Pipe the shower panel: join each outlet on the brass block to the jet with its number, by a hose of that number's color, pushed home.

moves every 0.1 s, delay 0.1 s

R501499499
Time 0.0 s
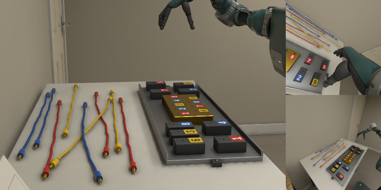C515 R536541657500600500400500503096t515488623i521606624m504606625r487607622l472604602e600532719

Rm500498500
Ri498500500m500481499r500489501l500498501
Ri496500500m500456485r500458494l502476507
Ri495500500m502445462r502437467l506446496
Rm502460457r503450448l507439468
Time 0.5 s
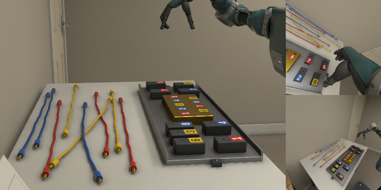C515 R536541657500600500400500503080t515488623i517606624m504560609r488562613l474576609e600532719

Ri498500500m502483470l505462455
Rm501496487l501489465
Rm500499494l500500486
Ri500499500m500500495r500501495l500502494
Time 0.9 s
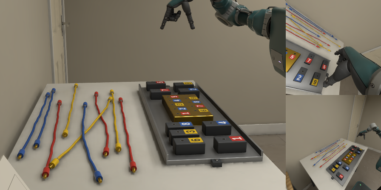C515 R536541657500600500400500503072t515488623i515605624m506543578r490539571l478538563e600532719

R503506502t500506501i500494501
R507515507500502500500t500511501i500489501
R507527514500507500500t500512501i500486498
R505537521499514500500t500510499i500486492
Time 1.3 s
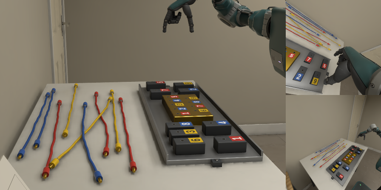C515 R538547660500600500400500507055t515498624i516593625m506544574r490540566l478539560e606534721

R498540523498521501500t500510493i500486484
R492536522498525501500t500513486i501489486
R489527516498524501500t501511484i501491491
R490518511498520501500t501510489i501497497
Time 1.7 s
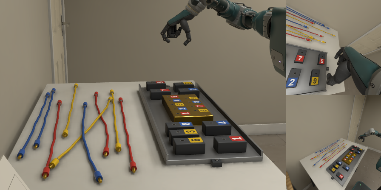C515 R535562669499600496408501538031t516514612i516576608m506544574r490540566l479539560e612537722

R494509506499512501500t500505495i500498500
R499504502500505500500t500503498i500499500
hold
Rt500505499i500494498m500500498r500500498l500500498
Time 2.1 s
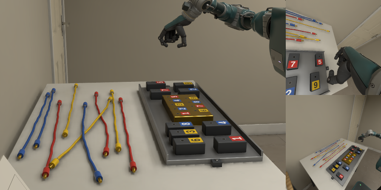C515 R534565671498600495413501548025t516519606i517574608m506544574r490540566l479539560e611538722

Rt500501500i500498500m501500500r500500499l500500499
Ri500501500m500500501
Rm500500501r500500501l501500501
R501498498
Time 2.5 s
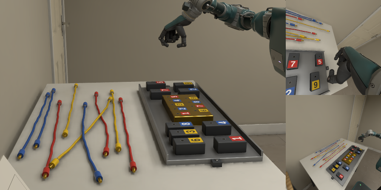C515 R534565671498600496412501548023t516520606i517573607m506544574r490540566l479539559e611538722

R502498497
hold
hold
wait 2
R501497499
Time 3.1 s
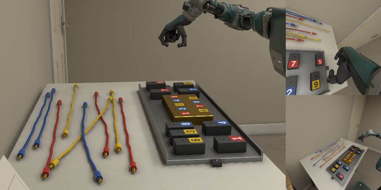C515 R534565671498600496412500548024t516520606i517573607m506544574r490540566l479540560e610538722

R501492499e502491501
R500486499e503485501
R501482499e503480501
R501479499e503479501
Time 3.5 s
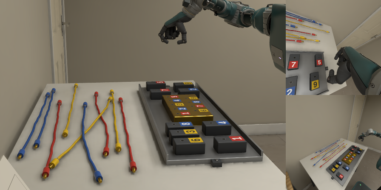C515 R534560671498600496412500548024t516520606i517573607m506544574r490540566l479540560e610533722

R501474499e502476500
R501470498e501475500
R501470498e501475500
R501474499e502476500
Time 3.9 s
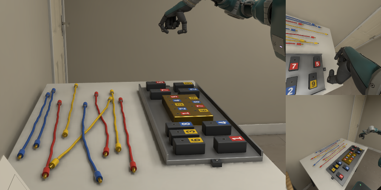C515 R534548671498600496412500548024t516520606i517573607m506544574r490540566l479540560e610523722

R501478499e503477501
R501476499e503477501
R501475499e502476501
R501475499e502476501
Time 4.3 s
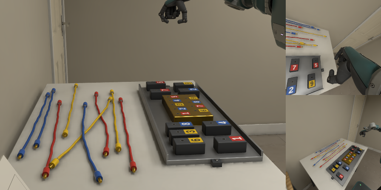C515 R534538671498600496412500548024t516520606i517573607m506544574r490540566l479540560e610513722

R502476498e503476501
R502476498e503476501
R501476499e503476501
R501477499e503476501
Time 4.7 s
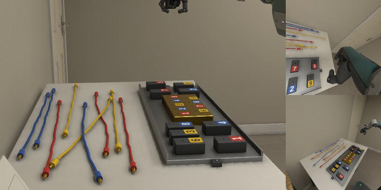C515 R534528671498600496412500548024t516520606i517573607m506544574r490540566l479540560e610503722

R501475499e503476501
R501476498e503476501
R501475499e502476501
R501476499e503476501
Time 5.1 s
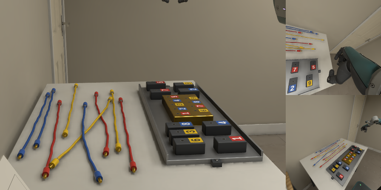C515 R534519671498600496412501548024t516520606i517573607m506544574r490540566l479540560e610493722

R501475499e503476501
R501476498e503476501
R502476498e503476501
R502477498e503476501
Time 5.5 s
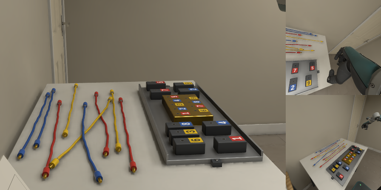C515 R534509671498600496412501548024t516520606i517573607m506544574r490540566l479540560e610483722

R501480499e504477501
R501485499e504481501
R501490499e504488501
Re503495501
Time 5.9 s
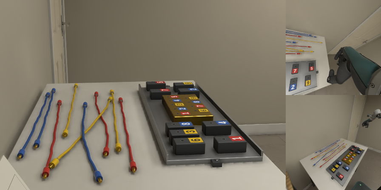C515 R534502671498600496412501548024t516520606i517573607m506544574r490540566l479540560e610476722

R501498498
hold
hold
hold
B504500505
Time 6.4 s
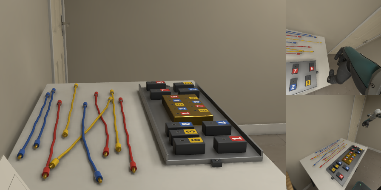C515 R534502671498600496412501548024t516520606i517573607m506544574r490540566l479540560e610475722

B511500514
B521500527
B530500538
B539500548
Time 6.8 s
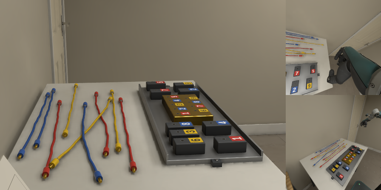C515 R523502664498600495409500542024t516520606i517573607m506544574r490540566l479540560e595475720

B545500556
B550501562
B552501566
B554502568
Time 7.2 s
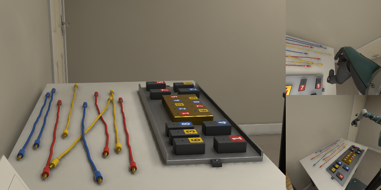C515 R492502642499600495403501526024t516520606i517573607m506544574r490540566l479540560e554475710

B554502568
B553502566
B549501562
B544501557
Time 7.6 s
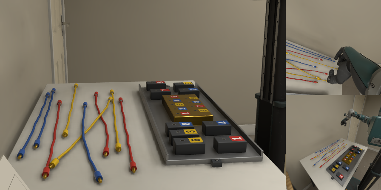C515 R464502612500600495400501507024t516520606i517573607m506544574r490540566l479540560e512475690

B538500549
B531500539
B522500528
B513500517
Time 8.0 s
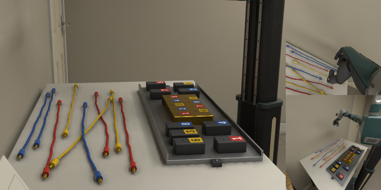C515 R450502591501600495400501495024t516520606i517573607m506544574r490540566l479540560e489475675

hold
hold
hold
hold
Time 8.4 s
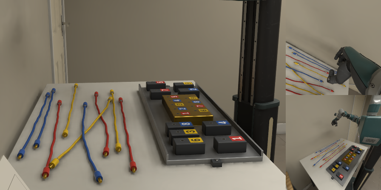C515 R450502590501600495400500494024t516520606i517573607m506544574r490540566l479540560e487475673

hold
hold
hold
hold
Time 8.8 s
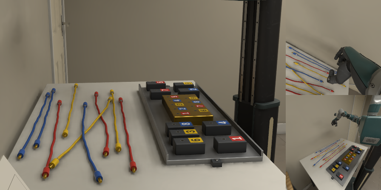C515 R449502589501600495400501494024t516520606i517573607m506544574r490540566l479540560e487475673

hold
hold
R502505506500506500500
R501513514499513500500
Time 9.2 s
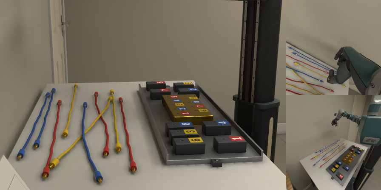C515 R449503590501600495400501497024t516520606i517573607m506544574r490540566l479540560e487475673

R502521523499521500500
R503526529498526501500
R503530533498530501500
R503532536498533501500
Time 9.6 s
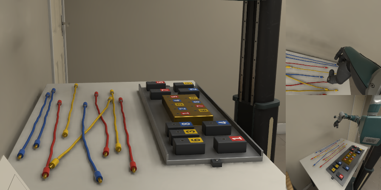C515 R449513601498600492405500531024t516520606i517573607m506544574r490540566l479540560e493476678

R503533536498534501500
R503533536498534501500
R504533535498534501500
R504534535498535502500
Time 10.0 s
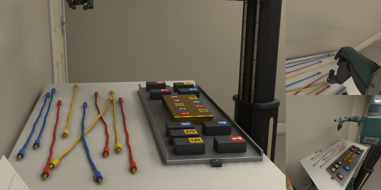C515 R450527616493599491431501572024t516520606i517573607m506544574r490540566l479540560e497476681

R504534535498535502500
R504534534499534502500
R505534533499534503500
R506534532499534503500
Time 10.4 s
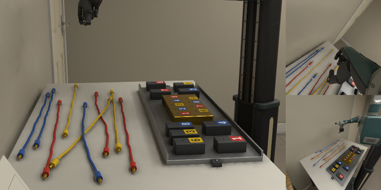C515 R451542631486599494473502596024t516520606i517573607m506544574r490540566l479540560e498477682

R506534532499534503500
R507535532499534503500
R507535530500535504500
R508535529501535504500
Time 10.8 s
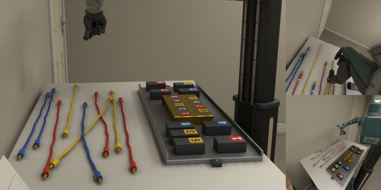C515 R453557644480598502521503598024t516520606i517573607m506544574r490540566l479540560e498479682

R508535527502534505500
R510536525503534505500
R512537522504533505500
R513537519506533505500
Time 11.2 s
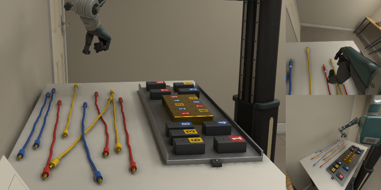C515 R456572656478596516565502576024t516520606i517573607m506544574r490540566l479540560e495483680

R515538516507533505500
R516539514508532505500e487518486
R517540513509530504500
R516538512509528504500
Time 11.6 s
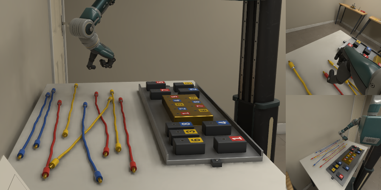C515 R462589663484592537592500540024t516520606i517573607m506544574r490540566l479540560e490490674

R517536511507524502500
R514532509506518502500
R511526506504511501500
R509518502502506500500
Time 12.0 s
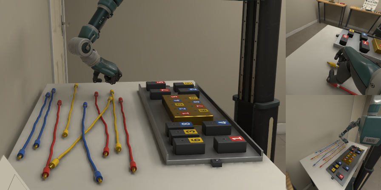C515 R468603667493587548599500514024t516520606i517573607m506544574r490540566l479540560e488499669

R505509501
hold
hold
R502499499
R502500499500501501500t500503500i500498500
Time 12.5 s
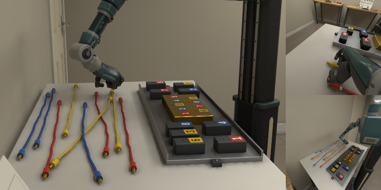C515 R470605668495587549599500512024t516520606i517573607m506544574r490540566l479540560e488501668

R504508498500509503500t501505500i501495500
R507516497500516504500
R507517497499515503500i500495501
R504514499499509502500t500502500i500496501
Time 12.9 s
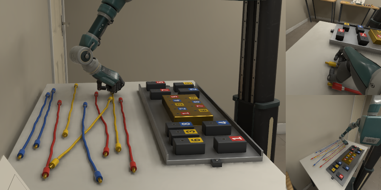C515 R472610667499587549600503495016t517525606i517568608m506544574r490540566l479540560e488504667

R502508499i500495500
R502504499t500502500i501494500
Rt501503500i501495500
Rt500504500i500499500
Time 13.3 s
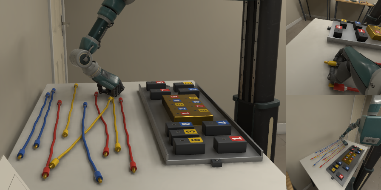C515 R472612667500588548600504492011t517527607i518562608m506544574r490540566l479539559e488505666

Rt500504500
Rt500504500i500501500
Rt500503500
Rt500503500
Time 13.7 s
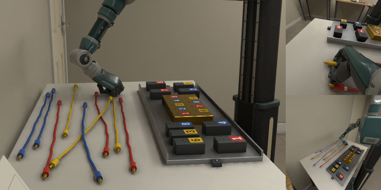C515 R472612667500588548600504492006t517532607i518563608m506544574r490540566l479539559e488505666

Rt500503500
Rt500503500
hold
Rt501508494i502489494m500500499r500500499l500500499
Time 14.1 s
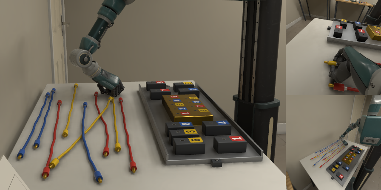C515 R472612667500588548600504492004t517534607i518564608m506544574r490540566l479539559e488505666

Rt503519487i504479487m500500497r500500497l500500497
Rt504526480i506473480
Ri505475482m500500497r500500497
Rt504526481m500500497r500500497l500500498
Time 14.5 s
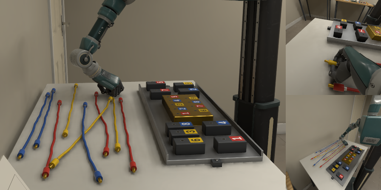C515 R472613666500588548600504493001t518536605i518560606m506544571r490540563l479539557e488505666

Rt504526481m500500497l501500498
Ri506474482m500500497r500500497l501501498
Rt503526480m500500497r500500497l500501498
hold
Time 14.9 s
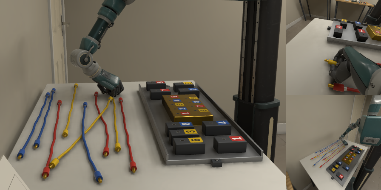C515 R472613666500588548600504493000t519537606i518561607m506544567r491540559l479540554e488505666

R501500500m500500497r500501498l500500498
R501498500
R502488500m500501498l500501498
R503476500498499500500m500501498r499501499
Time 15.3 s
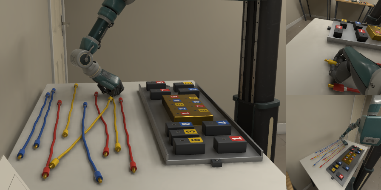C515 R472611667500588548600504493000t519537606i518561607m506544564r491541557l478541552e488504667

R508462500492494500500
R514455500486490499500
R518457500480486497500r500502499l500500499
R520466500477484495500
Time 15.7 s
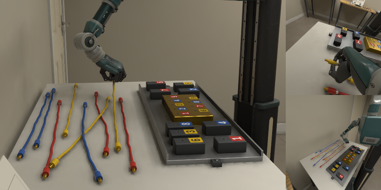C515 R476595666496595531600502505000t519537606i518561607m506545563r490542556l478542551e495488679

R522474499476483494500
R524478499475483493500
R529482498475482492500
R536486498476481491500
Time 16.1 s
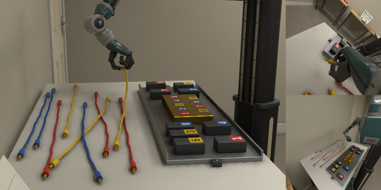C515 R486586665502600496596499529000t519537606i518561607m506545563r490543556l478541551e504474686

R546491497477480490500
R553496497477480490500
R557498498477482488500
R557497499476484486500
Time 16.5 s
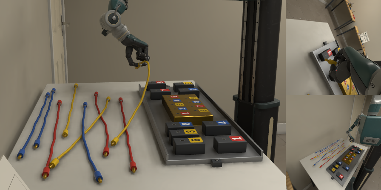C515 R507583663522592467584500554000t519537605i518561607m506545563r490543556l478541551e509467688

R556496499476485483500
R555497499477486481500
R551500499478488481500
R547504499480490481500
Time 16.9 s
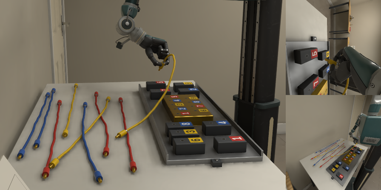C515 R531581662550568447572501569000t519537605i518561607m506545563r490543556l478541551e508468688

R539511499484491484500
R530517499488493487500
R518519499493496492500
R509517499497498496500
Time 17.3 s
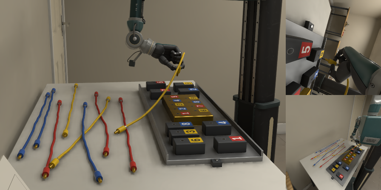C515 R545586661567546441566501575000t520538605i518561607m506545563r490543556l478541551e503480685

R503510499
hold
hold
hold
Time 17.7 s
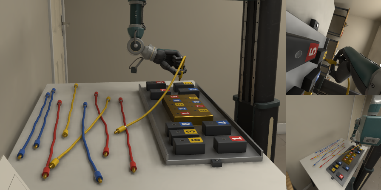C515 R545589661567545442565501576000t520538605i518561607m506545563r490543556l478541551e502483684

hold
R500500499
R499500499
hold
hold
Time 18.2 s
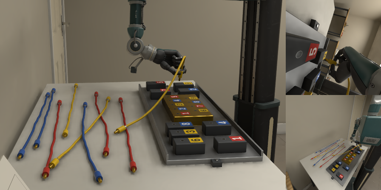C515 R545589661567545442565501576000t520538605i518561607m506545563r490543556l478541551e502483684

hold
R501502501
R501505502
R501506502
R500506500
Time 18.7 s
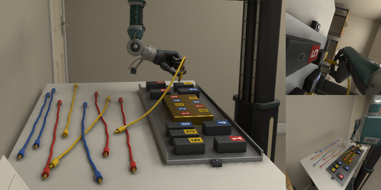C515 R545591662567545442565501576000t520538605i518561607m506545563r490543556l478541551e501485684

R500505499
R500505499
R499503501
R498502502
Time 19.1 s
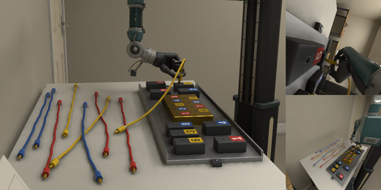C515 R545593662568545442565500576000t519538605i518561607m506545563r490543556l478541551e501487683

R497503502i506473480
R498504502
R497506501
R497507500
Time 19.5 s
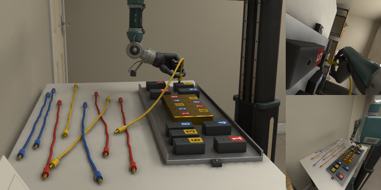C515 R544593663568545442565500576000t518538606i518561607m506545563r490543556l478541551e501487683

R498506499
R498503499
hold
hold
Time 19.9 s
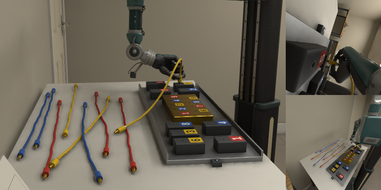C515 R544594663568545442565500576000t518538606i518561607m506545563r490543556l478541551e500489683

hold
hold
hold
hold
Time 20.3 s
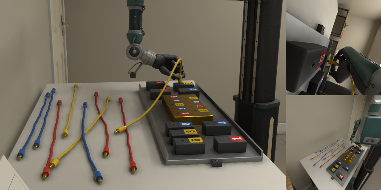C515 R544594663568545442565500576000t518538606i518561607m506545563r490543556l478541551e500489682

R498504499
R497507499
R497509498
R496511497
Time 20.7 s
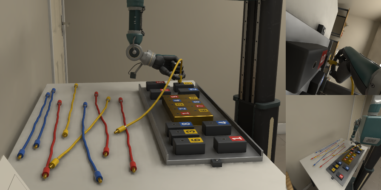C515 R544595663568545442565500576000t517538605i518562607m506545563r490543556l478541551e500490682

R496512497e494510494
R496513496
R494513495
R495512494
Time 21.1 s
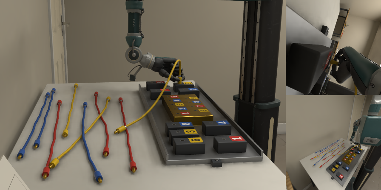C515 R544597663568545442565499576000t514539603i518563607m506545563r490543556l478541551e499492681

hold
R496509495t508523484
R498504498
R499498500
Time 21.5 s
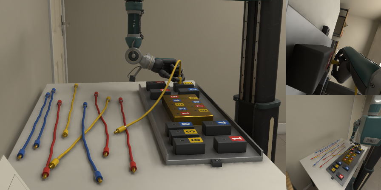C515 R544598662568546442565499576000t513540603i518564607m506545562r490543556l478541551e499492681

R500496501
R501495501
R501496501
hold
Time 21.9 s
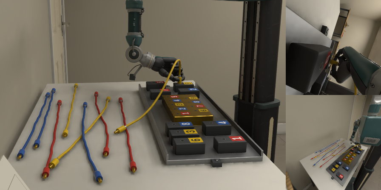C515 R544597663567545442565501576000t516539604i518563608m506545562r490543556l478541551e499490681

hold
hold
Rt503513492i503483491
Rt499500500i500499500
Rt500499500i501501500
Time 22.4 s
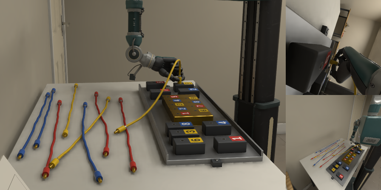C515 R544597663568545442565501576001t516538605i518562608m506545562r490543556l478541551e499490681

Ri501502500
Rt500499499i500502499
Rt500498500i500502499
Rt499489500i498508499m500499504r500498504l501499503
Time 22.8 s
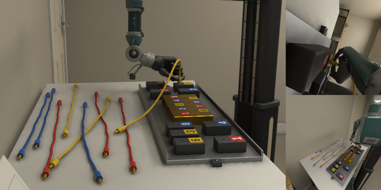C515 R544596663568545442565501576005t516535605i518565608m506545562r490543556l478541551e499490682

Rt499485500i498510500m500499506r500499503
Rt500487502i499506500m500500507r500498507l501498506
Rt501494501m500500506r500500504
Rm500500505r500500504l500500503
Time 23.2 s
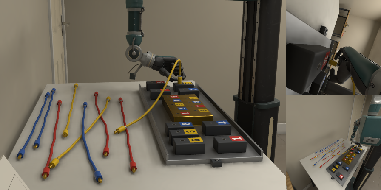C515 R544596663567545442565501576023t516521606i517574608m506544569r490541561l479539556e499490682

Rm500500504r500500502l500500502
R498496501r500500502
R495491505m500500503l500500502
R490485509m500500501r500499501l501500501
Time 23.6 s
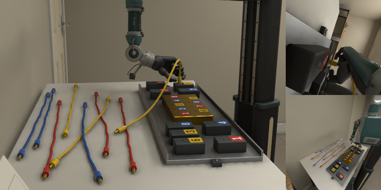C515 R543595664567545442565501576024t517520606i517574608m506544574r490541564l478539558e500488682

R486481512r500499501
R482482513500501501500r500499501
R479487513501503502500
R474491511504509504500
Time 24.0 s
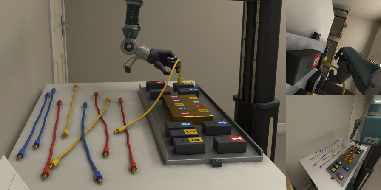C515 R536589669566546441566501575024t517520606i517574608m506544575r490540566l479539559e502482684

R468492506507517506500
R465493499511523508500
R467495493513526509500
R471497487515528509500
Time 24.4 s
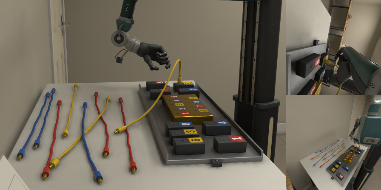C515 R522586670546559434582499557024t517520606i517574608m506544575r490540566l479539559e505476686

R474498484516529507500
R476498481517529505500
R476499480517529503500
R477499478517529501500
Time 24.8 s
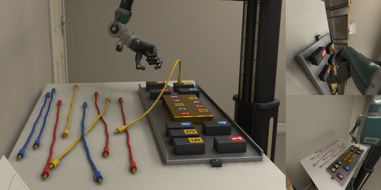C515 R510587664513578438598499519024t517520606i517573608m506544575r490540566l479539559e508470688

R478500477517529499500
R480500476517529497500
R480500475516530496500
R481500474515530494500
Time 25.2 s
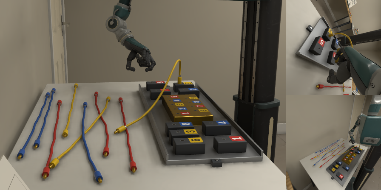C515 R500587656493591459597497477024t517520606i517573608m506544575r490540566l479539559e509467688

R483500473514531493500
R484500473512531492500
R485499473511532491500
R485500473510532490500
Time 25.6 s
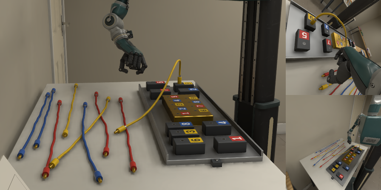C515 R492588646490598481578496438024t517520606i517573608m506544575r490540566l479539559e507468687

R486500472508532490500
R487500472507532490500
R489500472506533490500
R490500472504533490500
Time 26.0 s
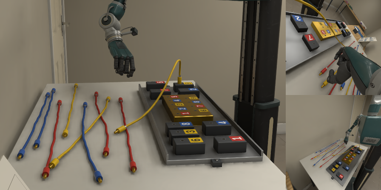C515 R486588635500600496542497409024t517520606i517573608m506544575r490540566l479539559e505471686

R490499473502533490500
R491499473501533491500
R493500472501533492500
R494500472500533492500
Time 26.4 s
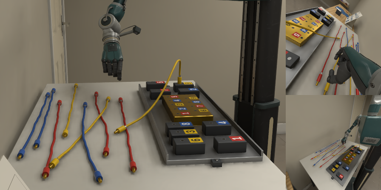C515 R482588624513599497495497400024t517520606i517573608m506544575r490540566l479539559e504474686

R495499472499533493500
R496499478498527495500
R499499486499515497500
R499499493499507499500
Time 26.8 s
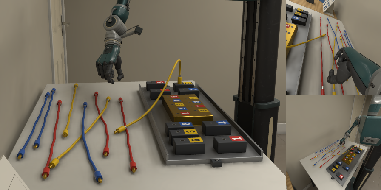C515 R480588614519597489455499411024t517520606i517573608m506544575r490540566l479539559e503475685

R500499495500504499500
R500499495500504500500
R500499495500504500500
R499499494499504500500
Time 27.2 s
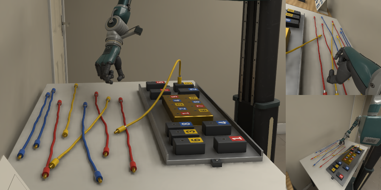C515 R480588613520597487449499414024t517520606i517573608m506544575r490540566l479539559e503476685

R500499495499504499500
R500499495499504499500
R500499495500504500500
R500499495500504500500
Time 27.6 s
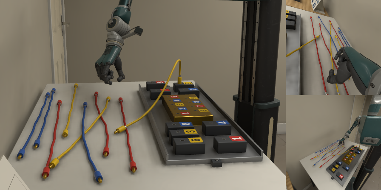C515 R480588611520597485444499417024t517520606i517573608m506544575r490540566l479539559e503477685

R500499495500504499500
R501500496500504499500
R502500497500505499500
R502500496499505499500
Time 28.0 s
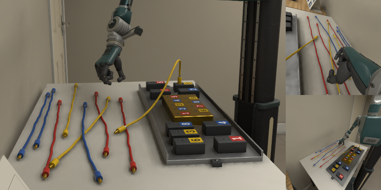C515 R480588609521597484440500420024t517520606i517573608m506544575r490540566l479539559e502477685

R501499494498505500500e500503500
R500500489497510499500e497504499
R499499481496520498500e495507496
R498498474495527497500e491511494
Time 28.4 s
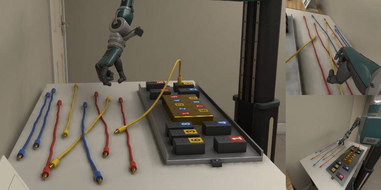C515 R480589607520596480431499428024t517520606i517573608m506544575r490540566l479539559e501479684

R499500472496530497500e486516490
R500500470495532498500e476517481
R501501468495533498500e472522475
R502502466494535499500e469529468
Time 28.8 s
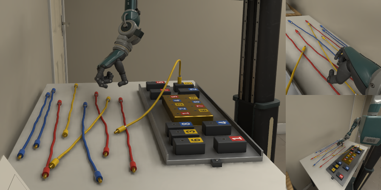C515 R478589595513593466408499462024t517520606i517573608m506544575r490540566l479539559e493487678

R506505464494535499500
R509506461494534500500
R514509455495533501500
R519512451496531502500e495570441
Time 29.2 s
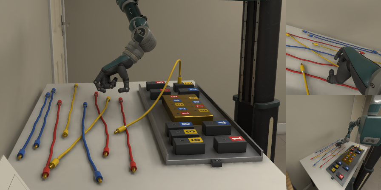C515 R480590579495589456401500511023t517520606i517573608m506544575r490540566l479539559e482506658

R524516449497526502500e514575446
R526520453498520501500e529570455
R522522462499515500500e534557466
R514523473499511500500e533542477
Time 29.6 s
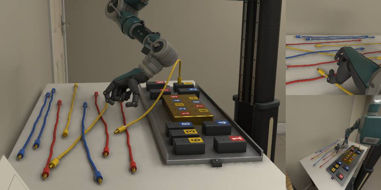C515 R488597558478587456410500544023t517520606i517573608m506544575r490540566l479539559e491534638

R505521485499506501500e526526490
R500517494e518514499
R499509499500501500500e509506503
hold
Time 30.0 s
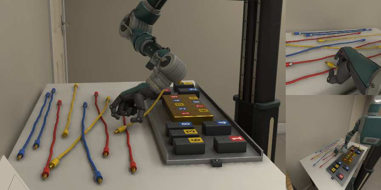C515 R490605553475587458414500551023t517520606i517573608m506544575r490540566l479539559e499542636

R501499500500500500500
hold
R500502499499501498500t500504500i500496500
R498509499495506488500t500505500i500495500e509503509
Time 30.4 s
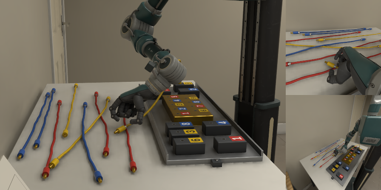C515 R490605553476587457415501552022t517521606i517573608m506544575r490540566l479539559e499542636

R497514499493510482500i500495500e511503513
R498514500494509484500t500503500i500495500e509503510
R499511499496505491500i501495500e507502505
R501507499t501502500i501495500e507503504
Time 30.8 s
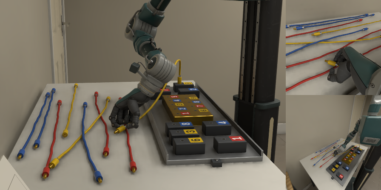C515 R489610553488587453424523560014t517526606i517566608m506544575r490540565l479539559e503543639

R502504499500500499500t501502500i501495500e507503503
R502504499t500503500i500495500
Rt500504500i500495500
Rt500504500i500501500
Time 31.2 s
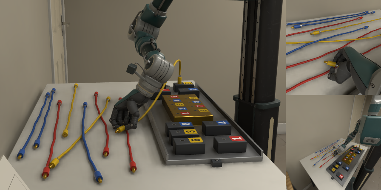C515 R489611553489588453424523561008t517529606i518560608m506544575r490540565l479539559e504544640

Rt500504500i500502500
Rt500504500
Rt500504500
Rt500500499i500498499
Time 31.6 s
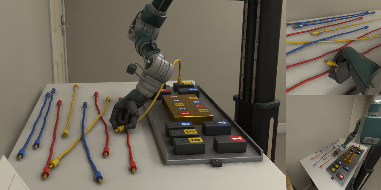C515 R489611553489588453424523561004t517534607i518562608m506544575r490540565l479539559e504544640

Rt502512493i503486493m500500498r500501499l500500499
Rt503522485i505477485m500500497r500500497l500500497
Rt504528481i505474481m500500497
Rm500500497r500500497l501500497
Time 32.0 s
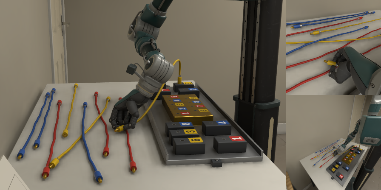C515 R488611553489588454424523561002t517535606i519559607m507544572r490540563l479539557e504544640

Rt505528480m500500497r500500497
Ri506474480m500500497l501501498
Ri506473479m500500497r500500497l500500498
hold
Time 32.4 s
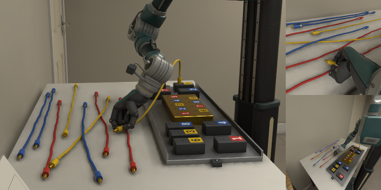C515 R488611553489588453424523561001t518536606i518560608m507544568r490540561l479540554e504544640

Rt504527479m500500497r500501497l500500498
hold
Rm500500497r500501498l500501498
hold
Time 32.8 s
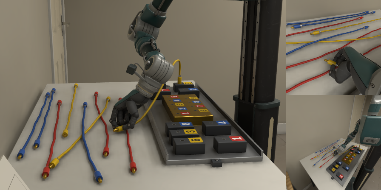C515 R488611553489588453424523561001t519536606i518560608m507544565r490541558l479540552e504544640

R503500499m500501498r500501498l500501499
R503491500500498500500
R501480501500495501500
R499470504501489503500r499501499l500501499
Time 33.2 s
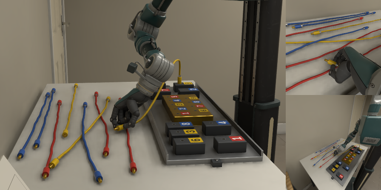C515 R489607553491588453422523558001t519537606i518560608m507545563r490542557l478541551e504543641

R498468508503483505500
R498471510504479506500e481475521
R498475510505477506500e481473521
R497478509506477506500e484473521
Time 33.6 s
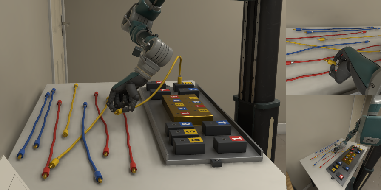C515 R488596557496590456407514535001t519537606i518560608m507545563r489542556l478542551e497534649

R498480509506477506500e487472520
R498482509506477506500e488472519
R498484510507478506500e489473518
R498486509507479505500
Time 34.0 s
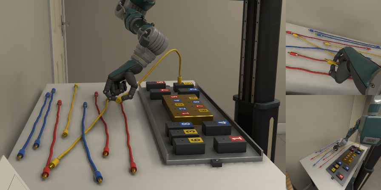C515 R486588561502593464400503504001t519537606i518560608m507545563r489542556l478542551e492523657

R499488508507481505500
R499490506505485504500
R500493504504489503500
R501496502
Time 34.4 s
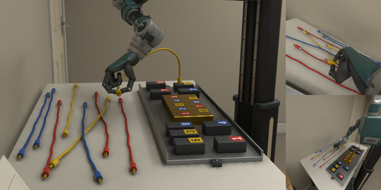C515 R485584565503596472402498482001t519537606i518560608m507545563r489542556l478542551e490516661

hold
R501499500500500500500
hold
hold
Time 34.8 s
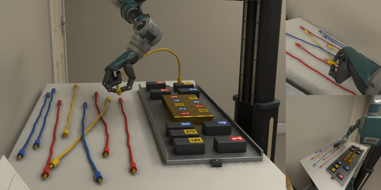C515 R485584565504596473402498480001t519537606i518560608m507545563r489542556l478542551e490515662

R501500499 B499501499
B497506490
B492514473
B486524455
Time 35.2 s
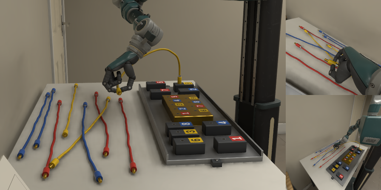C515 R486584566503596473401498483001t519537606i518560608m507545563r489542556l478542551e494516663

B482533441
B479538433
B479539430
B480537433
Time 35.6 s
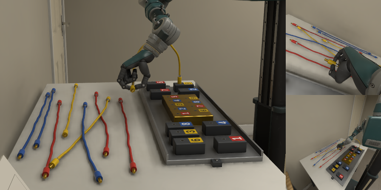C515 R500584574498596473400498501001t519537606i518560608m507545563r489542556l478542551e524516668

B484532442
B487524455
B492514473
B497505490
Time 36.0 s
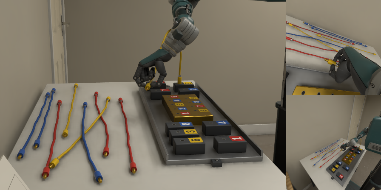C515 R510584579494596473401498515001t519537606i518560608m507545563r489542556l478542551e547515669

hold
hold
hold
hold
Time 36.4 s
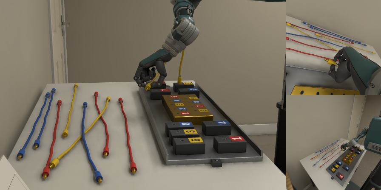C515 R508584580494596473401498515001t519537606i518560608m507545563r489542556l478542551e546515669

hold
hold
hold
hold
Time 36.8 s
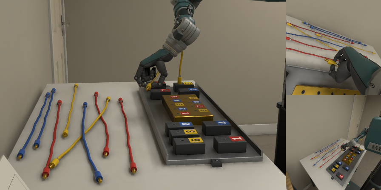C515 R509584579494596473401498515001t519537606i518560608m507545563r489542556l478542551e547515668

R502500501504495500500
R504499502508489499500
R506499504512483499500
R507499505515479500500
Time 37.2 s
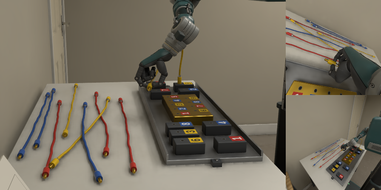C515 R510584581498598482400498501001t519537606i518560608m507545563r489542556l478542551e546513669

R509500506518475502500
R510499508520474503500
R512500509521473505500e496490503
R514499510520473507500e498491503
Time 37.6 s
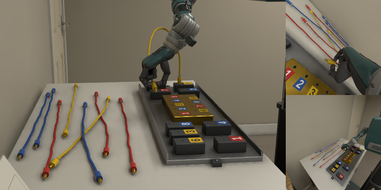C515 R514584585495599509406498465001t519537606i518560608m507545563r489542556l478542551e544510670

R516499511520473510500e502493505
R517499512519474512500
R519499514519475514500
R521499516518476516500
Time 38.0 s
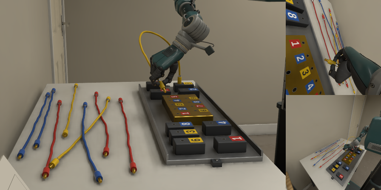C515 R519584591471591529426498432001t519537606i518560608m507545563r489542556l478542551e546508672

R525498519518478519500
R529497522518481522500
R533497525517484523500
R533499525515487523500e517504505
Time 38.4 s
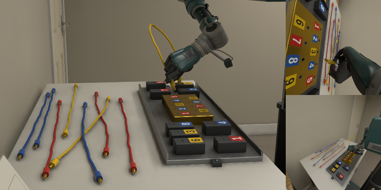C515 R529582601438569537448500415001t519537606i518560608m507545563r489542556l478542551e554509675

R529507522512490521500
R522514516509493517500
R513518510505496510500
R506517504502498505500
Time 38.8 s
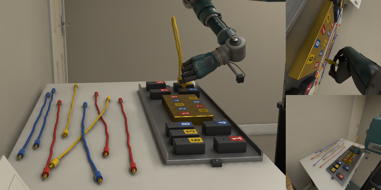C515 R538586608420547537458500409001t519537606i518560608m507545563r489542556l478542551e558514674

R501511500
R500504499
hold
hold
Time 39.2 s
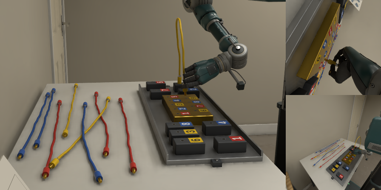C515 R539589609419545537458500409001t519537606i518560608m507545563r489542556l478542551e558516673

hold
hold
hold
hold
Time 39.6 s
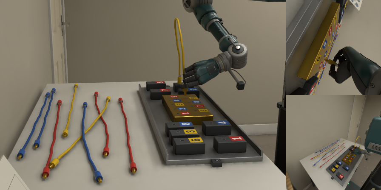C515 R539589609419546537458500409001t519537606i518560608m507545563r489542556l478542551e558516673

R501500499
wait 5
Rt503526480i507472478r500501500
R501500499
R503502501
R504505503
R503506503
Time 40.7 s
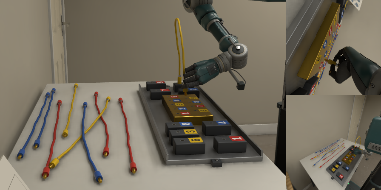C515 R539589609419546537458500409001t519537606i518560608m507545563r490543556l478542551e558516673

R502506501
R501506499
R501505498
R502503498
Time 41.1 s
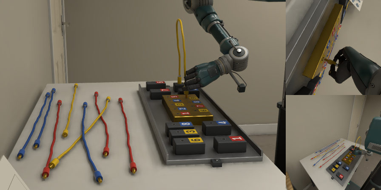C515 R540592610419545537458500409001t519537606i518560608m507545563r490543556l478542551e558517673

R504502497
R505503497
R505505498
R504506499
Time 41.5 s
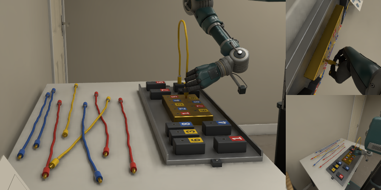C515 R540593609419545537458499409001t518537606i518561608m507545563r490543556l478542551e559519672

R504506499
hold
hold
hold
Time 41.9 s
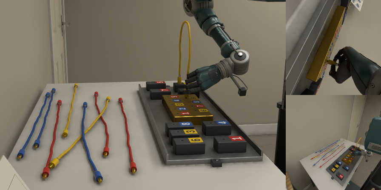C515 R541594609419545537458499409001t518537606i518561608m507545563r490543556l478542551e559519671

hold
R503504499
R503506499
R504508500
R504510502
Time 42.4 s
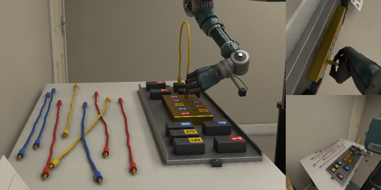C515 R541594609419545537458499409001t516537606i518561608m507545563r490543556l478542551e559520671

R505512502
R505513502
R505514504
R506514505
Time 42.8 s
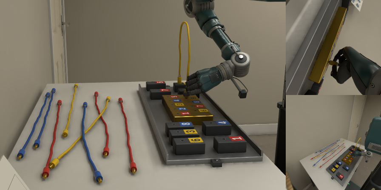C515 R541596609419545537458498409000t512538605i518562608m507545563r490543556l478542551e559521670

R506512504
R505509503
R504502500e497500498
R502495499
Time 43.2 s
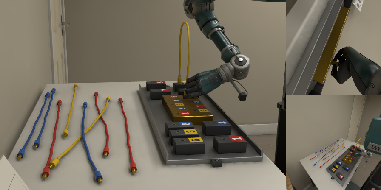C515 R541598609419546537458498409000t513539604i518563609m507545563r490543556l478542551e559521670

R502493498
R501492497
hold
hold
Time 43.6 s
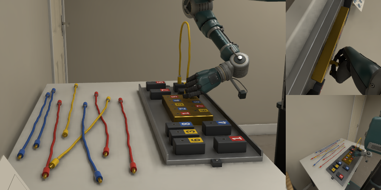C515 R541597609419546537458500409000t518538605i518562608m507545563r490543556l478542551e558521670

hold
R502498498t503520486i505475484
R502500498t501508496i502490496
R502501499t500499500i500501500
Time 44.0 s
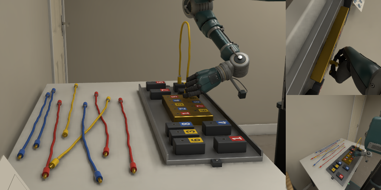C515 R541597609419545537458500409001t518537606i518562609m507545563r490543556l478542551e558521670

R501500500
R500494500t500499499i499502499
R499487499t500498499i499502499
R499482499t500494500i499504499m500500502r500499501l500499501
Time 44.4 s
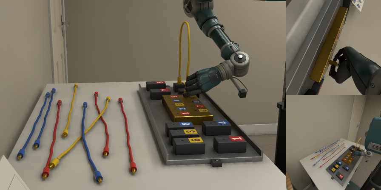C515 R541594609419546537458500409004t518535605i517565609m507545563r490543556l478542551e558519671

R499482500t500492502i500503500m500499506r500500503l501497503
R500488499t500494501i500500499r500499504l500499504
Rt500498501i500498500m500500506r500499503l501499503
Rm500500506r500497504l501499505
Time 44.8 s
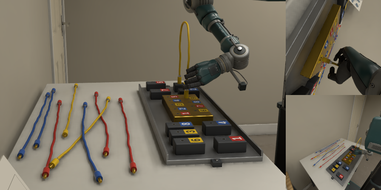C515 R540589609419546537458500409012t518528606i517566608m507544569r490542560l478540554e559516673

Ri500499500r500498504l501499504
Rl500500504
Rr500500502l500500502
Rr500500502
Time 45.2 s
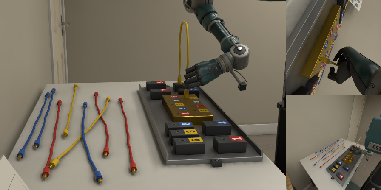C515 R540589609419546537458500409011t518529607i517565608m507544574r490540564l478539559e559516673

R501501499r500500502
hold
hold
hold
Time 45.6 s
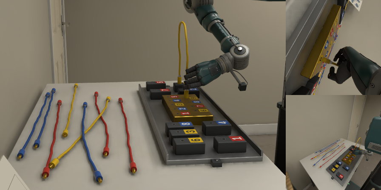C515 R541590609419546537458500409011t518529607i517565608m507544574r490540566l478539559e559516673

hold
R500501500t500502500i500498500
R499502500t500505500i501495500
Ri501495500
Ri501495500
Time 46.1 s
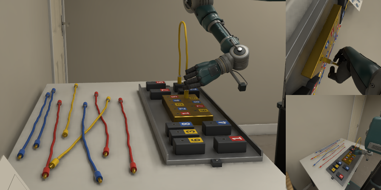C515 R540590609419546537458500409005t518533607i518561608m507544574r490540566l478539559e559516673

Ri501495500
Rt500501500i500495500
Rt500502500i500499500
R501500499t500503499
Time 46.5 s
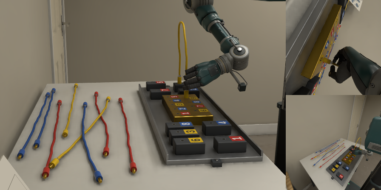C515 R540590609419546537458500409001t518535607i518558609m507544574r490540566l478539559e559516673

R501500499t500503499i500501499
Rt500503500
Rt500503500
hold
Rt500503500
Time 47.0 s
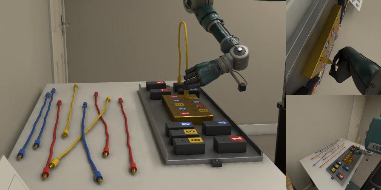C515 R540590609419546537458500409000t518538606i518560608m507544574r490540566l478539559e559516673

Rt500503500
Rt500503500
Rt500504500
hold
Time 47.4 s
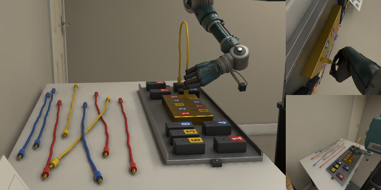C515 R540590609419546537458500409000t517540607i518560608m507544574r490540566l478539559e559516673

R500500498t501505496i501493496m500500499r500500499
R500502498t502512491i503486492m500500497r500500497l501501498
R501505499t503515489i504483490
R503507500t502513491i502486492m500500497r500500497l501501497
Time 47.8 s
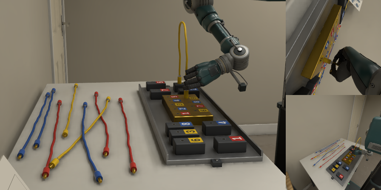C515 R540590609419545537458499409000t518541606i520559608m507544572r490540564l479539558e559517673

R505509501t502515490i502485491m500500497r500500497
R504510502i503484491m500500497l500500498
R503511501t503516489m500500497r500500497l500500498
R504511502i504483490m500500497l500500498
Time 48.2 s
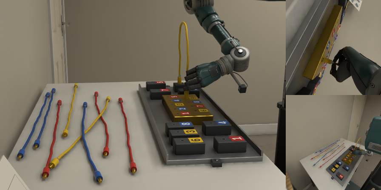C515 R541591609419545537458499409000t515541605i519559608m507544568r490540561l479540555e559518672

R506510504t506517489i503482488m500500497r500501497l500501498
R507510504m500500497l500501498
R506510504
R504508502m500501498r500501498l500501498
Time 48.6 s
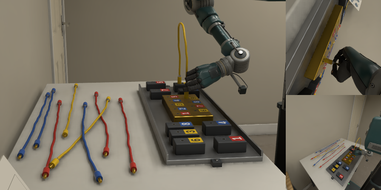C515 R541592609419545537458498409000t513542605i518560608m507544564r490541558l478541553e559518672

R502504500
R501501499e496500499
R500499498r500502499
R500498497
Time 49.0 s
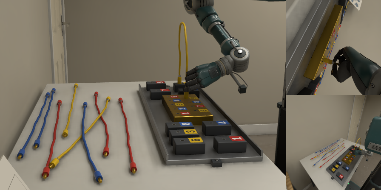C515 R540592609419546537458499409000t514542605i519559608m507545563r490542556l478542551e558517672

hold
hold
hold
Rt505514491i502484490r500500501
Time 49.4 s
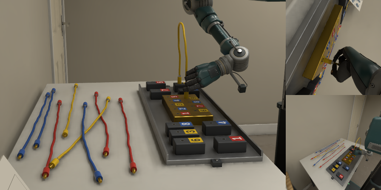C515 R540591609419546537458500409000t514542605i519559608m507545563r490543556l478542551e558518672

Rt504502497i500495495m500499504r500498504l501499503
Rt503487502i498509499m500500507r500497508l501497505
Rt502482501i497515500m500499510r500499505l501498507
R501500499t501481501i498516501r500500503
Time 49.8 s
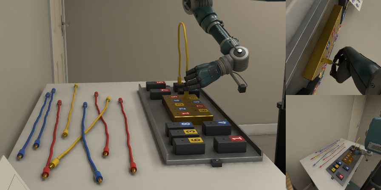C515 R540591609419546537458500409009t517531606i518566607m507544570r490541562l479539556e558518672

Rt500488501i499508501r500500502l500500503
Rt500495500l500500502
Rt500499500i500499500r500500502
R502498498r500500502
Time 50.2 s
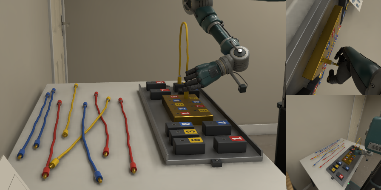C515 R540591609419546537458500409024t517520606i517574608m507544573r490541564l479539560e558518672

R507492496
R514486493
R519482491
R518482488500498500500
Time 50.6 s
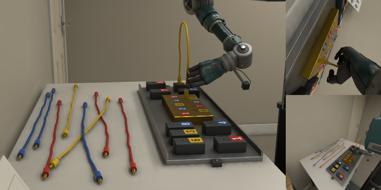C515 R545586607419546537458500409024t517520606i517574607m507544574r490541566l479539560e560518672

R511485486500494499500
R504489482499489497500
R498492477499484496500
R495494472498480495500
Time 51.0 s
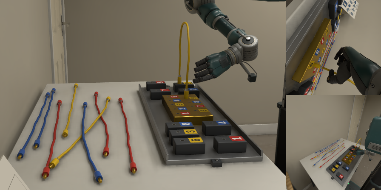C515 R547581599416549525472500404024t517520606i517574607m507544574r490541566l479539560e559515674

R492495469498477494500
R490496468498476493500
R490497470499476494500
R491498474499479494500
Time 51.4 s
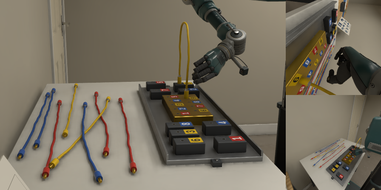C515 R544580586417556496504499400024t517520606i517574607m507544574r490541566l479539560e555506677

R493498479500484495500
R495499486500489497500
R498499493
hold
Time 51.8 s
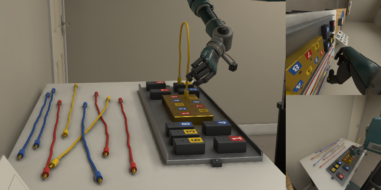C515 R541579580421559482521499402024t517520606i517574607m507544574r490541566l479539560e553503677

hold
R501500499
B500501504
B499505515
B497511532
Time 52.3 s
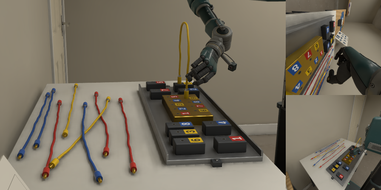C515 R542579579422559482522498402024t517520606i517574607m507544574r490541566l479539560e552503676

B495518550
B494523562
B494525569
B494525570
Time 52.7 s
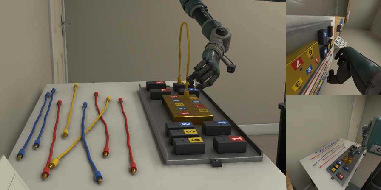C515 R544579563425559470536498407024t517520606i517574607m507544574r490541566l479539560e538503658

B494523565
B494519555
B496514540
B498508522
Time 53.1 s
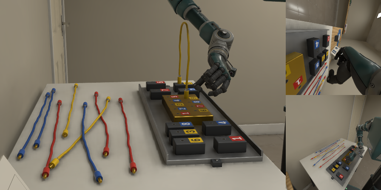C515 R549579543432559458552498414024t517520606i517574607m507544574r490541566l479539560e527503638

hold
hold
hold
hold
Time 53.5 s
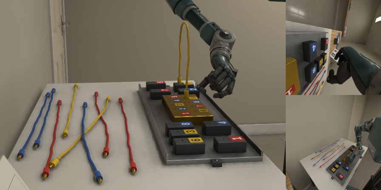C515 R550579542433559456553498416024t517520606i517574607m507544574r490541566l479539560e527503637

hold
R491499504502502496500
R478497511505503492500
R464496519507504487500
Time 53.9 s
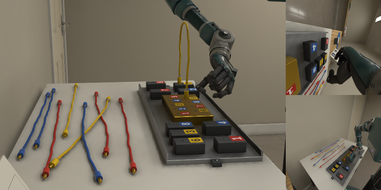C515 R547579543434563458552498415024t517520606i517574607m507544574r490541566l479539560e528498640

R458496523508505484500
R461496522507504485500
R470496517506502488500
R475498515506501490500
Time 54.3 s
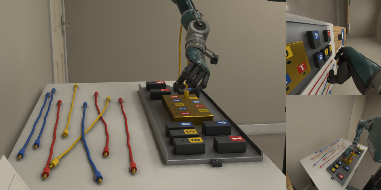C515 R532579552447579469547497412024t517520606i517574607m507544574r490541566l479539560e534482647

R476499515505501491500
R479498511503501492500
R485497507502500494500
R490498506503499496500
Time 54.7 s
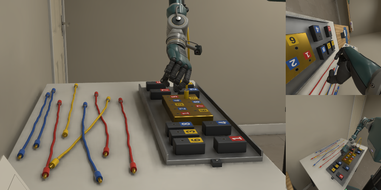C515 R522579559457586474546496411024t517520606i517574607m507544574r490541566l479539560e537478650

R492500506504499497500
R492499505504499497500
R492499504503500496500
R493499504502500496500
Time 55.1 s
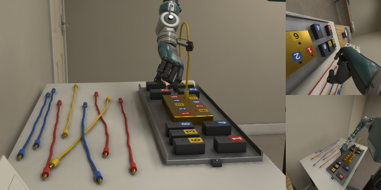C515 R518579562462589477547498412024t517520606i517574607m507544574r490541566l479539560e537477650

R493499504502500497500
R492499504502499497500
R492499505502499496500
R492499505502499496500
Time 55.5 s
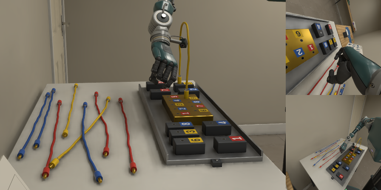C515 R515579565467592479548497412024t517520606i517574607m507544574r490541566l479539560e537477650

R489500508503499496500
R476502520506495490500
R461504535510491484500
R454506545513486481500
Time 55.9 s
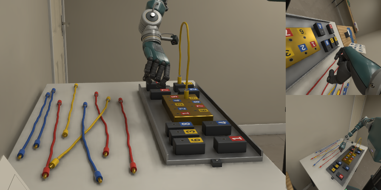C515 R507580572478596484552498415024t517520606i517574607m507544574r490541566l479539560e535479648

R457509549514482482500e476529479
R464511549515477484500
R473514550516474487500
R478514547516472490500
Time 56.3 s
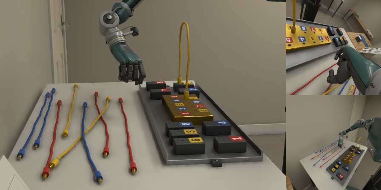C515 R491585592504600501573497432024t517520606i517574607m507544574r490541566l479539560e524490639

R483517546516470492500
R486518546516469494500
R488519545516470496500
R490520543516471498500
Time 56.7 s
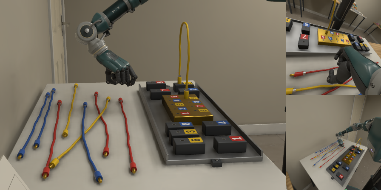C515 R484591613510596524594499467024t517520606i517573607m507544574r490541566l479539560e516500627

R492520541515472499500
R494520535513476500500
R497520529511481500500
R501519520508487501500
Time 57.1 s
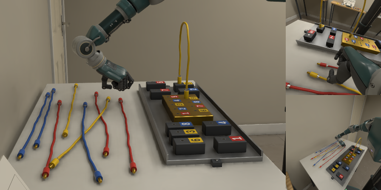C515 R480599629500590543600500501024t517520606i517573607m507544574r490541566l479539560e514505621

R504515512505492501500
R504508505502496501500
R503503501
hold
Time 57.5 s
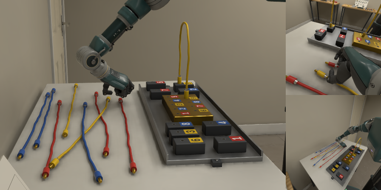C515 R480605634494587548599500511024t517520606i517573607m507544574r490541566l479539560e515507620

hold
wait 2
R502498500
hold
R502498500
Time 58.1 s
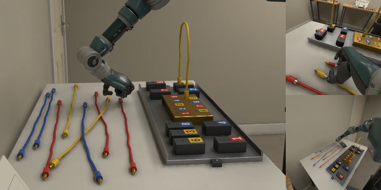C515 R480605634494587548599500511024t517520606i517573607m507544574r490541566l479539560e515507620

hold
hold
R505508499501499502500t500504500i500495500
R507516499501499503500
R507518499501499503500i501495500
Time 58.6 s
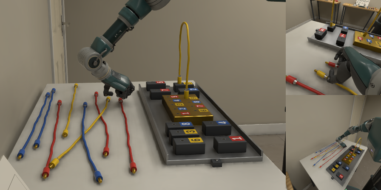C515 R481608634492587549599502512019t517523606i517570608m507544574r490541566l479539560e515509620

R505514499t500503500i500495500
R503509499i500495500
R502504499t501502500i501495500
R501501500t501503500i501495500
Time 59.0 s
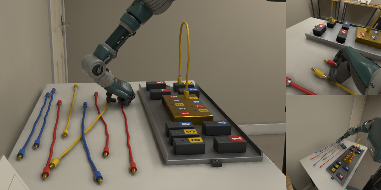C515 R482612633491586549599504513014t517525606i518564608m507544574r490541566l479539560e515511618

Rt500504500i500495500
Rt500505500i499500500
Rt500505500i500502500
Rt500504500i500502500
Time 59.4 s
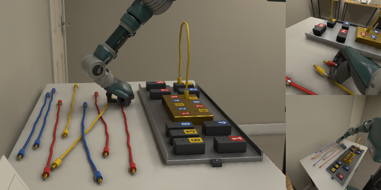C515 R482612633490587549599504513009t518529607i518562608m507544574r490541566l479539560e515511618

Rt500504500
Rt500504500
Rt500504500
Rt500504499
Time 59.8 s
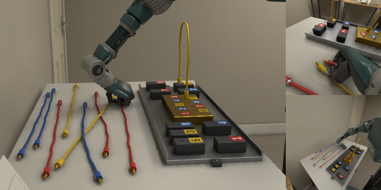C515 R482612633490587549599504513006t517533607i518563608m507544574r490541566l479539560e515511618

hold
Rt500501499
Rt501510494i502488494m500500499r500500499l500500498
Rt503520487i504479487m500500497r500500497
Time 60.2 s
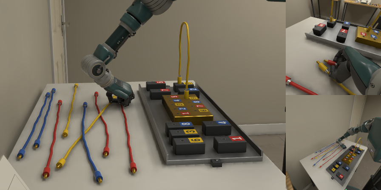C515 R482612633490587549599504513003t517535606i518561607m507544573r490541565l479539559e515511618

Rt504527481i506474481l501500497
Rt504527481m500500497r500500497
Rm500500497r500500497l501501497
Ri506475482m500500497
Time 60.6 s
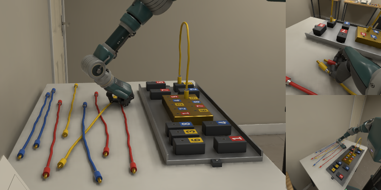C515 R482612633490587549599504513001t518536606i518561607m507544569r491541562l479539556e515511618

Rt503522485i505477485m500500497r499500497l500500498
Rt502518488i504480488m500500497l500500498
Rt502515491i503484491m500500497r500501497l500500498
Rt502513492i503485492m500500497l500501498
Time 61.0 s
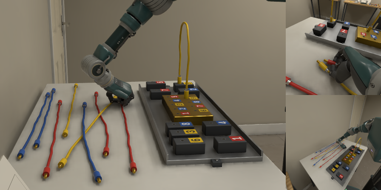C515 R482612633491587549599504513001t518536606i519561608m507544566r490541559l479540553e515511618

Rm500500497r500501497l500501498
hold
Rm500501499r499501499l500501499
hold
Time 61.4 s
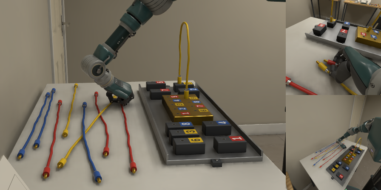C515 R482612633491587549599504513001t518536606i518560608m507544563r490542556l478541551e515511618

hold
R502491499
R503479500499498500500
R505466501494493499500
R507457502488488497500r500501500
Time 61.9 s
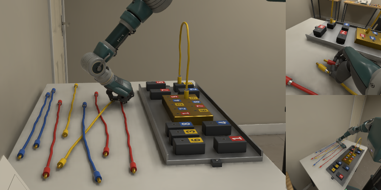C515 R482607633490587548599504515002t518536606i518560608m507545563r490542556l478542551e516505625

R509458503483483494500t502517490i503483490
R509466503481479492500t502520487i504480487
R509474503480477490500t503523485i505478485
R509478503480477488500t504525482i505475482
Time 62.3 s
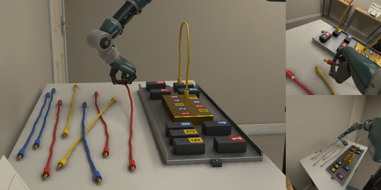C515 R485592634489597522592502539001t518536606i519560608m507545563r490543556l478542551e524490638

R514480503481477486500t504527480i506474480
R519482502482477485500t504527479i507473479
R529483502482477484500
R540486502482479483500
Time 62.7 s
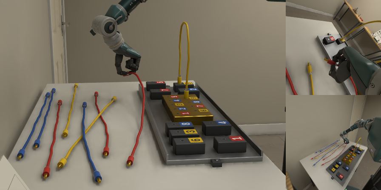C515 R492585634506600494575499567001t518537606i518560608m507545563r490543556l478542551e530483645

R541489503482482480500t503525482i506475481
R534493502482486477500t503522485i506477484r500501499
R526497502482489474500t503523484i506476483
R522499502482490473500t502519487i504480486m500501499l500501499
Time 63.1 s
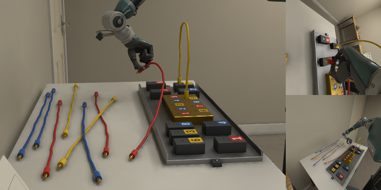C515 R508580635538589474557500582001t518537606i518560608m507545563r490543556l478542551e533481647

R520501502483491473500t501515491i503483490
R520504501485492475500
R518511501488493478500l500499500e481527480
R515517501491494481500e480530476
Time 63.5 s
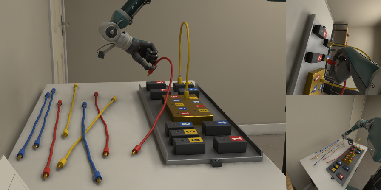C515 R517580635570561463547500588002t518536606i521560608m507546562r490544555l478543550e527489641

R509519500494496487500t502517490i501482489m500499501
R506519500497497493500t502518489i501482488
R503512500t503520487i502480486
R503505500t503522485i504478485
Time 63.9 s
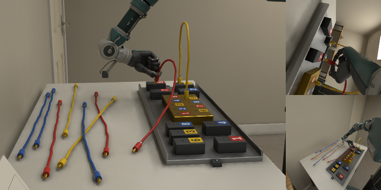C515 R520588635581545463542499591001t518536606i518560608m507545563r490544555l477542550e522498634

Rt503523484i505477484
hold
hold
hold
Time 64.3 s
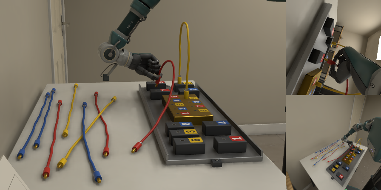C515 R521588635581545463542499591001t518536606i518560608m507545563r490544555l477542550e522498634

hold
hold
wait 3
R501503499
R500506498
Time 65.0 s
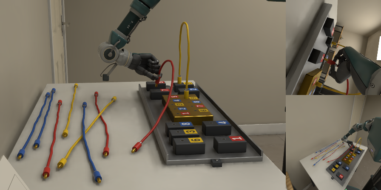C515 R521589635581546463542499591001t518536606i518560608m507545563r490544555l477542550e522499634

R500507498
R501506500
R502505500
R501504500
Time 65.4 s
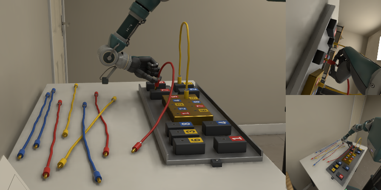C515 R520592635581545463542499591001t518536606i518560608m507545563r490544555l477542550e521501632

R499502502
R497501503
R497502503
R497503502t504524483i506476482
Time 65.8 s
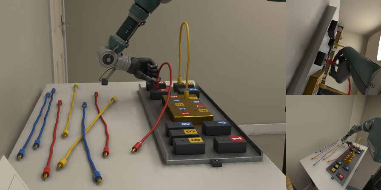C515 R519593636581545463542499591001t517536606i518560608m507545563r490544555l477542550e521503631

R498504501t505526480i507474479
R499505500t506527479i507473478
R500505499t506527479
hold
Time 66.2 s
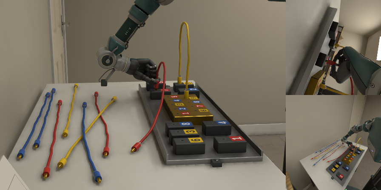C515 R519594636581545463542499591001t516537606i518561608m507545563r490544555l477542550e520505629

hold
hold
R499504500
R499506501
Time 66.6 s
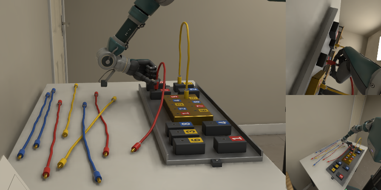C515 R519594636581545463542499591001t516537606i518561608m507545563r490544555l477542550e520505629

R499508499
R500510498
R500512496
R500513495
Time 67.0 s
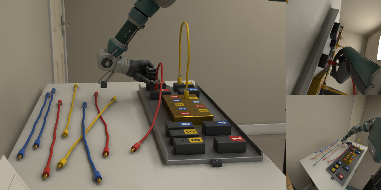C515 R518596636581546463542499591000t514538605i518562608m507545563r490544555l477542550e520507627

R500513494
R500512493
hold
R500505495
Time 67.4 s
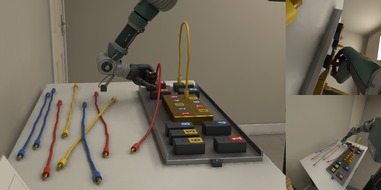C515 R519599636581546463542498591000t514539604i518563608m507545563r490544555l477542550e520510625

R500500498
R501494501
R501491503
R501491503
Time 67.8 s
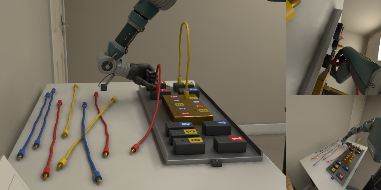C515 R519598636581545463542500591000t517538605i518562608m507545563r490544555l477542550e520508627

R501491503
hold
hold
hold
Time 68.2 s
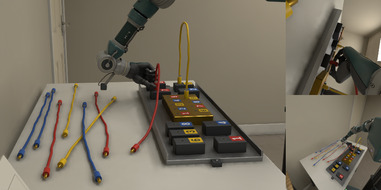C515 R519597636581545463541500591000t518538605i518562608m507545563r490544555l477542550e520507628

hold
R500495503
hold
R501496503t502517489i504481489
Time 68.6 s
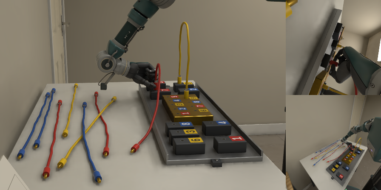C515 R518597636581545463542500591000t518538605i518562608m507545563r490544555l477542550e520507628

R501498502t500503499i500496499
R501500501t500499500i500501500
R501500500i500502499
R502497500t501499499i500502499
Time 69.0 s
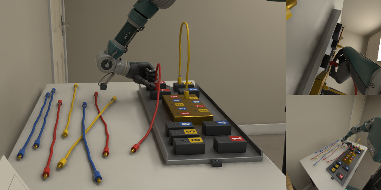C515 R518597636581545463542500591004t517535606i518563609m507545563r490544555l477542550e520507628

R502491500t501499499i500503499
R502485500t501497499i500504500
R502482499t500497500i500502500
R502483499t500497500
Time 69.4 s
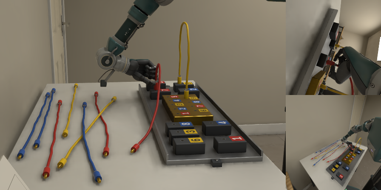C515 R518592637581546463542499591008t518532605i518566608m507545563r490544555l477542550e521503631

Rt500497501i500499500m500499504r500499502l500500502
R501496498m500499506r500498506l501499503
Ri500499500m500500507r500496505l501498506
Rm499500506r500498506l501499503
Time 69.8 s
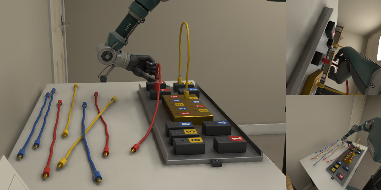C515 R518590636581546463542499591010t518530606i518566608m507544568r490541560l478540554e521501632

R502500500t499504500i500496500m499500506r500499506l501499506
R503501499t499505500i500495500
R503501498t500504500i501495500m500500502
R502501498i501495500
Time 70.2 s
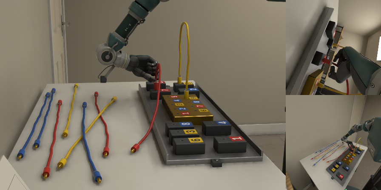C515 R518590636581546463542499591004t517534606i518561608m506543574r490540566l479539559e521501632

Rt500501500i500495500
Rt500501500i500499500
Rt500502500
R502499499t500503500
Rt500503500
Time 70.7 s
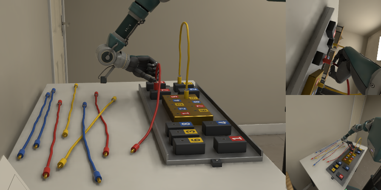C515 R519591636581546463542499591000t517537606i518559608m506544574r490540566l479539560e521501632

R502499500t500503500
hold
Rt500502500
Rt500503500
hold
R502499501t500504499
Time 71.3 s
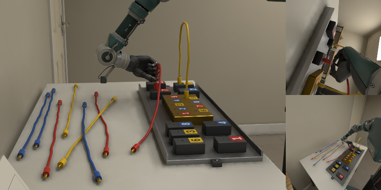C515 R518590636581546463542500591000t517539607i518560609m506544574r490540566l479539560e521501632

R502500501
R502504499t501504499
R501507496t501501499i500497499
R501509494t502507495i501491495m500500498r500500498l500500498
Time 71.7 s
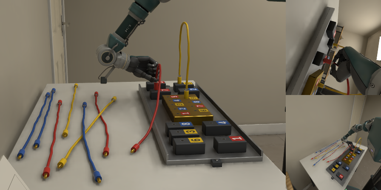C515 R519592636581546463542499591000t516540607i518561609m506544574r490540566l479539560e521502631

R501509494t503514491i503484491m500500497r500500497
R502509494t504518488i504480488m500500497r500500497l501500497
R501509494m500500497r500500497
R499509492m500500497r500500497l501501498
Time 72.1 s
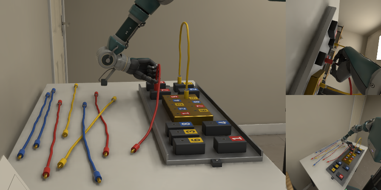C515 R519593635581546463542498591000t516541605i518561608m506544571r490540563l479539557e521504630

R498510491m500500497r500500497l500500498
R499510492m500500497r500500497l500500498
R500508494m500500497l500500498
R500504497m500500497r500501497l500501498
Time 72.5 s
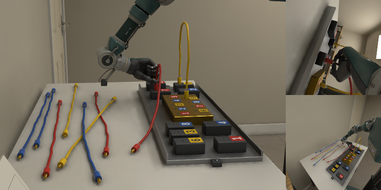C515 R519593635581546464542497591000t516542605i518561608m506544567r490540559l479540554e520504630

R500500500
R500497502m500501498l500501498
R501496502
R501496502m500501498r500501499
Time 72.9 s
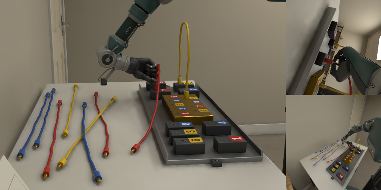C515 R519592636581545463542499591000t517541606i519559608m506545564r490541557l478541552e521503631

hold
hold
Rt503518488r499501499l500501499
hold
Rt502512492i502486491m500500502r500500501l500500501
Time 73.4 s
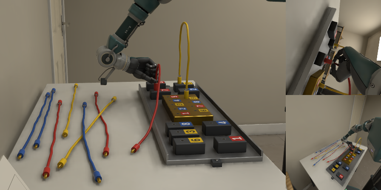C515 R519592636581545463542500591000t517541606i519559609m506545563r490542556l478542551e521503631

Rt501497499i500500496m500499507r500500504l500499503
Rt499483501i497512498m500499507r500498508l501497505
Rt498480501i495515499m500500506r500499505l501498507
R501499499t498483500i497513501m500500506l501499505
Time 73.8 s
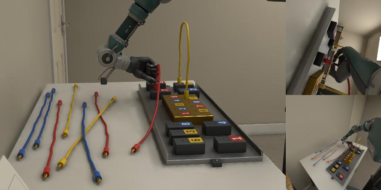C515 R519592637581545463542499591009t518531607i518565607m506544569r490541562l478540555e521502632

Rt499493500i499505501r500500502l500500503
hold
R501499499r500500502
R497495501r500500502
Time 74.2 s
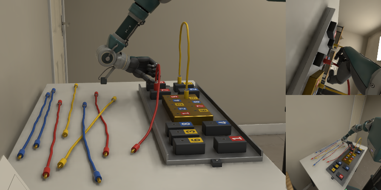C515 R519592636581545463542499591024t516520607i516574608m506544574r490541564l478539559e521502632

R493489504
R487483506
R484480508
R482481503501503503500
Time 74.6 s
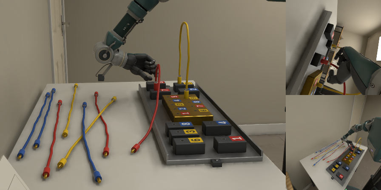C515 R514587638581546463542499591024t516520607i517574608m506544574r490540566l478539559e520500631

R483486497503506508500
R483492488507510513500
R481497480510514518500
R479501474513517521500
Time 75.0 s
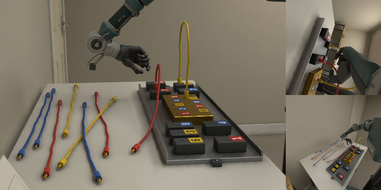C515 R505583636570558459551500586024t516520607i517574608m506544574r490540566l478539559e521495634

R479504470516519522500
R480505468517521521500
R482505468518523519500
R485505468517525516500
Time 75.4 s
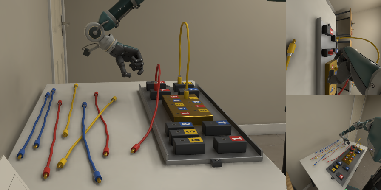C515 R495586624537584461572501569024t516520607i517574608m506544574r490540566l478539559e523491637

R488504467517526513500
R490504467516528510500
R492503467516529507500
R494503467515530504500e491504489
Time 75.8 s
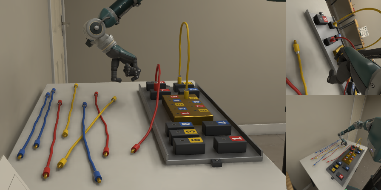C515 R488588611508596475592502538024t516520607i517574608m506544574r490540566l478539559e521491636

R495502467514531503500e490504488
R496502468513532501500
R498501469512532499500
R498501469511532497500
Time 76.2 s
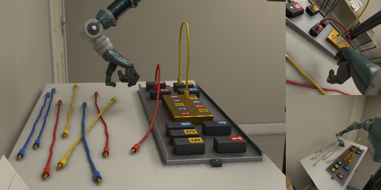C515 R485590598499600494600501495024t516520607i517574608m506544574r490540566l478539559e518493631

R498501469511532496500
R498501470510532495500
R499501470508532494500
R500500471507532493500
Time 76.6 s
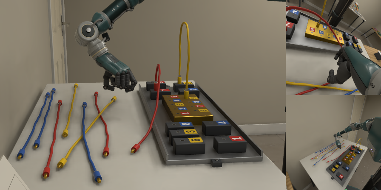C515 R484590586506599509588499452024t516520607i517574608m506544574r490540566l478539559e515497626

R501501471506532492500
R500501472505533492500
R501501472504533492500
R502501472503533491500
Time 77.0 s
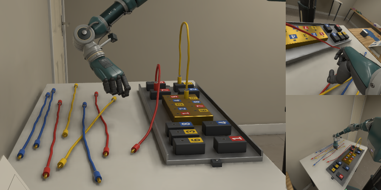C515 R484591574522597511556497417024t516520607i517574608m506544574r490540566l478539559e514499624

R503501472502533491500
R504502472501534492500
R505502474500534492500e505499508
R506502474500534492500
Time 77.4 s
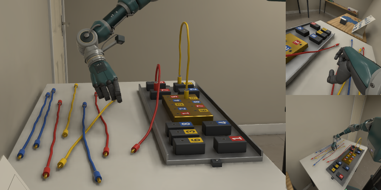C515 R486592562537593500511495401024t516520607i517574608m506544574r490540566l478539559e516500626

R507502474499534493500
R509503474499534494500
R510503474498534495500
R512504474499534496500
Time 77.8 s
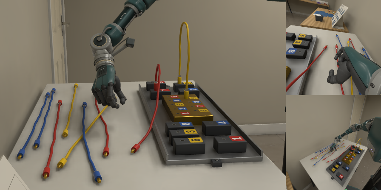C515 R488593551542588480463496407024t516520607i517574608m506544574r490540566l478539559e519499630

R513504474499534497500
R513504473499534498500
R514504472499534499500
R515504472500534499500
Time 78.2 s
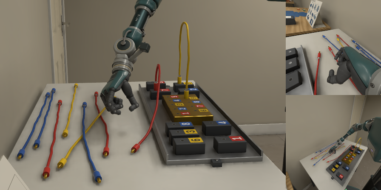C515 R493595539532586460424498435024t516520607i517574608m506544574r490540566l478539559e519498630

R515504473501534499500
R515506474501534500500
R515508474501533500500
R514508475501532500500
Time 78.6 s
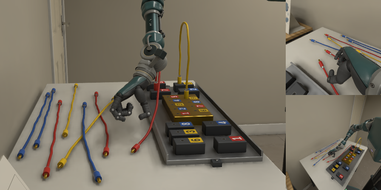C515 R498597528511586450402500478024t516520607i517574608m506544574r490540566l478539559e515507621

R512509476501531501500e497536463
R509511480501527501500
R506512483501522501500
R502512488501516501500
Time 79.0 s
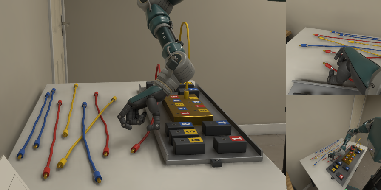C515 R502601518491586450402500519024t516520607i517574608m506544574r490540566l478539559e515521607

R499512493500510501500
R498509497500505501500
R500504499500502500500
hold
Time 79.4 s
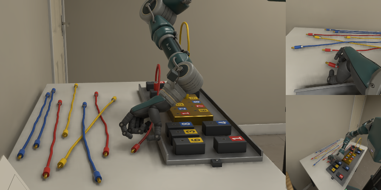C515 R501605516484586452405500531024t516520607i517574608m506544574r490540566l478539559e517525602

hold
R499508501t501505500i501495500
R496517502
R497519502i501495500
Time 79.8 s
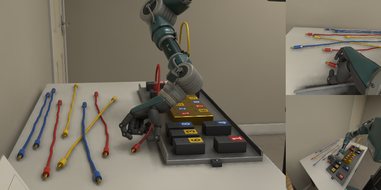C515 R500607516484586452405500532020t517522607i517571608m506544574r490540566l478539559e518527602

R499514501t500502500i500495500
R500508501t500502500i500495500
R501504500i500495500e505506502
R501504500t500503500i500495500e505505502
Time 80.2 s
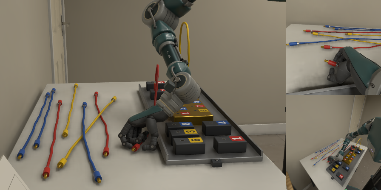C515 R500612516484586452405500532014t517526607i517565608m506544574r490540566l478539559e519529602

R501503500501500500500t500504500i501495500m500500501e503503501
Rt500504500i501495500
Rt500504500i500499500
Rt500504500
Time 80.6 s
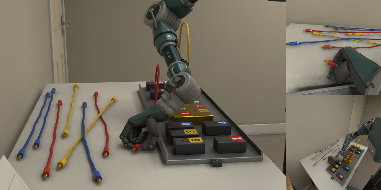C515 R499612516484587453405500532008t518529606i518560608m506544573r490540566l478539559e520529602

Rt499504500
Rt499500500i500499500
Rt500510495i502488494m500500499r500500499l501500499
Rt502521487i505479486m500500497r500500497l501500497
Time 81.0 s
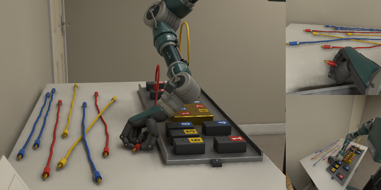C515 R499612516484587453405500532005t518532606i518560608m506544573r490540566l478539559e520529602

Rt503529481i506474479m500500497
R502500500i506475480m500500497r500500497l501500497
R502490501500499500500i506475481m500500497r500500497
R502477501499497500500t503527482m500500497l501501498
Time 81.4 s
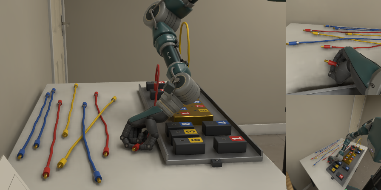C515 R500612517485587453405500531001t518535605i519558606m506544569r490540562l479539556e520529602

R501460504499490501500t503524485i505476484m500500497r500500497l500500498
R501452507498482501500t502520488i504479487m500500497l500500498e488461534
R501452510498476500500t502516491i504483490m500500497r500501497l500500498e489453539
R501458510498474500500t502517490i504482488m500500497r500501497l500501498e495454539
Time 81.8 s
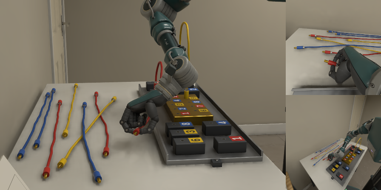C515 R500596519492586449401500514001t518535606i519558608m506544565r490540559l479540553e516515615

R502468509498477500500t503520488i505479486m500501498e500463532
R502478506498483500500t503523485i506477483r500501498l500501499
R502489503499490500500i505477484m500501499l500501499
Rt501518489i504481487m500501498l500501499
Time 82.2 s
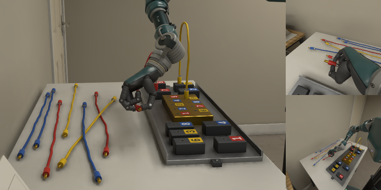C515 R500585522507585447401499485002t518535606i518558608m506545563r490542556l478541551e516504624

Rt501514493i503484491r499501499l500501499
Rt501512494i503486492
Rt501513493m500500501r499502499
hold
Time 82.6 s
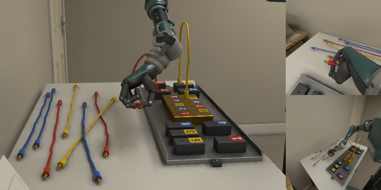C515 R500584522508585448401500484003t518534606i518558608m506546561r490542555l478542550e516504624

R501500500
R500501500
hold
hold
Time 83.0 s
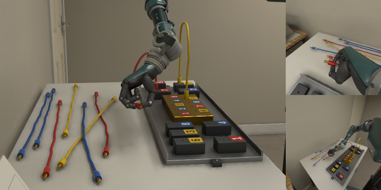C515 R500585522508585448401500484003t518534606i518558608m506546562r489544555l478542550e516504624

hold
Rr500500501l500500501
hold
B492503499
B479509499
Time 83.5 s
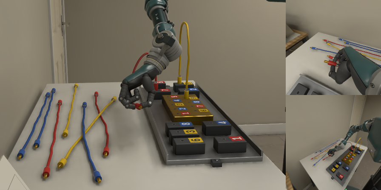C515 R500585522508585448401500484003t518534606i518558608m506546562r490543556l478542551e517504625

R503498500500500500500 B465516500
B460519500
R505498500 B465517500
B480510499
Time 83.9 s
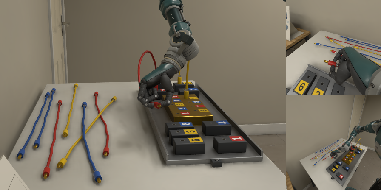C515 R518584524508585447401499484003t518534606i518558608m506546562r490544556l478542551e533504626

hold
hold
hold
hold
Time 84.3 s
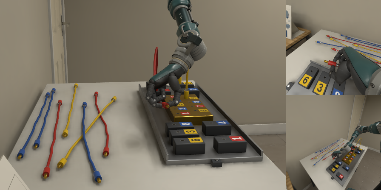C515 R517585524509585447401500484003t518534606i518558608m506546562r490544556l478542551e534504626

hold
hold
hold
hold
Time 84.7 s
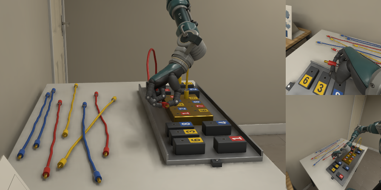C515 R518585524508585448401500484003t518534606i518558608m506546562r490544556l478542551e534504626

hold
hold
hold
R504499504505497501500
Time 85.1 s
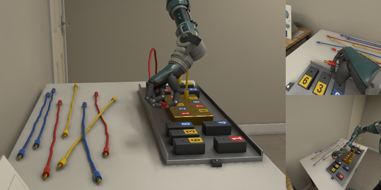C515 R518585524508585448401500484003t518534606i518558608m506546562r490544556l478542551e534504626

R506499510511493503500
R509498516517489505500
R511497520521487506500
R513497523524485508500
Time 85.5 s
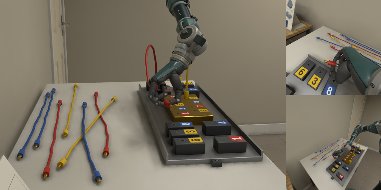C515 R521585531509594468405499470003t518534606i518558608m506546562r490544556l478542551e533499627

R515497525526483511500e495488499
R517498528527482513500t501513494i503485491e496491498
R517497530527482514500t502514493i504484490e498495499
R518498532526483516500i503484490
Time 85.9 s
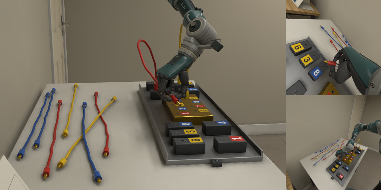C515 R526584544494600505415498447003t518534606i518558608m506546562r490544556l478542551e532496627

R518498534525483518500
R519497536524483519500t502518490i504482487
R519497537523483520500t502520488i504479485
R520498540521484522500t503523486i505477483
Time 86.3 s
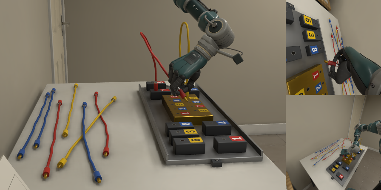C515 R532582560464587533431498427003t518534606i519558608m506546562r490544556l478542551e533499628

R520498542520484523500t504525483i506475480e521515518
R519500542518485522500t504527481i506474478e528515524
R517504540516486521500e528512524
R514510533512487519500t503526483i506475480e524512517
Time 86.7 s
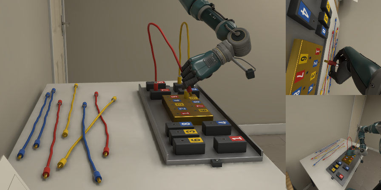C515 R538582578432561540449500414002t518535605i518558608m506546562r490544556l478542551e543505635

R512515526509489516500t503522487i505477483m500500499r500500499l500500499e517513509
R508518516506493510500t502518490i504481487m500501498r500501498l500501498e510513502
R503517507503497505500t502514493i503484490e506511499
R501510502501499502500m500500501r500500499l501500500
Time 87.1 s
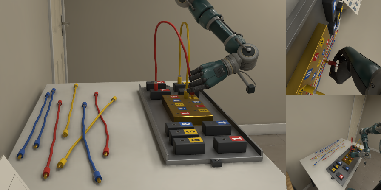C515 R541588585419546537458500409003t518534606i519558608m506546560r490544555l477543549e548510637

R501504500t502513494i503486491
Rr500500501l501499501
Rt501513493m500499501r500500501
hold
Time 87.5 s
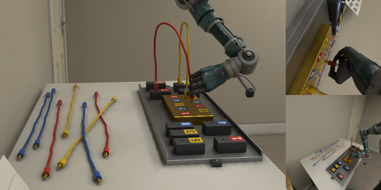C515 R541589586419545537458500409003t518534606i518558608m506546562r490544555l478542550e548511637

hold
hold
R501499498
hold
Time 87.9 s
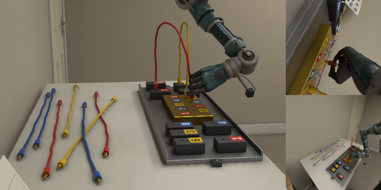C515 R541589585419545537458500409003t518534606i518558608m506545562r490544555l478542550e548511637

hold
hold
R502502497
R502503495
R502504495
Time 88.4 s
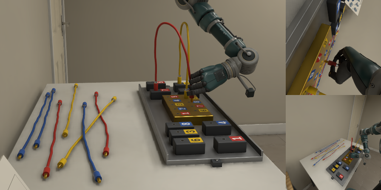C515 R541589585419545537458500409003t518534606i518558608m506545562r490544555l478542550e548512636

R502504496
R502505498
R501505499
R501505500
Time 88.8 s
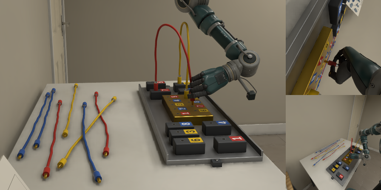C515 R542591583419545537458500409003t518534606i518558608m506545562r490544555l478542550e548514635

R501504499
R503503499
R504502500
R504503500t502515492i504485490
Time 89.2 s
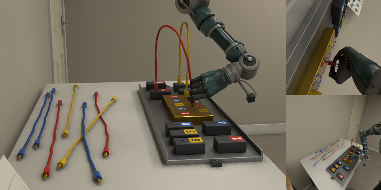C515 R542593583419545537458500409003t518534606i518558608m506545562r490544555l478542550e549515634

R504504501t502516492i504484491
R503505501t502519489i504481488
R503506501t503521487i505479486
Rt503524485i505477483
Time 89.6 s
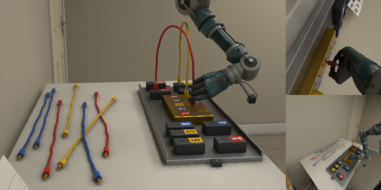C515 R543594583419545537458500409002t518534606i518558608m506545562r490544555l478542550e549516634

Rt504526482i506475480
Rt505528480i507473478
hold
hold
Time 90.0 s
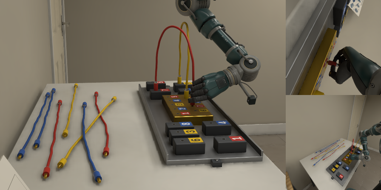C515 R543594584419545537458500409002t517535606i518558608m506545562r490544556l478542550e549516634

Ri507472478
hold
R503503500
R503505501
R503508501
R504510502
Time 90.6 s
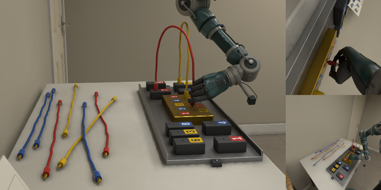C515 R543595584419545537458499409001t516535606i518559608m506545562r490544556l478542550e549517634

R504512502
R504513502
R505514503
R506516504
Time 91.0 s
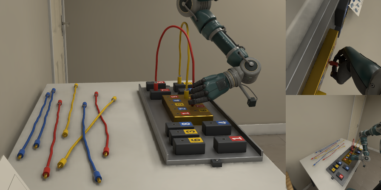C515 R543596584419545537458498409001t512537604i518560608m506545562r490544556l478542550e549518633

R506515504
R506512503
R505508502
R503502500
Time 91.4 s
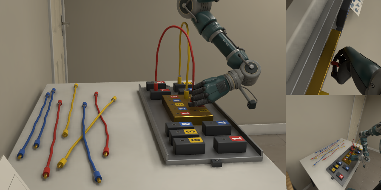C515 R543598584419545537458498409001t512537604i518561608m506545562r490544556l478542550e550519633

R501498499
R501496499
R501496498
R501497498t506525483
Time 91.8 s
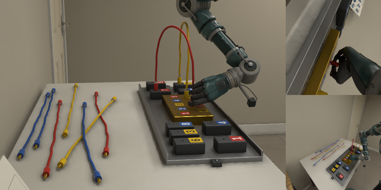C515 R543597584419546537458500409001t516537604i518560608m506545562r490544556l478542550e550518634

Rt505522486i506473482
Ri506473481
Rt506525483i507471478
Rt504517490i504481488
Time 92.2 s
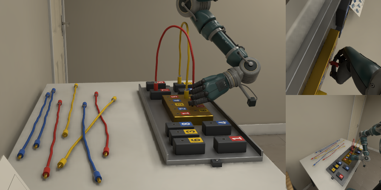C515 R543597584419545537458500409001t515536605i518560609m506545562r490544556l478542550e550518634

R501500500t501503499i501496499
R501501500t500499500i500501500
Rt500499500i500501500
R500499500t500498499i499501499
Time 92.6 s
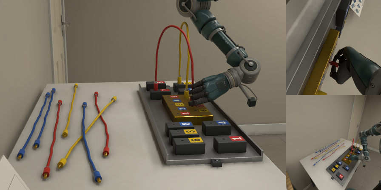C515 R543597584419545537458500409004t515534605i518562610m506545562r490544556l478542550e550518634

R500492500t501498500i500502499
R500486499t501495501i499504499m500499503r500498502l500499502
R501483499t502495501i500504499m500499506r500499504l501498505e496489505
R501484499t502497501i500501499r500499504l500499504
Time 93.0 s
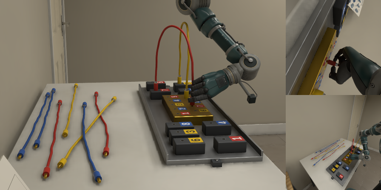C515 R543592584419545537458500409010t516530606i517566608m506544565r490542558l478541552e549515635

Rm500500506r500497505l501499505
Rm500500506r500497504l501499504
R501500499r500498504l501499504
Rm500500503l500500502
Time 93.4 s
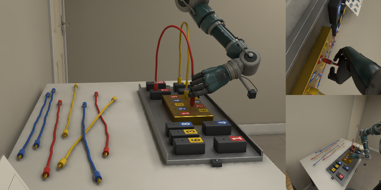C515 R543590584419545537458500409011t517529606i518565608m506544573r490539563l479539558e548513636

Rr500500502l500500502
Rr500501501
Rm500500501r500501501
Rt500501500i500499500r500501501
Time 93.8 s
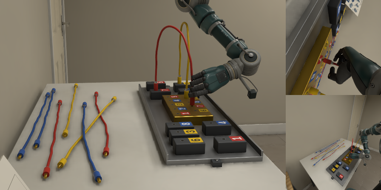C515 R543590584419545537458500409010t517529606i518565608m507543574r490540565l478539560e548513636

Rt500505500i500495500
R501501499
Ri500495500
Ri500495500
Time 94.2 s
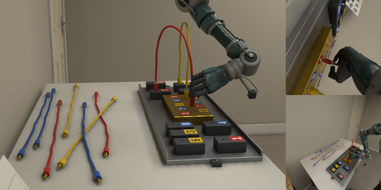C515 R543590584419545537458500409004t517533606i518561608m507543574r490540566l479539560e548514636

Rt500501500i500495500
Rt500502500i500500499
Rt500503500i500502500
hold
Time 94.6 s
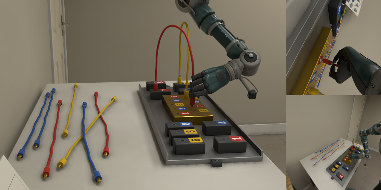C515 R543590584419545537458500409001t517535606i518559608m507544575r490540566l479539560e548514636

R501500500t501503498i501495498m500500499r500500499l500500499
Rt502509494i503487494m500500497r500500497l501500497
Rt502513491i503484491
Rt501512493i501487492m500500497r500500497l501501497
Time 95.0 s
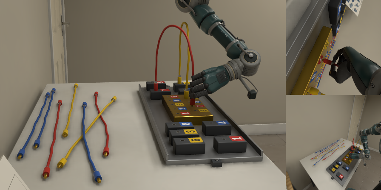C515 R543590584419545537458500409000t518537605i522557608m507544572r490540564l479539558e548513636

Rt501514492i500485491m500500497r500500497l501500497
Rt501511494i501488493m500500497l500500498
Rt501506497i501492496m500500497r500500497l500500498
Rt501507497i501491496m500500497l500500498
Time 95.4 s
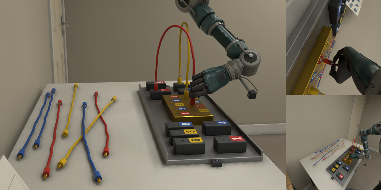C515 R543590584419545537458500409000t517537605i520556608m507544569r490540560l479540555e548514636

Rt501509495i500489494m500500497r500501497l500501498
Rt501507496i501491495m500500497l500501498
R501500499t502508496m500500497r500501498l500501498
R502502499
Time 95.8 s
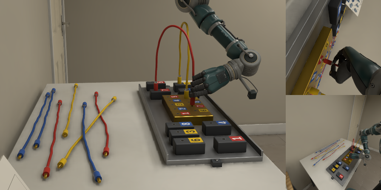C515 R543590584419545537458500409000t517537605i519556608m507544565r490541557l478541552e549514636

R503505500m500501498r499501499l500501499
R504508501t502509496i502490495
R504510502t502511495i502488494r500501499
R504512503t503513493i503486492r500501499
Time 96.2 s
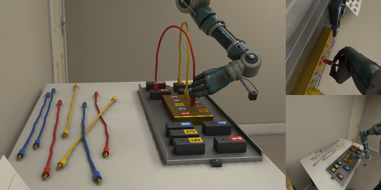C515 R543591584418545537458499409000t517537605i520556608m507545563r490542556l478542551e549515635

R504514504t503514492i502484490
R506515505t503516491i501483489
R508514507t504517490i504481488r500501500
R509510505
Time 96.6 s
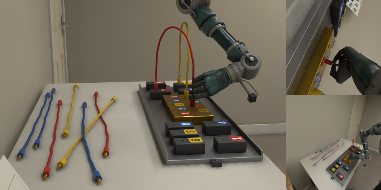C515 R543592584418545537458498409000t516538605i518557608m507545563r490543556l478542551e549515635

R508511504
R506508502
R504504501
R502501500
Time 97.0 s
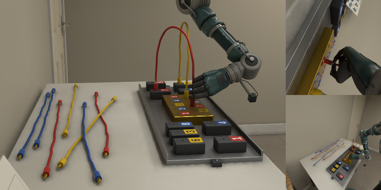C515 R543592584419545537458499409000t515539606i518557608m507545563r490543556l478542551e549515635

R501499499
R501498499
hold
hold
Rt504517489
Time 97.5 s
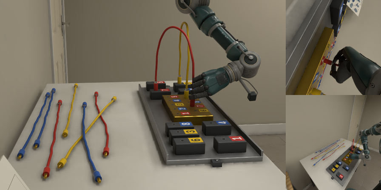C515 R543592584419546537458500409000t516538606i519556608m507545563r490543556l478542551e549515636

Rt503509495i502489492m500500502r500499502l500499501
Rt502494500i500505498m500499506r500499503l501497503
Rt500486501i497515499m500497509r500498508l501498507
Rt498483501i494518500m500499509r500498507
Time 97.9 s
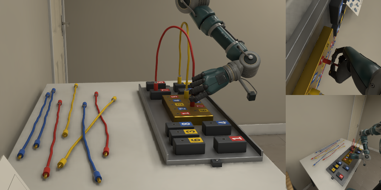C515 R543592584419545537458500409005t518533606i521562607m507543569r490542560l479539555e549515635

Rt498486501i496513501l500500504
Rt499494500i498505500r500500502l500500502
Ri499500500r500500502
R501498499
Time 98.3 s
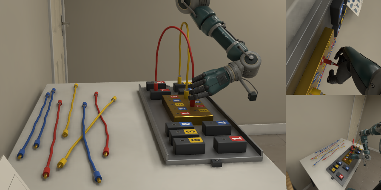C515 R543592584419545537458500409024t516520606i517574608m507543574r490541565l478539559e549515635

R506494497
R511488494
R517483491e507501505
R519481490
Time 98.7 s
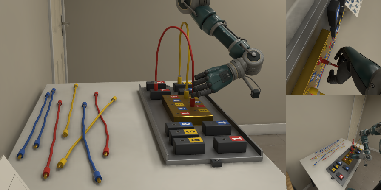C515 R547587582419546537458500409023t516520606i517573608m507543574r490540566l479539559e550515636

R516485490498502496500
R508491487496505492500
R501496484493508487500
R497499481490510483500
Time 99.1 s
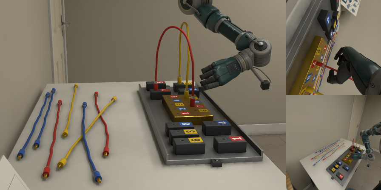C515 R551583577427556539453500412023t516520606i517573608m507543574r490540566l479539559e551515636

R495502480487512480500
R494504480485513479500
R493505480484513479500
R492505480483513480500
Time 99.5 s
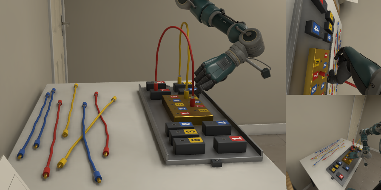C515 R549586569454581536438500422023t516520606i517573608m507543574r490540566l479539559e548511637

R493505481483512482500
R494505484484511484500
R495505487487509487500
R496504491490507491500
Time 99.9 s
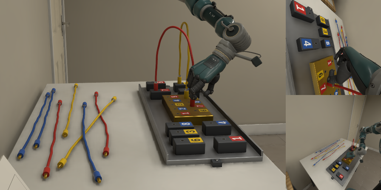C515 R547588562480595522426500433023t516520606i517573608m507543574r490540566l479539559e546506639

R499502495494504495500
hold
hold
B501500500
B506497500
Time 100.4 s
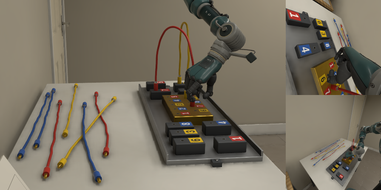C515 R546589561485597517424500435023t516520606i517573608m507543574r490540566l479539559e546504639

R501500499 B516493500
B529487500
B540482500
B548478500
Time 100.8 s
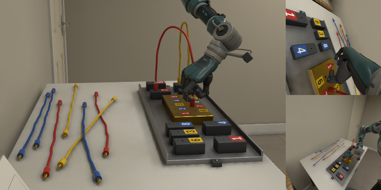C515 R539589560485597517424499435023t516520606i517573608m507543574r490540566l479539559e535504638

B552477500
B553476500
B551477500
B547479500
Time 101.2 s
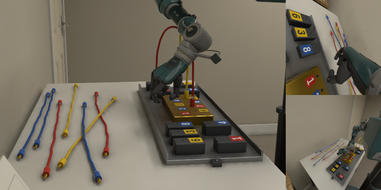C515 R514589557485597518424500435023t516520606i517573608m507543574r490540566l479539559e512505635

B540483500
B530487500
B519491500
hold
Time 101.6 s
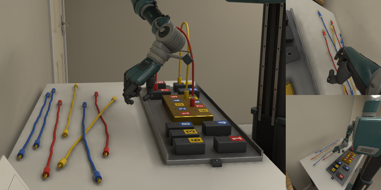C515 R497589555485597518424500435023t516520606i517573608m507543574r490540566l479539559e497505634

hold
hold
hold
hold
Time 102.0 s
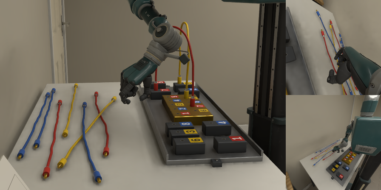C515 R498589556485597518424500435023t516520606i517573608m507543574r490540566l479539559e497505634

hold
hold
hold
hold
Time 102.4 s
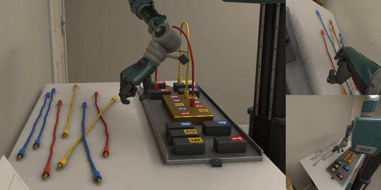C515 R497589555485597518424500435023t516520606i517573608m507543574r490540566l479539559e497505634

R501500498499501500500
R496500493497504498500
R490501486493509495500
R482502477488515492500
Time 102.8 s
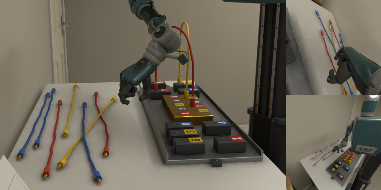C515 R496589554488598515421500438023t516520606i517573608m507543574r490540566l479539559e496505633

R476503470484519490500
R469504465481523491500
R464505463480525492500
R459506461479525494500e493517481
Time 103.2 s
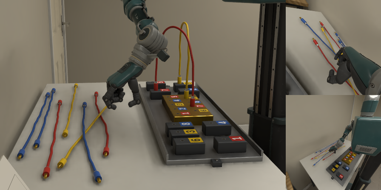C515 R485591540502600493407500464023t516520606i517573608m507543574r490540566l479539559e493510628

R455506461479525497500e493519478
R451507462481524499500
R448507464484522501500
R445507467487519502500
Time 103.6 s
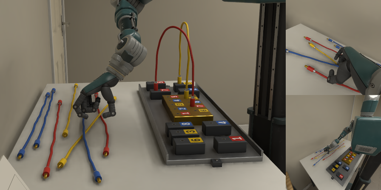C515 R465594523500594465400499498023t516520606i517573608m507543574r490540566l479539559e491519617

R444508471490516503500e493519467
R445509474493514503500e492516465
R449511478495512504500e493515465
R458513483496510503500e496514468
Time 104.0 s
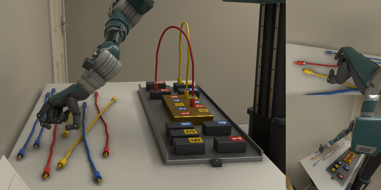C515 R441598511489588454402498521023t516520606i517573608m507543574r490540566l479539559e488527603

R467514488497507503500e498511473
R477513493498504502500
R486512497499502501500
R494507499
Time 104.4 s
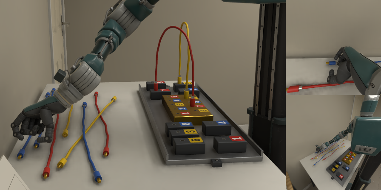C515 R428604506482586452404497529023t516520606i517573608m507543574r490540566l479539559e488531594

hold
R501500500
hold
R501501500t500503500i500497500
R496507501500500499500t501505500i501495500
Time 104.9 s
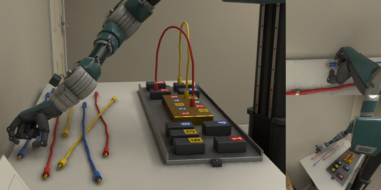C515 R427605506482586452405497530023t516520606i517573608m507543574r490540566l479539559e488531593

R491514503500499498500i501495500
R491515503500499498500t501503500i501495500
R496513502501500498500t500502500i500495500
R500508500t500502500i500495500
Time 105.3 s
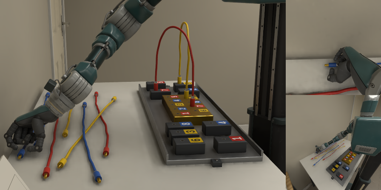C515 R423611507485586452404499529015t517525606i518567608m507543574r490540566l479539559e488532591

R501503500t500502500i500495500
R501501500t500503500i500495500
Rt501504500i501495500
Rt500504500i500499500
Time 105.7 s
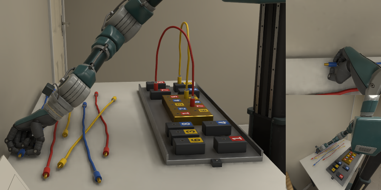C515 R423612507485587453404499529009t517528607i518561608m507543574r490540566l479539559e488532590

hold
Rt501510495i502488494m500500499r500500499l500500499
Rt503521488i505478486m500500497r500500497l501500497
Rt504528481i507472478
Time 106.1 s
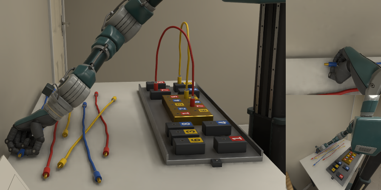C515 R423612508485587453404499529004t517532606i518559608m507543573r490540565l478539559e488532590

Rt504528481i506474480m500500497r500500497l501501497
Rm500500497r500500497
Rt504528481m500500497l500500498
Rt504528480i506473480m500500497r500500497l500500498
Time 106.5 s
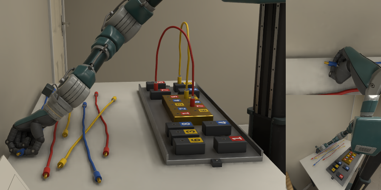C515 R423612507485587453404499529002t517534606i519558607m507543569r490540561l479540555e488532590

hold
Rt505528479m500500497r500501497l500501498
R502499500
Ri507472479m500500497l500501498
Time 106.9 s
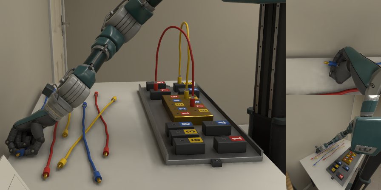C515 R423612507485587453404500529001t517534606i519558607m507544566r490541558l479540553e488532590

Rt504527480i506473480m500501498r499501498
Rt503523484i505476484m500501497l500501498
Rt503519487i505479487r500501498
Rt502515491i503482491m500501498r500501498
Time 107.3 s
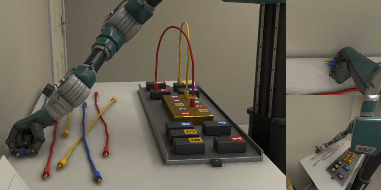C515 R423612507485587453404500529002t517534607i519558608m507544563r490542556l478542551e488532590

R502493500500499500500t502514492i503484492r500501499l500501499
R503482501500498500500m500501500r499501500
R506470504502494501500e491482519
R511464507505487502500i503483490m500500501l500499501e488474527
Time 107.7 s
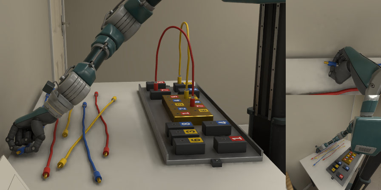C515 R424608508486587453404499527003t518533607i519558609m507545562r490543555l478543550e486529594

R515465512508482503500t501517490i503482489
R518473514510478504500t502520488i504480486
R520480515511477505500t502522486i505477484
R521485515512476506500t503525483i505475481
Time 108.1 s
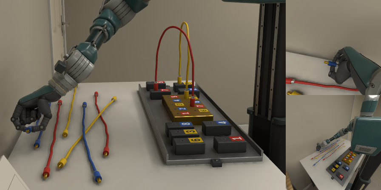C515 R430595513493592461400492500003t518533607i519558609m507545562r489543556l477542550e483518607

R524488515513477507500t503525484i506476482
R526490515514477508500t502521487i505479486m500500499r500501499l501501499e498478519
R532491515516477509500t501516491i504483490e499479517
R537492515518477510500l501500500e501482516
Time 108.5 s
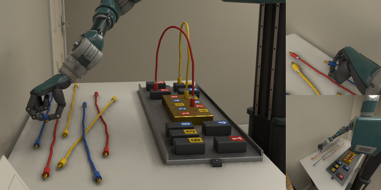C515 R440591521493597477407485466003t518533607i518557608m507545562r489543555l478542550e483509615

R544494515519478509500e503487514
R548497514519480509500t501518490i504481488m500500501e503491511
R551498513519482510500t502521487i505479485r500500501e503497507
R554498511518483511500t502524485i505476483l500500501e502502502
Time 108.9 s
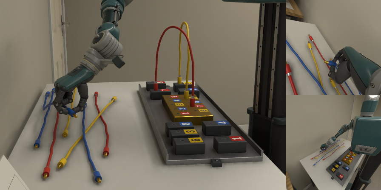C515 R457589528483599499424486436003t518533607i518557609m507545562r490544555l478542550e484506619

R556498510518484512500t502526482i506474480
R557497509518484514500t503528480i507473477
R558496508518484517500t504529479i507472476
R559494508517485519500e506528484
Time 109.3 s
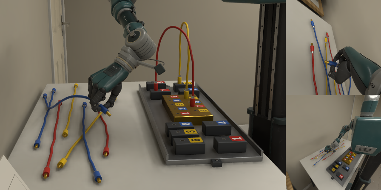C515 R479587533462591517444492418003t518534606i518557609m507545562r490544556l478542551e486512617

R560493507515485521500e509534479
R559493507514485522500e513538476
R558495507513486522500e523543480
R555498506511487522500e536544491
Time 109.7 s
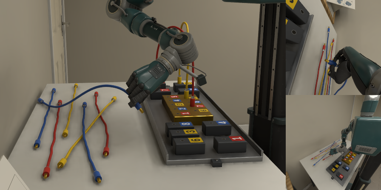C515 R502583536433571522465496406002t520535606i518558609m507545562r490544556l478542551e492528608

R549504506508488520500e543538503
R540511506506489517500e541528509
R528515504504492512500t501527481i507471475e533518510
R515517502503496507500e524510510
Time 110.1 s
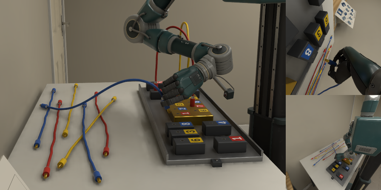C515 R520585538414549517481499402002t520535605i518558609m507545562r490544556l478542551e508541610

R506514500501498503500t500524484i506473478r500500499e515504508
Rt499520488i505476483m500501498r500501498l500501499
Rt499516491i504479486l500501498
Rt498513494i503483489m500500499l500500499
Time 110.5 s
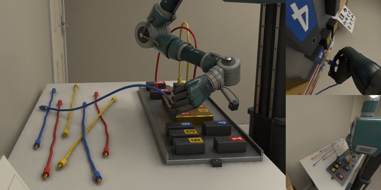C515 R522589539412545515483500401003t519534606i519558609m507546561r490544555l477543550e512542611

Rm500499501
Rt499514493r500499501l501499501
hold
hold
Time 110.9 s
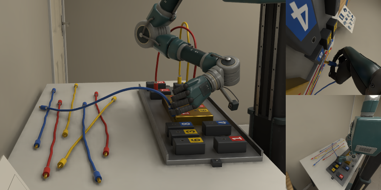C515 R522589539412545515483500401003t517533607i519558609m507545562r490543555l478542550e512542611

R500501499
hold
hold
hold
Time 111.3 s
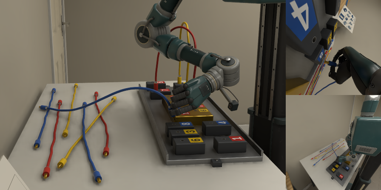C515 R522589539412545515483500401003t517533607i519558609m507545562r490543556l478542550e512542611

hold
hold
hold
R500500497
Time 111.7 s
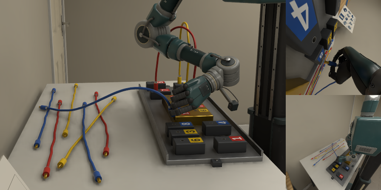C515 R522589538412545515483500401003t517533607i519558609m507545562r490543556l478542550e512542611

R499501495
R499502494
R499503495
R500504497
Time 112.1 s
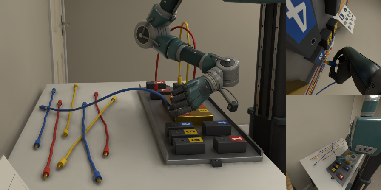C515 R521590537412545515483500401003t517533607i519558609m507545562r490543556l478542550e512543610

R500505498
R502505499
R503504500
R505503502
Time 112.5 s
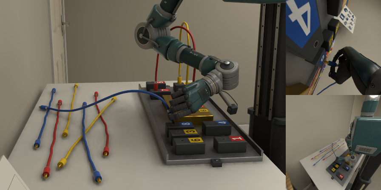C515 R521592536412545515483500401003t517533607i519558609m507545562r490543556l478542550e512543610

R507502503
R508502502
R507503502t502518490i503480486m500500501
R505504502t504521488i504478485
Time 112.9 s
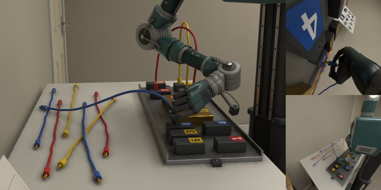C515 R523593537412545515483500401003t516533607i519557609m507545562r490543556l478542550e514544610

R502505502t505523486i504476482
R501505501t506525484i506474479
Rt507528481i507473476
Ri507472475
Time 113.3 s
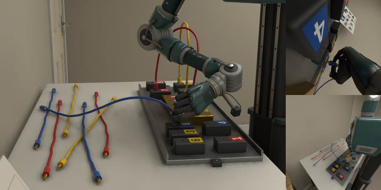C515 R524594538412545515483500401002t515534605i519557609m507545563r490543556l478542550e514544610

hold
hold
hold
hold
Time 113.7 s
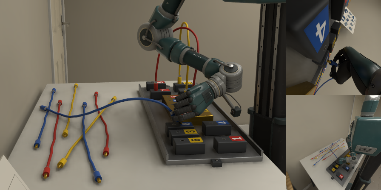C515 R524594538412545515483500401001t515535605i518558609m507545563r490543556l478542550e514544610

hold
R500496499
R500491499
R501486499t507525484i507472476e501497507
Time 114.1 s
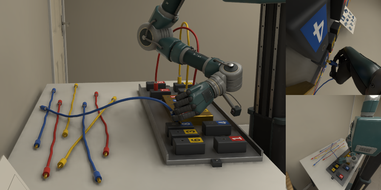C515 R524592538412545515483500401002t516535605i518558609m507545563r490543556l478542550e514544610

R501485500t506522488i506474480m500500499r500501499e506496511
R501490500t504518491i505478484m500501498r500501498l500501499e505497509
R501496499t503514494i504481488
Rt502513494i504483489
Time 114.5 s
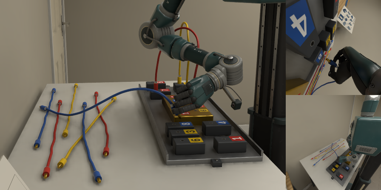C515 R524588538412545515483500401003t519533607i518557609m507546561r490544554l478543549e516543613

Rt502514493m500499501r500500501l501499501
hold
hold
hold
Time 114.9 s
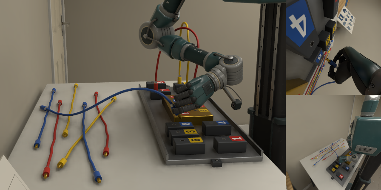C515 R524588538412545515483500401003t520533607i518557608m507545562r490544555l478542550e516543613

hold
hold
hold
R496504502
R492507503
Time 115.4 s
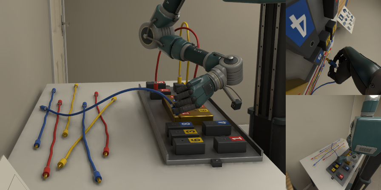C515 R523589538412545515483500401003t520533607i518557608m507545562r490544555l478542550e515543613

R491508504
R494506502t499515493m500500501
R497503501
hold
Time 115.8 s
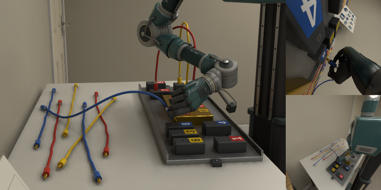C515 R520591539412545515483500401003t520533607i518557608m507545563r490544555l478542550e514541614

hold
R501500499
hold
hold
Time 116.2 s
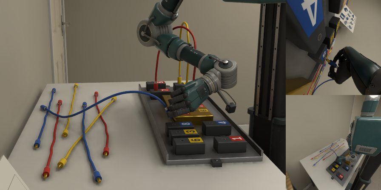C515 R520591539412545515483500401004t519532607i518557608m507545563r490544555l478542550e514541614

hold
hold
hold
hold
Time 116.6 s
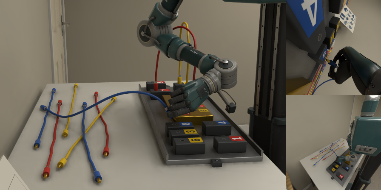C515 R520591539412545515483500401004t519532607i518557608m507545563r490544555l478542550e514541614

hold
hold
hold
hold
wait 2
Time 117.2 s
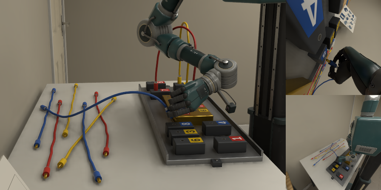C515 R520591539412545515483500401004t519532607i518557608m507545563r490544555l478542550e514541614

Rt500516492
hold
hold
hold
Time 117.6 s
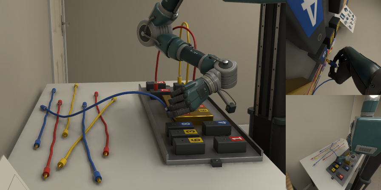C515 R520591539412545515483500401003t518533607i518557608m507545563r490544555l478542550e514541614

hold
hold
hold
hold
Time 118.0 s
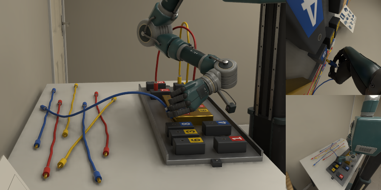C515 R520591539412545515483500401003t518533607i518557608m507545563r490544555l478542550e514541614

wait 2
R498501497
R496501495
R497501496
hold
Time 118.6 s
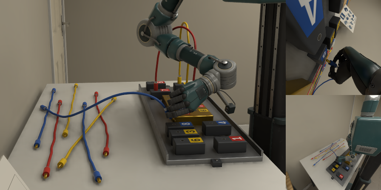C515 R519592538412545515483500401003t518533607i518557608m507545563r490544555l478542550e513541614

R501500499
hold
hold
hold
hold
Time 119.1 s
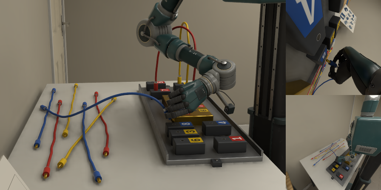C515 R519592538412545515483500401003t518533607i518557608m507545563r490544555l478542550e513541614

hold
hold
hold
hold
Rt501516491i504484490
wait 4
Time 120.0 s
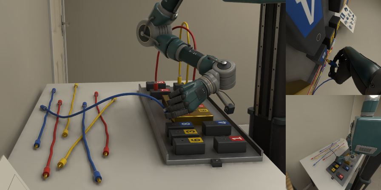C515 R519592538412545515483500401003t518533607i518557609m507545563r490544555l478542550e513541614

hold
hold
R500502499
R500504499
R500504499
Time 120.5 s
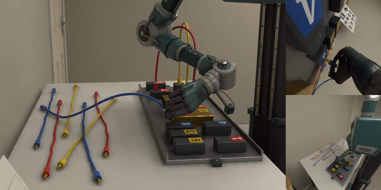C515 R519592538412545515483500401003t518533607i518557609m507545563r490544555l478542550e513541614

R501504499
R504502499
R507500499
R509499499
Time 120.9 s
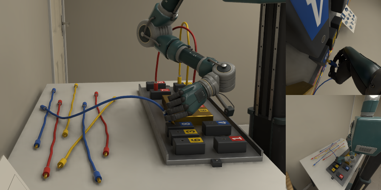C515 R520594538412545515483500401003t518533607i518557609m507545563r490544555l478542550e514542613

R509499499
R509500499
R508501499
R505503500
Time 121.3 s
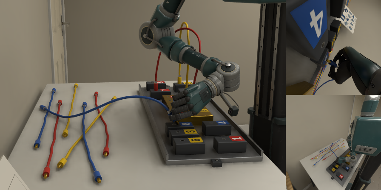C515 R523593538412545515483500401003t518533607i518557609m507545563r490544555l478542550e516543613

R502504500
hold
Rt501515493
Ri504483489
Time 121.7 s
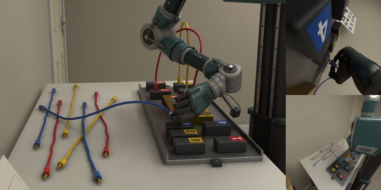C515 R524594538412545515483500401003t518533606i518557609m507545563r490544555l478542550e517544613

hold
hold
hold
hold
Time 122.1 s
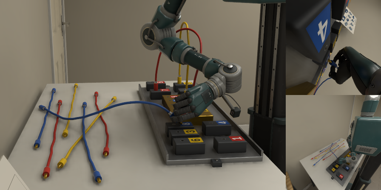C515 R524594538412545515483500401003t517533606i518557609m507545563r490544555l478542550e517544613

hold
R501496500
R501491500
R501486499
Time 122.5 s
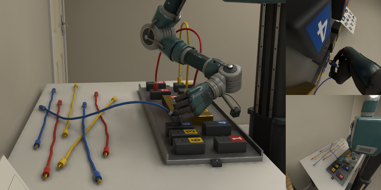C515 R524594538412545515483500401003t517533606i518557609m507545563r490544555l478542550e517543613

R501485499e495497501
R501490499
R500496499
hold
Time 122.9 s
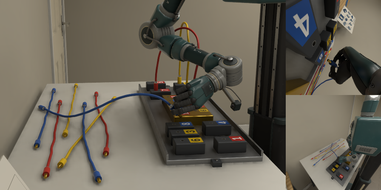C515 R524589538412545515483500401003t517533606i518557609m507545563r490544555l478542550e515543613

hold
hold
hold
hold
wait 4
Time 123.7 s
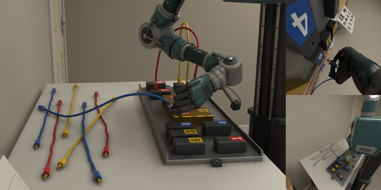C515 R524589538412545515483500401003t517533606i518557609m507545563r490544555l478542550e515543613

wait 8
Rt502514494i504483488
hold
hold
hold
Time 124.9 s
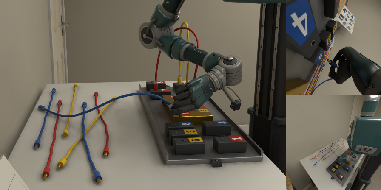C515 R524589538412545515483500401003t518533607i518557609m507545563r490544555l478542550e515543613

hold
hold
hold
hold
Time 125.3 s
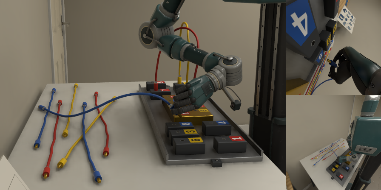C515 R524589538412545515483500401003t518533607i518557609m507545563r490544555l478542550e515543613

hold
hold
hold
hold
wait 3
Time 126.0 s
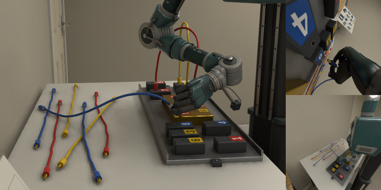C515 R524589538412545515483500401003t518533607i518557609m507545563r490544555l478542550e515543613

hold
hold
hold
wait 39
R507500499500495500500
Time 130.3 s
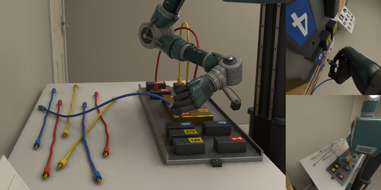C515 R524589538412545515483500401003t518533607i518557609m507545563r490544555l478542550e515543613

R514500499501489500500
R521501499501482500500
R525503498500478500500
R525504498500479500500t501516492i504482487
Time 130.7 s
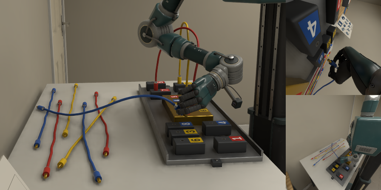C515 R530589537411545499501501400003t518533607i518557609m507545563r490544555l478542550e513540616

R522505498500482500500e491493502
R517507498501487500500t501515493i504483488
R511508498500491499500
R506505498500495499500
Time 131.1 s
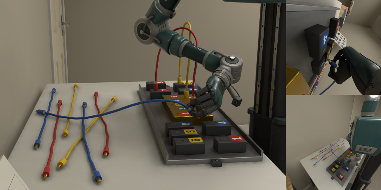C515 R538591536413545479524501403003t519533607i518557609m507545563r490544555l478542550e511538616

Rt500515493
R501500500
R501500500
hold
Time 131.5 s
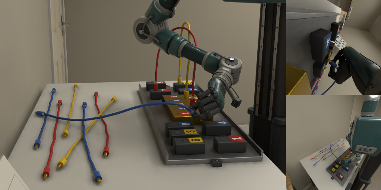C515 R539592536414546476527500404003t518533607i518557609m507545563r490544555l478542550e511538616

hold
hold
hold
hold
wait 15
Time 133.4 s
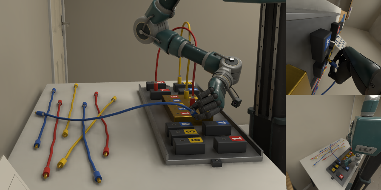C515 R539592536414546476527500404003t518533607i518557609m507545563r490544555l478542550e511538616

hold
hold
hold
hold
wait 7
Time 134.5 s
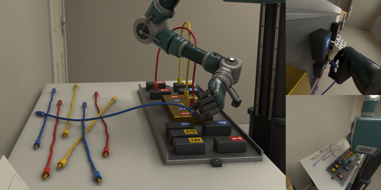C515 R539592536414546476527500404003t518533607i518557609m507545563r490544555l478542550e511538616

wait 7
R499503499
R498506499
R499509499
R501509499
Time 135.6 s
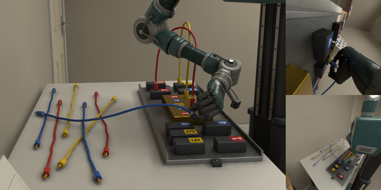C515 R538594535414546476527500404003t518533607i518557609m507545563r490544555l478542550e511538616

R504504500
R507498501
R509496502
R510496502
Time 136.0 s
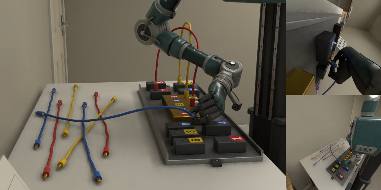C515 R540595536414546476527500404003t518533607i518557609m507545563r490544555l478542550e512539616

R510497502
R510497502
R509498501
R508499501
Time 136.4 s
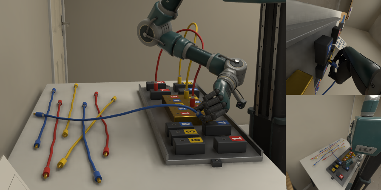C515 R544594537414546476527500404003t518533607i518557609m507545563r490544555l478542550e514540616

R506500501
hold
hold
hold
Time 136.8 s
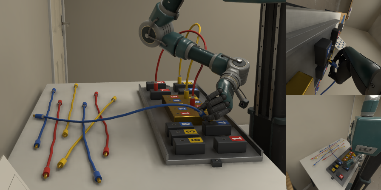C515 R545594537414546476527500404003t518533607i518557609m507545563r490544555l478542550e515541616

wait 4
R495497498
R489495497e489494500
R484497495
R484501495
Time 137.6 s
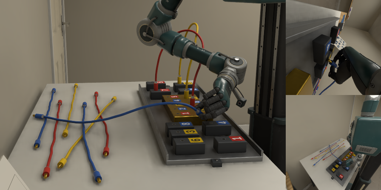C515 R541592537414546476527500404003t518533607i518557609m507545563r490544555l478542550e512539616

R488506496
R494509498
R499510499
R501508499
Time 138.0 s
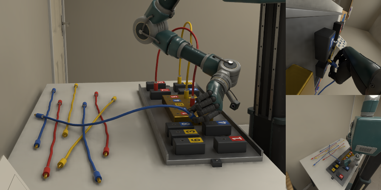C515 R538596536414545476527500404003t518533607i518557609m507545563r490544555l478542550e511538616

R501505499
R501502499
R504500500
R507500501
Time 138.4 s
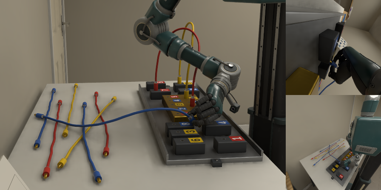C515 R538597536414546476527500404003t518533607i518557609m507545563r490544555l478542550e511539616

R508500502
R508499501
R508498501
R508497501
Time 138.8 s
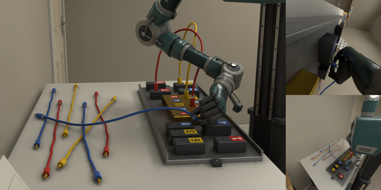C515 R541597536414545476527500404003t518533607i518557609m507545563r490544555l478542550e513540616

R509496502t500516492i504482486
R511496502t501519490i505479484r500499500
R511497502t502522487i505477481
R511498502t504525484i506476479
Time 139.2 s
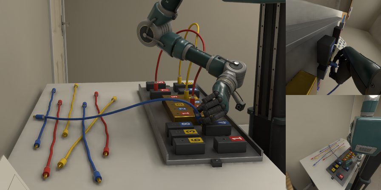C515 R543595537414545476527500404003t515533607i519556609m507545563r490543556l478542550e515540616

Rt506528482i507474477
R506499501t507530479i507473475
hold
hold
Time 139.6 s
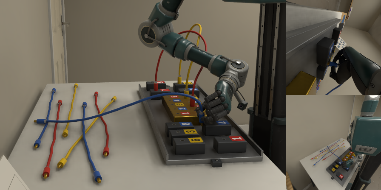C515 R544595537414545476527500404002t515533607i518556608m507545563r490543556l478542550e515541616

hold
hold
hold
hold
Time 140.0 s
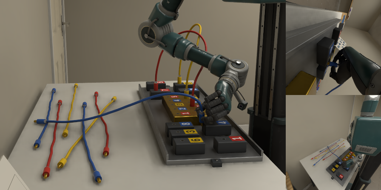C515 R544595537414545476527500404002t515533607i518557608m507545563r490543556l478542550e515541616

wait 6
Rt508530478i507473476
hold
hold
hold
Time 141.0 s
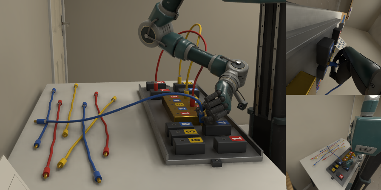C515 R544595538414545476527500404003t516533607i519557608m507545563r490543556l478542550e515541616

hold
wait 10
Rt507530477i507473477
hold
hold
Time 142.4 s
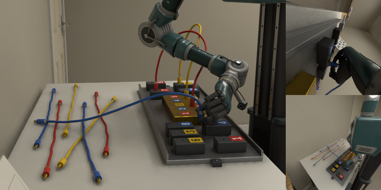C515 R544595538414545476527500404003t516533607i518557608m507545563r490543556l478542550e515541616

hold
hold
hold
hold
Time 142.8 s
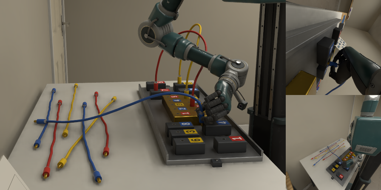C515 R544595538414545476527500404002t517534607i518557608m507545563r490543556l478542550e515541616

hold
hold
hold
hold
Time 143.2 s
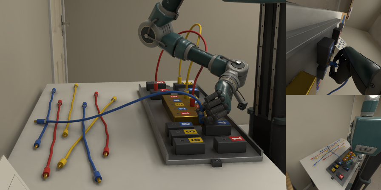C515 R544595538414545476527500404002t518534607i518557608m507545563r490543556l478542550e515541616

hold
hold
R499498500
R495494499
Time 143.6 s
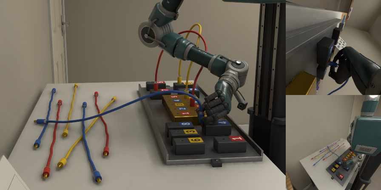C515 R544595538414545476527500404002t518534607i518557608m507545563r490543556l478542550e515540616

R495485499e491493503
R496478499500501500500
R486482499500504501500t503524484i507474480m500500499r499501500
R474491498500508501500t502519489i506476483r499501499l500501500
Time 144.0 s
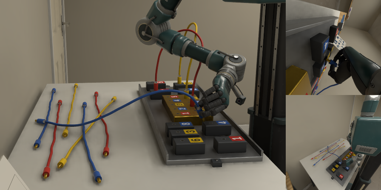C515 R542588538414546477526500403001t521536605i518559609m507545563r490543556l478542550e512538618

R468498498500511501500t500515493i505479487m500501498r500501498l500501499
R468501498500511500500t499511495i504483490r500500499
R472505497500509500500t498512495m499500500
R477507497500507500500m500499501r500500501l500499501e492498496
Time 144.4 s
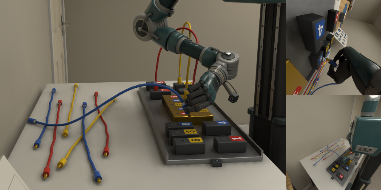C515 R529588538412546489512500401003t522534606i518558609m507546561r490544554l478543549e509536619

R485507498500505501500
R492504498
hold
R500500499500500500500t499515492m500500501
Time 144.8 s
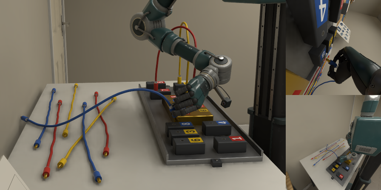C515 R523590537411545495506500400003t521533607i518558609m507545562r490544555l477542550e508536617

hold
hold
hold
hold
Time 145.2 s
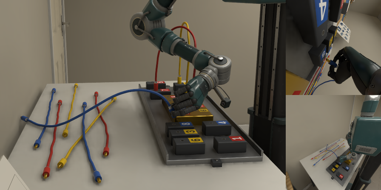C515 R522590537411545495506500400003t520534606i518558609m507545563r490544555l477542550e508536617

hold
hold
hold
hold
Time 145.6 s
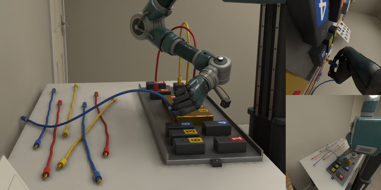C515 R523590537411545495506500400003t520534606i518558609m507545563r490544555l477542550e508536617

hold
hold
Rt499514493i504483489
hold
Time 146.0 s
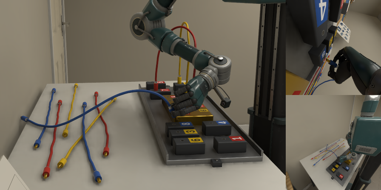C515 R523590537411545494506500400003t520534607i518558609m507545563r490544555l477542550e508536617

hold
hold
hold
hold
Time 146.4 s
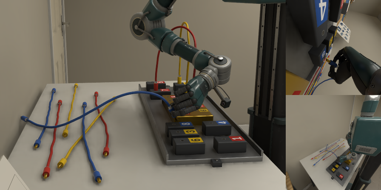C515 R523590537411545494506500400003t519533607i518557609m507545563r490544555l477542550e508536617

hold
hold
hold
hold
hold
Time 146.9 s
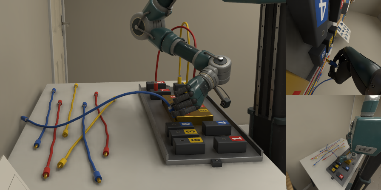C515 R523590537411545495506500400003t519533607i518557609m507545563r490544555l477542550e508536617

hold
hold
hold
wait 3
R500500499500500506500
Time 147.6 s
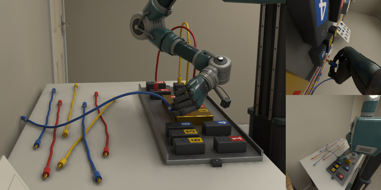C515 R523590537411545494506500400003t519533607i518557609m507545563r490544555l477542550e508536617

R499500499499499512500
R499501499499499515500
R499502499499500514500
R500502499499500511500
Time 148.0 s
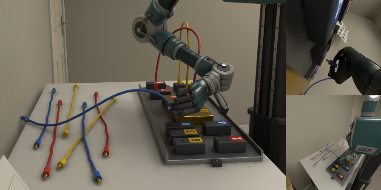C515 R522590537404528494507500400003t519533607i518557609m507545563r490544555l477542550e511539615

R500502500500500507500
hold
R500501499500500501500
hold
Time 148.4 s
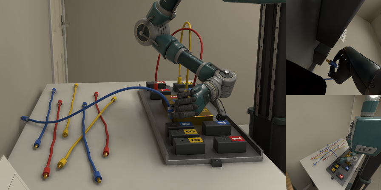C515 R521590537403522493507500400003t519533607i518557609m507545563r490544555l477542550e512540614

hold
hold
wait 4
Rt499514493
hold
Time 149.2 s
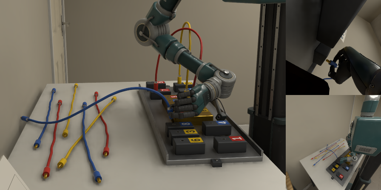C515 R521590537403522493507500400003t519533607i518557609m507545563r490544555l477542550e512540614

hold
hold
hold
hold
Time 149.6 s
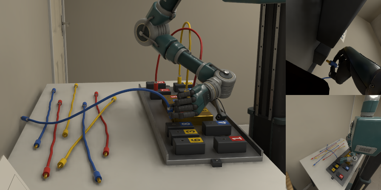C515 R521590537403522493507500400003t517533607i518557609m507545563r490544555l477542550e512540614

hold
R501501499
R501503499
R501504499
R502504499
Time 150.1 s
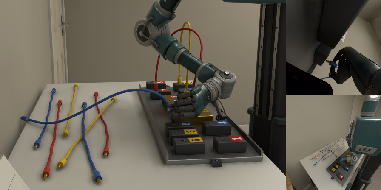C515 R521591537403522493507500400003t517533607i518557609m507545563r490544555l477542550e512541614

hold
R502502500
R502501500
R503501500
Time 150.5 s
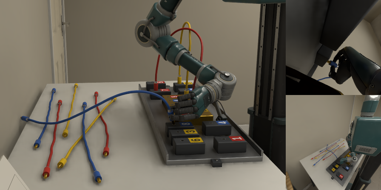C515 R522592537403522493507500400003t517533607i518557609m507545563r490544555l477542550e512541613

R504501501
R505502501
R505502501t502517491i505480486
R505503502t502520489i505478484
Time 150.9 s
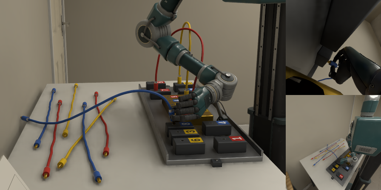C515 R523593537403522493507500400003t517533607i518558609m507545563r490544555l477542550e513542613

R504504502t503523486i506476481
R503505502t503525484i507474478
Rt503527481i507472475
Rt503528480i507471474
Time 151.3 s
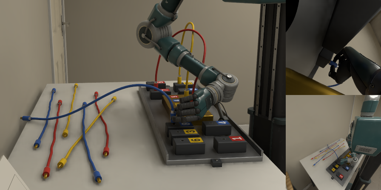C515 R523594537403522493507500400002t518534606i518558609m507545563r490544555l477542550e514542613

Rt503528481
hold
R502501500501500499500
R502501501501500494500
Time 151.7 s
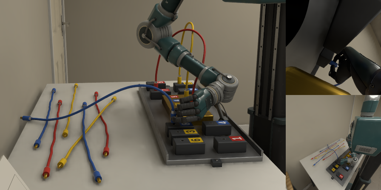C515 R523594537403522493507500400002t518535606i518558609m507545563r490544555l477542550e514542613

R502501501501500489500e491491505
R502501501502500486500
R502501501502500485500
R503501501501500488500
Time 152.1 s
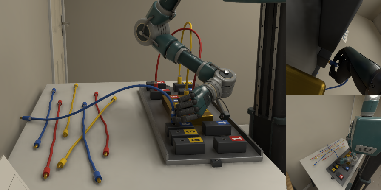C515 R523594537407536494507500400001t518536606i518559609m507545563r490544555l477542550e510538615

R503501501501500492500
R503501500
hold
hold
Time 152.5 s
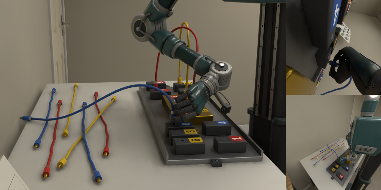C515 R523595537411545494507500400001t518536606i518559609m507545563r490544555l477542550e509537616

hold
hold
hold
hold
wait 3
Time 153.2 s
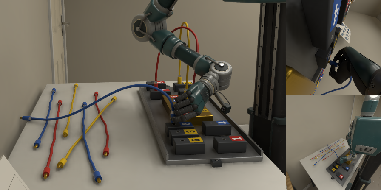C515 R523595537411545494507500400001t518536606i518559609m507545563r490544555l477542550e509537616

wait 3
Rt502517490i505479486
R502500500t500503499i501495499
Rt500499500i500501500
Rt500499500
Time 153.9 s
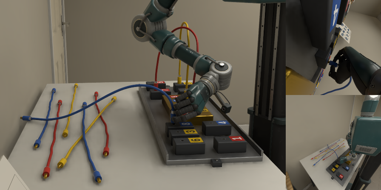C515 R524595537411545494507500400004t518534607i518560610m507545563r490544555l477542550e509537616

Rt500499499i500501499
Rt500498500i500502499
Rt500495501i500505499m500499503r500498502l501499502
Rt500495500i500505498m500499506r500499504l501499503
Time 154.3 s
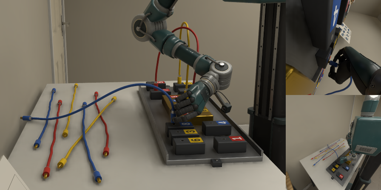C515 R524595537411545494507500400008t518531607i518563609m507545563r490543556l478541551e509537617

Rt500498499i500502499m500500506r500499504l501498506
Rm500500506r500497504l501498504
Rm500500505r500497504l501498503
Rm499499504r500498504l501499503
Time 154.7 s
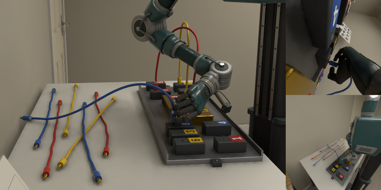C515 R524595537411545494507500400011t518529606i518566608m507544571r490540562l479539556e509537617

R501498499r500500502l500500502
R500494499r500500502
R500489500m500500501r500500502l500501501
R500485500
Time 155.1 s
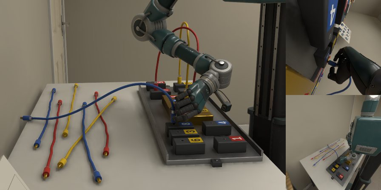C515 R523592537411545494507500400010t518529606i518566608m506543574r490539565l478539558e509536617

R500487499r500501501l500500501
R500492499r500501501
hold
hold
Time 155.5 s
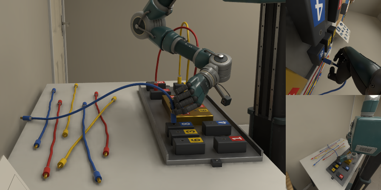C515 R523589538411545494507500400010t518529606i518566608m506543574r490540566l478539559e508535619

hold
R500501500t500504500i500496500
R500502501t500505500i500495500
Ri500495500
Ri501495500
R502500500i501495500
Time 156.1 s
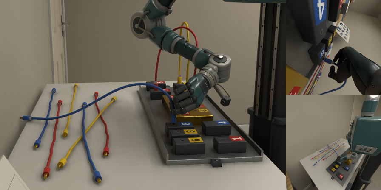C515 R523589538411545494507500400004t518533606i518561608m506543574r490540566l478539559e508535619

Rt500501500i501495500
R503500499t500502500i500501499
R504500499t500503500
Rt500503500
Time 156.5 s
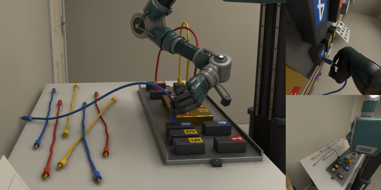C515 R523589538411545494507500400001t518535606i519559608m506543574r490540566l478539559e509535619

Rt500501499i500497499
Rt501508495i502489495m500500497r500500497l501501498
Rt502514491i503484491
Rt502516490i503483490m500500497r500500497l501501497
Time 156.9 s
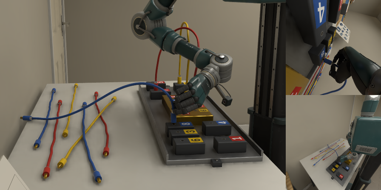C515 R524589538411545494507500400000t518537606i519558607m506543573r490540565l479539558e509535619

Rt502517489i503483489m500500497r500500497
Rm500500497r500500497l500500498
Ri504482489m500500497r500500497l500500498
Rt503518489m500500497r500500497l500500498
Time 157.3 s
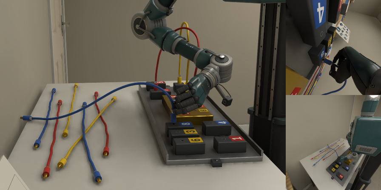C515 R524589538411545494507500400000t518537606i519557608m506543569r490540561l479540555e509535619

R501500499
R501500498i504481488m500500497r500501497l500501498
R500503499
R501507501t503519487i504481487m500501497l500501498
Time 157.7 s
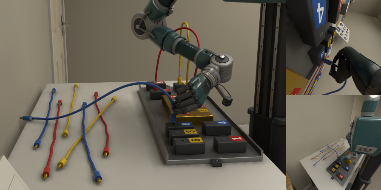C515 R524589538411545494507500400000t517537607i518557608m506543565r490541558l478541553e509535618

R501510503r499501499
R501511505e498500499
R500511505
R499512505m500501500r500501499
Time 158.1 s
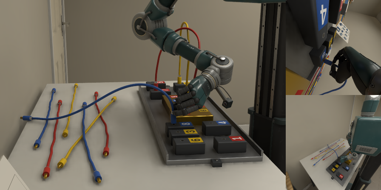C515 R524590538411545493507499400000t517538606i518558609m506544563r490542557l478541551e509536618

R499511506
R500510509
hold
R499509506
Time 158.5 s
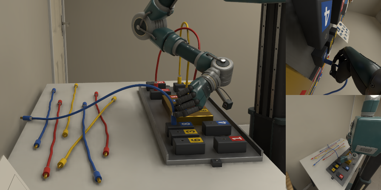C515 R525591538411545493507498400000t517539605i518559609m506545563r490542556l478541551e509535618

R499506503
R498502500
R498499498
R498498496
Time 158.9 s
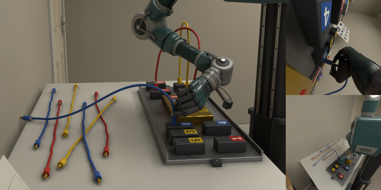C515 R525591538411546494507499400000t517539606i518559609m506545563r490542556l478541551e509536618

R498498496
R499498497
hold
hold
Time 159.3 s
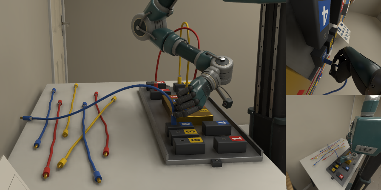C515 R524591538411545494507500400000t518539606i518558610m506545563r490542556l478541551e509536618

Rt502515490i504481487
Rt500505497i501493493m500499504r500499504l501499502
Rt499490501i499509497m500498507r500498508l501498505
Rt498484500i498516498m500500508r500499506l501497505
Rt498483501i498517501m500500507l500499506
Rt499489501i499509501m500500505r500500502
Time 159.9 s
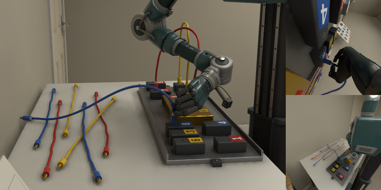C515 R524591537411545494507500400015t517527606i517569607m506544571r490541563l479539556e509536617

Rt500495500i500502500r500500502
Rr500500502
R503497499r500500502
R509492500
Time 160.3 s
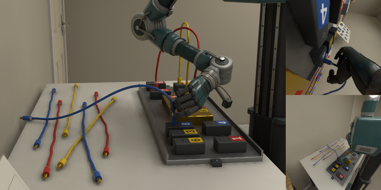C515 R524591537411545494507500400024t517520606i517574607m506544574r490541565l478539560e509536617

R516486500
R521482501
R517479501500497499500
R504477503501492497500e487482512
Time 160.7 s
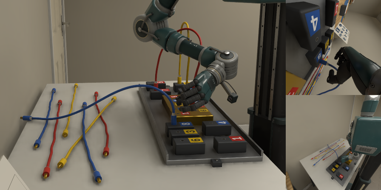C515 R530584538411545494507500400024t517520606i517574607m506544574r490541566l479539560e512537619

R486474504501486495500e469459522
R468471506502480492500
R460470506503477490500
R459471506503477490500
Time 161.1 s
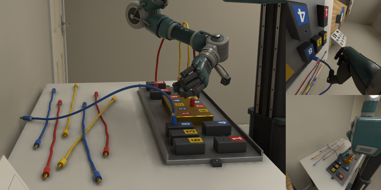C515 R523574539419553475529501404024t517520606i517574607m506544574r490541566l479539560e498511631

R463474505503478491500
R465476504504479492500
R466478504505478492500
R466480504506478492500
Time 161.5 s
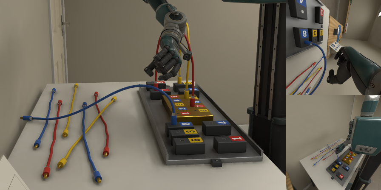C515 R507564541437564456558501418024t517520606i517574607m506544574r490541566l479539560e505480646

R466482505508477491500
R467483503510474490500
R468486503512472489500
R471490503513471489500
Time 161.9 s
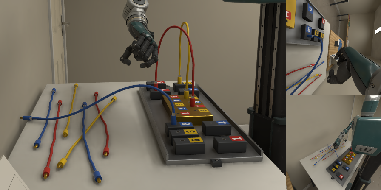C515 R493557544463576447582500443024t517520606i517574607m506544574r490541566l479539560e507476647

R476495503515471490500
R483502503517471491500e459518469
R489508503518472492500e458515463
R493513504518472494500
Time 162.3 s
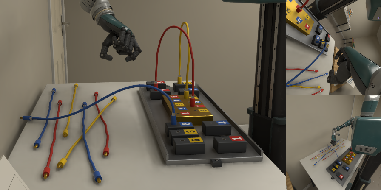C515 R484557546494590456598497480024t517520606i517574607m506544574r490541566l479539560e491483636

R495517505518472495500
R491520506518471497500
R485522507517470500500
R478525509516469503500
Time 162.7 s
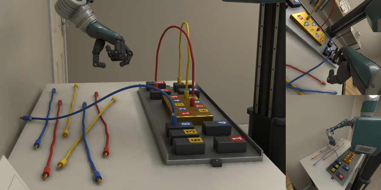C515 R480563550512597481598492518024t517520606i517574607m506544574r490541566l479539560e478488618

R471526511515469506500
R464527513513469508500e482506458
R458528515511469510500
R453530516510469512500
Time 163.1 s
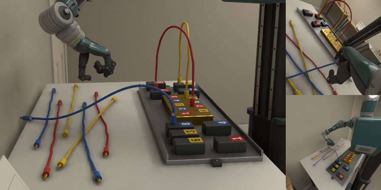C515 R465573555506600504583493555024t517520606i517574607m506544574r490541566l479539560e470491602

R452531518509470513500
R454531518507472514500
R459531518505475513500
R469530517504479511500
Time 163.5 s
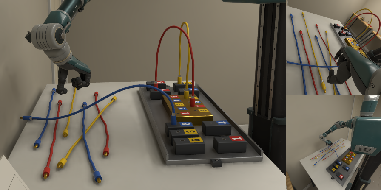C515 R444585562484598513557498582024t517520606i517574607m506544574r490541566l479539560e469494594

R480528515503484508500
R491524511502490505500
R498518507501494503500
R502509503
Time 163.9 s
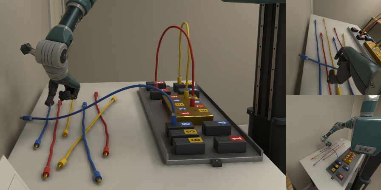C515 R435595568472595513541499591024t517520606i517574607m506544574r490541566l479539560e469498593

hold
hold
hold
hold
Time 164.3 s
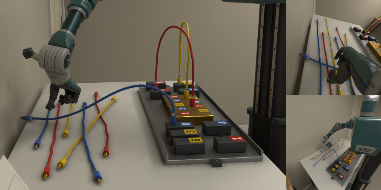C515 R435597568471595512539500592024t517520606i517574607m506544574r490541566l479539560e469498593

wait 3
R503506500498498495500t500503500i500496500
R504513500495496490500t500504500
R504518501495496488500i500495500
R503520501496497490500t500503500i500495500
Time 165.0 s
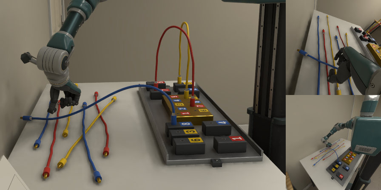C515 R436601568482598507535500594019t517523606i517570607m506544574r490541566l479539560e470500593

R502519500497498493500t500503500
R502515500i501495500
R502508500t501503500i501495500
R502504500t501503500
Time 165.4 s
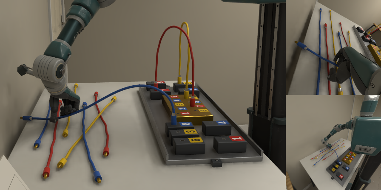C515 R437608568488599504533500594012t517526606i518564607m506544574r490541566l479539560e471504590

Rt500503500i500495500
Rt500503500i500495500
Rt500503500
Rt500504500i500495500
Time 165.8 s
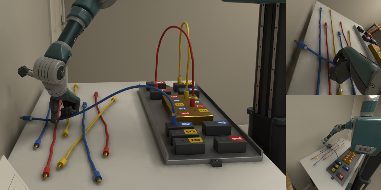C515 R437609568488599504534500594006t517531606i518559608m506544574r490541566l479539560e471505590

Rt500504500i500495500
Rt500504500i500495500
Rt500504500i500495500
Ri501495499
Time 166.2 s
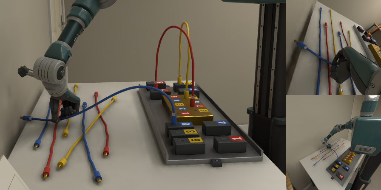C515 R437609568488599504534500594000t517534607i519555609m506544574r490541566l479539560e471504590

Rt500504499i501494498
Rt501502498i501497498
Rt501507496i502493495m500500498r500500498l500500498
Rt501511493i502489492m500500497r500500497l501500497
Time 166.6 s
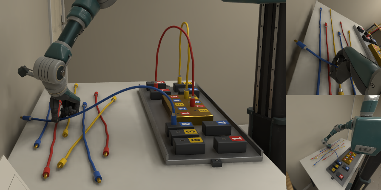C515 R437609569488599504534500594000t518535607i520553608m506544574r490541566l478539559e471504590

Rt501513493i502488492m500500497
Rm500500497r500500497l501501497
Rm500500497r500500497
Rm500500497l500500498
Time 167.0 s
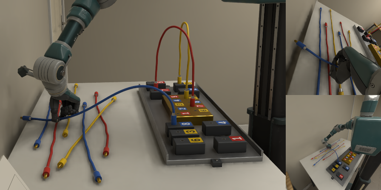C515 R437609569488599504534500594000t518535606i519553608m506544570r490541562l479540555e471504590

R503493499m500500497r500500497l500500498
R505482499m500500497l500500498
R509468501500501500500m500500497r500501497l500501498
R514455505500502500500m500500497l500501498
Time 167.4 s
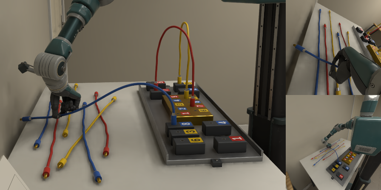C515 R439602569488599504534500594000t518535606i519553608m506544566r490541559l479540553e470500594

R517450516500506500500m500500497r500501498
R519456533500511499500m500501498l500501499
R522469549500516499500r500501499l500501499
R526484558500520500500
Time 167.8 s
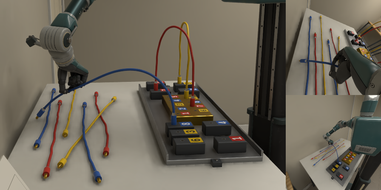C515 R446584581489599505547500588000t518535606i519553608m506545563r490542557l478542551e475490612

R531494559500522500500r499501499
R538499556500522500500
R545500552500521500500
R550500548500521500500
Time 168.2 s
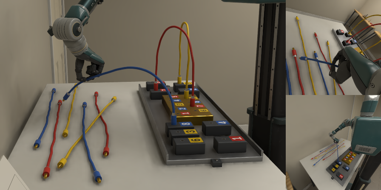C515 R460583605491599508571501570000t518535606i519553608m506545563r490543556l478542551e488485631

R554502543500522499500
R558505536500522499500
R555515529501519500500
R544530521501515500500
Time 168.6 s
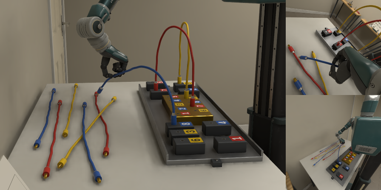C515 R483586621494599511589501546000t518535606i519553608m506545563r490543556l478542551e502480644

R529541514500510500500
R514542509500505500500
R505536506500502500500
R501527503e484514485
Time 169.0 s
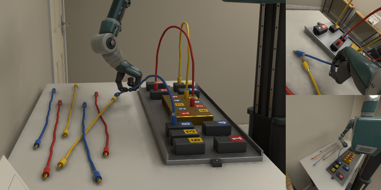C515 R491603626495599511593500537000t518535606i519553608m506545563r490543556l478542551e497486640

R501517501
hold
R502501500
hold
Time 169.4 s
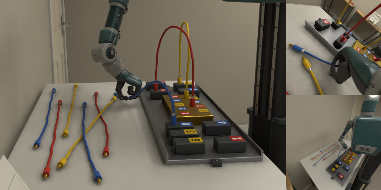C515 R491608626495599511593500537000t518535606i519553608m506545563r490543556l478542551e494488637

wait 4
R501499500
hold
hold
R501499499
hold
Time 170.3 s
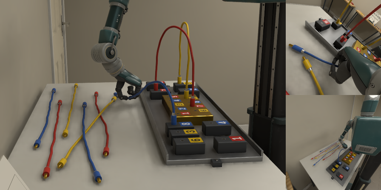C515 R491607626495599511593500537000t518535606i519553608m506545563r490543556l478542551e494488637

Rt501507496i502495495m500500502r500500502l500499501
Rt500495500i499508499m500498504r500498506l501497503
Rt499488499i497519500m500498508r500499505l501498507
Rt499486501i496520500m500499509r500499507l501499505
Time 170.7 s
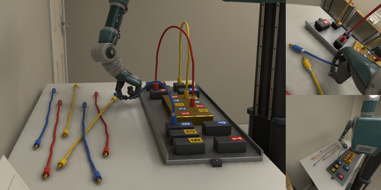C515 R491607626495599511593500537006t517531606i518561607m506543568r490541561l479539554e494488637

Rt499488502i498513500l500500503
Rt499494501r500499503l500500502
Rt500498500r500500502
Rr500500501l501500502
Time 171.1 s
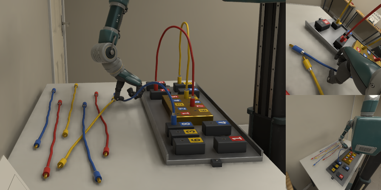C515 R491607626495599511593500537024t516520607i516574607m506543574r490540565l478539558e494488637

hold
R501498500
R500489502501500500500
R498478505502500501500
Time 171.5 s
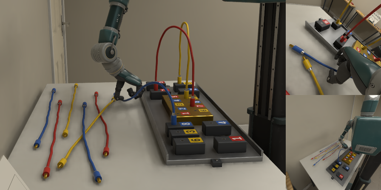C515 R490606626495599512593500537024t517520606i516574607m506543574r490541566l479539560e495487638

R491473517507499503500
R483475531512498505500
R476488541516498506500
R473501545518498507500
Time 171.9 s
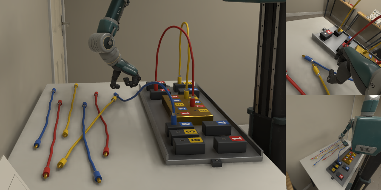C515 R484597638489596526592500539024t517520606i516574607m506543574r490541566l479539560e499483642

R476512539516498506500
R482517531513499505500
R489518520508499504500
R494516511505499503500
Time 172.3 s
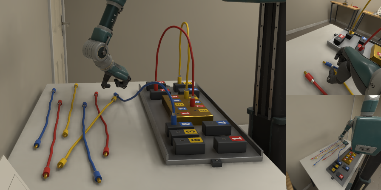C515 R475603652482589542591499540024t517520606i516574607m506543574r490541566l479539560e494489637

R498509504
R501503501
hold
hold
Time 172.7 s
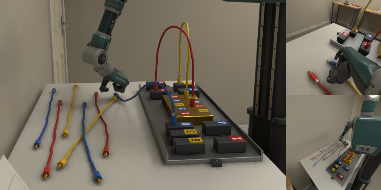C515 R474606654481588544591500541024t517520606i516574607m506543574r490541566l479539560e493491635

R505507501500503502500t500502500i500498500
R509515501501506504500t500505500i500495500e494509492
R509516501501506504500e492510490
R505512500500504503500i500495500e494510492
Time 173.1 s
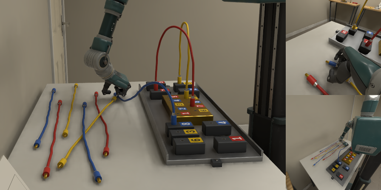C515 R476610654480587546593503536018t517524606i517570607m506543574r490541566l479539560e491493633

R503507500t500502500i500495500e498507496
R502504499i500495500
Rt501502500i501495500
Rt501503500i501495500
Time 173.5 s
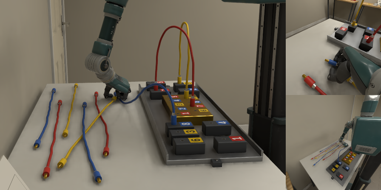C515 R477612654480587546594504534012t517526606i518564608m507543573r490540566l479539560e490495632

Rt500504500i500495500
Rt500504500i500501500
Rt500504500
Rt500503500
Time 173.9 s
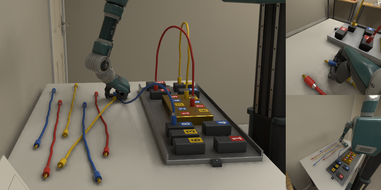C515 R477612654480587546594504534007t517531607i518564608m507543573r490540566l479539560e490495632

Rt500503500
Rt500503500
Rt500503500
hold
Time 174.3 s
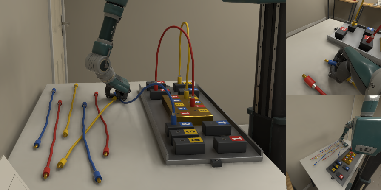C515 R477612654480587546594504534005t517534607i518564608m507543573r490540566l479539560e490495632

Rt500501498i500496498
Rt501511493i502487494m500500498r500500498l500500498
Rt503521485i504478486m500500497r500500497
Rt504527481i506475482m500500497l501500497
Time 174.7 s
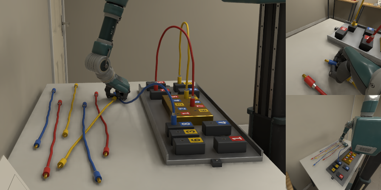C515 R477613654480587546594504534001t518536605i519560606m507543571r490541564l479539558e490495632

Rm500500497r500500497
Rm500500497r500500497l501501497
Rm500500497
Ri506475482m500500497r500500497l500500498
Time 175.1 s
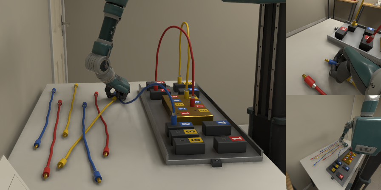C515 R477613654480587546594504534000t517537605i518561606m507543568r490540561l479540555e490495632

Rm500500497l500500498
hold
R502497500t504525481m500501498r500501497l500501498
R502488499500499500500
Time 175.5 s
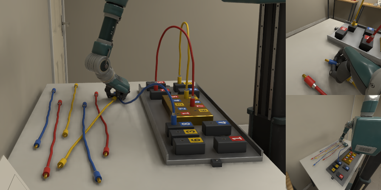C515 R477612654480587546594504534000t517538605i518561607m507543565r490540559l479540553e490495632

R503476497498498499500
R505464492492493497500m500501499r500501499l500501499
R507457487486488494500
R509461482481484491500
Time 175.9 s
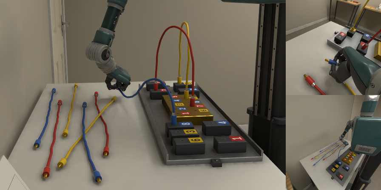C515 R478599651480592535591504542000t518538605i518561607m507545563r490542557l478542551e499484642

R509470479479481489500r500501499
R511477475479479487500
R514482471481478485500
R519486466483478483500
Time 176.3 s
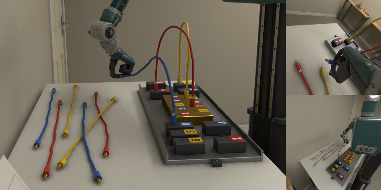C515 R483589640493600502576504565000t518538605i518561607m507545563r490543556l478542551e510476649

R524488463485477483500
R529491459488477482500
R534493456490477482500
R538494455491477480500
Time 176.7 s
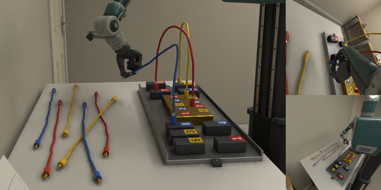C515 R495585623520597486552502586000t518538605i518561607m507545563r490543556l478542551e509476648

R542495457492478479500
R546496460493479477500
R551496465494480476500
R554495471495481474500e472518478
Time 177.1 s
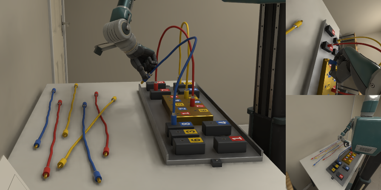C515 R515583607554583488523499597000t518538605i518561607m507545563r490543556l478542551e500483642

R556496476496482474500
R554499480498484474500
R553504484499486476500
R543511488500489480500
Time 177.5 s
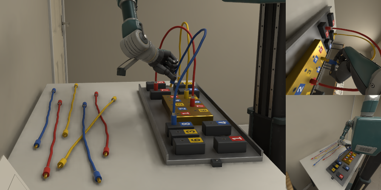C515 R538581599581558501499499600000t518538605i518561607m507545563r490543556l478542551e488494629

R533517491500491485500
R519519494500495492500
R509517497500498496500
R503511499
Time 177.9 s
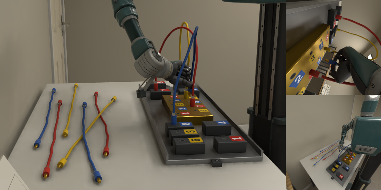C515 R547588597589545509490500600000t518538605i518561607m507545563r490543556l478542551e484506619

hold
hold
hold
hold
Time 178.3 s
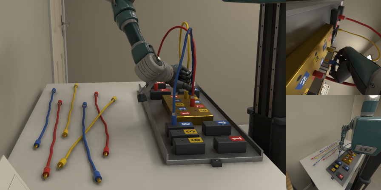C515 R548589597589545509490500600000t518538605i518561607m507545563r490543556l478542551e484507618

R499503499
R498506498
R499505498
R500502499
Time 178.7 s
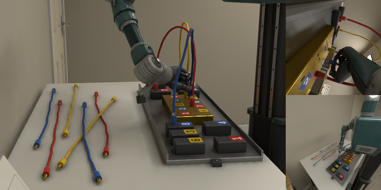C515 R547591596589545509491500600000t518538605i518561607m507545563r490543556l478542551e484508617

hold
hold
R502502500
R502504500
R501505500
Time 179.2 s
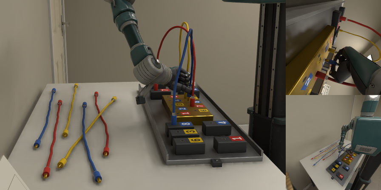C515 R547591596589545509490500600000t518538605i518561607m507545563r490543556l478542551e484508617

R500505500
R500505500
R500505499
R499506499
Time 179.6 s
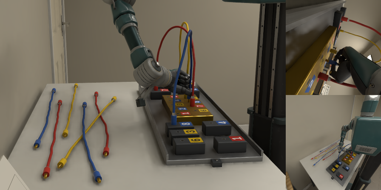C515 R547593597589545509490500600000t517538605i518561607m507545563r490543556l478542551e484509616

R499506499
R499506499
hold
hold
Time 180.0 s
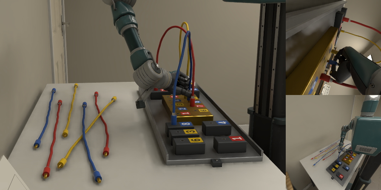C515 R546594597589545509490499600000t516538605i518562607m507545563r490543556l478542551e484510616

R500504498
R500507498
R500509497
R500510497
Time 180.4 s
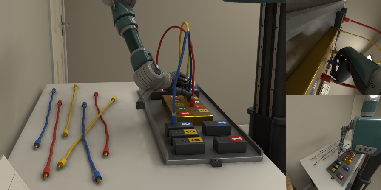C515 R547595596589545509490499600000t515539604i518562607m507545563r490543556l478542551e484510615

R500512496499500501500
R499513496
R499514495
R499514494
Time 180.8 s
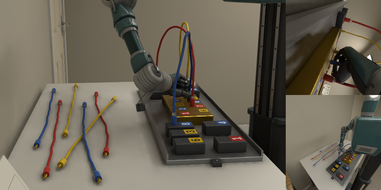C515 R546597596589545509490499600000t512540603i518563607m507545563r490543556l478542551e484512614

R500511494
R500507495
R500503498
R500498499
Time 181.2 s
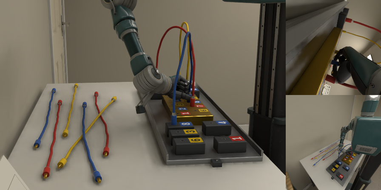C515 R546598596589545509491499600000t513540603i518563607m507545563r490543556l478542551e484512614

R500496501
R500495501
hold
hold
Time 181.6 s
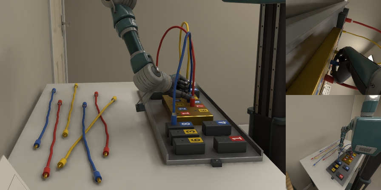C515 R546597596589545508490500600000t515539604i518563607m507545563r490543556l478542551e484511615

Rt506524482i506472481
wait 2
R501497501t505516490i504480488m500499502r500499502l500499501
Rt502499499i500497497m500500506r500499504l501498505
Rt501485503i498510500m500499510r500498508
Rt500482502i498513500m500499508r500499506l501499507
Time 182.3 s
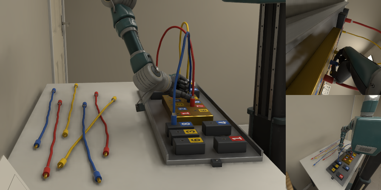C515 R546597597589545509490500600002t517536605i518562607m507544567r490541559l479540554e484511615

Rt499484501i498514501m500499505
Rt499480502i498513501r499500504
Rt499478501i498515501m499501503r499500505
Rt499476501i498516502m499501503r499500505
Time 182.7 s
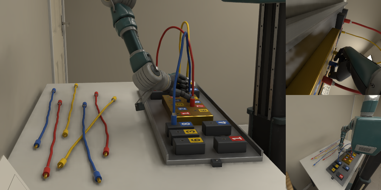C515 R546596597589545510490499599007t517532605i518566605m507543573r490540565l479539559e484511615

Rt499474500i498517502
R504500496t498473500i497518503m500500499r500500502
R500495495t499471499i497519503m500500499
R495488494t499470498i497520504r501500499
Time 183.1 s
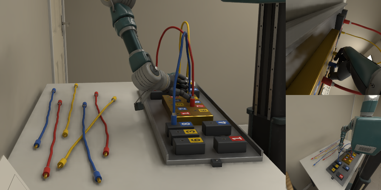C515 R545596598589545509490499599013t518529607i518568605m506544575r490540569l479539560e484510616

R491482493i498515502
R484481495t500492495i500496500r500500498
R476486497500501501500t501508496i501489499r500500498e496483505
R470493498500503501500t501515497i501488499
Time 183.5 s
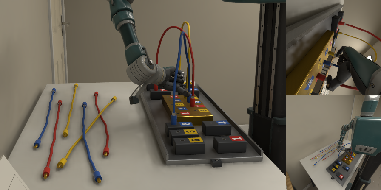C515 R539589595589546508491500600046t516502609i515583608m506544574r490540567l479539559e483504618

R462495498500509504500t501515497i501493499
R455494498500516507500
R454493500500524510500i500499500
R458494501501528511500t500501500
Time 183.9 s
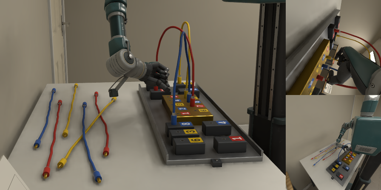C515 R522587594586551494507499600025t517519606i516574607m506544574r490540566l479539559e485496625

R465495502503530512500
R470495501504531512500
R475495501505531511500
R478496501506531511500
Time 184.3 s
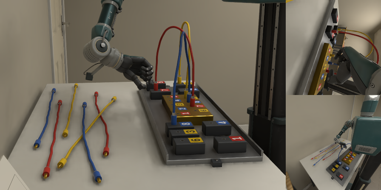C515 R506585594566565463549500587024t517520606i516574608m506544574r490540566l479539559e491488634

R480496501507531510500
R482496501508531509500
R483496500509530508500
R484497500510530506500
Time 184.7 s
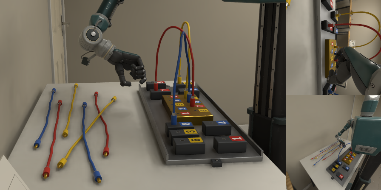C515 R496585594536578448581501558024t517520606i516574608m506544574r490540566l479539559e498483641

R485497500510531505500
R486497500510531504500
R487497499511531503500
R487497498511530502500
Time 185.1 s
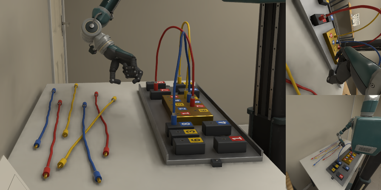C515 R489584594508587451598501518024t517520606i516574608m506544574r490540566l479539559e503479645

R487497498511531501500
R487498498511531499500
R487498499511531498500
R487498498511530497500
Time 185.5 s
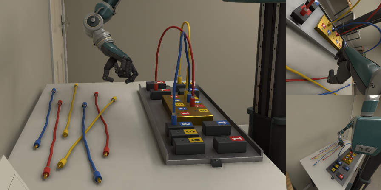C515 R482584594490594467597502474024t517520606i516574608m506544574r490540566l479539559e507477647

R488498498509529496500
R489498498508527495500
R491498499506522495500
R494498499504516497500
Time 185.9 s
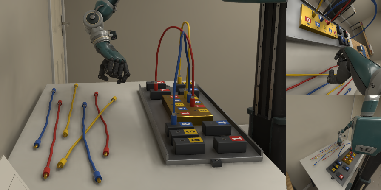C515 R476583594486598485579502439024t517520606i516574608m506544574r490540566l479539559e507476647

R497499499502508498500
hold
R502500499500500500500
hold
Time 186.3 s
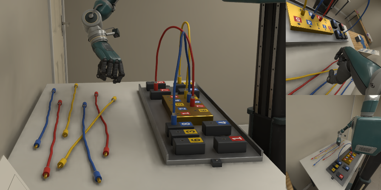C515 R475583594488599489572502431024t517520606i516574608m506544574r490540566l479539559e507476647

hold
R501499499 B499500501
B494499505
B484498514
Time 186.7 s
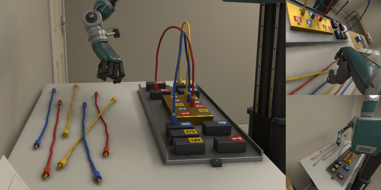C515 R475583594487599489572502431024t517520606i516574608m506544574r490540566l479539559e508476648

B472495525
B460493535
B452491543
B445490549
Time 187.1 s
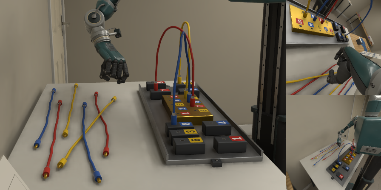C515 R481583594488599488577502437024t517520606i516574608m506544574r490540566l479539559e510476650

B442488552
B441488553
B443488552
B447490548
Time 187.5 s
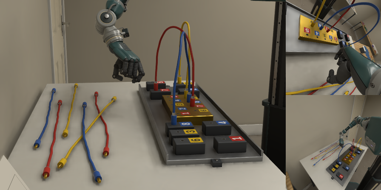C515 R493583595490599487586502449024t517520606i516574608m506544574r490540566l479539559e513476654

B454491542
B463493535
B473495526
B484497515
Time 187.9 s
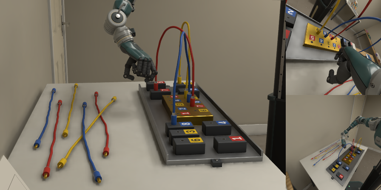C515 R502583597491599485591502459024t517520606i516574608m506544574r490540566l479539559e514476658

R500500498
hold
hold
hold
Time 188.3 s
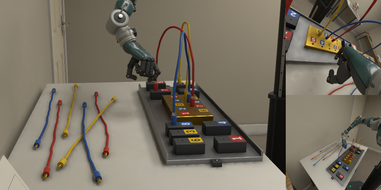C515 R503583597492599485592502461024t517520606i516574608m506544574r490540566l479539559e514476658

hold
hold
R498499497501506499500
R494499491503513498500
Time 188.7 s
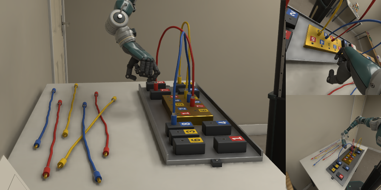C515 R503583597492599486592502460024t517520606i516574608m506544574r490540566l479539559e514476658

R489500486505521497500
R486500483506526496500
R484500480506531495500
R482500479505533494500
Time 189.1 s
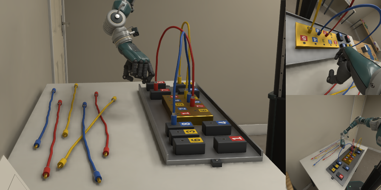C515 R497583591494600495575501434024t517520606i516574608m506544574r490540566l479539559e512478656

R481501479504534492500
R481500479504534492500
R481500479503534491500
R480501480502534491500
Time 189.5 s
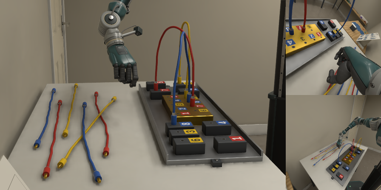C515 R490584583505600503536501407024t517520606i516574608m506544574r490540566l479539559e510480652

R480502480501535491500
R480502480500535491500
R480502480499534491500
R480502481498534492500
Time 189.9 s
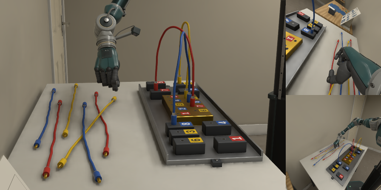C515 R481585574520598498487501401024t517520606i516574608m506544574r490540566l479539559e508483649

R480503481497534492500
R480503481496535492500
R479504481495535493500
R480506480494534494500
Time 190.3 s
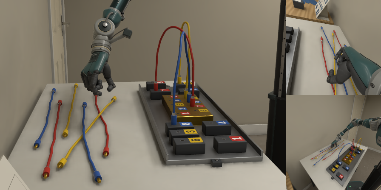C515 R472587566527595483441502419024t517520606i516574608m506544574r490540566l479539559e506485645

R479509479493534495500
R476511478492535496500e488508472
R473515478493533497500e492520474
R474523481495530498500e497531477
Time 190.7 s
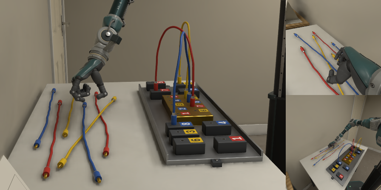C515 R461591556520590461410501456024t517520606i516574608m506544574r490540566l479539559e501488634

R475525484495525500500e501537479
R478525487496519500500e504537481
R484521492497512500500e505531485
R490516496499506501500e505524490
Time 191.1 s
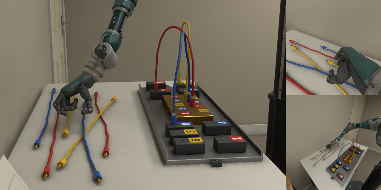C515 R450601549507587451401501487024t517520606i516574608m506544574r490540566l479539559e502502626

R495508499
hold
R502499500499500500500
hold
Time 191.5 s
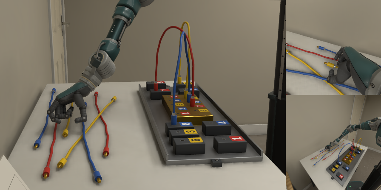C515 R448605548505587450401500490024t517520606i516574608m506544574r490540566l479539559e503505626

R502499500500500500500
hold
R501499500
R501501500t499502500i500497500
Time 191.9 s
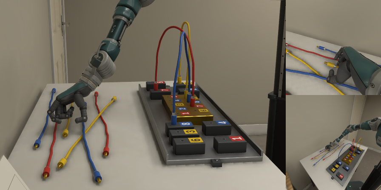C515 R448605548505587450400500490024t517520606i516574608m506544574r490540566l479539559e503505625

R498506497500500502500t500504500i501495500
R496512495500499504500i501495500e508522493
R496514496t501504500i501495500e510525494
R498512499500500502500i500495500e509520496
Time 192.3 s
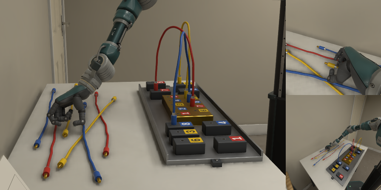C515 R447609547503587450401497489018t517523606i517569608m506544574r490540566l479539559e505512624

R500506500t500503500i500495500
R501503500i500495500
Rt500503500i501495500
Rt501503500i501495500
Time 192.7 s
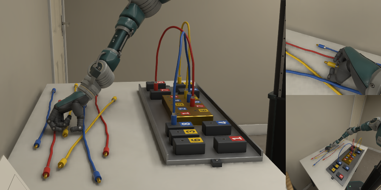C515 R446612547502587450401496489012t517527606i518563608m506544574r490540566l479539559e506515623

Rt501504500i501495500
R502498500t500504500i500495500
Rt500504500i500495500
Rt500504500i501495500
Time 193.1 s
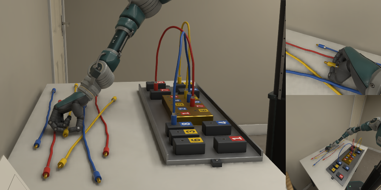C515 R446612547502587450401496490005t518531606i518558608m506544574r490540566l479539559e506514623

Rt501510495i502489493m500500499r500500498l500500499
Rt502521487i504480484m500500497r500500497l500500497
Rt504529479i507474476r500500497
Rm500500497r500500497l501500497
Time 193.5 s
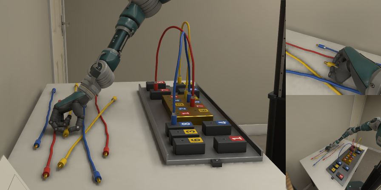C515 R446611547502587450401496490004t518532607i518558609m506544572r490540564l479540557e506514623

Rt504530477i507471474m500500497r500500497
Rt503530477m500500497r500500497l500500498
Rm500500497r500500497l500500498
Rt501519489i504481488m500500499r500500499l500500499
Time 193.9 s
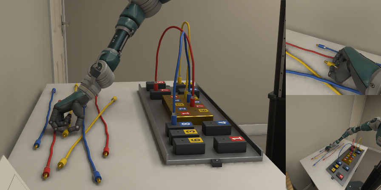C515 R446611547502587450401496490003t519533608i518558609m506544568r490540561l479540555e506514623

Rt500502499i500498499m500500502r500500501l500500501
Rt500499499i500501500m500500502
Rt500498499i500502500
Rt500497500i500503500r500500501
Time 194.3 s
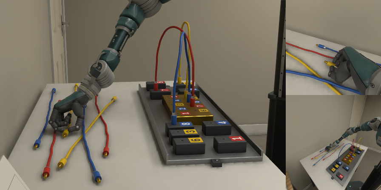C515 R446611547502587450401496489004t519532608i518558609m506544569r491540561l479540555e506514623

Rt501497500i500503500
Rt499493500i499509499m500500502r500500502l501500502
Rt498489499i498512499m500500503l500500502
Ri498511499m500500504r500501503
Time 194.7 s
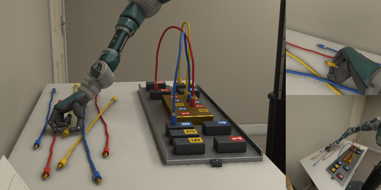C515 R446612547502587450401496489013t519526607i518565609m506544571r491540563l479540556e506514623

Rt498496499r500500502l500500502
hold
Rr499500501
Rl500500501
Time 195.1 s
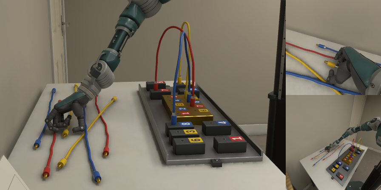C515 R446612547502587450401496490024t517520606i516574608m506544574r491540565l479540559e506514623

hold
hold
hold
R503496500
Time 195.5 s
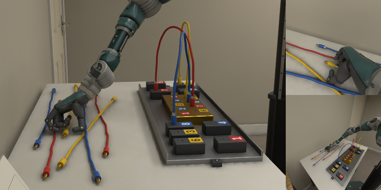C515 R446612547502587450401496490024t516520606i516574608m506544574r490540566l478540559e506514623

R507489501
R510483502
R511481503
R510485502
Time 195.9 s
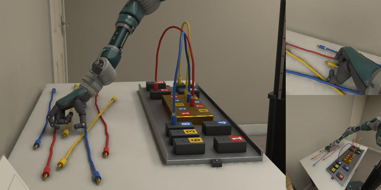C515 R449607547502587450401496490024t516520606i516574608m506544574r490540566l478540559e505510627

R506491500
hold
hold
hold
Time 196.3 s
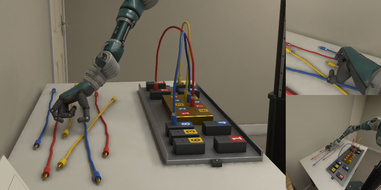C515 R450604547502587450401496490024t516520606i516574608m506544574r490540566l478540559e505508628

hold
R496507499500503502500t500501500i500497499
R491515498500505504500t501504500i501495500
R492518497500505503500i501495500
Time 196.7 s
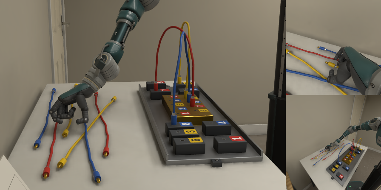C515 R448607547498587450400494493021t517521606i517571608m506544574r490540566l478540559e506512626

R495514499500503502500t501504500i501495500
R499507500t500503500i500495500
R501503501i500495500
Rt500502500i500495500
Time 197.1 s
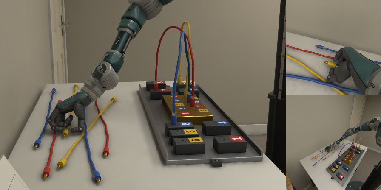C515 R446612547496586450400492496014t517526606i517565608m506544574r490540566l478540559e507516624

Rt500503500i500495500
Rt501504500i501495500
Rt501504500i501495500
Rt500504500i501495500
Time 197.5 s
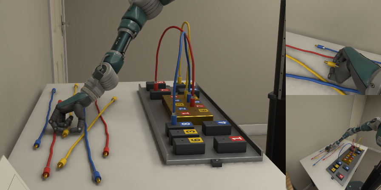C515 R446612547495587450400492496007t518530606i518559608m506544574r490540566l478540559e507516624

R502499500t500504500i501495500
Ri500497500
Rt501510495i502489493m500500499r500500499l501500499
Rt502521487i504480484m500500497r500500497l500500497
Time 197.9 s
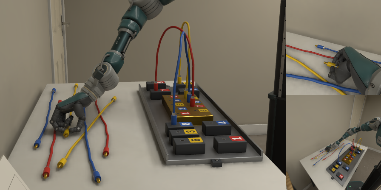C515 R447612547495586450400492496004t518532607i519557609m506544574r490540565l479540559e507516624

Rt504529479i506474476l501500497
Rm500500497r500500497
Rt504530477i507472475m500500497r500500497l501501498
Ri507472476m500500497l500500498
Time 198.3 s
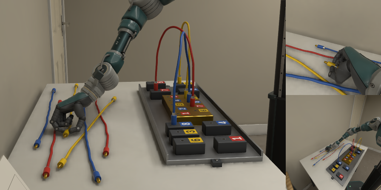C515 R447612547496587450400492496003t518532608i519557608m506544570r490540562l479540556e507516624

Rt503527480i506475481l500500498
Rt501513493i502488493m500500501r500501500l500499500
Rt500499500i501500500r500500501l500500501
Rt500498500i500501500
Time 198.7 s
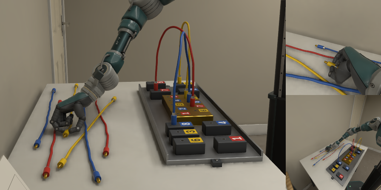C515 R447612547496586450400492496003t518532608i518557609m506544569r490540561l478540555e507516624

Rt500497500i500502500r500500501
Rt500497500i500503500l501500501
Rt500496499i500505499m500500501
Rt499492500i499510499m500500502r500500502l500500502
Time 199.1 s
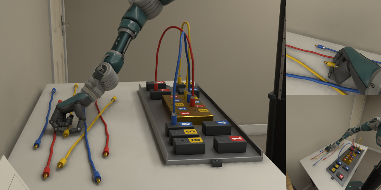C515 R447612547496587450400492496009t519528608i519561608m506544570r490540562l479540556e507516623

Rt498489500i498513499m500500503
Rt498493500m500500503r500500502l500500502
Rt499498499m500500503r500500502
Rt500501498r500500502l500500501
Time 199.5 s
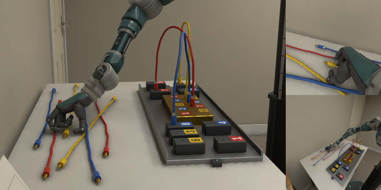C515 R447612547495586450400492496024t517519608i517573607m506544573r490540564l478540558e507516623

Rl500500501
hold
hold
Rl501499501
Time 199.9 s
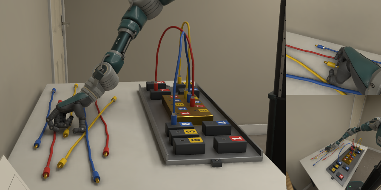C515 R447612547495587450400492496024t517520606i517574607m506544574r490540566l479539560e507516624

hold
R505493500
R509486501
R511482502
R512482502
R509487500
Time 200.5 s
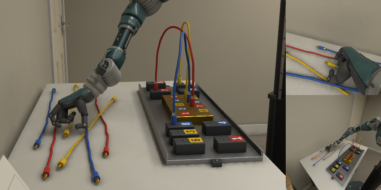C515 R449607547495586450400492496024t517520606i517574607m506544574r490540566l479539560e506511628

hold
hold
hold
hold
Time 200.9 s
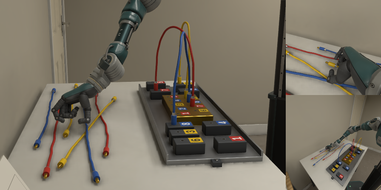C515 R451604547495587450400492496024t517520606i517574607m506544574r490540566l479539560e506510629

hold
hold
R501498500
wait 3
R495507499500501499500t500503500i500496500
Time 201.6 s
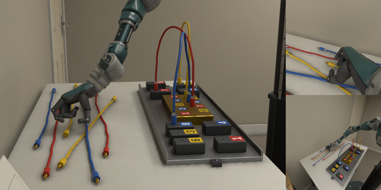C515 R451604547495586450400492496024t517520606i517574607m506544574r490540566l479539560e506510629

R490515498500501497500t500504500i500495500
R491517498t500505500
R496513499500500498500i501495500
R500508501i500495500
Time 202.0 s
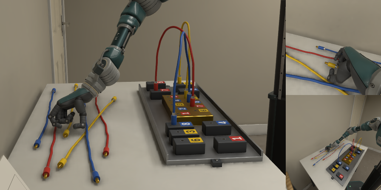C515 R447610546498587450400495496017t517524606i517569608m506544574r490540566l479539560e507515624

R501503501t500502500i500495500
Rt500502500i500495500
Rt501503500i501495500
Rt501503500i501495500
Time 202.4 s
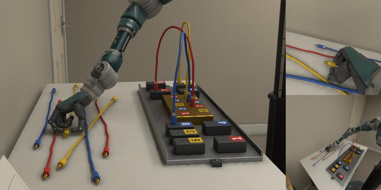C515 R447612546499587450400496496011t517527606i518563608m506544574r490540566l479539560e507515623

R501499500t500504500i500495500
Rt500504500i500495500
Rt500504500i501495500
Rt500499500i500499500
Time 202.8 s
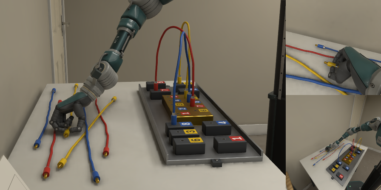C515 R447612546498587450400496496005t517531607i518558608m506544574r490540566l479539560e507515623

Rt501511495i502489493m500500498r500501499l500501498
Rt502522487i504480485m500500497r500500497l500500497
Rt504530480i507475478m500500497
Rt504529479m500500497r500500497l501500497
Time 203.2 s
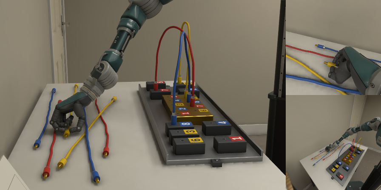C515 R447611546498587450400496496004t518531608i518557608m506544572r490540564l479539558e507515623

Rt505531476i507473477m500500497r500500497
Rt504531475i506473479m500500497r500500497l501501498
Rt504531474i506474481m500500497r500500497l500500498
Rt503528481i505478486l500500498
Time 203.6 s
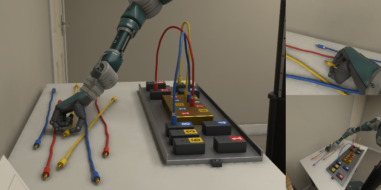C515 R447612546499587450400496496003t519532609i519557607m506544568r490540560l479540555e507515623

Rt501511494i502490496m500500501r500500501l500499500
Rt500499500i500500499l500500502
Rt500498499i500501499
Rt500497500i499502499
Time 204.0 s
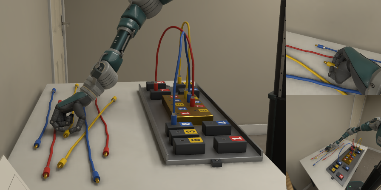C515 R447611546499587450400496496004t519531609i520557607m506544568r490540561l479539555e507515623

Rt500497500i499503500
Rt500495500i499506500m500500501
Rt499492498i498511500m500500503r500500502l500500502
Rt498492498i498513501m500500504
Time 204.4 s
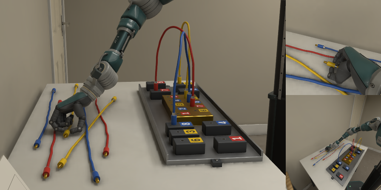C515 R447612546499587450400496496012t519526609i518562607m506544569r490540561l479540556e507515623

Rm500500504r500500502
Rr500500502l500500502
hold
Rr500500502
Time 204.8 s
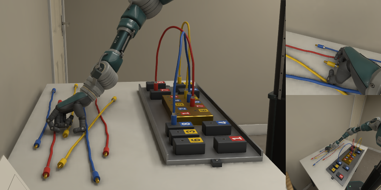C515 R447612546498587450400496496024t517520607i517573608m506544574r490540565l478539559e507515623

Rl501500501
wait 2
R502498500
R505493501
R509486501e495488507
R511481501e495484510
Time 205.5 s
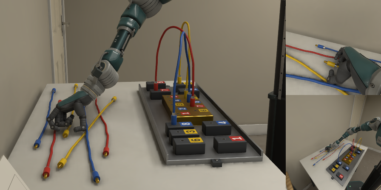C515 R448609547498587450400496496024t517520607i517573608m506544574r491540566l479539559e506513625

R511481501e496485510
R508488501
R504495500
hold
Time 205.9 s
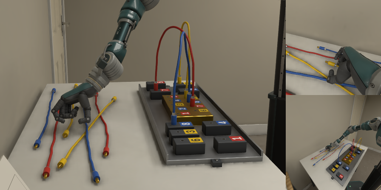C515 R451604547498587450400496497024t517520607i517573608m506544574r491540566l479539559e505509628

hold
R502501500500500498500
R502502500500500496500
hold
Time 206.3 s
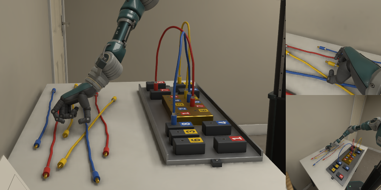C515 R451605547501587450400499497024t517520607i517573608m506544574r491540566l479539559e505508627

R502500500
hold
hold
R496506499500500502500t500506500i500495500
R491513498500501503500
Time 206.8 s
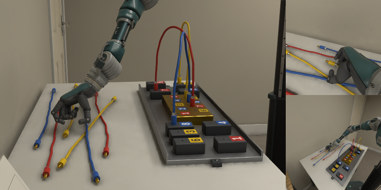C515 R450606547501587450400499496022t517521607i517572608m506544574r491540566l479539559e505509627

R491516498500501503500i501495500
R495512499i501495500
R499507500500501501500t500501500i500495500
R501502501t500502500i500495500
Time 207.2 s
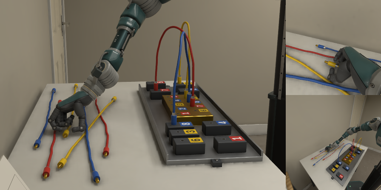C515 R447611546498587450400496498014t517526607i518565608m506544574r491540566l479539559e507515623

R502500500t500503500i500495500
Rt501504500i501495500
Rt501504500i501495500
Rt501504500i501495500
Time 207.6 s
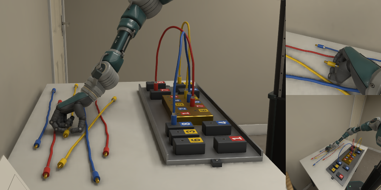C515 R447612546498587450400496498007t518530607i518559608m506544574r491540566l479539559e507515623

Rt500503500i500495500
Ri500499500
Rt501510494i502490493m500500499r500501499l500500499
Rt503521487i505480485m500500497r500500497l500500497
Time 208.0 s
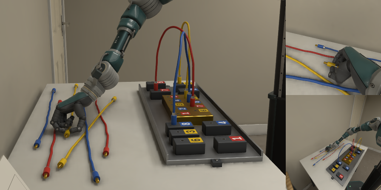C515 R447612546498587450400496498004t518532607i519558609m506544574r491540565l479539559e507515623

Rt504529479i507474477
Rm500500497r500500497l500500497
Rt503531477i507472477m500500497r500500497
Rm500500497l501501498
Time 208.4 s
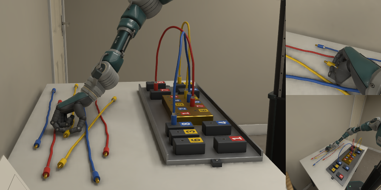C515 R447612546498587450400496498003t519532608i518557608m507544570r491540562l479540556e507515623

Rt503530475m500500497r499500497l501501498
Rt501519488i504483489m500500499r500500499l500500499
Rt500502499i500498499m500500502r500500501l500499501
Rt500499500i500501500m500500502
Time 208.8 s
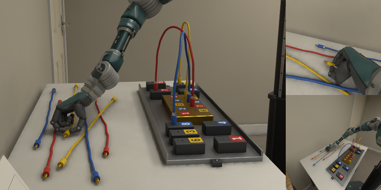C515 R447612546498587450400496498003t519532609i518557608m507544568r491540560l479540554e507515623

Rt500498500i500502500l500500501
Rt500497500i500502500
Rt500496500i500503500
Rt499493500i499508499m500500502r500500502l500500502
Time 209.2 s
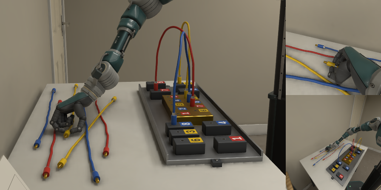C515 R447612546498587450400496498008t519529608i518560608m507544569r491540561l479540555e507515623

Rt498490499i498513499m500500503r500500503
Ri498512499m500500504r500501503
Rt498496498i499507500r500500502l500500502
Rr500500502
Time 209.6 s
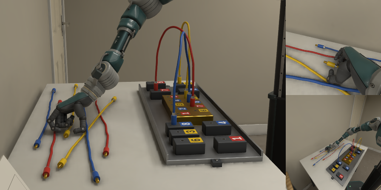C515 R447612546498587450400496498024t517519607i517573607m507544573r491540564l478540558e507515623

Rm500500501
Rt500501500l501499501
hold
hold
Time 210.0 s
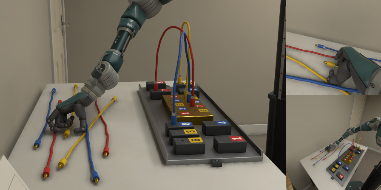C515 R447612546498587450400496498024t517520606i516574607m507544574r491540566l479539559e507515623

hold
R503496500
R507489501
R510483501
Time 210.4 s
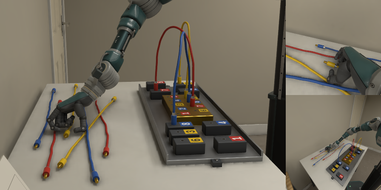C515 R448610546498587450400496498023t517520606i516574607m507544574r491540566l479539559e506514624

R512481501
R510484500
hold
R502497500
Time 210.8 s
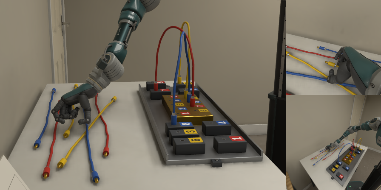C515 R451604546497587450400496498023t517520606i516574607m507544574r491540566l479539559e505510628

hold
hold
R497507500t500505500i500495500
R492515499500501500500
R492517498i500495500e502514484
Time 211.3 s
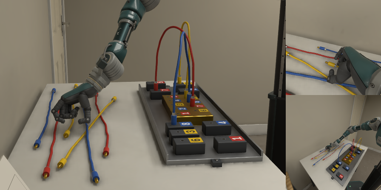C515 R450606546498587450400496498020t517523607i517571608m507544574r491540566l479539559e506512626

R496513498t500502500i500495500e502511488
R499508499i500495500e502507493
Rt501502500i501495500e502505496
R502500501t501503500i501495500
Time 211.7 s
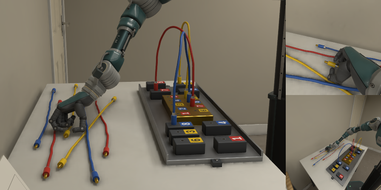C515 R448612546497587450400496499013t517526607i517565608m507544574r491540566l479539559e507515623

Rt501504500i501495500
R502500500t500504500i500495500
Rt500504500i500495500
Rt500503500i501495500
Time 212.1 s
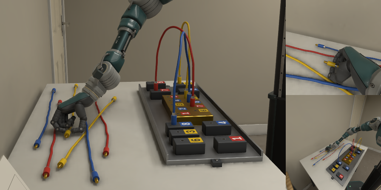C515 R448612546497587450400496499006t518530607i518559608m507544574r491540566l479539559e507515623

Rt500503500i500497500
Rt501510495i502490494m500500499r499501499l500501499
Rt502521487i504481486m500500497r499500497l500500498
Rt504529479i507474477l500500497
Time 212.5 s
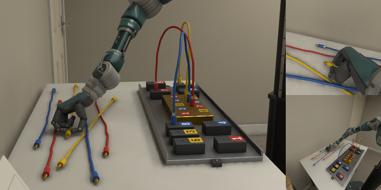C515 R448612546497587450400496499004t518532607i518558609m507544573r490540565l479539559e507515623

Rm500500497r500500497l501500497
Rt503530477i507472476m500500497r500500497
R501497500m500500497r500500497l501501498
R502487499m500500497r500500497l500500498
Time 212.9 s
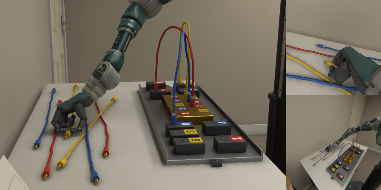C515 R448612546497587450400496499003t519533608i518558609m507544569r490540561l479539556e507515623

R503475498501498500500
R507463492503493500500m500500497r500501497l500500498
R513456486506487500500e485462505
R521461477510481499500m500500497l500501498e484461495
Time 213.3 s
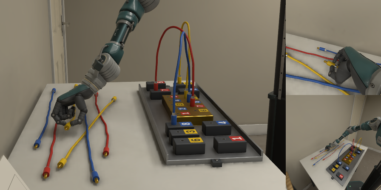C515 R450601544500588452400496492003t519533608i518558609m507544566r490540558l479540553e503504626

R527470471514478500500e485466484
R535479464520481503500m500501498r500501499l500501499
R542483462525486506500
R547488462529491509500e492493450
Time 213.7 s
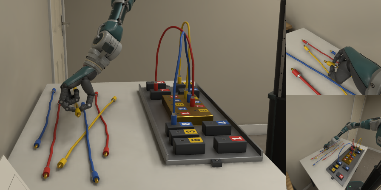C515 R461589532508596475406499466003t519533608i518558609m507544563r490541557l478541551e497493617

R548491463531495511500r500502499l500501499e496498437
R550493466531497513500e502502425
R552494469531498514500e510505421
R555494474531497514500e518507421
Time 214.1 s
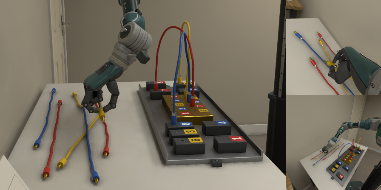C515 R480586519492598517409500458003t519533608i518558609m507545563r490543556l478542551e497493589

R558493479530495515500e526510423
R562493484529494515500e534512427
R564494487529493516500e542515432
R563497490527493516500e548520438
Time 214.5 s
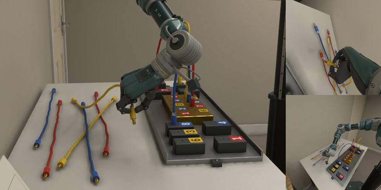C515 R502582513471579553412500452003t519533608i518558609m507545563r490543556l478542550e510497559

R559502492524493515500e551523448
R549510495520494512500e549525461
R537516497515496509500
R522519499509498506500
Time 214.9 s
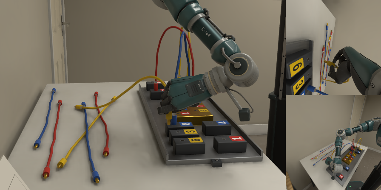C515 R523583510452551571417500444003t519533608i518558609m507545563r490543556l478542550e529507542

R510517500504499503500
R503510500501499501500
hold
hold
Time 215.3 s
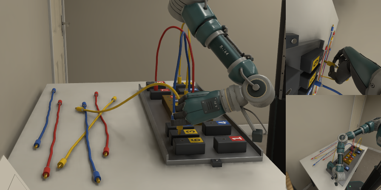C515 R527588510449545573418500442003t519533608i518558609m507545563r490543556l478542550e534511541

hold
hold
R504501496
R506502493
R507503493e509509499
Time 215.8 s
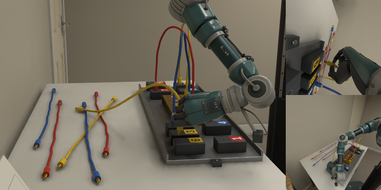C515 R528589508449546573418500442003t519533608i518558609m507545563r490543556l478542550e536512540

R505503495e506511502
R503503498t502529475e504510503
R502503499e503507503
R501502500e502507503
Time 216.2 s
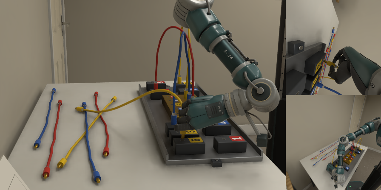C515 R529590507449546573418500442003t519533608i518558609m507545563r490543556l478542550e537516541

R501503500e502507503
R500504500e503507503
R499504499e503507503
R500504500e503507503
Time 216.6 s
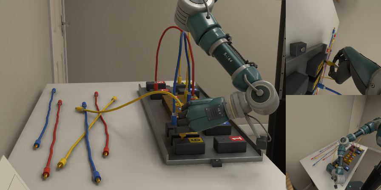C515 R529592507449546573418500442003t518533608i518558609m507545563r490543556l478542550e538518543

R500504500e503507502
R500504499e504506502
R501505499e504504501
hold
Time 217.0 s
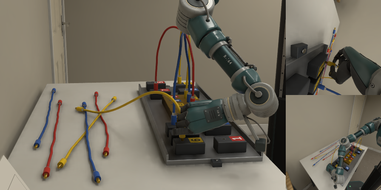C515 R528593506449546573418500442003t517534608i518559609m507545563r490543556l478542550e539520543

hold
Rt503527477i507469474
hold
Rt502523485i505475482
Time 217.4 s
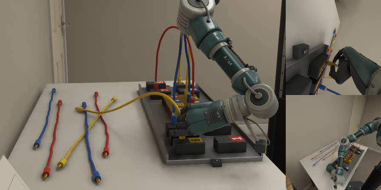C515 R529593506449546573418500442003t517535607i518560610m507545563r490543556l478542550e539520543

Rt500508495i501490495
Rt500499500i499501500
Rt501499500i500502500
Rt501498500i500503500
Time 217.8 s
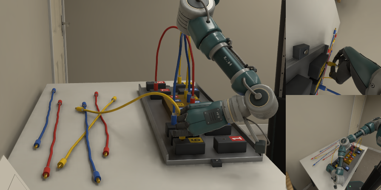C515 R529594506449546573418500442004t517533607i518560610m507545563r490543556l478542550e539521543

Rt501498500i500503500
Rt500495499i499505499m500500502r500499501l500499501
Rm500499506r500499502l501497503
Ri500503499r500498506l500499504
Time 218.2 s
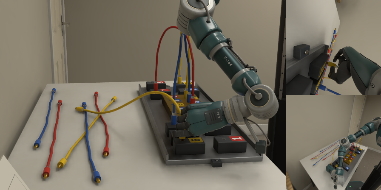C515 R529594506449546573418500442011t517529607i517565609m507544565r490542557l478540552e539521543

Rt501500500i500501499m500500506r500499504l501499503
Rt500501500i500500499m500500506l501500505
Rr500498503
R501499501r500498504l500500504
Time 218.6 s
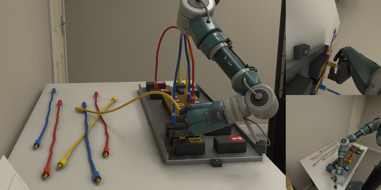C515 R529594506449546573418500442011t517529607i517566608m507544573r491541562l479539557e539521543

R500496502
R500492503
R499490504r500501501
R499490505
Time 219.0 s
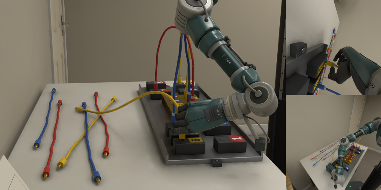C515 R528591507449546573418500442011t517529607i517565608m507544574r491539565l478539559e537519544

R500493503r500501501
hold
hold
hold
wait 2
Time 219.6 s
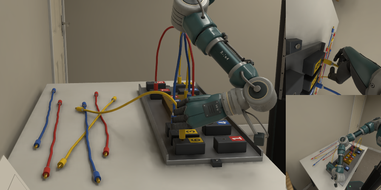C515 R528590508449546573418500442010t517529607i517566608m507544574r491540566l479539559e535518545

R501501501
hold
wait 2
R503500501t500505500i500495500
R503500502
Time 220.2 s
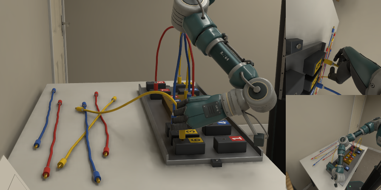C515 R528590508449546573418500442009t517530607i518565608m507544574r491540566l479539559e535519545

R503500502i501495500
Ri501495500
Ri500495500
R501500500t501501500i500500499
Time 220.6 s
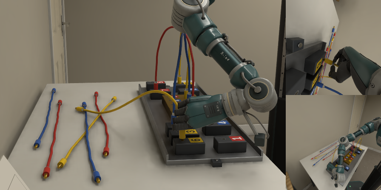C515 R528590509449546573418500442002t517534607i518559608m507544574r491540566l479539559e535519545

R501500500t501502500i500502500
R501500499t500503500i500502500
Rt500503500
Rt500503500
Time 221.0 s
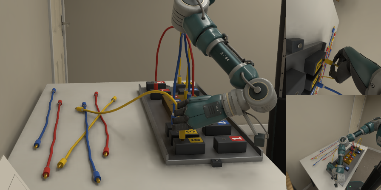C515 R528590508449546573418500442001t518536607i518561608m507544574r491540566l479539559e536519545

Rt501503497i501494497m499500499r500500499l500500499
Rt501507495i502490495m500500497r500500497l500500497
Rl501500497
Rt501509494m500500497r500500497
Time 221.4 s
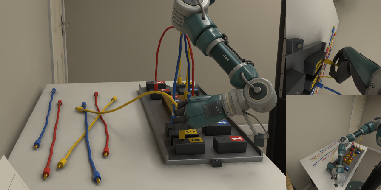C515 R528590508449546573418500442000t518536606i519559607m507544571r491540563l479540557e536519545

Rt501511493i502490494m500500497r499500497l501501498
Rt501513492i502488493m500500497l500500498
Rt501515491i502486492m500500497r500500497l500500498
R501499500t502517490i503484491m500500497l500500498
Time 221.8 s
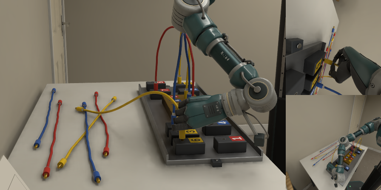C515 R528590508449546573418500442000t518537606i519559607m507544568r490540560l479540555e536519545

Rt502518488i503483489m500500497r500501497l500501498
R503504502t503518488i503483489m500500497l500501498
R505509504t502514491i503487492m500500497r500501498l500501498
R506513505t502511494i502489495m500501498r500501498l500501498
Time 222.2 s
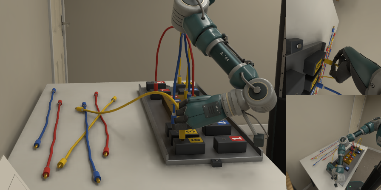C515 R528591509448545573418499443000t517538606i518558607m507544564r490541557l478541552e536519545

R507517505t502512493i502488493
R507519506t503513492i503485492r499501499
R507520507t503515491i503483491r499502500
R508517508t503515491i504481491
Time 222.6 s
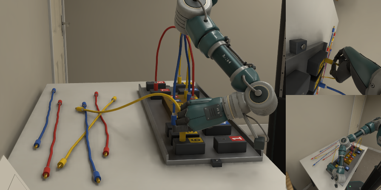C515 R529592509448546572418497443000t517540604i518560606m507545563r490542556l478542551e537521545

R510518509r500501500
R509519509
R507518508
R504513505
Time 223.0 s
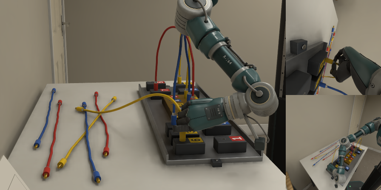C515 R529592509448546572418496443000t517542604i518561606m507545563r490543556l478542551e537521545

R501506502
R499502499
R498500498
R499499499
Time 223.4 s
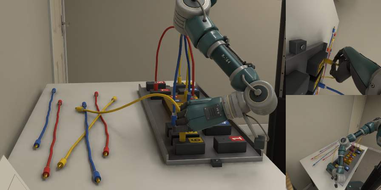C515 R528592508449546572418499442000t517539606i518558608m507545563r490543556l478542551e536520545

Rt503517489i504482489
hold
hold
hold
Rt502515491i503485491
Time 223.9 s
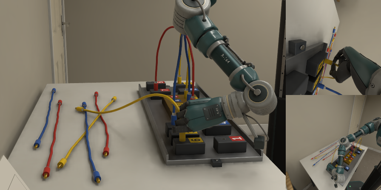C515 R528592508449546573418500442000t517539606i518557608m507545563r490543556l478542551e536520545

Rt502510494i502490494m500500502r500499501l500500501
Rt501497500i500503498m500499506r500499502l501497503
Rt499485501i498514500m500497508r500498505l501498505
R501500501t499483501i498517500m500499506r500498508l501498507
Rt499484501m500500506
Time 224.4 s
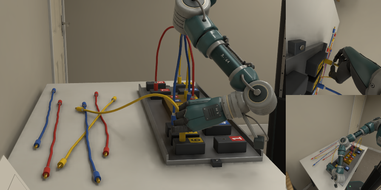C515 R528592508449546573418500442014t517526607i517569608m507543570r490541561l479539556e536520545

Rt500493500i500505500r500500504
Rr500500502l500500502
hold
R504495497
R508489492e505493491
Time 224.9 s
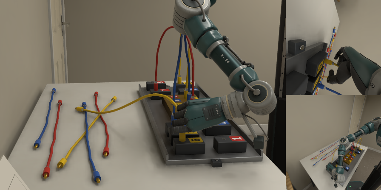C515 R528592508449546573418500442024t517520607i517574607m507543574r490540566l478539560e536520545

R511483486e507488486
R513480482e510484482
R513482479500497500500e511487485
R513486476499492499500e509494491
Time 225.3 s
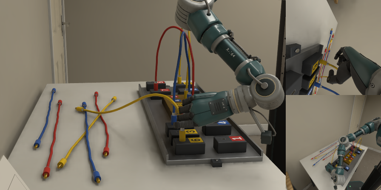C515 R532585502448546572419500442024t517520607i517574607m507543574r490540566l478539560e540514539

R508490473498483498500e500500500
R503489470497475498500e489501507
R497488469497469497500e478493510
R494488469497466496500e471483510
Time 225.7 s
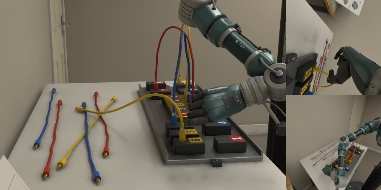C515 R534581489432549555437500422024t517520607i517574607m507543574r490540566l478539560e536513540

R491488471497465495500e466475512
R490489473498464494500e464472515
R488490475499464494500e462478524
R487490476499464494500e463480528
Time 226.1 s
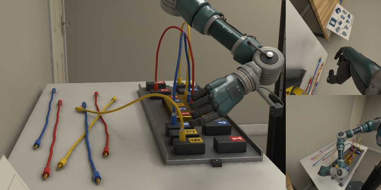C515 R530576476418556515482500402024t517520607i517574607m507543574r490540566l478539560e522503547

R486490476500464494500
R486490476500464494500
R486491478501466494500
R486491480502468495500
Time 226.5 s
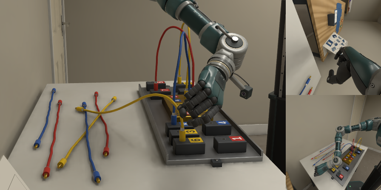C515 R524573464425562475532500405024t517520607i517574607m507543574r490540566l478539560e510494557

R488493483502474496500e488481512
R491495487501480497500e494487505
R495496492501488498500e497494503
Re498500504
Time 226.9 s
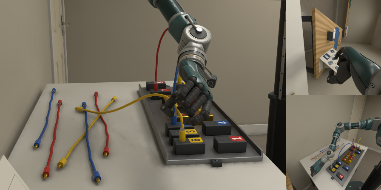C515 R520570457440566454561501421024t517520607i517574607m507543574r490540566l478539560e507488560

R501499500500499499500
hold
hold
B501500500
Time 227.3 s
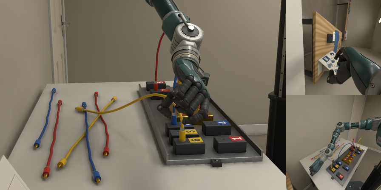C515 R519570456442567453563500422024t517520607i517574607m507543574r490540566l478539560e507489561

B504500497
B510501491
B518502483
B527503476
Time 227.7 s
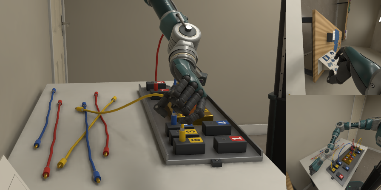C515 R515570456441566454561500421024t517520607i517574607m507543574r490540566l478539560e504489561

B535504470
B540504465
R501500500 B544504460
B547504457
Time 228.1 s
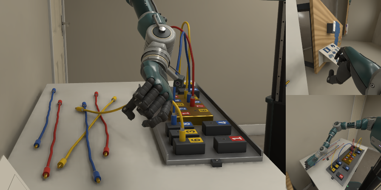C515 R493571453437567460553500415024t517520607i517574607m507543574r490540566l478539560e493489559

B549504455
B549504456
B548504457
B545504460
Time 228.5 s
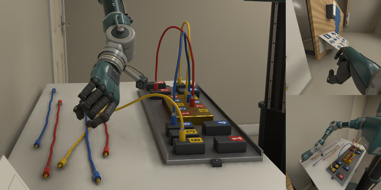C515 R465570454432567469542500409024t517520607i517574607m507543574r490540566l478539560e478489559

B540504464
B534504469
B527503475
B520502482
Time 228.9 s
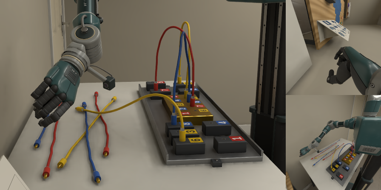C515 R445570457430567475533500406024t517520607i517574607m507543574r490540566l478539560e468489561

B512501489
hold
hold
hold
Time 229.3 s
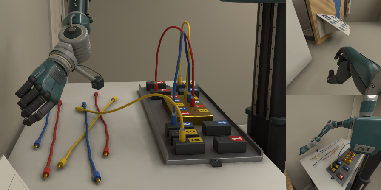C515 R441570458429567477531500405024t517520607i517574607m507543574r490540566l478539560e465489561

hold
hold
R501502507500495501500
R504504517500490502500
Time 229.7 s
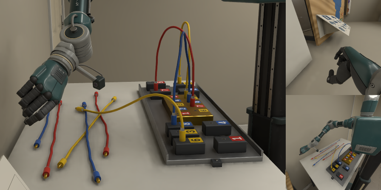C515 R441570459429566475534500406024t517520607i517574607m507543574r490540566l478539560e466489562

R505507529501484503500
R505509536501480504500
R505511542502476504500
R506512545503474504500
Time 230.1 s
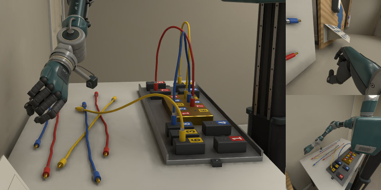C515 R443574472435563458557504418024t517520607i517574607m507543574r490540566l478539560e466494580

R505511547505473504500
R504512548506473503500
R504511549508473502500
R504512551510474502500
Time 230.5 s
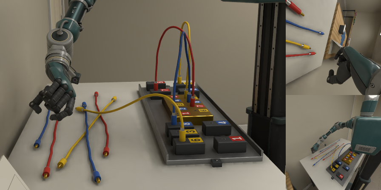C515 R445579492452565441583513446024t517520607i517574607m507543574r490540566l478539560e469496596

R504511552511474502500
R503511554513474501500
R503511556516475501500
R503510557518476501500
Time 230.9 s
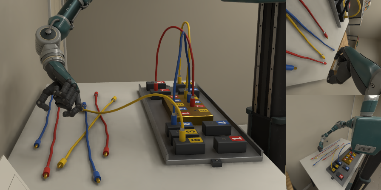C515 R446585515473575440596521483024t517520607i517574607m507543574r490540566l478539560e470492601

R502510558520477501500
R501510559522479502500
R501510559523481502500
R501509559524483502500e497494496
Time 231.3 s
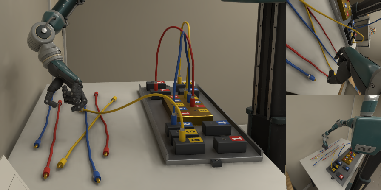C515 R447590540487590458595523519024t517520607i517574607m507543574r490540566l478539560e469487602

R500508557525486502500e499498498
R499507555526488503500e501504501
R498507553525490504500e501508501
R498507552525491504500e502510501
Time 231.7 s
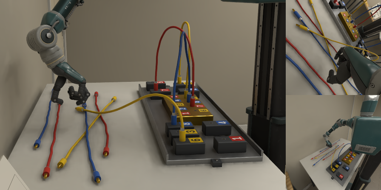C515 R446593565489599488589515543024t517520607i517574607m507543574r490540566l478539560e469487604

R499508552524491505500e503510503
R500510552523490506500e504511504
R501511551521490507500e504512505
R502512548518490507500e506514508
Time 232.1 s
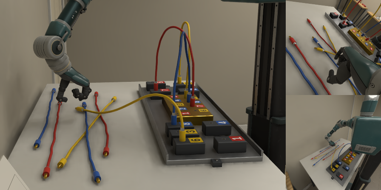C515 R445597588481597518581505558024t517520607i517574607m507543574r490540566l478539560e471491606

R503514541515491506500e507515508
R505514533512493505500
R505513523508496504500
R505511514504497502500
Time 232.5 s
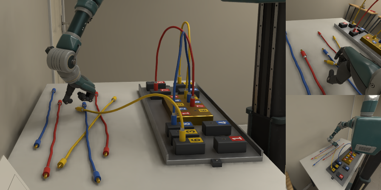C515 R446603603472591531574500567024t517520607i517574607m507543574r490540566l478539560e473496608

R504507506502499501500
hold
hold
hold
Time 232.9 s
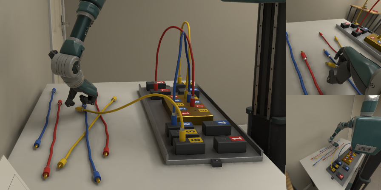C515 R447605605471590532574500568024t517520607i517574607m507543574r490540566l478539560e473497608

hold
hold
R502498500
hold
R502499500
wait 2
R501506501503497503500
R500512501505494506500e502515494
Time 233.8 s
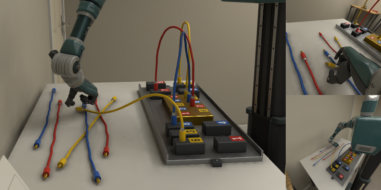C515 R447605605470590532574500568024t517520607i517574607m507543574r490540566l478539560e473498607

R499513500504495505500e503517494
R498509498
R496505495
R493503491
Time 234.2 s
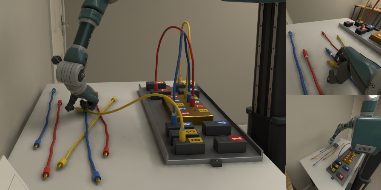C515 R446610605464587535570500572024t517520607i517574607m507543574r490540566l478539560e474503605

R490501488
R489500487
R489500487
R491500489
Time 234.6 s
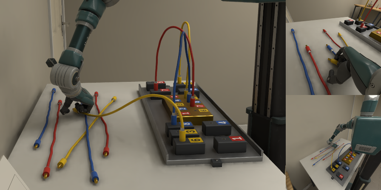C515 R441610600464587535570500572024t517520607i517574607m507543574r490540566l478539560e473505599

R495499493
R500498498i499499500
R505496503
R508494507
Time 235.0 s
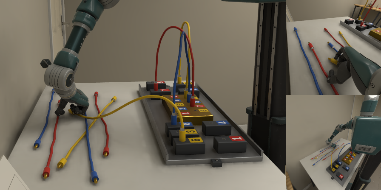C515 R439610598464587535570500572024t517520607i516574607m507543574r490540566l478539560e472505599

R509493507
R507494506
hold
hold
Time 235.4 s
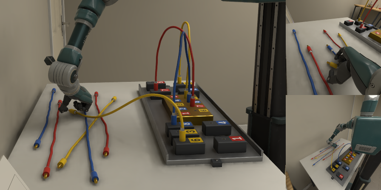C515 R442608600464587534570500572024t517520607i516573607m507543574r490540566l478539560e473503602

hold
hold
R503504498501504500500t500502499i500497500
R505509495501507500500t500504499i500495500
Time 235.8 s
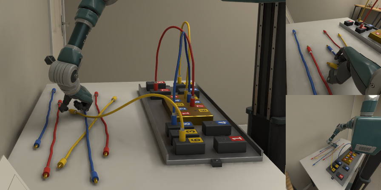C515 R442608600464587535570500571024t517520607i516573607m507543574r490540566l478539560e473503601

R504511495500506500500t500505500
R503508497500503500500t500504500i500495500
R502505499t500503500i500495500
Ri501495500
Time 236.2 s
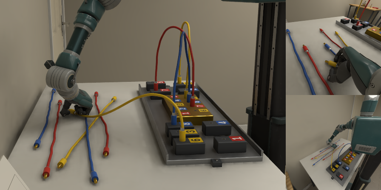C515 R443612599467586538575499566016t517525606i517567608m507543574r490540566l478539560e473506598

Rt501502500i501495500
Rt501503500i501495500
R502503499500500501500t500504500i500495500
Rt500504500i500495500
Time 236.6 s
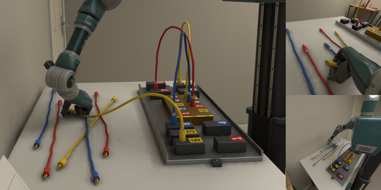C515 R443612599468587538575499566009t518528606i518561608m507543574r490540566l478539560e473507598

Rt500504500i500501500
Rt500504500i500502500
Rt500499500i500499500
Rt501510495i502487494m500500499r500500499l500501498
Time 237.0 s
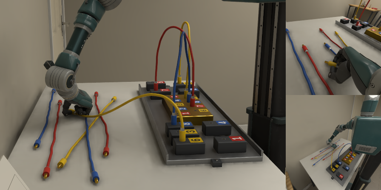C515 R443612599468587538575499566005t517532606i518561608m507543574r490540565l478539560e473506598

Rt503520488i505478486m500500497r500500497l501500497
Rt504528481i506474479m500500497l501501497
R501501498t504528481i507473479m500500497r500500497l501501497
R502491498500500501500m500500497r500500497
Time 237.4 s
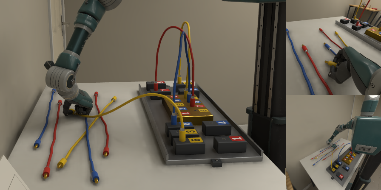C515 R443612600468587538575499566002t518534606i518558608m507543571r490540563l479540557e473507598

R504479497499499500500t504528480i507472477m500500497l500500498
R513465496497497497500t504526481i507472478m500500497r500500497l500500498
R525458495494494494500t503522485i506475482m500500497l500500498
R538459493490490489500t502518488i505478486m500500497r500501497l500501498
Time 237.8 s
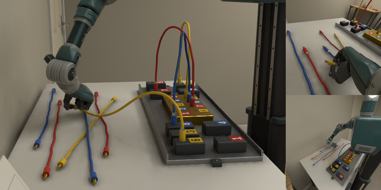C515 R446602598470589534573499568001t518535606i518559609m507543567r490540560l478540554e473497608

R548466490487487484500t503521485i506476483m500500497r500501497l500501498
R554474486487484482500t503524482i506475480l500501498
R556481483488482481500t504527480i507473478m500501498r500501498
R556486481489480481500t504528478i507472476e507491513
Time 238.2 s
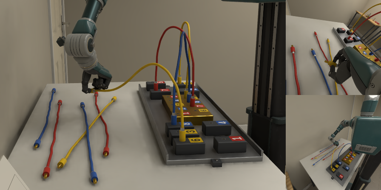C515 R466590593486598513558498582002t518534606i518558609m507543564r490541557l478541552e479488622

R556488480490478481500t504528479m500501499r500502499
R556491479492478480500
R557493479494479480500
R557494480495480478500
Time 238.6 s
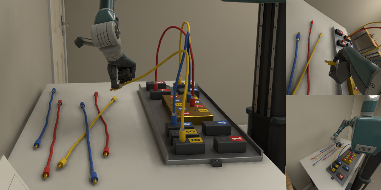C515 R490585584512599499529497596002t518535606i518558609m507545563r490543556l478541551e479488622

R557494481495482476500t503526481i507473478
R557494483496486474500t503523484i506476481m500501499r500501499l500501499
R558495485497489473500t502519488i505479486m500501498r500501498l500501498
R558496487499491471500t501515491i504483489e492519476
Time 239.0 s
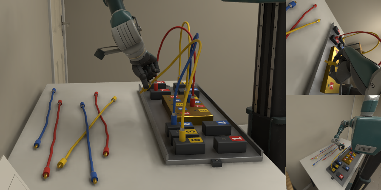C515 R514582577545589500505498600002t518534607i518558609m507545562r490543555l478542551e476494614

R557497489499493470500t501516490i504482488e494521474
R554501490500495471500t502519487i505479485m500500501r500500501l501500501
R550506492500496473500t503522485i506477483
R542512494501496478500i505477483
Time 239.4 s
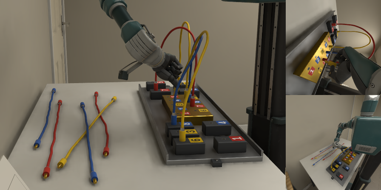C515 R538581573577564505494499600003t518534606i518558609m507546562r490543555l478542550e474505603

R532517495501497483500
R519519496501499490500t502519488i505480486
R509517498500500495500t501514492i503484490
R503510500
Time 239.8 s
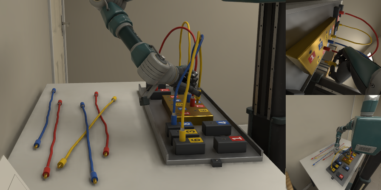C515 R550587571589545509491499600003t518534606i518558609m507546562r490544555l478542550e476515596

hold
hold
hold
hold
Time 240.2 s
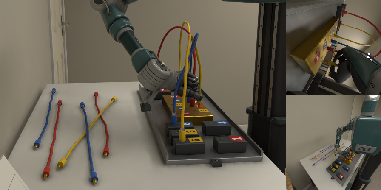C515 R550589571589545508491500600003t518534607i519558609m507546562r490544555l478542550e477515596

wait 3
R498502501
R495503502
R495504503
R496504502
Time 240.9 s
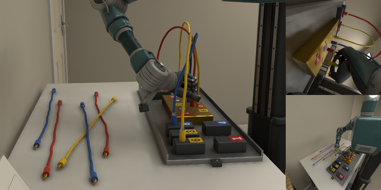C515 R548590572589545508491500600003t518534607i519558609m507546562r490544555l478542550e477515597

R499505501
R500506500
R501506499
R500505499
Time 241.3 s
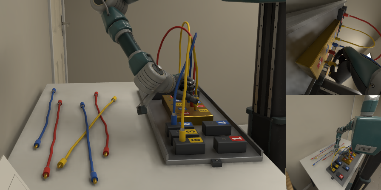C515 R548592572589545508491500600003t518534607i519558609m507546562r490544555l478542550e477516596

R500505499
R500505499
R501506498t502516491i503483489
R501506498t503518489i504480486
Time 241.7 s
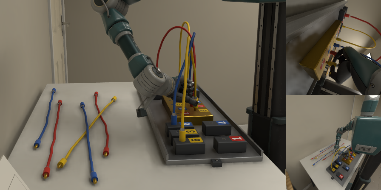C515 R547594572589545509491499600003t517534606i519558609m507546562r490544555l478542550e477516596

R501505498t504521487i505478484
Rt504524484i506476481
Rt504526482i507474479
Rt504528480i507472476
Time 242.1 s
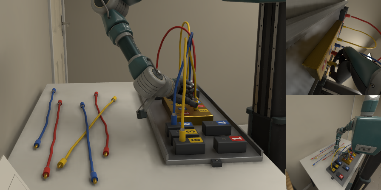C515 R547594572589545509491500600003t518534606i518558609m507546562r490544555l478542550e477517595

hold
R500504499
R500506499
R501508498
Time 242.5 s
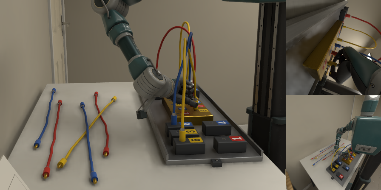C515 R547595572589544509491499600002t516535606i518559609m507546562r490544555l478542550e478517595

R500510497
R500511497t506527480i508470475
R500512497
R500513496499500501500
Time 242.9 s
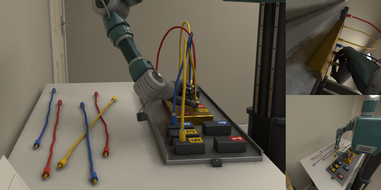C515 R548597572589544509491499600002t513537605i518560609m507546562r490544555l478543550e478518594

R500513495
hold
R499506497
R499501499
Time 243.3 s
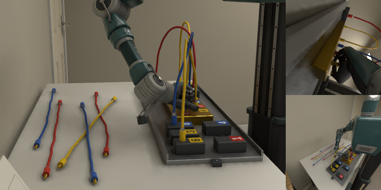C515 R548598571589545509490499600001t513538604i518562609m507546562r490544555l478543550e478520593

R499497501
R499495501
R499494502
hold
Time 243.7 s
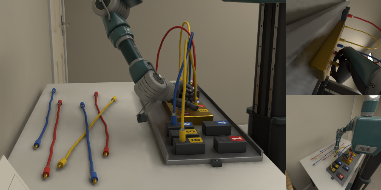C515 R548597572589545508491500600002t516536606i518560609m507546562r490544555l478543550e478519595

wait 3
Rt505524483i507472479m500499501r500499501l501499501
Rt502510493i503486490m500499505r499500503l501498504
Rt500493500i499506497m500497508r500497507l501498506
Rt499487500i498514498m500500507r500497509
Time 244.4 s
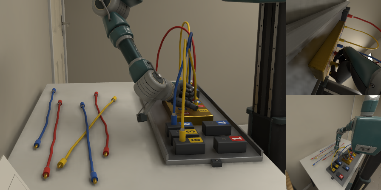C515 R548597572589545508491500600002t517535606i519559609m507544565r490543558l479541553e478518595

Rt499487500i497517500m499500506r500498507
Rt499489502i498510501m499500505l500500502
Rt500495500i499505500
Ri499504501l500500502
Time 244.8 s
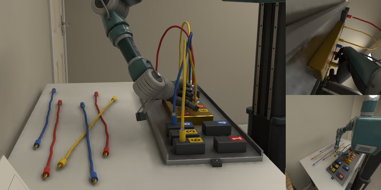C515 R547596572589545508491500600022t516520607i517572607m506543574r490540566l479540557e478518595

R500496501t500500499
R494491500l500499501
R488485499
R482481498i500499500
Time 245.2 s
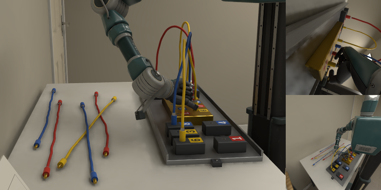C515 R545594572589545509490500600025t516520606i516576608m506543574r490540566l478540559e477515596

R478482498500501500500
R475487498500502501500e493482508
R469490499500507504500
R461488502500515508500
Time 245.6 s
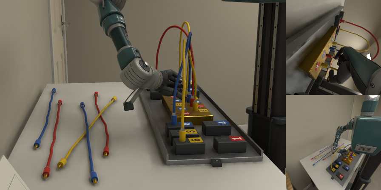C515 R535588571588546506493500600024t516520606i516575608m506543574r490540566l478539559e474508601

R458486506500522512500
R462485508501527515500
R467486509503529516500
R472487508505530515500
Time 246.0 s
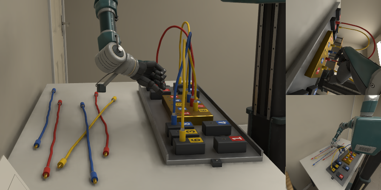C515 R517583573576561480525500597024t516520606i516574608m506543574r490540566l478539559e479494620

R476489507506528514500
R480490507507527512500
R484491506506523510500
R488493504505518508500
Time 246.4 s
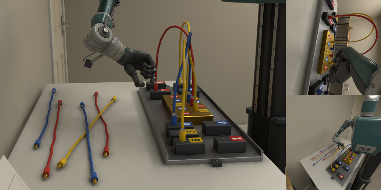C515 R506579575551576460561501579024t516520606i516574608m506543574r490540566l478539559e488487633

R493496502504512505500
hold
hold
hold
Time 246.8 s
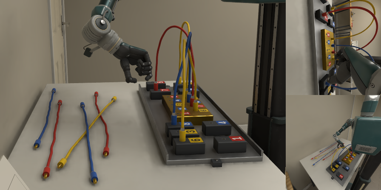C515 R503578576540581457572501570024t516520606i516574608m506543574r490540566l478539559e490485635

B499500504
B497502516
B494504534
R502499499 B492505551
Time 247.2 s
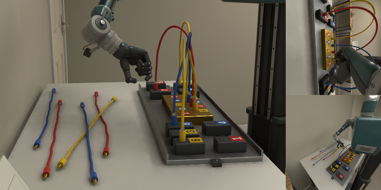C515 R503578574542581458570501572024t516520606i516574608m506543574r490540566l478539559e488485631

B490506562
B490507568
B489507570
B490506566
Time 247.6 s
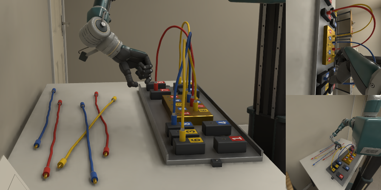C515 R504578559548581466556501583024t516520606i516574608m506543574r490540566l478539559e478485612

B491506556
B494505542
B496503525
hold
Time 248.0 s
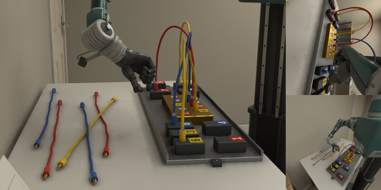C515 R507578547553581474542501591024t516520606i516574608m506543574r490540566l478539559e474485598

hold
hold
hold
hold
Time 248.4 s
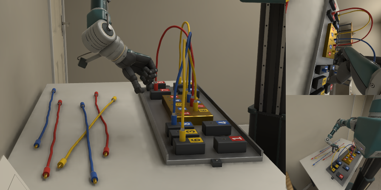C515 R507578547553581474542501591024t516520606i516574608m506543574r490540566l478539559e474485598

R499499497501506502500
R495500495502513504500
R492500492504520507500
R490500490506525508500
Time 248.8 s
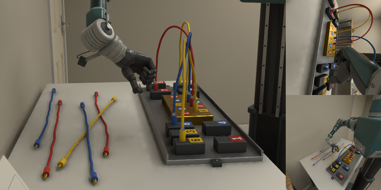C515 R505578545547583470552501585024t516520606i516574608m506543574r490540566l478539559e475484600

R488499487508530508500
R487499485509533508500
R486500483510533507500
R486500483511533506500
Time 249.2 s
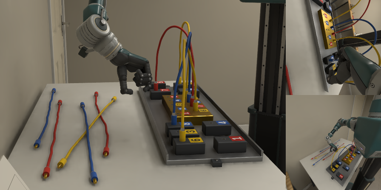C515 R499578539522591466583501555024t516520606i516574608m506543574r490540566l478539559e477483603

R486501483511533504500
R486501482511534503500
R486501482512534501500
R485501482512534500500
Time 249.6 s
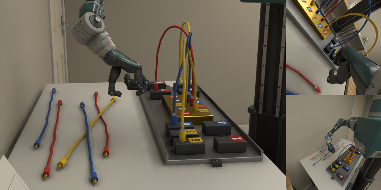C515 R492579532503597476599500511024t516520606i516574608m506543574r490540566l478539559e476483602

R484501482511533498500
R484502482511533497500e495499491
R484502482511533496500
R484502481510534495500
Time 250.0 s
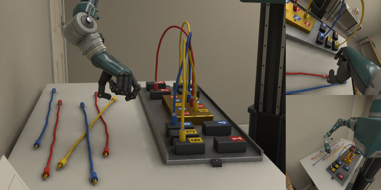C515 R484580526498600493593499464024t516520606i516574608m506543574r490540566l478539559e474483598

R484503481509534493500
R483503482508534493500
R483503482507534492500
R484503482506534491500
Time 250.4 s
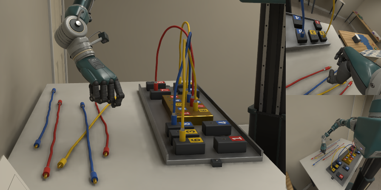C515 R477582518508600506565499424024t516520606i516574608m506543574r490540566l478539559e473485594

R483504483505534491500
R483505483504533491500
R484505483502534491500
R485505482501534491500
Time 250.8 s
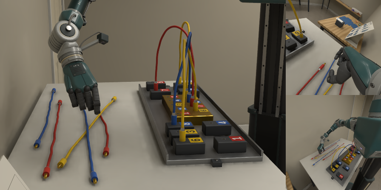C515 R470584511524597505523499403024t516520606i516574608m506543574r490540566l478539559e472487592

R485506483500534492500
R486508483499534492500
R487509482498535493500
R488509481498535495500
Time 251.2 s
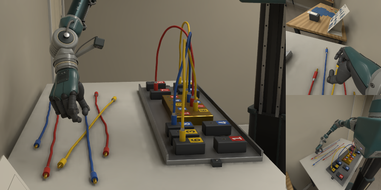C515 R464587503536593490473500404024t516520606i516574608m506543574r490540566l478539559e471488590

R489510480497535496500
R490511479497535497500e494503478
R490513480497535497500e496510479
R489514480498535498500e500520484
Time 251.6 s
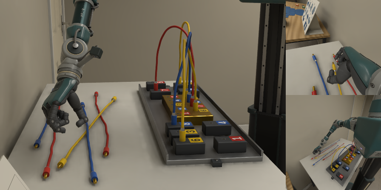C515 R459592493531590469430500428024t516520606i516574608m506543574r490540566l478539559e469489582

R489516482497534498500e502526484
R489516483497531499500e502525479
R490516484497527500500e502522476
R491516486498522500500e504523479
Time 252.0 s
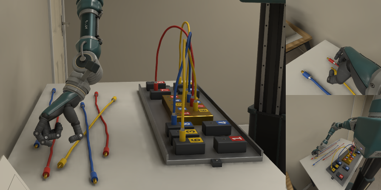C515 R453598485516587454406500467024t516520606i516574608m506543574r490540566l478539559e470499574

R492516490499515500500e506523486
R493513494499509501500e507521493
R496508498e504512496
Re502505499
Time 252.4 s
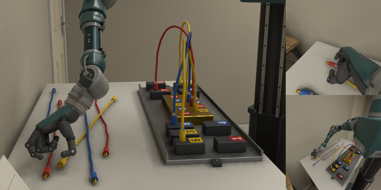C515 R449604481507587450401500486024t516520606i516574608m506543574r490540566l478539559e472507570

R500499500500500500500
hold
hold
R502499500
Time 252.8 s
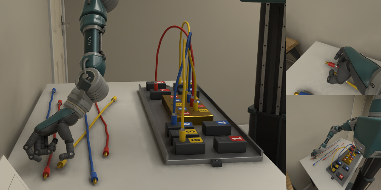C515 R449605481507587450401500487024t516520606i516574608m506543574r490540566l478539559e472507570

hold
R500503500500500499500t501504500i501495499
R496511499500500498500
R495515498501500497500t500503500i500495500e504512494
R497515499t500503500i500495500e505513496
R499510500500500499500e504510498
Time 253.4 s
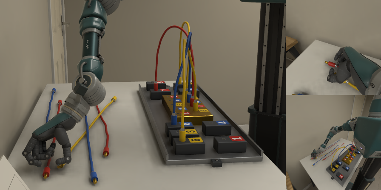C515 R447609480510587451401503487018t517524606i517569608m506543574r490540566l478539559e473511568

R501505500t500502500i500495500
R501501500t500502500i500495500
Rt501503500i501495500
Rt501503500i501495500
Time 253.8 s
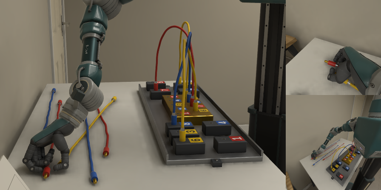C515 R447612480510587451401504487012t517527606i518564608m506543574r490540566l478539559e474512568

Rt501504500i501495500
Rt500504500i500495500
Rt500504500i499500500
Rt500504500i500501500
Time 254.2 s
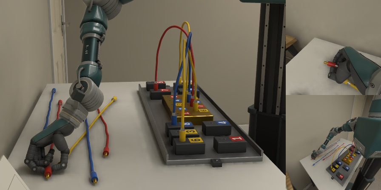C515 R447612480510587451401504487005t518531606i518559608m506543574r490540566l478539559e474512568

Rt500504498i501493497m500501499
Rt501513493i503484491m500500497r500500497l501500498
Rt503520487i505478485
Rt502519489i504480487m500500497r500500497l501501497
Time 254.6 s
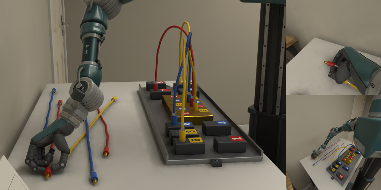C515 R447612480510587451401504487003t518532607i519558608m506543572r490540564l479539558e474512568

Rt501515491i502484490m501500497r500500497
Rt501513492i503485491m501500497l501500498
R502498500m500500497r500500497l500500498
R504488502502500500500m500500497l500500498
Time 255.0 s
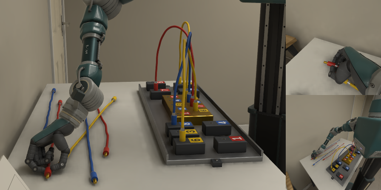C515 R447612480510587451401504487003t518533607i518558609m507543569r490540561l479540555e474512568

R507476505505500500500m500500497r500501497l500500498
R514463512510500500500
R522456519516500499500t501514492i504484490m500500497r500501498l500501498e488462511
R529453525522500498500t501517489i504482487m500501498r500501498e489460509
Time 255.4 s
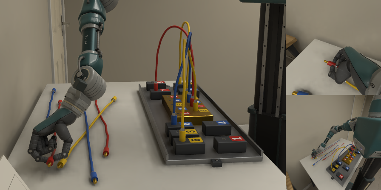C515 R450601484510591460401505487003t519533607i518558609m507543565r490541558l479540553e470501572

R533452528527500497500t501520487i505479485e492465507
R536454531529499497500t502523485i506477482m500501499r500501499l500501499e494470503
R537455532530498497500t502525483i506475480m500501499r499501499
R537457532530497497500t503527480i507473477
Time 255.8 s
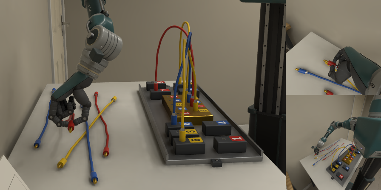C515 R463582497513599495401512490003t519533607i518558608m507545563r490542557l478541551e467488574

R537459532530497496500r500501499
R535463530529497496500
R532467527527496497500e497488481
R526473522522497498500e497489484
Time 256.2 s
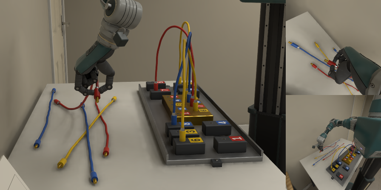C515 R477566512516593534402520492003t520534607i518558609m507545563r490543556l478542551e466483569

R519480516516498498500
R511489510510499499500
Rt501525482i506474478
Rt501521485i506476481m500500499r499501499l500501499
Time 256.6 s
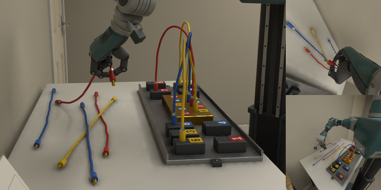C515 R483559519516584552403523494002t520534607i518558609m507545563r490543556l478542551e466481565

Rt500517488i505480485m500501498r499501498l500501498
Rt499513492i503483489
Rt499511493i503485490r500501500l501500500
Rm500499501r500500501
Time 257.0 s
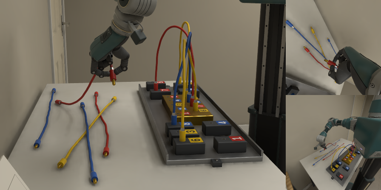C515 R483559518516584552403523494003t519534607i519558609m507546561r489543554l478543549e466481565

hold
B499502508
B497505523
B495508542
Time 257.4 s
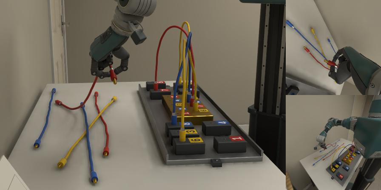C515 R483559517516584552403523492003t518533607i520558609m507545562r490543555l478543550e466481562

B493511557
Rt501512493m500500501l500499501 B491513567
B491514569
B491513566
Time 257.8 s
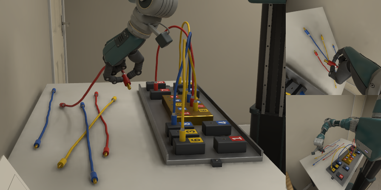C515 R496559499507584554406523477003t518533607i520558609m507545562r490543555l478542550e471481538

B493511556
B495508543
B497504524
hold
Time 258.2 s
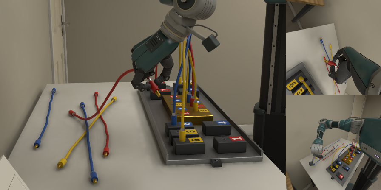C515 R509559485499584555410523463003t518533607i520558609m507545563r490543555l478542551e478481523

hold
hold
hold
hold
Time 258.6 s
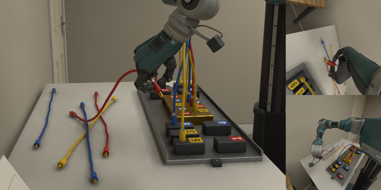C515 R509559485499584555410523462003t518533607i520558609m507545563r490543555l478542551e478481523

hold
hold
hold
hold
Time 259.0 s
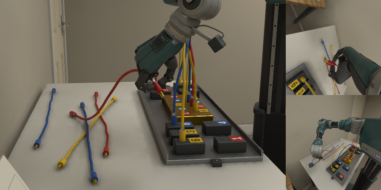C515 R509559484498584555410523462003t518533607i520558609m507545563r490543555l478542551e478481523

hold
R510503504504500500500
R520507508509499500500
R533513514515498500500e516504461
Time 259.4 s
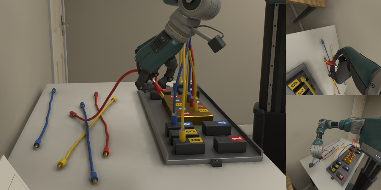C515 R511560486499582558410525463003t518533607i520558609m507545563r490543555l478542551e479483519

R541518518519498501500e525502447
R549521523522497503500t502514492i502484488e535509439
R553523527522497505500t502517490i503481486e544519439
R555524531518497509500t503519488i504479483e555523439
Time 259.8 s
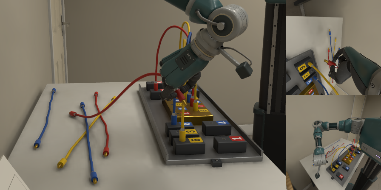C515 R529567494494563577411532467003t518533607i519558609m507545563r490543555l478542551e493487495

R553523533513497514500t502522485i505477481e563531446
R547523533506497519500t502525483i506475479e566536457
R540524530501497522500t503527481i507474477e563542471
R530526523498498519500t502526482i506475478
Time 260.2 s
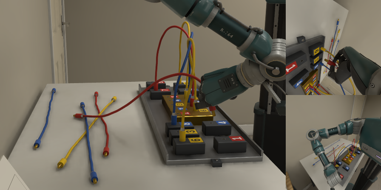C515 R548576508479548585407516467003t519533607i519558608m507545563r490543555l478542551e519501476

R521528516498499513500t501522486i505477482m500501499l500501499
R511525509499499507500t501518489i505480485m500501498r500501498
R505520504499500503500t500513492i503484489
R502511501t500512493i503485490r500500499
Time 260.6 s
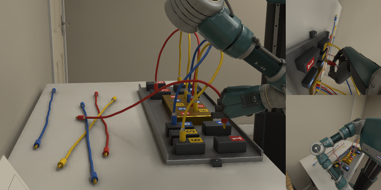C515 R555587514469545584406500465003t519534607i518558608m507546561r490544554l477543550e531513476

Rm500499501r500500501
hold
Rr500500501l501499501
hold
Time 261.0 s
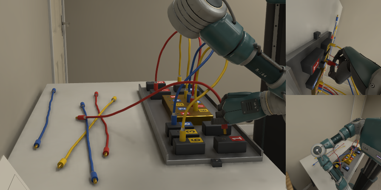C515 R555589514470545584406500466003t519533607i519558609m507545562r490544555l477543550e531513476

hold
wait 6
R499503499
R498506498
R499507499
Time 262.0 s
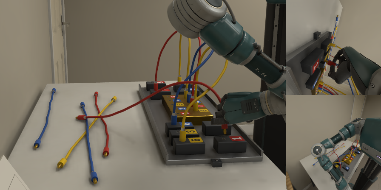C515 R555589513470546584406500466003t519533607i519558609m507545562r490544555l478542550e530514477

R500506500
R501505500
R502505499
R503503498
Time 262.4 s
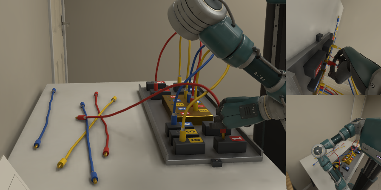C515 R555592513470546584406500466003t519533607i519558609m507545562r490544555l478542550e531515477

R503502497
R503502496
R503503496t501514492i503484488m500500501
R502505498t502517490i504481486
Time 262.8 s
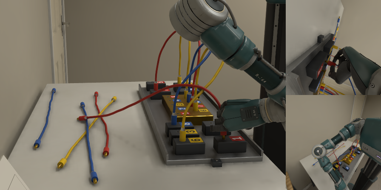C515 R555593511470545584406500466003t518533607i519558609m507545562r490544555l478542550e532515477

R502506500t503520488i505479483
Rt504522486i506477481
Rt504525483i507475478
Rt504527481i507473476
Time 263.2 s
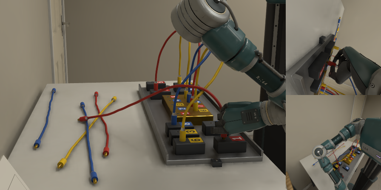C515 R555594511469545584406500466003t518533607i518558609m507545563r490544555l478542550e533516477

hold
hold
R501504500
R501506499
R501508500
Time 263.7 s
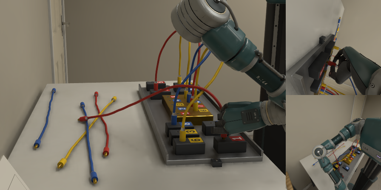C515 R555594511469545584406500466003t517534607i518558609m507545563r490544555l478542550e533516477

R502509501
R502510502
R502510502500500500500
R504511503
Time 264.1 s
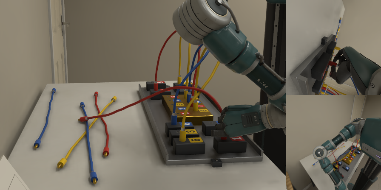C515 R556596511469545584406500466002t515535606i518559609m507545563r490544555l478542550e534518478

R504512504
hold
hold
R501503501
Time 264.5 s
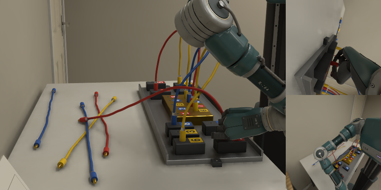C515 R556598511469545584406499466001t513536604i518561608m507545563r490544555l478542550e535519478

R499498500
R498495499
R498495498
R498495498t506525481i507471477
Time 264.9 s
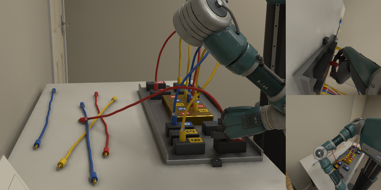C515 R556597511470546584406500466002t516535605i518560608m507545563r490544555l478542550e533518478

hold
hold
R499497499
Rt504522487i505477484
Rt501508496i502491496
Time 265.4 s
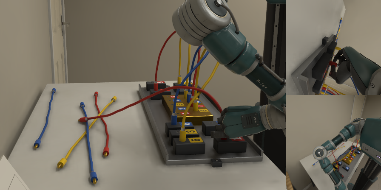C515 R555597511470545584406501466002t516535606i518559609m507545563r490544555l478542550e533518478

Rt500499500i500501500
Rt500499499
Rt500499499i499503499
Rt499498499i499503499
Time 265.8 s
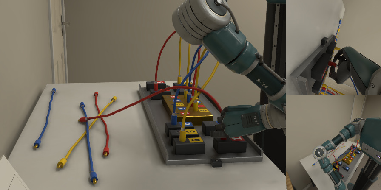C515 R555596511469545584406500466005t517532607i518560609m507545563r490544555l478542550e533517478

Rt499495499i499506499m500499502r500499501l500499501
Rt499489501i499510500m500499505r500497503l501497503
Rt499485501i499511500m500498507r500498506l500499504
Rt500492501m500499507r500499504l501499503
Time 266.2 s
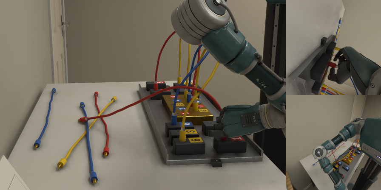C515 R555596511469545584406500466021t516521607i517570608m507543568r490541559l478540553e533517478

Rt500498499m500500506l501500505
Rr500499505
R502499500t500502499l500500504
R504494495
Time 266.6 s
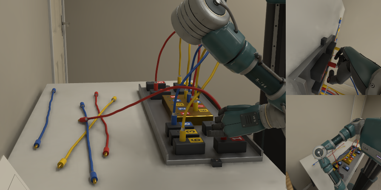C515 R555596511469545584406500466024t516519606i517574608m507543573r490540564l479539558e533517478

R506488489m500500501
R507482484r500500501e504485491
R507480480
R502482478498498498500
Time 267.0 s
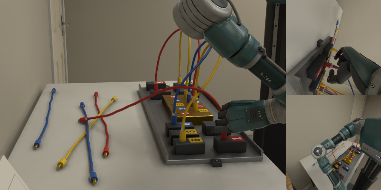C515 R557589504469545584406500466023t516520606i517574608m507543574r490540566l478539559e534512474

R493486475497496495500
R481488468494493492500
R471489461492490488500
R463491455490489484500e463457503
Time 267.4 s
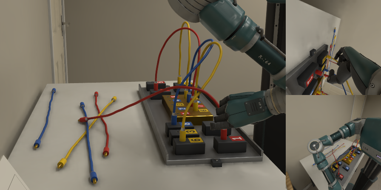C515 R550585491467555577410507457023t516520606i517574608m507543574r490540566l478539559e526501473

R459492453489489482500e457455510
R455493455488490481500
R451494460486491480500e438471539
R443497472483494479500e431479557
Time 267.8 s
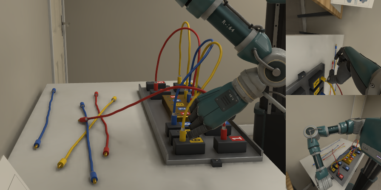C515 R531583471475574562421522442023t516520606i517574608m507543574r490540566l478539559e506485482

R437499487481497480500e432481571
R435502509479501484500e440485581
R440506528478504489500
R449508543479505493500e460508602
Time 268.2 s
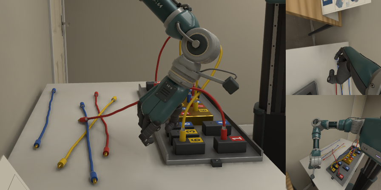C515 R505584471494592538427522435023t516521606i517574608m507543574r490540566l478539559e481479514

R455508550481504496500e473517613
R458508554482498496500e489515618
R459508555483489496500e504501613
R464506552485480495500
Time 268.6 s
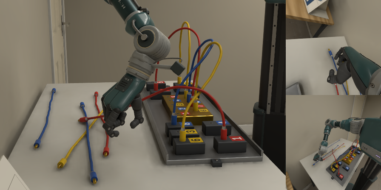C515 R488588491501599513431510428023t516521606i517574608m507543574r490540566l478539559e475483560

R468505548488474495500
R474505543491471495500
R478505539493469495500
R481505536495468494500
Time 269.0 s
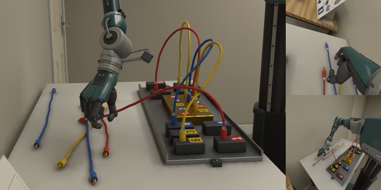C515 R477590509506600501465503406023t516520606i517574608m507543574r490540566l478539559e482476583

R484504534497467493500
R486503532498466494500e498501499
R486501529499466495500e492500486
R487501526500466496500e490504478
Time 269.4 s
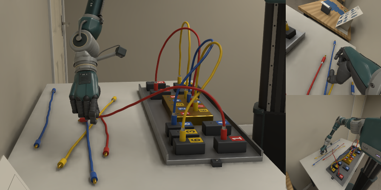C515 R470592523513599503513501401023t516520606i517574608m507543574r490540566l478539559e482476584

R489501525501465496500
R491502524501465496500
R492502524502465496500
R492502524503465496500e493515471
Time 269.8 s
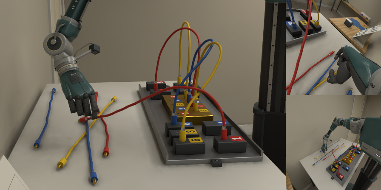C515 R465593534515598511559500419023t516520606i517574608m507543574r490540566l478539559e479479574

R492501524504465497500e494516474
R493502524504465498500e495515476
R494502524504465498500e496514477
R495503524504464499500
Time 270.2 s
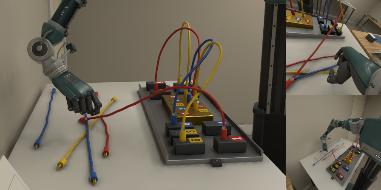C515 R461594544510597522590500457023t516520606i517574608m507543574r490540566l478539559e477484566

R495503525504464499500
R495503526504465500500
R495504526505465500500
R495504526505465501500
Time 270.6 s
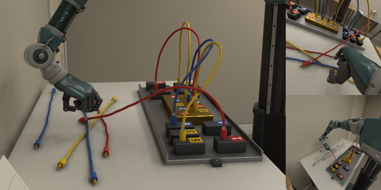C515 R457596555498596529600500507023t516520606i517574608m507543574r490540566l478539559e476486562

R495505526504465501500
R496506526504466502500
R497507526504468502500
R498507523503473502500
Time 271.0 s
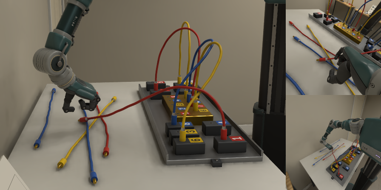C515 R454599565482594530585500553023t516520606i517574608m507543574r490540566l478539559e476486564

R499508520502478502500
R501509515501483502500
R503509511501489501500
R503506507501494501500
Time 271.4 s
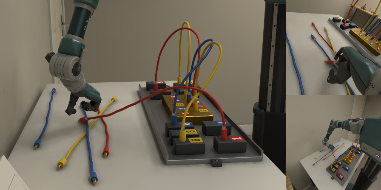C515 R453602572473593526569500573023t516520606i517574608m507543574r490540566l478539559e477486565

hold
R502500500
hold
hold
hold
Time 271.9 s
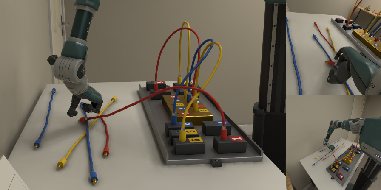C515 R453603572472593525567500574023t516520606i517574608m507543574r490540566l478539559e476486565

R504507504503500496500t501504500i500495499
R507514507507499493500t501505500e500523481
R507516506507499494500i501495500e502525484
R505513504504499497500i500495500
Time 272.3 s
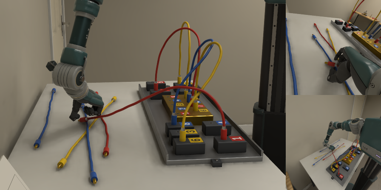C515 R456608574478592532566490574017t517525606i517569607m507543574r490540566l478539559e477492560

R503508503t500501500i500495500
R502503502t500501500i500495500
R501500501500500500500t500503500i500495500
Rt501504500i501495500
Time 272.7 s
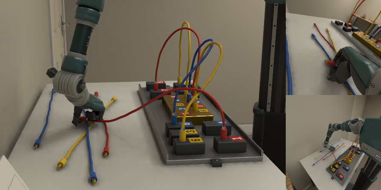C515 R456610575479592533566489574012t517527606i518563608m507543574r490540566l478539559e477495558

R501500500t500504500i500498500
Rt501504500i500501500
Rt500503500
Rt500503500
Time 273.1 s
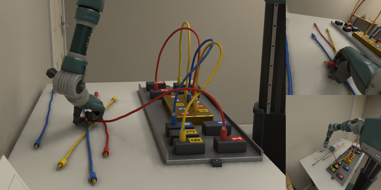C515 R456611575479592533566488574006t518532606i518562608m507543574r490540566l478539559e477495558

Rt500503500
Rt500503500
Rt500503500
Rt501509495i502490495m500500498r500500499l501500499
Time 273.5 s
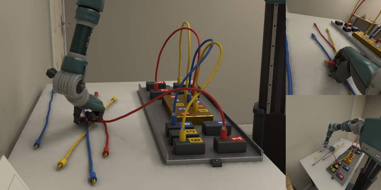C515 R456611575479592533566488575004t518535607i518563608m507543574r490540566l478539559e477495558

Rt502519488i504480488m500500497r500500497l501500497
Rt504526480i506474480m500500497
Ri506474481m500500497r500500497
Rm500500497r500500497l500500498
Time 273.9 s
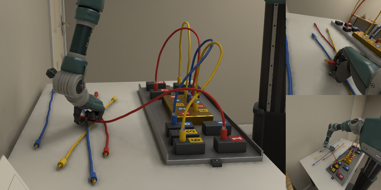C515 R456611575479592533566489575000t519537605i518561607m507543571r490540563l479540557e477495558

Rm500500497l500500498
Rm500500497r500500497l501501498
Rm500500497r500500497l501501498
hold
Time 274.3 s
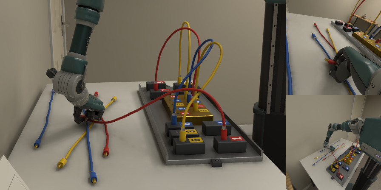C515 R456611575479592533566489575000t519538605i518562607m507544567r490540560l479540554e477495558

Rm500500497r500501498l500500498
R502497501
R503488501500500499500
R506476500498500498500m500501498r499501499l500501499
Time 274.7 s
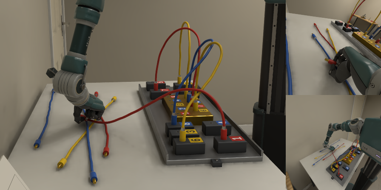C515 R456609575480592532565488575000t519538605i518562607m507544564r490541558l479540552e477493559

R514465500493499495500
R523459499489497491500
R533463499484496486500r500501499
R539472497481495483500
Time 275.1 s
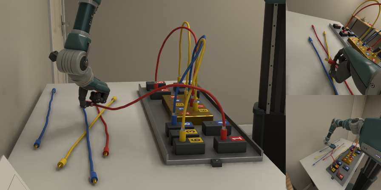C515 R465594574491598518562491578000t519538605i518562607m507545562r490541557l478541551e479479576

R543479495480494481500
R546482493481494479500
R550483492482495477500e513487524
R553484492483495476500e511492519
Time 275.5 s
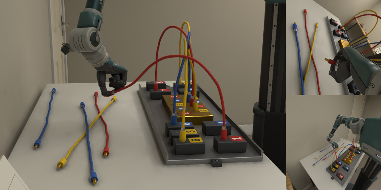C515 R484586571519598491554497584000t519538605i518562607m507545562r490542556l478541551e485470589

R556486491483496475500e508496513
R557488490484496474500e503499505
R558491490484496474500e499504499
R558494490485496474500
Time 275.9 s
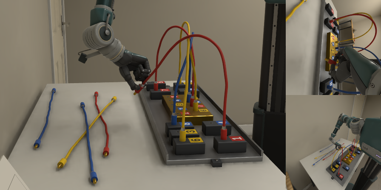C515 R509581566553580472548499588000t519538605i518562607m507545562r490542556l478541551e487469592

R556499492486496474500e487511479
R550504493487496476500e483517467
R540513495490496481500e481524462
R529521496493497487500
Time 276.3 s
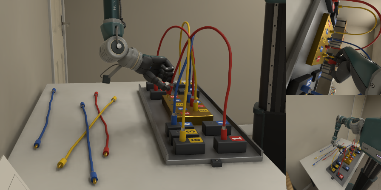C515 R530581563577552464543499590000t519538605i518562607m507545562r490542556l478541551e481475581

R516522497496498493500
R507518499498499497500
R503510500
hold
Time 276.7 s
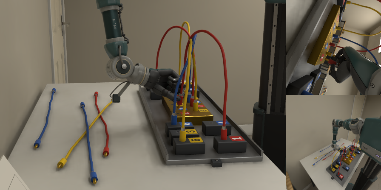C515 R535588562581545463542500591000t519538605i518562607m507545562r490542556l478541551e478484572

hold
hold
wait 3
R500500499
hold
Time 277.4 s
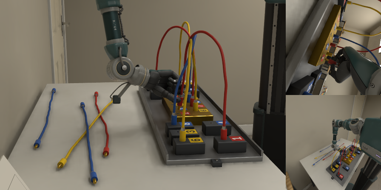C515 R535588562581545463541500591000t519538605i518562607m507545562r490542556l478541551e478484572

hold
hold
R501503500
R500506499
R500507499
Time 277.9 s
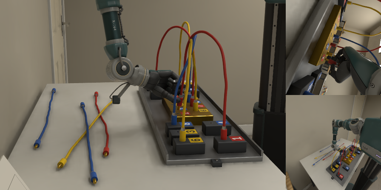C515 R535589562581545463541500591000t519538605i518562607m507545562r490542556l478541551e478485571

R500506499
R501505501
R501504501
R500503501e501504501
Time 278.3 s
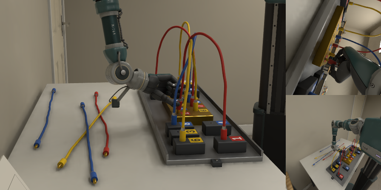C515 R534592562581545463541500591000t519538605i518562607m507545562r490542556l478541551e478487569

R498502502e501503502
R498503503e501503502
R498504502e500502499
R498505501
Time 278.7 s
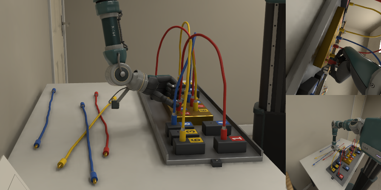C515 R534593563581545463542500591000t519538605i518562607m507545562r490542556l478541551e478488570

R498506500
hold
hold
hold
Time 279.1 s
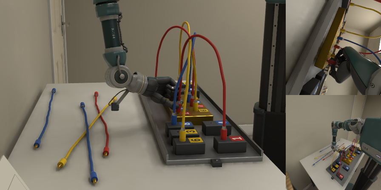C515 R534594563581545463542500591000t518538605i518562607m507545562r490542556l478541551e478489569

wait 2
R499505500
R499507501
R498509500
R499510498
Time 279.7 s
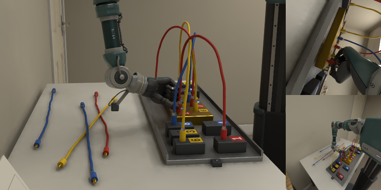C515 R534595563581545463542500591000t517538605i518562607m507545562r490542556l478541551e478490569

R499511497
R499511497t505526481i507472480r500501499
R498512495
R498513494
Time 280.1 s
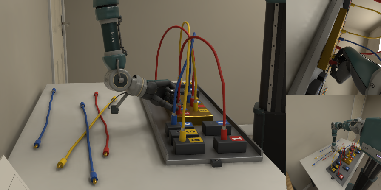C515 R533597563582545463542499591000t514539604i518563608m507545562r490542556l478541551e478492567

R498511495
R498509496
R500503498
R501498500
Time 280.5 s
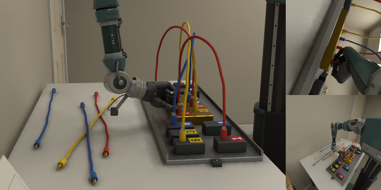C515 R533598563582545463542498591000t512539603i518563608m507545562r490543556l478541551e478492567

R501496501
R502495502
hold
hold
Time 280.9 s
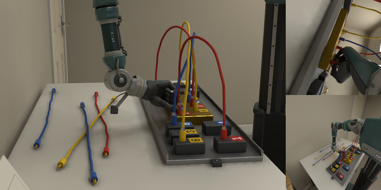C515 R533597563581545463542500591000t515539605i518563608m507545562r490543556l478541551e478491568

hold
Rt506522485i506474482m500500501r500500501
Rt504509495i503487492m500499505r500500503l500499501
Rt502490501i500505498m500499509r500498508l501498506
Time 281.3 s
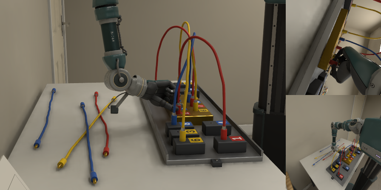C515 R533597563581545463542500591000t516538605i518562608m507544563r490543556l478541551e478491568

Rt501484502i498512499m499501508r500499506l501498507
Rt500484500i498514500m499500506r500499503l500499506
Rt499488501i498509501m500500504r500500502
Rt499495500i499502501r500500502l500500502
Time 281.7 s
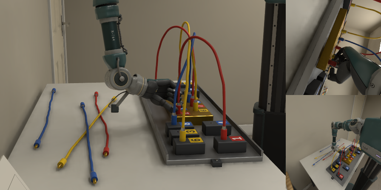C515 R534596563581545463542500591022t517522606i517574607m506544572r490541563l479539558e478490568

Rt500499500
R498497501i500499500r500500502
R494491503r500499501
R488485506r500499501
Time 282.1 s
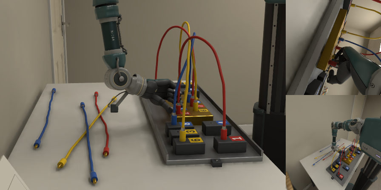C515 R532595564581545463542500591024t517520606i516574608m506544574r490541565l479539560e478489570

R484481508
R481481506501502502500
R481484499503504506500
R479488490506507511500
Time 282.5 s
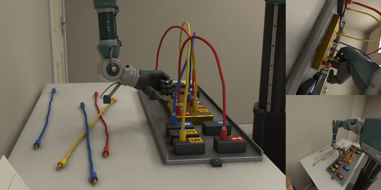C515 R525588566579547462543500590024t517520606i516574608m506544574r490540566l479539560e479480576

R477491482509511517500
R474494477512513520500
R474497474513514520500
R477499476513513518500
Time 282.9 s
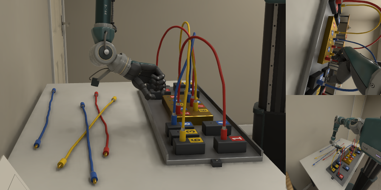C515 R514586559559570460556500583024t517520606i516574608m506544574r490540566l479539560e482472582

R483499480511511514500
R490499487507507509500
R496500494503503504500
hold
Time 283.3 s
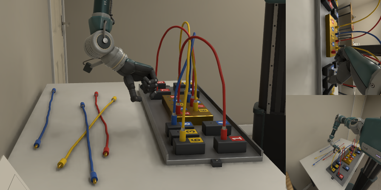C515 R506586551541584464566500575024t517520606i516574608m506544574r490540566l479539560e482470583

hold
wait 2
B500499499
B496495493
B489487480
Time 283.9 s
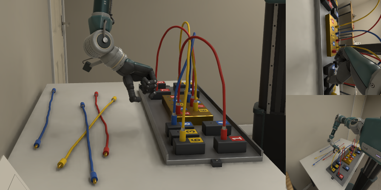C515 R506586552540584464567500575024t517520606i516574608m506544574r490540566l479539560e482470584

B480477465
B473469453
B467464444
B464461440
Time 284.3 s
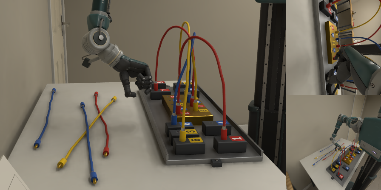C515 R501587573537584460574500567024t517520606i516574608m506544574r490540566l479539560e480470612

B464461440
B467464444
B472469451
B478476461
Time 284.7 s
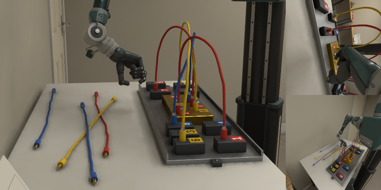C515 R497587610529584454584500554024t517520606i516574608m506544574r490540566l479539560e483470650

B486484475
B494493489
hold
hold
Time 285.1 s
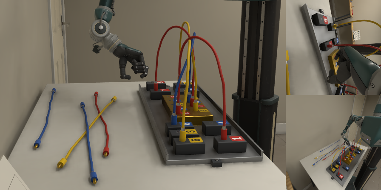C515 R498586624526584452588501548024t517520606i516574608m506544574r490540566l479539560e486470660

hold
R500500502
hold
hold
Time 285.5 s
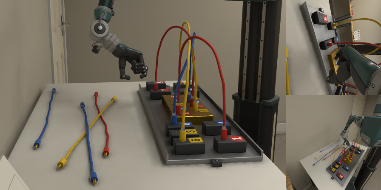C515 R498586622526584452587500549024t517520606i516574608m506544574r490540566l479539560e485470660

hold
hold
hold
R490499496505501503500
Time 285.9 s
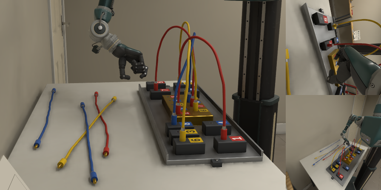C515 R498586622526584452587500549024t517520606i516574608m506544574r490540566l479539560e485470660

R478499492510502506500
R464499487516504509500
R455501484521505511500
R447503483526506512500
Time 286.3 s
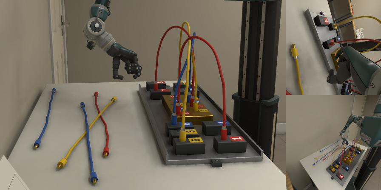C515 R487587620516593466589501545024t517520606i516574608m506544574r490540566l479539560e483473657

R443505483529507513500
R443509487530509513500
R446513491530509512500
R452517497529509511500
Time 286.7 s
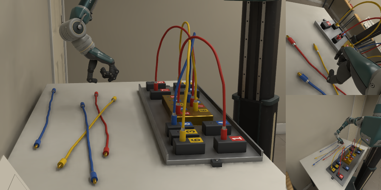C515 R462590615498600505593500536024t517520606i516574608m506544574r490540566l479539560e474487645

R458521501527509509500e482536449
R469524504523508507500e487534450
R478525504518506505500
R491523505511504503500
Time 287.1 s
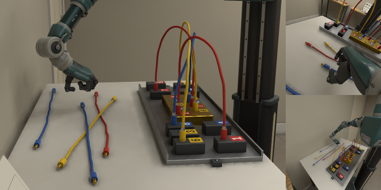C515 R446599616490591540597500525024t517520606i516574608m506544574r490540566l479539560e469501626

R500517504506502502500
R503509503
hold
hold
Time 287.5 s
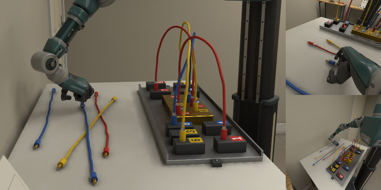C515 R444605618490587548598500522024t517520606i516574608m506544574r490540566l479539560e469505621

hold
R508507503500500502500t500504500i501495500
R514515505500501504500
R513517506500501504500i501495500
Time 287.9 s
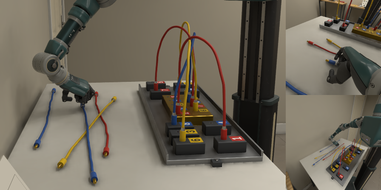C515 R447608619487587548598502522019t517523606i517570608m506544574r490540566l479539560e470506622

R508513504t500503500i500495500
R504508502i500495500
R502503500t500502500i500495500
Rt501503500i501495500
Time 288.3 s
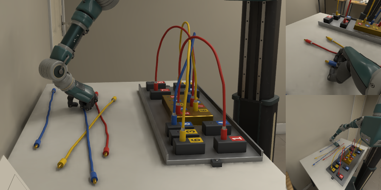C515 R448612620486587548598504521013t517526606i518565608m506544574r490540566l479539560e470508622

Rt501503500i501495500
Rt500504500i500495500
Rt500504500i500495500
Rt500504500i501495500
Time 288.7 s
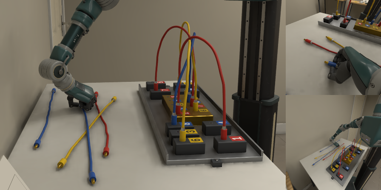C515 R448612620486587548598504521006t517530606i518559608m506544574r490540566l479539560e470508622

Rt500504500i500499500
Rt500505498i501494497m500500499l500500499
R501500500t502517491i503483489m500500497r500500497l500500498
Rt504526482i506475480l501500497
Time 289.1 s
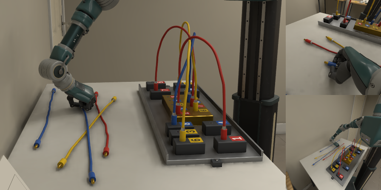C515 R448612620486587548598504521003t518532606i519558608m507544573r490540565l479539559e470508622

Rt504529480i507473477m500500497r500500497
Rt503527481i506473479m500500497r500500497l501501497
R502498500t503524484i506476482m500500497r500500497
R503488500499500500500t503523485m500500497r500500497l500500498
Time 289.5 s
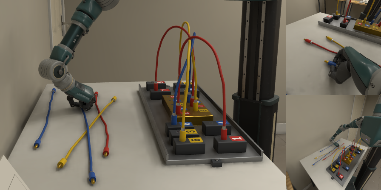C515 R448612620486587548598504521002t518534606i518558609m507544569r490540561l479540555e470508622

R506476499498499500500t502520487i505478484m500500497r500500497l500500498
R512464495493497499500t501516490i504481487m500500497l500500498
R521457490488495497500t501515491i504482489m500500497r500501497l500501498
R531457484481492495500t501518489i504480486m500500497l500501498
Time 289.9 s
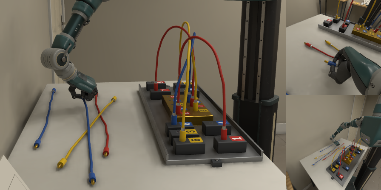C515 R452599617486591539597505525002t518534607i518558609m507544565r491540558l479540553e470496633

R540462479476489493500t502521487i505478484
R546470476473488491500t503523484i506476481m500501498r499501499l500501499
R550476474472489489500t503526482i506474478l500501499
R552482473473490488500t503528479i507472475r499502499
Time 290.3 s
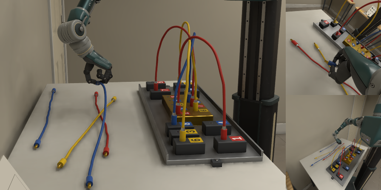C515 R470586607494600502592505538003t519534607i518558609m507545563r490541556l478542551e476483648

R552485473474491487500
R553490473475493486500
R554493474475494486500
R554495474475494485500
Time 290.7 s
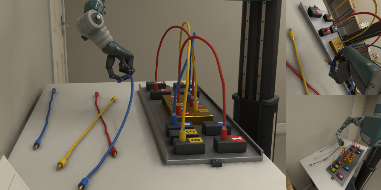C515 R492581594513594467589503546002t518534606i518558609m507545563r490543556l478542551e479478653

R554496474475493485500
R555498473476493484500
R554500474476494484500
R551504475477494484500
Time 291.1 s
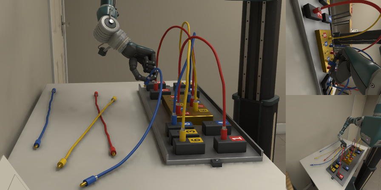C515 R515579583536572441585501553002t518535606i518558609m507545563r490543556l478542551e478482651

R547509478479494485500
R538516482483495488500t503525481i507472476
R527521487488497492500e494530479
R515522493493498495500
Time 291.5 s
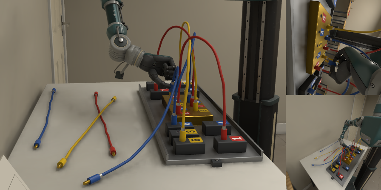C515 R531584574551548429581500558002t518534607i518558609m507545563r490543556l478542551e475494643

R507518497t503526481
R503510500t503527480i507471475
hold
Rt503525481i507472476
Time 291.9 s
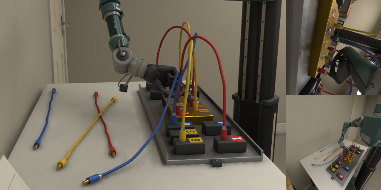C515 R533589574553545428581500559002t518534607i518558609m507545563r490543556l478542551e474499640

Rt502522485i506475480m500501499r500501499l500501499
Rt501518488i505478484m500501498r500501498l500501498
Rt500514492i504482488
Rt500512493i504483489r500501500l500499500
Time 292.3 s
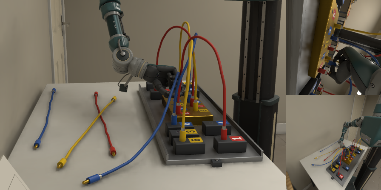C515 R533588574553545428581500559003t518534607i518558609m507546561r490543554l478543549e474499640

Rm500500501r500500501
hold
hold
hold
R500504502
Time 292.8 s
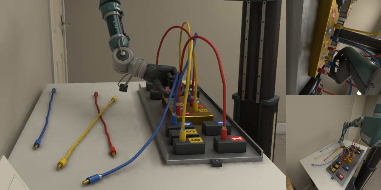C515 R533588574553545428581500559003t518533607i518557609m507546562r490543555l477542550e474499640

R499507503
R499508502
R500506500
R501505500
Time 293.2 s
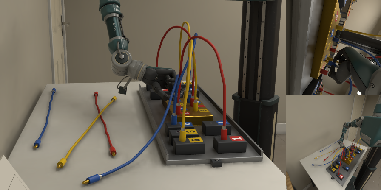C515 R532591574553545428581500559004t518533607i518557609m507546562r490543555l477542550e474500639

R501505501
R501504502
R500503503t500515491i504483488m500499501l501500501
R500503503t501518489i505480485
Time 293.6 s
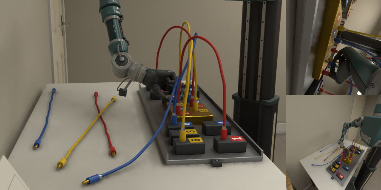C515 R532593575553545428581500559003t518533607i518558609m507546562r490543555l478542550e475501639

R500504503t501521487i505478483
R500505502t502523485i506476480
R499506502t503526482i507474477
Rt504528479i507472474
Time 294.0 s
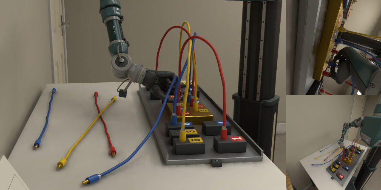C515 R532594575553545428581500559003t517533607i518558609m507545563r490543555l478542551e475502638

R500503501
hold
Rt504527480
hold
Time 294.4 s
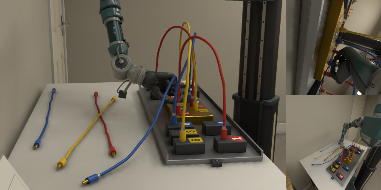C515 R532594575553545428581500559002t517534607i518559609m507545563r490543555l478542551e475502638

hold
R500504501
R500507501
R499509501
R498510501
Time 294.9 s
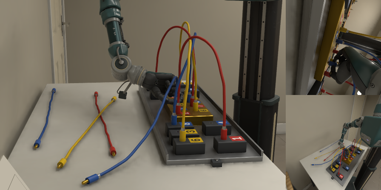C515 R532595575553545428581500559002t515535606i518559609m507545563r490543555l478542551e475503638

R497512501t507526480i508471475
R497513501
R496513500
R495512500
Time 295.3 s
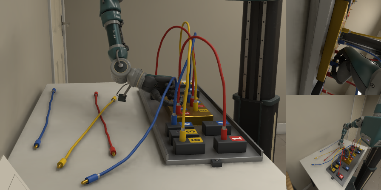C515 R532597575553544428580499559002t514536605i518560609m507545563r490543555l478542551e475505637

hold
R497510501
R499504502
R501499503
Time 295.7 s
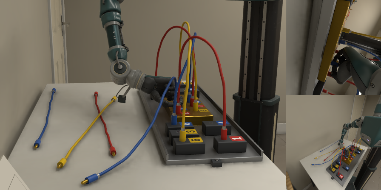C515 R532598575553545428581499559001t514537605i518561609m507545563r490543555l478542551e475505636

R502496503
R502495503
hold
hold
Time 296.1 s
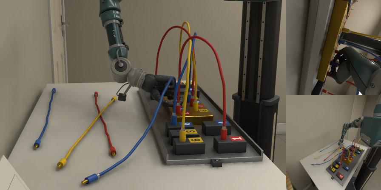C515 R532597575552545428581500559002t517536605i518560609m507545563r490543555l478542551e475504637

hold
hold
hold
Rt503522486i506474482
Rt501509495i502489495
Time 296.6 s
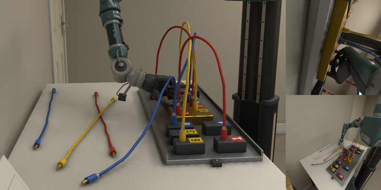C515 R532597575552545428581501559002t517536605i518560609m507545563r490543555l478542551e475504637

Rt500499500i500501500
hold
Rt500499499i500503499
Rt500498499i500503499
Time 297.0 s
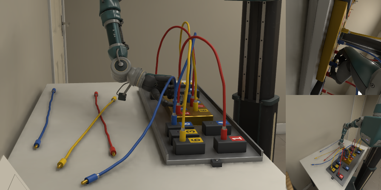C515 R532596576553545428581500559004t517534606i518561609m507545563r490543555l478542551e475503638

Rt500495500i499505500m500500501r500499501l500500501
Rt500489500i499509499m500499505r500498504l500499504
Rt500487501i499510499m500500506l501497504
Rt499491501m500500506r500498506l501499504
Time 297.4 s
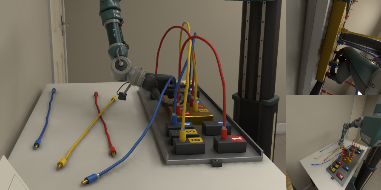C515 R532596576553545428581500559016t517525606i517569608m507544566r490542558l478541553e475503638

Rt500497500m500500506r500499504
Rl500500502
R501499500m500499503r500500502l500500502
R499494504m500499502r500500502
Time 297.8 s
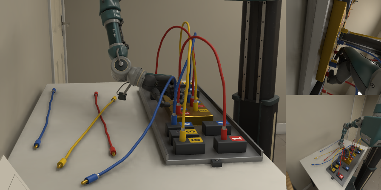C515 R532596576553545428581500559024t517520606i517574608m507544573r490540563l478540556e475503638

R495488509r500500502l500500502
R491483514r500500502
R489480515
R486483505499495499500l501500501
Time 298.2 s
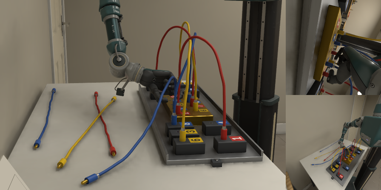C515 R529591580552545428581500559024t517520606i517574608m507543574r490540565l478540559e475496643

R484488489498490498500
R479496467498483497500l501499501
R475502452498477496500e486531446
R473507440498473495500e487538425
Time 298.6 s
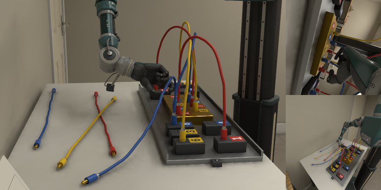C515 R521587574566542437569500572024t517520606i517574608m507543574r490540566l479539560e472502632

R472509435499472495500e493537412
R474506432501474498500e501531407
R475502432502476503500e508519406
R476496433504479511500
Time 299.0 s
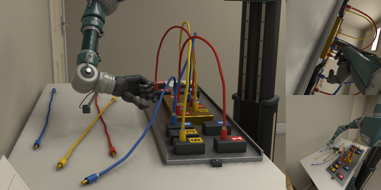C515 R510590548586538466537497593024t517520606i517574608m507543574r490540566l479539560e471515595

R477491435506482518500
R479488438506485525500
R482487441505487529500
R485491446503485531500
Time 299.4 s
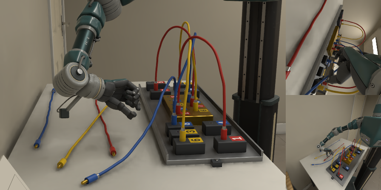C515 R499587523578562491514496599024t517520606i517574608m507543574r490540566l479539560e477510564

R488496451501483531500
R490501455499481530500
R491503459497480530500
R493506462495479529500
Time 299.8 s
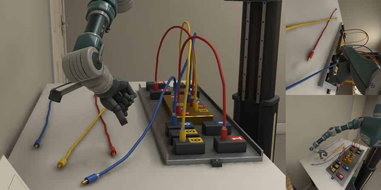C515 R492587504546588507491496600024t517520606i517574608m507543574r490540566l479539560e491504543

R493507464493478528500
R494509466491478526500
R493510468489478525500e520503487
R493513470487477524500e513510496
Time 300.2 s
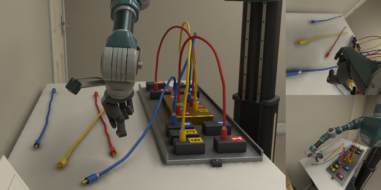C515 R487590489508600506463498593024t517520606i517574608m507543574r490540566l479539560e501503534

R493515471485477523500e507516502
R493516473484478522500e505520506
R492518475484480519500e504523509
R492519480485483516500e504523510
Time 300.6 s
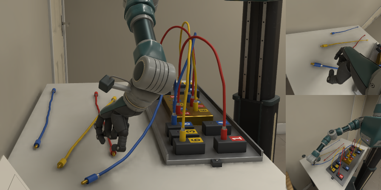C515 R482595476478596483437499577024t517520606i517574608m507543574r490540566l479539560e503509536

R493519485487485512500e504520508
R493518491490489508500e504517508
R494517497494493505500e505517507
R497512500497497503500e505513505
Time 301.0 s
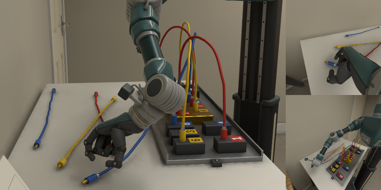C515 R478602469469588463424500565024t517520606i517574608m507543574r490540566l479539560e505516539

R500505501e503506502
hold
hold
hold
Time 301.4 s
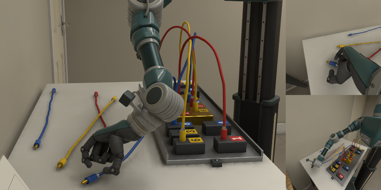C515 R477604469468586461423500563024t517520606i517574608m507543574r490540566l479539560e505518539

hold
hold
R502499502
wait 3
R497508504499499499500t500504500i500495500
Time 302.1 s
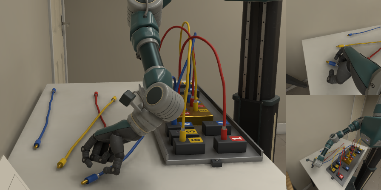C515 R478604469468586461423500564024t517520606i517574608m507543574r490540566l479539560e504518540

R493516508497499497500
R492518509498499497500i501495500
R496513505t500503500i500495500
R500508501499499500500i500495500
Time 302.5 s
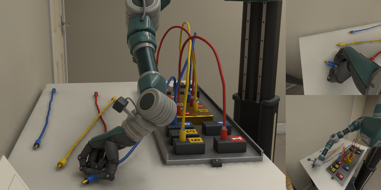C515 R475611472471587459422504563016t517524606i517568608m507543574r490540566l479539560e504521542

R502504500t500502500i500495500
Rt501503500i501495500
Rt501503500i501495500
Rt501504500i501495500
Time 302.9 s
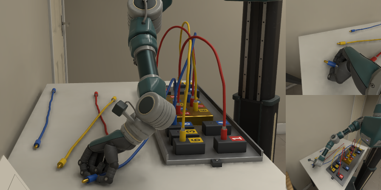C515 R475612471471586458422504562010t518528606i518561608m507543574r490540566l479539560e504521542

Rt500504500i500495500
Rt500504500i500495500
Rt500500499i500499500
Rt501512494i502488493m500500498r500500499l500501498
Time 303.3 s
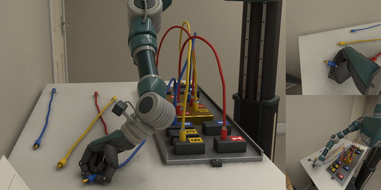C515 R475612471471586458422504562005t518530607i518558609m507543574r490540566l479539560e504521542

Rt503523487i505479485m500500497r500500497l500500497
Rt504530481i507474478m500500497
Rt503525485i506476482m500500497r500500497l501500497
Rt503521488i505479486m500500497r500500497
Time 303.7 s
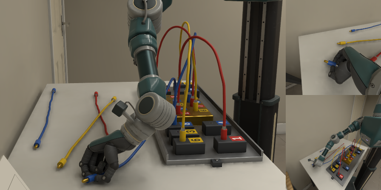C515 R475612471471586458422504562002t518533606i518557608m507543571r490540563l479539557e505521542

Rt502517491i504482489m500500497l501501498
Rt501513493i503485491m500500497r500500497l500500498
R501499501i503485491m500500497l500500498
R501490506501502499500
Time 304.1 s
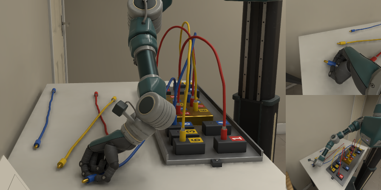C515 R475612471471586458422504562002t518533606i519557608m507543567r490540559l479540554e504521542

R502479512501504499500m500500497r500501497l500501498
R502470526502509498500t502515492i503483489
R503468540504514497500t502518490i504481487m500501498
R502468552505518496500t502521487i504478484r499501499l500501499
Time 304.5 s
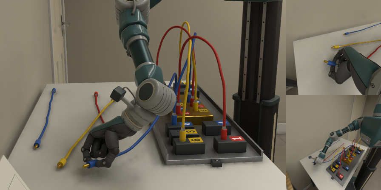C515 R475602481469588464430504571002t518533606i518557608m507544564r490541557l479540552e492514548

R503471559505520495500t503523485i506476482m500501499
R502474563505521494500t503526483i506474480m500501499r500502499l500501499
R502477564505522493500t504528480i507473477
R502479565505523493500
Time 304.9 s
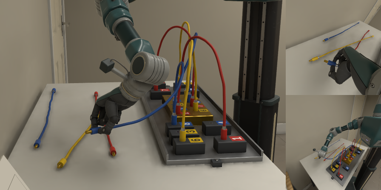C515 R475591507469593479453504588002t518534606i518557608m507545563r490543556l478542551e478509562

R503480566505523493500e475486540
R503482566504523493500e475476539
R502483566503523492500e477476544
R502484567502524492500
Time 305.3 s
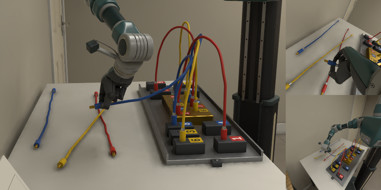C515 R476584534474596493483503599002t519535606i518558608m507545562r490543556l478542551e468501580

R502484568502524492500
R503485568501523491500
R504485568500522491500
R506486567500522491500
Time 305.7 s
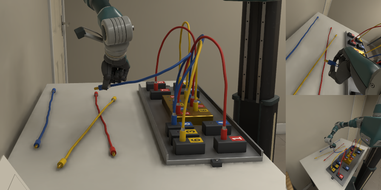C515 R476577563485599501516502599002t519535606i518558608m507545562r490543556l478542551e464495607

R507487567499521490500t503525482
R508488567498520489500t502523485i506475480
R509489568497519489500t501519488i505478484m500501499r499501499l500501499
R512491568496518489500t500515492i504481488m500501498r499501498
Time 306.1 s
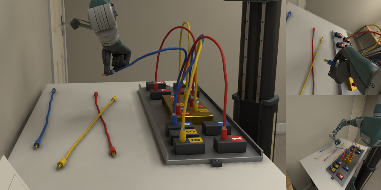C515 R480573591500600500544500590002t519534606i518558608m507545562r490543556l478542550e470486637

R515492568495517488500t500512493i504484490m500500499r499501499
R518494567493516486500t500512493i503484490
R521497566492514485500
R526502564491512484500
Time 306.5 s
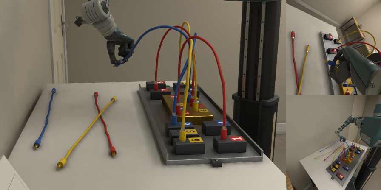C515 R487570618518598489563497577003t519534606i519558609m507545561r489544555l478543550e486472661

R531506561489509483500m500500501r500499501l501499501e533477527
R537510556487505481500e524484518
R542514551485503479500t500514492i503483488e514493510
R549516544484501478500
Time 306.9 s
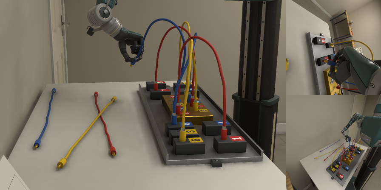C515 R503574641542586469569492572003t519534606i519558609m507545562r490543556l478542550e497465669

R554516535483501479500t501517491i504480486
R558512517482499482500t501520488i505478483e477508483
R560509500482498485500t502523486i506476481e470511476
R558508483484496489500t502525483i506474478e471517475
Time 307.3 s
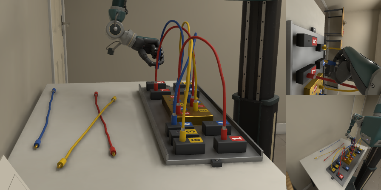C515 R527578650562561450567492574003t518534606i518557609m507545562r490543556l478542551e490467664

R551509473486496493500t503527481i507472476e478524479
R540514473489496496500e481528481
R530520479492497497500
R518521487t503526482
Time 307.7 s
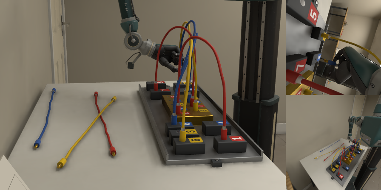C515 R545584640568547444563500577002t519535606i518558608m507545562r490543556l478542551e482479656

R508519494498499499500
R502512498t503525483i507472477
Rt502521487i506475481m500500499r500501499
R501500499t501518490i505478484m500501498r500501498l500501499
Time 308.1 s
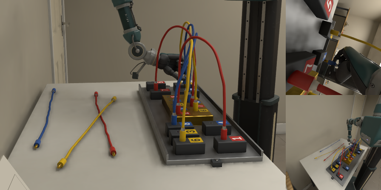C515 R547589638569545444563500578002t519534606i518558609m507545562r490543556l478542551e479485652

Rt500513493i504482488
Rt500512494i504484489m499500500r500501499
Rm500499501r500500501
hold
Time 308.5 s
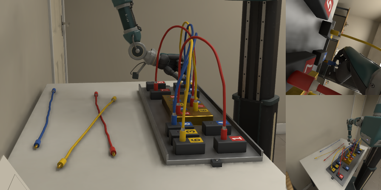C515 R547589638569545444563500578003t519533606i518557609m506545561r490544555l478543550e479485652

R500499498
Rm500500501l501499501
hold
R501500499
hold
R501501500
R501502504
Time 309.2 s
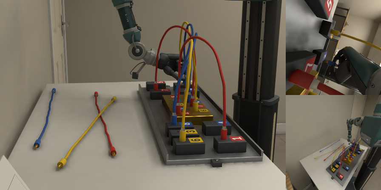C515 R547589638569545444563500578003t519533606i518557609m507545562r490543556l478542550e479485652

R500503505
R500504503
R500505500
R500506500
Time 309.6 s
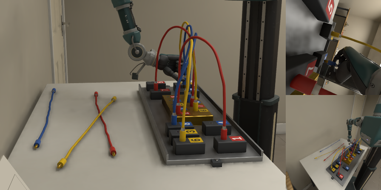C515 R547590639569545444563500578003t519533606i518557609m507545562r490543556l478542550e479487652

R500505500
R500505500
R500505499
R499506499t500514493i504483488
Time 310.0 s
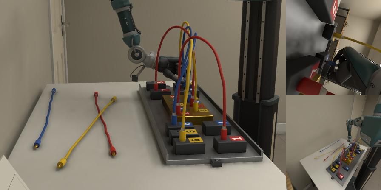C515 R547593640569545444563500578003t518533606i518558609m507545562r490543556l478542550e479489651

R499506499t501517491i504480486
R499504499500500501500t502520489i505478483
R499503498t503522487i506476481
Rt504526482i506474479
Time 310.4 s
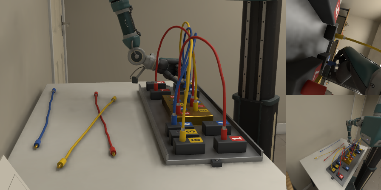C515 R547594640569545444563500578003t517534606i519557608m507545562r490543556l478542550e479490650

Rt505528480i507472477
R499502498
R499504498
R498507497i507471476
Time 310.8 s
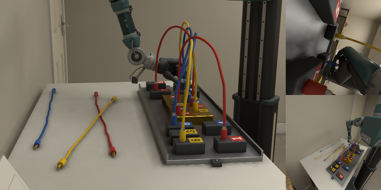C515 R547594639569545444563500578002t517535605i518558608m507545562r490543556l478542550e478490650

R497509497
R496511496
R496513496
R496513496
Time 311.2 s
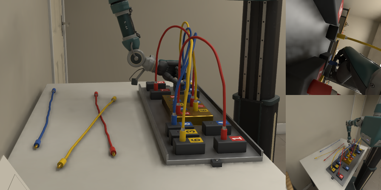C515 R546596639569545444563500578001t515537604i518560608m507545562r490543556l478542550e478492649

R495512494
R494512494
hold
R496508497t508524484
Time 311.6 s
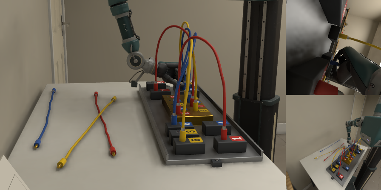C515 R546597639570545444563499577001t513538603i518561608m507545562r490543556l478542550e478493648

R498502499
R500498500
R501496501
R501496501
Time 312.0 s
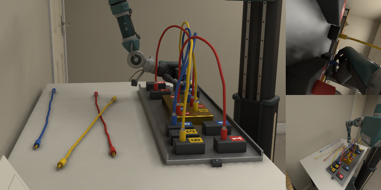C515 R546596639569545444563500577001t515537604i518561608m507545562r490543556l478542550e478492649

R501496501
hold
hold
hold
Rt505519489i505476483m500499503r500499502l500499501
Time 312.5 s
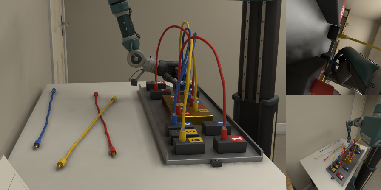C515 R546596639569545443563501578001t516537604i518561609m507545562r490543556l478542550e478492649

Rt502502499i501494495m500498507r500499503l501498505
Rt501488502i499511498m500499506r500498508l501498507
Rt500485503i498514499m500499508r500498505l500499505
Rt499484501i497516500m500500506r500499503
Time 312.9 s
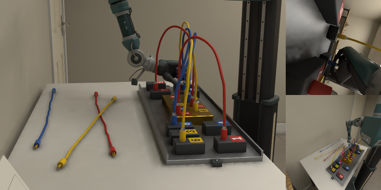C515 R547595639569545444563500578014t517527607i518568607m507543570r490541562l479539557e478491649

R501501499t500492500i499506501r500500503l500500502
Rt500498499i500501500r500500503
R500500499i500498500r500500504
R497495502m499500501r500499504l501500501
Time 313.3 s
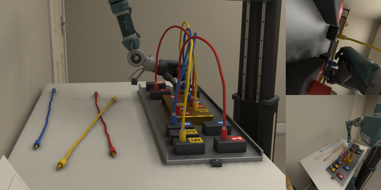C515 R546595639569545444563500578024t517520606i516574608m507544574r490541565l478539559e478491649

R493489506
R488483510r500500501
R484480513r500500499
R481483515r500500498
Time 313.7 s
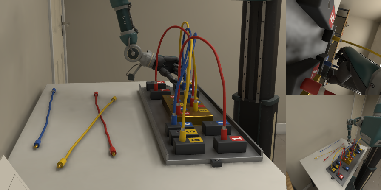C515 R541589643569545444563500578024t517520606i516574608m506543574r490540568l479539559e480484653

R479488515501501501500
R469490516504504505500m501500500
R459488517508508509500
R453488513513512514500
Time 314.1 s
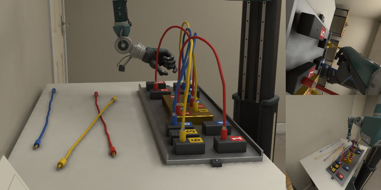C515 R528585650563553443567500574024t517520606i516574608m506543574r490540566l479539559e483474658

R453489505518515517500
R457492498521517518500
R462495495523518517500
R467498494524518516500
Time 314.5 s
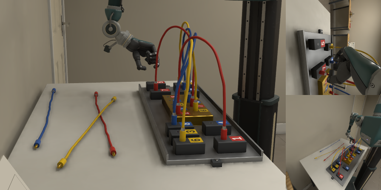C515 R509583652534580452582500557024t517520606i516574608m507543574r490540566l479539559e489462662

R469500494524518514500
R471502493525519513500e500497499
R473503493526519511500e497501497
R474505492527518509500e492510495
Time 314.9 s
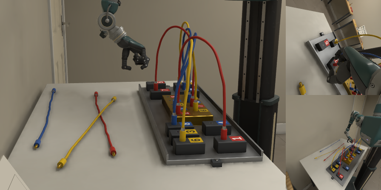C515 R495584651508597479594500534024t517520606i516574608m507543574r490540566l479539559e490458662

R475508491527518507500
R472510488528519506500
R471513486528519504500
R469518482527518502500
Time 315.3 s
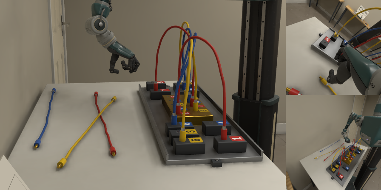C515 R483589648500599517600499509024t517520606i516574608m507543574r490540566l479539559e484468658

R468522480525517501500
R475526479520515501500
R484528482515511501500
R495525489509507500500
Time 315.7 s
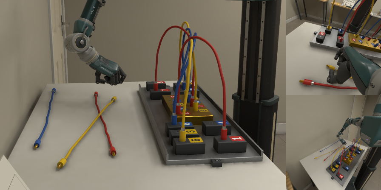C515 R473599641506589545599500488024t517520606i516574608m507543574r490540566l479539559e477488648

R502519495504503500500
R505511499
hold
hold
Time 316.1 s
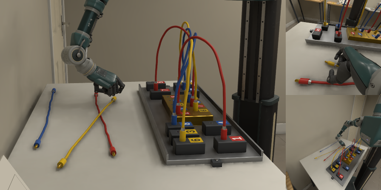C515 R473604640507587548599500485024t517520606i516574608m507543574r490540566l479539559e476494645

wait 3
R501499501
hold
hold
R502499500
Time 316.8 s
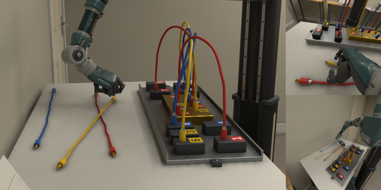C515 R473604640507588548599500485024t517520606i516574608m507543574r490540566l479539559e476494645

hold
R502500500t500501500i500498500
R506507501502500502500t500504500i500495500
R510515501502500503500
R510517501502499503500t500504500i500495500
R506513500i501495500
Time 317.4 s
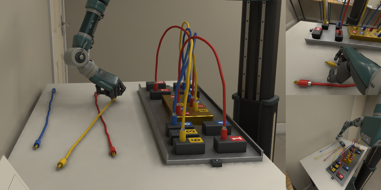C515 R475608640505587550599503486018t517523606i517569608m507543574r490540566l479539559e476496644

R503509500t501502500i501495500
R502505500t501502500i501495500
Rt500503500i500495500
Rt500504500i500495500
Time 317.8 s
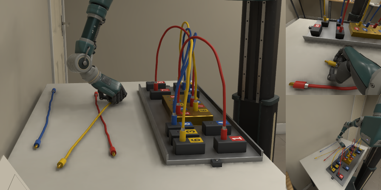C515 R476612640504586550599504486012t517526606i518563608m507543574r490540566l479539559e476498643

Rt500504500i500495500
R501499500t500504500i500495500
Rt500504500i500495500
Ri500497500
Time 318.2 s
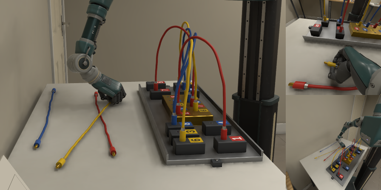C515 R476612640504586550599504486005t517531607i518558608m507543574r490540566l479539559e476498643

Rt501509495i502491494m500500499r500500499l500500499
Rt503520488i505481486m500500497r500500497l500500498
Rt504528480i507474477l500500497
Rt503527481m500500497r500500497
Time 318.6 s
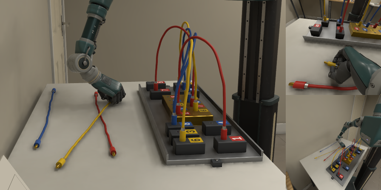C515 R476612640504586550599504486003t518533607i518557609m507544572r490540564l479539558e476498643

Rt503524484i506475481m500500497r500500497l501501498
R502498500t501520488i505478485m500500497r500500497l501501498
R502488499499500501500t501516491i504482488m500500497r500500497l501501498
R503476498498499501500t500514492i503484489m500500497r500500497l500500498
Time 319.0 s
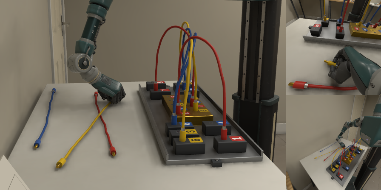C515 R476611640504586550599504486002t518533607i518557609m507544569r490540561l479540555e476497644

R508462492492495501500t501515491i504482488m500500497l500500498
R515454486485491501500t501517489i504481486m500500497r500501497l500500498
R520456479478488500500t501518488i504480485m500500497l500501498
R523464475473485499500t502521486i505477482m500501498
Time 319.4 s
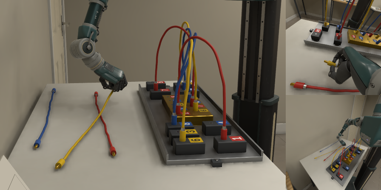C515 R479596636498593537600504494002t518533607i518557609m507544565r490540558l479541552e479479653

R527473471470484498500t502524484i506475480r499501499
R529479471469484497500t503526481i507473477m500501499r499502499
R532485470469486495500t503529478i507472474
R535489468469487493500e508491507
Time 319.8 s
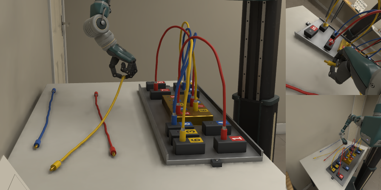C515 R490585623498600494599503515003t518533607i518558609m507545563r490542556l478541551e484466658

R538492466468488492500r500501500e506500506
R541494465468489491500t503528479
R543496463468491490500
R546497461468492488500t503527480i507471475r500501499
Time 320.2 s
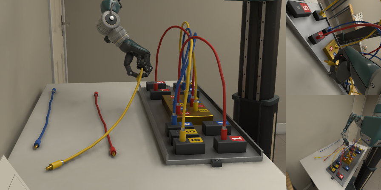C515 R506581607513587452595502530003t518534607i518558609m507545563r490543556l478541551e485468659

R545499461470495489500
R543502463472497490500t503528478i507471473
R536510470478498491500
R527518478483499493500
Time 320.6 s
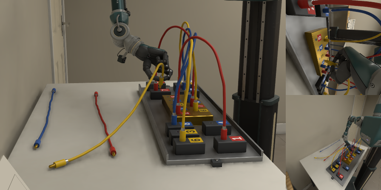C515 R525580590528558423594501535002t518534607i518558609m507545563r490543556l478541551e480480654

R517521487490499496500
R508519494495500499500
R503512498
hold
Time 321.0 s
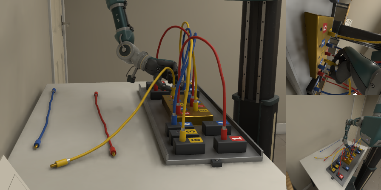C515 R531588585531546417594500535002t518534607i518558609m507545563r490543556l478541551e477490649

R501500500500499500500t503526480i507471474
R501499500t502523484i506474478m500501499l500501499
Rt501519488i505477483m500501498r500501498l500501498
Rt500515491i504480486
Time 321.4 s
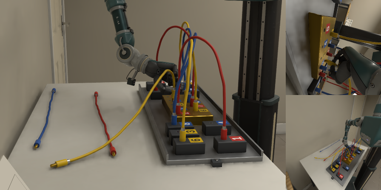C515 R531588585532546417593500536003t518534607i518558610m507546562r490543555l478542550e477490648

Rt500513492i504482488r500500499
Rm500500501r500500501l500500501
hold
hold
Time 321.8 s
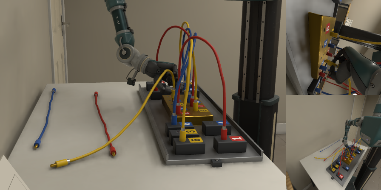C515 R531588585532546417593500536004t518533607i518557609m507546561r490544555l478542550e477490648

hold
R501503503
R501506505
R501507504
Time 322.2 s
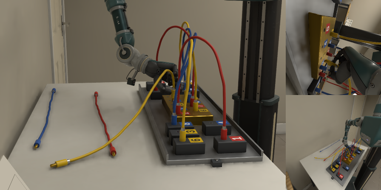C515 R531589586532546417593500536004t518533607i518557609m507546562r490544555l478543550e477491648

R501507502
R501506500
R501504500
R500503501
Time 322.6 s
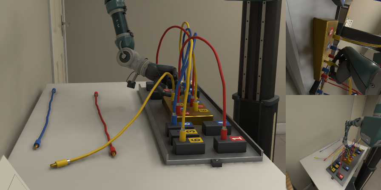C515 R531592587532546417593500536004t518533607i518557609m507546562r490544555l478543550e477493647

R500503503
R500503503
R500503503t501517490i505481486m500499501r499499500
R500505502t501520488i505478483
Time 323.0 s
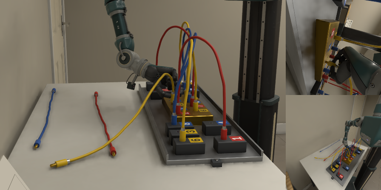C515 R531593587532546417593500536004t517533607i518557609m507546562r490544555l478543550e477493647

R500506502t502523485i506476480
R500505501t504525483i507474477
Rt504527480i507472474
Rt505529479i508471473
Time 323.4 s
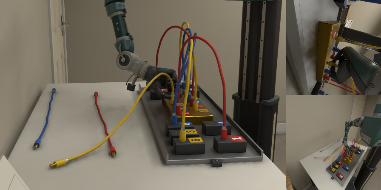C515 R531594588532545417593500536003t516533607i518557609m507545563r489543555l478542550e477494647

hold
hold
hold
hold
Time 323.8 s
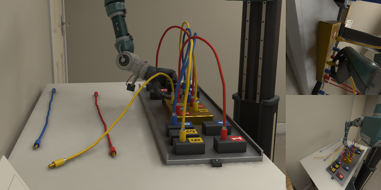C515 R531594588532546417593500536003t516534607i518558610m507545563r489543555l478542550e477494647

hold
R500503501
R500505501
R499508501
R499510501
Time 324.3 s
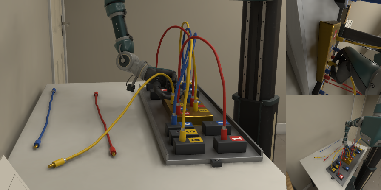C515 R531595588532545417593500536002t516534607i518558610m507545563r489543555l478542550e477495646

R498511501t506527481i508470472
R497511501t507527479i508470474
R496512501
R495514501
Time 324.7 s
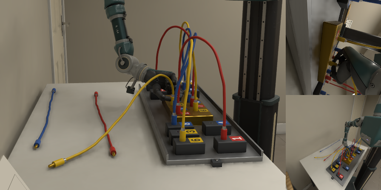C515 R530597587533545417593499536002t514535606i518559610m507545563r489543555l478542550e477497645

hold
R497510502
R499504503t509525482
R501499503
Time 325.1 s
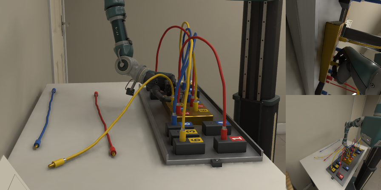C515 R530598587533545417593498536001t513536605i518560609m507545563r489543555l478542550e477497645

R502496502
R503495502
R503495502
Rt506526480
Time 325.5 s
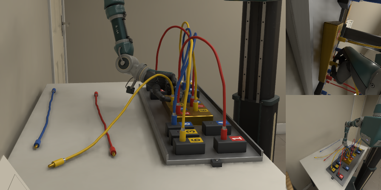C515 R530597587532546417593500536002t515536606i518560609m507545563r489543555l478542550e477496646

hold
hold
hold
Rt504523485i506474481
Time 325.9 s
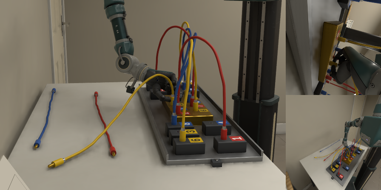C515 R530597587532546417593500536002t516536606i518560609m507545563r489543555l478542550e477496646

Rt501509495i502489494
Rt500499500i500501500
hold
Rt500499499i500503500
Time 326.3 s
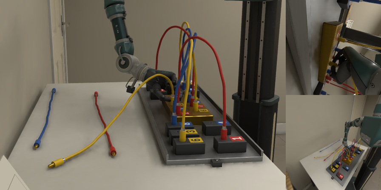C515 R530596588532546417593500536004t516534607i518559610m507545563r489543555l478542550e477496646

Rt500498499i500503500
Rt500495500i499505499m500500502r500499502l500499501
Rt500490501i499509499m500499506l500499502
Rt500487500i499511499m500498507r500500505l501499504
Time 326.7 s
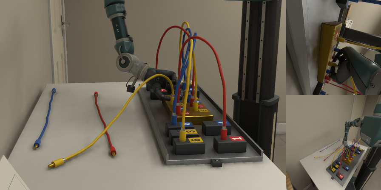C515 R531596588532546417593500536010t516530607i517564609m507545564r489542556l477542551e477495646

Rt500492499i499508499m500499507r500499504l501498506
Rt500497499m499500505r501498506l501499503
Rm499500504r500499504l500500502
Rr500499504l500500502
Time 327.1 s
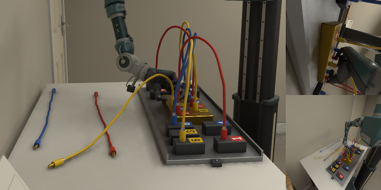C515 R531596588532546417593500536024t516520606i516574608m506543573r490540563l478540556e477495646

R499495504m500500501r500500502
R497489510r500500502
R495483516l501500501
R494480519
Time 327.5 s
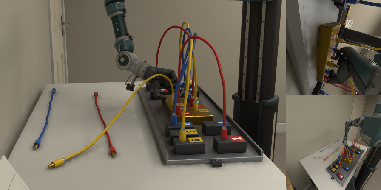C515 R529593591532546417593500536024t516520606i516574608m506543574r490540566l478540558e478491649

R489481513502496501500
R483483503504492502500l500499501
R473487491507486505500
R466489484509481507500
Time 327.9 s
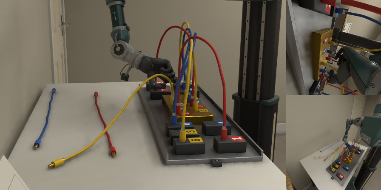C515 R524586595537550421591500543024t516520606i516574608m506543574r490540566l478539559e479483652

R460491478511477509500
R457493475512475511500
R456495472511474514500
R459497470510474515500e483519466
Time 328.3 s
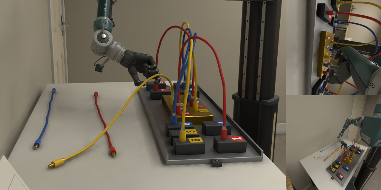C515 R507583588551566445571504570024t516520606i516574608m506543574r490540566l478539559e475487646

R461498467509474516500e481519457
R464499464508473517500
R467501461507473517500
R470502459505473517500
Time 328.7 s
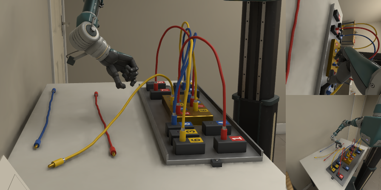C515 R489583575549583473539507592024t516520606i516574608m506543574r490540566l478539559e468495627

R473504456504473517500
R476506454502473517500
R478508452500473517500
R480509450499473518500
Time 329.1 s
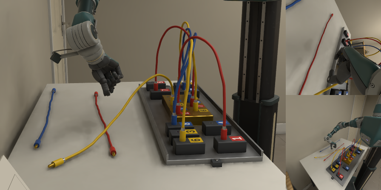C515 R476585557533594493500507600024t516520606i516574608m506543574r490540566l478539559e465500605

R482510447497474519500e504505447
R484511445495475519500e506502449
R485511442493476520500e509504452
R486512441492476521500
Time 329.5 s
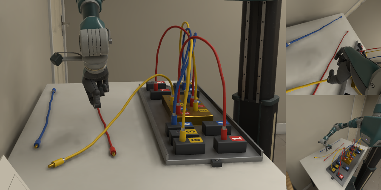C515 R467589536509600496463507593024t516520606i516574608m506543574r490540566l478539559e467501584

R488512440491478522500
R490513440489480521500
R492515442488482520500
R492517447488483518500
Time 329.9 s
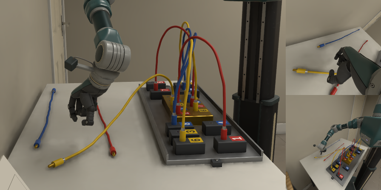C515 R460594510482597481437504577024t516520606i516574608m506543574r490540566l478539559e474505568

R492519457489485514500
R492520468491488511500
R493520482494492507500
R495518492497495504500
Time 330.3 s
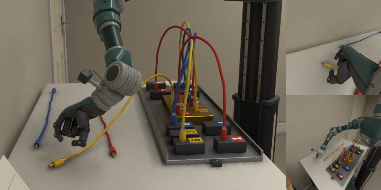C515 R455600492469588463423500564024t516520606i516574608m506543574r490540566l478539559e480511560

R498512499
hold
hold
hold
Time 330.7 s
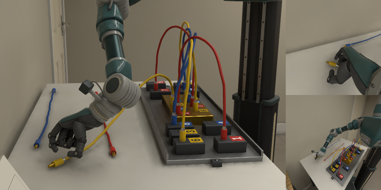C515 R454604491469587461421500562024t516520606i516574608m506543574r490540566l478539559e482513559

hold
hold
hold
R502500501
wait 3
R497507503499500499500t501504500i501495500
R493515506498499497500
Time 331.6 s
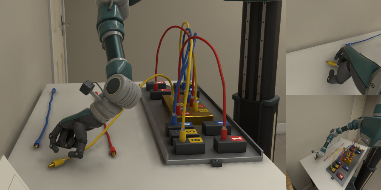C515 R454605491469587461421500562024t516520606i516574608m506543574r490540566l478539559e482514560

R494517507498499497500i501495500
R497512504498499499500t500503500i500495500
R500507501i500495500
R501503500t500502500i500495500
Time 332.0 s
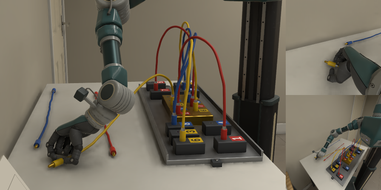C515 R451611494472586458421504561015t517525606i517567608m506543574r490540566l478539559e483516561

R502501500500500500500t501503500i501495500
Rt501503500i501495500
Rt501504500i501495500
Rt500504500i500495500
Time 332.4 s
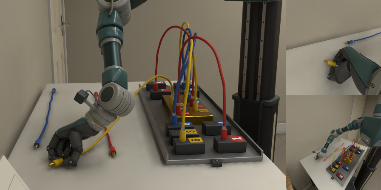C515 R451612493472586458421504561009t518528606i518561608m506543574r490540566l478539559e483517561

Rt500504500i500495500
Rt500504500i500500499
Rt501510495i502489493m500500499r500500499l501500499
Rt502521488i505479485m500500497r500500497l501500497
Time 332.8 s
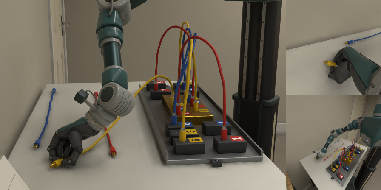C515 R451612493472586458421504561004t518532607i518559608m506543574r490540566l478539559e483517561

Rt504528480i507472478
Rm500500497r500500497l501500497
Rt504528480m500500497r500500497l501501498
Rm500500497l501501498
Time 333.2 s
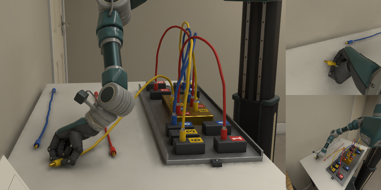C515 R451612493472586458421504561002t518534606i518558608m506543570r490540562l479539556e483517561

Rm500500497r500500497l500500498
R501499500
Ri507472477m500500497r500501497l500500498
hold
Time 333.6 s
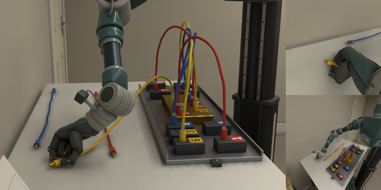C515 R451612493472586458421504561001t519535606i518558608m506543566r490540559l479540553e483517561

R501499500m500500497r500501498l500501498
hold
R502492501
R504481502501501499500m500502499r500501499l500501499
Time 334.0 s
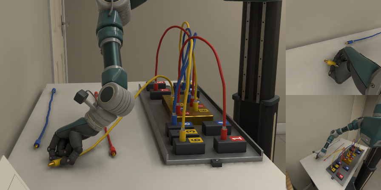C515 R451611493472586458421504561001t519535606i518558608m506543564r490541557l478541551e482516562

R509468504504504496500
R517458509509508492500
R526455513514511487500r499501499
R533460518518514482500
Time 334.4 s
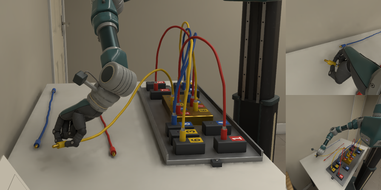C515 R457596497478593471427505569002t519535606i518558608m506545563r490542556l478541551e476506563

R537467520518516479500
R539473522518517477500
R540479523516517476500
R542483524513518476500
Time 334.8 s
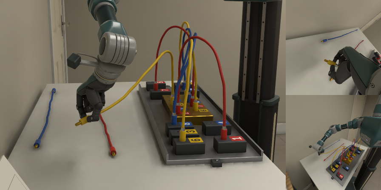C515 R473585507504600496447505584002t519535606i518558608m506545563r490543556l478541551e475502563

R545488525511517476500e497497504
R548492526508517475500e494493507
R552496525507516474500e494499513
R556500524506515472500
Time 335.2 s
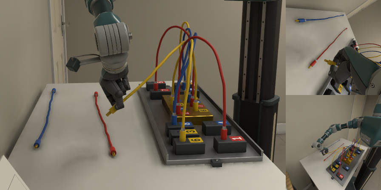C515 R493581518538593503470509595002t519535606i518558608m506545563r490543556l478541551e473501567

R559501519507513471500
R558499512508509470500
R554499505509506471500
R550501500508503473500e516520487
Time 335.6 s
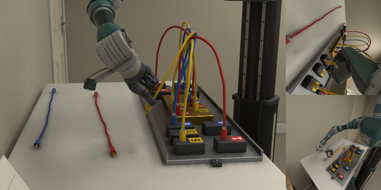C515 R517580523572569505487506599002t519535606i518558608m506545563r490543556l478541551e475511569

R542507498507502477500e518517483
R534516498506501482500
R523521499504501488500
R513520500502501494500
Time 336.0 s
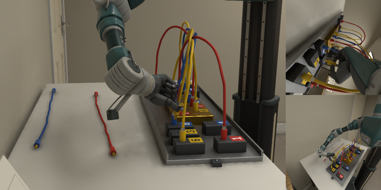C515 R532585522588547509490500599002t519535606i518558608m506545563r490543556l478541551e483519563

R505514501
R502507501
R501502500500500500500
hold
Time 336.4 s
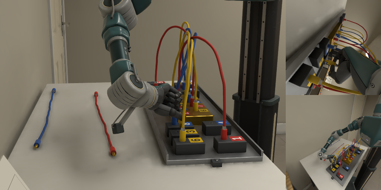C515 R533588523589545509490500600002t519535606i518558608m506545563r490543556l478541551e486521562

hold
hold
R498502501
R496505502
R497507502
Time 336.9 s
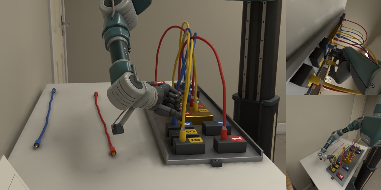C515 R532589523589545509490500600002t519535606i518558608m506545563r490543556l478541551e486521562

R500506501
R502505500
R501504500
R500503501
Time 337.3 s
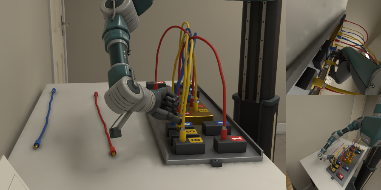C515 R531592523589545509490500600002t519535606i518558608m506545563r490543556l478541551e487522561

R499503501
R499503501
R499504501
R499505501
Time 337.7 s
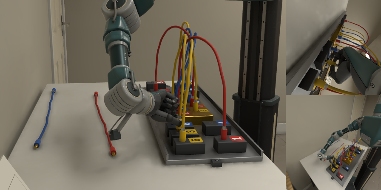C515 R531593523589545509490500600002t519535606i518558608m506545563r490543556l478541551e488523561

R500506501
R500505501
hold
hold
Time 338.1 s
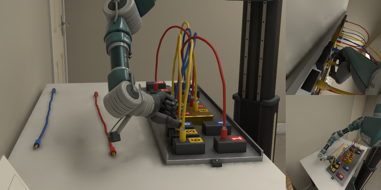C515 R531594523589545509490500600002t518535606i518559608m506545563r490543556l478541551e489523560

hold
R500504501
R500507500
R500509500t503526481i507471476r500501500
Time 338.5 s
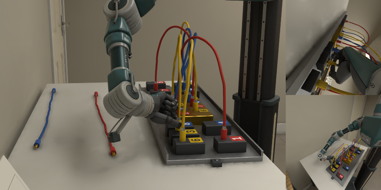C515 R531594523589545509490500600002t517535606i518559608m506545563r490543556l478541551e489524560

R501511501
R501513501
R502514501
R502515501
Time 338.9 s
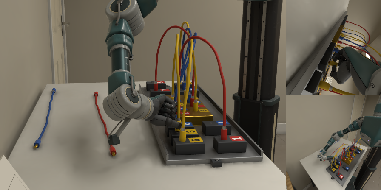C515 R530596523589545509490500600001t512537604i518560608m506545563r490543556l478541551e491525559

R503515500
R503514501
R502511501
R501504502
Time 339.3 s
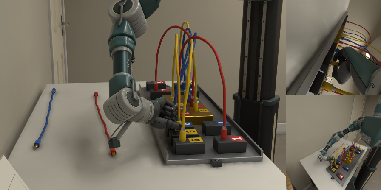C515 R531598523589545509490499599000t510537603i518561608m506545563r490543556l478541551e492525558

R501498502
R500496502
R500495501
hold
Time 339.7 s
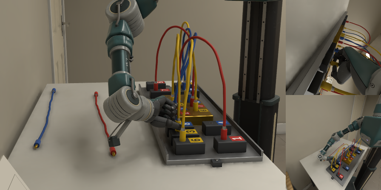C515 R530596523589545509490499600001t513537605i518560608m506545563r490543556l478541551e490525559

R501497501
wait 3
Rt508525483i506471478
R501500501t507519489i505476484m500499502r500499502l500499501
Rt505504497i501491494m500498507r500499503l501499503
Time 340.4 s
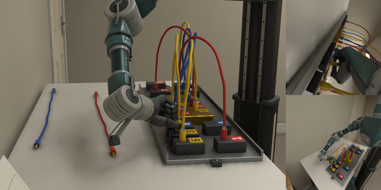C515 R531596523589545509490500600001t513537605i519560608m506545563r490543556l478541551e490524560

R501499500t505494502i499504499m500500508r500498508l501498507
R501494499t505493502i499506499m500501507r500498507l501499505
R501488499t504493502i499506500m500500502
R501484498t501496500m500500502r500499503l500500502
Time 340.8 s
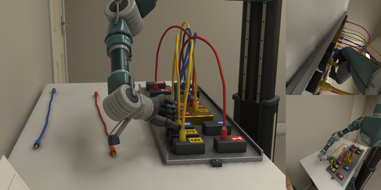C515 R530595523589545509490500600009t517530607i518564608m506544571r490541564l479539557e489523560

R501484498t500499500i500501500m500500502r500500502
R502489499t499501500i500499500m500500502l500500502
R502495500t499501500
Rm500499501
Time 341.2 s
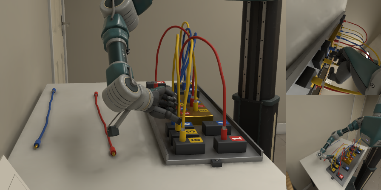C515 R530589522589545509490500600012t518528607i517566608m506544573r490540566l478539559e486521561

hold
hold
hold
hold
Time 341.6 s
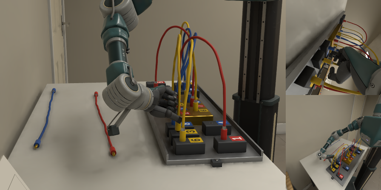C515 R530589522589545509490500600011t517529607i517565608m506543574r490540566l478539559e486521561

R502501500
hold
hold
hold
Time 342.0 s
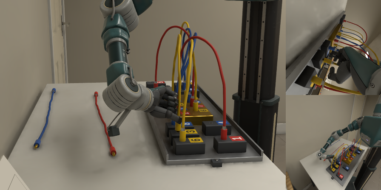C515 R530590522589545509490500600011t517529607i517565608m506543574r490540566l478539559e487522561

hold
R501500501t500505500i500495500
R501500502
Ri500495500
R501500501i501495500
Rt500501500i501495500
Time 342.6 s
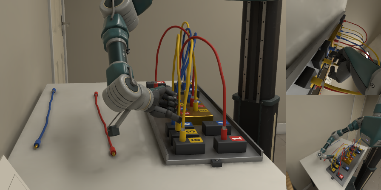C515 R530590522589545509490500600003t517533607i518560608m506543574r490540566l478539559e486522562

R502500500t500502500i501494500
R503499501t500503500i500499500
Rt500503499
Rt501503497i501495497r500500499
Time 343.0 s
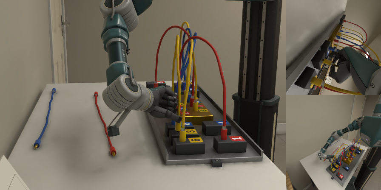C515 R530590523589545509490500600000t517535607i519557609m506543574r490540566l478539559e486522562

R502500500t501510494i502488493m500500497r500500497l501500498
Rt502516490i503482489
Rt502518489i504481487m500500497r500500497l501500497
Rm500500497r500500497
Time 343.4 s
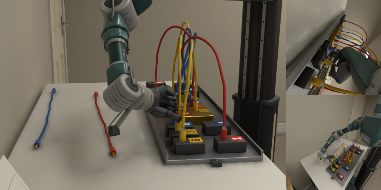C515 R530590523589545509490500600000t517536606i519555608m506543571r490540564l479539557e486522562

Rm500500497r500500497l501500498
Rm500500497r500500497l500500498
Ri504481487m500500497r500500497l500500498
R501500501t503518489m500500497l500500498
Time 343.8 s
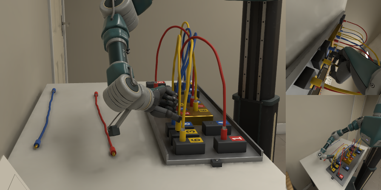C515 R530590523589545509490500600000t517536606i519555608m507543568r490540560l479539555e486522562

R501502502m500500497r500501497l500501498
R502506501
R502510501t503519488m500501498l500501499
R502512501
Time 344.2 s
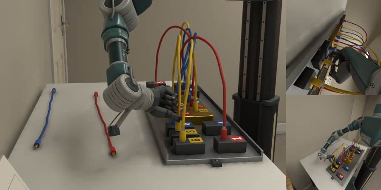C515 R531590523589545509490500600000t517536606i519555608m507543564r490541557l478540552e487522561

R502513501r500501499l500501499
R502514502
R501515502
R501515500m500501499r499502499
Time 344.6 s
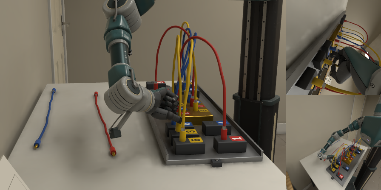C515 R531592523589545509490500600000t516537605i519555608m507544563r490542556l478541551e488523561

R501513499
R502513500
R502511501
R501506501
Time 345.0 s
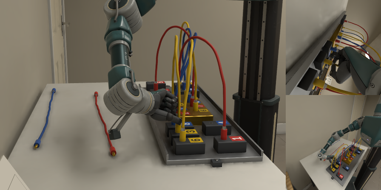C515 R531592523589545509490500599000t516537605i519556608m507545563r490543556l478542551e488523560

R500502501
R500499501
R500498501
hold
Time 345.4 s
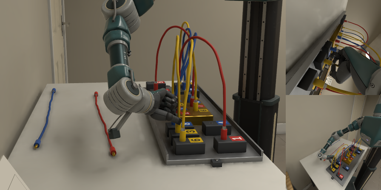C515 R531592523589545509490500600000t517537606i519555608m507545562r490543556l478542551e487523561

hold
hold
Rt503516490i504482488
Rt502510494i502489492m500499502r500499502l500500501
Rt501497499i500505497m500499506r501496504l501499504
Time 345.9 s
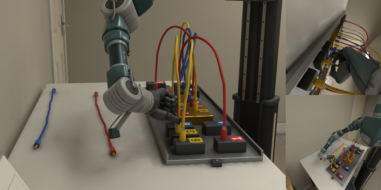C515 R530591523589545509490500600000t517536606i519555609m507545563r490543556l478542551e487522562

Rt500488500i498517499m500499510r500498508l501498507
Rt499486500i497519499m500501507r500499505l500499504
Rt499486501i497514501m500500506r500500503
Rt499493501i498505500r500500502l500500502
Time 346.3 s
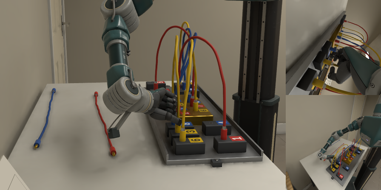C515 R530591523589545509490500600019t517525606i517572607m507544572r490540563l478540557e487522562

hold
R501499500i500499500r500500502
R496494500r500500502
R490488499l501499501
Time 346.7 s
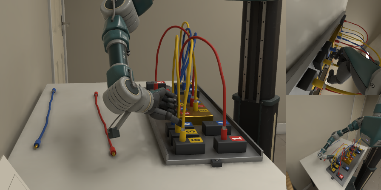C515 R530591523589545509490500600024t516520607i516574607m507544574r490540565l478540559e486522562

R484483499e489483498
R481481499e487478497
R479483504499500504500
R478488511499500508500
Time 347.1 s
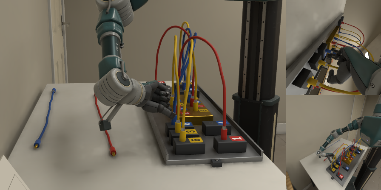C515 R523584523589546509490500600024t516520607i516573607m507544574r490540566l479539560e481514562

R472494522499501516500
R466499531498501522500
R463502536498501525500
R464504536498501526500
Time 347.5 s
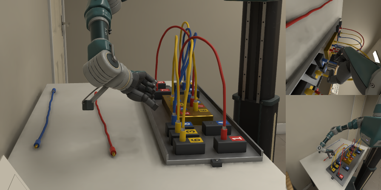C515 R509583532575566506491501600024t516520607i516573607m507544574r490540566l479539560e471505576

R471504530499501522500
R479503523499501517500
R489502513500501510500
R496501505500500504500
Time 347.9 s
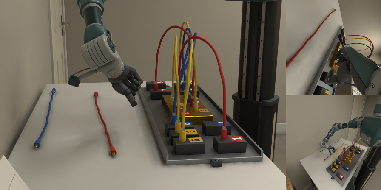C515 R497586544553585503493500600024t516520607i516573607m507544574r490540566l479539560e466499585

hold
hold
hold
R502499500 B500497492
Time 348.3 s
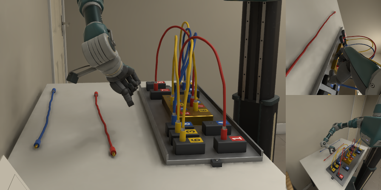C515 R496586544552585504493500600024t516520607i516573607m507544574r490540566l479539560e466499585

B499491477
B498483458
B497477443
B497473433
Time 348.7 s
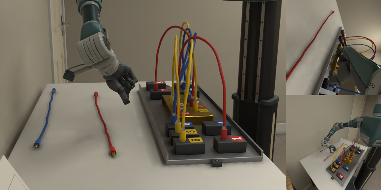C515 R490586554552585500500500600024t516520607i516573607m507544574r490540566l479539560e463499602

B496472430
B496473433
B497476440
B498481452
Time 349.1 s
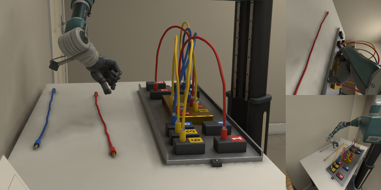C515 R478586584551585489520500598024t516520607i516573607m507544574r490540566l479539560e461499634

B499488469
B499495487
hold
hold
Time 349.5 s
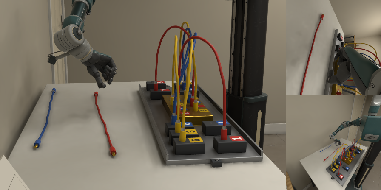C515 R475586595550585485528500596024t516520607i516573607m507544574r490540566l479539560e461500643

hold
hold
hold
hold
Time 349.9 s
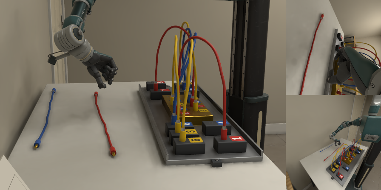C515 R475586594550585486527500596024t516520607i516573607m507544574r490540566l479539560e461499643

hold
hold
R496501508501497504500
R489502518502494509500
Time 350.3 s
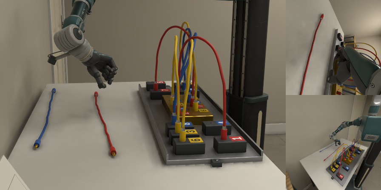C515 R475586595550586486527500596024t516520607i516573607m507544574r490540566l479539560e461499644

R481503529502491515500
R475505537502489518500
R471506543501488521500
R468506545501488522500
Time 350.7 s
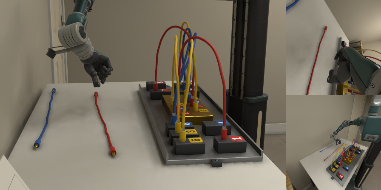C515 R465588608532595494514502599024t516520607i516573607m507544574r490540566l479539560e462494653

R466506546501489522500
R465506546500490521500
R464506545500491519500e511491530
R463505544500493518500e511491527
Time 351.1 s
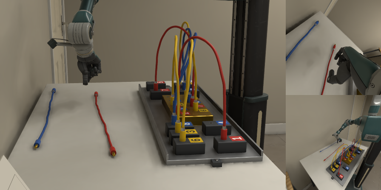C515 R449591627503600496497504600024t516520607i516573607m507544574r490540566l479539560e466490667

R461505543500495517500e511495523
R459504543500497515500e511496521
R458504542500499513500
R458504542500500512500
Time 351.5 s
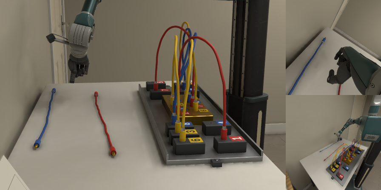C515 R431594645482598495490503599024t516520607i516573607m507544574r490540566l479539560e471488675

R461506540501500511500
R465508537501500510500
R472510531501500509500
R479511526500501507500
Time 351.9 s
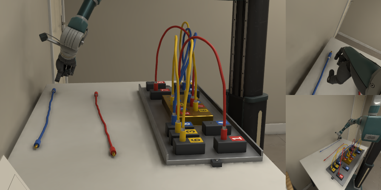C515 R415597661468595496489501599024t516520607i516573607m507544574r490540566l479539560e472490677

R488512518500500504500
R494510512500500502500
R499506505
hold
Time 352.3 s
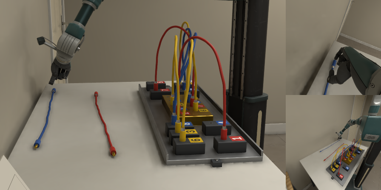C515 R409602669463593496489500599024t516520607i516573607m507544574r490540566l479539560e472493676

R502500499
hold
R502500496
R500504477501500501500
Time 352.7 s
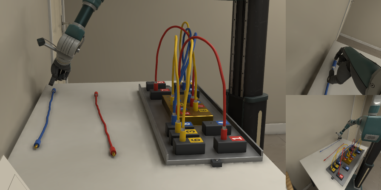C515 R409602668463593496489500599024t516520607i516573607m507544574r490540566l479539560e472493676

R499510460e486512470
R499515466
R499516486
R502516500
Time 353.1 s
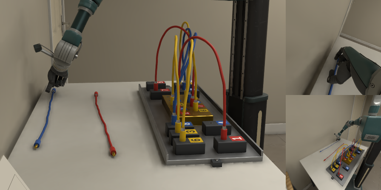C515 R408608656462593497489499599024t516520607i516573607m507544574r490540566l479539560e468498666

R502513502
R502508500
R503502499
R514499501
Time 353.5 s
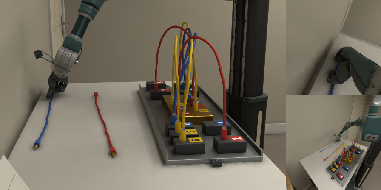C515 R409612657462593496489500599024t516520607i516573607m507544574r490540566l479539560e468501664

R527499503
R535499504
R536499503
R535500503
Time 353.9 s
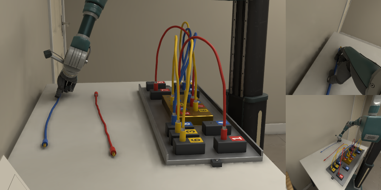C515 R421612658462592496489500599024t516520607i516573607m507544574r490540566l479539560e470499670

R532500503i500501500
R521500502
R509499501500501500500
R501490500500504500500
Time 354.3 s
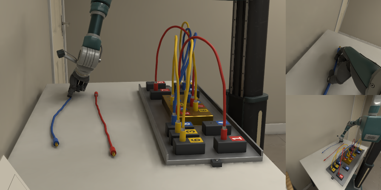C515 R429611659462592497490499599024t516520607i517574607m507544574r490540566l479539560e472498673

R499479501499508501500
R499475504499515502500
R500478508500523503500e498492500
R499485509500529504500
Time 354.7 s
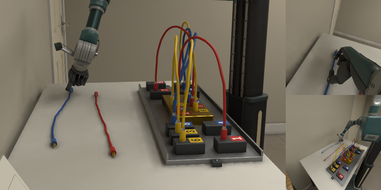C515 R429603661460592504510500599024t516520607i517574607m507544574r490540566l479539560e472495676

R499490509500532505500
R500495510501532504500
R500497511501532504500
R499498511501533504500
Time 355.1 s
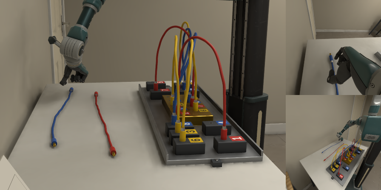C515 R428600667461589523553501585024t516520607i517574607m507544574r490540566l479539560e471497672

R499499510501533504500
R499502510501531503500
R499504509501528502500
R499505508501524502500
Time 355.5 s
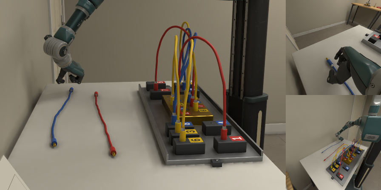C515 R427601671471587540585503553024t516520607i517574607m507544574r490540566l479539560e469502666

R499507507501520502500
R500509505501514501500
R500510503500508501500
R502507501500504501500
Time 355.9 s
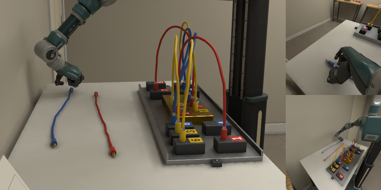C515 R427605674480586547594504534024t516520607i517574607m507544574r490540566l479539560e469508660

hold
R502499500
hold
hold
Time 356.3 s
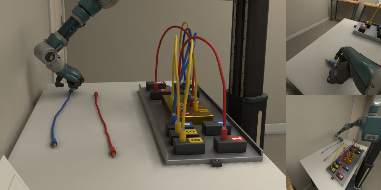C515 R427606674480586547595505532024t516520607i517574607m507544574r490540566l479539560e469508659

hold
hold
R501498499
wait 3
R504505503500502500500t501505500i501495500
R506512506500503500500
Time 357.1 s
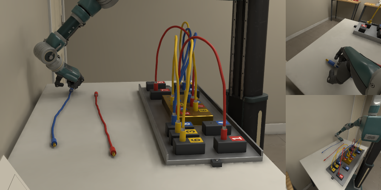C515 R427606674480586547595505532024t516520607i517574607m507544574r490540566l479539560e469509659

R506514506500503500500i501495500
R504510503500502500500t500502500i500495501
R503505501t500502500
R502502500i500495500
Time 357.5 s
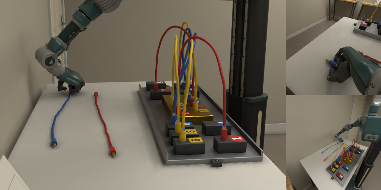C515 R428611676482586548596504528015t517525607i517567608m507544574r490540566l479539560e470513656

Rt501503500i501494500
Rt501503500i501494500
R502499500t500504500i500495500
Rt500504500i501494500
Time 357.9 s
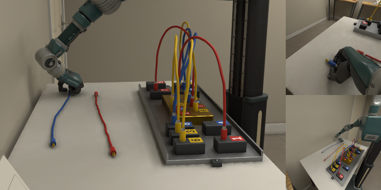C515 R428612676482586548596504528009t518528607i518560608m507544574r490540566l479539560e470514655

Rt500504500i501494500
Rt500504498i501495497m500500499
Rt502516491i503485489m500500497r500500497l500500498
Rt503526483i505477480
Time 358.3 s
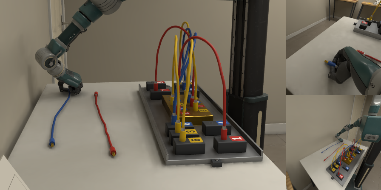C515 R428612676482586548596504528004t517531607i519557609m507544574r490540566l479539560e470514655

Rt504527482i506475478m500500497r500500497l501500497
Rt504528481i507472477m500500497r500500497l501501497
Rt505528480i507472476m500500497r500500497
Rm500500497r500500497l500500498
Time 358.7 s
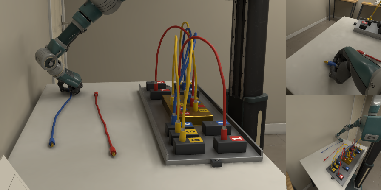C515 R428612676482586548596504528003t517534606i518558609m507544570r490540562l479540556e470514655

Rm500500497r500500497l500500498
R503493499
R505482498499500499500t505527480i508471474m500500497r500501497l500501498
R511470494494498497500
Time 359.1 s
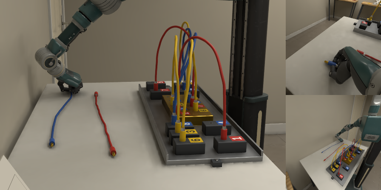C515 R428610676482586548596504528002t517534606i518559609m507544566r490540559l479540554e470511658

R520462489488495494500m500500497l500501498
R528462484483493491500
R533467480480493488500m500501498r500501499l500501499
R534473478478493485500
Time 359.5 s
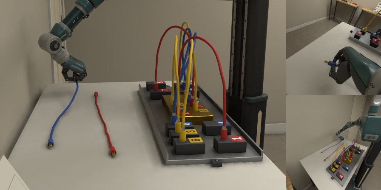C515 R437597671488594530594501535002t517534606i518559609m507544563r490541557l478541551e473496676

R534478477477493484500
R535482477477492484500t505526481r499502499
R536484476477492483500
R539485475477492482500e507493510
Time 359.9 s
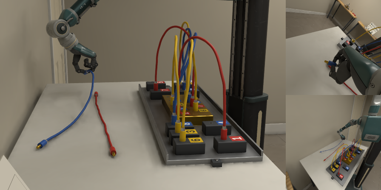C515 R451588661508600499589493546002t517534606i518559609m507545562r490543556l478542551e479491685

R541485472477491482500e506494508
R545486470477489483500e504496506
R548487467478486483500e503501503
R549489466480484485500e501504500
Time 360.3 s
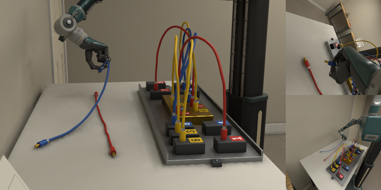C515 R469582648534590471579489561002t517534606i518559609m507545562r490543556l478542551e481489688

R550491464482483488500e498506496
R551493463484484490500e496507494
R551494462486488491500
R551496462488493491500
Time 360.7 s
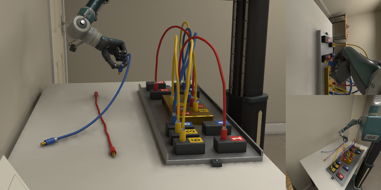C515 R491578633556574462561495579002t517534606i518559609m507545562r490543556l478542551e479492686

R549499461490499492500
R549502460491505492500
R548504460491512492500
R547507461491516492500
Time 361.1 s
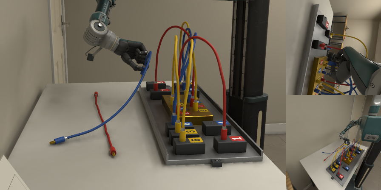C515 R511577616563560451561499579002t517534606i518559609m507545562r490543556l478542551e478498682

R544511463492517493500
R537516469494516495500e503518494
R527522476495513497500
R517524485497509498500
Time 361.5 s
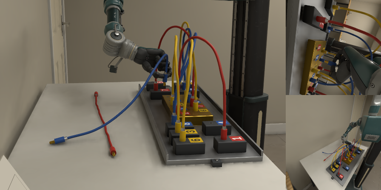C515 R528582601556549433577500564002t517534606i518559609m507545562r490543556l478542551e479506679

R509521493498505499500
R504514497
R502507499
hold
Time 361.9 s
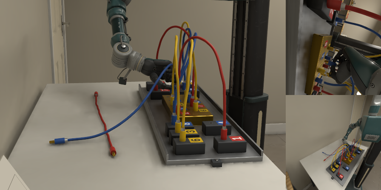C515 R531589598552546428581500559002t517534606i518559609m507545562r490543556l478542551e480511677

hold
hold
hold
hold
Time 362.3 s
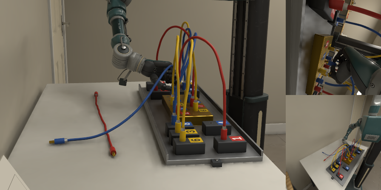C515 R531589598552546428581500559002t517534606i518559609m507545562r490543556l478542551e480511677

R501501500
hold
hold
hold
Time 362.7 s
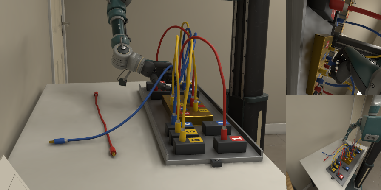C515 R531589598552546428581500559002t517534606i518559609m507545562r490543556l478542551e480511677

R499500502
R498501504
R497502504
R499503503
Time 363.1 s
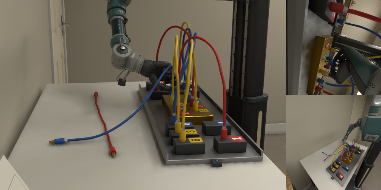C515 R530590599552546428581500559002t517534606i518559609m507545562r490543556l478542551e480510678

R500504502
R501506501
R501506500t506526482i508471473
R500505500
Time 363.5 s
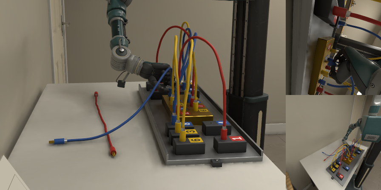C515 R530592600552546428581500559002t517534607i518558609m507545562r490543556l478542551e480511678

R500505500
R500505500
R500506501
R500507501
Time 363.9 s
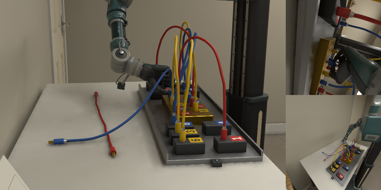C515 R529594600552546428581500559003t517534607i518559609m507545562r490543556l478542551e480512677

hold
hold
hold
hold
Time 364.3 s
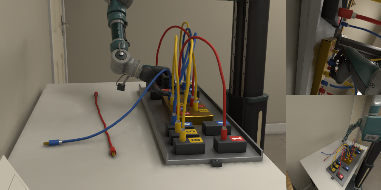C515 R529594600552546428581500559002t517534606i518559609m507545562r490543556l478542551e481513677

hold
hold
hold
R500505500
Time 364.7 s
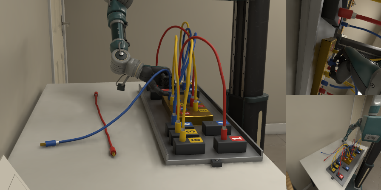C515 R529594600552546428581500559002t517534606i518559609m507545562r490543556l478542551e481513677

R500507500
R499509500
R499510500
R498512500t505527481i507471477
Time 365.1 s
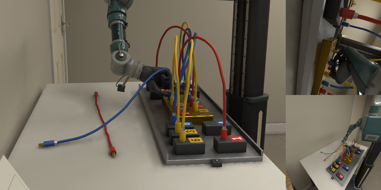C515 R530596600553545428581500559002t516535606i518559608m507545562r490543556l478542551e481514676

R497513500
R496513500
R495511499
R496511500
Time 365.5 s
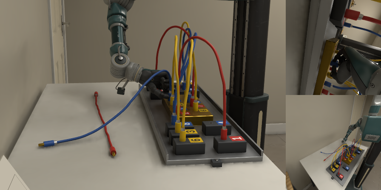C515 R529598600553545428581499559002t513536605i518560609m507545562r490543556l478542551e481515675

R497509500
R499503500
R500498501
R501495501
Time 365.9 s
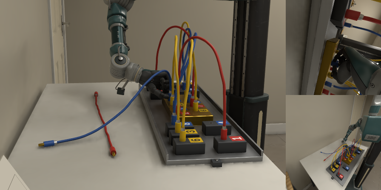C515 R529598600552546428581500559002t513536605i518560609m507545562r490543556l478542551e481515675

R502495501
R502495501
R502496501
hold
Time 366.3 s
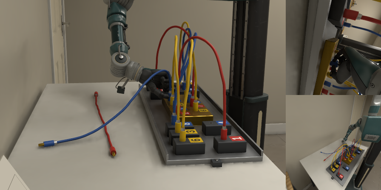C515 R529597600552546428581500559002t515536606i518560609m507545562r490543556l478542551e481514676

hold
hold
R502499500t502514491i503482489
R501501500t499500500i500499500
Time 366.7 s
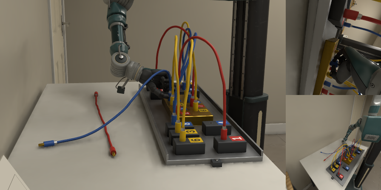C515 R529597600552546428581500559002t515535606i519559609m507545562r490543556l478542551e481514676

R501501500t500499500i500501500
R501500500t500499500i499502500
R501494500t501498500i499502499
R501487500t501497500i500503499
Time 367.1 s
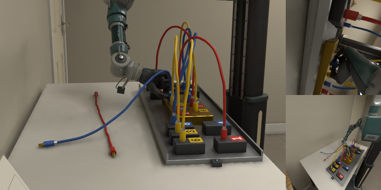C515 R529597600552546428581500559005t515533606i518562610m507545562r490543556l478542551e481514676

R502482500t502494501i500505499m500499504r500498504l501498502
R502481499t502496500i500503499m500498507l501497503
R501487499m500499509r500498507l500498505
hold
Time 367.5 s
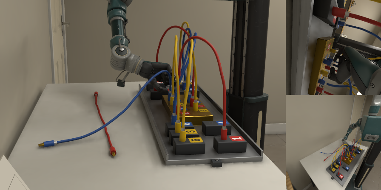C515 R529590600552546428581500559011t517528606i518566608m507543569r490541560l478539554e481510679

Ri500499500m500500505r500500504l500500503
Rr500500502
Rt501503500i500497500r500500503l501500503
R501501499t500505500i500495500
R501502499t500504500i500495500
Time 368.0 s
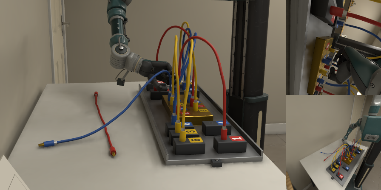C515 R529590600552546428581500559009t517530606i518564608m507543574r490541565l478539559e481510679

R501502499t500503500i500495500
Ri501494500
Rt501502500i501494500
Rt500502500i501494499
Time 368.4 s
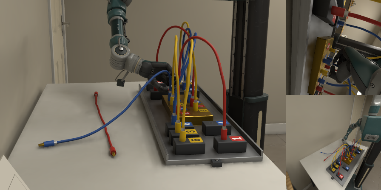C515 R529590600552546428581500559001t517534606i518557609m507543574r490541566l479539560e481510678

R500500499t500503500i500500499
Rt500503500
Rt500504500
hold
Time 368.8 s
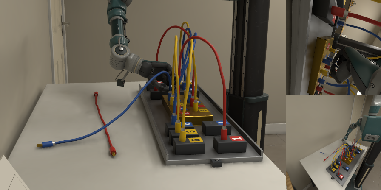C515 R529590600552546428581500559000t518537606i518557609m507543574r490541566l479539560e481511678

R501500500t500504500
Rt500504500
Rt500504499
R502500501t500502499
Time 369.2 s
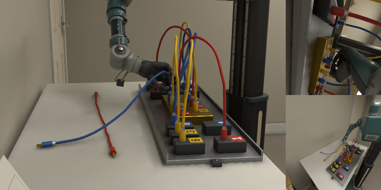C515 R529590599552546428581500559000t517539607i518558609m507543574r490541566l479539560e481510678

Rt501505496i501493496m500500499r500500499l500500499
R501503501t502509494i502490494m500500497r500500497l501500497
R500506500
R499508499t502510494i502490494m500500497r500500497l501501497
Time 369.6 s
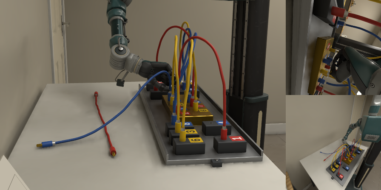C515 R529591600552546428581500559000t516539607i518558608m507543572r490541564l479539558e481511678

R498509499t503512493i502488493m500500497r500500497l501500497
R498510499t504514492i503486492m500500497l500500498
R498510499t506515491i504483490m500500497r500500497l500500498
R497510498t506517489i504482488m500500497l500500498
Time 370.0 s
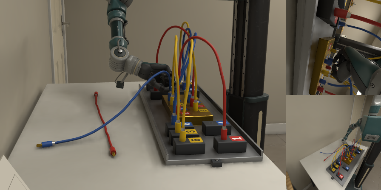C515 R529592600553545428581499559000t514540606i518559609m507543568r490540561l479539555e481512677

R495511498t507519488i505480487m500500497r500501497l500501498e497502495
Rm500500497r500501497l500501498
R496511498
R498507499m500501498r500501498l500501499
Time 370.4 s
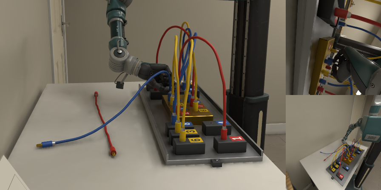C515 R528592600553545429581499559000t513540606i518560608m507543565r490541558l478540552e480511676

R500503499
R502501500
R503499500
hold
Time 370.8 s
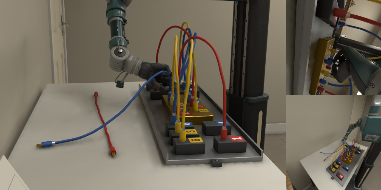C515 R529592600552546428581500559000t514539606i518559609m507544563r490542556l478541551e480511677

hold
hold
R502498499
R502496499
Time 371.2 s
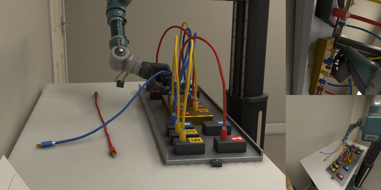C515 R529591600552546428581500559000t515539607i518558609m507544563r490542556l478541551e480510678

R501500498
R499505498
R498510498
R497512498
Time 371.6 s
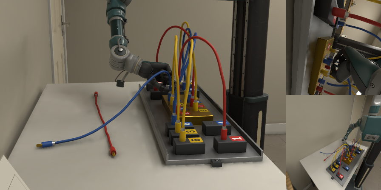C515 R529591600553545428581500559000t515539607i518558608m507544563r490542556l478541551e480511677

R498513498
R498513497
R496514497
R493514497
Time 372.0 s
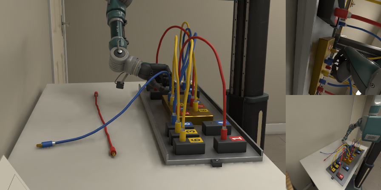C515 R529592600553545428581499559000t514539606i518559608m507544563r490542556l478541551e480511677

R494515497
R495514497
R498510498
R500505499
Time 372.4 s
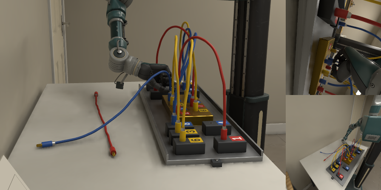C515 R528592600553545428581499559000t514540606i518560608m507544563r490542556l478541551e480511677

R502501499
R504499499
hold
hold
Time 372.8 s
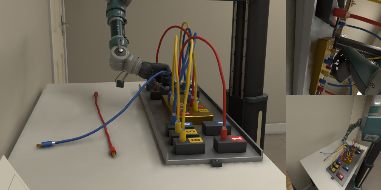C515 R529591600552546428581500559000t515539607i518558608m507544563r490542556l478541551e480511678

R502500499
hold
hold
hold
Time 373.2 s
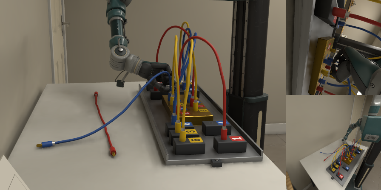C515 R529591600552546428581500559000t516539607i518558608m507544563r490542556l478541551e480510678

hold
hold
hold
hold
hold
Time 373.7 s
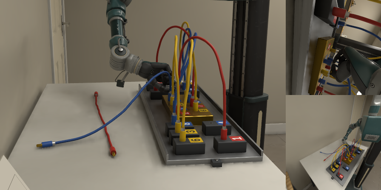C515 R529591600552546428581500559000t516539607i518558608m507545563r490542556l478541551e480510678

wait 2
Ri504481488m500501500r500501500
Rt502510494i502490493m500500502r500500502l500500501
Rt501494498i500505498m500499507r500498506l501498506
Rt500482499i498515499m499500508r500498508l501498507
Rt500481499i498517500m499500506
Rt499486501i498511501m500500505r500500504l500500503
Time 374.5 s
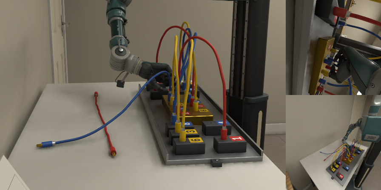C515 R529591600552546428581500559018t517525606i517571607m506544571r490540564l479539558e480511678

Rt500495500
R502500500l500500501
R501499501
R498494505
R494487509
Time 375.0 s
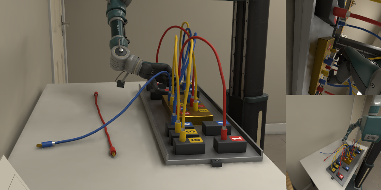C515 R529591600552546428581500559024t517520606i516574607m507544574r490540566l479539559e480510678

R491482514
R489481515500501500500
R487485510501506501500
R485491502503512502500
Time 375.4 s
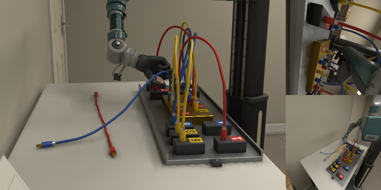C515 R524584606551546427582500558024t517520606i516574607m507544574r490540566l479539559e482502685

R482495496505520503500
R478498493507526503500
R475499490508530503500
R474500488508532503500
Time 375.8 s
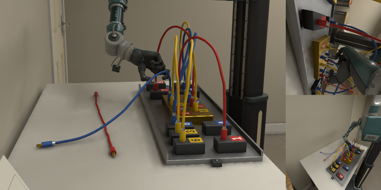C515 R515583604526554420595500531024t517520606i516574607m507544574r490540566l479539559e486496691

R474500487509533502500
R473501486509533501500
R473501485509533500500
R474502485509533499500
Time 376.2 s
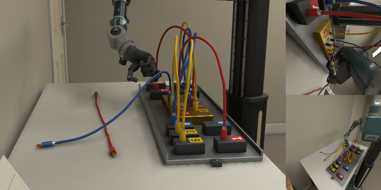C515 R502584598488565425599501485024t517520606i516574607m507544574r490540566l479539559e489493695

R474502484508533498500
R473502483507533497500
R473501482507533496500
R473500481506533495500e479497481
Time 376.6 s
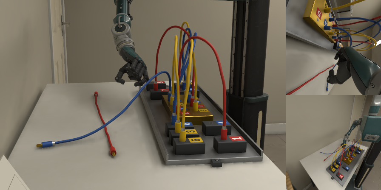C515 R489585593460574446581502441024t517520606i516574607m507544574r490540566l479539559e486493692

R473500482505531496500e481501480
R477503486505528495500e487507483
R482502489504522496500e490506487
R487501492502516497500e492503490
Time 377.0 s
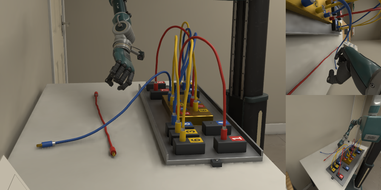C515 R477586587448581472550502414024t517520606i516574607m507544574r490540566l479539559e479494684

R493500495501509499500e496502495
hold
hold
hold
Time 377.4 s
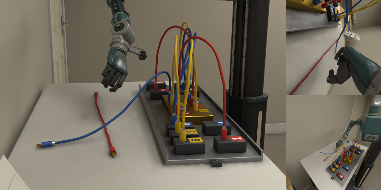C515 R474587586447582479540503408024t517520606i516574607m507544574r490540566l479539559e477495682

B501502500
B504511500
B510525500
R502499497 B515537500
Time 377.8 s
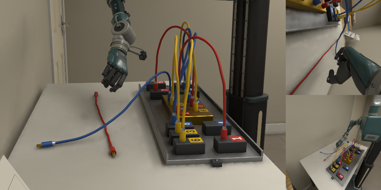C515 R475587585447582479540503409024t517520606i516574607m507544574r490540566l479539559e478495678

B517541500
B513534501
B507519500
hold
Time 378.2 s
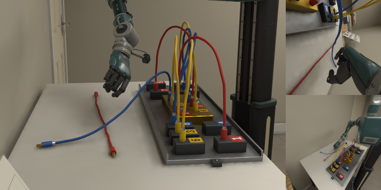C515 R478587565447582480541504409024t517520606i516574607m507544574r490540566l479539559e480495663

hold
hold
hold
hold
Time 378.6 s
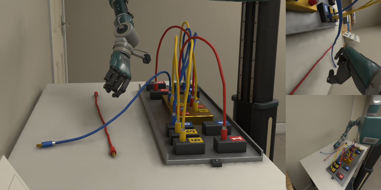C515 R477587569447582479540503408024t517520606i516574607m507544574r490540566l479539559e481495665

hold
hold
hold
hold
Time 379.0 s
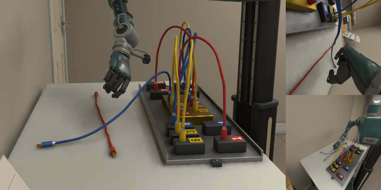C515 R477587568447582479540503409024t517520606i516574607m507544574r490540566l479539559e480495664

hold
R499499496501506498500
R496497492501512495500
R492496487501519492500
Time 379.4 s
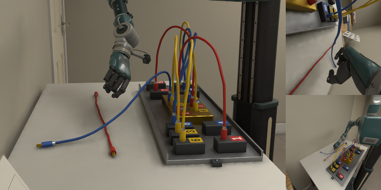C515 R477587567447583483535503407024t517520606i516574607m507544574r490540566l479539559e479495662

R490496485502524490500
R488495483501528488500
R486494482500530486500
R485495482499531486500e489505479
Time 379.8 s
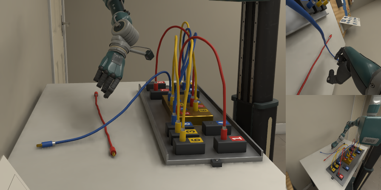C515 R472585562458591501501501400024t517520606i516574607m507544574r490540566l479539559e475498654

R485495483497532487500e490505479
R485495483496532487500
R486496484495531487500
R486496484494531488500
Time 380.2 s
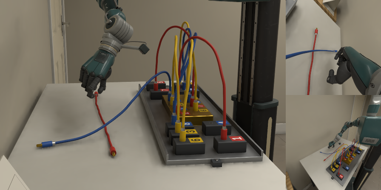C515 R466584555481598511458502409024t517520606i516574607m507544574r490540566l479539559e471501646

R486497484492532490500
R485497484491532491500
R486498485491532491500e499510487
R487498485490532492500
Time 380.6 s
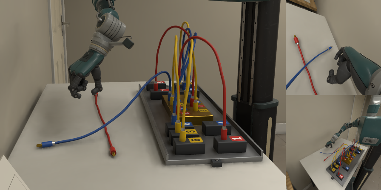C515 R460583548500600504422503437024t517520606i516574607m507544574r490540566l479539559e471506641

R487499485490532494500
R488500485489532495500
R488500485489532497500
R488501485489533498500e503517481
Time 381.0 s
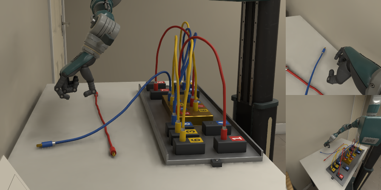C515 R455583541508599486403505478024t517520606i516574607m507544574r490540566l479539559e472513634

R489501484489533500500e503517477
R489502483489533502500e505520474
R491505483490533503500e508523470
R491507482492534504500e510523464
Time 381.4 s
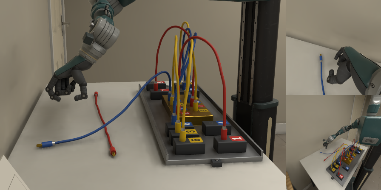C515 R449583534498595470403506524024t517520606i516574607m507544574r490540566l479539559e474521624

R492509481493534505500e512523458
R493514479494533506500e515522452
R494520479496532507500e519520447
R494523480498531507500e522517444
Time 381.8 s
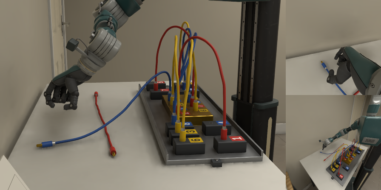C515 R444588526476591467425504566024t517520606i516574607m507544574r490540566l479539559e480530605

R495525482499528506500e524513444
R495526486499524506500e524508449
R495525491499520505500
R496522498500513504500
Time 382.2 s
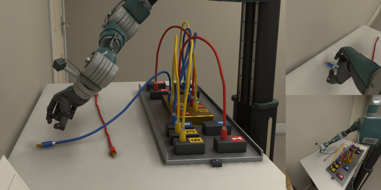C515 R441599520458588478455501589024t517520606i516574607m507544574r490540566l479539559e489534583

R497517502500507502500
R498510503
hold
hold
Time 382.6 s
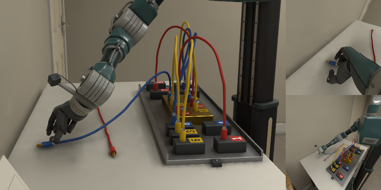C515 R439605520454587482463500593024t517520606i516574607m507544574r490540566l479539559e492534579

hold
R498507506498498500500t500504500i500495500
R496514511497497499500
R496516512497497499500i500495500
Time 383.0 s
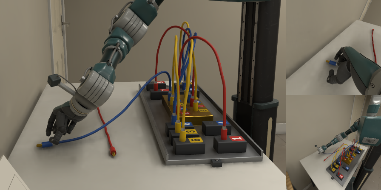C515 R439607521454587480462501592021t517521606i517572608m507544574r490540566l479539559e492536582

R499512506t500503500i500495500
R500508503499499500500i500495500
R502504500t501502500i501495500
Rt501503500i501495500
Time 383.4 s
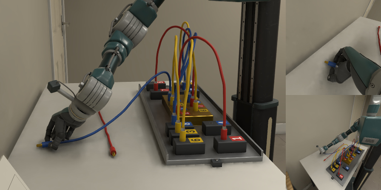C515 R438612524456587477460504591014t517525606i517565608m507544574r490540566l479539559e492537584

Rt501503500i501495500
Rt500504500i500495500
Rt500504500i500495500
Rt500504500i501495500
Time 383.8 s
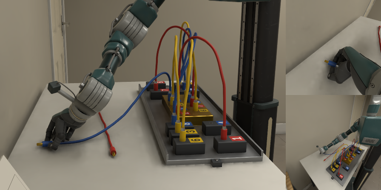C515 R438612524456587477460504591007t518529606i518560608m507544574r490540566l479539559e492537584

Ri500501500
Rt501511495i502489494m500500499r500500499l500500499
Rt502522487i504479485m500500497r500500497l501500497
Rt504529480i507473478
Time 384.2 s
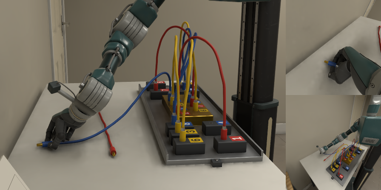C515 R438612524456587477460504591003t518533606i518558608m507544573r490540565l479539559e492537584

Rm500500497r500500497l501501497
Ri507473478m500500497r500500497l500500498
Rm500500497l500500498
R503494499501500500500m500500497r500500497l500500498
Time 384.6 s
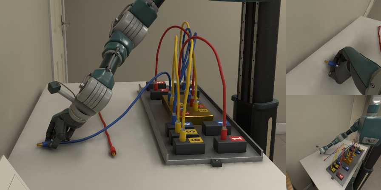C515 R438612524456587477460504591002t518534606i518558608m507544569r490540561l479539555e492537584

R506483498504498500500
R512470498505493499500m500500497r500501497l500501498
R519461500505484497500e479492529
R524456502505477495500m500500497l500501498
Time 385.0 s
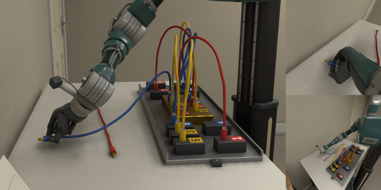C515 R441604523458588478453500589001t518535606i518558608m507544566r491541558l479540553e488535590

R528453503506471494500m500501498r499501498
R531452502507468493500
R533453501508466494500e476477531
R533454500508466494500e477474525
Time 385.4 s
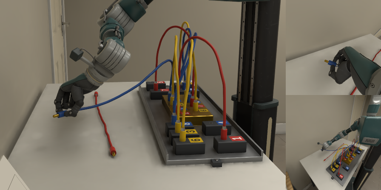C515 R453585524477593472422499562002t518535606i518558608m507545563r490542556l478541551e478529606

R533455500509466495500e480473520
R532456500509466495500e482473516
R533457500509466496500e483472513
R533458500509467496500e485473508
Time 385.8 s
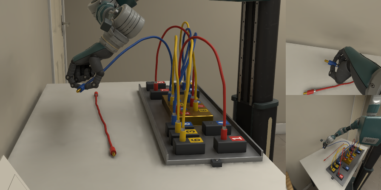C515 R467567525496597477402500519002t518535606i518558608m507545563r490542556l478541551e471518612

R533458499509467497500e487473504
R534459498509466498500e488473501
R534460499509466499500e488472500
R535460499508467500500e489471496
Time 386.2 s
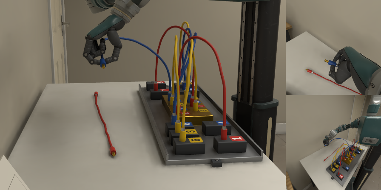C515 R480550525506599491404504471002t518535606i518558608m507545563r490542556l478541551e465506613

R535460499508467501500
R535460499507466501500
R535461499507466501500
R535462500506467502500
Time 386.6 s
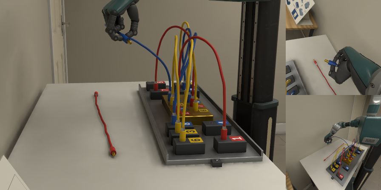C515 R494534526506600505428507431002t518535606i518558608m507545563r490542556l478541551e462495609

R534464500505468502500
R530468500504472502500
R524475500503478502500
R517482500501484501500
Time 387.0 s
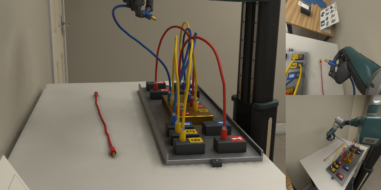C515 R506520526498599512463511408002t519535606i518558608m507545563r490542556l478541551e461486603

R509491500501492500500
R504497500500497500500
hold
hold
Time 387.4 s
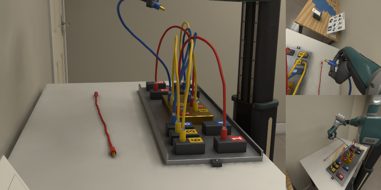C515 R509516527496599513474511404002t519535606i518558608m507545563r490542556l478541551e461485603

B498499502
B490496512
B477490528
B463484546
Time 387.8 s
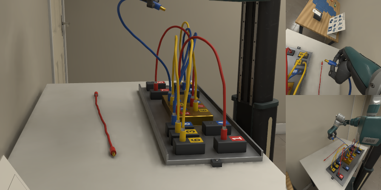C515 R511517526496599513476511404002t519535606i518558608m507545563r490542556l478541551e463485602

B452478559
B446475567
B444473569
B447475566
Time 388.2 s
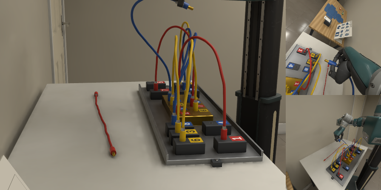C515 R535516535494599511492511401002t519535606i518558608m507545563r490542556l478541551e474485600

B455478558
B466484545
B479490528
hold
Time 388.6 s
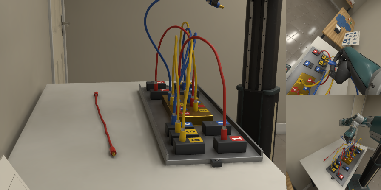C515 R553516546492599510508511401002t519535606i518558608m507545563r490542556l478541551e482485600

hold
hold
hold
hold
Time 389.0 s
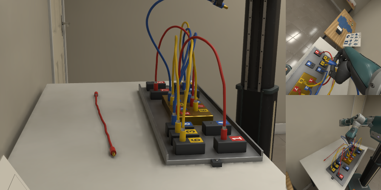C515 R553517544492599511508511401002t519535606i518558608m507545563r490542556l478541551e482485600

hold
hold
hold
hold
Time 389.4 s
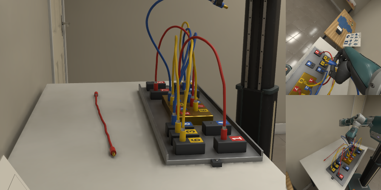C515 R554516545492599510508511401002t519535606i518558608m507545563r490542556l478541551e482485600

hold
hold
hold
R507504498499499505500
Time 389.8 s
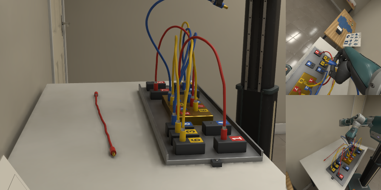C515 R554516545492599510508511401002t519535606i518558608m507545563r490542556l478541551e482485600

R513509495498497511500
R521515489497494518500
R524521484496493522500e529489456
R523529484495493525500e536479454
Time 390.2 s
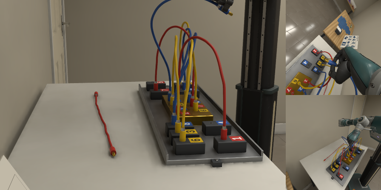C515 R560522541470595505513510401002t519535606i518558608m507545563r490542556l478541551e491482586

R517538487493494527500
R507548492493495528500
R499556497493497526500t502526481i507472476m500500499r500501499l500501500e539513470
R490560502493500523500e527532483
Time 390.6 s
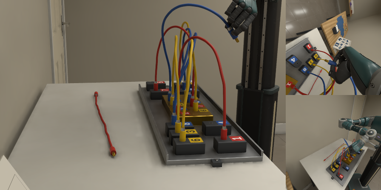C515 R562541536436577494517506402002t519535606i518558608m507545563r490542556l478541551e507482570

R484560506494501519500e515553499
R481561509496502516500e506564512
R480560510496502515500e505561518
R482557509496502514500e505558523
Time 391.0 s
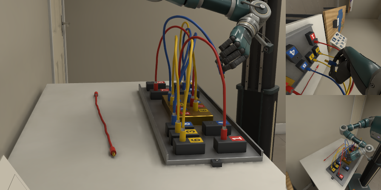C515 R554565539419558491513502401002t518535606i518558608m507545562r490543556l478542551e512505572

R486553508497502512500e504554528
R490546506498502509500e504547529
R493538504498501506500e504538527
R495528502499500503500e502528523
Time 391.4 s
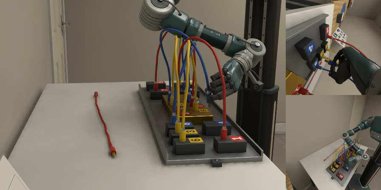C515 R549583541412546492510500400002t518535606i518558608m507545562r490543556l478542551e514525583

R498519501e501520518
R500510501e500510510
Re500504504
hold
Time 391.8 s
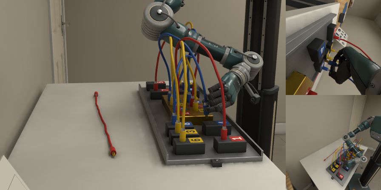C515 R548589541411546491510500401002t518535606i518558608m507545562r490543556l478542551e515530588

hold
R505501499
R508502498e507507502
R510503497e508510505
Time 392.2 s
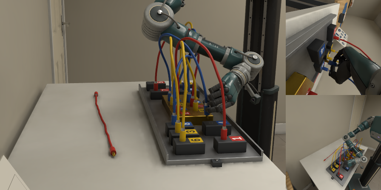C515 R549589541412546491510500401002t518535606i518558608m507545562r490543556l478542551e516531588

R507503498e506510506
R504504499e504508507
R502505500e502508508
R501506501e502508508
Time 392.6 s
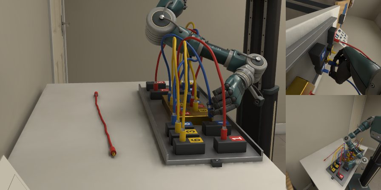C515 R551591540412546491510500400002t518535606i518558608m507545562r490543556l478542551e518535591

R501505501e502507507
R502504501e502507507
R503503501e503507507
R503503501e503507507
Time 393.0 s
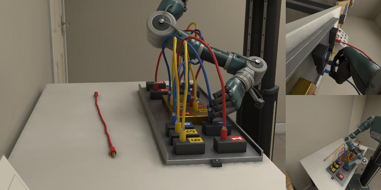C515 R551592540412546491510500400002t517535606i518559608m507545562r490543556l478542551e518538594

R503504501e504507508
R503505501e504508508
R503506502e503507508
R502506503e502505506
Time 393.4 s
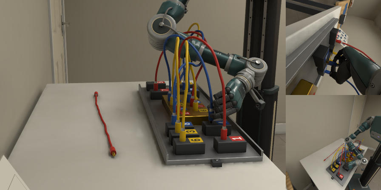C515 R552593540412546491510499400002t515535606i518559608m507545562r490543556l478542551e519540597

hold
hold
hold
hold
R501505502
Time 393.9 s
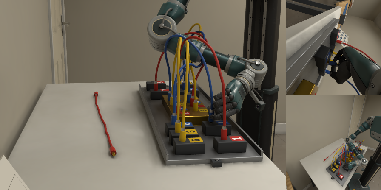C515 R552594540412546491510499400002t516535606i518559608m507545562r490543556l478542551e520541598

R501508502e503506507
R501510504e504509511
R500513506e503509512
R499515506e503509512
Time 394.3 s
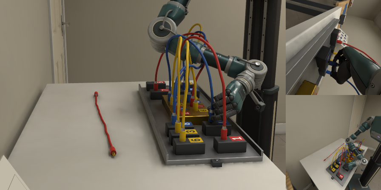C515 R552595540412546491510499400001t513536605i518560608m507545562r490543556l478542551e520543601

R500516507e504509512
R499517509e504509513
R499517510e504509514
R499516509e504508513
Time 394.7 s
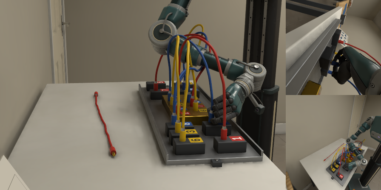C515 R552597541412546490510498400000t511538603i518562608m507545562r490543556l478542551e521546605

R500512508e504507511
R501503503e503506510
R502497500e504506510
R502494498502499501500e504505508
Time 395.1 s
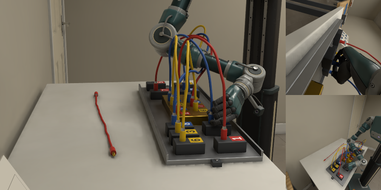C515 R552598541412546491509499400000t513538604i518562608m507545562r490543556l478542551e523548609

R502493497e503503505
hold
hold
hold
R503495498
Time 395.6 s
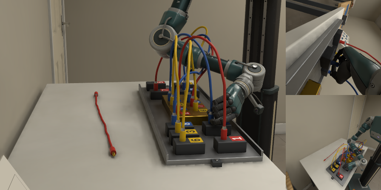C515 R552597541411545491510501401001t516537605i518561608m507545562r490543556l478542551e523549611

R502496499t503513492i503482491
R502499499t499500500i500499500
R501501500t500500499i500501500
Rt500500499i500503499
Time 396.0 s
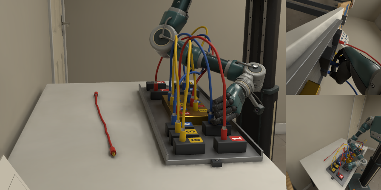C515 R552597541411545491510500401003t516535606i518561609m507545562r490543556l478542551e524549611

R500498500t500499499i500502499
R501491499t500498500i500503499e502504507
R502484499t499496501i499504500e502504509
R503481500t499497500i500502500e501503508
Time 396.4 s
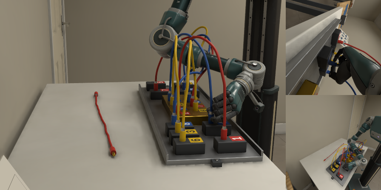C515 R552593540412546491510500401008t516532605i518565608m507545562r490543556l478542551e524550613

R502483500t499498499e500502505
Rt501498500i500499500m500499505r500498503l500500502
Rm500498507r500498506l501498505
Rt502499501m500498508r500499505l500499503
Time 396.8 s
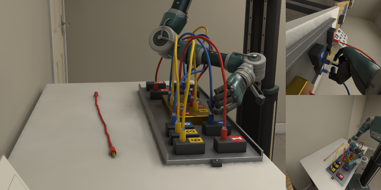C515 R552589540412546491510500401010t516529605i518565608m507543567r490541559l478541553e524550614

Rm499500506r500500503l501498505
Rm499501504r500500502
Rt501502501i500497500m500501503r500499505l501499504
R501501502t500505501i500495500
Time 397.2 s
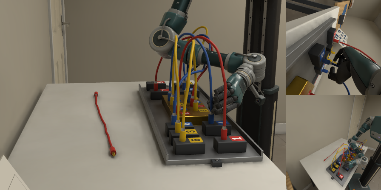C515 R552589540411546491510500401010t517529606i518565608m506543573r490540563l479539558e524550614

R501502503i500495500m500500501
Rt500503500i501495500
Ri501495500
Rt500501500i501494500
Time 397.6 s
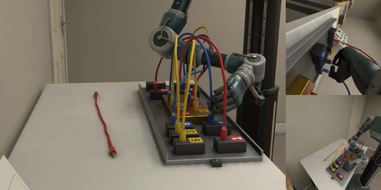C515 R552590541412546491510500401002t518534607i519559609m506543574r490540566l479539560e524551615

Rt500502499i500500499
Rt500503500
R501500501t500503500
Rt500503500
Rt500503500
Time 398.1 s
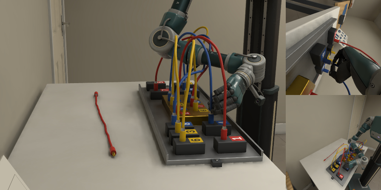C515 R552590541411546491510500401000t518538607i519559608m506543574r490540566l479539560e524551615

Rt500504500
hold
Rt500504499
Rt500504499
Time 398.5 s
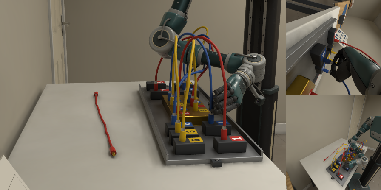C515 R552590541412546491510500401000t517540607i518560608m506543574r490540566l479539560e524551615

hold
Rt500504499
R501501500t501504497i501495498r500501499
R501506502m500500498r500501498l500500498
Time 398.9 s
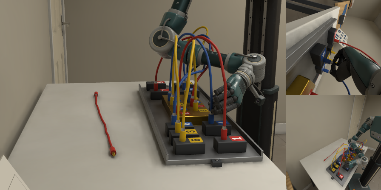C515 R552590541412546491510500401000t517541607i518560608m506543574r490540566l479539560e524551615

R500510505m500500497r500500497
R499513509m500500497r500500497l500500497
R498514510t502505497i500494497m500500497
R497516510t502505497i501493497m500500497r500501498l500501498
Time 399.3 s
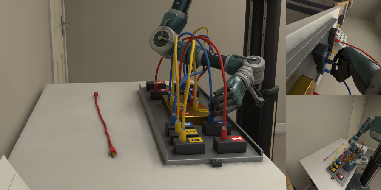C515 R552591542412546490510498401000t516542605i518562608m506544571r490540562l479539557e524551616

R497518510t502505498i502491497
R498519513t502505498i502490497
R498520514t502505498i502489497r500500499
Ri502487496
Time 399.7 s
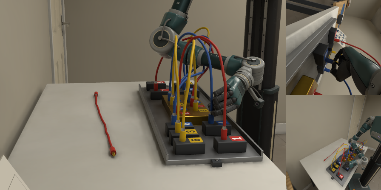C515 R552592543412546489510495401000t517545604i517565608m506544568r490541561l478540555e524551617

R497519510t502504498l501500499
R499512504t502505497i503485495m500500499
R500505499i503484495r500501499
R501501495t502506496
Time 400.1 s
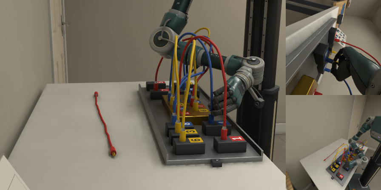C515 R552591542412546490510497401000t517544605i518564608m506544568r490541560l479540555e524551617

R501498494t502508495i503484494m500501499l500500499
Rt502510494i503486493r500500499
hold
Rt501513492i502486491m500500499
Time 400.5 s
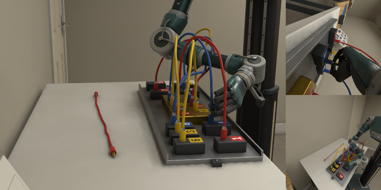C515 R552591541412546491510500401000t518541606i519561609m506544567r490541559l479540554e524551616

hold
Rt501514492i502485491m500500499r499501499l500501499
Rt502513492i503486491
Rt501503498i502493495m500500502r500500501l500500501
Rt499489500i499506498m500500506r500498504l501498503
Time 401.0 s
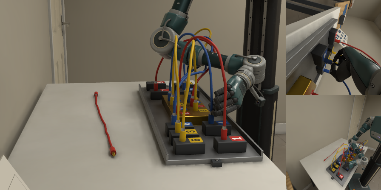C515 R552591541412546491510500401000t518541606i518560609m506544566r490542559l478541553e525551616

Rt498480501i498513499m500499508r500499503l500499503
Rt498479501i497515501r500500502
Rt499488500i499508500r500500502l500500502
Ri500502500
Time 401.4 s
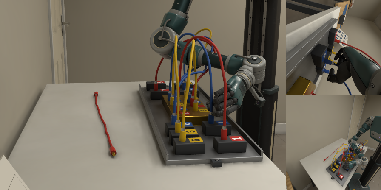C515 R552591541411546491510500401024t516520607i516574608m506543574r490541562l478540557e524551615

Rr500500502
R503498500t500501500r500500502l500500502
R509493501r500500502e507503502
R515488502e514507506
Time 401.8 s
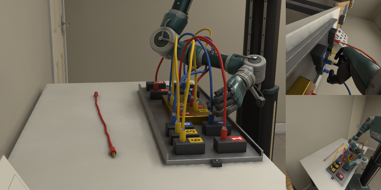C515 R553590541411546491510500401023t516520606i517574608m506543574r490541565l478539559e525552616

R521483502l501500501e521511510
R522479502500499500500e518509506
R517475500500496498500
R510469496501491496500
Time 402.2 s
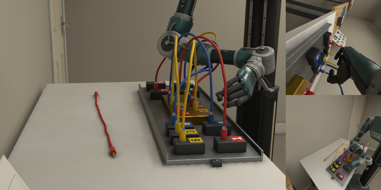C515 R561581541412547489512500401023t516521606i517574608m506543574r490541566l479539560e531555618

R504459491502484491500
R501449487503478488500e464483496
R497441485505474486500e456476492
R496437483507473486500e456470486
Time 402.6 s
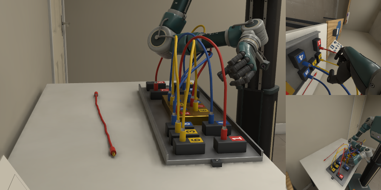C515 R561562536427560468540501408023t516521606i517574608m506543574r490541566l479539560e518548616

R497434482508476487500e463468477
R500433483508480489500e474467468
R504433484508486492500e482463456
R501435486506491495500e487461455
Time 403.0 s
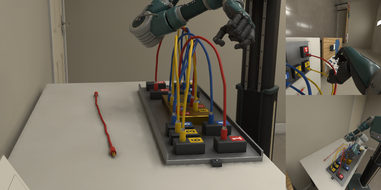C515 R561535528448574457565501424023t516521606i517574608m506543574r490541566l479539560e506534603

R488440488502494499500
R471451492498496502500
R453469496493498503500
R441486500489498504500
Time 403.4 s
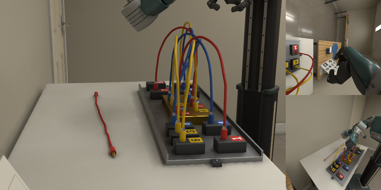C515 R550515524451573452570501429023t516521606i517574608m506543574r490541566l479539560e497522599

R435500504487498505500
R436507508487497506500
R439514514488497506500
R443519521488496506500
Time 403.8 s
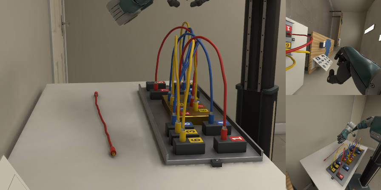C515 R523517527448559439573493432023t516521606i517574608m506543574r490541566l479539560e486521632

R448524529489495505500
R453527536491494505500
R458530541492494504500
R462532544493494504500
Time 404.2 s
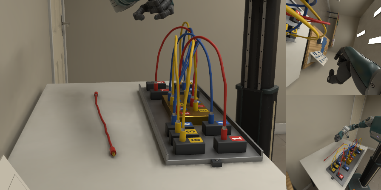C515 R502527541449547428578490438023t516521606i517574608m506543574r490541566l479539560e485508668

R467533546495493503500
R470531546497492502500
R473528544500493500500
R475525542502494499500
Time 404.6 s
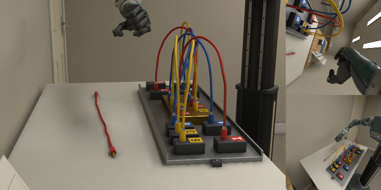C515 R489541559455542421584489447023t516521606i517574608m506543574r490541566l479539560e487486684

R477526544506492497500
R475528548509490496500
R473528551514489495500
R473528552517488494500
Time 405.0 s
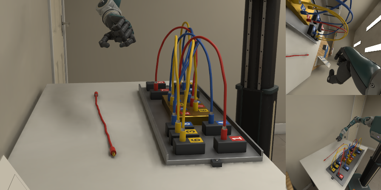C515 R478553579469553421590491458023t516521606i517574608m506543574r490541566l479539560e490478689

R473526551521488494500
R474525550525487493500
R475524548528487493500
R476524546530488494500
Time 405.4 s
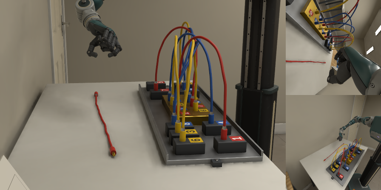C515 R468565602488579440596493472023t516521606i517574608m506543574r490541566l479539560e489479688

R477523544531488496500
R479524544531488497500
R481525544531489497500
R483527544531489498500
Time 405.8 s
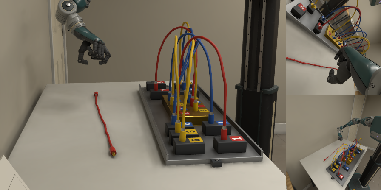C515 R458576623500598479599497487023t516521606i517574608m506543574r490541566l479539560e485488681

R485529544532489499500
R488531544532489501500
R493533543530490501500e494523470
R497534541527491502500
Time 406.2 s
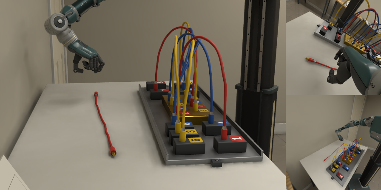C515 R452588644501597523600499500023t516521606i517574608m506543574r490541566l479539560e482498670

R502534534522492502500
R506533525517494502500
R508528514510496501500
R509521507505498501500
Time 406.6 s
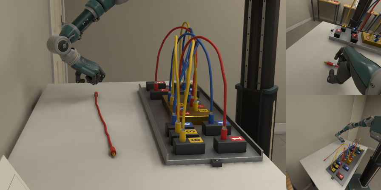C515 R453601657496588547600500509023t516521606i517574608m506543574r490541566l479539560e482507662

R507512502
R504505500
R502501499
hold
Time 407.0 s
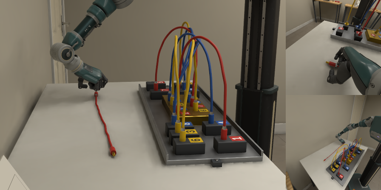C515 R454604658495587549600500509023t516521606i517574608m506543574r490541566l479539560e483509661

hold
hold
hold
R502498500
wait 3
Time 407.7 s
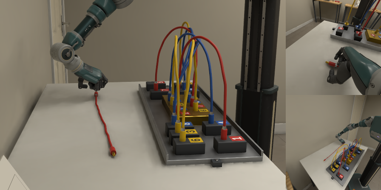C515 R454604658495587548600500509023t516521606i517574608m506543574r490541566l479539560e483508661

R506508500501499502500t501504500i500496500
R510517501501499503500t501505500i501495500
R510519502501499503500i501495500
R506514502i500495500
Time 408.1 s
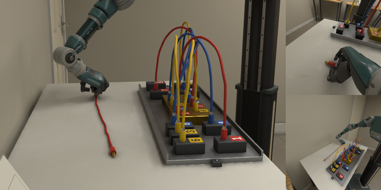C515 R457609658492587549599503511016t517525606i517569608m506543574r490541566l479539560e484511661

R504508500t500501500i500495500
R502504500t500502500i500495500
Rt500503500i500495500
Rt501504500i501495500
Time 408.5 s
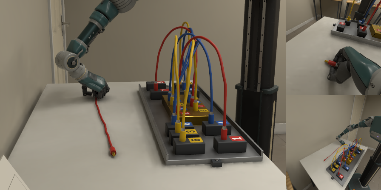C515 R457612658492587549599504511011t517527606i518563608m506543574r490541566l479539560e484513659

R502499500i501495500
Rt500503500i500499500
Rt500503500i500501500
Rt500504500
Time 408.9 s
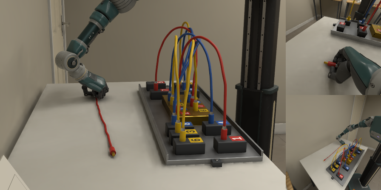C515 R457612658492587549599504511005t518531606i518561608m506543574r490541566l479539560e484513659

Rt500504500
Rt500501500i500499500
Rt501510494i502489494m500500499r500500499l500500499
Rt502518488i504481488m500500497r500500497l500500497
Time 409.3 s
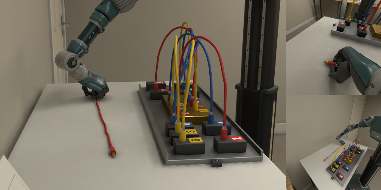C515 R457612658492587549599504511003t518534606i519560608m506543574r490541565l479539560e484513659

R502497500t502516490i503483490
R503487499499499500500t501513493i502486492m500500497r500500497l501500497
R504474497498498500500m500500497r500500497l501501498
R510461491494493499500t501514492i503485491m500500497l501501498
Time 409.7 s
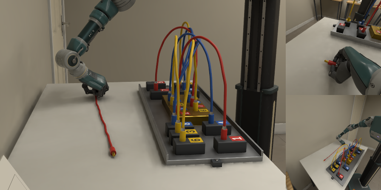C515 R458607658491587548599504512002t518535606i518560608m506543570r490541562l479540556e483508663

R517454484488487497500m500500497r500500497l500500498
R524458478483481494500t502517490i504482489m500500497l500500498
R527467474480478491500t502520487i503480486m500500497r500501497l500500498
R530477471478478489500t503522485i504478484m500500497l500501498
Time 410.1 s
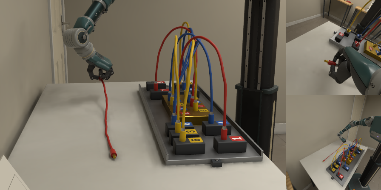C515 R465591649489596525594502535002t518535606i518560608m506543566r490541559l479540553e484494676

R531483472477479487500t503525482i506476481r500501498l500501498
R533488474477480484500t504527479i507474479m500501498r500501498
R534491475477481482500l500501499
R535495475477483481500m500501499r499501499
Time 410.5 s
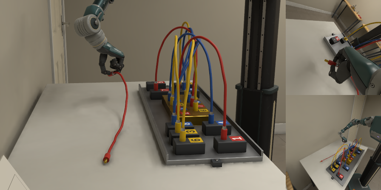C515 R479586636507599492580499560002t518536606i518560608m506544563r490542556l478541551e485489681

R537497475477485480500
R541498474477487478500t503524482i506475481
R546497473477490476500t502520486i505478485m500501499r500501499l500500499
R553495473478496476500t501516489i504481488m500501498r500501498l500501498
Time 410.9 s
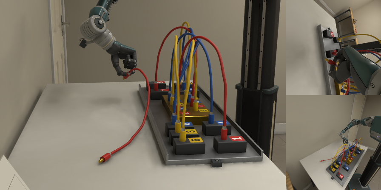C515 R497584624540585465567499574002t519536606i518560608m506545563r490543556l478542551e485491680

R557494474479503477500t500513492i503485491l500501499
R558494478480510481500t501516489i504482488r500501500
R555496482482514484500t501519487i504480486m500500501r500500501l501499501
R546505487486513488500t502522485i504478484
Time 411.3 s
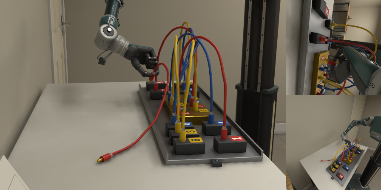C515 R520581614555557439574500567002t519535606i518560608m506546561r490544555l478543550e487493682

R536514490489510492500t502524482i506476481
R521519493493507496500t503526480i507474479
R510518497497503498500e500512494
R504511499499501499500t502525482i506475481
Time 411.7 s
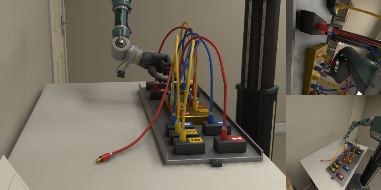C515 R530587610552545428581500559002t519536606i518560608m506546562r490543555l478542550e488499681

Ri506475480
hold
Rt501521485i505478484m500500499r500501499
Rt500517489i504481488m500500498r500501498l500501499
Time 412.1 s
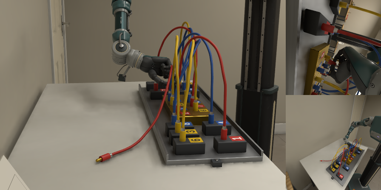C515 R530588610552545428581500558002t519536606i518560608m506546562r490543555l478542550e488500680

Rt500513492i503485491
R501500501t500512493i503486492m501500500r499500500
Rm500500501r500500501l500499501
hold
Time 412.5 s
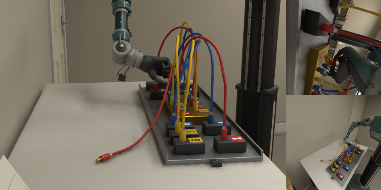C515 R530588610552545428581500558003t519535606i518559608m507546561r490544555l478543550e488500680

R501500500
hold
hold
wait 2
R500504500
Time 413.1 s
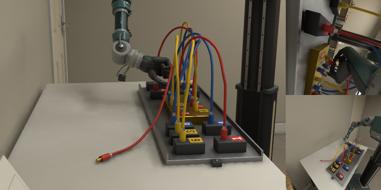C515 R530588610552545428581500558003t519535606i518559608m506546561r490544555l477542550e488500680

R499508500
R499509500
R500507500
R501505500
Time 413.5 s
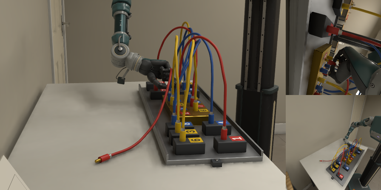C515 R529591610552545428581500558003t519535606i518559608m506546561r490544555l477542550e488502679

R501504501
R501503504
R500502506
R499502505
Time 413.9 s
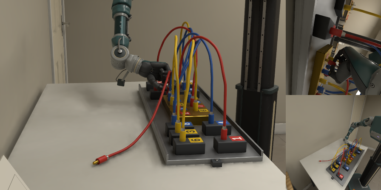C515 R529593611552545428581499558003t519535606i518559608m506546561r490544555l477542550e488503679

R499503504t500514492i503485491m500499501l501500500
R500504503t501517489i504483488
R500505502t502520487i504480486
R500505501t503522485i505478483
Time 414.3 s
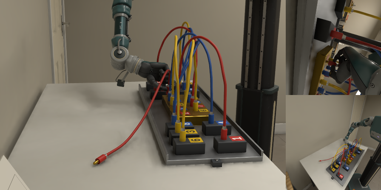C515 R529594612553545428581499558002t517535606i518560608m506545562r490544555l478542550e488503679

Rt504525483i506476481
Rt505527480i507474478
hold
Ri507474478
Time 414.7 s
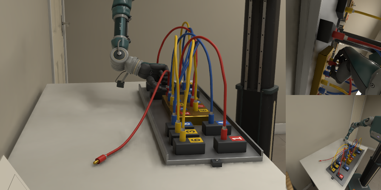C515 R529594612552545428581500558002t517535606i518560608m506545562r490544555l478542550e488504679

hold
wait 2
R501503502
R501505502
R501508502
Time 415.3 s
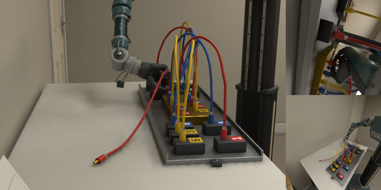C515 R529595612552545428581500558002t517536606i518560608m506545562r490544555l478542550e488504678

R500510502
R499511502
R499512502
R498513501
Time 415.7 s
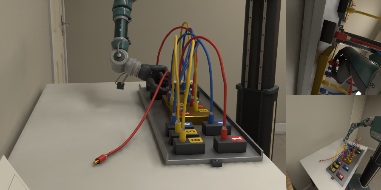C515 R529596612553544428581499559001t513537605i518561608m506545562r490544555l478542550e489505678

R497514501
hold
hold
R500504502
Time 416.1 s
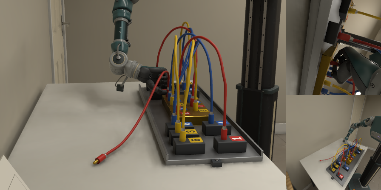C515 R528597612553544428581499559001t512537604i518561608m506545562r490544555l478542550e489507677

R501499502
R502496502
R502495503
hold
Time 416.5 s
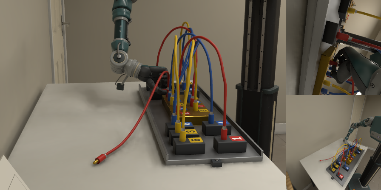C515 R528597612552545428581499558001t515537605i518561608m506545562r490544555l478542550e489505678

hold
R502497502
hold
Rt504520487i505478485
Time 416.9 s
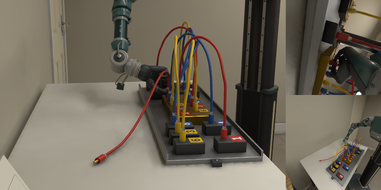C515 R529597612552545427581500558001t515537605i518561608m506545562r490544555l478542550e489505678

Rt501507496i501492496
R502497502t500499500i500501500
Rt500499500
Rt500499500i500503500
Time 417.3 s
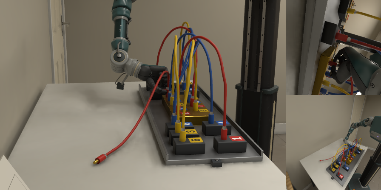C515 R528596613552545428581500558004t516534606i518561608m506545562r490544555l478542550e489505678

Rt500499499i500503500
Rt500494499i499505500m500500502r500499501l500499501
Rt500488500i499510499m500499506r500496503l501497503
Rt500485500i499509499m500498507r500498504l500499504
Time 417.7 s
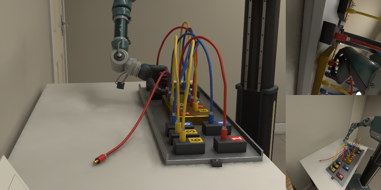C515 R529596613552545428581500558013t515528606i517567608m506544565r490542556l478540552e489505678

Rt500492500m500499507r500499507l500499503
Rt501498500m500500506r500500506l501500506
hold
R501499501r500499503
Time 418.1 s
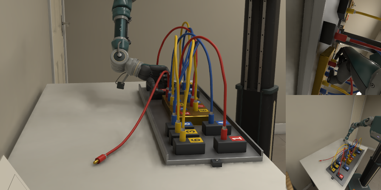C515 R529596612552545428581500558023t516520606i517573607m506543573r490541564l479539558e489505678

R498494505m500500501r500500502
R495488510
R491482514r500500501
R489480515
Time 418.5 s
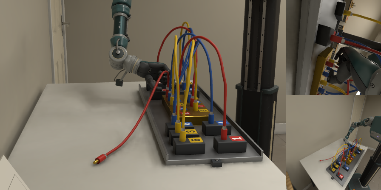C515 R526592616552545428581500558023t517520606i517573607m506543574r490540566l479540559e488500681

R485483505500498500500
R481489490499496499500
R475497472499494497500
R470502458498492496500
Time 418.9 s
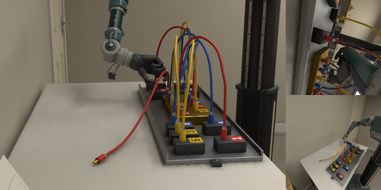C515 R518587613556543430578499562023t516520606i517573607m506543574r490540566l479540559e487500679

R467506448498491496500
R466507444499490496500e493538439
R468507442500490497500e494533429
R469504440502490500500
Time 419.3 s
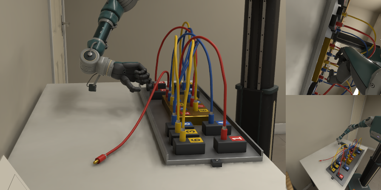C515 R504590591568539438569496573023t517520606i517573607m506543574r490540566l479540559e484515655

R472498440505489505500
R474490439508488510500
R478482439511487516500
R482476441513487522500
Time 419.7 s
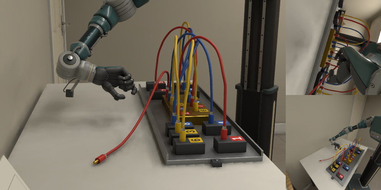C515 R492587567572552455556495583023t517520606i517573607m506543574r490540566l479540559e485517623

R487472447513487526500
R492470454513488528500
R496471461512489529500
R499472464511490529500
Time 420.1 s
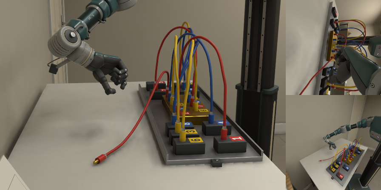C515 R487577548552583479541497591023t517520606i517573607m506543574r490540566l479540559e486505602

R501476465509488529500
R501480464508486528500
R501487464506483527500
R501493465504481527500
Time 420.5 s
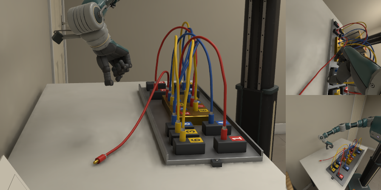C515 R485569534517598496523500597023t517520606i517573607m506543574r490540566l479540559e494496584

R502500467502478525500
R502506469501476523500
R502514471499473520500
R502520472497471518500
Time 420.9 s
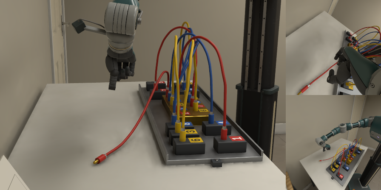C515 R483571520485599497489501599023t517520606i517573607m506543574r490540566l479540559e508495572

R502526475497469515500e518518493
R502530477496468512500e511525500
R501535479496468510500e508527505
R500536479495468509500e505523506
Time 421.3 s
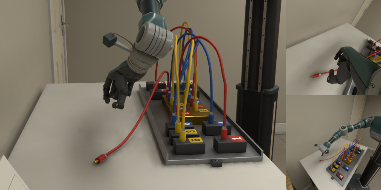C515 R483582508471594482448500585023t517520606i517573607m506543574r490540566l479540559e513503571

R499537481494469507500
R498537483494471506500
R496535487494475505500
R496533491495480503500
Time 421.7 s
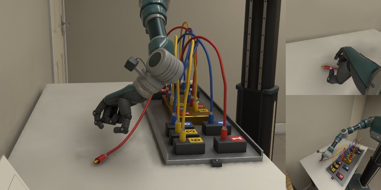C515 R482596499473589463418499557023t517520606i517573607m506543574r490540566l479540559e514510573

R495527497497487502500
R496521501498492501500
R498512502
hold
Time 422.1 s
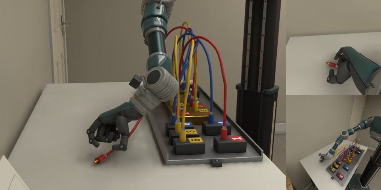C515 R480604498477587457411500546023t517520606i517573607m506543574r490540566l479540559e515515575

hold
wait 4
R502499502
hold
hold
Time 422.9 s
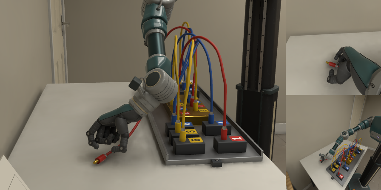C515 R480605498477587457411500546023t517520606i517573607m506543574r490540566l479540559e515515575

hold
R498507503499500499500t500505500i500495500
R495515505498500497500
R496517505i500495500
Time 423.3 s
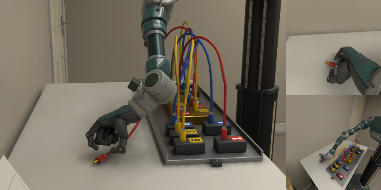C515 R479608499479587456411502546018t517524606i517570608m506543574r490540566l479540559e516517576

R498513503498500499500t501502500i501495500e514516503
R501507502t501502500i501495500e511513502
R501504503i501495500e508509501
Rt500503500i500495500e505504499
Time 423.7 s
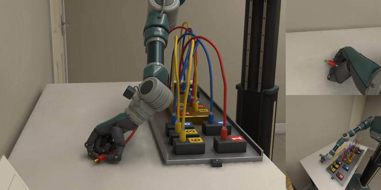C515 R478612500480587454411504546012t517526606i518564608m506543574r490540566l479540559e519521577

Rt500503500i500495500
Rt500504500i500495500
Rt500504500i500498500
Rt500504500i500501500
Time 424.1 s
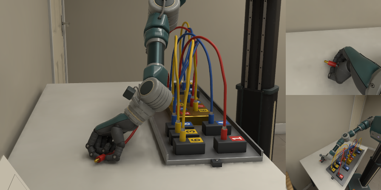C515 R478612500480587454411504546006t517531606i518559608m506543573r490540566l479540559e519522577

Rt500501500i500499500
Rt501510495i502488494m500500499r500500499l500500499
Rt503521488i505478486m500500497r500500497l500500497
Rt504529480i507473478m500500497
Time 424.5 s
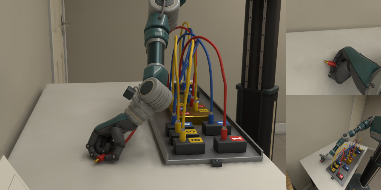C515 R478612500480587454411504546002t518533606i518557607m506543572r490540565l479540558e519522577

Ri506474479m500500497r500500497
Rm500500497r500500497l501500498
Rm500500497l501501498
Rm500500497r500500497l500501498
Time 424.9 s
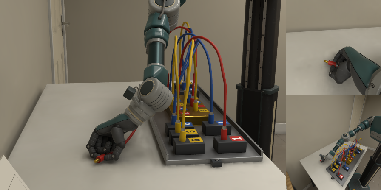C515 R478612500480587454411504546001t518534606i519558608m507543568r490540561l479540555e519522577

R501498501500501500500
R500489503500502500500m500500497r500500497l500500498
R499477507500504500500
R495466518501510500500i507472478m500501497r499501498l500501498
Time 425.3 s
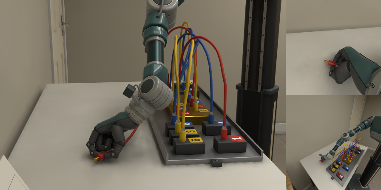C515 R477608501479587455413504549001t518535606i519559608m507543565r491540558l479540553e514518578

R492462530502517499500
R488463543502524498500
R485467551503529498500m500501499r500501499
R484472555503532498500
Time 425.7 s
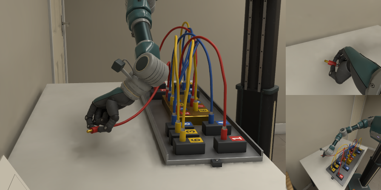C515 R471594517468588465432504573002t518535606i518559608m507545563r490541557l478542552e499509586

R483476556503533497500
R484481559503533496500r500502499l500500499
R484484560503533494500
R487487562502533491500
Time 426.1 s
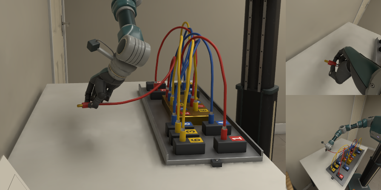C515 R464586541461591485471503596002t518535606i518559608m507545562r490543556l478542551e489505597

R489489564502532489500
R492493565501531487500
R494496566500531484500
R496499567498530482500
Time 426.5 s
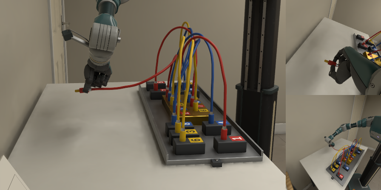C515 R460583568476597501516503599002t518535606i518559608m507545562r490543556l478542551e480503616

R498501567496528482500
R502504567494526481500
R505505567492525481500
R509505567489523481500
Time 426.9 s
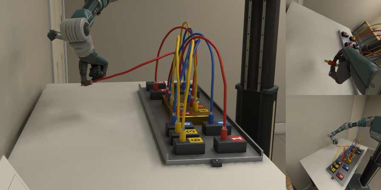C515 R461585596503600497553501585002t518535606i518559608m507545562r490543556l478542551e477502642

R513503566487522482500
R520502565486519483500
R525500563485516484500
R532498560483513485500
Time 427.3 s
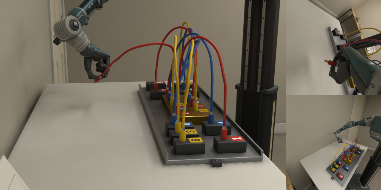C515 R469586622523594475574500567002t518535606i518559608m507545562r490543556l478542551e482495670

R536497557482511485500
R542495553482507486500
R546494548483504487500
R550494544483501488500
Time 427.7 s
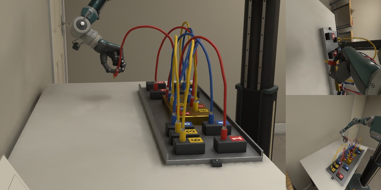C515 R486584643536578449582500557002t518535606i518559608m507545562r490543556l478542551e489482688

R552495542483500488500
R550497539483499488500
R547501536484499489500
R539507531487499491500
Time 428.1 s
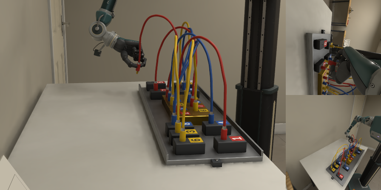C515 R507582659547557433582500557002t518535606i518559608m507545562r490543556l478542551e492476692

R531512524490499493500
R521515515493498495500
R512515508
R505510502
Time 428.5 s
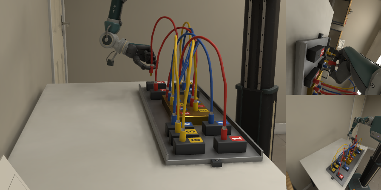C515 R516587667552546428581500558002t518535606i518559608m507545562r490543556l478542551e491482690

R502504500500500500500
hold
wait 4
R500500498
hold
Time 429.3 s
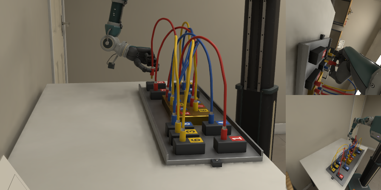C515 R516588667552545428581500558002t518535606i518559608m507545562r490543556l478542551e491483690

R501500498
hold
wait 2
R501502502
R502504504
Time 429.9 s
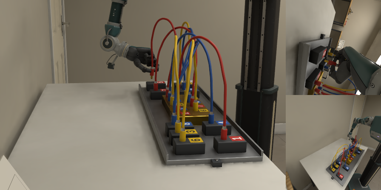C515 R516588666552545428581500558002t518535606i518559608m507545562r490543556l478542551e491483690

R502505505
R501505504
R501506502
R501506500
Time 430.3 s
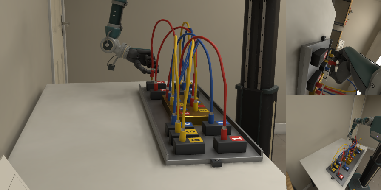C515 R516590668552545427582500558002t518535606i518559608m507545562r490543556l478542551e491486689

R500506500t503526481i507472477
R500505500
R500504500
R500504500
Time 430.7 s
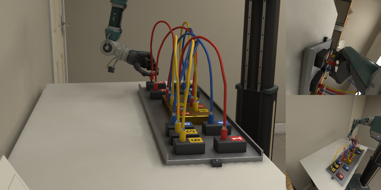C515 R516593668552545427582500558002t518535606i518559608m507545562r490543556l478542551e491488689

R500505500
R500506500
hold
hold
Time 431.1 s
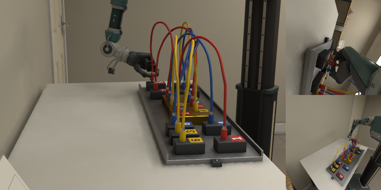C515 R516594669552545427582499558002t517535606i518559608m507545562r490543556l478542551e491490688

R500501499
hold
hold
R500503499
R499506499
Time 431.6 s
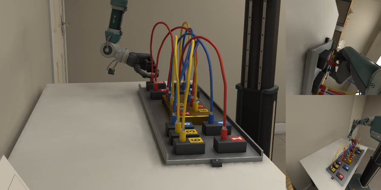C515 R516595669552545428582499558002t517535606i518559608m507545562r490543556l478542551e491490688

R499508498
R499510497
R499511497
R499512496
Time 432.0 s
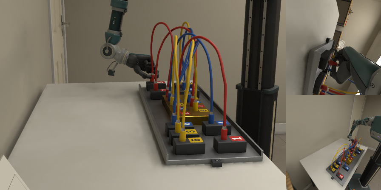C515 R516596668552546428582499558001t513536605i518560608m507545562r490543556l478542551e491492687

R498512495
R497511494
R498511495
R499509496
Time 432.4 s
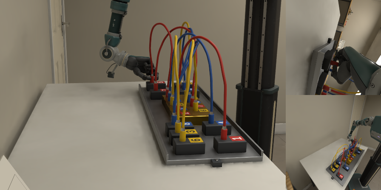C515 R516598668552546428581498558001t512538603i518561608m507545562r490543556l478542551e491494687

R500503498
R501498500
R501495500
R502494501
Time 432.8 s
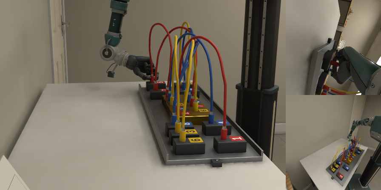C515 R516597668552546428581499558001t514537604i518561608m507545562r490543556l478542551e491493687

hold
hold
hold
hold
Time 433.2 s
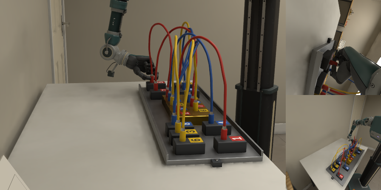C515 R516597668552545427581500558001t515537605i518561608m507545562r490543556l478542551e491492687

hold
Rt504521487i505475483
Rt502508496i502489495
Rt500499500i500501500
hold
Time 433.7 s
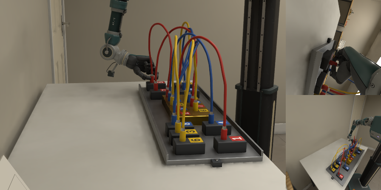C515 R516597668552545427581500558002t516535605i519560609m507545562r490543556l478542551e491491688

Rt499499499i499502499
Rt499498499i499502499
Rt499495501i499505499m500500501r500499501l500500501
Rt500488502i499510500m500499505r500498504l500499503
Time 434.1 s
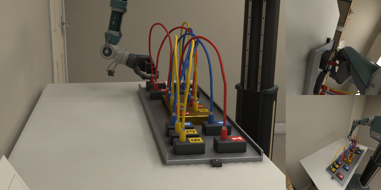C515 R516596668552545427581500558006t516533605i518563608m507545562r490543556l478542551e491491688

Rt500486502i499510500m500498507l501497504
Rt501491501m500498508r500499507l500499504
Rt501497499m500500506r500499505l500500502
Rm500500504r500500504l500500502
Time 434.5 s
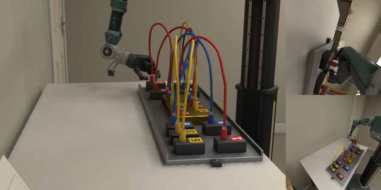C515 R516596669552545428581500558024t516519607i517574608m507543571r490541562l478540555e491491688

R500499500r500500502
R498494504m500500501r500500502l501500502
R494488508
R491483513m500500501l500500502
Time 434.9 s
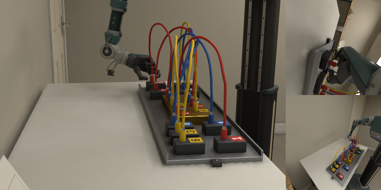C515 R515595670552546428581500558024t516520606i517574608m506543573r490540565l478540557e491489688

R489480516l500500502
R490479516
R490480515501500500500l501500501
R487477517503500499500
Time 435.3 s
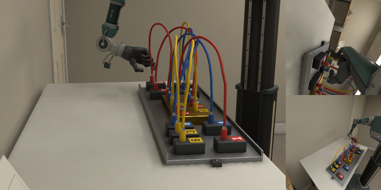C515 R510587676552546428582500558024t516520606i517574608m506543574r490540566l478540559e491483690

R482472520504500499500
R474467519504500503500
R468464515504499508500
R468463512504499508500e509473509
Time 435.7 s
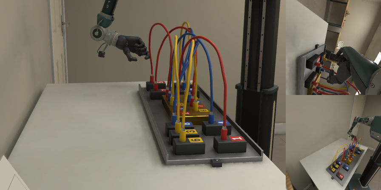C515 R501576684551551430581498558024t516520606i517574608m506543574r490540566l479540560e493473692

R474463510503500505500e509479508
R485468506502501502500
R497473502502501500500
R507484496
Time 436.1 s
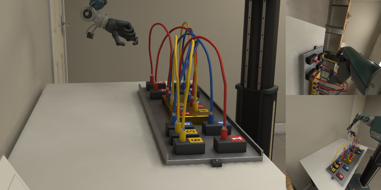C515 R491562688547557433581501558024t516520606i517574608m506543574r490540566l479540560e497463695

R511493493
R509499495
hold
R502500499
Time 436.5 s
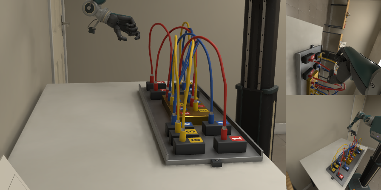C515 R494559687547557433582500558024t516520606i517574608m506543574r490540566l479540560e498460696

hold
hold
hold
hold
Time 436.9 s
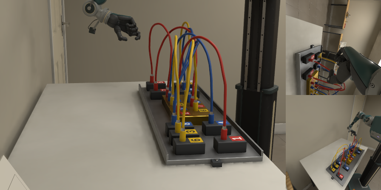C515 R494559686547557433582500558024t516520606i517574608m506543574r490540566l479540560e498460696

hold
hold
hold
hold
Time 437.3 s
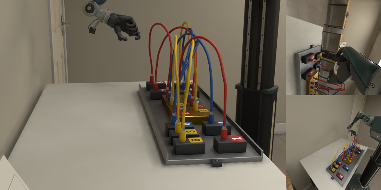C515 R494559686547557433582500558024t516520606i517574608m506543574r490540566l479540560e498460696

done
